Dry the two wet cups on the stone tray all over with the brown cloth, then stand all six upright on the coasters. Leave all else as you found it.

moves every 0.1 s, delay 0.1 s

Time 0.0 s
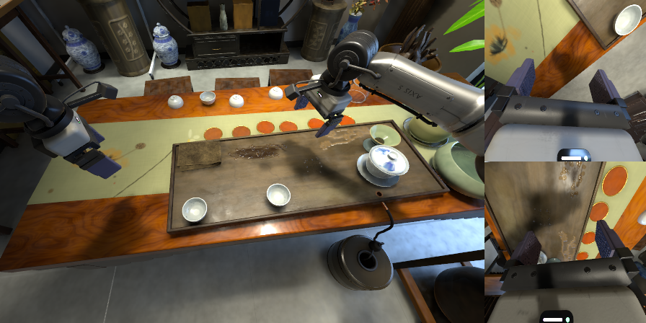C557 R549594343486599505457489590094e614559285 L426585307512599507565498424094e370540239

hold
R500497500 L500497500
R500490500e500491500 L500490500e500491500
R500482500e500482500 L500482500e500482500
R500477501e500477500 L500477501e500477500
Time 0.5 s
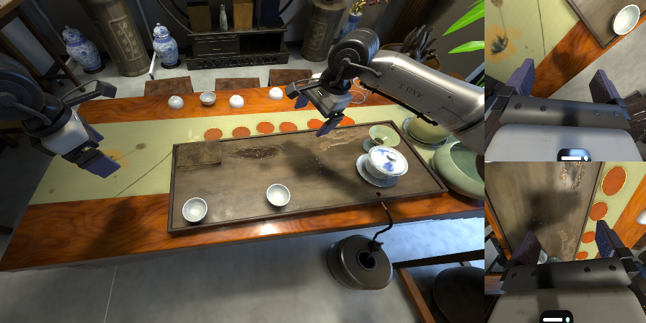C557 R549592343486599505457489590094e614559285 L426583307512599507565497424094e370539239

R500479500e500479500 L500479500e500479500
R500485500e500483500 L500485499e500482500
R500493500 L500493500
hold
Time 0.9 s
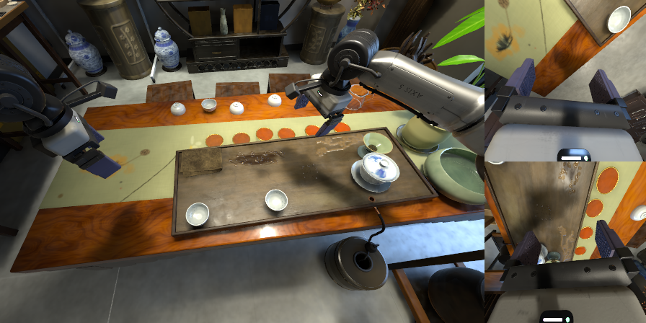C556 R546592347486599505458489590094e611558288 L424583311512599507564498423094e367538244

hold
hold
hold
R497505492499502503488 L508506505497492499490
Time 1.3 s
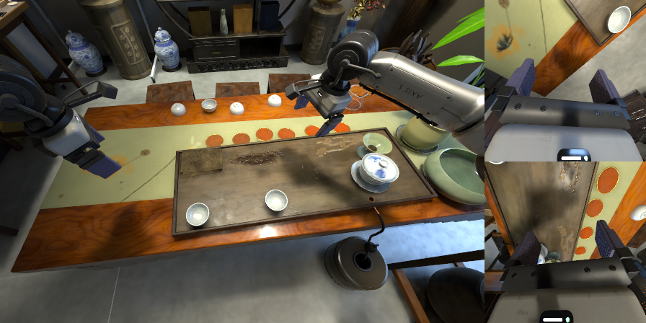C556 R547593347486599505458489590094e611558288 L424584311512599507564498423094e367538244

R494512483498505506500 L517514511494482498500
R492520475496508509500 L528522517490473497500
R489523471496509511500 L534526521488466496500
R488525467495510513500 L539530524485461496500
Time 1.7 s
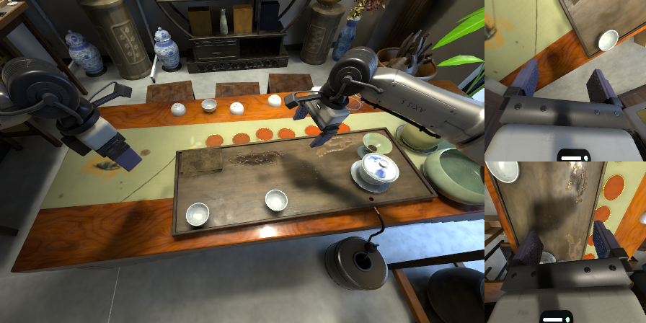C556 R544599339477597503467489594082e615561286 L432590317514599500583488446084e372538251

R488526466495511514500 L542532526483458496500e537507542
R488527465495511514500 L543533526481458497500e541509541
R487527465495511514500 L542532526479458498500
R487527465494511514500 L541531525477459499500
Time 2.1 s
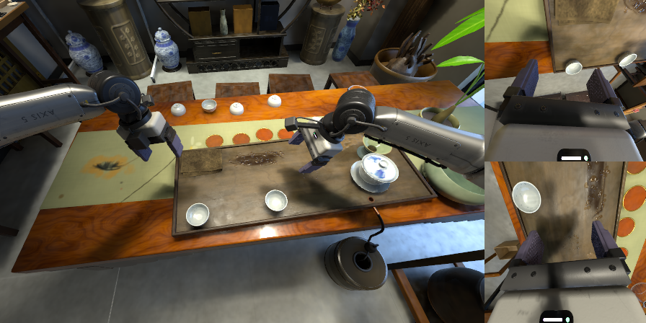C556 R538610325459591502484490598082e623569279 L449604327523596486597478506084e387541269

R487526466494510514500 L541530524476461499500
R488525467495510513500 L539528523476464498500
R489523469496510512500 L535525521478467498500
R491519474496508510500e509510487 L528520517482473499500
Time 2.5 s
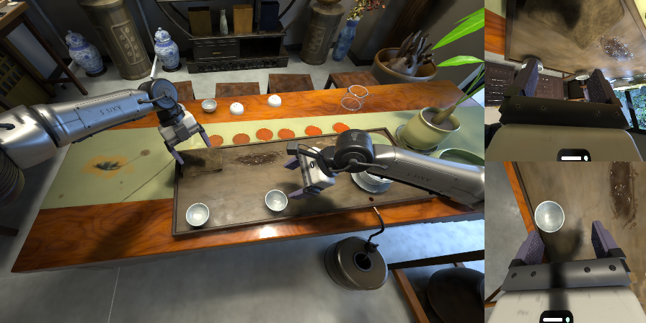C556 R533620311443582503500496600082e630577271 L466616337537588469578489562084e405552282

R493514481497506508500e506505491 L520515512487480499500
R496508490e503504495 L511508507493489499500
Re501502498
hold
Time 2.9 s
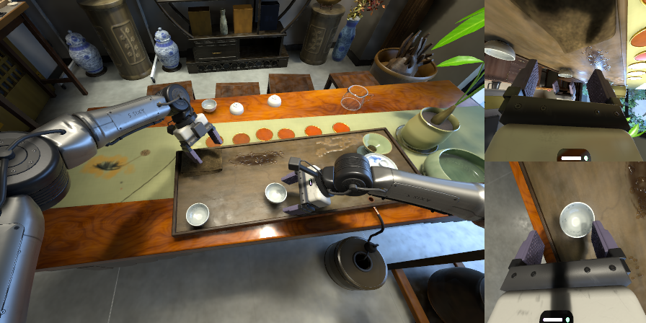C556 R530626305436577505508500600082e633580267 L473621341546582465561500580084e415561287

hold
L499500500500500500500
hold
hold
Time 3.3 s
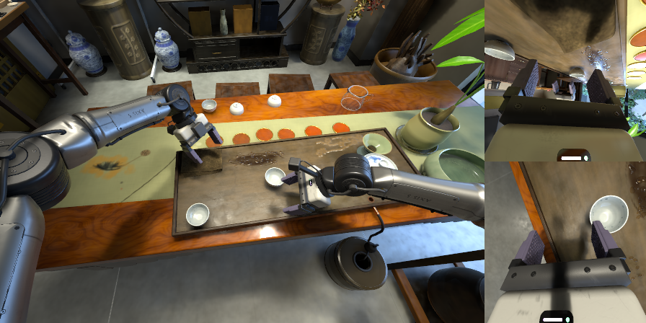C556 R531626305436577505508500600082e633581267 L473621341546582465561500580084e415561287

hold
R499500507500507500500
R499499516500514500500
R499498524500521501500
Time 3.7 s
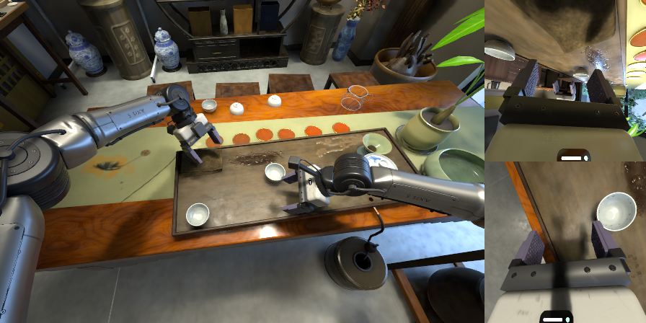C556 R530626307437577509514500599082e633581267 L473621341546582465561500580084e415561287

R499498529500526501500
R499498531500529500500
R499498531500528500500
R500498526500524500500
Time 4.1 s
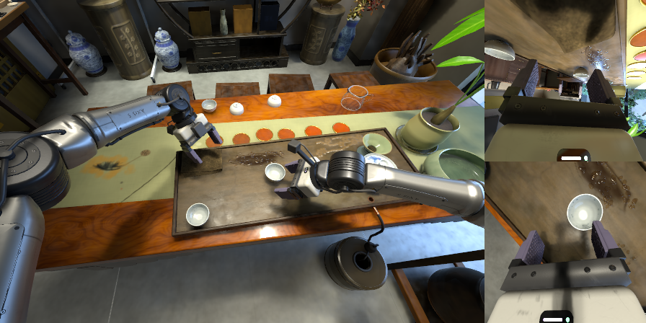C556 R530625320445576534553500585082e630582271 L473621341546582465561500580084e415561287

R501499519500518500500
R500499511500510500500
hold
hold
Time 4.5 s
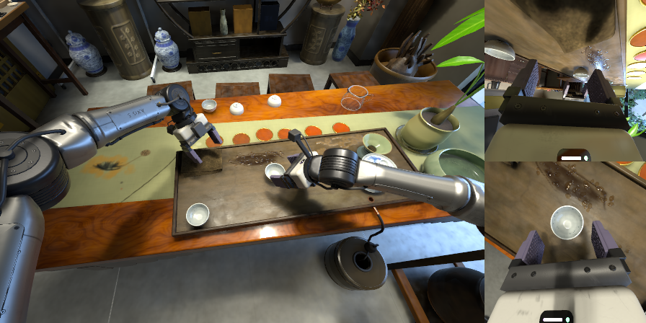C556 R530625326451577542566501575082e627584273 L473621341546582465561500580084e415561287

hold
R495511504e495502505 L502510499
R490521509 L503521498
R490522509 L504527497500501500500
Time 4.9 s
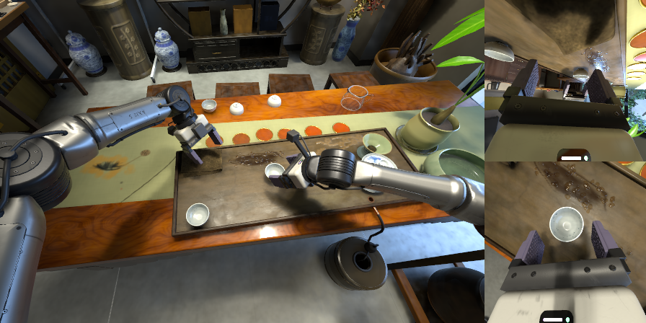C556 R528629327451577542566501575082e625585275 L474625341546582465561500579084e416563288

R492517507 L503525498
R494513506 L503521499
R494511505 L502515499
R496507503 L501511500
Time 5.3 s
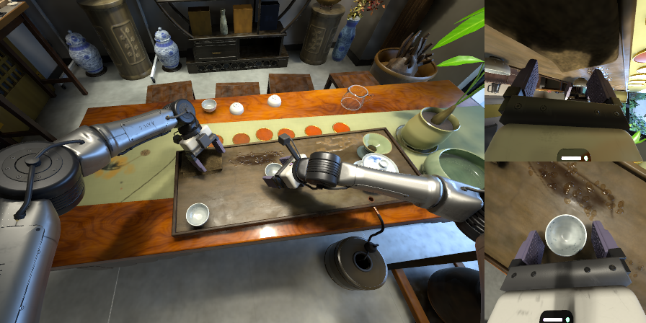C556 R526634330451577542566501575082e622588277 L475633340546582465561500579084e417567288

L500510500
hold
R500500500 L500502500
hold
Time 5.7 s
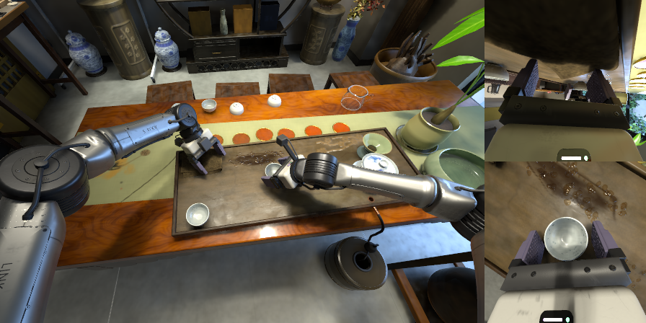C556 R525635330452577542566500575082e621589277 L475636340546582465561500579084e418570288

R500500500500500500460
R500500500500500500460
R500500500500500500460
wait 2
R500501500500500500460
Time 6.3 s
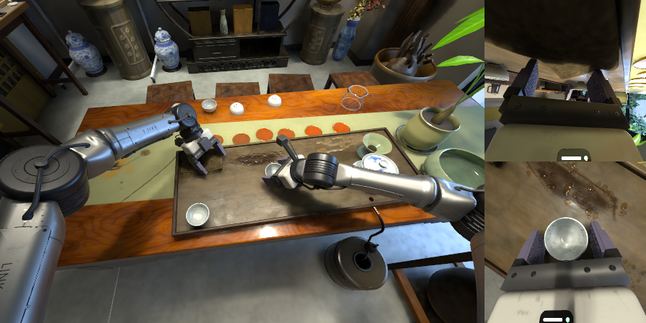C556 R525635330452577542566500575067e621589277 L475636340546582465561500579084e418570288

R500500500500500500460
R500500500500500500490
R500500500500500500490
R500500500500500500490
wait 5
L500501500
L500502500
hold
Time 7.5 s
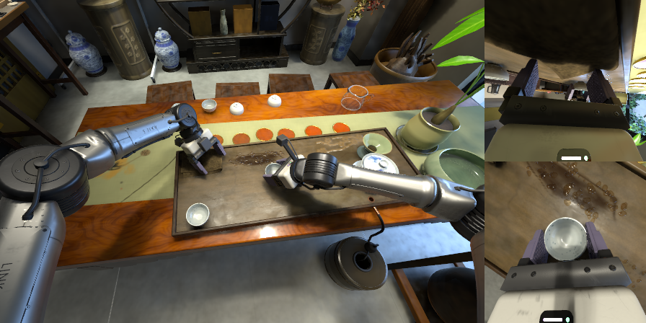C556 R525635330451577542566501575063e621589277 L475636340546582465561500579084e418570288

L500502500
L500502500500500500490
L500503500500500501490
L500502499499500501490
L500502499499500500490
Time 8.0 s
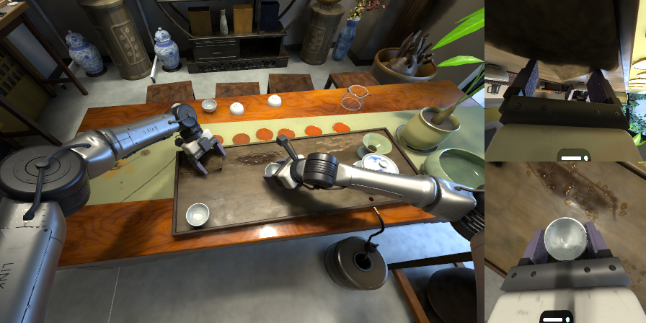C556 R525635330451577542566501575063e621589277 L475637340546582465561499579081e418570288

L500503499499500500490
L500503499500500500490
L500503498500500501490
L499503498499500501490
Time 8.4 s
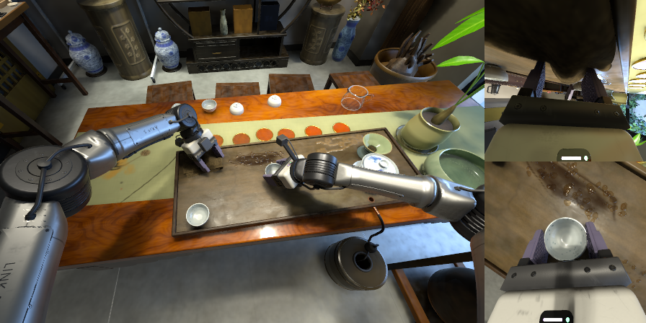C556 R525635331451577542566500575063e621589277 L475637340546582466561499579058e418570288

L499503498499500500490
L500503498499500500490
L500504498499500501490
L500504498499501501490
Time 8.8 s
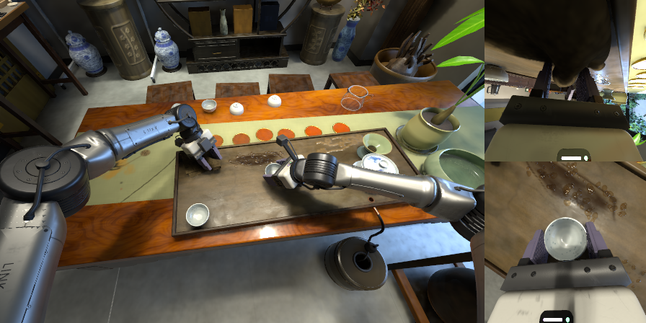C556 R525635331451577542566500575063e621589277 L475637340546582465561499579039e418570288

L500503498499501500490
L500504498499500500490
L500504498499500500490
L500504498500500501490
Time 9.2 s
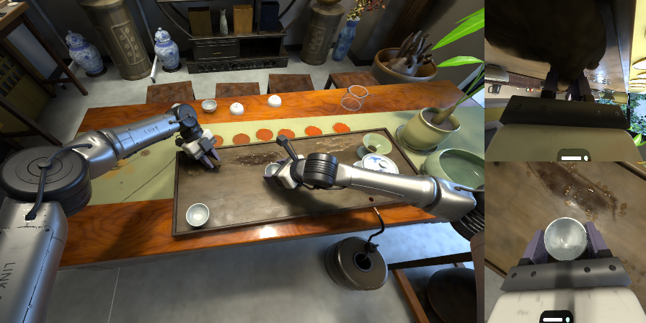C556 R525635331451577542566500575063e621589277 L475637340546582465562499579020e419571288

L499504498500500501491
L499503498499500501492
L500504498499500500494
L500504498499500500494
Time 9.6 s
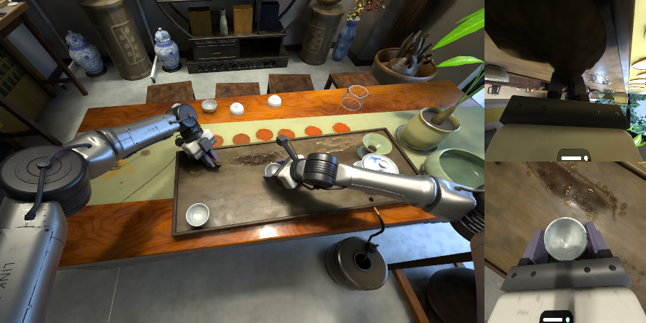C556 R525635331451577542566500575063e621589277 L475637340545582465562499579013e418570288

L500504498499500500494
L500504498
hold
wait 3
R501487498 L500492498
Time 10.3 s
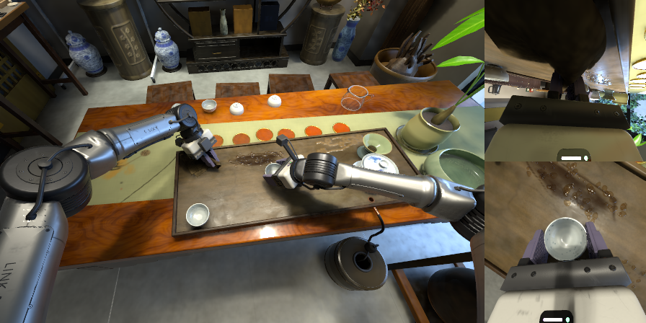C556 R525635331451577542566500575063e621589277 L475637340545582465562499579012e419571288

R502473497501500500500 L500480498
R501462497502497499500e505479501 L500467499
R496461497505492499500e504478502 L500461500
R488468496510482498500 L499459500500499500500
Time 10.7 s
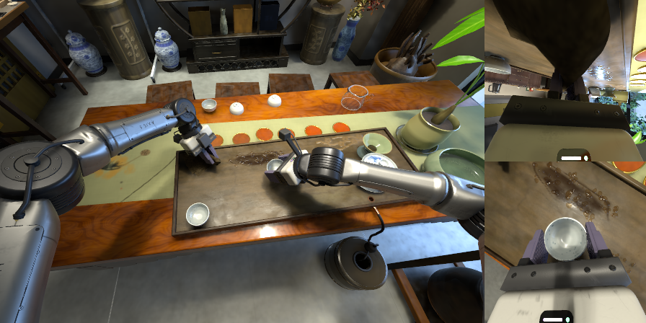C556 R525626330451576543565499576063e623585277 L475630340545582464562500579012e417566288

R480479494515473497500 L499460498500498499500
R473484494519466496500 L497459494499495496500
R469486494521462496500 L495459490497491493500
R468486493523461497500 L491466484496486489500
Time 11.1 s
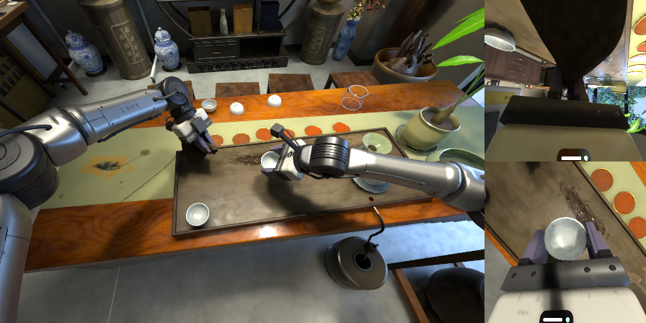C556 R518616328440571538535480592063e621579280 L474613339548581466559499581012e412556286

R468486492525461498500e487490512 L490473480496482485500
R468486492527462499500 L488480477495480483500
R468485493529464500500 L488483478495480483500
R469485493531466503500 L488485478495480484500
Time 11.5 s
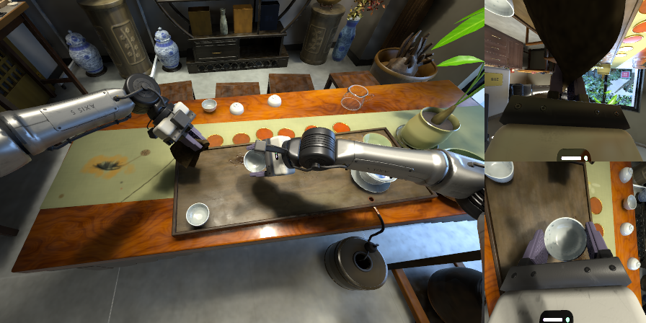C556 R505610325425562524483447583063e616576285 L470601331569568475539495592012e394553276

R469485492532467506500 L487485478495479484500
R469485492533468508500 L487485479495480484500
R470485493533469509500 L488486480496481484500
R472486493532471510500 L493489484496484487500
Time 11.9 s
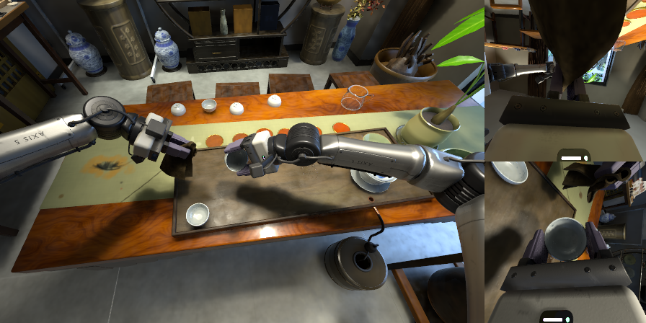C556 R491603322413549510458417537063e608579289 L465594322587549493510496599012e375556262

R475487493529474510500 L498494488497487490500
R479490494524479508500 L506498494498492493500
R485492496519484506500 L512502498499495496500
R492496498511491504500 L515504500e505500507
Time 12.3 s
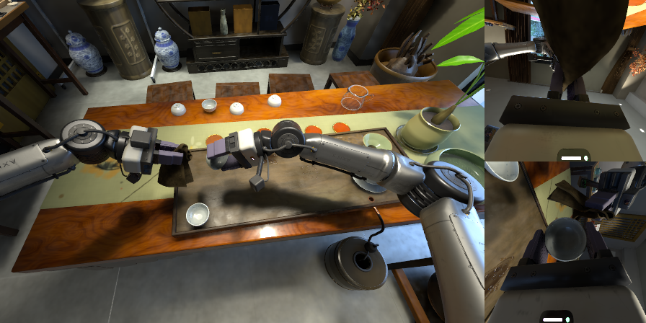C556 R480598319407536492466408481063e598592292 L465591317593535508491500600012e368561254

L515505501e507497509
L514506502
R500500500 L513505502
L508503502
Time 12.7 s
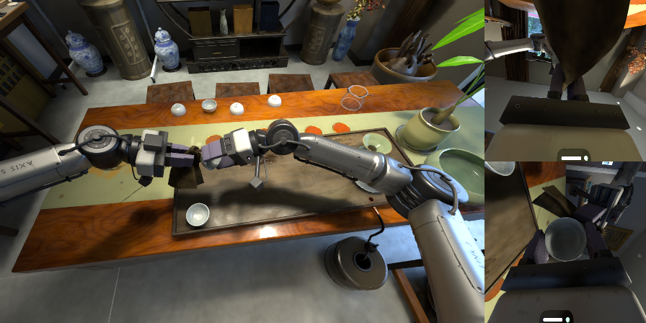C556 R479597318406534490470408474063e597594292 L470593317593534509490500600012e370560256

hold
hold
hold
hold
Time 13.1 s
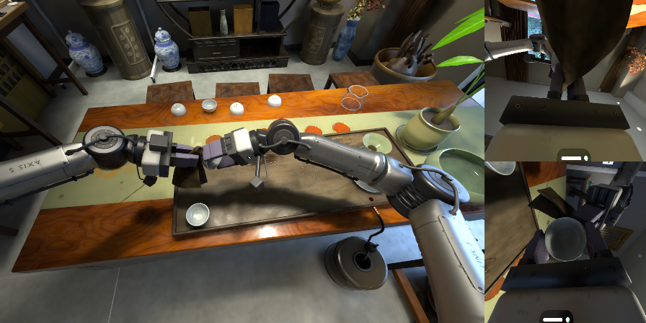C556 R479597319407534490469408474063e597594292 L472594317593534509490500599012e371560258

hold
hold
hold
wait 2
R499500499480507498500
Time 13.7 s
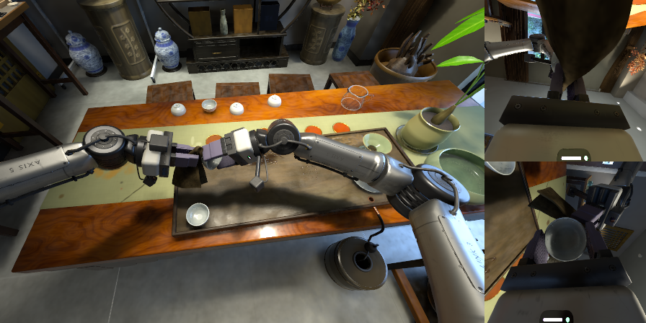C556 R479597319407534490469409474063e597594292 L472594317593534509490500599012e371560258

R499500499460514495500e501485504
R499499500450518494500
R499498500449519494500
R498499500449519494500
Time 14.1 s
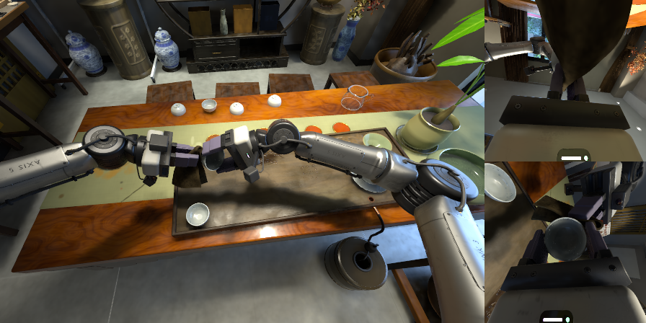C556 R479597319407535490464412530063e598587293 L472594318593534510490500599012e371560258

R498500500449519494500e501478504
R499499500450519495500
R499499500449519494500
R499500501449519494500
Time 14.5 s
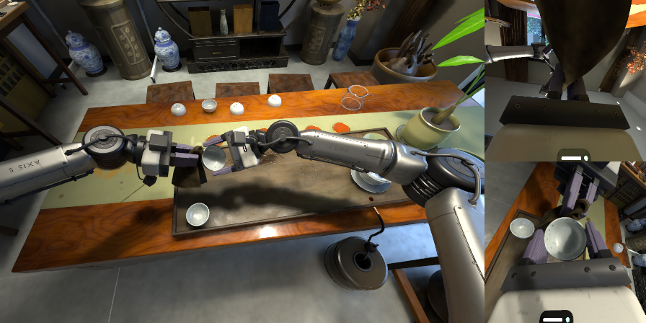C556 R479597318407534490473451583063e599581294 L472594318593534510489500599012e371560258

R499499501449519494500
R499499500450519494500e498475503 L501500499
R499500500449519494500
R499500500449519494500 L502500499
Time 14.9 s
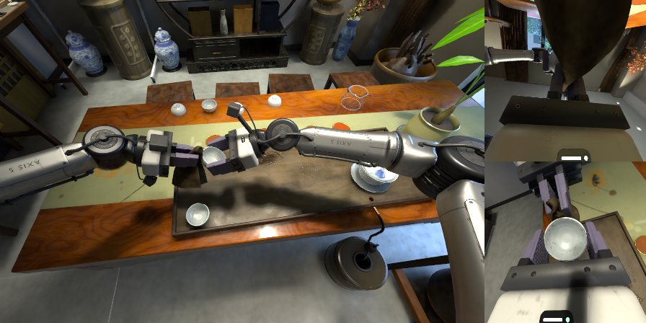C556 R479597318407534490497521598063e599573295 L472594317593534510490500599012e371560258

R499499500449519494500
R499499501449519494500
R498500500449519494500 L501500500
R498500500449519494500
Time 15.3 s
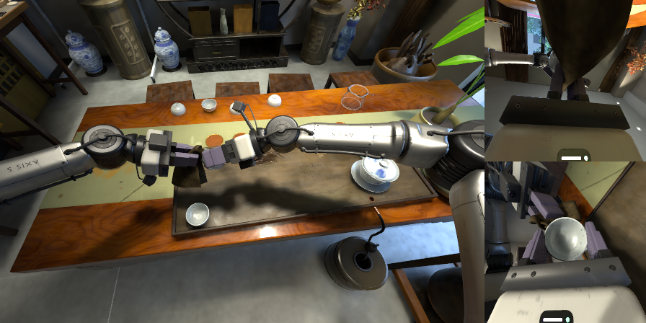C556 R479596319406534490525584548063e597562296 L472593317593534510490500599012e371560258

R498500500449519494500
R499500500449519494500 L502501499
R499500500449518494500
R499499500449518494500
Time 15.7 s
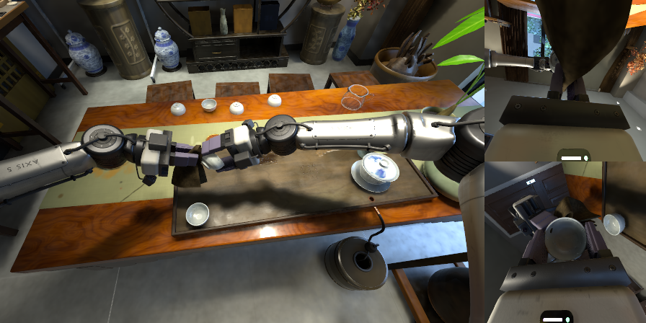C556 R479597318406534490535590474063e595556296 L472593317593534510490500599012e371560258

R499499500449519494500
R499499500449519493500 L502500500
R499500500449519494500e489478500
R498499501449519494500
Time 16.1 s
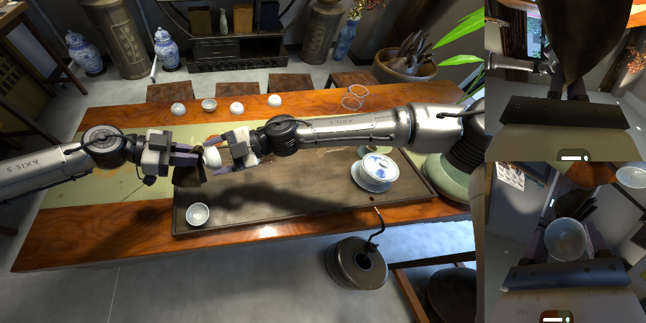C556 R479597318407534490526544414063e592547296 L472593318593534510489500599012e371560258

R498499501456517495500
R498500500490504499500
R499500499528490503500
R499500500548482506500
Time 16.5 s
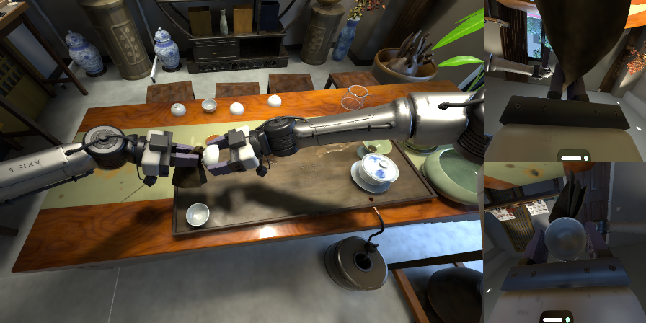C556 R479597318407534491512505401063e590544296 L472594317593535510489500599012e371560258

R498500500552480506500
R498500499552480506500 L501500500500499500500
R498499498552480506500
R498500499553481507500
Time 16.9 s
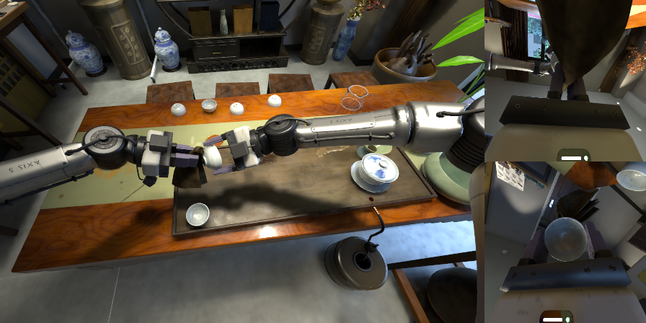C556 R479597319407535490532568434063e593551296 L472594317593535510489500599012e371560258

R499500500553481507500
R499500500552481507500
R499499499545483505500
R499499499511496501500
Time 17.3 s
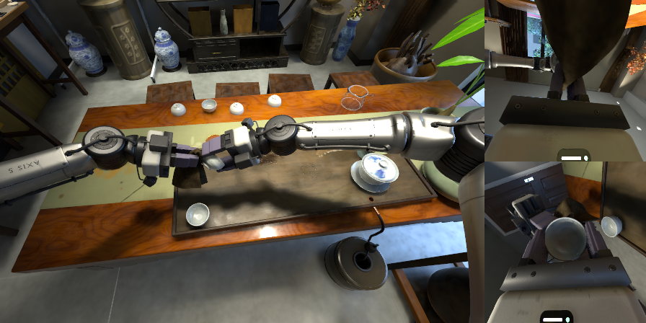C556 R479597319407534490534594508063e596559296 L472594317593534510489500599012e371560258

R499499499473510497500
R499499500452517495500
R499500500447519494500 L502501500
R499500500447520494500
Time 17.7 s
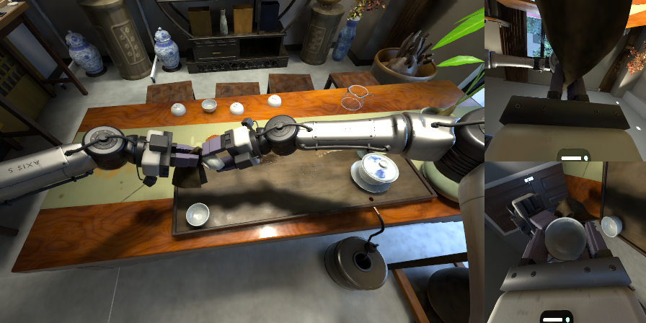C556 R479597318407534490535593489063e596558296 L472594317593534510489500599012e371560258

R499500500447520494500 L501501500
R499500500447519494500
R498499500447519494500
R498499501447520493500
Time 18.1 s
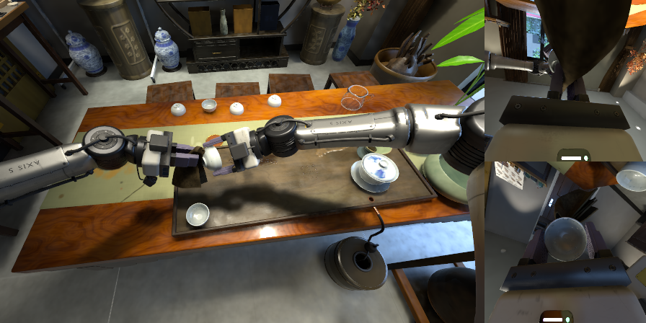C556 R479597318407534490526547416063e592549296 L472594318593534511489500599012e371560258

R498499501453518494500e489480499
R499500500488505499500
R499500499526490504500
R499500499547482506500 L502500499
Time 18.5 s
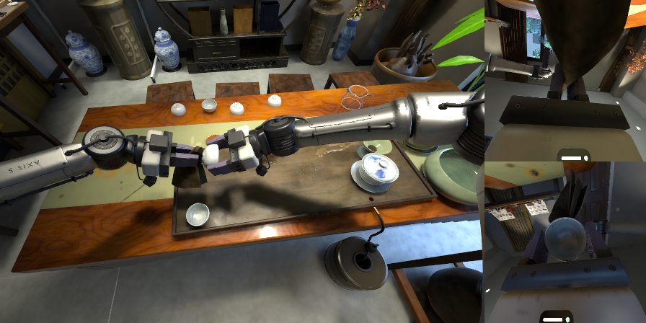C556 R479597319407534491512506401063e590545296 L472594317593535510489500599012e371560258

R498500500552481506500
R498500500552481506500
R498500499552480506500
R498499499552481506500
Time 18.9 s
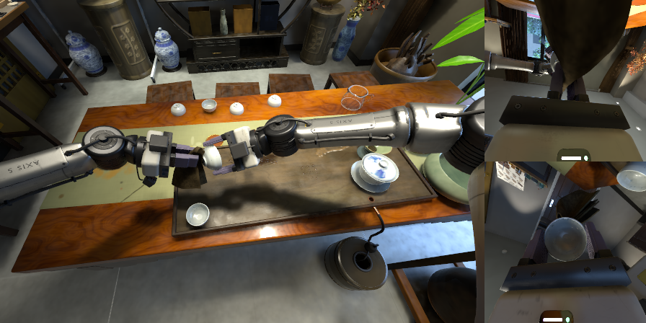C556 R479597319407534490532568434063e594552296 L472594317593535510489500599012e371560257

R499499500552481507500
R499500499552481507500
R499500498549481506500
R499499499532488504500
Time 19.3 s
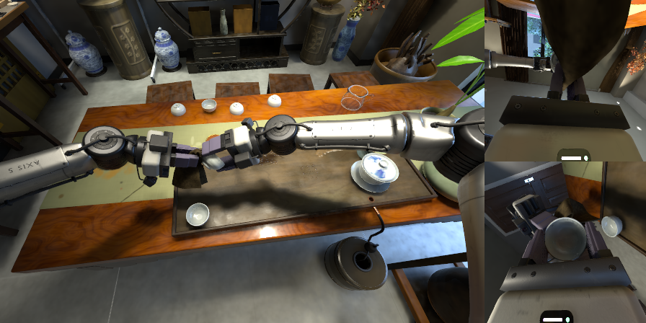C556 R479597319407534490532593517063e597561296 L472594317593534510489500599012e371560258

R499499500513495502500
hold
hold
hold
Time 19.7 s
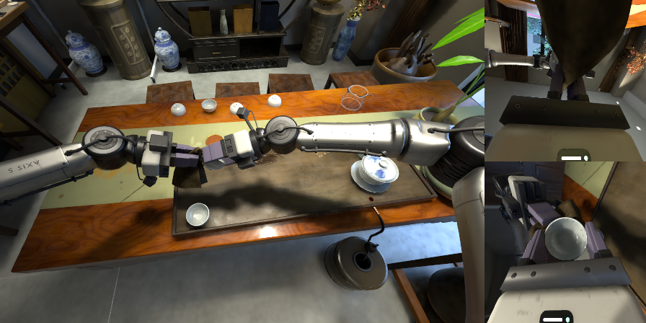C556 R479597319407534490528588538063e597563296 L472594317593534510489500599012e371560258

R499499499479508498500e495487501
R498499499458515495500
R499499500448519494500
R499500500447519494500
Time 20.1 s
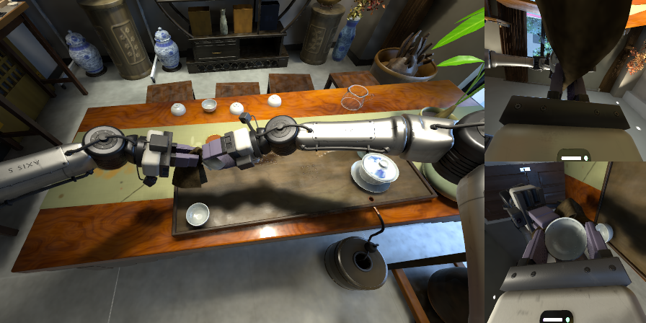C556 R479597318406534490534594500063e596557296 L472594317593534510489500599012e371560258

R499500500446520493500
R499500500447520493500
R499499500447519494500
R499500500447519494500
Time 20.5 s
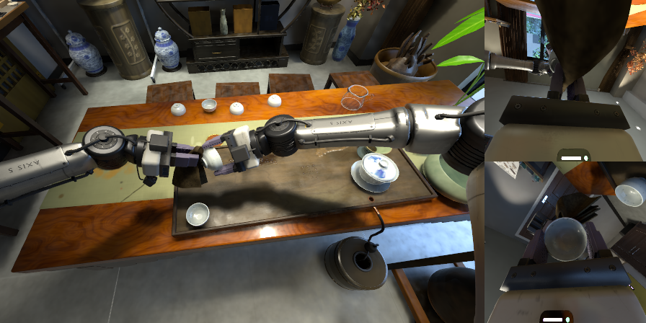C556 R479597318407534490532569435063e593551296 L472594317593535510489500599012e371560258

R498500501447520494500
R498499501454518494500
R499499500488504499500
R499500500526490503500
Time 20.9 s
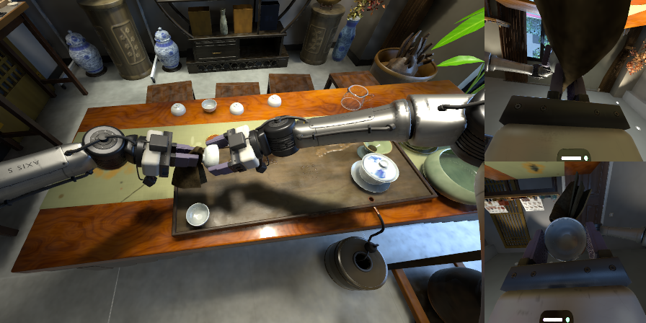C556 R479597319407534490512505401063e590544296 L472594317593535510489500599012e371560257

R499500500547483506500
R498500499552481506500
R498500499552481506500
R498500499552480506500
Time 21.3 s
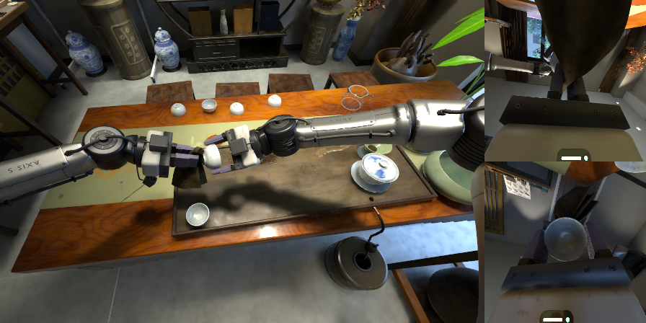C556 R479597319407534491528554421063e593550296 L472594317593535510489500599012e371560257

R498500499553480507500
R499499500553481507500
R499500500552481507500
R499500498545483505500
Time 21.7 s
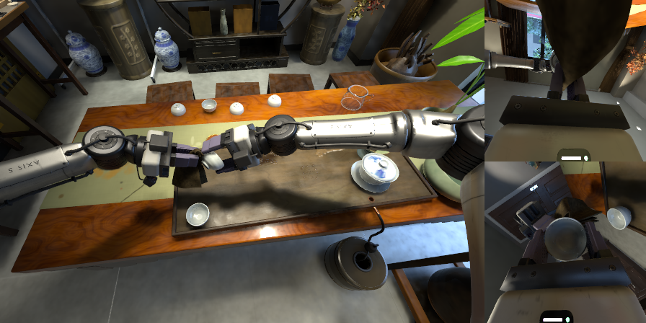C556 R479597319407534491535593488063e596557296 L472594317593535510490500599012e371560258

R499499499511496501500
R499499499473510497500
R499499500452517495500
R499500500447519494500
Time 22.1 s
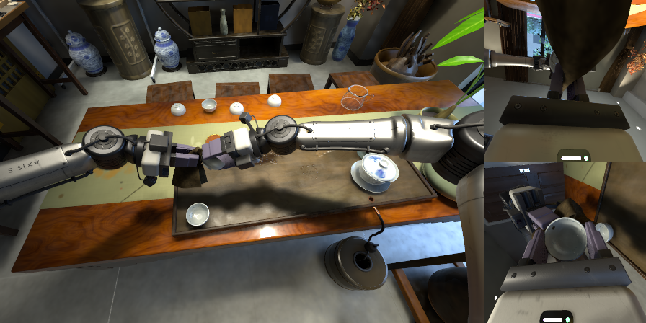C556 R479597319407534491534594508063e596559296 L472594317593534510489500599012e371560258

R499500500447520494500
R499500500447520494500
R499500500447519494500e490478500
R499499500446519494500
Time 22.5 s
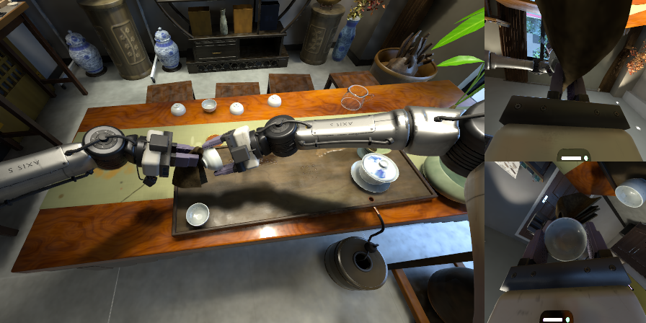C556 R479597318406534490530562428063e593550296 L472594317593535510489500599012e371560258

R498499501447520493500
R498500501454518494500
R499499500488505499500
R499500500526490503500
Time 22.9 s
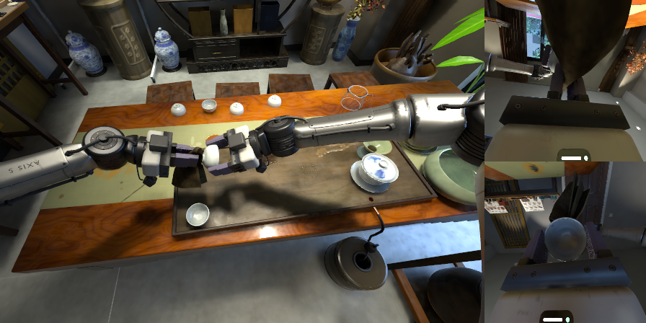C556 R479597319407535490512506401063e590544296 L472594317593535510489500599012e371560257

R499500500547482505500
R498500499551481506500
R498500499552481507500
R498500498552480507500
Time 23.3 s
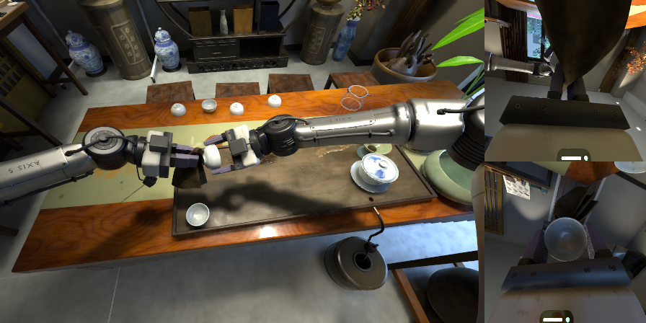C556 R479597319407535491528554421063e593549296 L472594317593535510489500599012e371560257

R499500500552481506500
R499499500552481506500
R499500500552481506500
R499500499552480507500 L501501501
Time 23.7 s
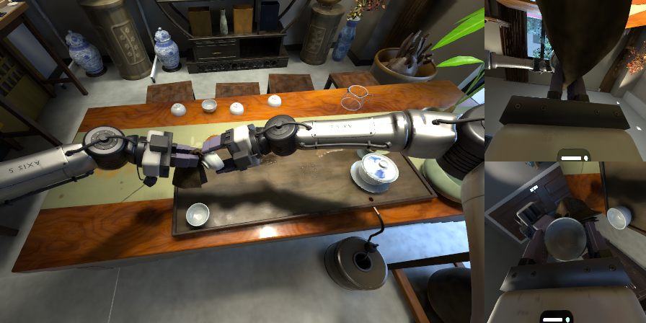C556 R479597319407535491536593488063e595557296 L472594317593534510490500599012e371560258

R499500499552480507500
R499499499552481506500
R498499499552481506500
R498500499552481506500e502519499
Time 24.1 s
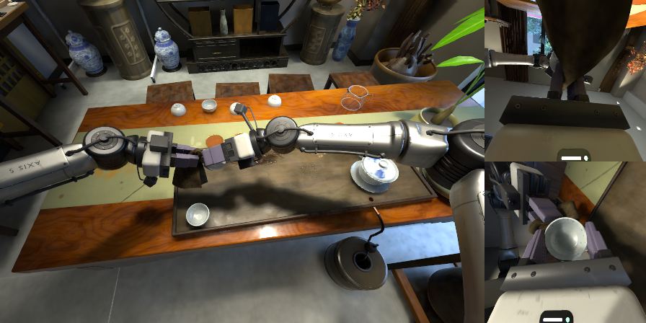C556 R479597319407535491519569570063e598567296 L472594317593534510489500599012e371560258

R498500499552480506500
R498500498552480506500
R499500499551480507500
R499500499551480507500e499523498
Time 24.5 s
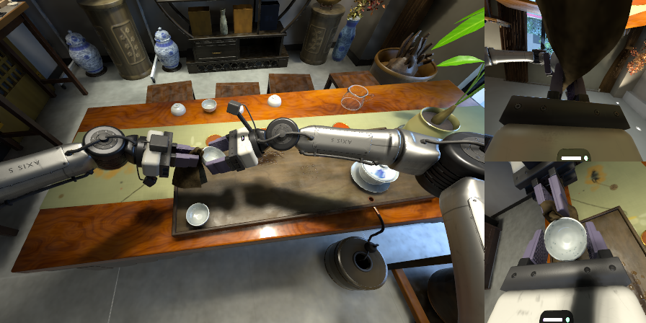C556 R479597319407535491494511599063e599573295 L472594317593535510489500599012e371560258

R499500499552481506500
R498500499552481506500
R498501498551480506500
R498501499552480506500
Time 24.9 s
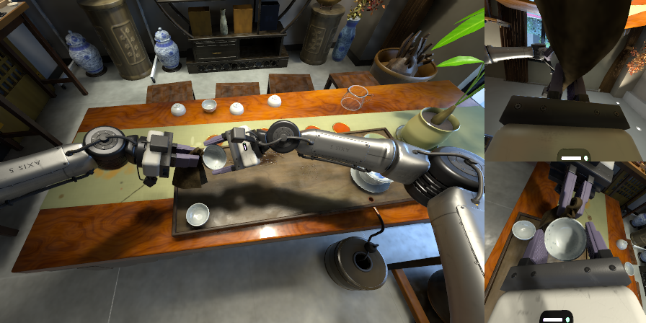C556 R479597319407534490469434569063e598585294 L472594317593535510489500599012e371560258

R498500500552481506500e495518498 L502500500
R498500499548482506500
R498499499531488504500
hold
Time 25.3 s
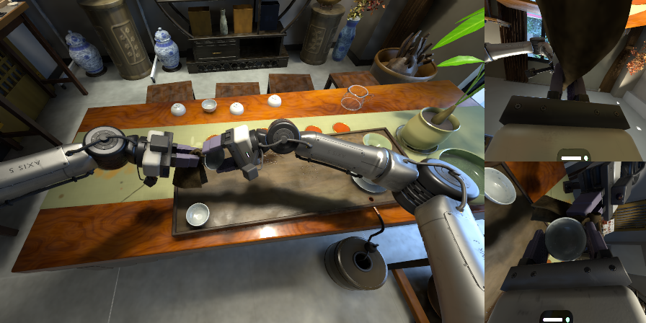C556 R479597319407535491465407508063e598590293 L472594317593534510489500599012e371560258

R498499499502499501500
hold
hold
L490495500
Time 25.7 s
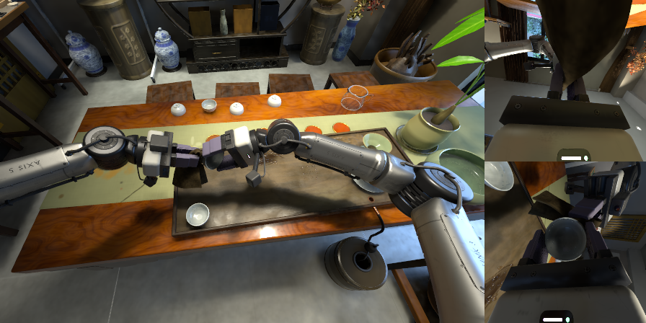C556 R479597319407534490466406496063e597592292 L472594317593534510489500599012e371560258

L480492503
L475494518
L478501536
L487507548
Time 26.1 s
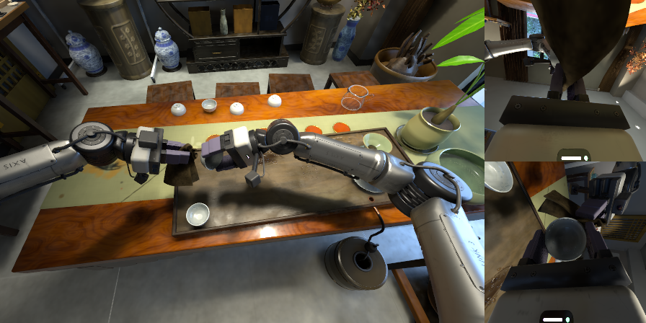C556 R479597318406534490466406496063e597592293 L465592322593535510489500599012e371561257

R501500500 L495512552
L508515550
L518516546
L522514536
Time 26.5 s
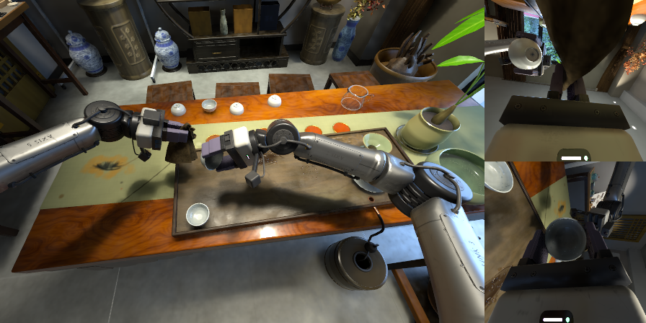C556 R479597318406534490466406496063e597592292 L464597342593534509490501599012e383566270

L518511525
L510506513
L504502505
hold
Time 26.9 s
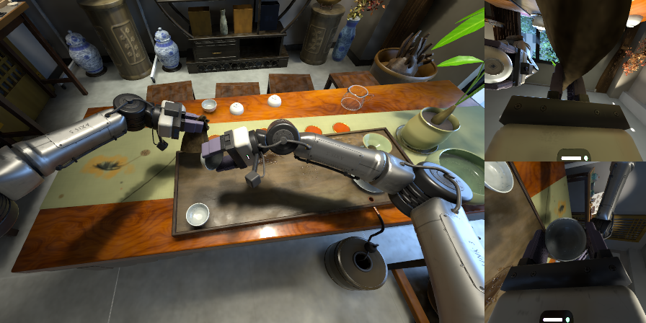C556 R479597318406534490466406496063e597592292 L471600351593534510489500599012e391569276

hold
hold
hold
hold
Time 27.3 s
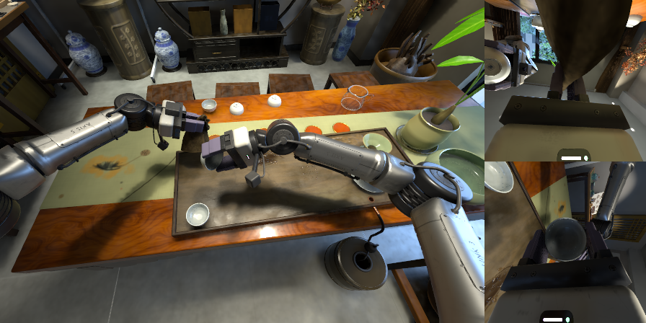C556 R479597318406534490466406497063e597592292 L471600351593535510489500599012e391569276

hold
hold
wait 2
R509508503491508497500 L500499499500501504500
R518516507481517495500 L499497497500503508500
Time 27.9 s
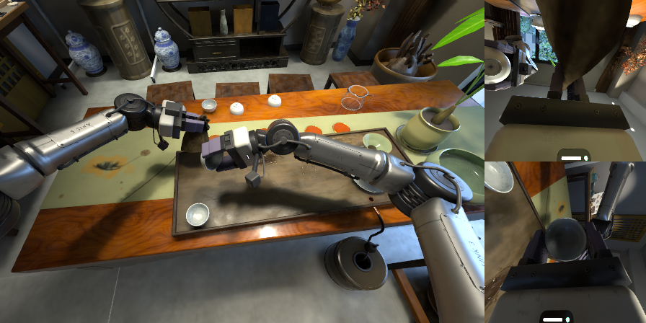C556 R479597318406534491466406498063e598591292 L471601351593535510489500599012e391568276

R526522510474523494500 L499494496501506513500
R528525510471526493500 L499494494501508516500
R530527510469528493500 L502494493501508518500
R531527510468528493500 L508496491501508520500
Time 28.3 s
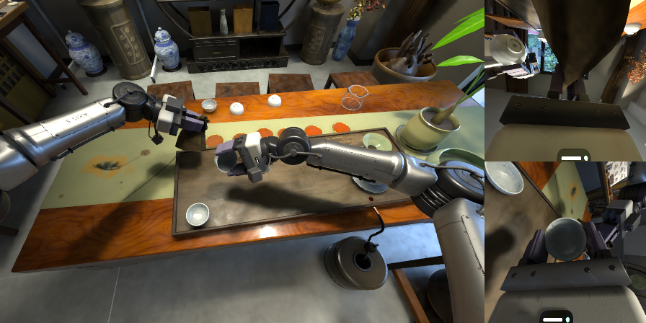C556 R489607322410542508465417544063e609583289 L470598349585552503499498600012e394558277

R531528510468528492500 L519499488502509520500
R531528510468529492500 L527502486502510519500
R532528510468529492500e509490495 L533506485501509517500
R532528508468529492500 L536507484501507515500
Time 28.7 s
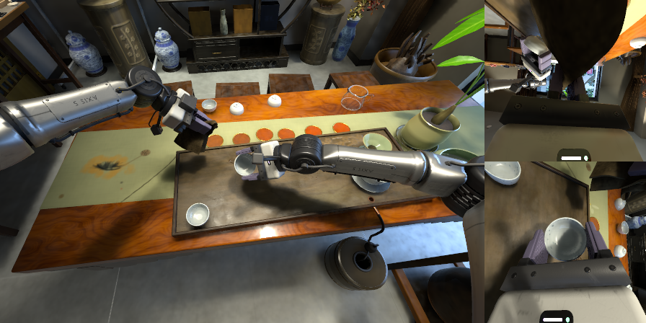C556 R503619326421557520486451586063e614577286 L479598344568573495512496599012e405546281

R531527508469528492500 L538508484501506514500
R528526507471526493500 L537508485501506513500
R522522505478520495500 L536508486501506512500
R515518503485514496500 L534507488501506510500e539486506
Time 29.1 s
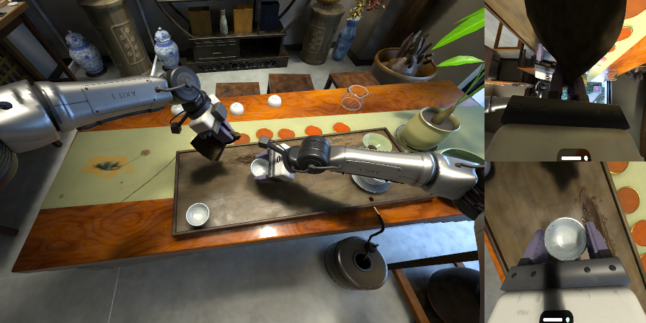C556 R513628329433572520515487598063e616577285 L492602338554584491520498598012e416540283

R507514501492507498500 L528506489500505509500e534489504
R502511501497502500513 L521504492500503507500
R500507501 L511502496500502504500
L504501498500502501500
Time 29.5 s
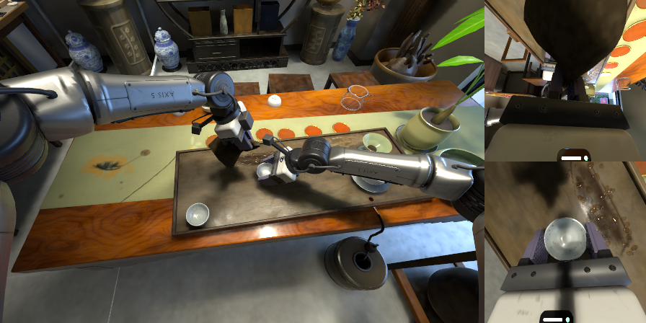C556 R518635330438577517528501596063e616579284 L504604334542590489526500597012e429536285

hold
hold
L500500500
hold
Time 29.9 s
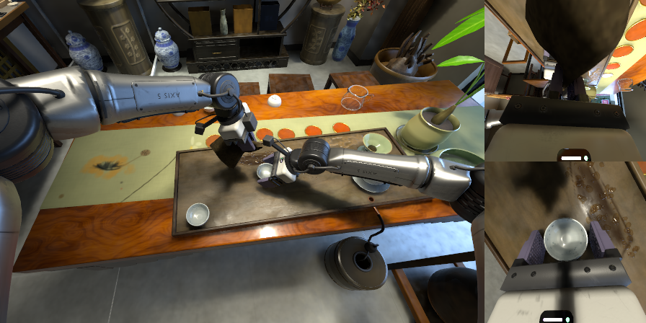C556 R518635330438576517527500596076e616579284 L505604333541591489527500596012e430536285

hold
L500500500500501500500
hold
R500499500502500504500
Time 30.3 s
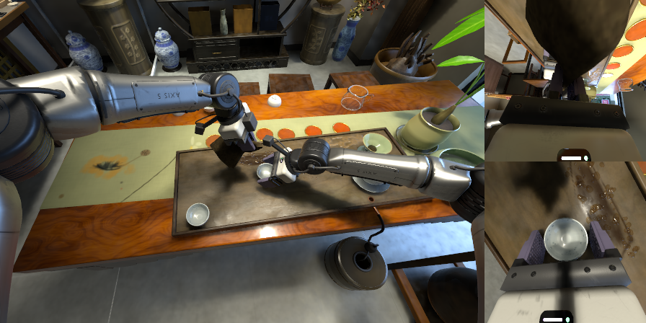C556 R518635330438576517527500596076e616579284 L505604333541591488527500596012e430536285

R499498500504500512500
R499497499505500520500
R498495500506500524500
R498494500507500526500
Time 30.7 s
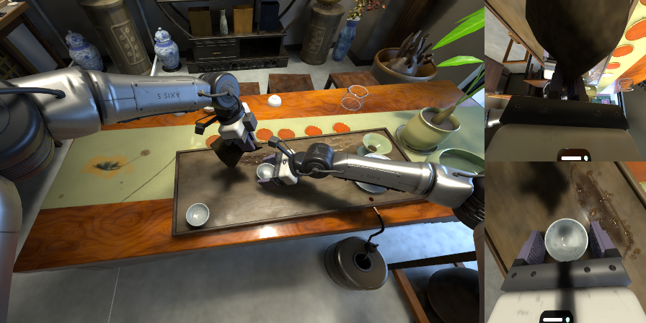C556 R517635330427565520527500596076e619583281 L505604333541591488527500596012e430536285

R499494501507500526500e510546474
R500495501507500525500e504555470 L502506499501501502500
R500495501507500523500 L507516498502503505500
R501497500505501518460 L510525497503504507500
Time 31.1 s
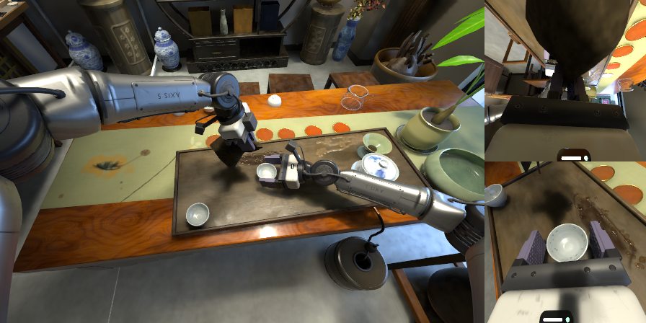C556 R517632330408529526527500596076e622607267 L505606333539591489528500596012e433536286

R501499499502501509460 L511528497504505508500
R500499500501500503460 L511527497504504508500
R500499501501499501460 L511527498504504508500
R500501500500500500460 L511526498503503508500
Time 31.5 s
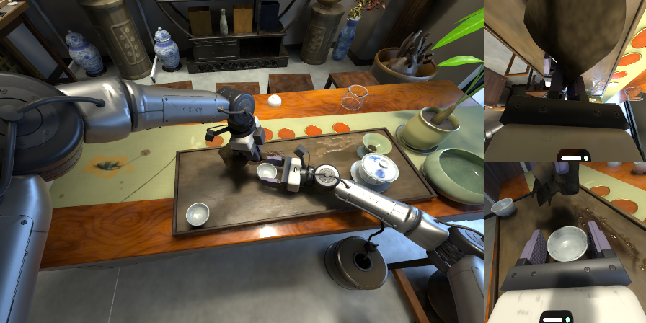C557 R517631330405517527527500596063e621614264 L510617332528596492533498594012e442539287

R500501499500500500490 L511524497502502507500e520514504
R500501499500500500490 L512522497502502507500e515518504
R500501500500500500490 L512519496502501506500e513518504
L513516496502501505500e512516503
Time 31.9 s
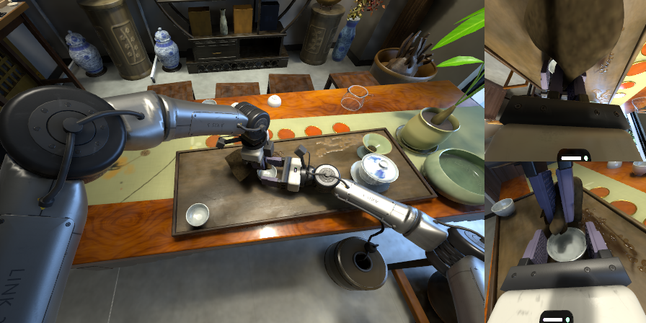C556 R517631330405517527527500596063e621614263 L514626331519598494535499594012e448544288

L511514497502501504500e511515503
L509515497501501504500e509515502
R500501499500500500500 L507517497e506516502
L504516497500500501500e503514502
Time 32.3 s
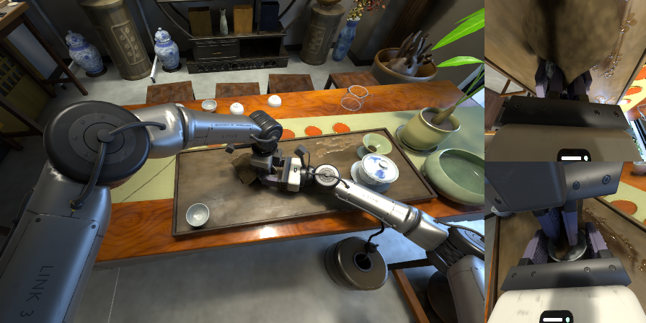C556 R517631330405517527527500596063e621614264 L519631330513599497536498593011e453549289

R500501499 Le500510502
hold
hold
hold
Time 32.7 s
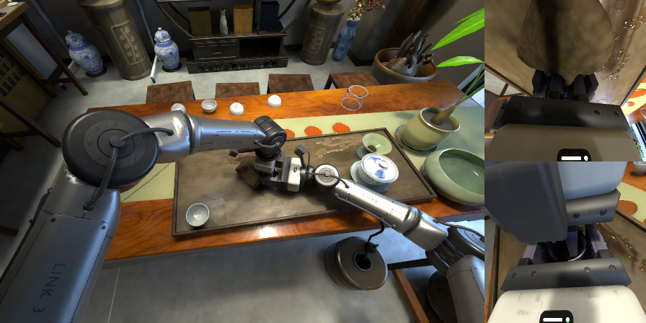C556 R517631330405517527527500596063e621614264 L520634329512599497536498593011e454552290

L498504501500502500500
L498504501501517500500
L498505500503534499500
L498505501505544498500
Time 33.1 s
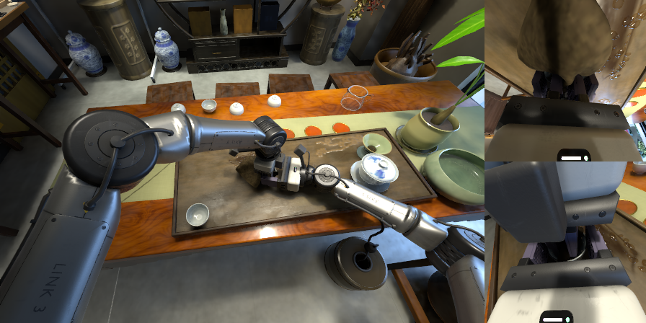C556 R517631330405517527528500596063e621614264 L520635329511599497549497587011e453554290

L498504501506547498500
L498503501506548498500
L499504501505548498500
L499505501505547498500
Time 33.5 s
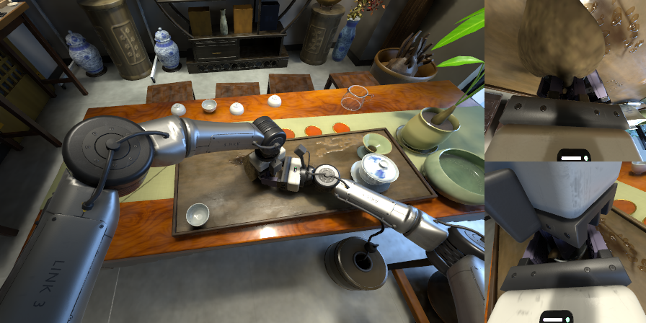C556 R517631330406517528529500596063e621614264 L520635329511599497588491547011e451557291

L499504502503522499500
L500504501498488500500
L500504502495465501500
L500504501494456501500
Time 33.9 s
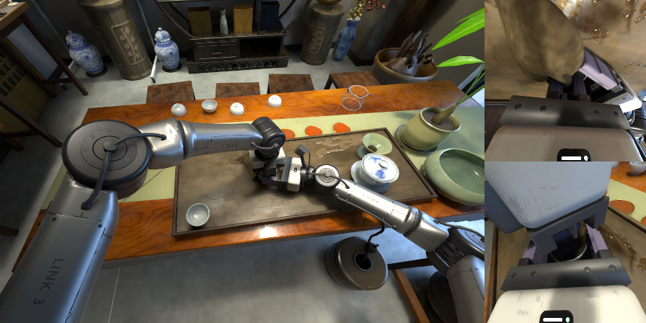C556 R517631331406517529529500596063e621614263 L520635329512599497597489523011e450559291

L499504501495453502500
L499504501495452502500
L499505500494451501500
L499505500494451501500
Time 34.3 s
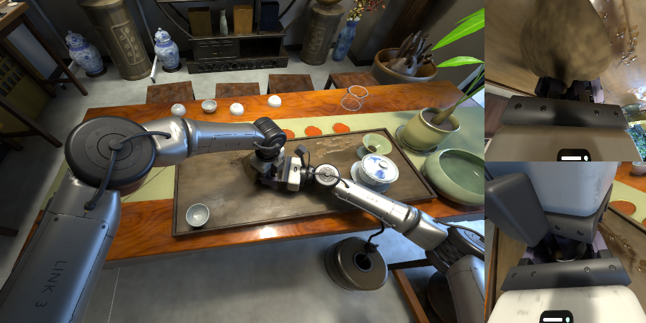C556 R517631331405517527527500596063e621614264 L520636329511599497565495575011e452556290

L498505499494451501500
L499505499495460501500
L499505499498491500500
L499505499502524499500
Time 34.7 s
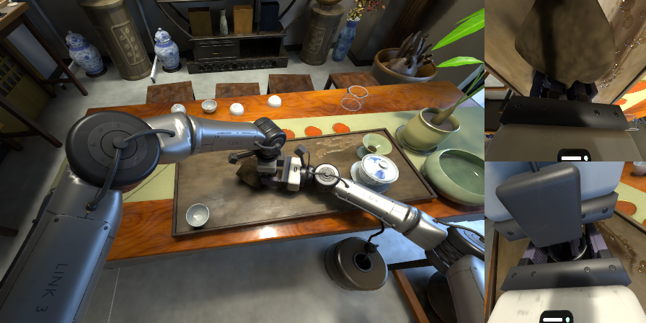C556 R517631331405517527527499596063e621614263 L520636329511599497507502600011e455553290

L498505499504541498500
L498505498505546498500
L499505499505548498500
L499506500506549499500
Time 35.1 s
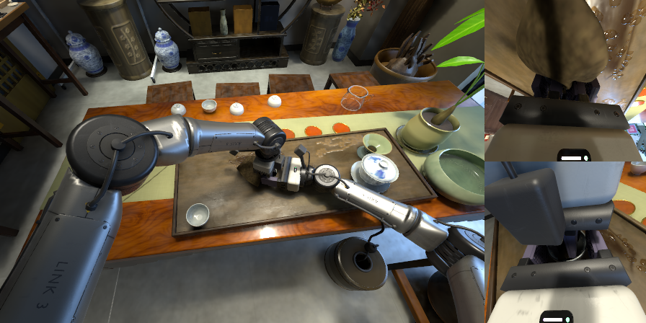C556 R517631331406517528529500596063e621614263 L520636329512599497558496581011e452557291

L498505500506548498500
L499505499505549498500
L500505500505550498500
L500505500503530499500
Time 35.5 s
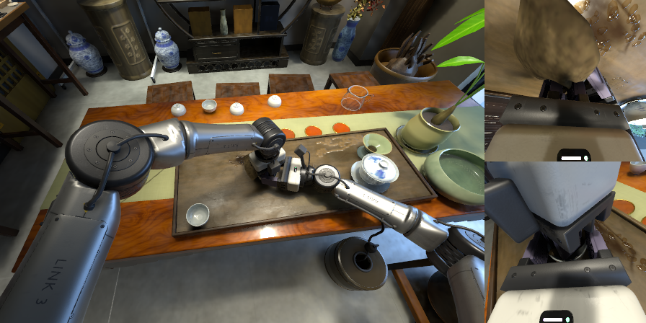C556 R517631331406517529529500596063e621614263 L520636329511599497595490528011e450560291

L499505500499494500500
L500505501496468501500
L501504501494457501500
L500504501494453501500
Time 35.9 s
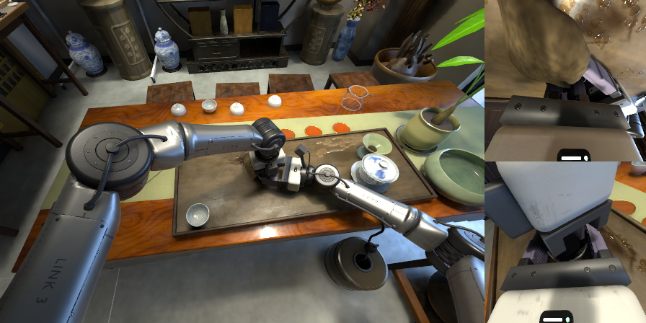C556 R517631331405517527528500596063e621614263 L520636329511599497594490533011e450560291

L500504500494451501500
L500505500494451501500
L499505499494451501500
L499505499494451501500
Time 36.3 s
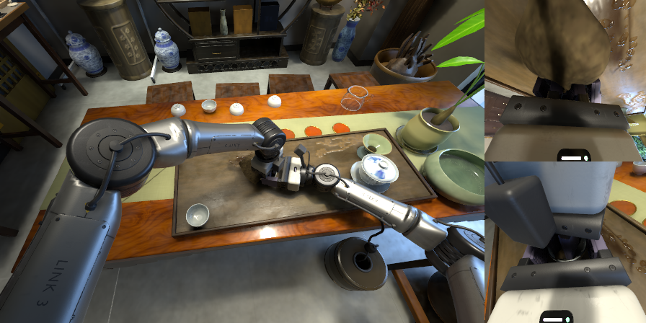C556 R517631331405517527527500596063e621614263 L520636329511599497555496583011e452557291

L499506500494455501500
L499506499497483500500
L499505499502518499500
L498505499504539499500
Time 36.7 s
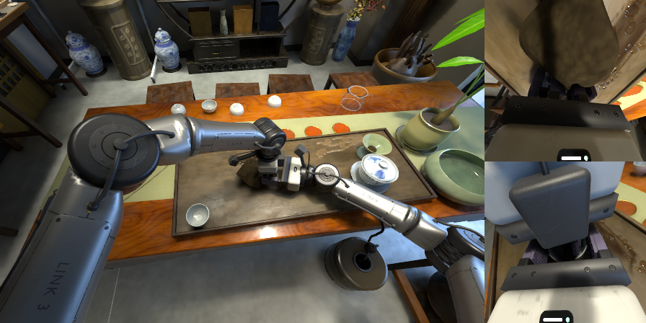C556 R517631331405517527527499596063e621614263 L521636330512599497513501599011e453555290

L498506498505546499500
L499506499505548498500
L499505499505548498500
L499505499505549498500
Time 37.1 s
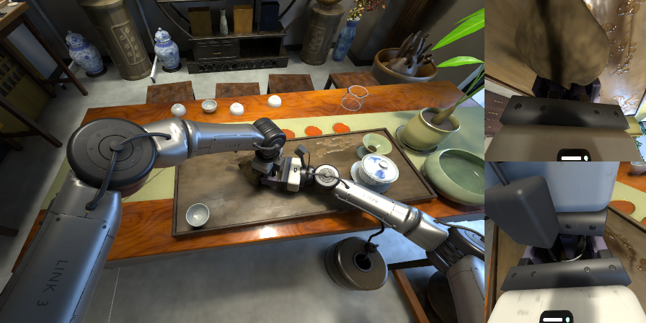C556 R517631331406517529529500596063e621614263 L520636329512599497568494573011e451559291

L499505499505550498500
L500506499505550498500
L500506501505535499500
L500505500500501500500
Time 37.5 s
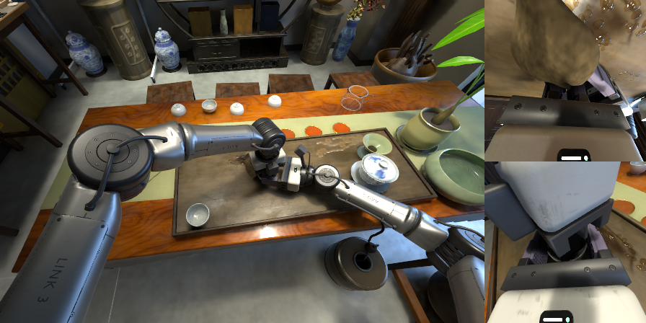C556 R517631331406517529530500596063e621614263 L520636329512599497598489517011e449562291

L500505500496472501500
L501504501495458501500
L500504500494453501500
L500505500494451501500
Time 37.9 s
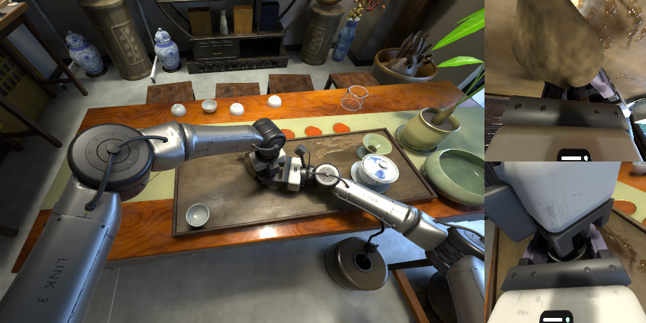C556 R517631331405517527527500596063e621614263 L520636329511599497586492551011e450560291

L500505501494451501500
L500505500494451501500
L499505499494451501500
L499506499494451501500
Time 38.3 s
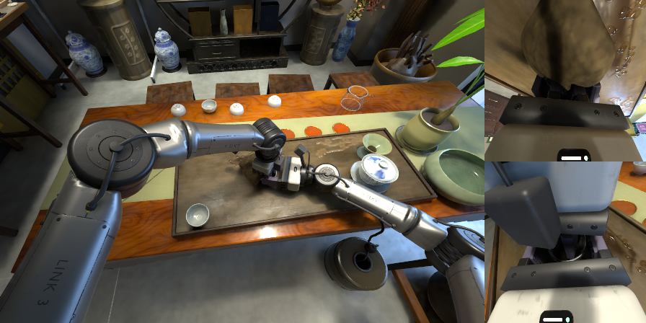C556 R517631331405517526527500596063e621614263 L520636329511599497536499593011e452557290

L499506499496476500500
L499505499501512499500
L498505499504536499500
L498506498505545499500
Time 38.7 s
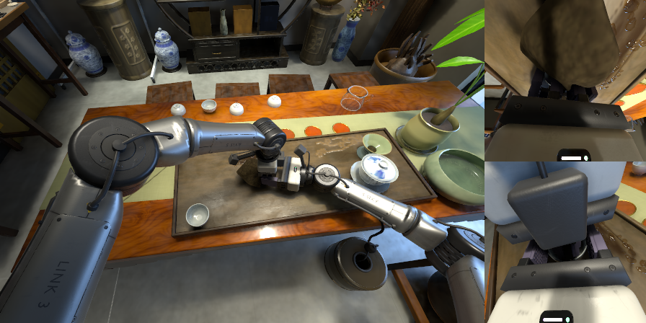C556 R517631331405517527528499596063e621614263 L521636330511599497517501599011e453556290

L499506499505548498500
L499506499505549498500
L499506499505549498500
L499505499505549499500
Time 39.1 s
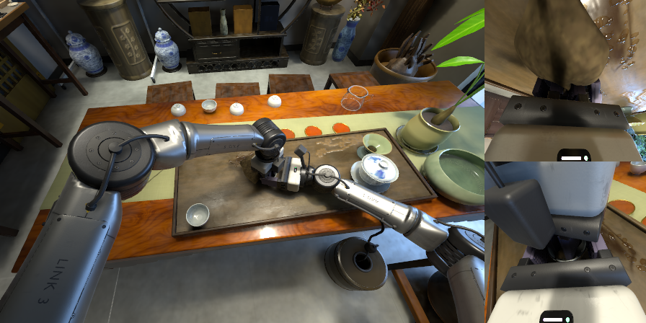C556 R517631331406517529529500596063e621614263 L520636329512599497572494570011e450560291

L500505500505550498500
L500505500505542498500
L500505500501509499500
L500505500497477501500
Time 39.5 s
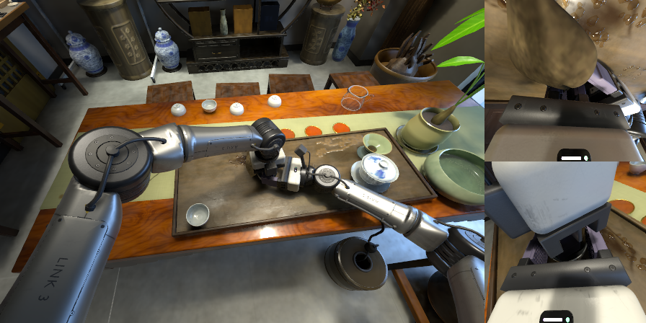C556 R517631331406517529530501595063e622614263 L520636329512599497598489515011e448563291

L501505501494459501500
L500505500494453501500
L500504500494451501500
L500505501494451502500
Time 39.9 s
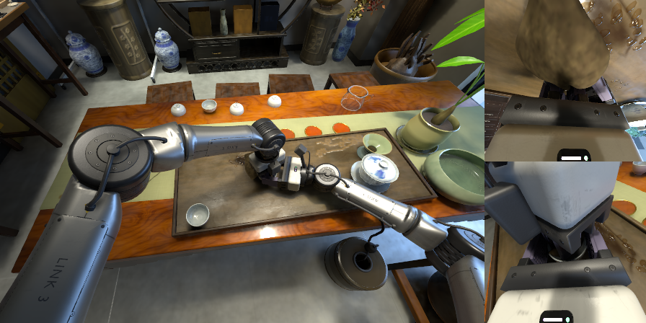C556 R517631331405517527527500596063e621614263 L520636329512599497583492555010e449561291

L500505500494451501500
L499505499494451501500
L499506499494450501500
L499506499496470500500
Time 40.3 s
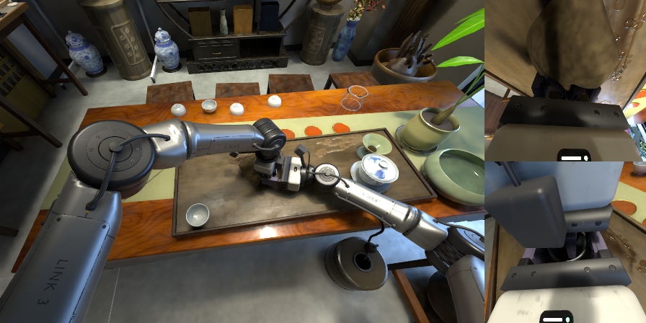C556 R517631331405517526527500596063e621614264 L520636329511599497524500597011e452557291

L499506500500505499500
L498505499503532499500
L498506499504543499500
L498506498505548499500
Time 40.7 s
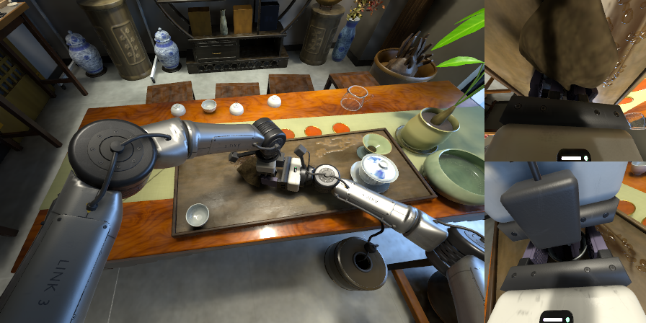C556 R517631331406517528529500596063e621614263 L520636330512599497528499596010e451558291

L499506499505549498500
L499505499505549498500
L498505499505549498500
L500506500505550498500
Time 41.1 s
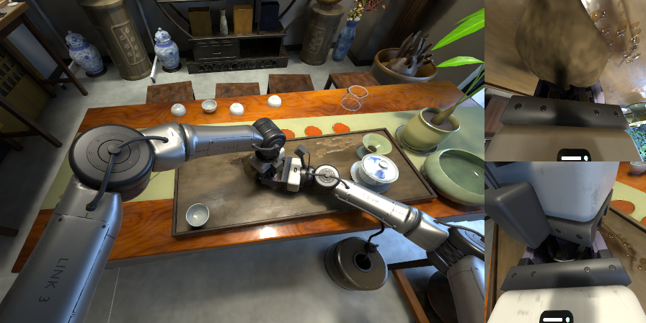C556 R517631331406517529529500596063e621614263 L520636329511599497580493560010e449562291

L500506500505548498500
L499505501504532499500
L500505500502516499500
hold
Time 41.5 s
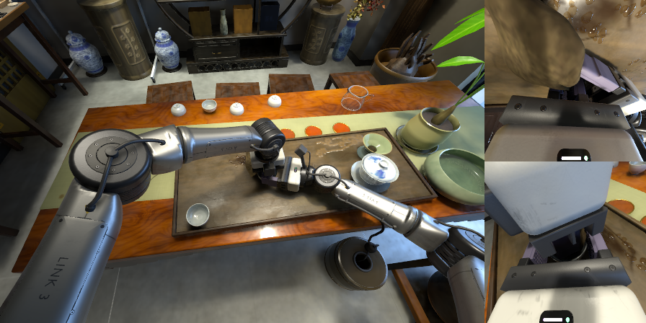C556 R517631331406517529530500595063e622614263 L520637329512599497599489506010e448564291

hold
hold
L500500500498491500500
L500499501497480501500
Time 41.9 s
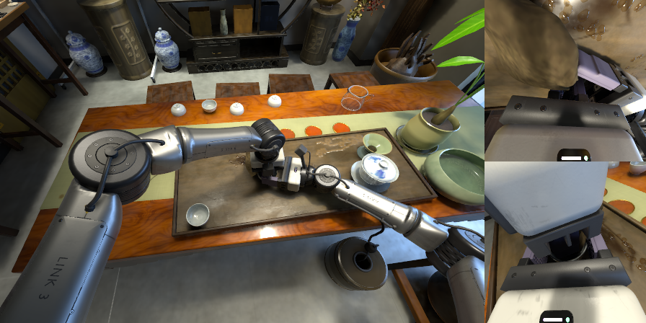C556 R517631331406517529529500596063e621614263 L520637329512599497599488502010e448564292

L500496501496472501500
L500494502496468500500
L499491502496467500500
L498490502496467501500
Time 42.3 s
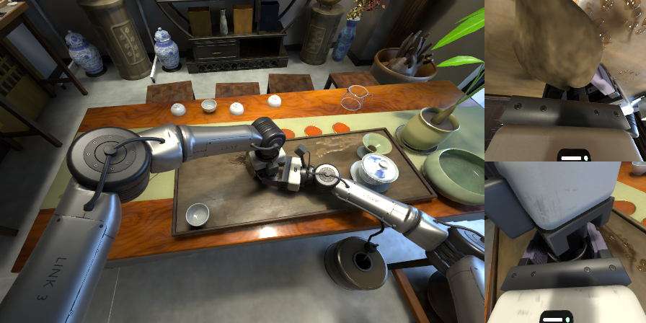C556 R517631330405517528528500596063e621614263 L520635329512599496593490536010e448563291

L498490502496467501500
L498491502496467501500
L498491501496467501500
L498492501495467500500
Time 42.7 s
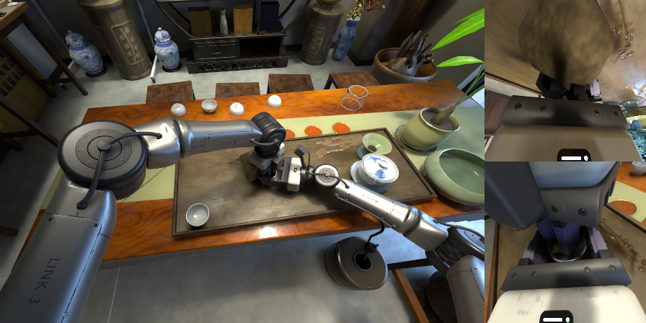C556 R517631330405517527528500596063e621614263 L520631329512599496563495578010e448557291

L499492500495467500500
L497490500496469500500
L490480502496479495500
L480468506495490489500
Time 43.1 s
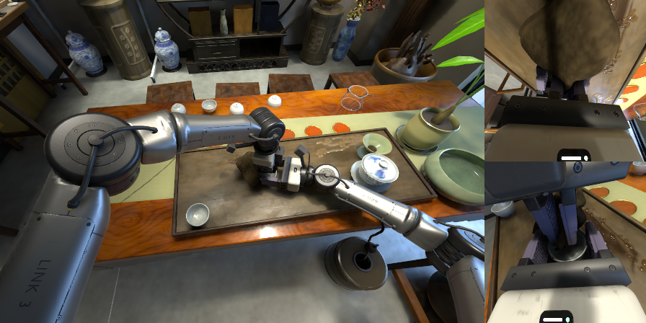C556 R517631330405517527528500596063e621614263 L519628330514599496527500596010e448554291

L471458509496500484500
L468455509497506481500
L470458508497507482500
L476466506498506486500
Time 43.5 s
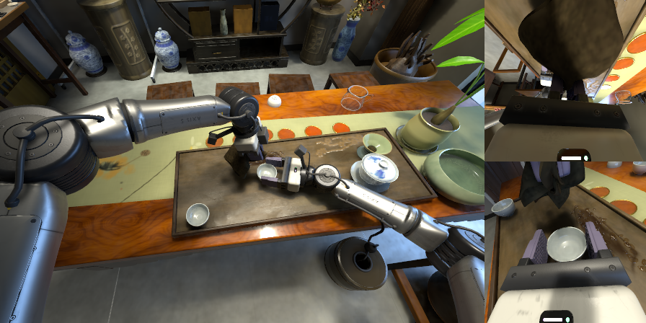C556 R517631330405517527528500596063e621614263 L509612333534594491523501597010e429551289

L487481503499504492500
hold
hold
hold
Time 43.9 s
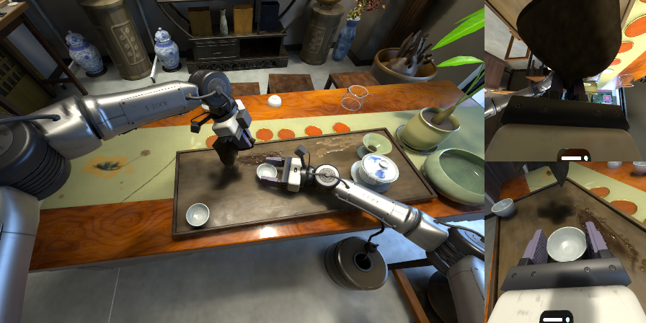C556 R517631330405517527528500596063e621614263 L503603334545588487529499596010e420552288

L500500500
hold
hold
hold
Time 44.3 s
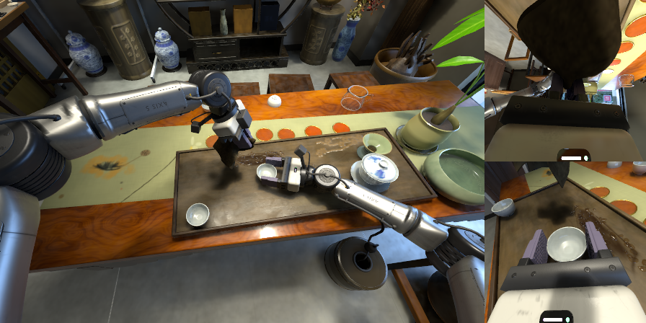C556 R517631330405517527528500596063e621614263 L503603334545588487529499596010e420552288

hold
hold
hold
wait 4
R500501500500500500519 L493497497500498497500
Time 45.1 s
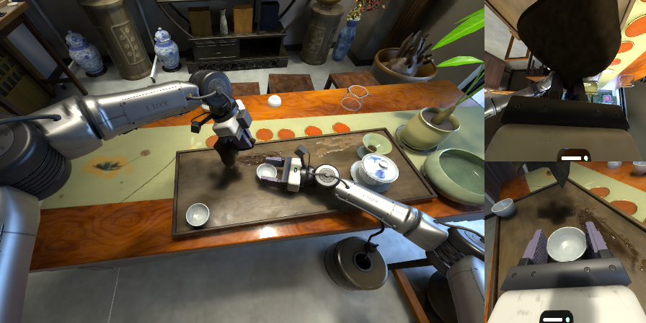C556 R517631330405517527528500596063e621614263 L503603334545588487529499596010e420552288

L485495494499497494500
R501500500 L476492492499495491500
R501498499500499498500 L473490490499495489500
R504489498498498493500 L469488489499494488500
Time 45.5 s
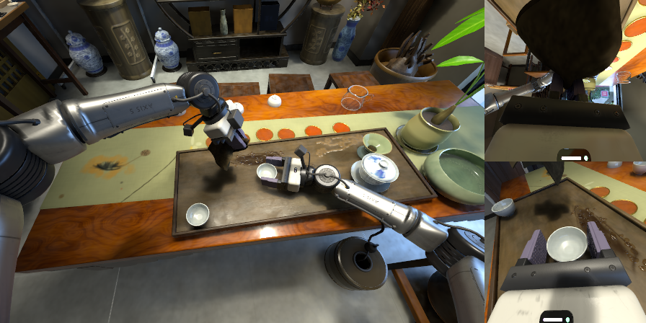C556 R517632330405517527527500596072e621614263 L497601332552585488525498597010e412553285

R506479497497496486500 L467487488499493487500
R507472492496495480500e514437522 L467487488499493486500
R501472483495493476500e507439521 L467487488499493486500
R486481469495492476500 L466488488499494487500
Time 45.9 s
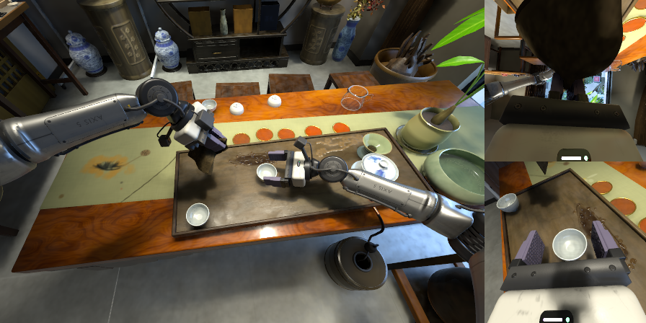C556 R519624328408534521523499597082e626597269 L484596328567574493516495599010e392556276

R471489460496492477500 L466487488499494487500
R460496456497494479500 L465487488498493487500
R455499459497496482500 L465486488498493487500
R450504464498499487500 L466487488499493486500
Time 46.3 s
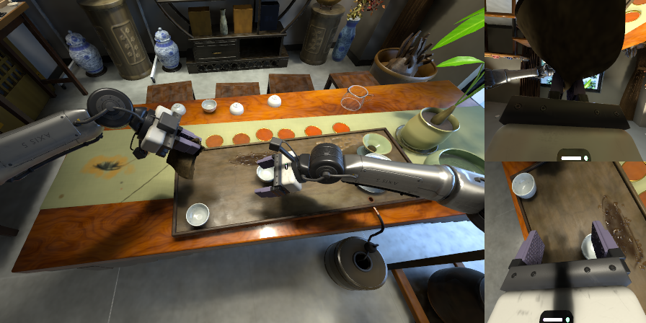C556 R507619311425565509512499599082e616578284 L468590322582558499504496600010e373563261

R447507470498502491500 L466487488499493487500
R446509474499505494500 L468488489499494488500
R446510478499506495500e441512525 L471489490499494489500
R453510483499506497500e447512518 L476491492499495490500
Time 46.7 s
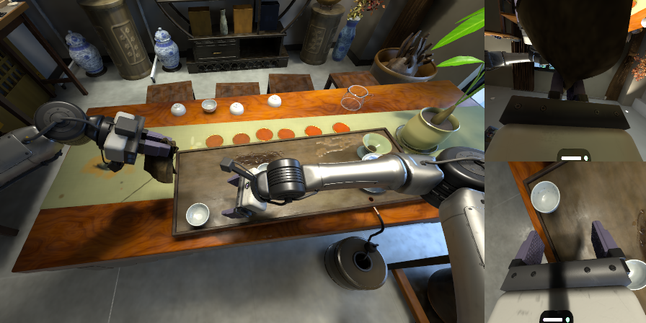C556 R488621300434574509514500599082e600580294 L456585318590544505496497600010e365567250

R463508487499505498500e459509512 L481492494499496492500
R480505493500503499500 L490496497
R494502497
hold
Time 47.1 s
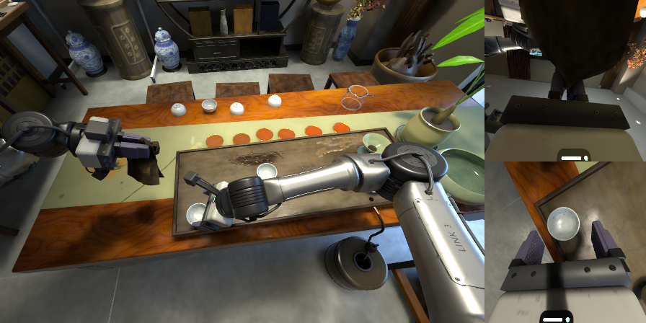C556 R472625295437577513521500598082e582584300 L448582315593534510490499600010e360570242

hold
L500500500500499500500
hold
hold
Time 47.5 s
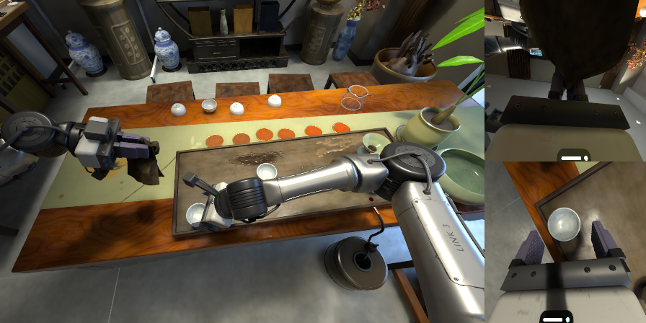C556 R472624295437577513521500598082e582584300 L448582315593534510490499599010e360569242

hold
hold
R494511500
R488521499
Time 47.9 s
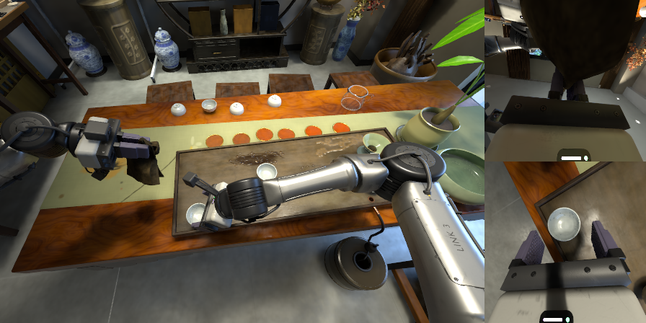C556 R472624295437577513521500598082e582584300 L448582315593534510490499599010e360569242

R486523498
R489516500
R493513501 L500500500
R493511501
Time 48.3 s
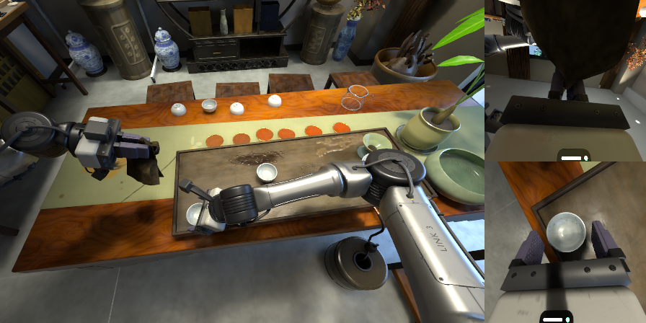C556 R467632295437577513521500598082e577590299 L448582315593534510490499599010e360569242

R495508501
hold
R500500500
R500500500500500500460
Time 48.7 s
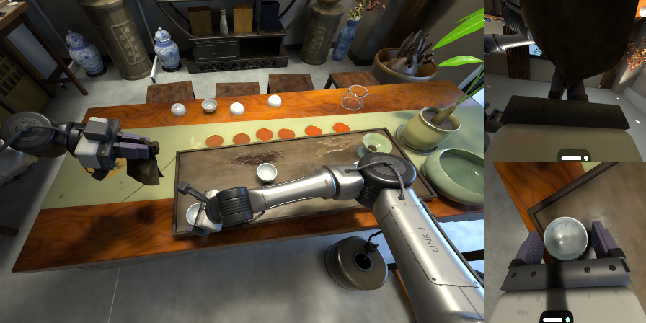C556 R466636295437577513521500598082e575592299 L448582315593534510490499599010e360569242

R499500500500500500460
R499500500500500500460
hold
hold
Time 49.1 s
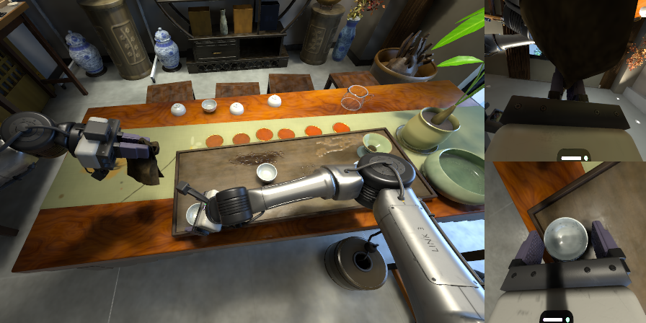C556 R465636295437577513521500598077e575592299 L448582315593534510490499599010e360569242

R500500500500500500460
R500500500500500500460
R500500500500500500490
R500500500500500500490
R500500500500500500490
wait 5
R502487500 L504503501
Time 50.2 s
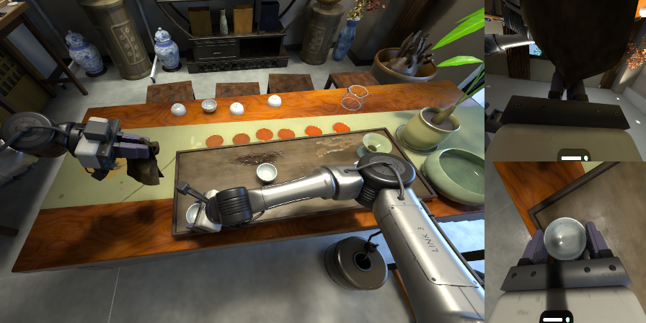C556 R465636295437577513521500598064e575592299 L448582315593534510490499599010e360569242

R504473500e503480504 L508505501
R505462501502497500500e507470506 L513508502
R506461503505493501500e508470504 L515509502
R507468508511484503500e515471502 L517511502
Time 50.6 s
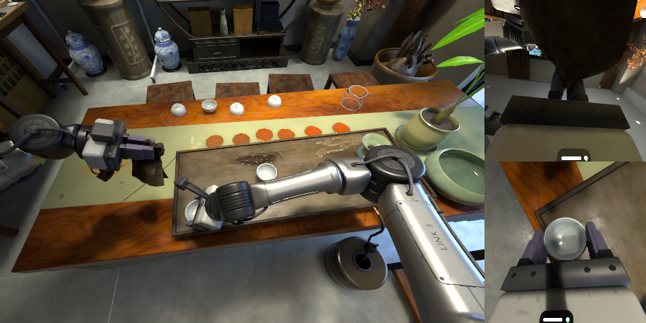C556 R466627295437576513519499598064e576586301 L451584316593534510490499599010e361570244

R507476512517476504500 L518512502
R508482516522470505500 L518511502
R508483517525467506500 L515509502e506498510
R509485518526468506500 L511507502e504500506
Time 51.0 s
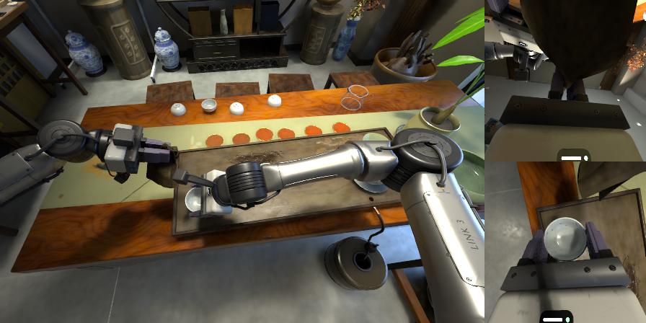C556 R469615299430571509489477597064e583574301 L458588316594534510490499599010e364572248

R508485516526470507500 L509504501e504500506
R507485516526473508500e513483496 L508503501e501499502
R507487516528474509500e514497495 L507504500e501501502
R507483517531475510500e517516494 L507502501
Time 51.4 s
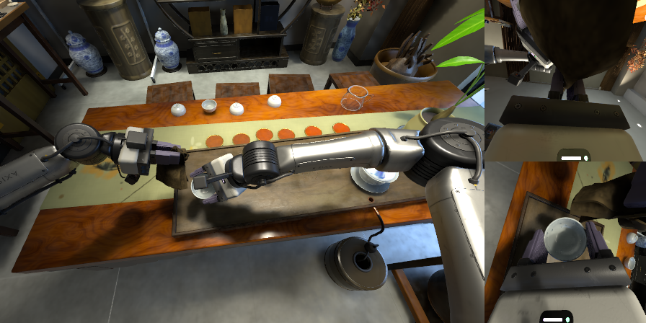C556 R473608307420560501454439564064e591566298 L463591317593534510490499599010e366572251

R508485517532476512500e519544491 L507504501
R508484516533477514500e514557489 L507503501
R508486516533478515500e511552488 L507503501
R507486515531480514500 L508503501
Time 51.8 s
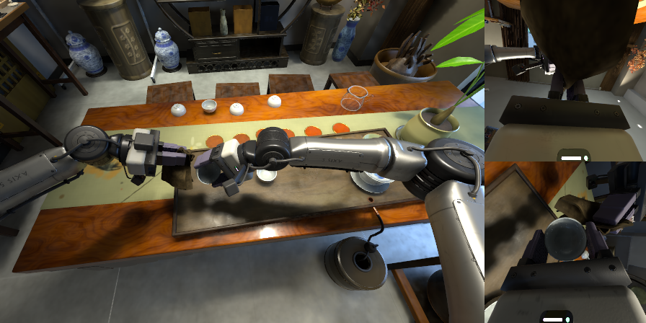C556 R476603313412548497452414520064e596580296 L465592317593534510490499599010e367573252

R506488512525484512500 L508502501
R504492508518488508500 L508503501
R502496504510494505500 L508503501
R500498502504498502500 L508503501
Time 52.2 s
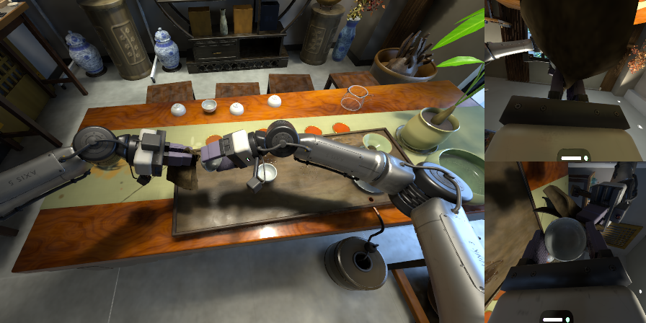C556 R479597318407535490468408475064e597594292 L469593317593534510490499599010e369573255

L508503501
L507503501
L505502501
hold
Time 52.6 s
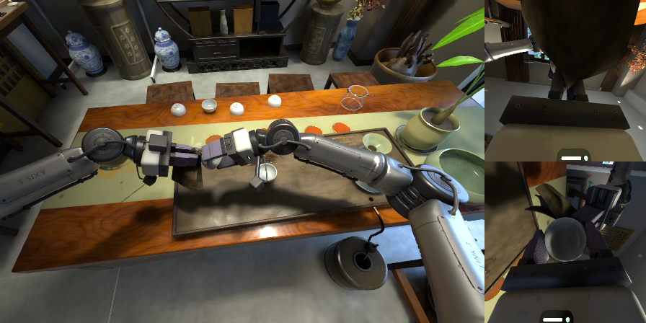C556 R479597319407534490469409474064e597594292 L472594318593534510490499599010e370573257

hold
hold
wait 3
R498499499480507498500 L501501500
R498499499460514496500
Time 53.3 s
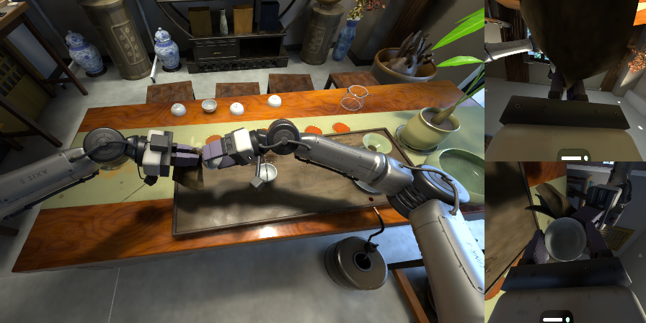C556 R479597319407534490469409474064e597594292 L472594318593534510490499599010e370573257

R498499499450518495500e502482504 L501500500
R498499499449519494500
R499498500449519494500
R499499500449519494500
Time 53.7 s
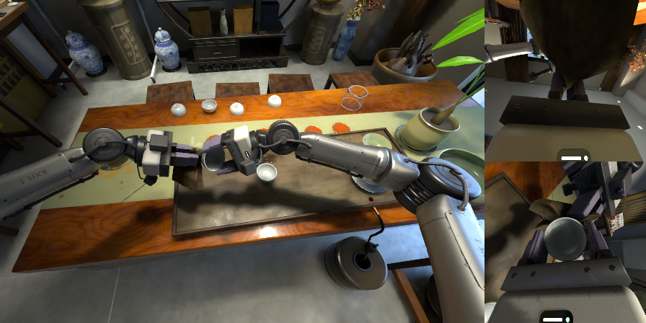C556 R479598318407535490465420548064e598586293 L472594318593534510489499599010e370573256

R498499500450519495500 L501501499
R498499500450519495500e499479504
R499499501449519494500
R499499501449519494500
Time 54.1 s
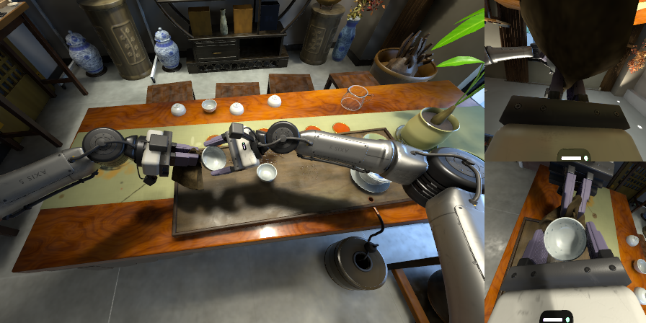C556 R479597318407534490478467592064e599580294 L471594318593534511489499599010e370573256

R499500500449519494500
R498500500449519494500
R499500500449519494500e496476503
R499500500449519494500
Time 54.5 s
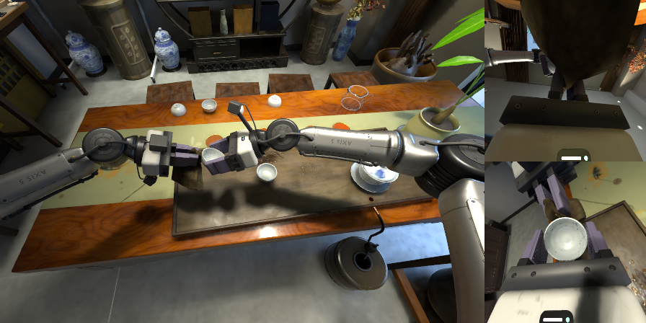C556 R479597318407534490507546588064e598570295 L472594318593534511489499599010e370573256

R499500501449519494500
R498500500449519494500
R498500500449519494500
R499500500449519493500
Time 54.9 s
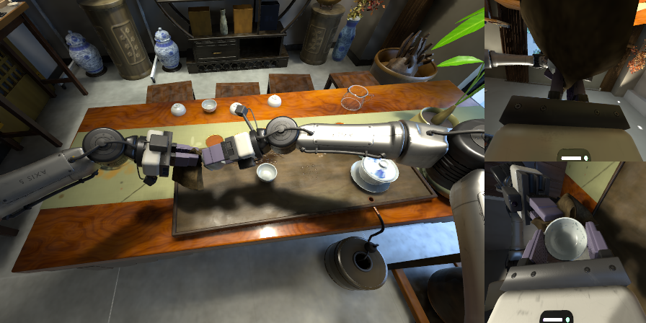C556 R479597318406534490527588540064e597564296 L472594318593534510489499599010e370573256

R499499500450518494500
R499499500449518494500
R499500500449519494500
R499500500449519494500
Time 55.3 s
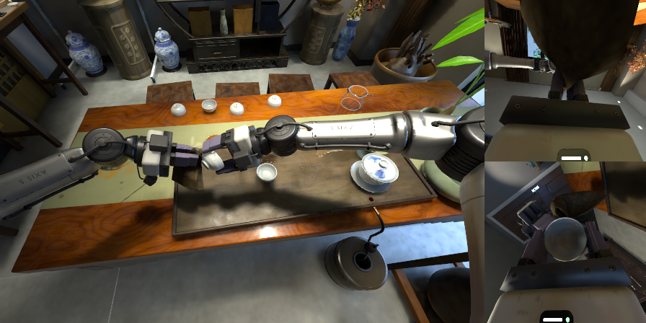C556 R479597318406534490535587465064e595556296 L472594318593534510490499599010e370573256

R499500499449519494500
R498499500449518494500
R498499500449518494500
R498499501456516495500
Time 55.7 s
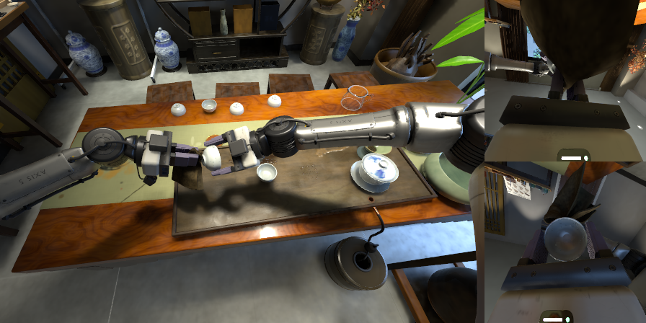C556 R479597318407534490523537410064e593549296 L472594318593534511489499599010e370573256

R499500501490505499500
R499500500527491503500
R499500499548483505500
R498500499552481506500
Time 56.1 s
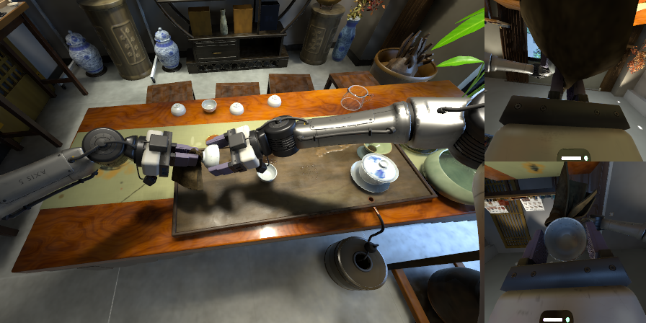C556 R479597319406534490517520404064e592548296 L472594318593534510489499599010e370573256

R498500499552480506500
R498500499553480506500e504515501
R499499500553481506500 L501500500
R499500500553481507500
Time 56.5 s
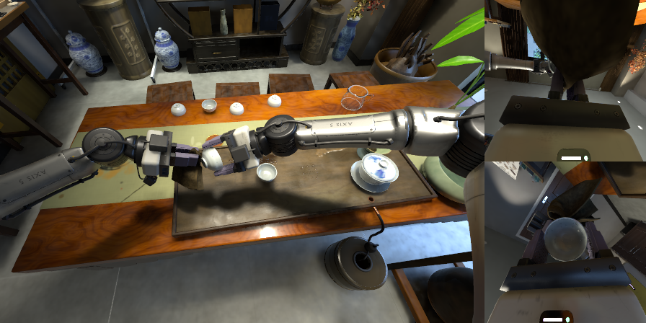C556 R479597318407535490535580450064e595554296 L472594318593534510490499599010e370573256

R499500500553480507500 L501501500
R499500500545483505500
R499499500510496501500
R499499499473510497500
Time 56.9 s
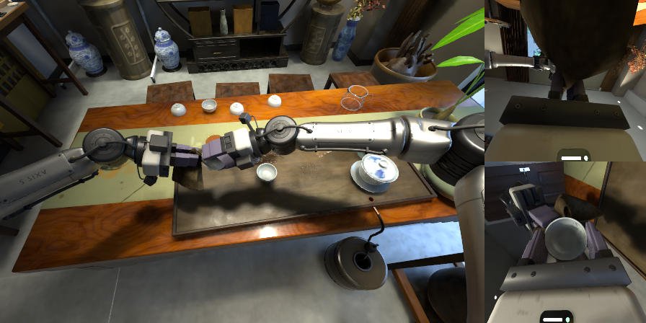C556 R479597319407534490531592525064e597562296 L472594318593534510490499599010e370573256

R499500499452518495500
R499500500448519494500
R499500500447519494500 L502500500
R499499500447519494500
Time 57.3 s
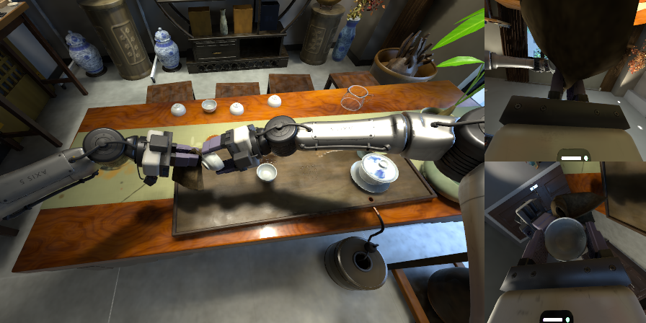C556 R479597318407534490535585461064e595555296 L472594318593534510490499599010e370573256

R499499500447520494500
R498499500447520494500
R498499500447520494500
R498499500454517494500e489479499 L502501499
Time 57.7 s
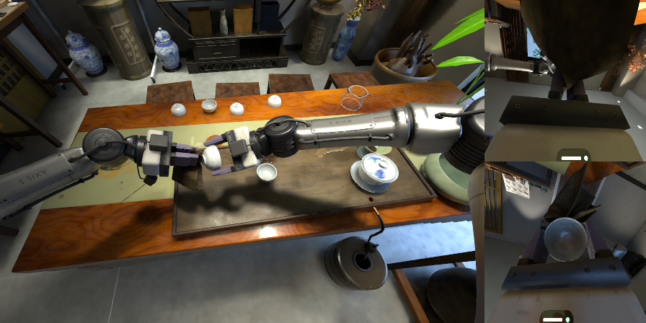C556 R479597318406534490523539411064e593550296 L472594318593534511489499599010e370573256

R498499501488505498500
R498500501526491503500 L501500499
R499500500547483506500
R499500500552481506500
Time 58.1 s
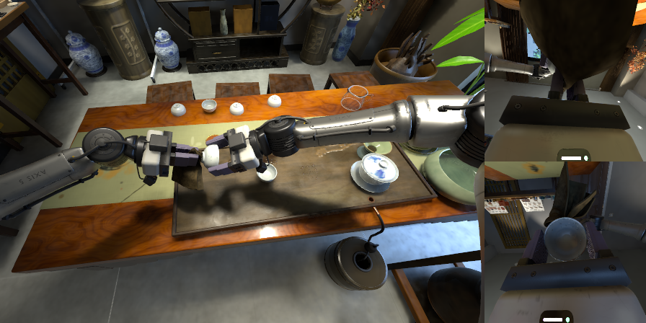C556 R479597318407535490517520404064e591547296 L471594318593534510489499599010e370573256

R499500500552480506500
R498500499552480506500
R499499500552481507500
R499500500552481507500
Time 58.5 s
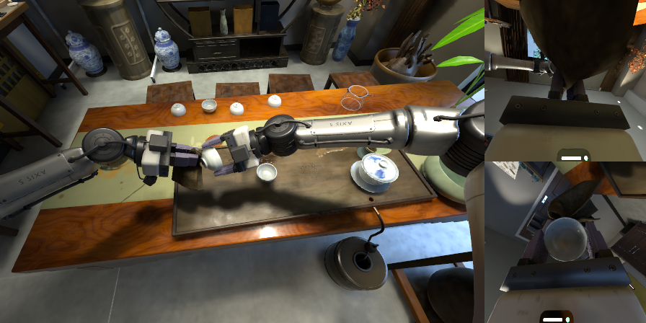C556 R479597318407535490535580451064e594554296 L472594318593534510490499599010e370573256

R499500500552481506500
R499500500549482506500 L501500500
R500499500531489504500
R500500500512496502500
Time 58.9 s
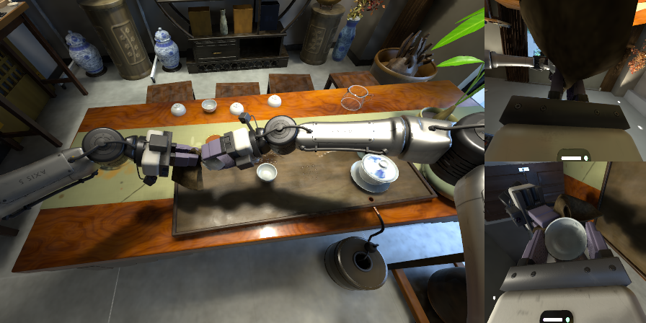C556 R479597319407535490530589534064e597563296 L472594318593534510490499599010e370573256

hold
hold
hold
R499499499478508498500
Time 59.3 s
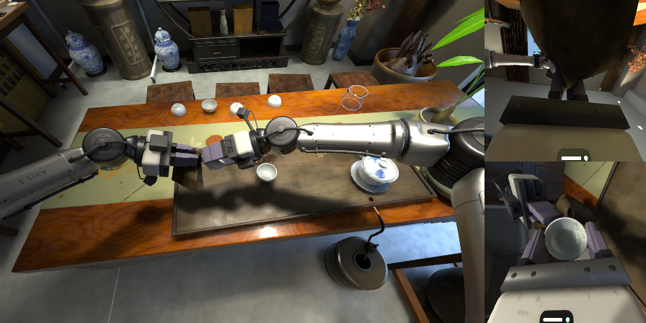C556 R479597319407534491528588538064e597563296 L472594318593534510490499599010e370573256

R499499499457515495500
R498499500447519494500
R499500500447519494500e491477501
R499500500447520494500 L502501500
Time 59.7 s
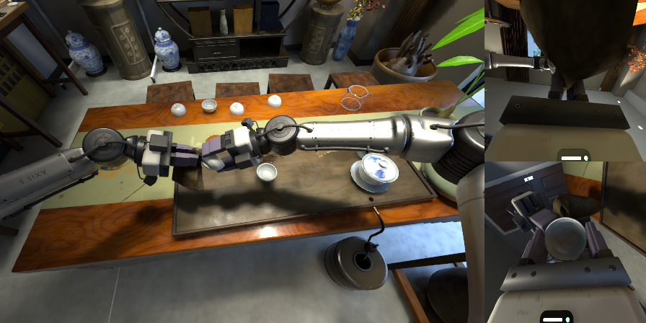C556 R479597318407534490535593489064e596559296 L472594318593534510490499599010e370573256

R499499500447520493500
R499500500447519493500 L501500500
R499499500447519494500
R498499501447520494500
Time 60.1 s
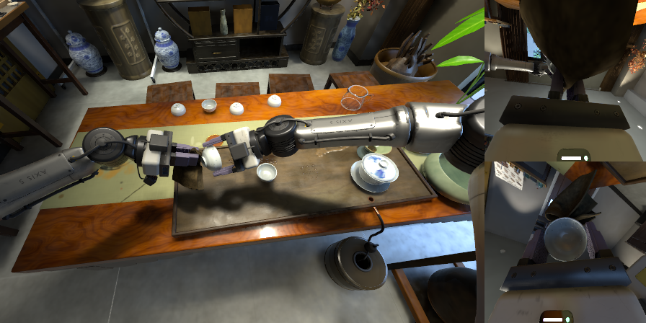C556 R479597318407535490529555422064e593550296 L472594318593534511489499599010e370573256

R498499501453518495500
R498500501488505499500
R499500500526491503500 L502500499
R499500500547483505500
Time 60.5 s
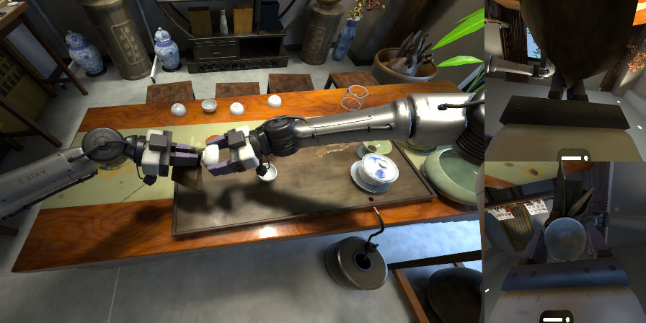C556 R479597318407534490515512402064e591547296 L471594318593534510489499599010e370573256

R498500500552481506500 L501500499
R498500500552481507500 L501500500
R498500499552481507500
R500499500552481506500
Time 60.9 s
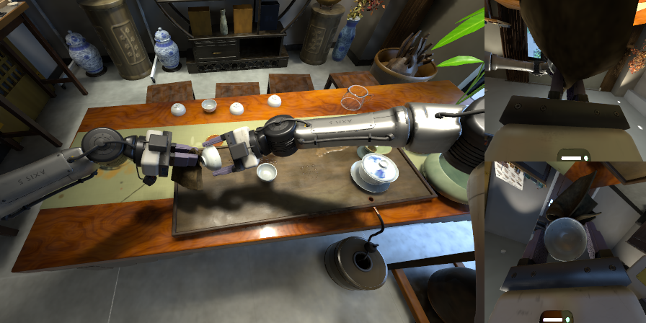C556 R479597318407534490532569435064e594552296 L471594318593534510489499599010e370573256

R500500500552481506500
R499500500552481506500
R499500500545484506500 L501500500
R499499500510496502500
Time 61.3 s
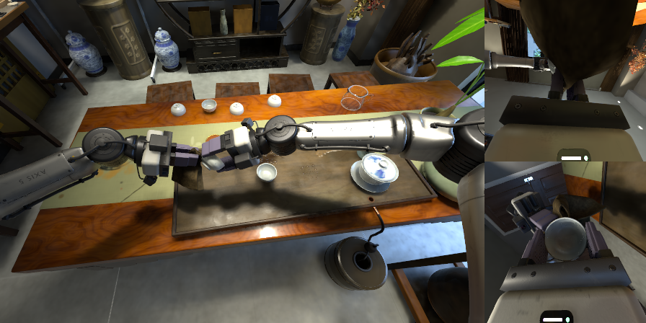C556 R479597318407535490534594509064e596560296 L472594318593534510490499599010e370573256

R499499500472510497500 L502501500
R499499500451518494500
R499499500447519494500
R499500499446519494500
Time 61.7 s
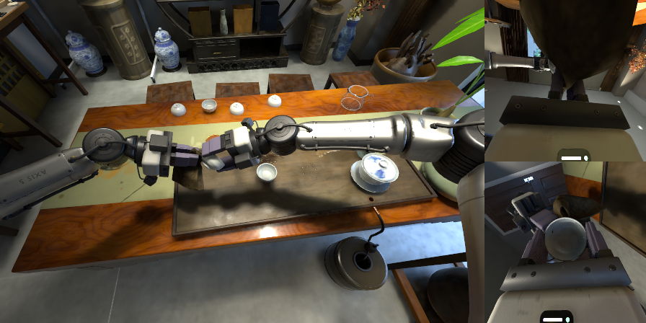C556 R479597319407534490536591480064e595556296 L472594318593534510490499599010e370573256

R499500500446520494500
R499499500447520494500 L502500500
R499499500447520494500
R498499501446520494500
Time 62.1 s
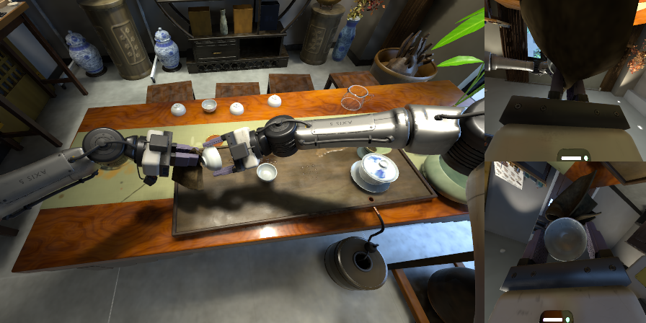C556 R479597318407534490529555422064e594551296 L472594318593534510489499599010e370573256

R498499501453518494500
R498499502488505498500
R498500500526491503500 L502500499
R498500500546483506500
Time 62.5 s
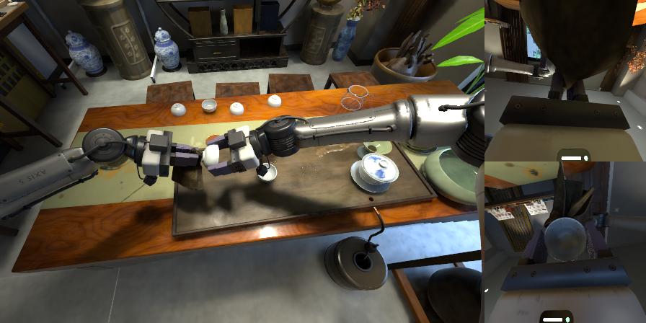C556 R479597318407535490513506401064e591546296 L472594318593534511489499599010e370573256

R498500500551482506500
R498500500552481506500e505515501
R498500499551481506500 L501500501
R499499500551481507500
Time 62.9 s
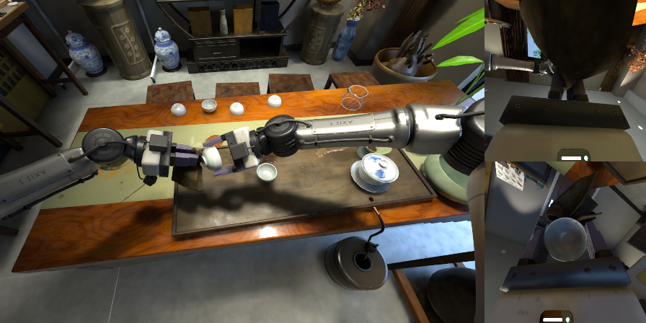C556 R479597318407535490532569435064e594553296 L472594318593534510490499599010e370573256

R499499500551481507500
R499500500552481506500 L502500500
R499500500552481506500
R499500500551481506500
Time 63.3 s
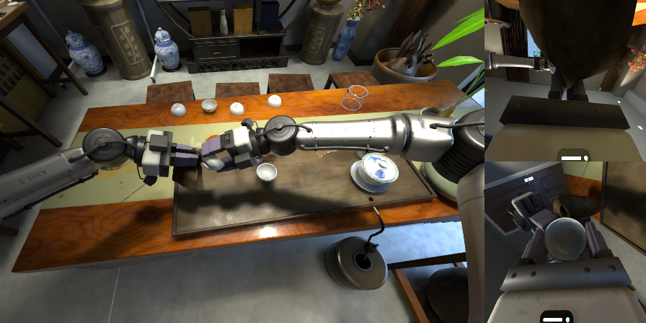C556 R479597318407534490534594508064e596560296 L472594318593534510490499599010e370573256

R499499500551481507500
R499499499551481507500
R499500499551481506500e502519499
R499500499552481506500
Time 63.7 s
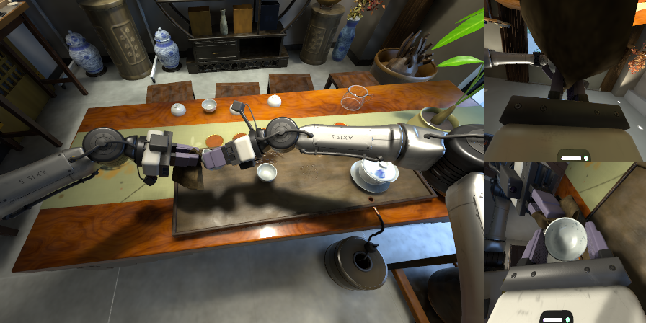C556 R479597319407534490515562577064e598569296 L472594318593534510490499599010e370573256

R498499499552480506500
R498499499551480506500
R498500499551481506500e498522498 L500500500
R499500499551481507500
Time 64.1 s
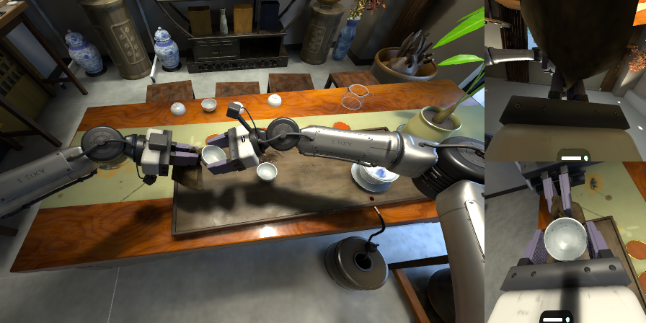C556 R479596319407535490487493599064e599576295 L472593318593534510490499599010e370572256

R499500499552480506500e498521497 L501500501
R499501499551480506500
R498500499551481506500e496518498
R498500499551481506500
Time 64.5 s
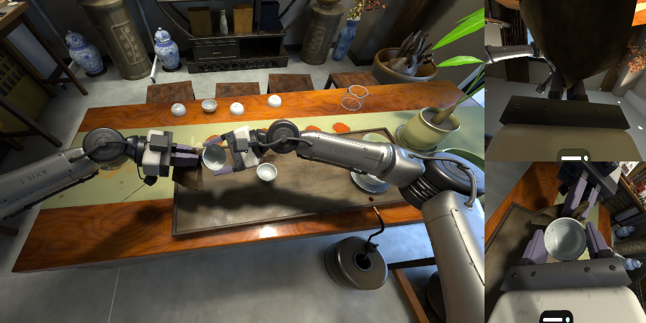C556 R479597319407535490467428561064e598586293 L472594318593534510490499599010e370573256

R499499499549482506500
R499499499531488504500
R498500499512495502500
hold
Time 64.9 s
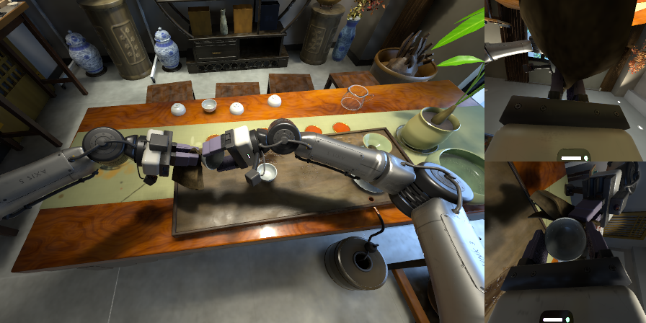C556 R479597319407535490465406498064e597592292 L472594318593534510490499599010e370573257

L501501500
hold
L496498500
L487493498
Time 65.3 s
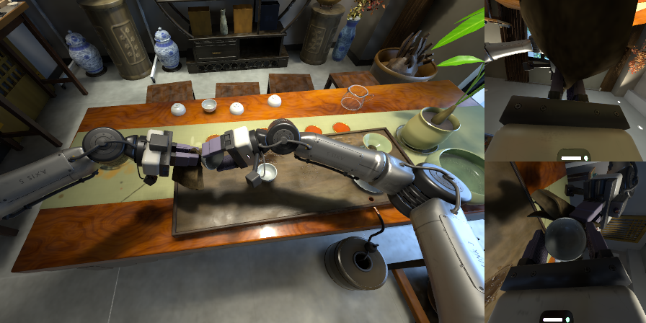C556 R479597319407535490466406495064e597593292 L472594318593534510490499599010e370573256

L479492505
L476496522499500500500
L480502539
L489507549
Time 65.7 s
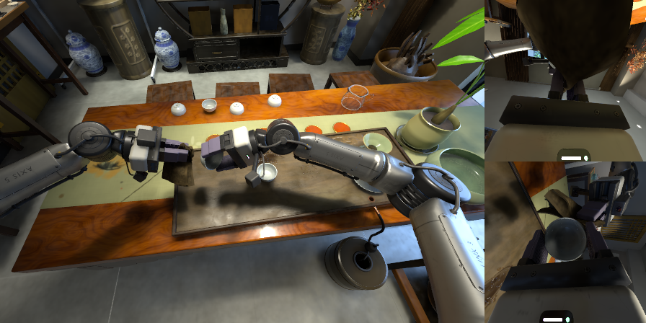C556 R479597318407534490466406496064e597593292 L465592321593534510490499599010e369573255

L499513552
L511515550
L520516543
L522514533
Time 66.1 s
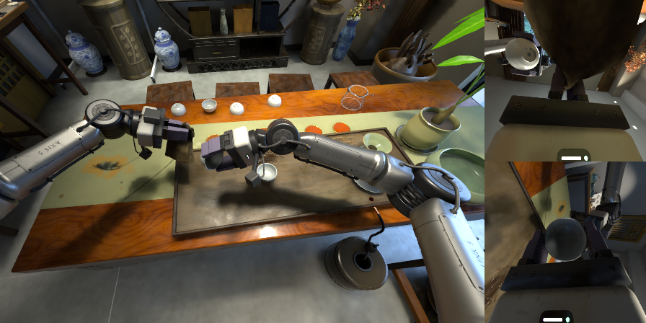C556 R479597318407534490466406496064e597593292 L463596342594534509491500600010e380577266

L517510522
L508505511
L502501503
hold
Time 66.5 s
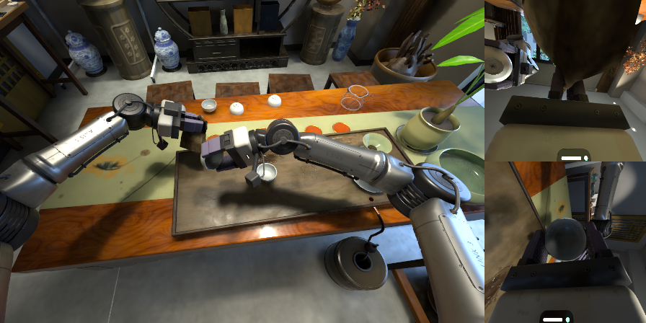C556 R479597318407534490466406496064e597593292 L470600351594534509490500600010e390579274

hold
hold
hold
R500507498491507497500 L494499494499500503500
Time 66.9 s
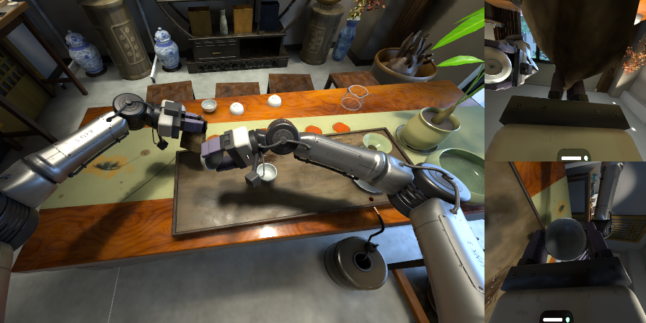C556 R479597318407534490466406496064e597593292 L470600351593534510490500599010e390579274

R500516496482514494500 L488498488499501506500
R500522495476519491500 L482496483499501509500
R500525494473521490500 L479495479500502511500
R501526494472522489500 L476495477499502513500
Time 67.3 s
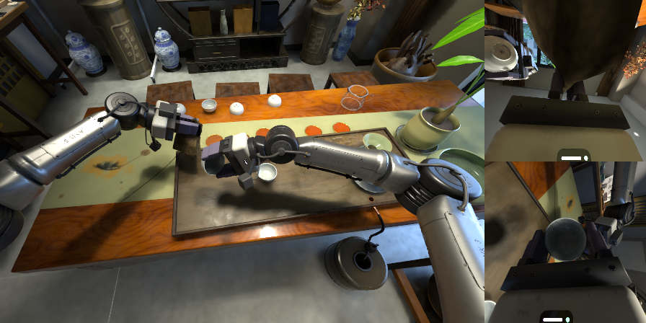C556 R479603317408540498461411522064e599588293 L466600347591541508491500600010e385575271

R501527493472522489500 L476496475499502514500
R501527492471523489500 L479496471499503516500
R501527492470524489500 L483498467499504518500
R501528491469525489500 L492501464498504519500
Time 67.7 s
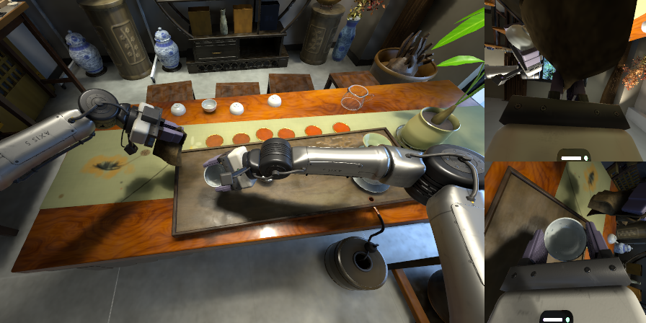C556 R479614314416554507463435566064e597580295 L456598337581558506494498600010e377566264

R501529491469525489500 L502505464498503519500
R502528491470524489500 L512508466499503518500
R502526491472523489500 L518510469499503517500
R501522493478518492500 L521510472499503515500
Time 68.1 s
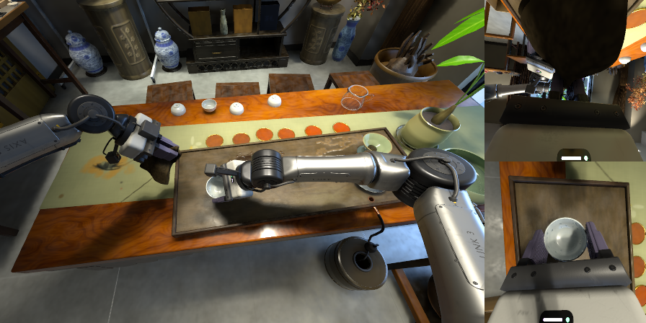C556 R480627310430571506489481597064e592586296 L457600321561580501499499600010e375553260

R500518495485512495500 L520509475499503513500
R500514498492506497500 L517507479499503511500e514481509
R500511499497502499512 L514505483499502509500
R500507500 L508503490
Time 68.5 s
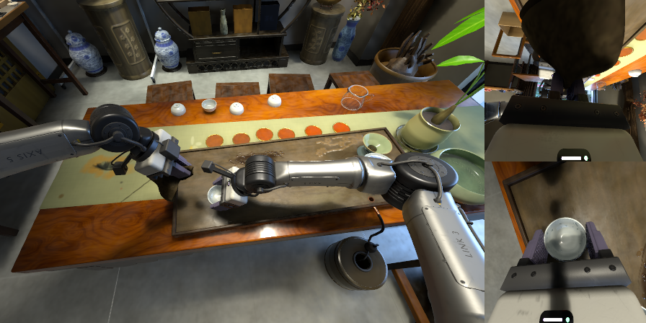C556 R480634308436577502503500600064e590589296 L465603311545589499503500600010e380545264

R501504500500500500500 L504502495500500502500
L500500499500500501500
hold
hold
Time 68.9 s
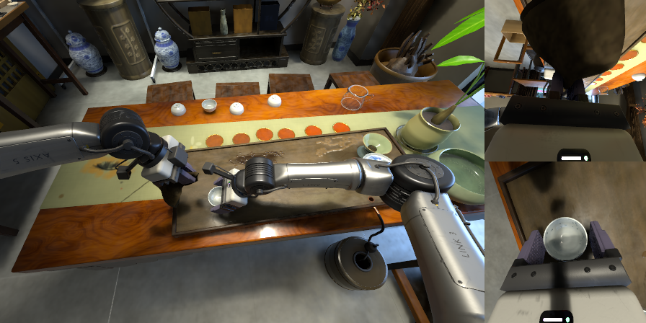C556 R480636308436576502503500600076e590590296 L466604309542591499503500600010e381544264

hold
hold
hold
hold
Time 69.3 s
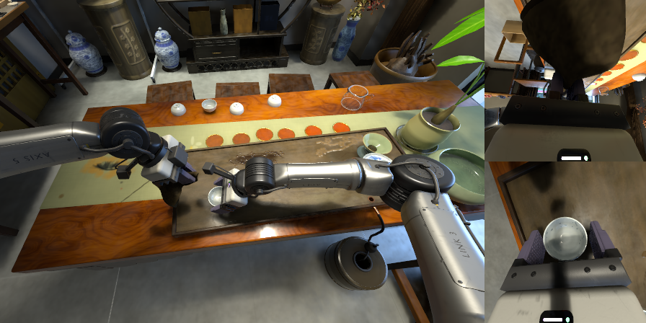C556 R480636308436576502503500600076e590590296 L466604309542591499503500600010e381544264

R499498500500500508500
R498497500501500518500
R499496499501500524500e521522485
R498495499500500526500
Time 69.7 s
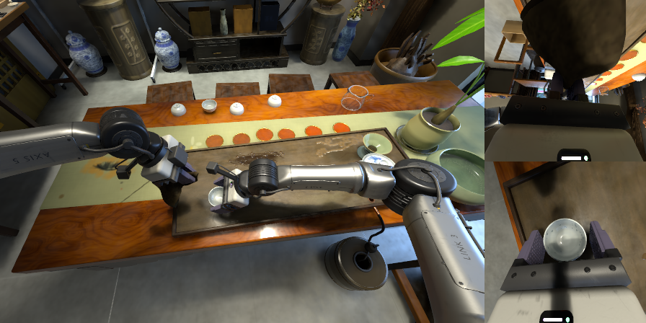C556 R479635309427568503503500600076e593593294 L466604309542591499503500600010e381545264

R498494500500500527500
R499494500501500527500e514535478 L501502500500501501500
R500494499501500525500e509548471 L505511500500502503500
R500496500501500522460 L508522500501503506500
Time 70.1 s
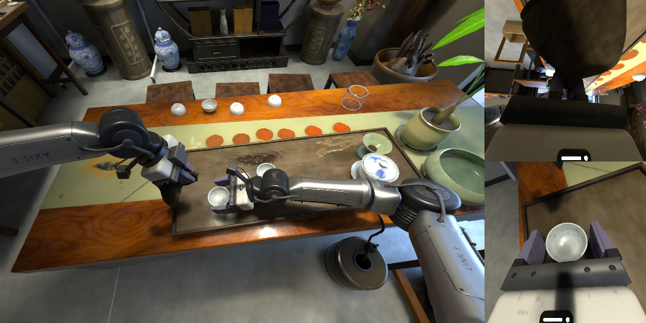C556 R479632308407537503503500600076e600604286 L466604309542591499504500600010e381544264

R501498500500500514460 L511527499501504508500
R500500500500500506460 L511528499501504509500
L512527500502504509500
R500500501500500500460 L511527500502503509500
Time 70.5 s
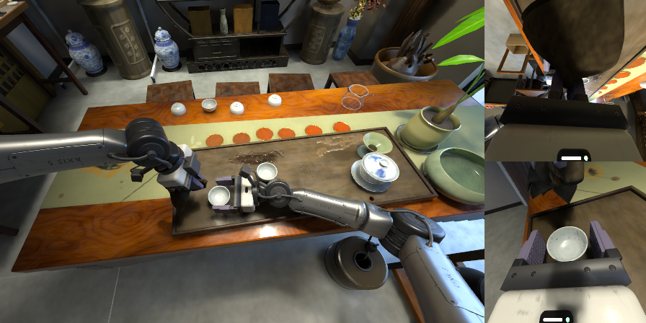C557 R479631308402517503503500600072e600620276 L470614308532595498509499600010e388545271

R500500499500500499460 L511525500501502508500
R500500499500500500490 L511523500500502507500
R500500500500500500490 L513519499500501506500
R500501500500500500490 L513517499501500506500
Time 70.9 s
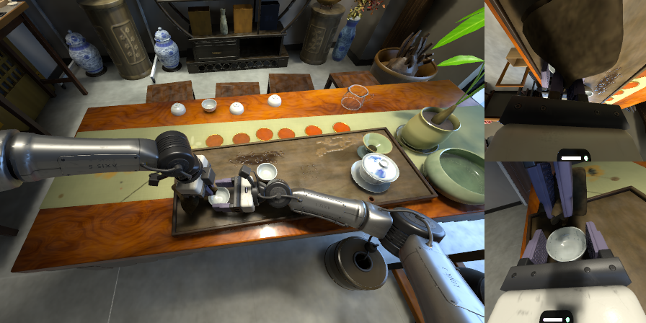C556 R479631308402517503503499600064e600620276 L475625309521598499512499599010e397547277

L512515500501500505500
L510514500500501504500
L508516499499501503500
L507517498e513506507
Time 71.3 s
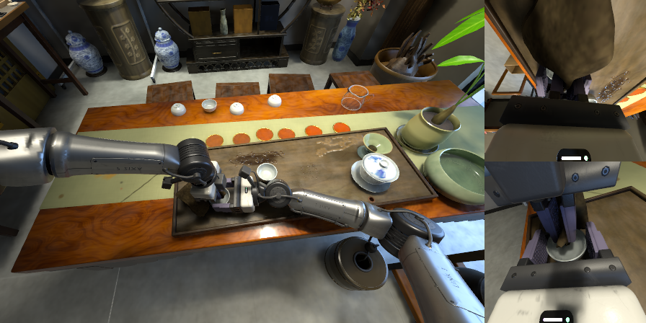C556 R479631308402517503503500600064e600620276 L480630309514599500512498599010e406548282

L503513498
L500507499500500500500
L498503500
hold
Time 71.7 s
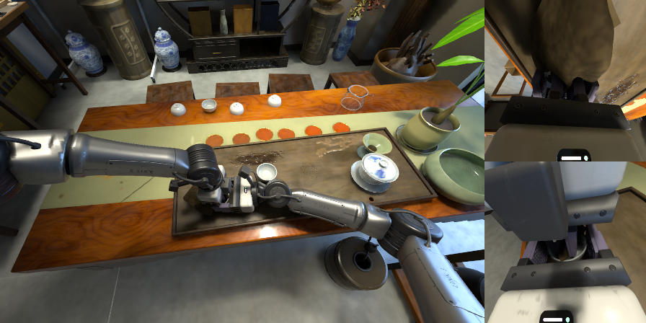C556 R478631308401517503503500600064e600620276 L482635308513599500513499599010e409549283

hold
L498503500500507500500
L498504500502523500500
L498504500504538500500
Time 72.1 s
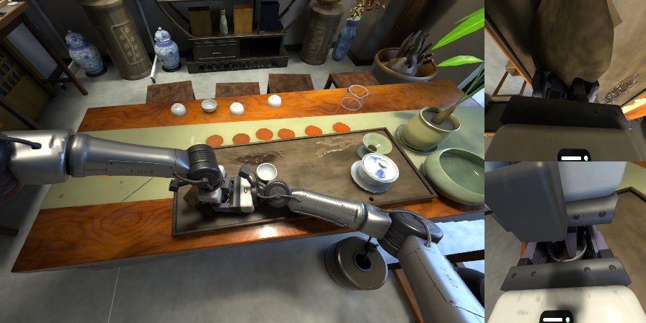C556 R478631308401517503503500600064e600620276 L482635308513599500516498599010e409549283

L498503500506546500500
L498503501506548500500
L498504501506547500500
L499504502506547500500
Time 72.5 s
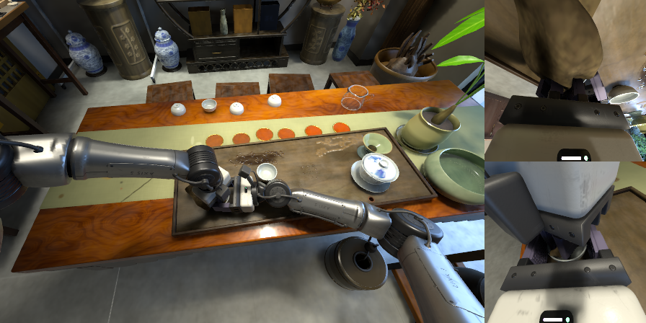C556 R479631308401517503504500600064e600620276 L482635308512599499568492573010e408552284

L499503502506548500500
L499503502506548500500
L499504501505547500500
L499504501502523500500
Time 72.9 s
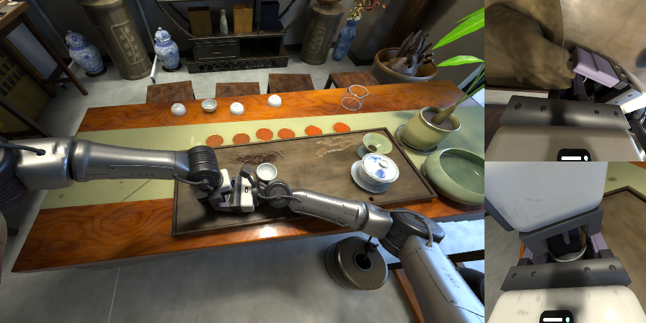C556 R479631309402517506506500600064e601620276 L482636308512599500599488509010e407555283

L500504501498488500500
R499500496500497499500 L500504501495465500500
L500504500493456500500
L500504500493452499495
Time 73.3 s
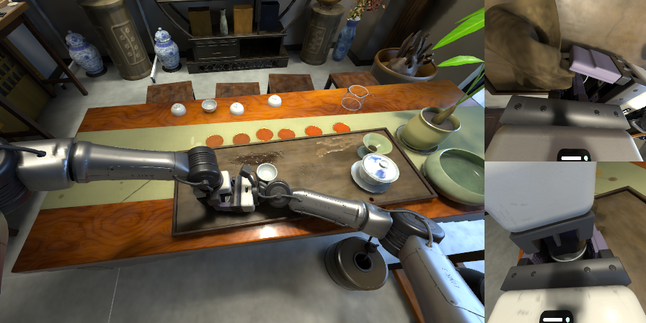C556 R479631309402517504504500600064e600620276 L482636308511599500597489519010e407555283

L499505500494452499500
L498505500494452500500
L498505500494452500500
L498505499493451500500
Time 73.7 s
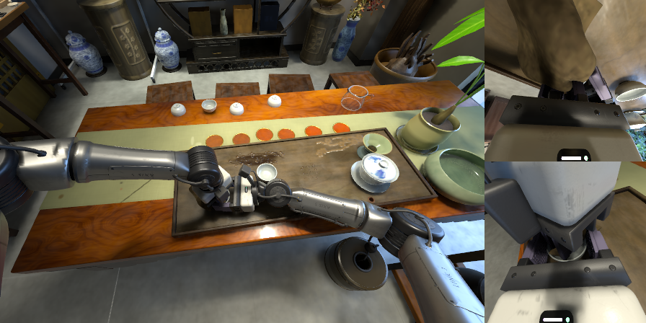C556 R479631309402518504504499600064e600620277 L482636308512599500565492575009e407555283

L497504499494460500500
L497505498498492500500
L498506498502525500500
L498505498505542500500
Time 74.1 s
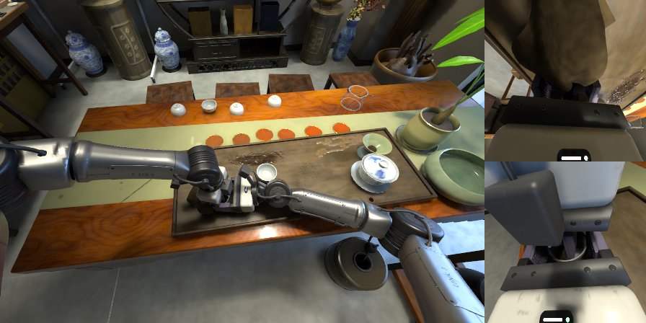C556 R479631309402517504504499600064e600620276 L482636308513599500526497596009e407555283

L498505499506546500500
L498506499506547500500
L498505499505548500500
L499505500505548500500
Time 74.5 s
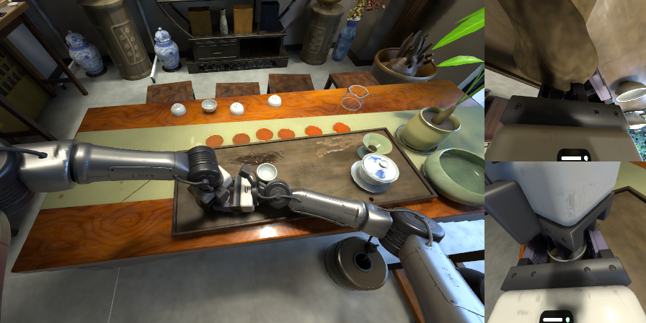C556 R479631309402517505505500600064e600620277 L482636308512599500577491564009e406557283

L499505501506548500500
L499505500506549500500
L499505500503530500500
L500504501498495500500
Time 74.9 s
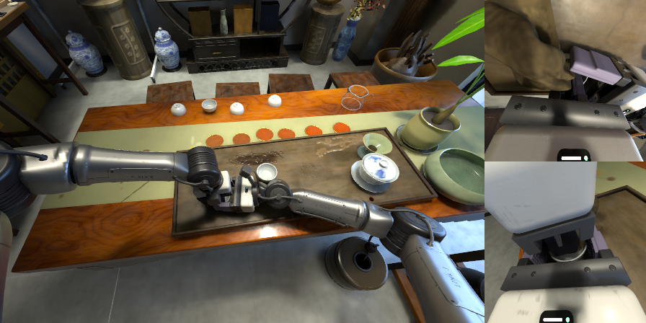C556 R479631309402517506506500600064e601619277 L482636308512599500599488497009e405559283

L500504501495468500500
L501505500494457500500
L500505500493454500500
L499504500493453500500
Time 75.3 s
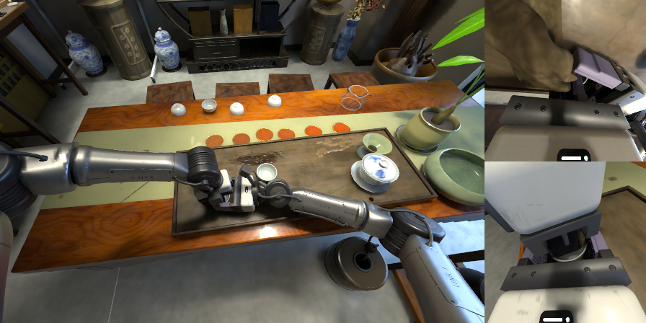C556 R479631309402518504504499600064e600620277 L482636308512599500594489532008e405559283

L498505500494452500500
L498505500494451500500
L498505499493451500500
L498506499493455500500
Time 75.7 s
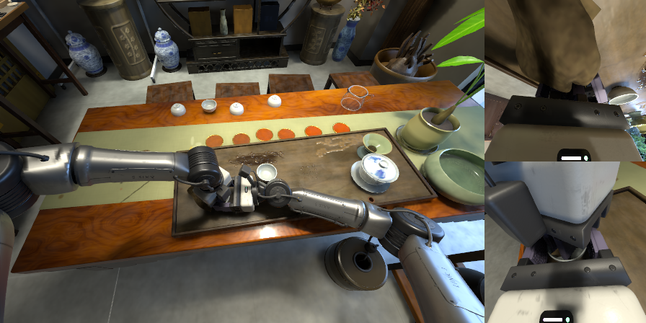C556 R479631309402518504504499600064e600620276 L482636308512599500555493583008e405559283

L497506498497485500500
L498506498502520500500
L497506498504540500500
L498506498505545500500
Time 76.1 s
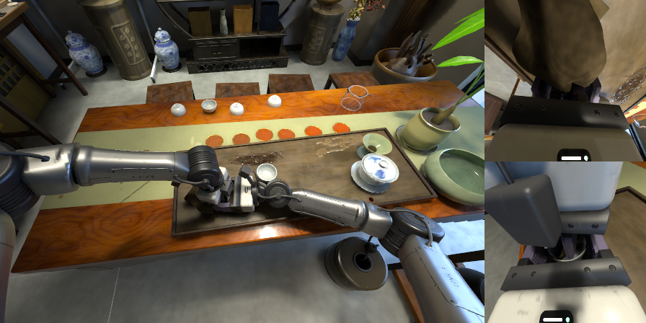C556 R479631309402517504504499600064e600620276 L482636308512599500543495590008e405560283

L498505499506547500500
L498505499506548500500
L498505499506548500500
L499505500505548500500
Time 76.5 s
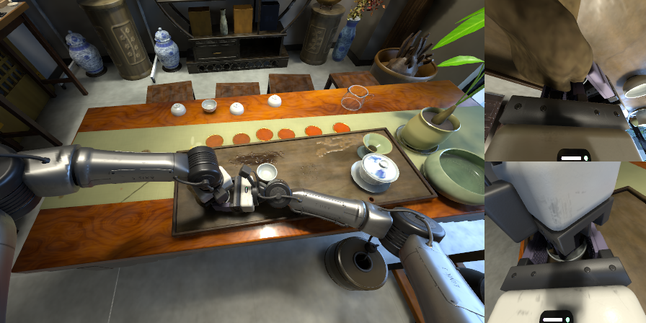C556 R479631309402517505505500600064e600620277 L482636308512599500589489545008e404562283

L499505500505548500500
L500505500504536500500
L500505501500502500500
L500505501496472500500
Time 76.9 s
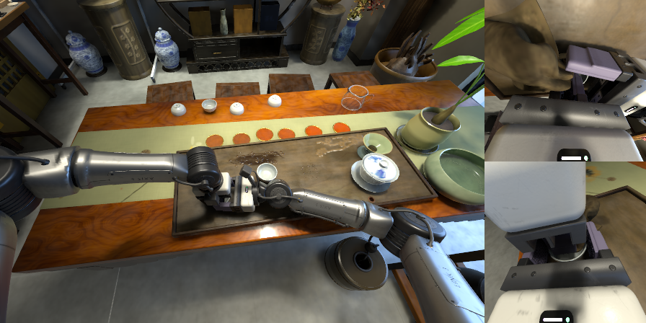C556 R479631309402517506506500600064e601619277 L482636308512599500599488497008e404562283

L501504500494458500500
L500504500493454500500
L499505500493453500500
L499505500493452500500
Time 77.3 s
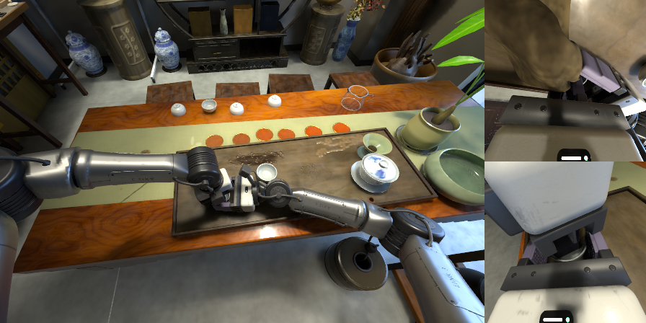C556 R479631309402518504504499600064e600620276 L482636308512599500589489544008e404563283

L498505499494452500500
L498506499493451500500
L498506498493452500500
L497506498496478500500
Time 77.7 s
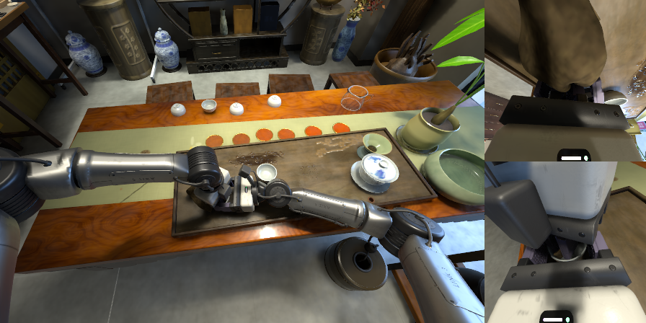C556 R479631309402518504504499600064e600620276 L482636308512599500543494590008e404564283

L498506498501514500500
L498506498504537500500
L498506498505544500500
L498506499505547500500
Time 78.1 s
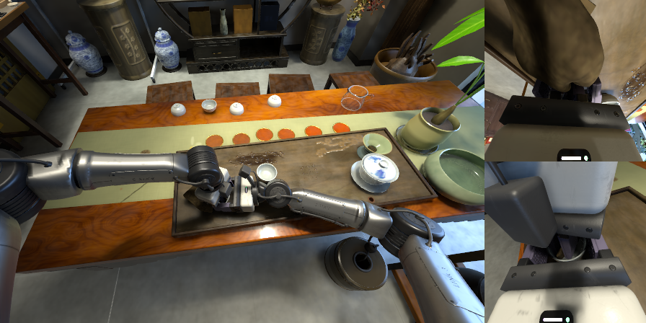C556 R479631309402517504504499600064e600620276 L482636308512599500547494588008e403565283

L498506499505548500500
L498505499506548500500
L499505500506548500500
L499505500506548500500
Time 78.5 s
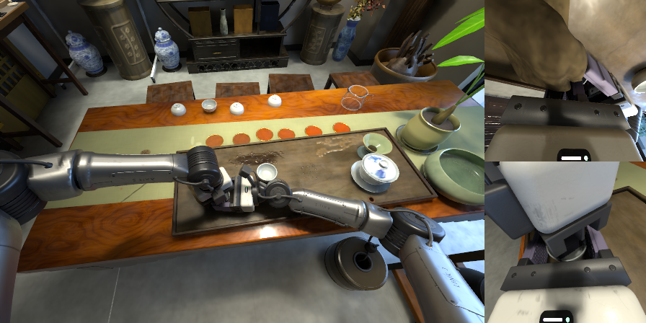C556 R479631309402517505505500600064e601619277 L482636308512599500593489534008e403566283

L500505500504541500500
L500504500500510500500
L500505501496477500500
L500505500494460500500
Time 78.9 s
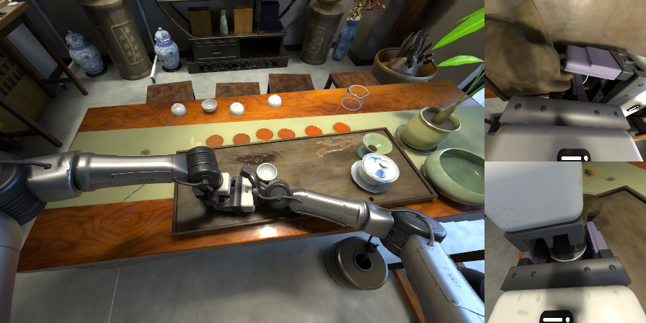C556 R479631309402517505505500600064e601619277 L482636308512599500599488504008e403566282

L500505500493454500500
L499505500493452500500
L499505500494452500500
L498505500494452500500
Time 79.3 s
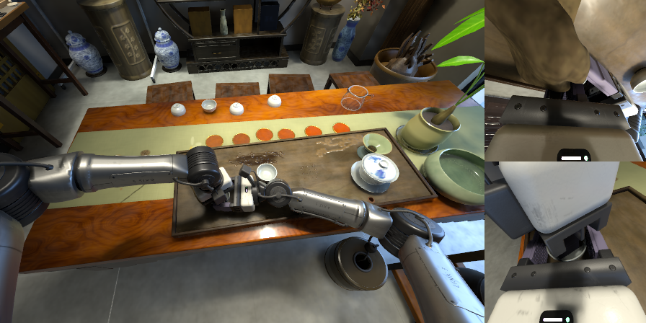C556 R479631309402518504504499600064e600620276 L482636308512599500583490556008e402567282

L498505499493451500500
L498506499493451500500
hold
L498506498500507500500
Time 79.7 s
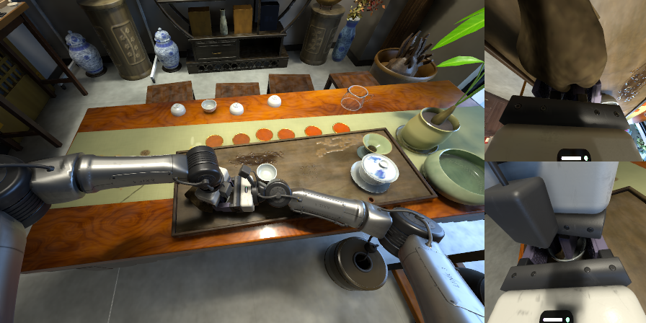C556 R479631309402518504504499600064e600620276 L482636308512599500531496595008e402569282

L498506498503534500500
L498505498505544500500
L498505499505546500500
L498506499505547500500
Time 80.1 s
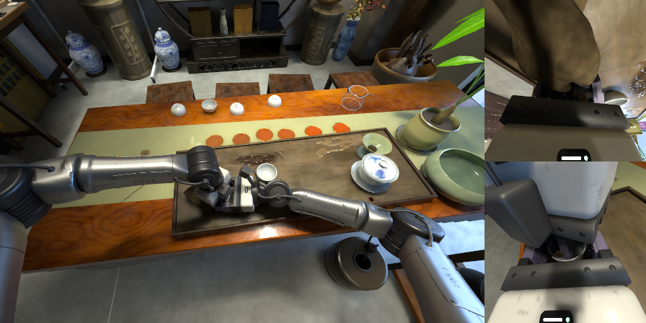C556 R479631309402517505505499600064e600619277 L482636308512599500564492577008e402569282

L498506499506548500500
L498505499506549500500
L499505500506549500500
L499505500505547500500
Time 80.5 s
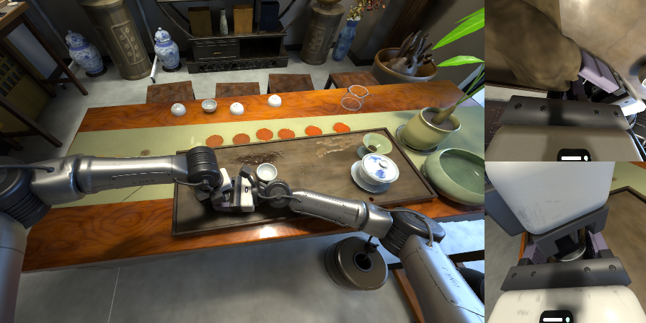C556 R479631309402517506506500600064e601619277 L482636308512599500597488521008e402569282

L500505500503533500500
hold
hold
hold
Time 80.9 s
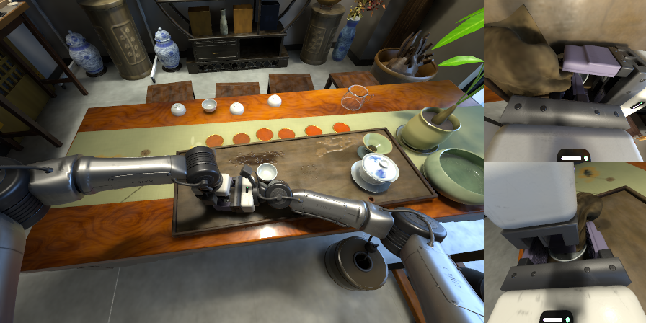C556 R479631309402517507507500600064e601619277 L482636308513599500598487487008e401569282

L500505500499502501500
L500502500498492501500
L500500500496481500500
L500497500495472500500e502497501
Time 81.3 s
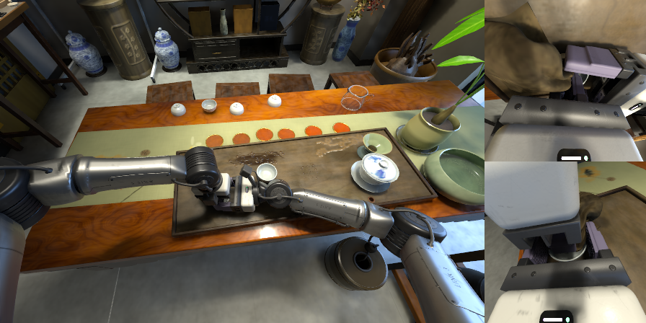C556 R479631309402517505505500600064e601619277 L482636308512599500599488496008e401569282

L500494501495467500500
R499501497 L499492502495465500500
L499491502495465500500
L499491502495465500500
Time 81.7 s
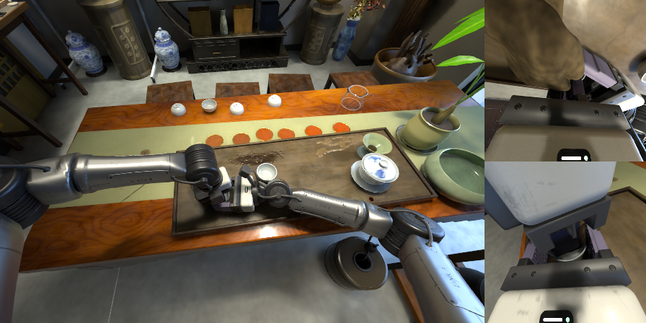C556 R479631309402517504504499600064e600620277 L482634308513599499590489541008e401569282

L499490502495464500500
L499490502495464500500e496493498
L499491501496464500500e498493499
L499492500496465500500e498493499
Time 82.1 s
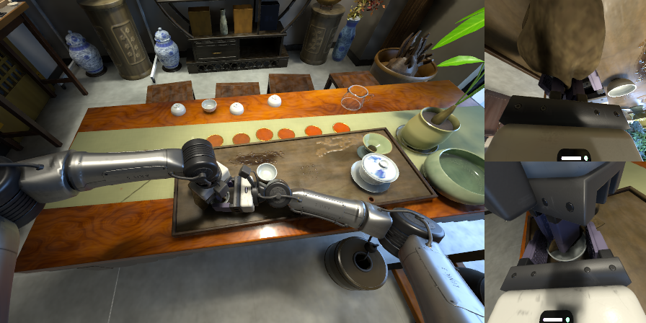C556 R479631308402517504504500600064e600620276 L482630308514599499554494584008e401566282

L498491500495466499500e494494497
L491483501495470495500
L483472501495476490500
L472460500496485484500
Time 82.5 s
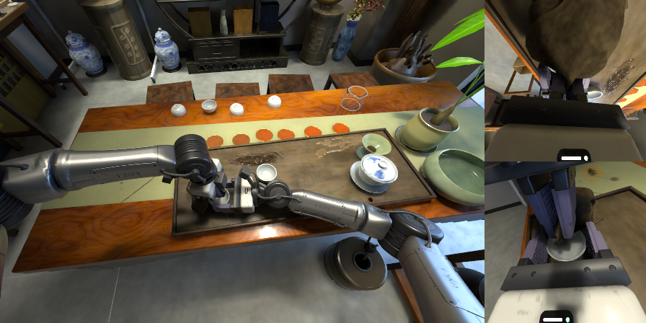C556 R479632308402517504504499600064e600620276 L479625309518598499518498598008e398565280

L466453500497493481500
L466454501498497481500
L474462501499498484500
L485478501499499491500
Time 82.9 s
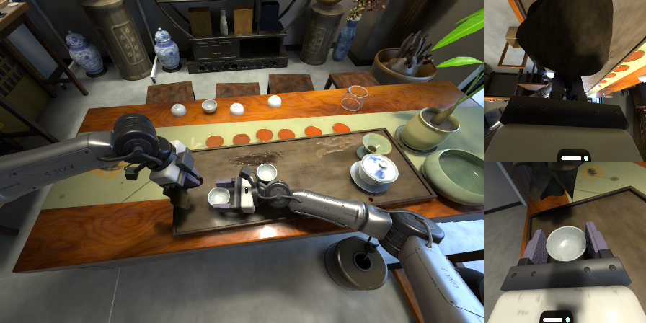C556 R479632308402517504504499600064e600620276 L465605309545589498507498600008e377564264

hold
L500500500500500499500
hold
L500500500500499500500
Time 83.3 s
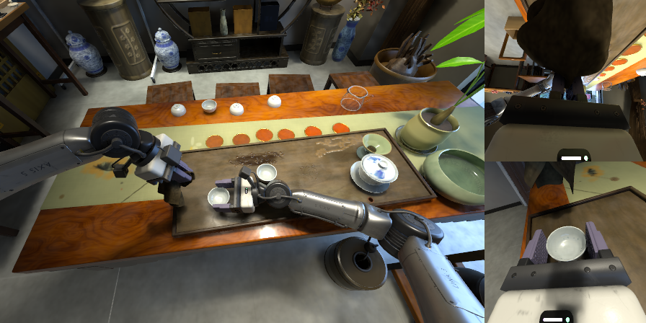C556 R479632308402517504504500600064e600620276 L464603309548588498507499600008e375564263

L500500500
hold
hold
hold
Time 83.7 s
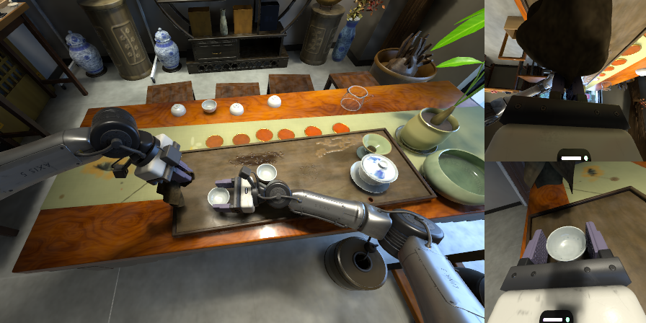C556 R479632308402517504504499600064e600620276 L464603309548588498507499600008e375564263

hold
hold
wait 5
L505510500501500503500
L509521500501502507500
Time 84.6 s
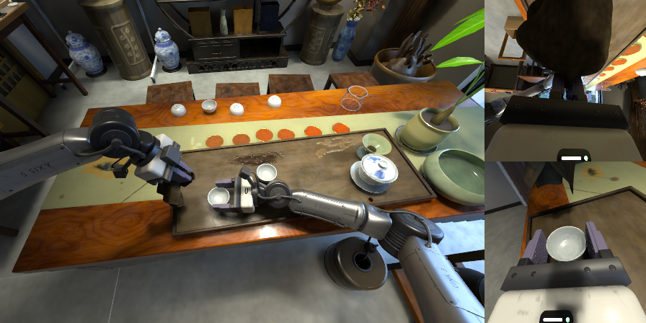C556 R479632308402517504504500600064e600620276 L464604309547588498507499600008e375564263

L512526499501503509500
L511526499501502509500
L511525499502502509500
L512526500502502509500e518499515
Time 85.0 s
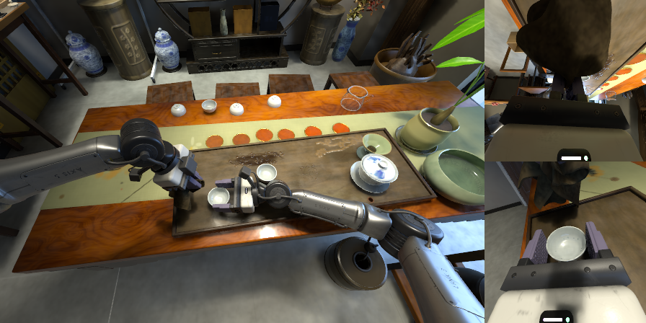C556 R479632308402517504504500600064e600621276 L469614309536593498511498599008e381565268

L512525500501502509500e518501515
L511523500501502508500e518503514
L511521499501501507500
L511522499500500506500
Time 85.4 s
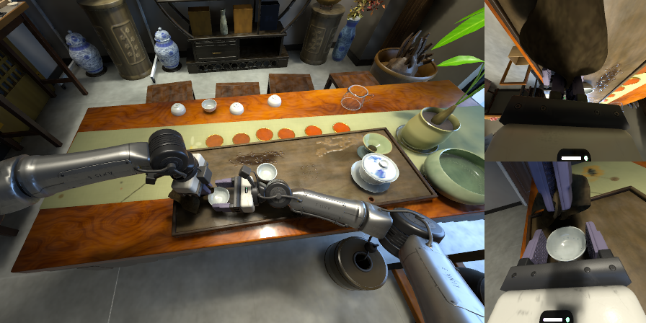C556 R479631308402517504504500600064e600620276 L474623309525597499515497599008e388565274

L512519500500500506500
L512515500500500506500
L511513499500500505500
L510515499500500503500
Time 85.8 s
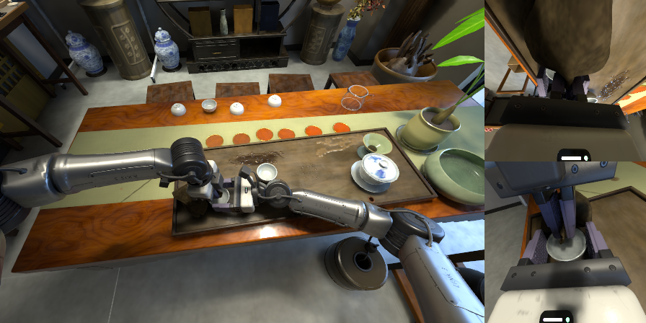C556 R479631308402517503503500600064e600620276 L479630309515599499515498599008e398567280

L508517498500500502500
L505517499
L502512500
L500508500
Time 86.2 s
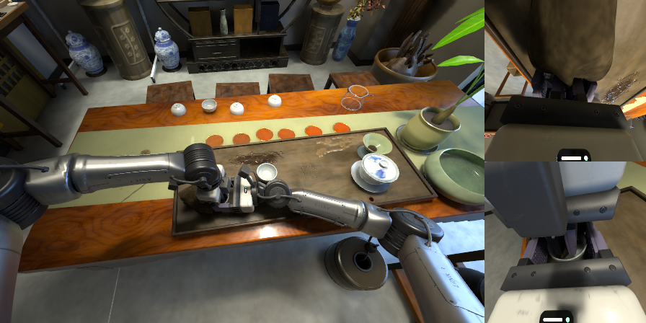C556 R478631308402517503504500600064e600620277 L482634308513599500516498599008e401569282

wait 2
L498506499499500500500
L498506499501511500500
L499506499503529500500
L499506500504542500500
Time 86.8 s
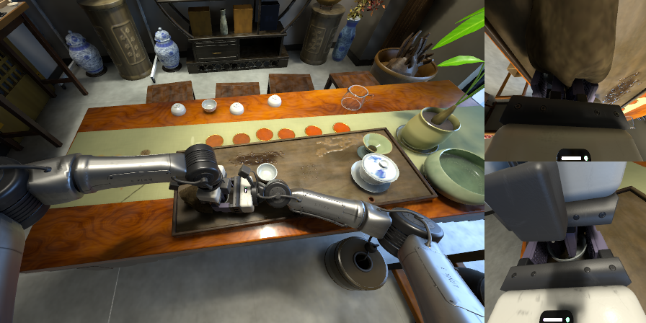C556 R478631308402517503504500600064e600620277 L482635308513599500521497598008e401569282

L499505501505546500500
L499504501506547499500
L499504501506548499500
L499505501506548499500
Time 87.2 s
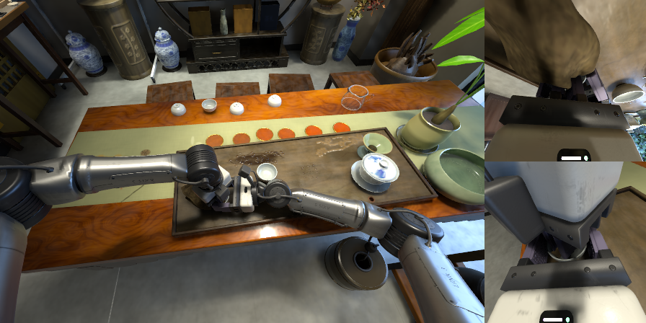C556 R479631309402517504504500600064e600620277 L482636308512599499578491561008e402570282

L499504502506548500500
L500504502506548500500
L500504502505543500500
L501505502501512499500
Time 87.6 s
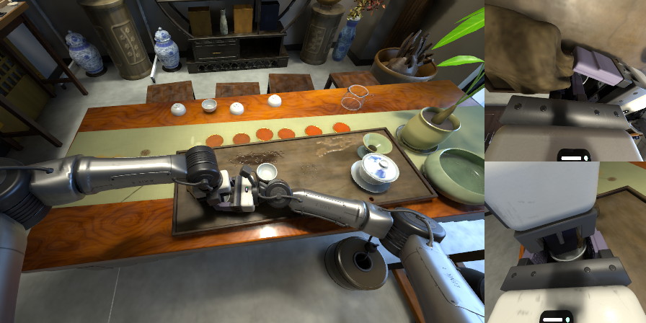C556 R479631309402517505506500600064e601619277 L482636308511599499599489508008e401570282

L500505502497479500500
L501505502494461500500
L501504501494455500500
L500504501494454500500
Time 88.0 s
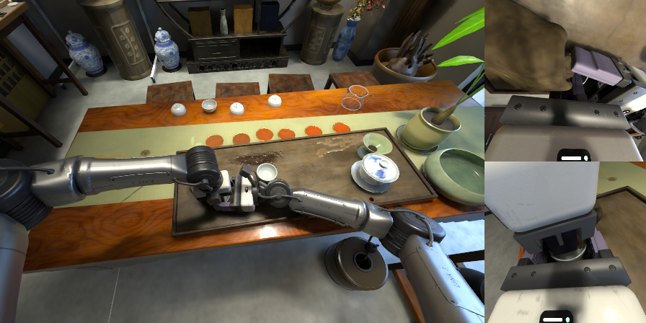C556 R479631309402517505505500600063e600620276 L482636308512599499595489530008e401571282

L499505501494453500500
L498505500494452500500
L498506500494452500500
L498506500494452500500
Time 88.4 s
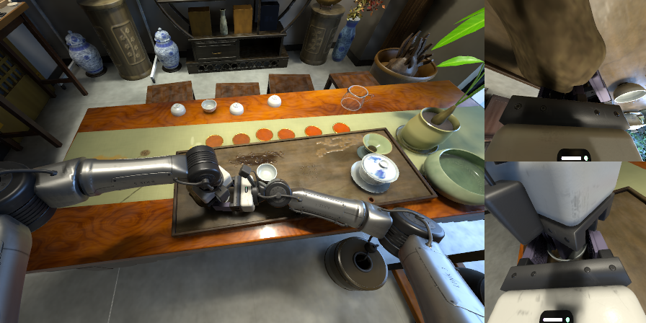C556 R479631309402517504504499600063e600620276 L482636308512599500556493582007e401573282

L498506499495469500500
L497506498500503500500
L498506498503531500500
L498507499505543500500
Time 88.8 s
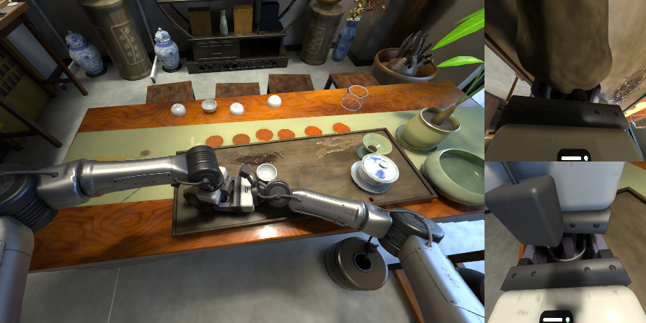C556 R479631309402517504504499600063e600620276 L482636308513599500532496595007e401574281

L498507499505546500500
L498506498505547500500
L498506499506548500500
L499506500506548500500
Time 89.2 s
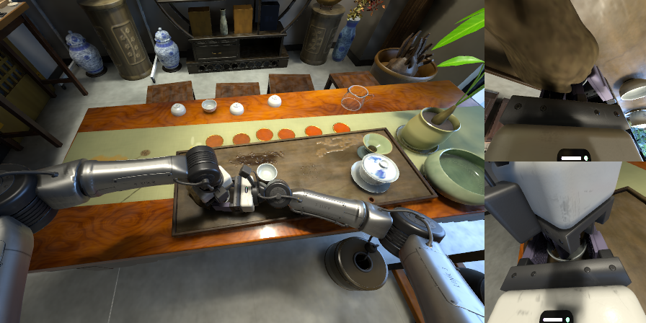C556 R479631309402517505505499600063e600620276 L482636308512599499581491558007e401574281

L499506501506548500500
L500506501505546500500
L500506501502519499500
L501506501498484500500
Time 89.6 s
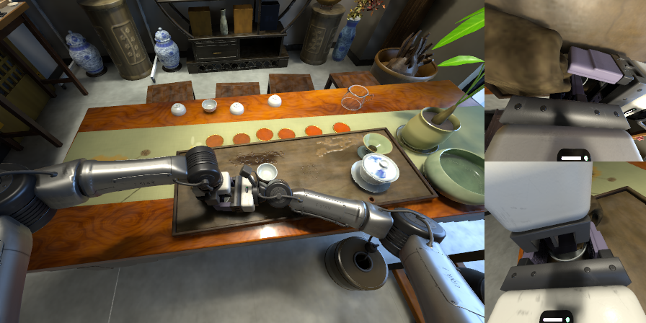C556 R479631309402517506506500600063e601620276 L482636308512599499599488496007e401573282

L501505501495462500500
L501505501494455500500
L499505501494454499500
L499506500494453500500
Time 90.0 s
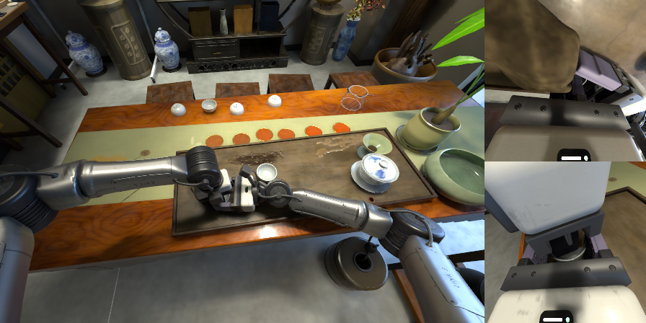C556 R479631309402517504504499600063e600620276 L482636308512599499590489542007e401575281

L498506500493452500500
L498506500493452500500
L498506500494452500500
L498506499495463500500
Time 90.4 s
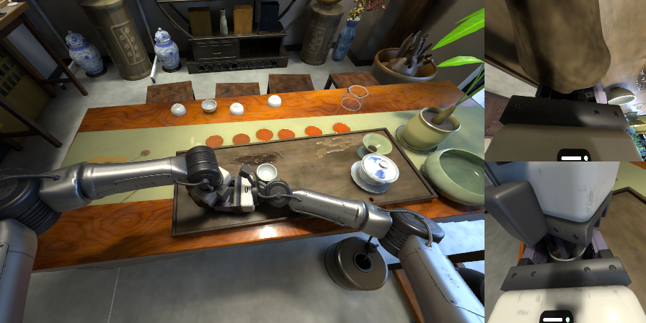C556 R479631309402517504504499600063e600620276 L482636308513599499552494585007e401577281

L497506499499496500500
L498507499503527500500
L498507498505542500500
L498506499505546500500
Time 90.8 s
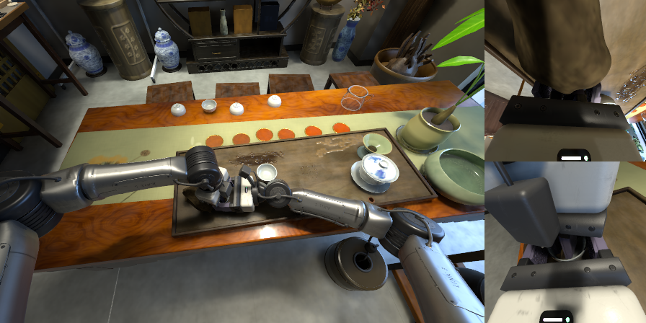C556 R479631309402517504504499600063e600620276 L482636308513599499543495590007e400578281

L498506499505547500500
L498507499506548500500
L498506500506548500500
L499506500506547500500
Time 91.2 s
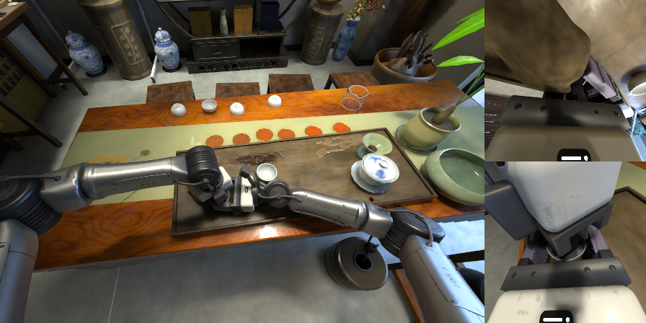C556 R479631309402517505505499600063e600620276 L482636308513599499588489546007e401577281

L499506500506547500500
L500506501503526500500
L500506501498490500500
L501505501495465500500
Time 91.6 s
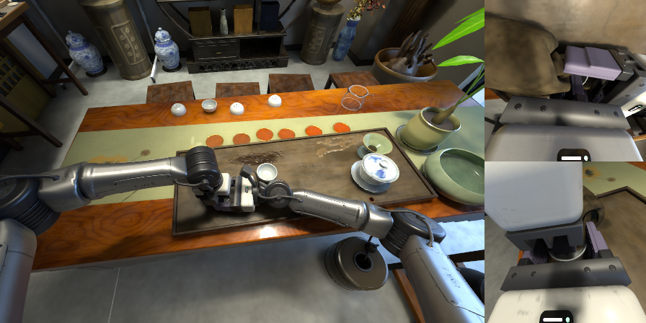C556 R479631309402517506506499600063e601620276 L482636308512599499599488495007e401577281

L500505501494456500500
L499505501494454500500
L499506501494453500500
L499506500494452500500
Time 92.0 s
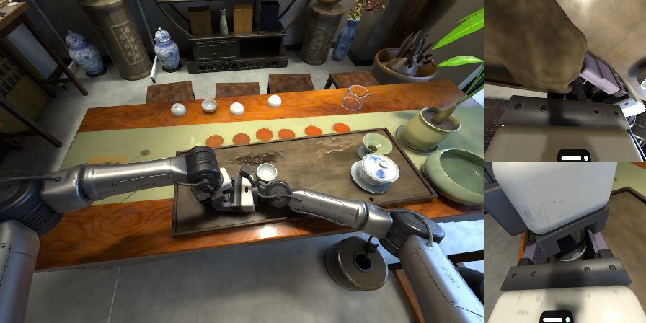C556 R479631309402517504504499600063e600620276 L482636308513599499584490554007e400579281

L498506500494452500500
L498506500494452500500
L498506500494458500500
L497507499498488500500
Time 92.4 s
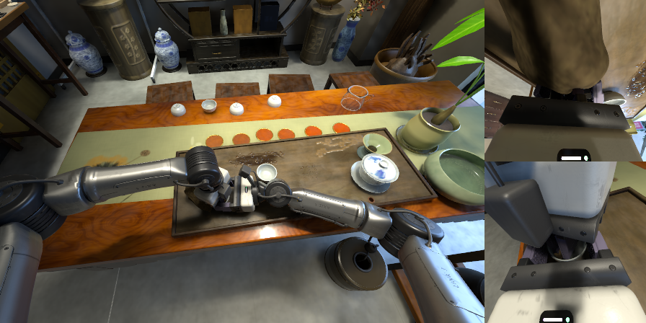C556 R479631309402517504504499600063e600620276 L483636308513599500541495591007e400581280

L497507499502522501500
L497507498504541501500
L497507499505545500500
L498506499505546500500
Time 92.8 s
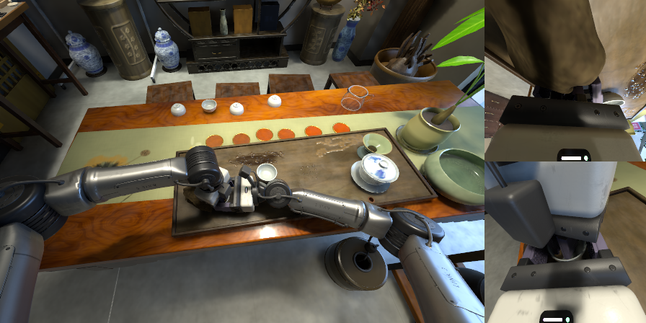C556 R479631309402517505505499600063e600620276 L482636308513599499554494584007e400581280

L498507499505548500500
L499506500506548500500
L498506500506548500500
L499506500506548500500
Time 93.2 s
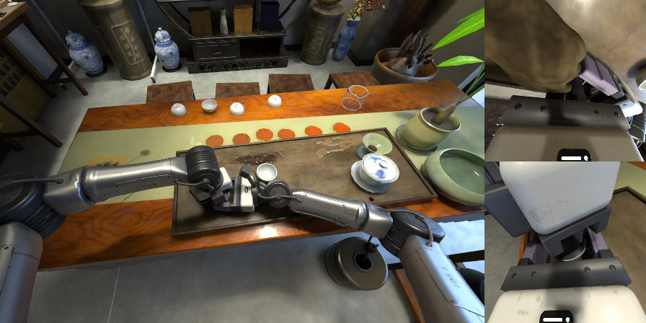C556 R479631309402517505505499600063e600620276 L482636308512599499593489534007e400580280

L500506500505540500500
L501506501503523500500
hold
hold
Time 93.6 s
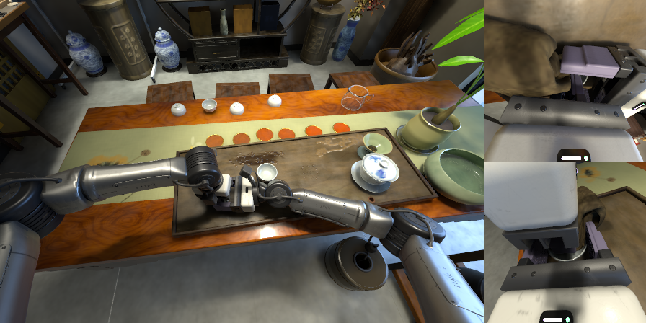C556 R479631309402517506506500600063e601619276 L482636308512599500598489484006e400579280

hold
L501501500498491500500
L501500501496480499500
L501499501495473499500
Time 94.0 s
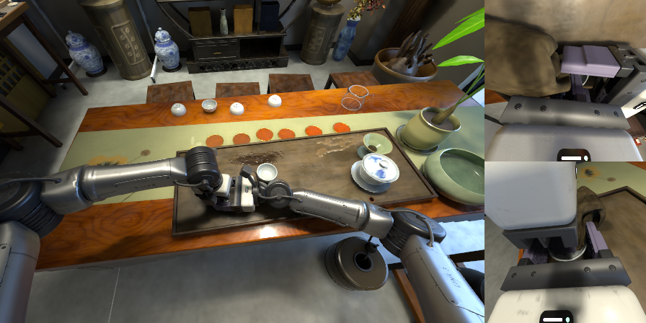C556 R479631309402517505505499600063e601620276 L482636308512599500599488488006e400579280

L500497501496470500500
L499494502496469500500
L499493502496468500500
L499492502496468500500
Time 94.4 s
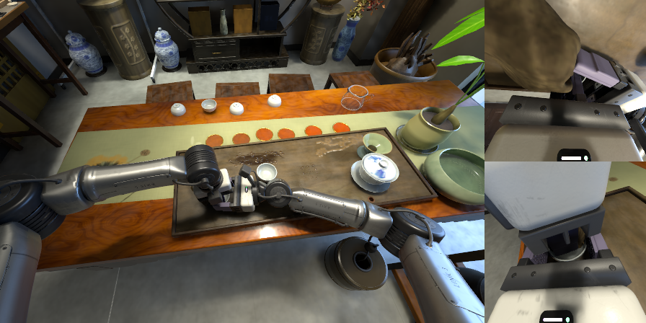C556 R479631309402517504504499600063e600620277 L482635308513599499595488529006e400580280

L499492501496468500500
L498492501496468499500e497495499
L498493501496467499500
L499493500496467500500
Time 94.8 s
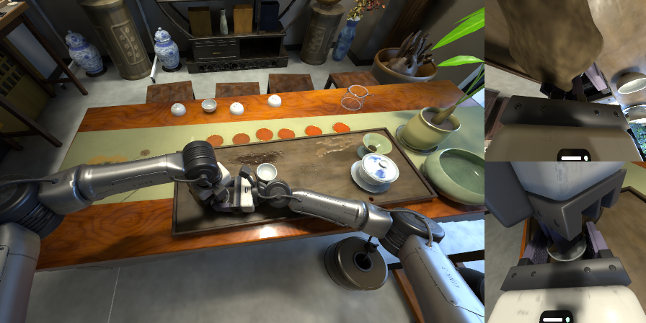C556 R479631309402517504504499600063e600620276 L482632308514599499573491568006e399580280

L500493500496468500500
L500493500496469500500
L498491500495470498500
L490480500495475493500
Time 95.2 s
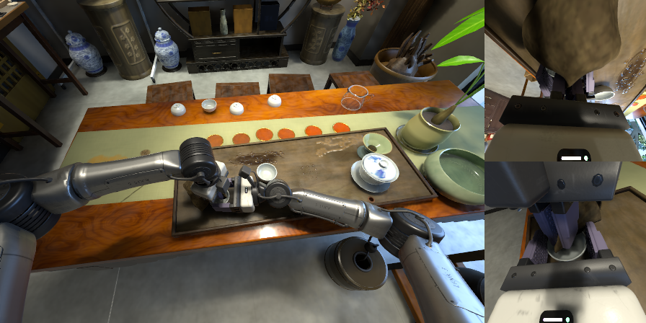C556 R479631308402517504504499600063e600620276 L482629309514599500535495594006e399579280

L479468500496483488500
L470458501497490484500
L467455501498495482500
L470459500499498483500
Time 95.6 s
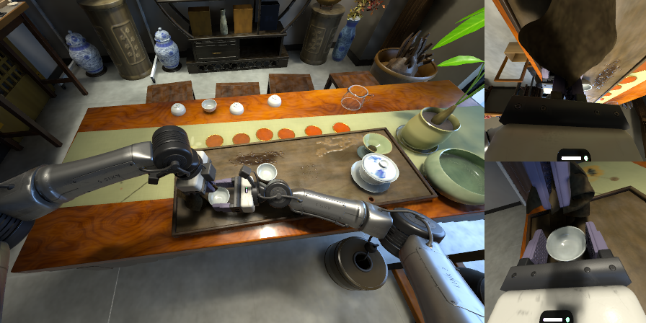C556 R479631308402517504504500600063e600620276 L473614309532595499507499600006e383576270

L476467500499499486500
L487481500499499491500
L495493501
L500500500
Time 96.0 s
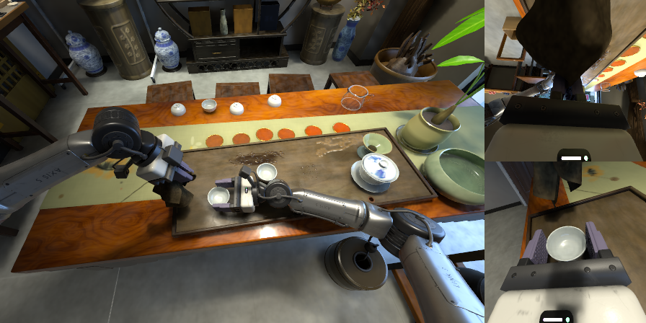C556 R479631308402517504504500600063e600620276 L464603309547588499506499600006e376575263

hold
hold
hold
hold
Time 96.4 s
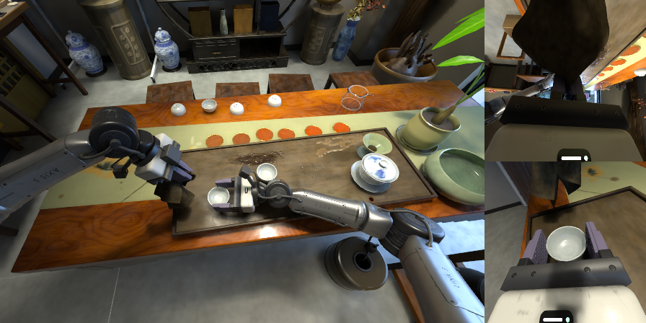C556 R479631308402517504504500600063e600620276 L464603309548588498506499600006e376576263

hold
hold
hold
hold
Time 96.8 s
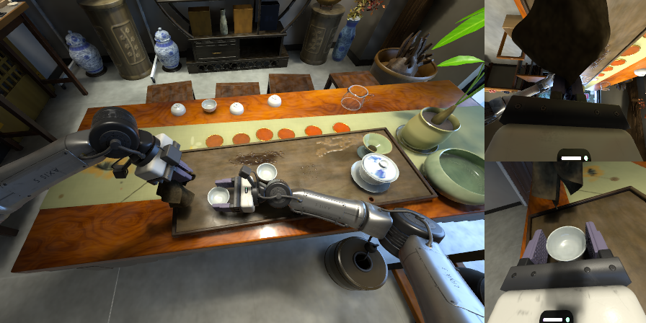C556 R479631308402517504504500600063e600620276 L464603309548588498506499600006e376576263

hold
hold
hold
hold
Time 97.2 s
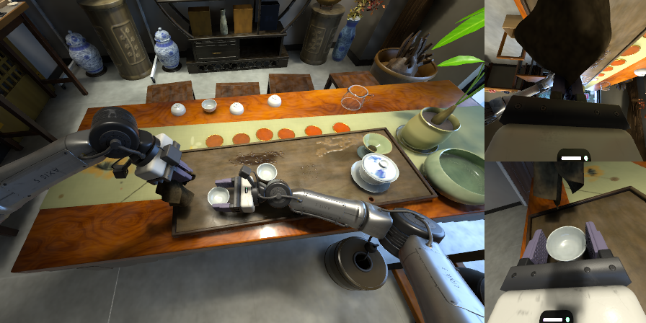C556 R479631308402517504504500600063e600620276 L464603309548588498506499600006e376576263

hold
hold
hold
hold
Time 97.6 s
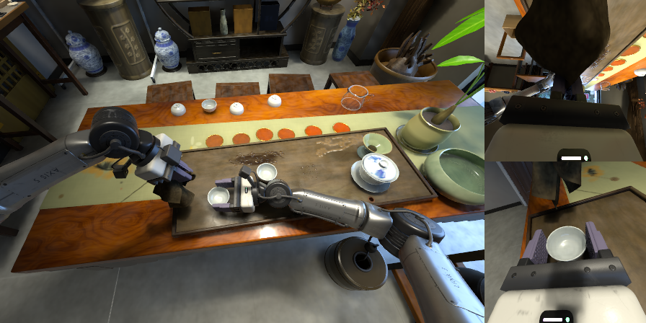C556 R479631308402517504504500600063e600620276 L464603309548588498506499600006e376576263

hold
hold
hold
hold
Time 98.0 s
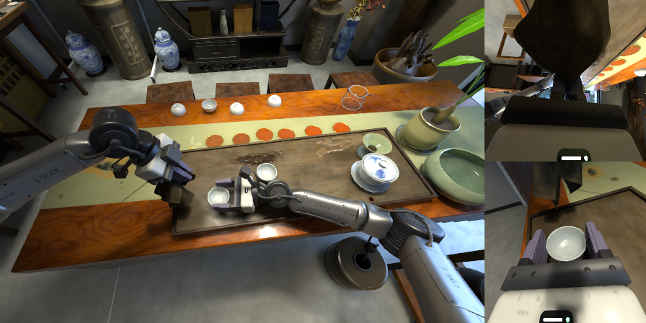C556 R479631308402517504504500600063e600620276 L464603309548588498506499600006e376576263

hold
hold
hold
hold
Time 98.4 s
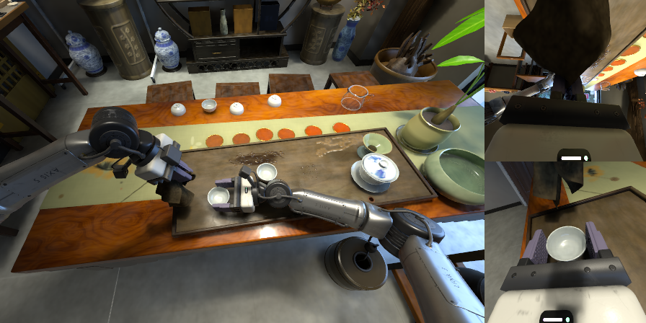C556 R479631308402517504504500600063e600620276 L464603309548588498506499600006e376576263

hold
hold
hold
hold
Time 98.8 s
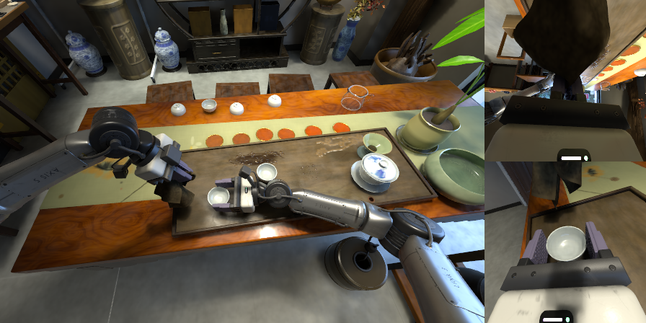C556 R479631308402517504504500600063e600620276 L464603309548588498506499600006e376576263

hold
hold
R500501500500500500513
hold
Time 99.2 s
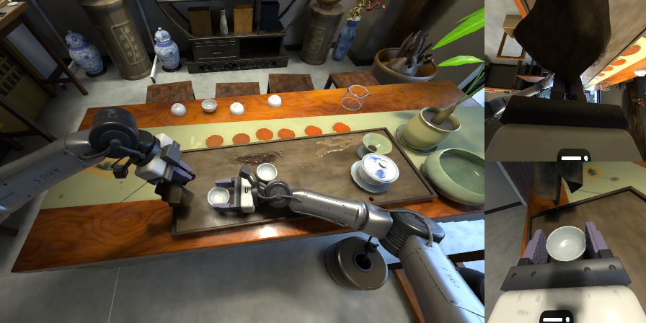C556 R479631308402517504504500600063e600620276 L464603309548588498506499600006e376576263

R501500500
hold
hold
hold
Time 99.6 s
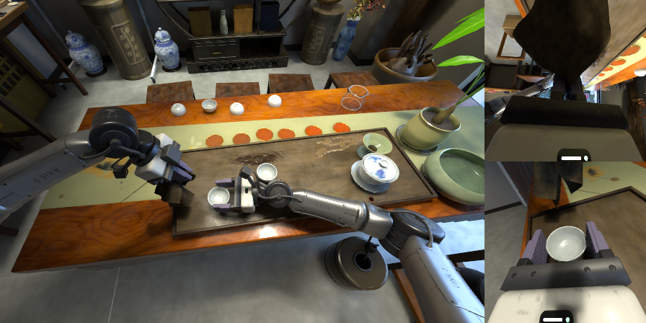C556 R479631308402517504504499600069e601620276 L464603309548588498506499600006e376576263

hold
hold
R500500500500500498500
R499501500500500492500
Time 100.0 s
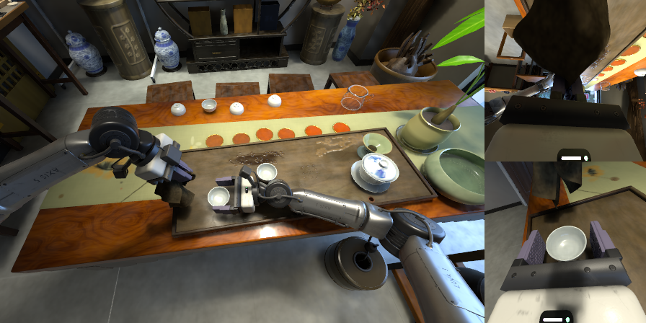C556 R479631308402517504504500600076e601620276 L464603309548588498506499600006e376576263

R499502500499500485500
R500502501499500480500
R500503500499499477500
R500504500499500475500
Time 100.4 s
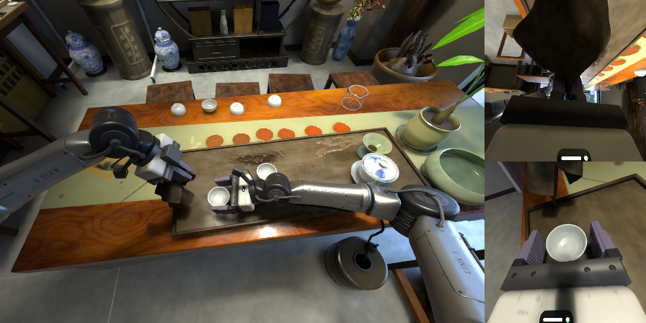C556 R479632308408539503503500600076e599596290 L464603309548588498506499600006e376576263

R500504500499501475500
R500502500500501478500
R500501500500500482460
R499501500500500490460
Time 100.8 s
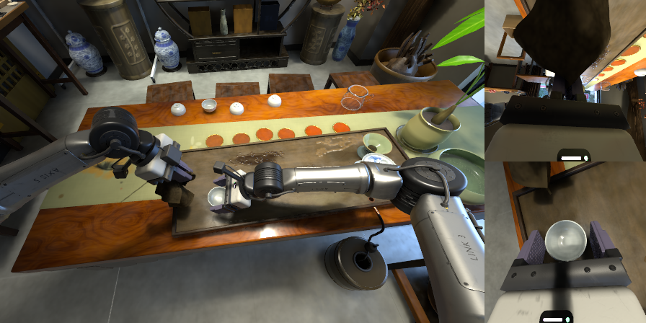C556 R479633308423564503504500600076e594589295 L464603309548588498506499600006e376576263

R499501500499500496460
R500501499499500499460
R500500500500499500460
R500500500500500500490
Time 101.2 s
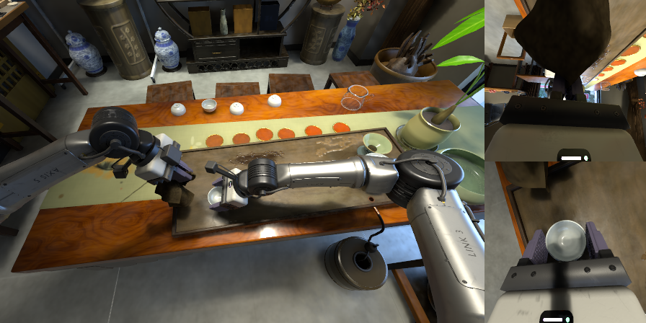C556 R479634308430571503504500600063e591586296 L464603309548588498506499600006e376576263

R500500500500500500490
R500500500500500500490
hold
hold
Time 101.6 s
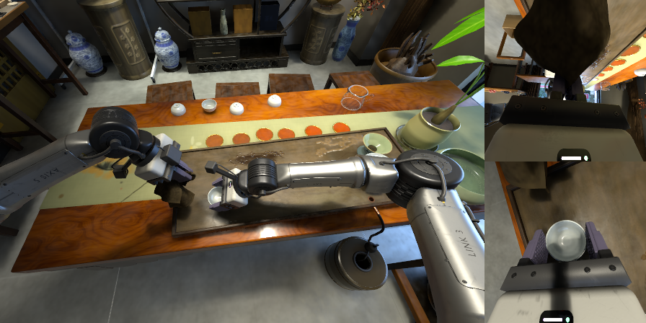C556 R479634308430571502503500600063e591586296 L464603309548588498506499600006e376576263

hold
hold
hold
hold
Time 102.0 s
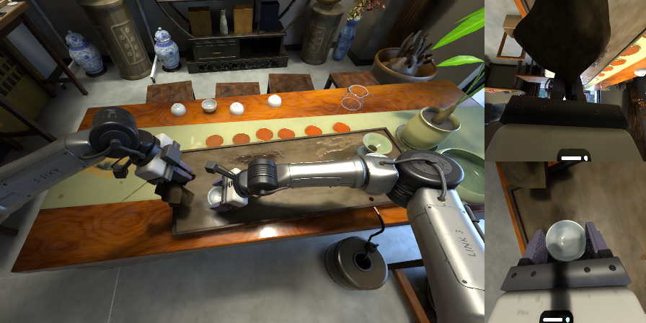C556 R479634308429571502503500600063e591586296 L464603309548588498506499600006e376576263

hold
R501494500 L498501513500507499500
R502487499 L495501528499515497500
R503480500 L493502543499522496500
R503478501 L491503550499527495500
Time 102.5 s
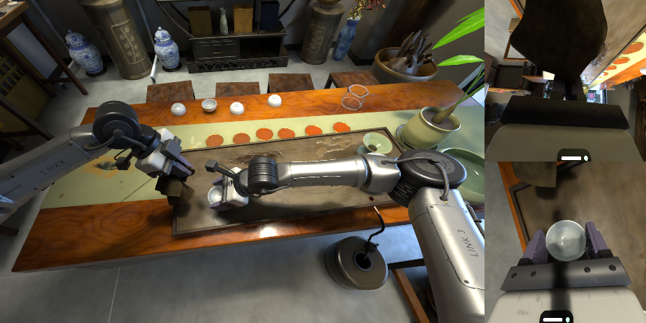C557 R479631308430571502504500600063e592585297 L463603315549587493516499599006e379576266

R505478501500501500500 L491505551498529495500
R508480502500502500500 L493507548498527495500
R514482504500504500500e515487496 L499516535499521496500
R520483506500506500500e518486494 L506527521500514497500
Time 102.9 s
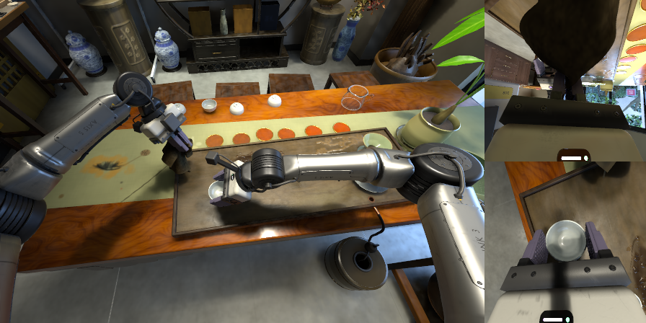C556 R482622309430571504506500600063e596579296 L460606337548582469555499584006e400578281

R526486507500508500500 L511536508500508499500
R530489509500510500500 L514538500
R532491510500512501500 L515534496
R533492511500512500500 L514531495
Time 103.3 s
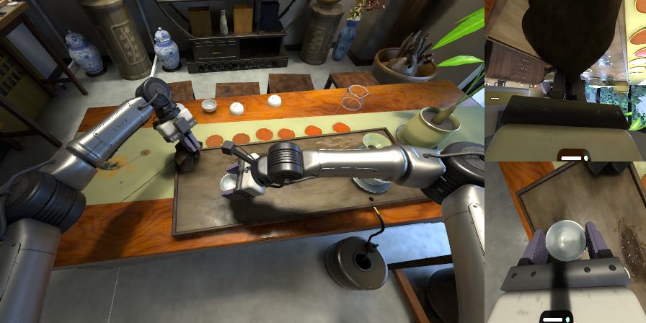C556 R491617311430571511516500599063e604576292 L464618340547581464563498578006e407583283

R534492510500512500500 L513526496
R533491511500512500500e527491483 L512522497
R533492511500511500500 L512519497
R533492511500511500500 L512518496
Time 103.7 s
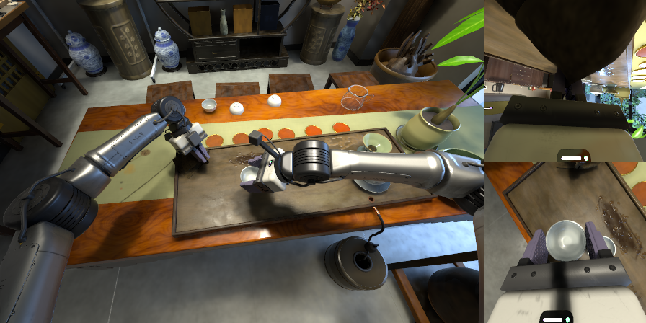C556 R505613316433571524533500594063e615574285 L469629338547581464563498578006e409589283

R533492510500512500500 L512518496
R533492510500512500500 L512517496500501500540
R533492510500512500500 L508512497500500500540
R534492511500512500500 L504506499500500500540
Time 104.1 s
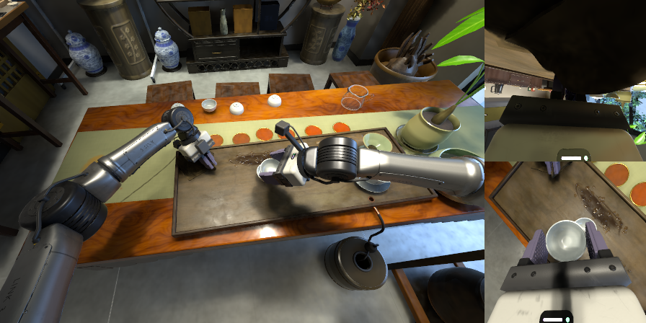C556 R519610320438571534548500588063e625572277 L474636337546581464563498578006e412593283

R534492510500511500500 L501505499500500500540
R534492510500511500500e516493481 L501505499500501500540
R534492510500512499500e516493481 L500504499500500500540
R534492510500512499500e515495481 L500503499500500500540
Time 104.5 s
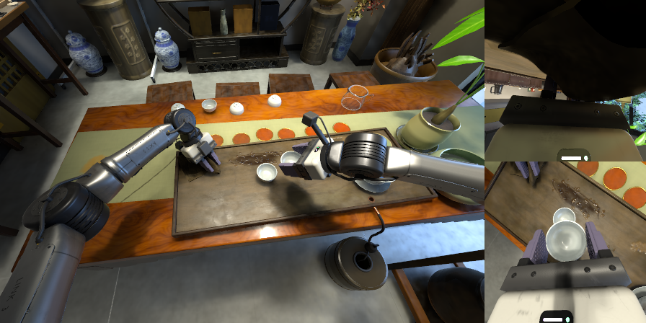C556 R533606324444570544562500578063e633571269 L475637337547581465563498578029e412593283

R532493509500511500500e513497482 L500503498500500500540
R528493508500510500500e512495484 L500503498499500500537
R524494507500508500500 L500502499
R519495505500507500500
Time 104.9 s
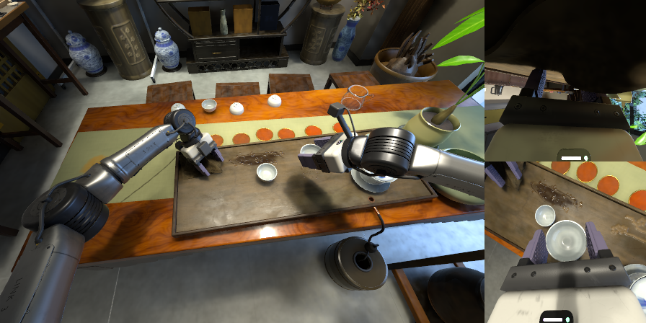C556 R546603328452571552574500567063e638569261 L475637337547581465563497578065e412593283

R512497503 L501502499500500501500
hold
hold
hold
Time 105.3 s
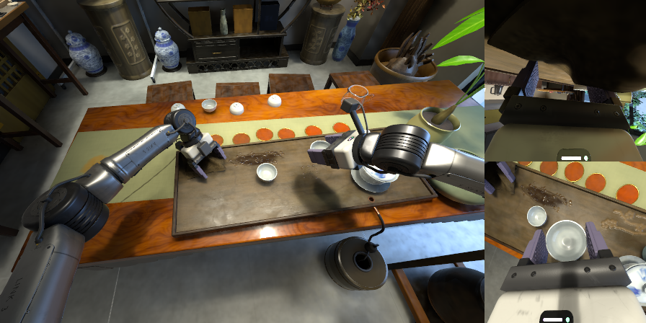C556 R552602329456571555578500563063e640568258 L475637337547581465563497578084e412593283

L500488499
L500475499500501500497
L502466499503503500500
L505469499506506501500
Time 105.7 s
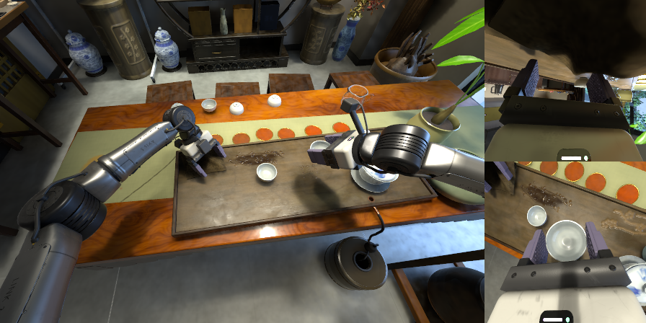C556 R552602329456571555578500563063e640568258 L475631336546582465564497577084e410589283

L513480496514513502500
L520494494522520503500
L526502493528526503500
L529503493531529504500
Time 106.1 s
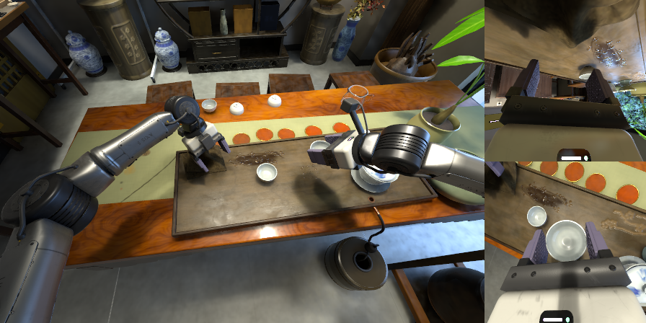C556 R552602329456571555578500563063e640568258 L481624334537590477579483559081e410585284

L531502492533530504500
L531502492533531503500
L530502493533531503500
L531501493533530502500
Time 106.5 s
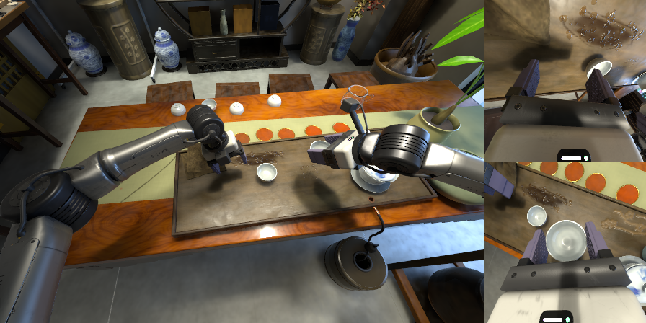C556 R552602329456571555578500563063e640568258 L492625332529596503594471515081e411583285

L532500493533530501500
L531500492533530502500e503500501
L530500492531528502500e503500501
L528499493528526501500
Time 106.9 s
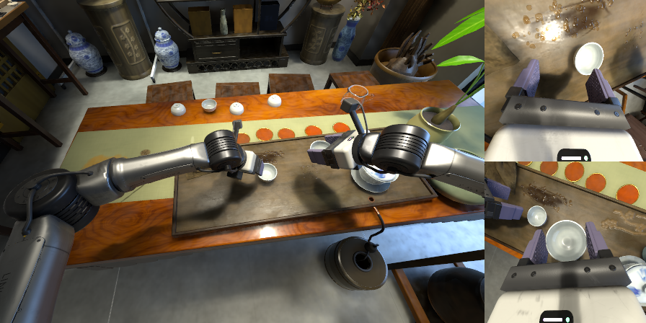C556 R552602329456571555578500563063e640568258 L505626328535587534590480461081e412583285

L522499494523521500500
L516499495517516500500
L509500498509508500500
L504500500503503500500
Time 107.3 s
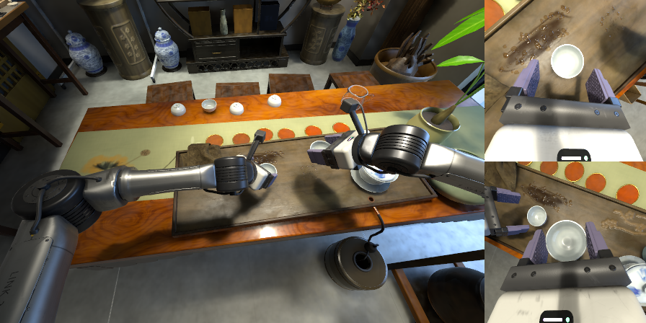C556 R552602329456571555578500563063e640568258 L515625325548573549571501430081e414585285

hold
hold
hold
hold
L504510506
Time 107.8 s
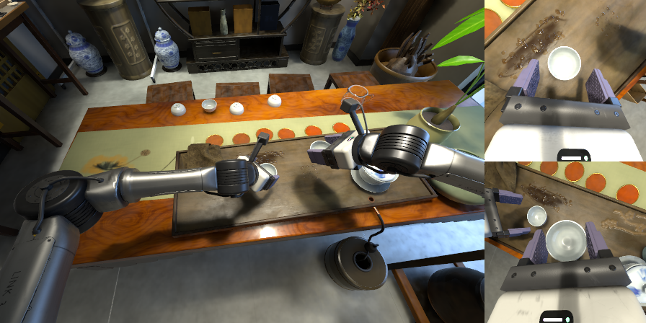C556 R552602329456571555578500563063e640568258 L516625326549572549570501429081e414586285

L509519512
L511521512
L509516509
L506513507e509503502
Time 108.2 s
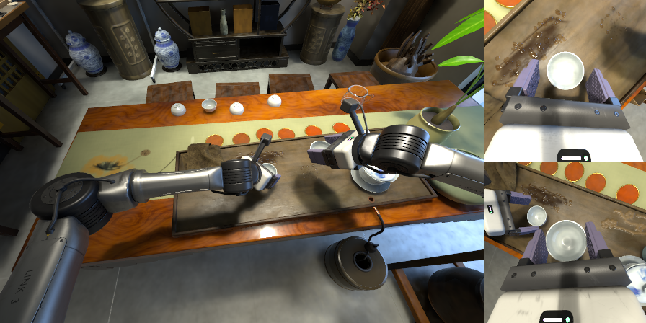C556 R552602329456571555578500563063e640568258 L519632330549572549570501429081e419590286

L505511506e509503502
L503506504
L501503502
hold
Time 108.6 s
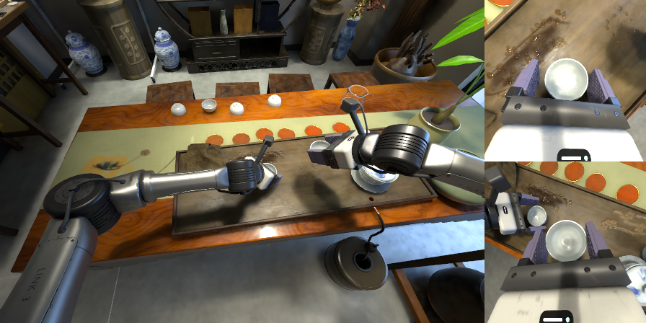C556 R552602329456571555578500563063e640568258 L521635332548572549570501429081e421591286

L501500500
L501500499500500500460
L500500500500500500460
L500500500500500500460
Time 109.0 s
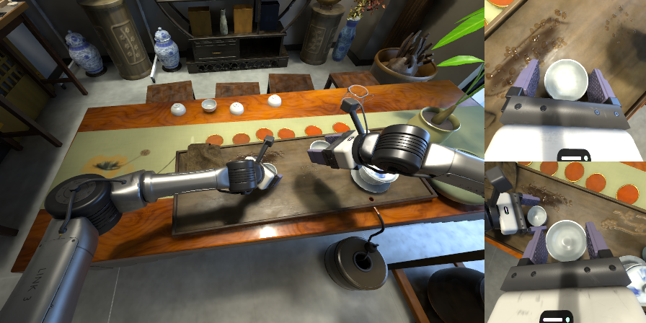C556 R552602329456571555578500563063e640568258 L521636332548572549570501429080e421591286

L500500501500500500460
L500500500500500500460
L500500500500500500490
L500500500500500500490
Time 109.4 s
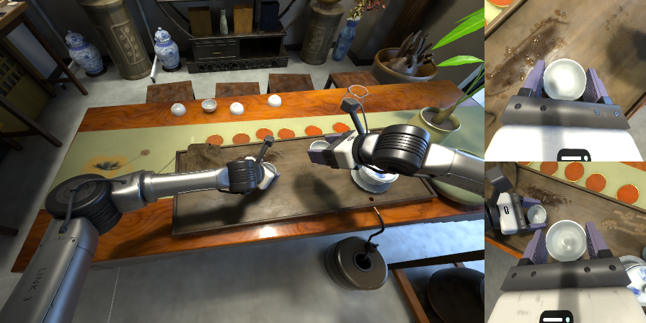C556 R552602329456571555578500563063e640568258 L521636332548572549570501429063e421591286

L500500500500500500490
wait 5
L499489499
L498477498
L497467497
L496464496e493476503
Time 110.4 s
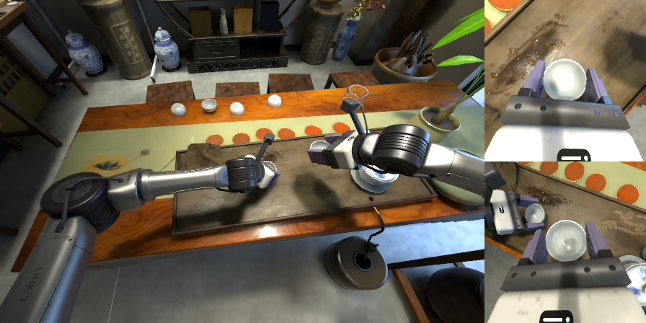C556 R552602329456571555578500563063e640568258 L521631331549572549570501429063e420589286

L492462492
L489461489
L489468488
L491476490
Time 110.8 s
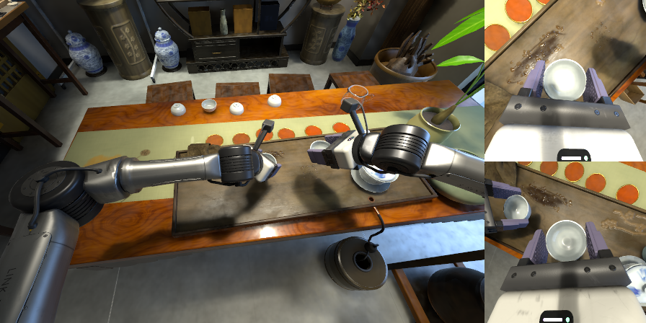C556 R552602329455571555578500563063e640568258 L518616328548572549571501429063e416579287

L495487494
hold
L500500500
hold
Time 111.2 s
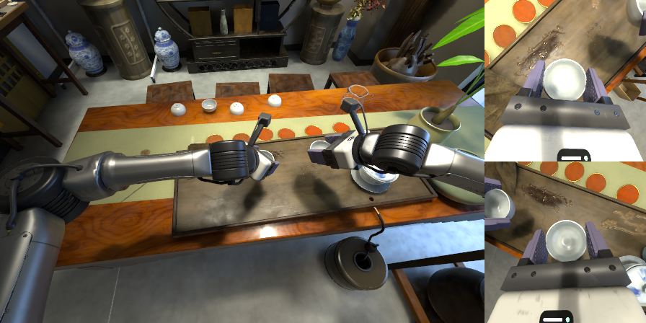C556 R552602329456571555578500563063e640568258 L515609326548572549570501429063e413575286

B501500500
B508500501
B520500503
B536500505
B549500507
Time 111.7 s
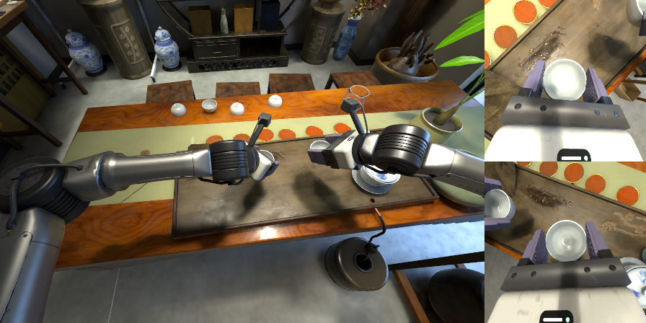C557 R552602330455571555578500563063e640568260 L515609327548572549571501429063e412575288

B558500508
B562500509
B562499509
B559499509
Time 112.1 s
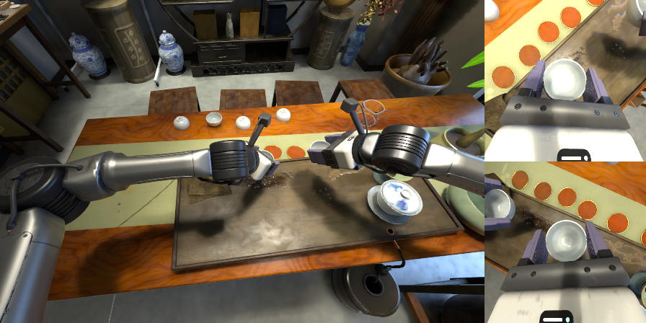C557 R553602332454571554576500564063e643569263 L516610327547572550572501431063e414576286

B550499507
B539499505
B524499503
hold
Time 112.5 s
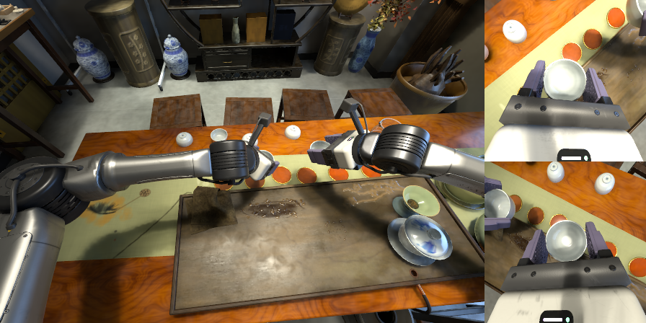C557 R552605332455570555577500564063e641572261 L515612328548572550571501430063e413579287

R500501498
hold
hold
hold
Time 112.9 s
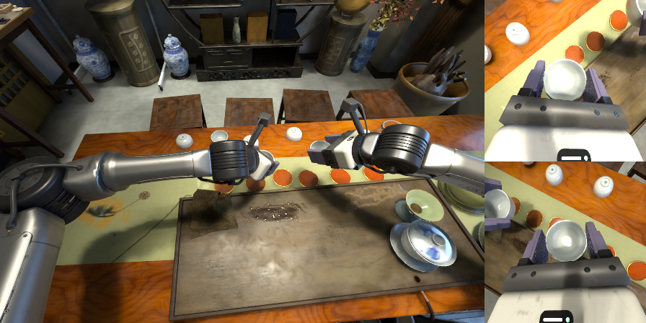C557 R554604329455571555577500564063e643570259 L517612325548572550571501430063e415578284

hold
R502501499 L500501499
R511506497500502500500 L502504499
R523513494500505500500 L505509498500501500500
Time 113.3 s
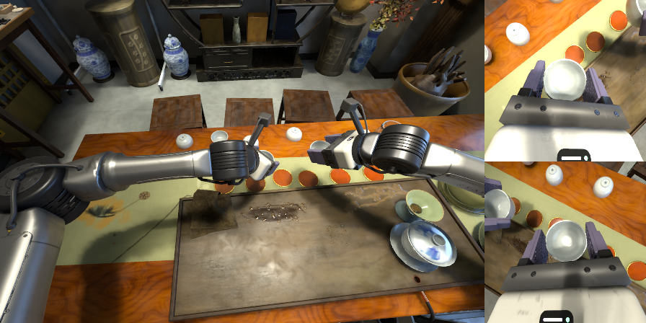C557 R554604329455570555577500564063e644571258 L517612325548572550571501430063e415578285

R535520490500507500500 L508514497500502500500
R542524487500508500500 L508518496500503499500
R546527486500509500500 L509521495500503499500
R548527486500510500500 L511522495500503499500
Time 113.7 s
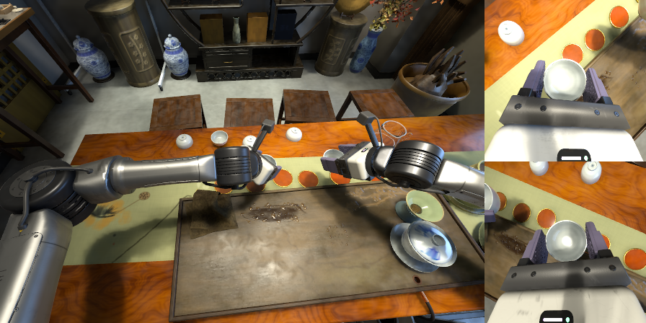C557 R569613325461570559583500555063e651573243 L520618323550572548569501428063e417583285

R548526487500510500500 L511520495500503500500
R545525487499509500500 L509518496500502500500
R537522489499507500500 L506515497500502500500
R528516492500506500500 L505511498e504505500
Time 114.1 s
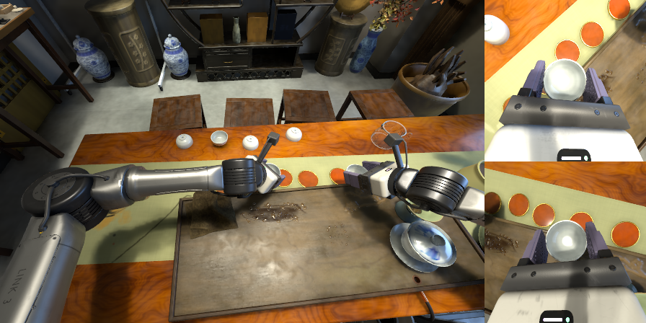C557 R586622320468571563589500545063e654572231 L524625322552572547567500425063e420588285

R516508496 L503506499e501502500
R506503499 Le500501500
L500500500
hold
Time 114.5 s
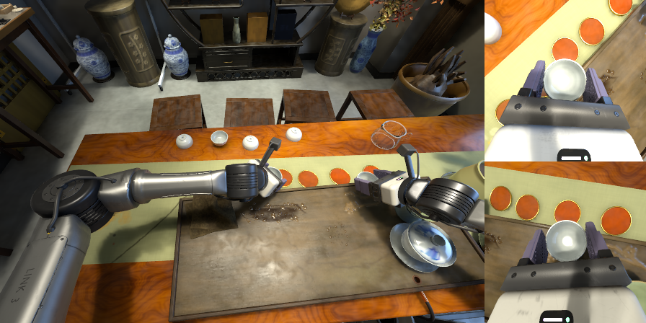C557 R594627318471571565592500540063e655572226 L525629321552572546566500425063e421589285

hold
hold
R494506513 L511506510500495499500
R488513527 L522513520500490499500
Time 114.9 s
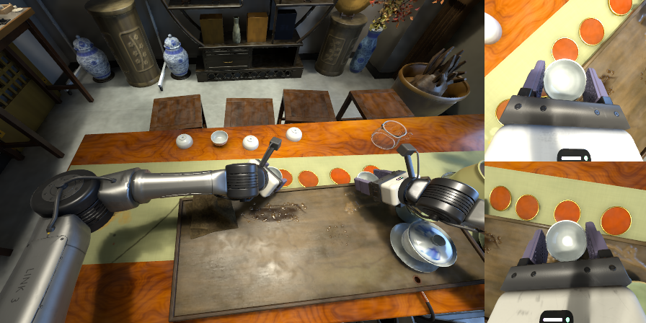C557 R594627318472571565592500540063e655572226 L525628321552572546566500425063e421589285

R485517537 L530517527500487500500e542514505
R486518536 L529517527500487500500e543511504
R489521525e489508531 L521520518500491500500e533512501
R494522513 L511522509501495500500e519513498
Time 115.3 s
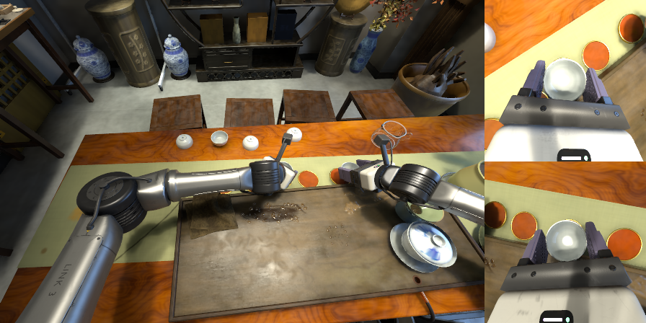C557 R588634332471571565592500540063e651576241 L537636332544572554578499437063e436594286

R498518504 L503519503
R500514500500500500510 L500513501500499500510
R501507500500500500509 L500507500500500500509
R500502501
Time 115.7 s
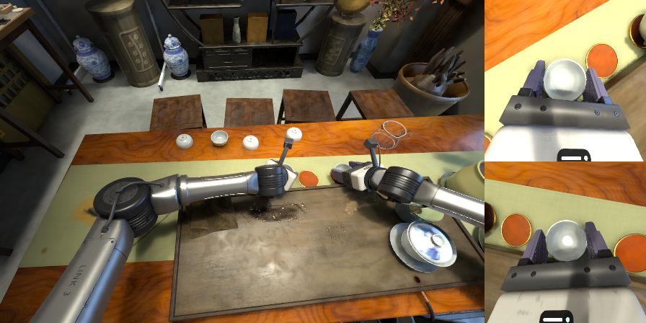C557 R587641334471570565592500540063e649578246 L538643333542572556580500439069e441599285

R500501500
hold
hold
hold
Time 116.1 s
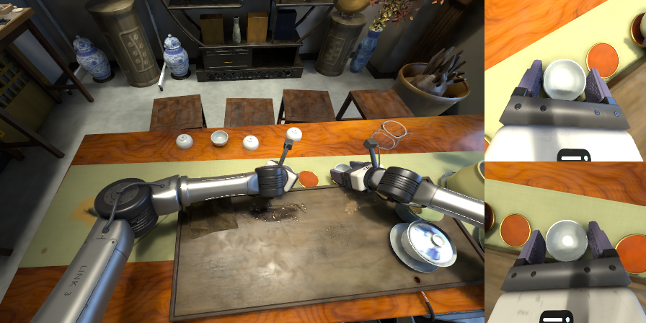C557 R587642334471571565592500540072e649578246 L538643333542571556579500439072e441599285

hold
L498487498
L494474497500499500510
L481470501500498500500
L466477508500496500500
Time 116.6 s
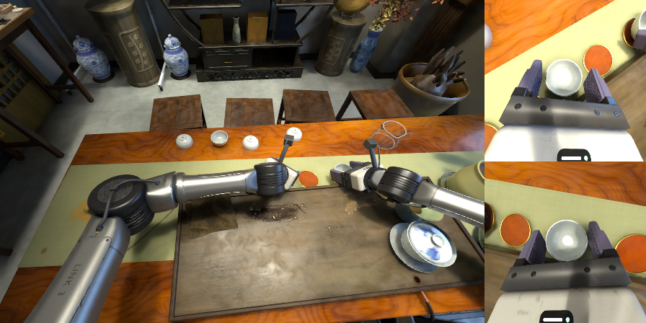C557 R587641334471571565592500540072e649578246 L535635333542571556580500440072e437595286

L451488515500494500500e461489497
L442497520500492500500e457493493
L437501523500492500500e455496489
L437502523501492500500e457497487
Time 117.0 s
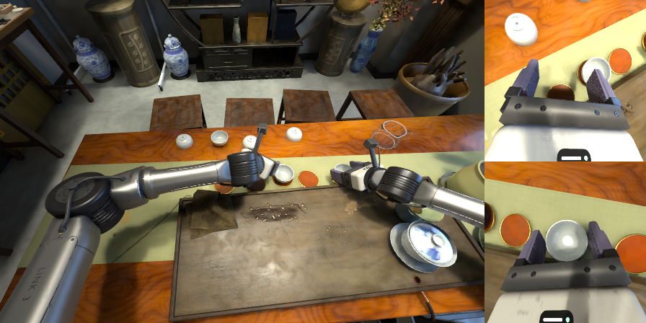C557 R587641334471571565592500540072e649578246 L516631339537571560585500448082e424592285

L437502523501492500500e460497486
L437502522500492500500e462497485
L437501523500492500500e465496484
L437501523501492500500e468495484
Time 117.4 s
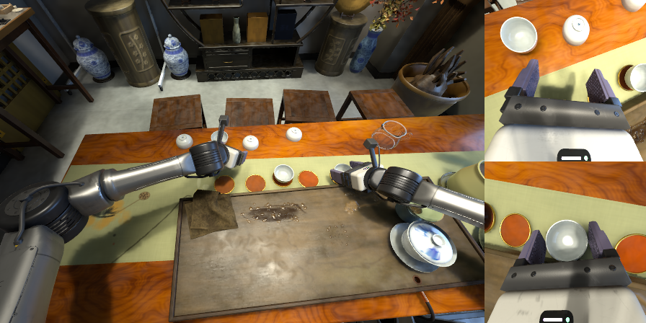C557 R587642334471571565592500540072e649578246 L490632348530571564591500458082e407591279

L438501523501491500500e471495484
L437502522500491500500e474496485
L438501522500492500500e477494486
L439501522501492500500e480494487
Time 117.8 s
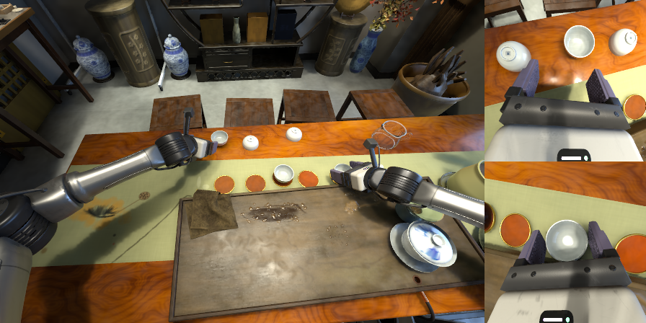C557 R587642334471571565592500540072e649578246 L464633358522570568595500469082e395589272

L446501520501493500500
L457501515500494500500
L475501508
L491500503
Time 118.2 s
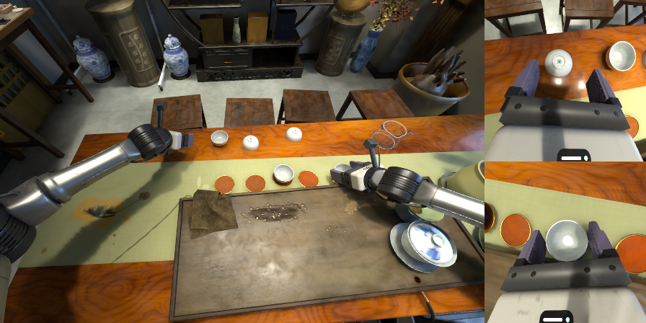C557 R587641334471571565592500540072e649578246 L442633365516570570598500478082e388587268

hold
hold
L501509507
L502519514
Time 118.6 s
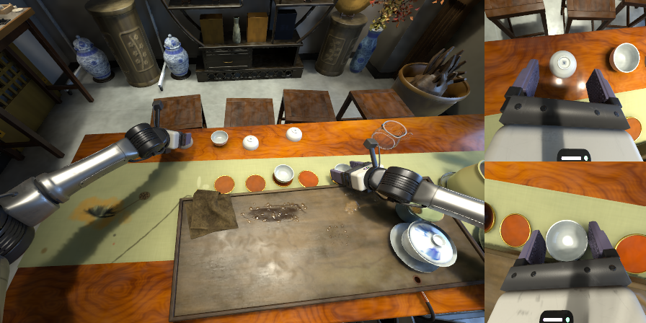C557 R587641334471571565592500540072e649578246 L442633365515570570598500478082e388587268

L503523516
L502519514
L501514511
L501511509501500500500
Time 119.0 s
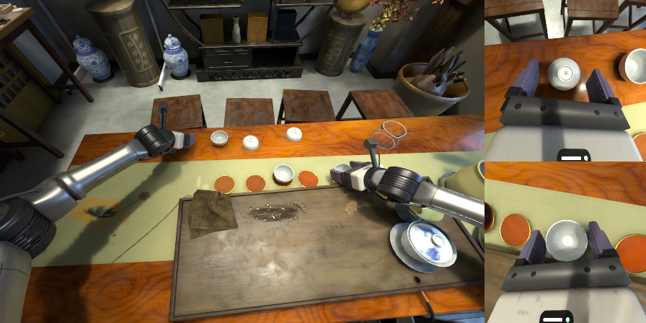C557 R587641334471571565592500540072e649578246 L443642372515570570598500478082e395592271

L502509508
L502509507
L502506504
L501503502
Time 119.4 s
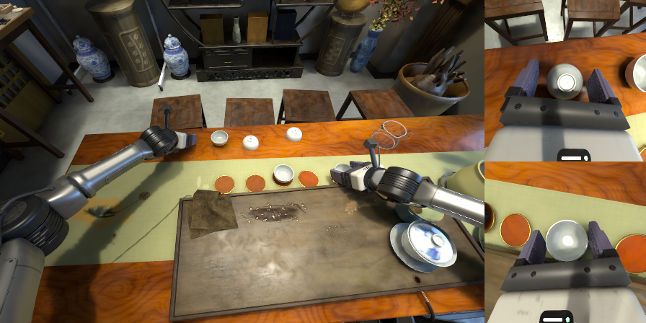C557 R587641334471571565592500540072e649578246 L444645375516570570598500478082e397594273

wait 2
L500499500500500500460
L500500500500500500460
L500500500500500500460
hold
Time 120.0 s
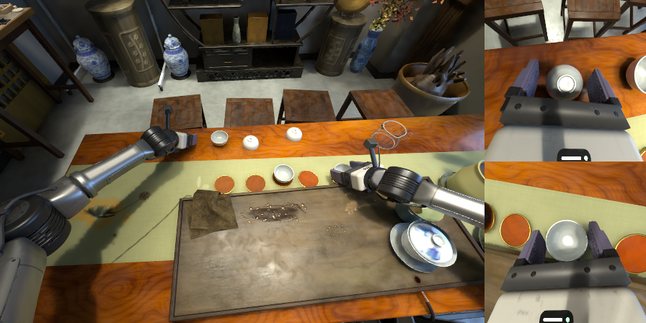C557 R587641334471571565592500540072e649578246 L444646375516569570598500478082e398594273

L500500500
L500500500500500500460
L500500500500500500460
L500500500500500500490
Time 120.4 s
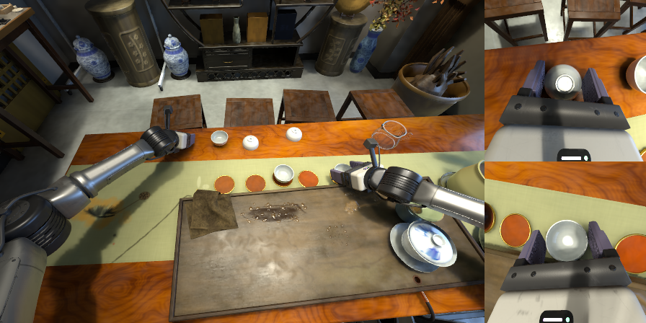C557 R587641334471571565592500540072e649578246 L444646375516569570598500478063e398594273

L500500500500500500490
L500500500500500500490
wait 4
R501488498 L499486497
R500475495500500500510 L498471493e487482497
R493467495499500503500 L498460491499499498500
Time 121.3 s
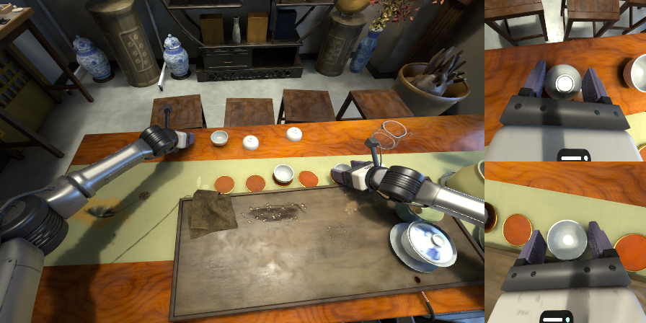C557 R587637333472571565592500540072e650577244 L443640374516569570598500478062e395591272

R482466496498501506500 L501460488496497495500
R466468498496502511500 L508465486491492486500
R452472499494502515500 L515472483486488477500
R444474500493502517500 L521478481482484470500
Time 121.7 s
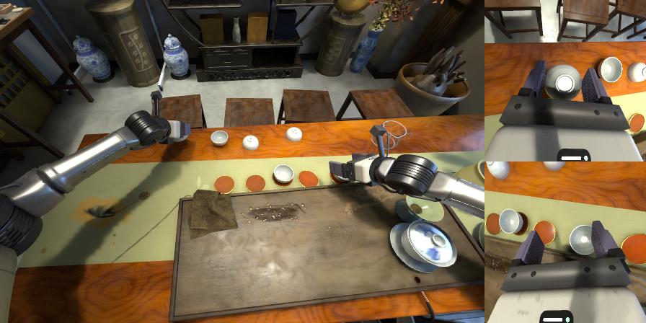C557 R577625332465570562592512538082e650575245 L445627369520573566598485487062e391585271

R443474500494502518500e486498529 L524479480479481465500
R443474501494502518500 L526480479476480463500
R444474501494502518500 L526480479475480463500
R444474500494501518500 L527480479473481464500e498505497
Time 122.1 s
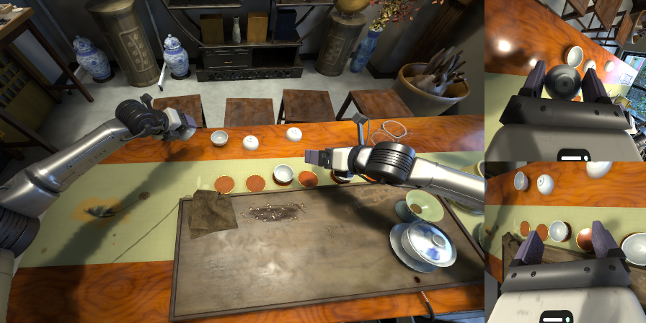C557 R554614332450564557586538533082e644575257 L455618360542576551578442523062e390586270

R444473500494501518500 L527479478471482465500e499504498
R444473501494502518500 L528478478469484467500
R444473501493502517500 L527477478468485468500
R444474500493502517500e471509531 L527477478466487468500
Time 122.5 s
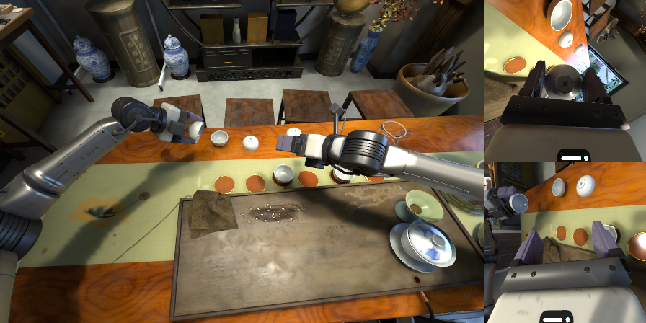C557 R530603332436555553574562526082e635577269 L467610351566567534534433566062e390588269

R445473501494502518500e468509530 L527477478465489469500
R445473501494502518500e465511529 L526477479465490471500
R447474501494502517500e464512527 L524477480468492473500
R453477500495502515500e464515523 L519482484473493478500
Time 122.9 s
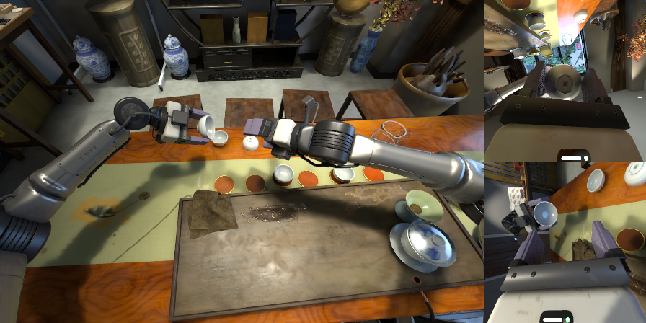C557 R505591333424541550555582516082e617582285 L479599341589543517495473596062e391594268

R464482500496502512500e470513517 L514487488480495483500
R480490500498501507500 L508492494489497491500
R493496501
hold
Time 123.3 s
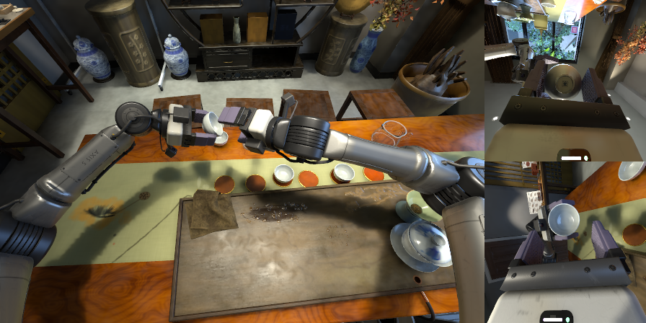C557 R495586333421534550545588512082e609585290 L482595338594532514487493599063e391596267

hold
R489504506
R478507512
R475508513
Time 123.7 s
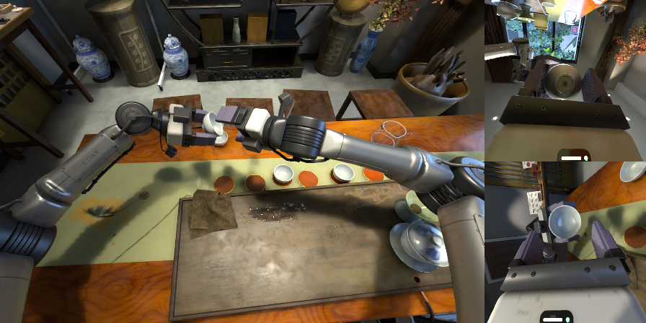C557 R492587334420534550545588512082e608586291 L483595338594532514487493599063e391596268

R481506511e483502508
R486506509 L501500500500500499500
R488505508
R492504505
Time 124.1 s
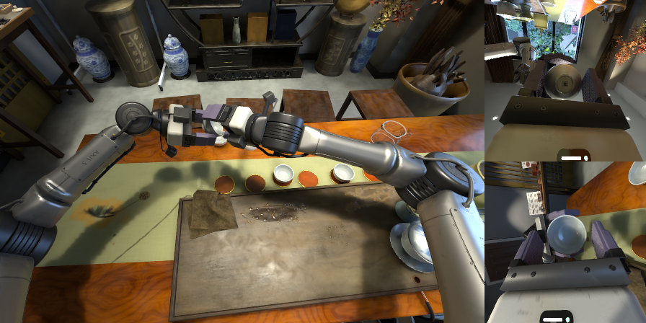C557 R484589339420534550545588512082e599588294 L483595338594531514487493599063e391596267

hold
hold
R500500500500500500460
R499500500500500500460
R499500500500500500460
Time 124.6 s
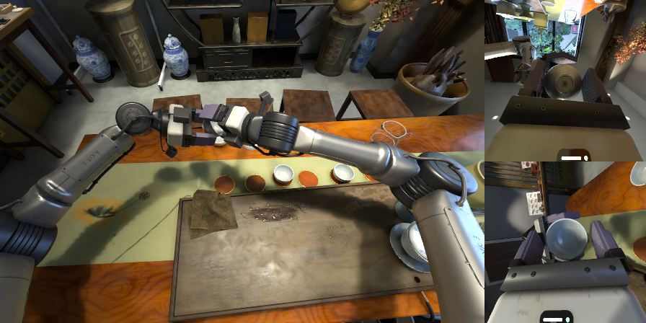C557 R483590340421534550545588512082e597588295 L483595338594531514487493599063e391597267

hold
R500500500500500500460
R500500500500500500460
R500500500500500500490
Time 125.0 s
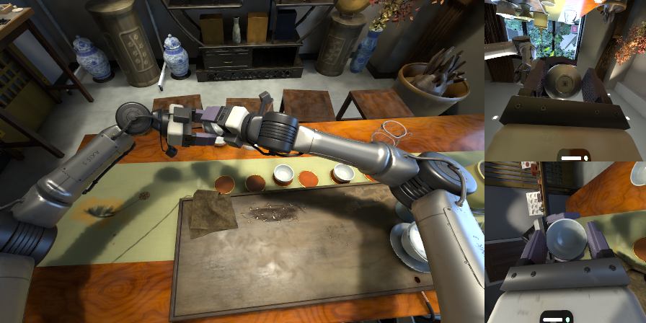C557 R483590340421534550545588512065e597588295 L483595338594531514487493599063e391597267

R500500500500500500490
R500500500500500500490
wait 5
L500500500500500500524
L499500500
hold
hold
hold
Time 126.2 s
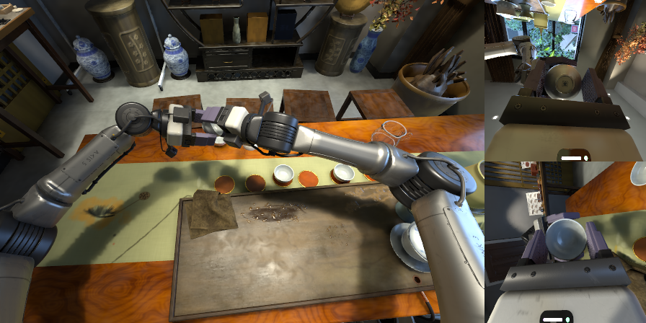C557 R482590340421534550545588512064e597588295 L482595338594531514487493599066e391597267

hold
hold
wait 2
L499499499
hold
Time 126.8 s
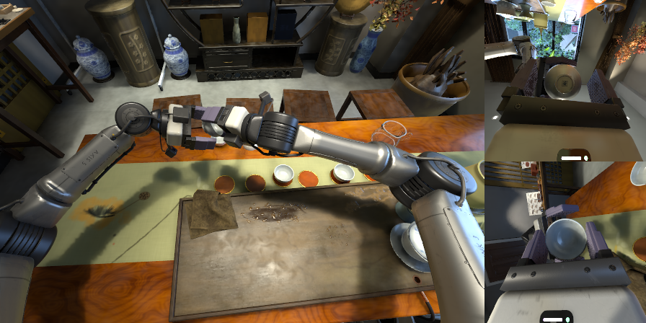C557 R483590340421534550545588512064e597588295 L482595338594531514487493599087e391597267

hold
L494498500
L486495498
R505497500 L478493497501500501500
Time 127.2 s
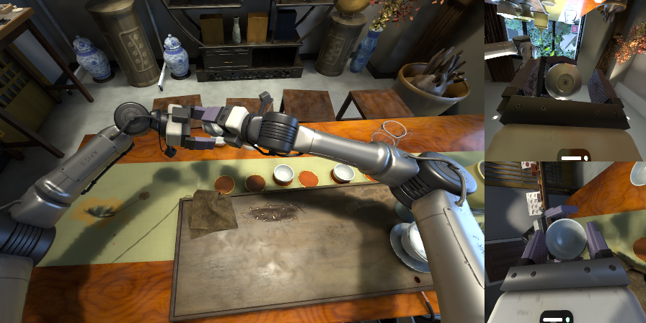C557 R483590340421534551545588512064e597588295 L481594338594531514487493599087e390596267

R516491501 L474492496501501501500
R527489502e524486492 L479496499505503503495
R534492501500500498500 L490504503511505507500
R542500497500500494500 L503511507518507512500
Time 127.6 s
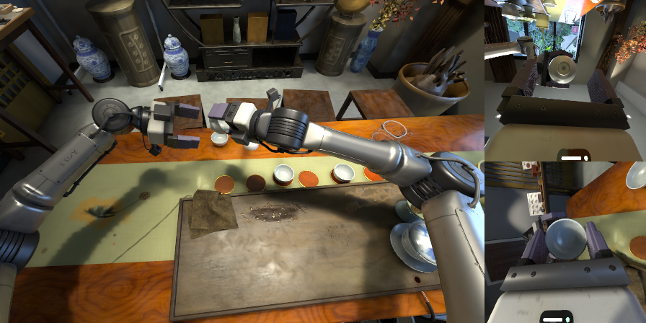C557 R488587340421534551545588512064e602586293 L472592337593533514489490599087e386595263

R551510494500500489500e541484478 L512517510523509516500
R558518491501501486500e543484473 L518521512527511518500
R561521490501501485500e543485469 L519522513529511519500
R561522489500501485500e540486467 L519523514529512519500
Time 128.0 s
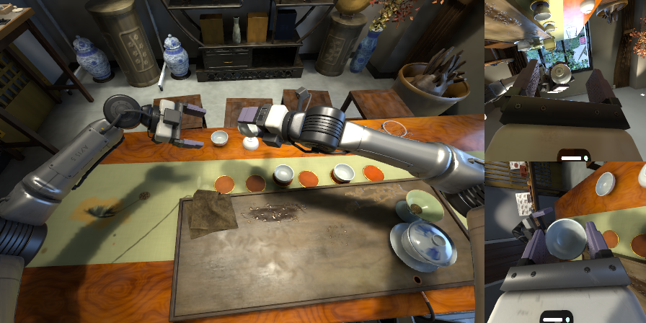C557 R509590338426544551557581512064e618579285 L476598341587547515507459591082e390593268

R561522489500501484500 L519523514529512519500
R561521489501501484500 L519522515528513520500
R561521490501501485500 L518521514528513521500
R561522490500501485500 L518521514527514521500
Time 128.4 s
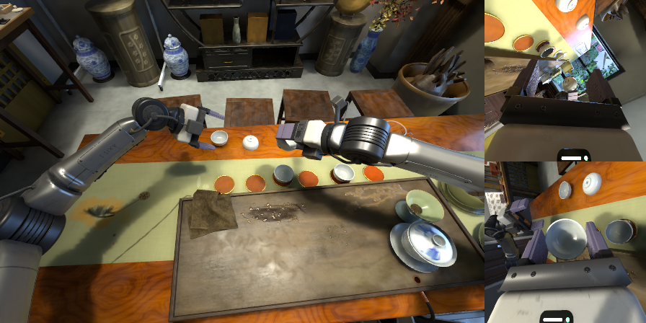C557 R534599333438558553573567513064e634575270 L483608346575562523536432564082e397592273

R561522490500501484500e527492461 L518521514526515521500
R562521490500501484500 L518521514526516521500
R562520490501501485500 L518520514526516521500
R562521489500501485500 L517520514525516522500
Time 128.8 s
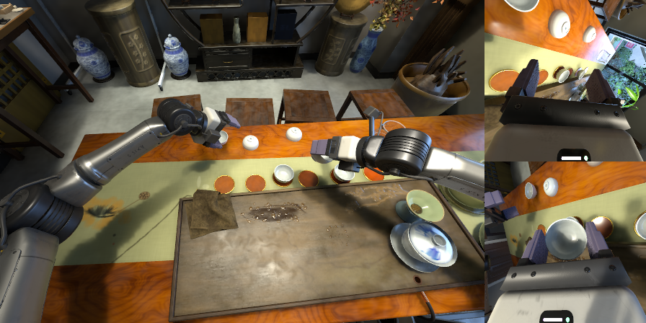C557 R563609329455571555588547512064e648572250 L492617353559572536571432519082e408590280

R562521489500501485500 L517520514524516523500
R562520489501501484500 L518519514523517523500
R562520489501501484500 L518519514523517523500
R562520490501501485500 L516518513522516522500
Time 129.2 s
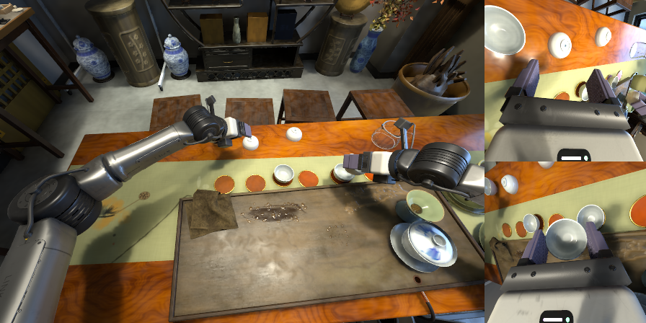C557 R585616325470577556595529511064e653572237 L498624358547575547588455484082e415588283

R563520490501501485500 L514516512520514520500
R557518490501501486500 L512512510516512516500e517496505
R550516491500501487500 L510510508513510513500
R535511494500501491500 L507506505509507509500
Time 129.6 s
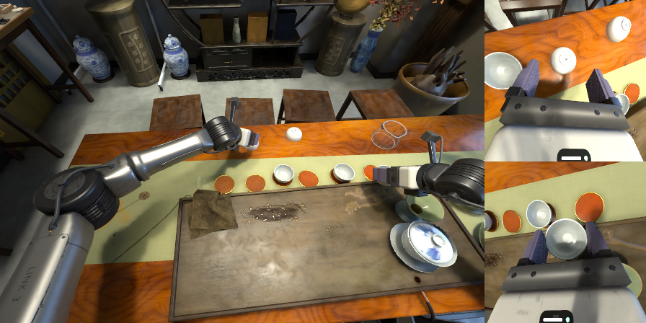C557 R611625320487581557599508511064e656570224 L504631363537572559590489457082e424588286

R517505497
hold
hold
L500500501
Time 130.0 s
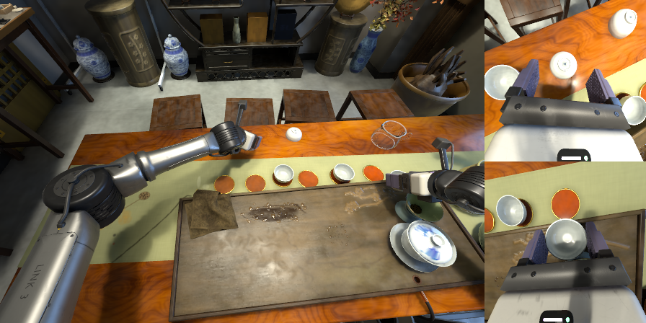C557 R620628319494582557600500510064e656570221 L506633365535570563587500451082e426587286

hold
hold
R498505516 L503510505
R497511531 L506519511
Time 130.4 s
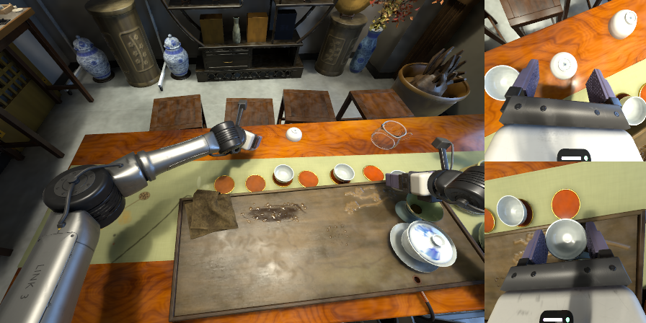C557 R620628319494582557600500510064e656570223 L506633365535570563587500451082e427588286

R497515540 L507522514
R497516538 L506517512
R497519527 L505515508
R498521515 L504511507
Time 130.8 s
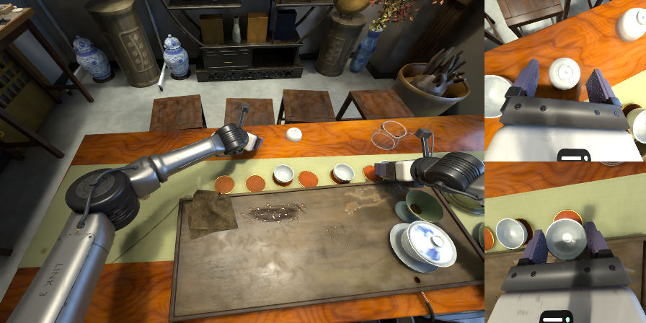C557 R619633333494582557600501510064e653574234 L509641369535570562587500451082e433592287

R500518505 L504509506
R500513501500500500510 L503509506
R501507500500500500508 L502505504
L501502502
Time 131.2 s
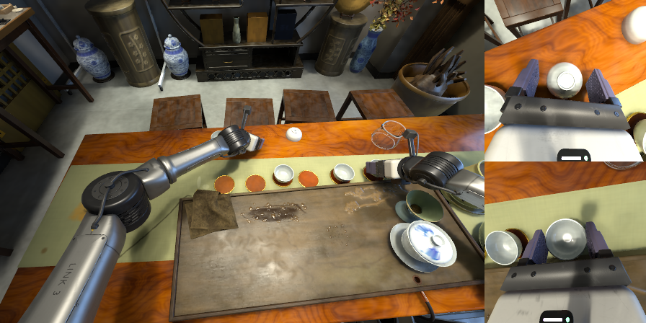C557 R618641337494582557600500510064e652576240 L510645372535570562587500451082e438594287

L500500501
hold
hold
L500500500500500500460
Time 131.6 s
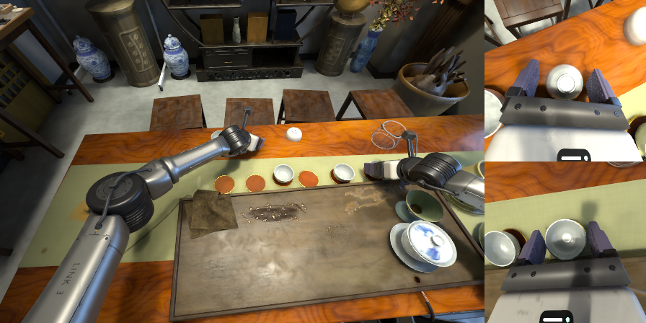C557 R618641337494582557600500510072e652576240 L511646373535570562587500451082e439595287

L500500500500500500460
L500501501500500500460
hold
L500500500500500500460
L500500499500500500460
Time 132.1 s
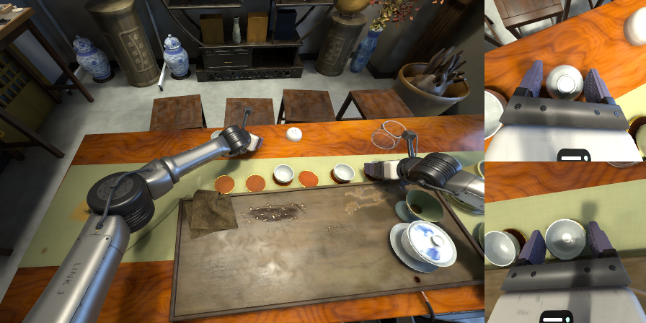C557 R618641337494582557600500510072e652576240 L511646373535570562587500451066e440595287

L500500500500500500490
L500500500500500500490
L500500500500500500490
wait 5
R500486497 L498486497
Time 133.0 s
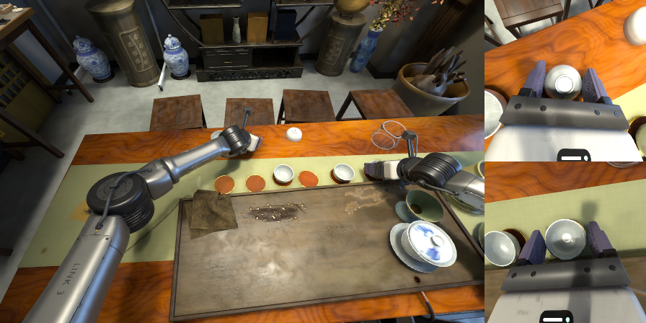C557 R618641337494582557600500510072e652576240 L511646373535570562587500451062e440595287

R497472495500500500510 L497472494
R486464495500501503500 L495462493499499499500
R471467496500500507500 L495463491497498497500e481478502
R454471497501500512500e498494506 L491466489492493491500e479481501
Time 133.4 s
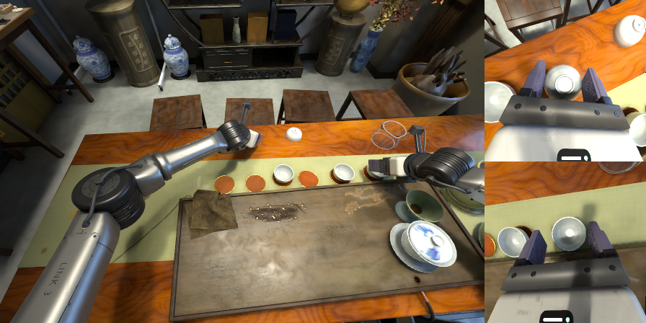C557 R616632335493582557600502509072e653574237 L510637371535570562587499451062e434590287

R441476498501500515500 L489472486485488485500
R435478499501500517500 L487479484479483479500
R434480498500499517500 L487481483475481475500
R435479498500499517500 L486484483473479472500
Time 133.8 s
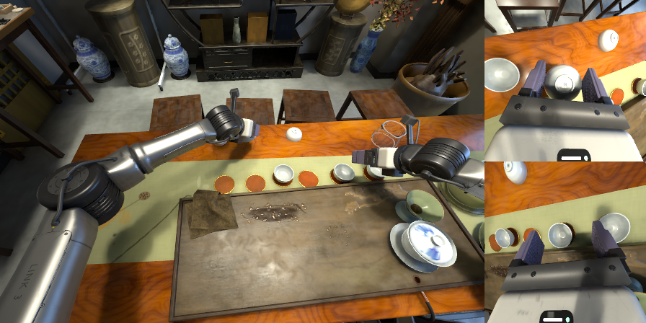C557 R594621334477578558597521509082e651573241 L505624365540573555591474468062e425585287

R434478498501500517500 L485483483472478471500
R434478499501500516500e487501529 L485483482471478472500
R434478499501500516500e484500532 L485481481470479473500
R435477499501499517500 L485481482469480473500
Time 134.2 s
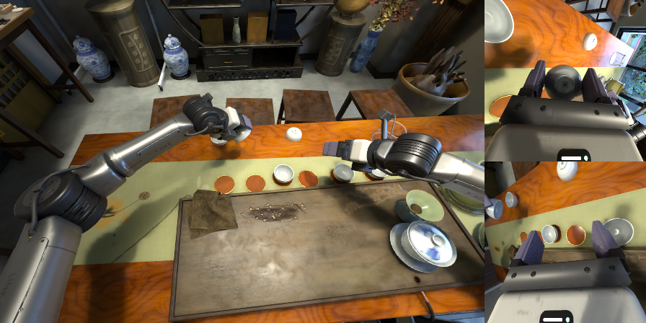C557 R567612333460570559590543510082e646574252 L499617358555573540575436514062e415588283

R436478498501499517500 L485480482468481473500
R435478498501500517500 L485480481467483474500
R435478498501500517500 L484480481466484475500
R435477498501500517500e468510536 L484479481465485475500
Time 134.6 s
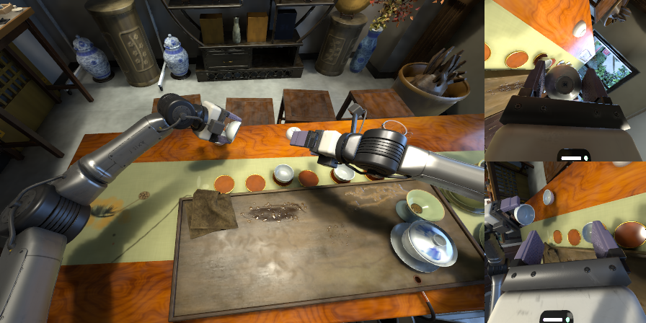C557 R536601333442556560575566511082e634578270 L492607349575562524533434567062e404594277

R436477498501500517500 L484478481465486475500
R436477498501500517500 L485479482467487476500
R437478498500500516500e456523532 L485481484469489479500
R444479498500500514500e458519527 L488484487475491483500
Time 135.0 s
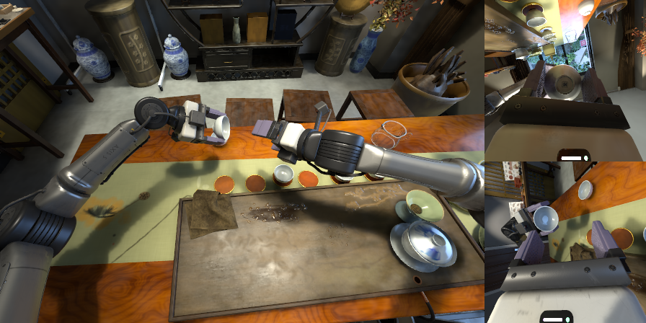C557 R510592332431540560557581511082e617585285 L486599341589543515499469595062e396598270

R455483499501500512500e464516520 L491487491482493487500
R474491499501500507500 L496494495490496492500
R491497500 L498498498496499497500
hold
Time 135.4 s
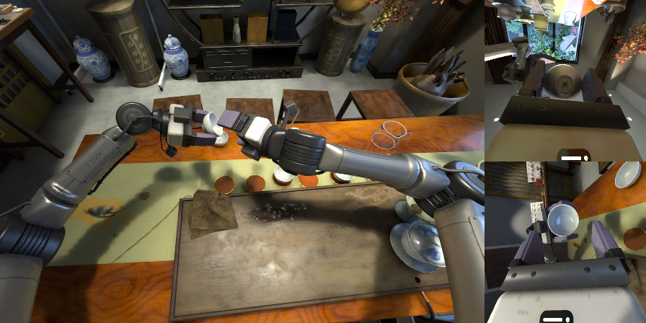C557 R494587331426530560545588512082e607589290 L482595338594532514487492599062e393600267

L501500500
hold
hold
R500500499
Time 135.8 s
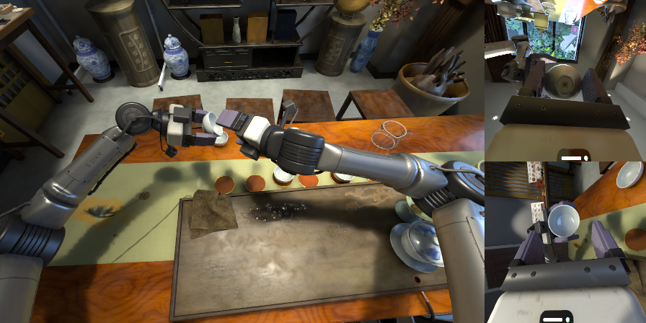C557 R494586332426530560545588512082e607589290 L483595338594532514488493599062e393600267

hold
hold
hold
R489503508
R479507515
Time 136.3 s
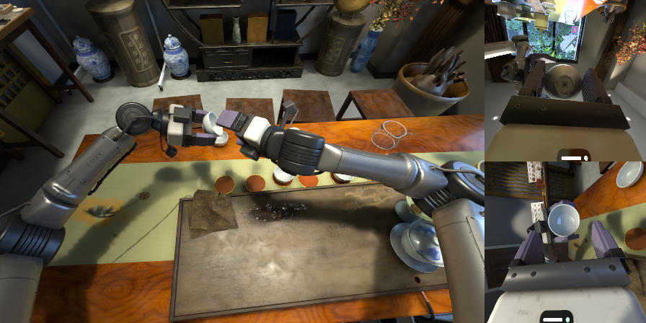C557 R494586331426530560545588512082e607589290 L483595338594532514488493599062e393600267

R477507516
R483505512 L500500500
R487505510e487499506 L501500499
R489505509e488499505
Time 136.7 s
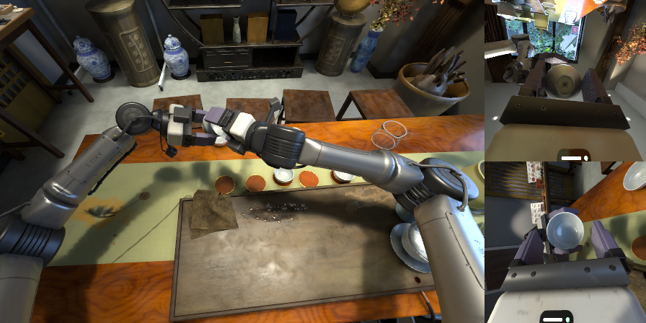C557 R486589337426530560545588512082e599592294 L483595338594532514488493599062e393600267

R493502506
R497501502
hold
hold
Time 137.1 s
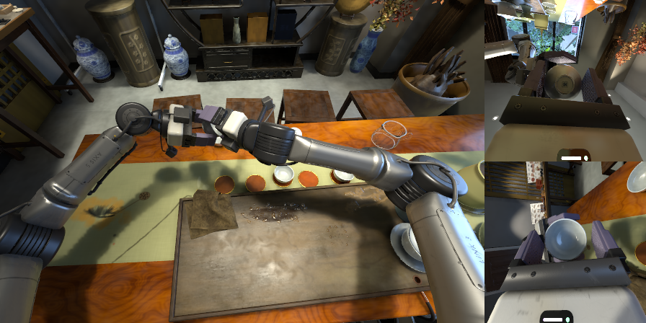C557 R483590339426530560545588512082e596591295 L483595338594532514488493599062e393600267

R500500501500500501460
R500500501500500501460
R500500500500500500460
R500500500500500500460
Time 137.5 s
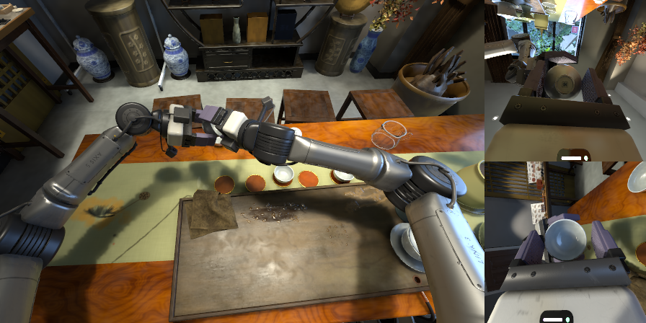C557 R483590340426529560545589512077e596592295 L483595338594532514488493599062e393600267

R499500500500500500460
R500501500500500500490
R500500500500500500490
R500500500500500500490
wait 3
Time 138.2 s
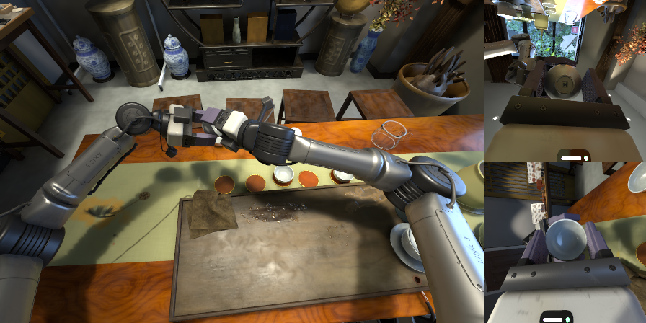C557 R483590340426529560545589512064e595592295 L483595338594532514488493599062e393600267

hold
L500500500500500500524
hold
L499499500
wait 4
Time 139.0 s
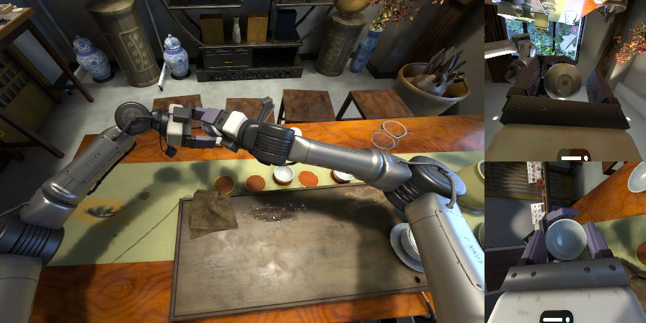C557 R483590340426529560545589512064e595592295 L482595338594532514488493599086e393600267

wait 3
L499500500
hold
L492498499
L481494497
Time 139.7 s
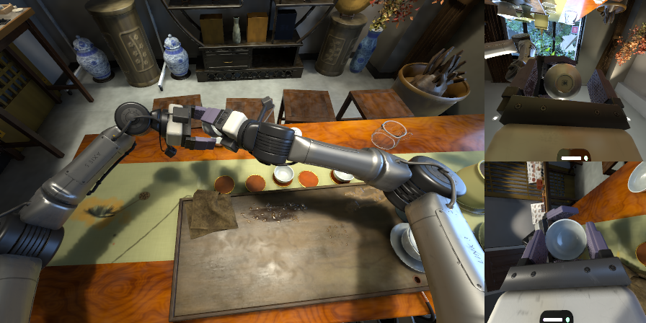C557 R483590340426529560545589512064e595592295 L482595338594532514488493599086e393600267

R505497501 L472492497502501501496
R515492501 L470494498506502504500
R526490501500499498500 L478502503513505509500
R532494499501498496500e531481490 L492513509521508515500
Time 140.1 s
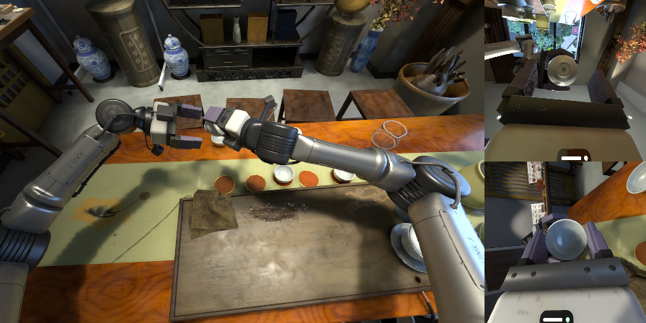C557 R485589340426529560545589512064e598591294 L472592337593533514489489599083e388598264

R539504496503496492500e537479485 L502523515529511521500
R546515490505493486500e543478479 L506527518534513525500
R551525485507491481500e545477474 L506529519536514527500
R553529483507491479500e543478471 L505529520536515527500
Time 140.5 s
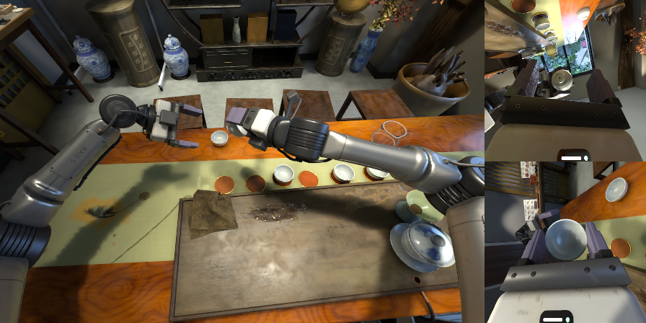C557 R501590338426536557554582519064e613583288 L471600342584552517511453587082e390596267

R553531483507491479500e540480469 L505529521535517528500
R553531484507490479500e536482468 L505528521534518529500
R554531484507490479500e534485466 L505527520533519529500
R554530484507490479500e531490465 L505527520531520530500
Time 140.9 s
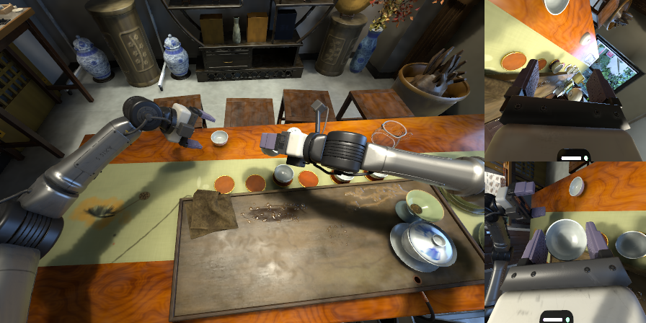C557 R523602331432551553572560535064e630575275 L473612351565570531553430548082e396594272

R554530484508491478500e529494464 L504526520529521531500
R554530484508491478500e526495464 L505525520528521532500
R554530484507491479500e524496463 L504524519527521532500
R554529484507490479500 L505523518525520531500
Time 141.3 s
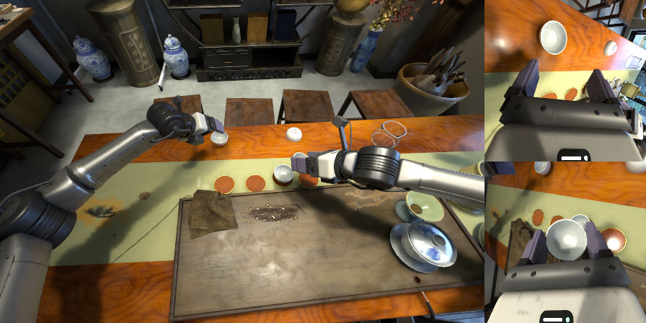C557 R548616323444566551581528552064e644571257 L475624360540577549590457493082e403591277

R550526486507491481500 L504520516521518527500
R542523488505493484500 L503515513517514521500
R528516492503495489500 L502509508512509513500
R513507496502498494500 L501504503505504506500
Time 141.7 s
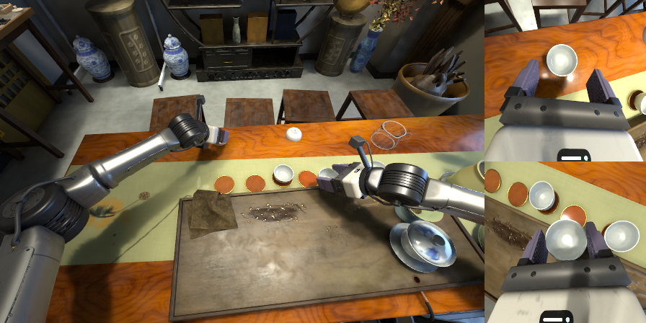C557 R568627318456574551578503563064e650572244 L477632366527573563593497464082e408591279

L500501501
hold
hold
hold
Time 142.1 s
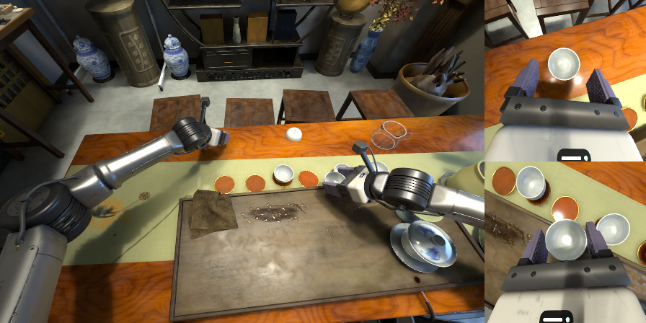C557 R569628317458575551577500564064e650572244 L477633367526573564593500462082e408591279

R490506512500501500500 L502510507e507501503
R480512524500503500500 L504520513
R474516532500504500500 L505521514
R475517531500505500500e476508541 L504515510
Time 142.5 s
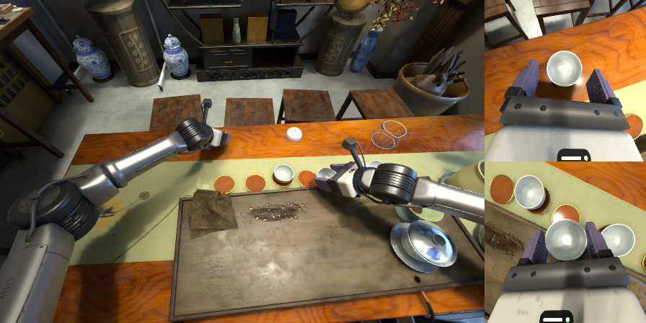C557 R564631324459575552579500562064e647573251 L478638370526573564593500462082e411592280

R482521522e481508530 L503512508
R490522512e488509517 L502511507
R498518504501501500500e495509506 L503508504
R500512500e497505503 L502503502
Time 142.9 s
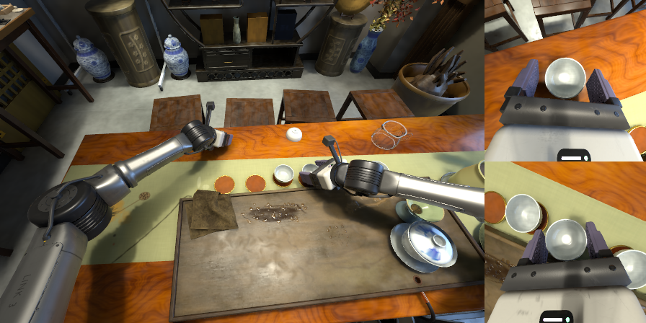C557 R558639332461575554581500559064e640577263 L480643373526573564593500462082e416595282

R500506500e499502501
hold
R500501500
R500501500499500500510 L500500500500500500460
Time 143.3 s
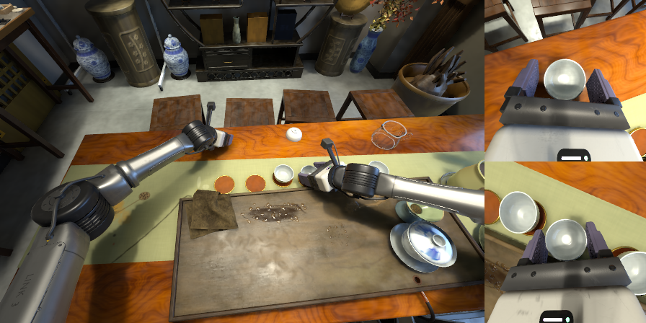C557 R558642332461575554581500558064e639578264 L480643374526573564593500462082e417595282

R500501500499500500508 L500500500500500500460
R500502500500500500500 L500500500500500500460
hold
L500501500500500500460
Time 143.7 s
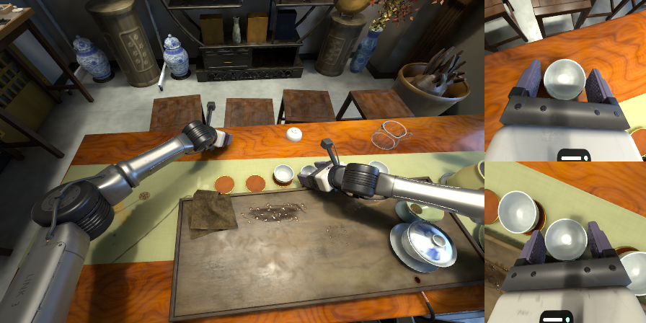C557 R558642332461575554581500558072e639578264 L480643374526573564593500462072e417595282

R500499500 L500500500500500500460
L500500500500500500490
L500500500500500500490
L500500500500500500490
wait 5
R501491498 L499486498
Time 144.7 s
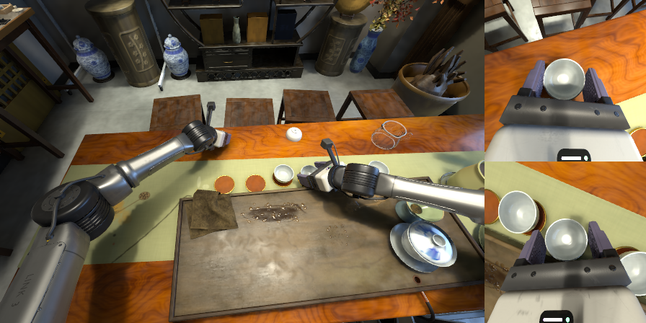C557 R558642332461575554581500558072e639578264 L480643374526573564593500462064e417595282

R502482498500500500510 L499471495
R503474501500501500500 L501461488
R502475507500502500500 L506465478
R500482520501504501500 L515477462
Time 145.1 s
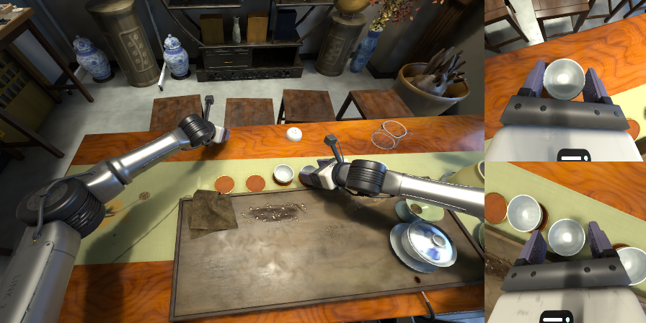C557 R559634332462575555582500557080e641575262 L480631370526573564593500462064e411589281

R498493535502507501500e487498519 L522490448e483497493
R496500544502509501500e480501526 L526498441500501500500
R496501547502509501500e478502527 L527500439
R497503547502509501500e477504526 L528501438
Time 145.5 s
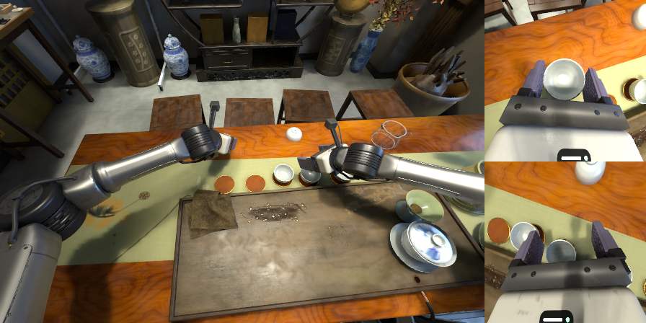C557 R558631344466573559586500550082e636575269 L487627352526572564593500462064e406589279

R497503547503509501500 L528502438
R496503546503509501500 L528500439
R496503543502509501500 L527501440
R498503535502507500500 L524501448500501500500e514508503
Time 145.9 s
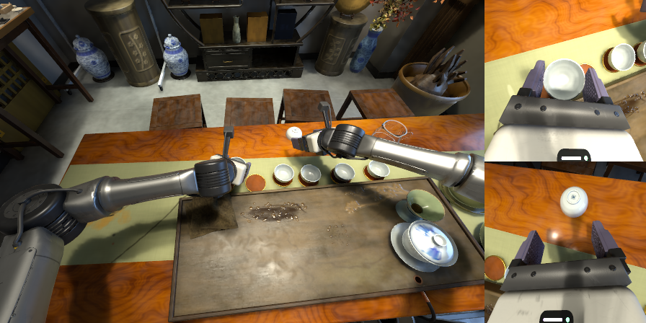C557 R556632363472571565592500539082e626576279 L498626327526572564592500462064e407593278

R499502526502505500500 L518501459e513505503
R499501514501503500500 L511500477
L504501491
hold
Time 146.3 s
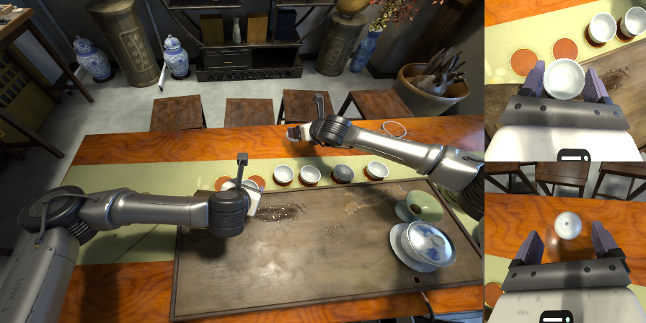C557 R555634374477570568595500532082e619579285 L506627310527572564592500461064e412597279

hold
R498510507 L506507515
R496519513 L512513530
R496522515 L516517539
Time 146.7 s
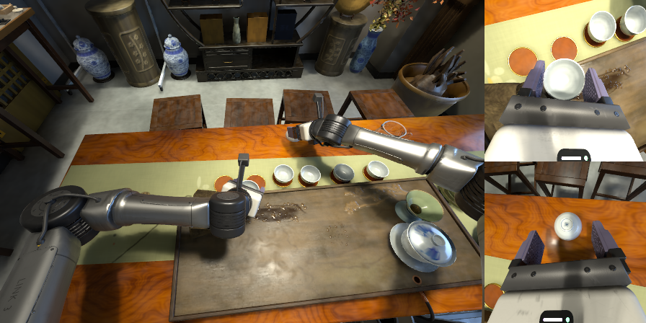C557 R555636376477570568595500532082e616581286 L508629314527572564592500461064e415598280

R497518512 L515518539
R497515509 L511521529e515506503
R497512508 L506522516
R497509507 L502518506
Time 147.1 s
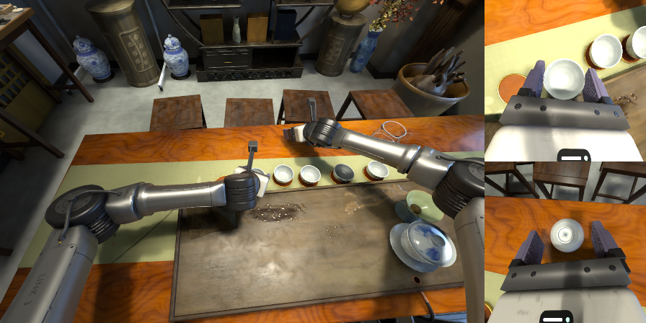C557 R554643381477570568595500532082e612584288 L513636326527573563592500461064e420600281

R498509506 L501513502500500500510
R499506504 L500507501500500500508
hold
R500500501 L499501500
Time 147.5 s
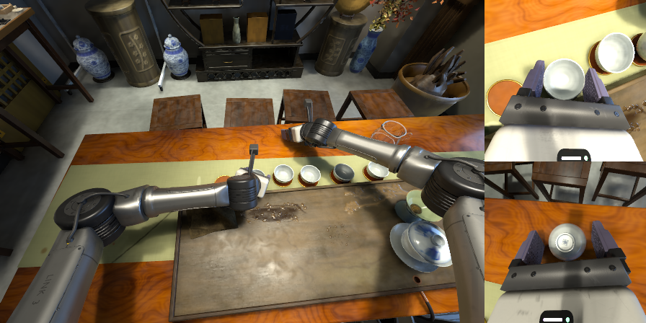C557 R553646383477570568595500532082e609586290 L514642328527572564592500461069e422603281

R500500501500500500460
R500500501500500500460
R500500500500500500460 L500500500
R500500500
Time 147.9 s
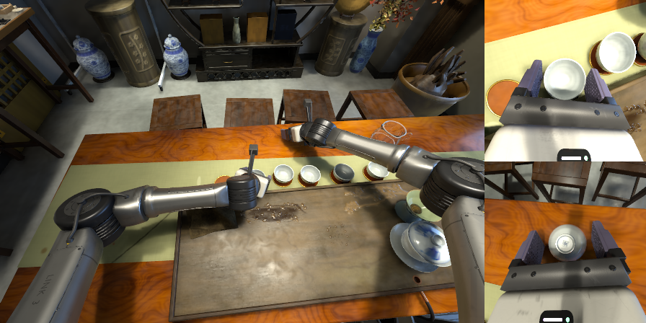C557 R553646384477570568595500532082e609586290 L513642328527572564592500461072e421603281

R500500500500500500460
R500500500500500500460
R500500500500500500490
R500500500500500500490
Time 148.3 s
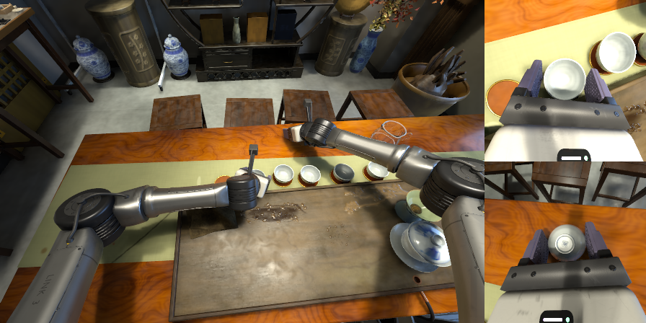C557 R553646384477570568595500532062e609586290 L513642328527572564592500461072e421603281

R500500500500500500490
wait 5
R501486497e506489498 L500492498
R502471493e513481495 L499483497
R502460491499501502500e515477495 L498476497500500499500
R498461488496503505500 L496473497500499497510
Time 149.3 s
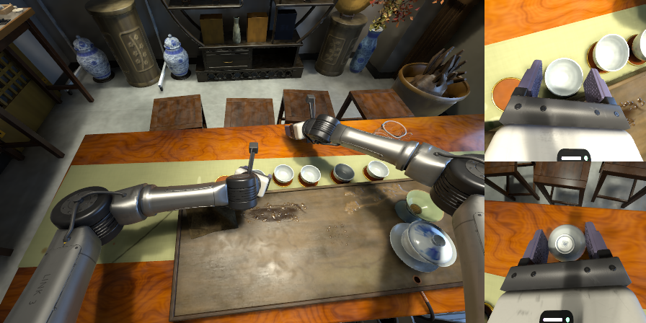C557 R553639382477569568595500532062e611582289 L513638327527572564592500461072e421601281

R489465484490507512500 L492471497499497493500
R480471481484512519500 L489470499498496488500e482490496
R470477479478516527500 L486471501497495484500e477496492
R464480476474518531500 L484471503497494481500e475501489
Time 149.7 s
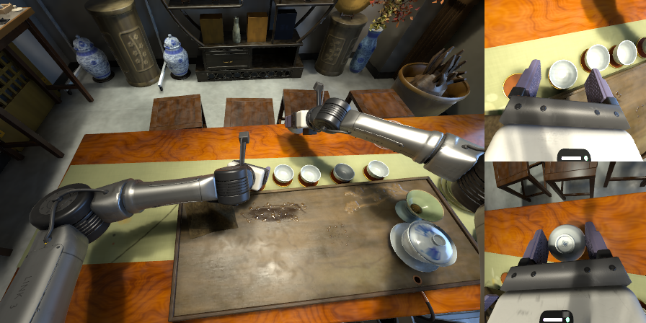C557 R548624375471575560596524517062e615575287 L510625326533570564593488465081e416597281

R462482474472519533500 L484472503497493479500
R461481474470520533500 L484471503497493479500
R461480474468519532500 L483471503497493479500
R460478473467517530500 L483471503497493479500
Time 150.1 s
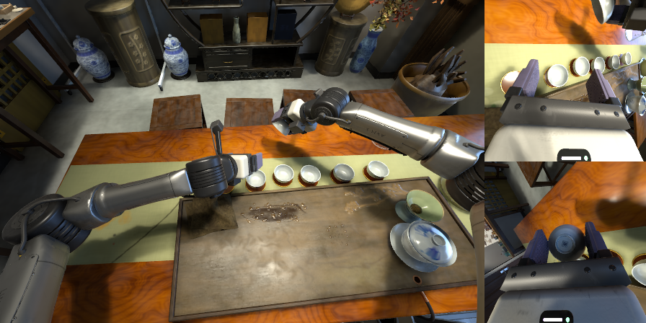C557 R532617364449576540573563474062e614575288 L503613328546561564588459475082e405599276

R460478472465516529500 L483471504497492479500
R459477472463514528500 L483471504497493479500e483505487
R459476473461511526500 L483470504497493479500e484503488
R460476473460509525500 L483470503497493480500
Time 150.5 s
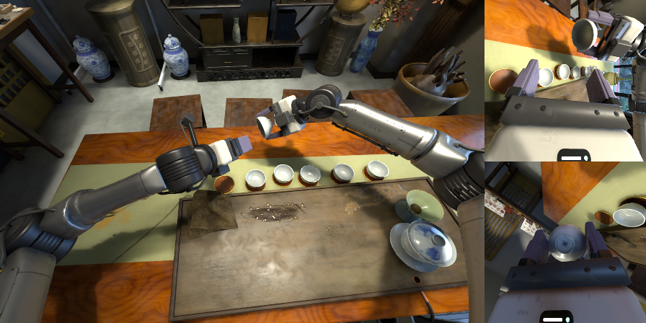C557 R516607353426565517536560429062e611578290 L496601329556548567574434487082e398602270

R462477474461508524500 L484472503497493480500
R466479476464507522500 L484475503498493482500
R472482481471505518500 L487478503498495485500
R480486486478503513500 L490483502499496488500
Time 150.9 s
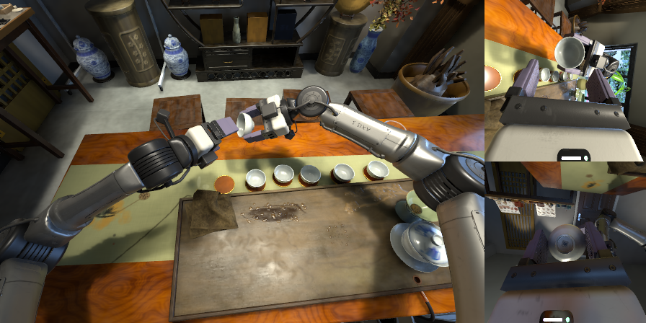C557 R501598342409541497513521403062e606584292 L489590330560535572554416496082e393604265

R489492493488502507500 L495491502
L498497501500499498500
R500500500500500501500
L500500500
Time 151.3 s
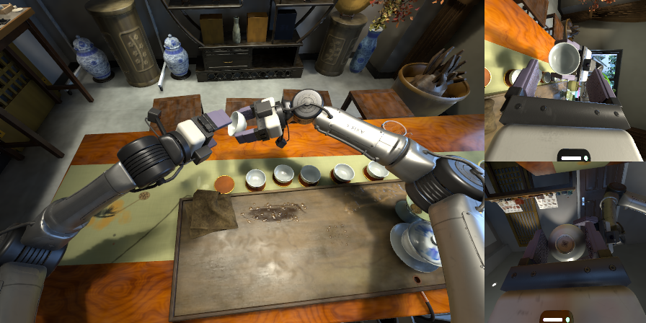C557 R497595340405532493509507401062e604587292 L487586331561531573547412498082e392606264

R500500500500500500500
hold
hold
L507504508e506499505
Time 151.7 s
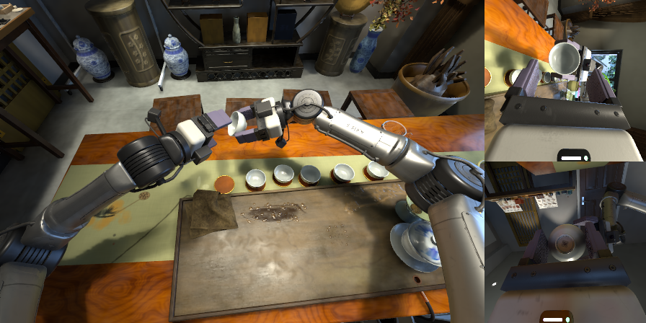C557 R497595340405532493510507401062e604587292 L487586331561531573547412498082e392606264

L513508515e513501509
L516509518e516503510
L513508515
L510506512
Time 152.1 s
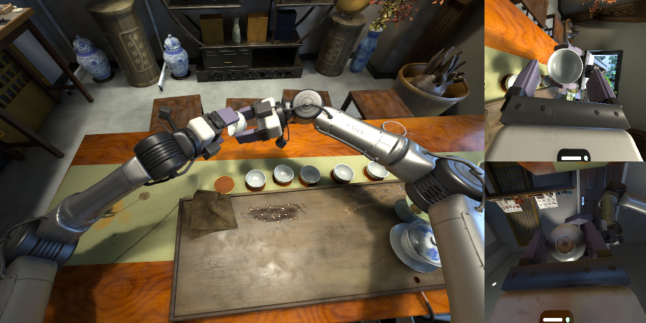C557 R497595340405532493510507401062e604588292 L492589336561531573547412498082e396606267

L508505510
L508504509
L507503508
L505502505
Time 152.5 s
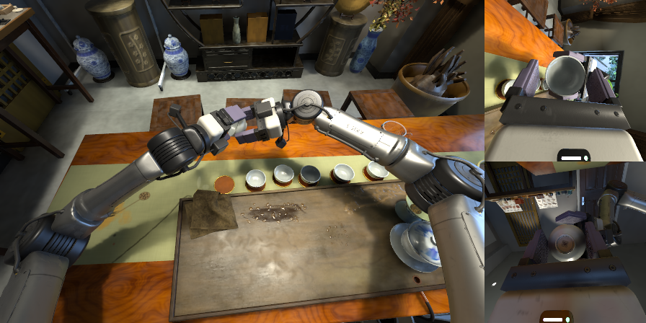C557 R497595340405532493510507401062e604588292 L495591341561531573547412498082e401608269

hold
hold
L499500501500500500460
L500500501500500500460
L500500501500500500460
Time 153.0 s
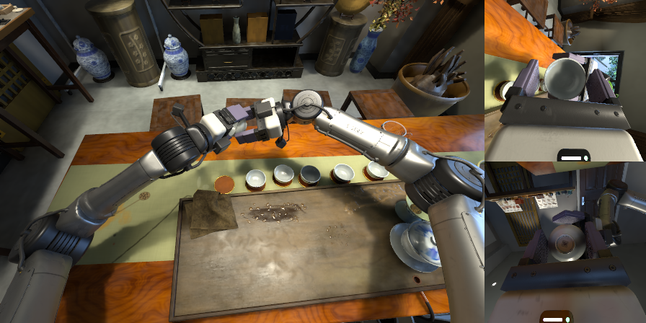C557 R497595340405532493510507401062e604588292 L496592342561531573547412498081e402608270

L500500500500500500460
L500500500500500500460
L500501500500500500490
L500501500500500500490
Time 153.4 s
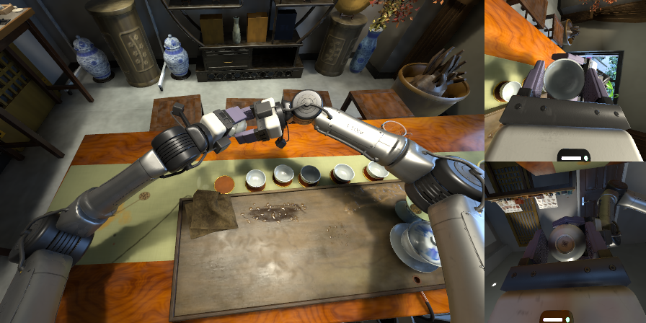C557 R497595340405532493510507401062e604588292 L496592342561531573547412498064e402608270

L500501500500500500490
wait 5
R501499500500500500524
hold
hold
hold
hold
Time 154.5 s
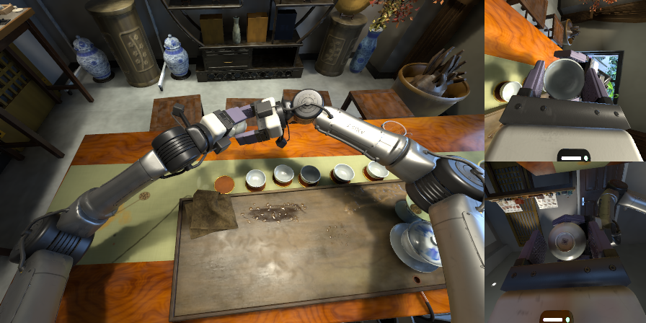C557 R497595340406532493510507401076e604587292 L496592342561531573547412498064e402608270

hold
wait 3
R501500500
hold
hold
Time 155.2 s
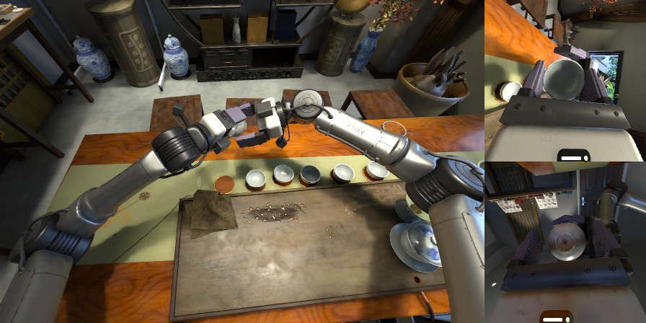C557 R497595340405532493510507401086e605587292 L496592342561531573547412498064e402608270

R504498501
R510496501
R516495501 L494497499
R519494501 L484491498
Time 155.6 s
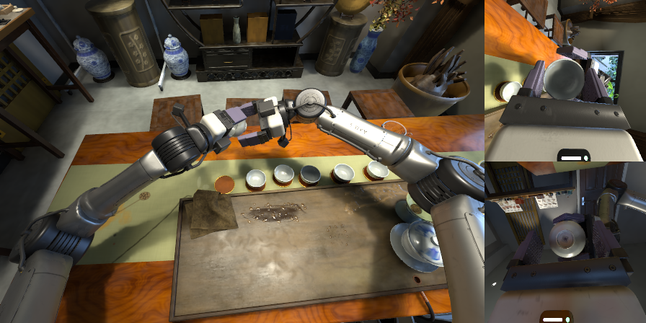C557 R499594340405532493510507401086e606587291 L496592342561531573547412498064e402608270

R519493501 L476492494500501503500e476485492
R518491501 L475500488501505509500
R518487502500500500508 L479514481502508517500
R516481502 L486527475504512524500
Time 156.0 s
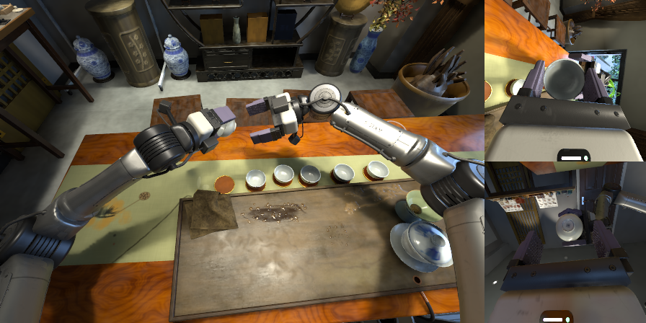C557 R507591340405532493510507401086e611586289 L488590339561534571552414496064e394603267

R514475501 L491536473505514528500
R511469501 L492539473504514529500
R510466501 L492539472504514530500e489486496
R510464501 L492538472504514530500e492486498
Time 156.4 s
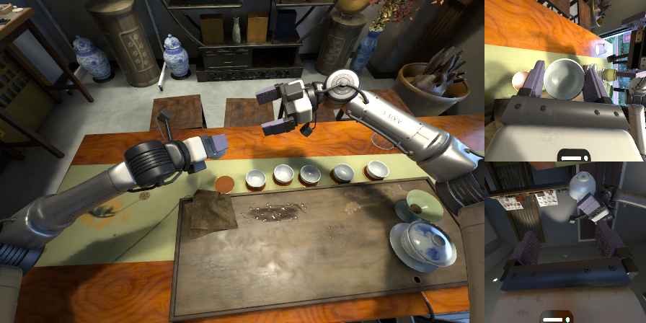C557 R513582341406532493510507401094e614581288 L483603328557552563577440480064e386597263

R509466501 L491538472504514530500e494489499
R508469500 L491538472504514529500e498493500
R506475500 L491535475504513527500e499496501
R505480500 L493529480503511522500e502497503
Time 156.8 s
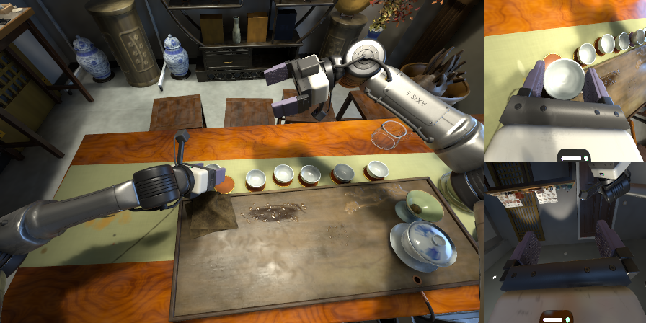C557 R517568341406532493510507401094e615574287 L480619317543570557589478460064e383593262

R503488501 L496519487502507515500
L498508494501503507500
R500499500
hold
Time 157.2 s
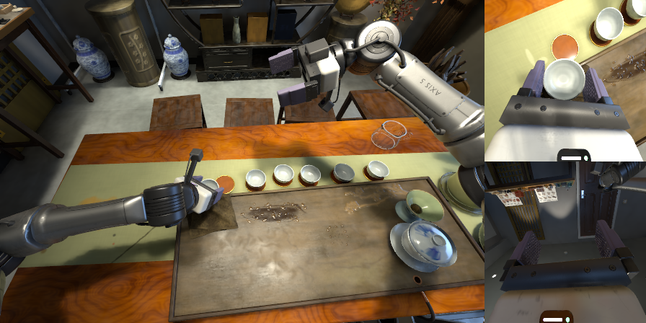C557 R518561341406532493510507401094e615571288 L477627311532577555586500449064e384592263

L500500500
L504504507
L511510519
L519515529
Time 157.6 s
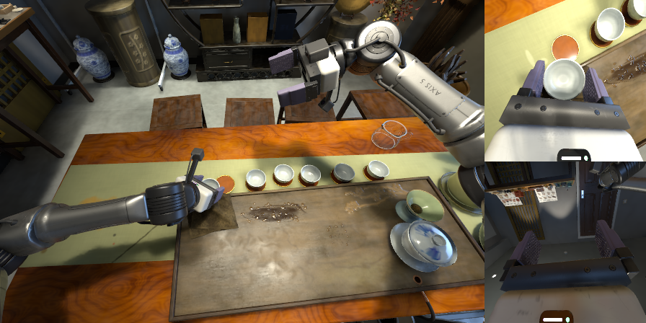C557 R518562341405532493510507401094e615571288 L478628313532577555586500450064e384592263

L522517534
L518519529
L511521518e515507508
L504520508e507507502
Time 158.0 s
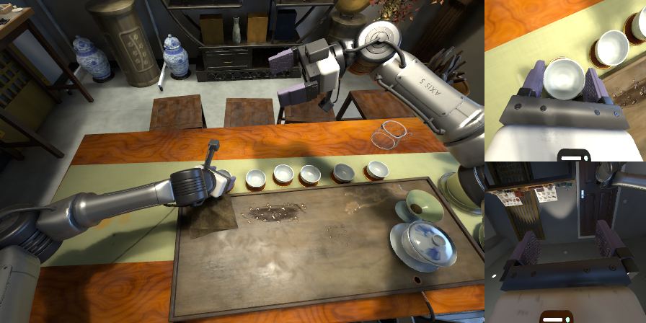C557 R518561341406532493510507401094e615571287 L486636325532577555586500449064e394597270

L501515502
L500510500500500500510
L500505500500500500508
hold
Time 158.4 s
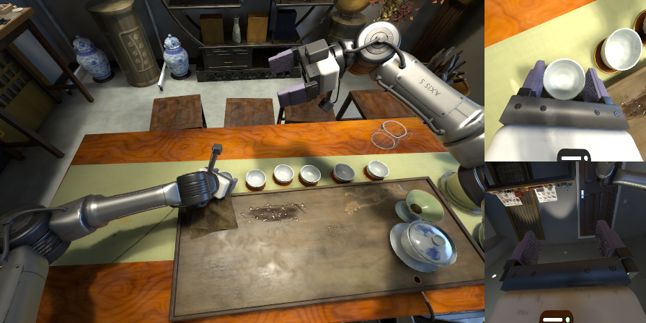C557 R518562341406532493510507401094e615571288 L487642326532577555586500450064e396600270

hold
hold
hold
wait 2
L499487498
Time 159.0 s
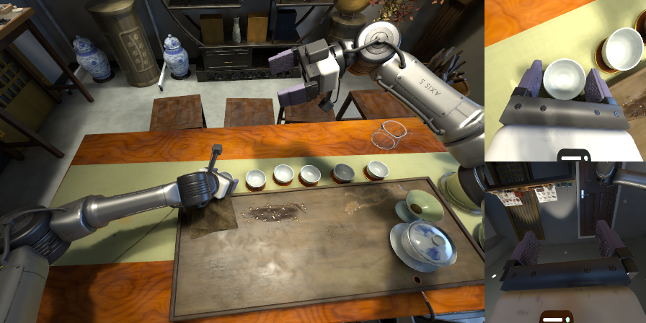C557 R518562341405532493510507401094e615571288 L487642326532577555586500450072e396600270

L498474496500500500522
L496465494
L494462491
L492454487e488471500
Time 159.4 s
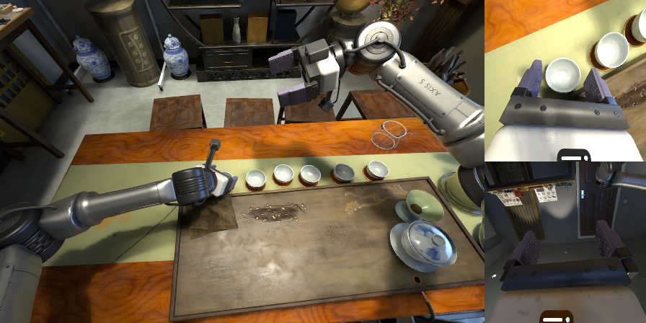C557 R518562341405532493510507401094e615571287 L486631324532577555586500450081e393594270

L491448484
L489445483
L490448483
L492456486
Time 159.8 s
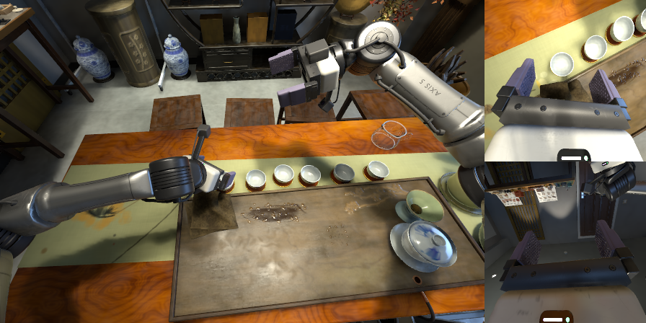C557 R518562341405532493510507401094e615571287 L482613318532577556586500450094e389584269

L494467489
L497482494
L499494498
hold
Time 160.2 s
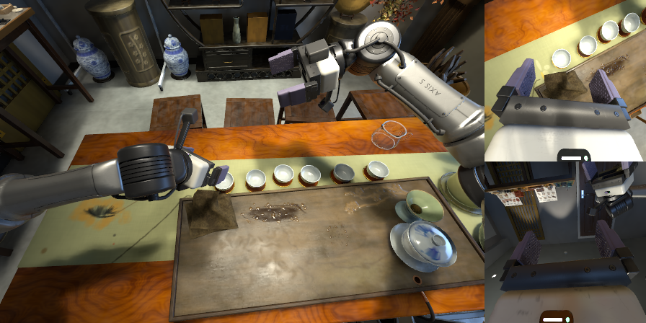C557 R518562341405532493510507401094e615571287 L479599313532577555586500450094e386576268

hold
hold
hold
hold
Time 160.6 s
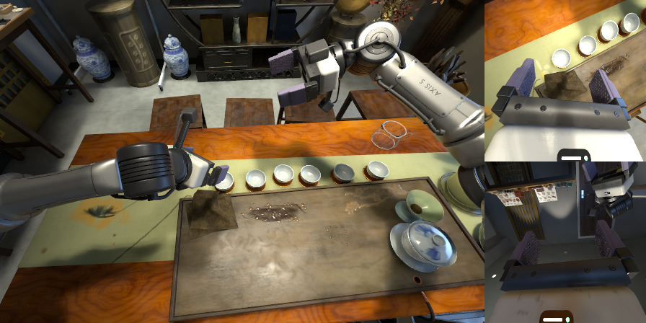C557 R518562341405532493510507401094e615571288 L480599313532577555586500450094e386576268

hold
hold
hold
hold
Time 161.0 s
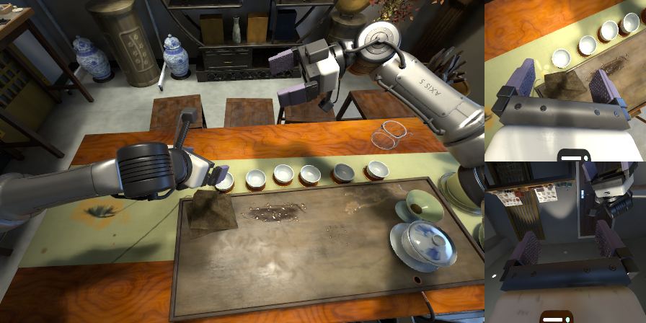C557 R518562341405532493510507401094e615571288 L480599313532577555586500450094e386576268

done
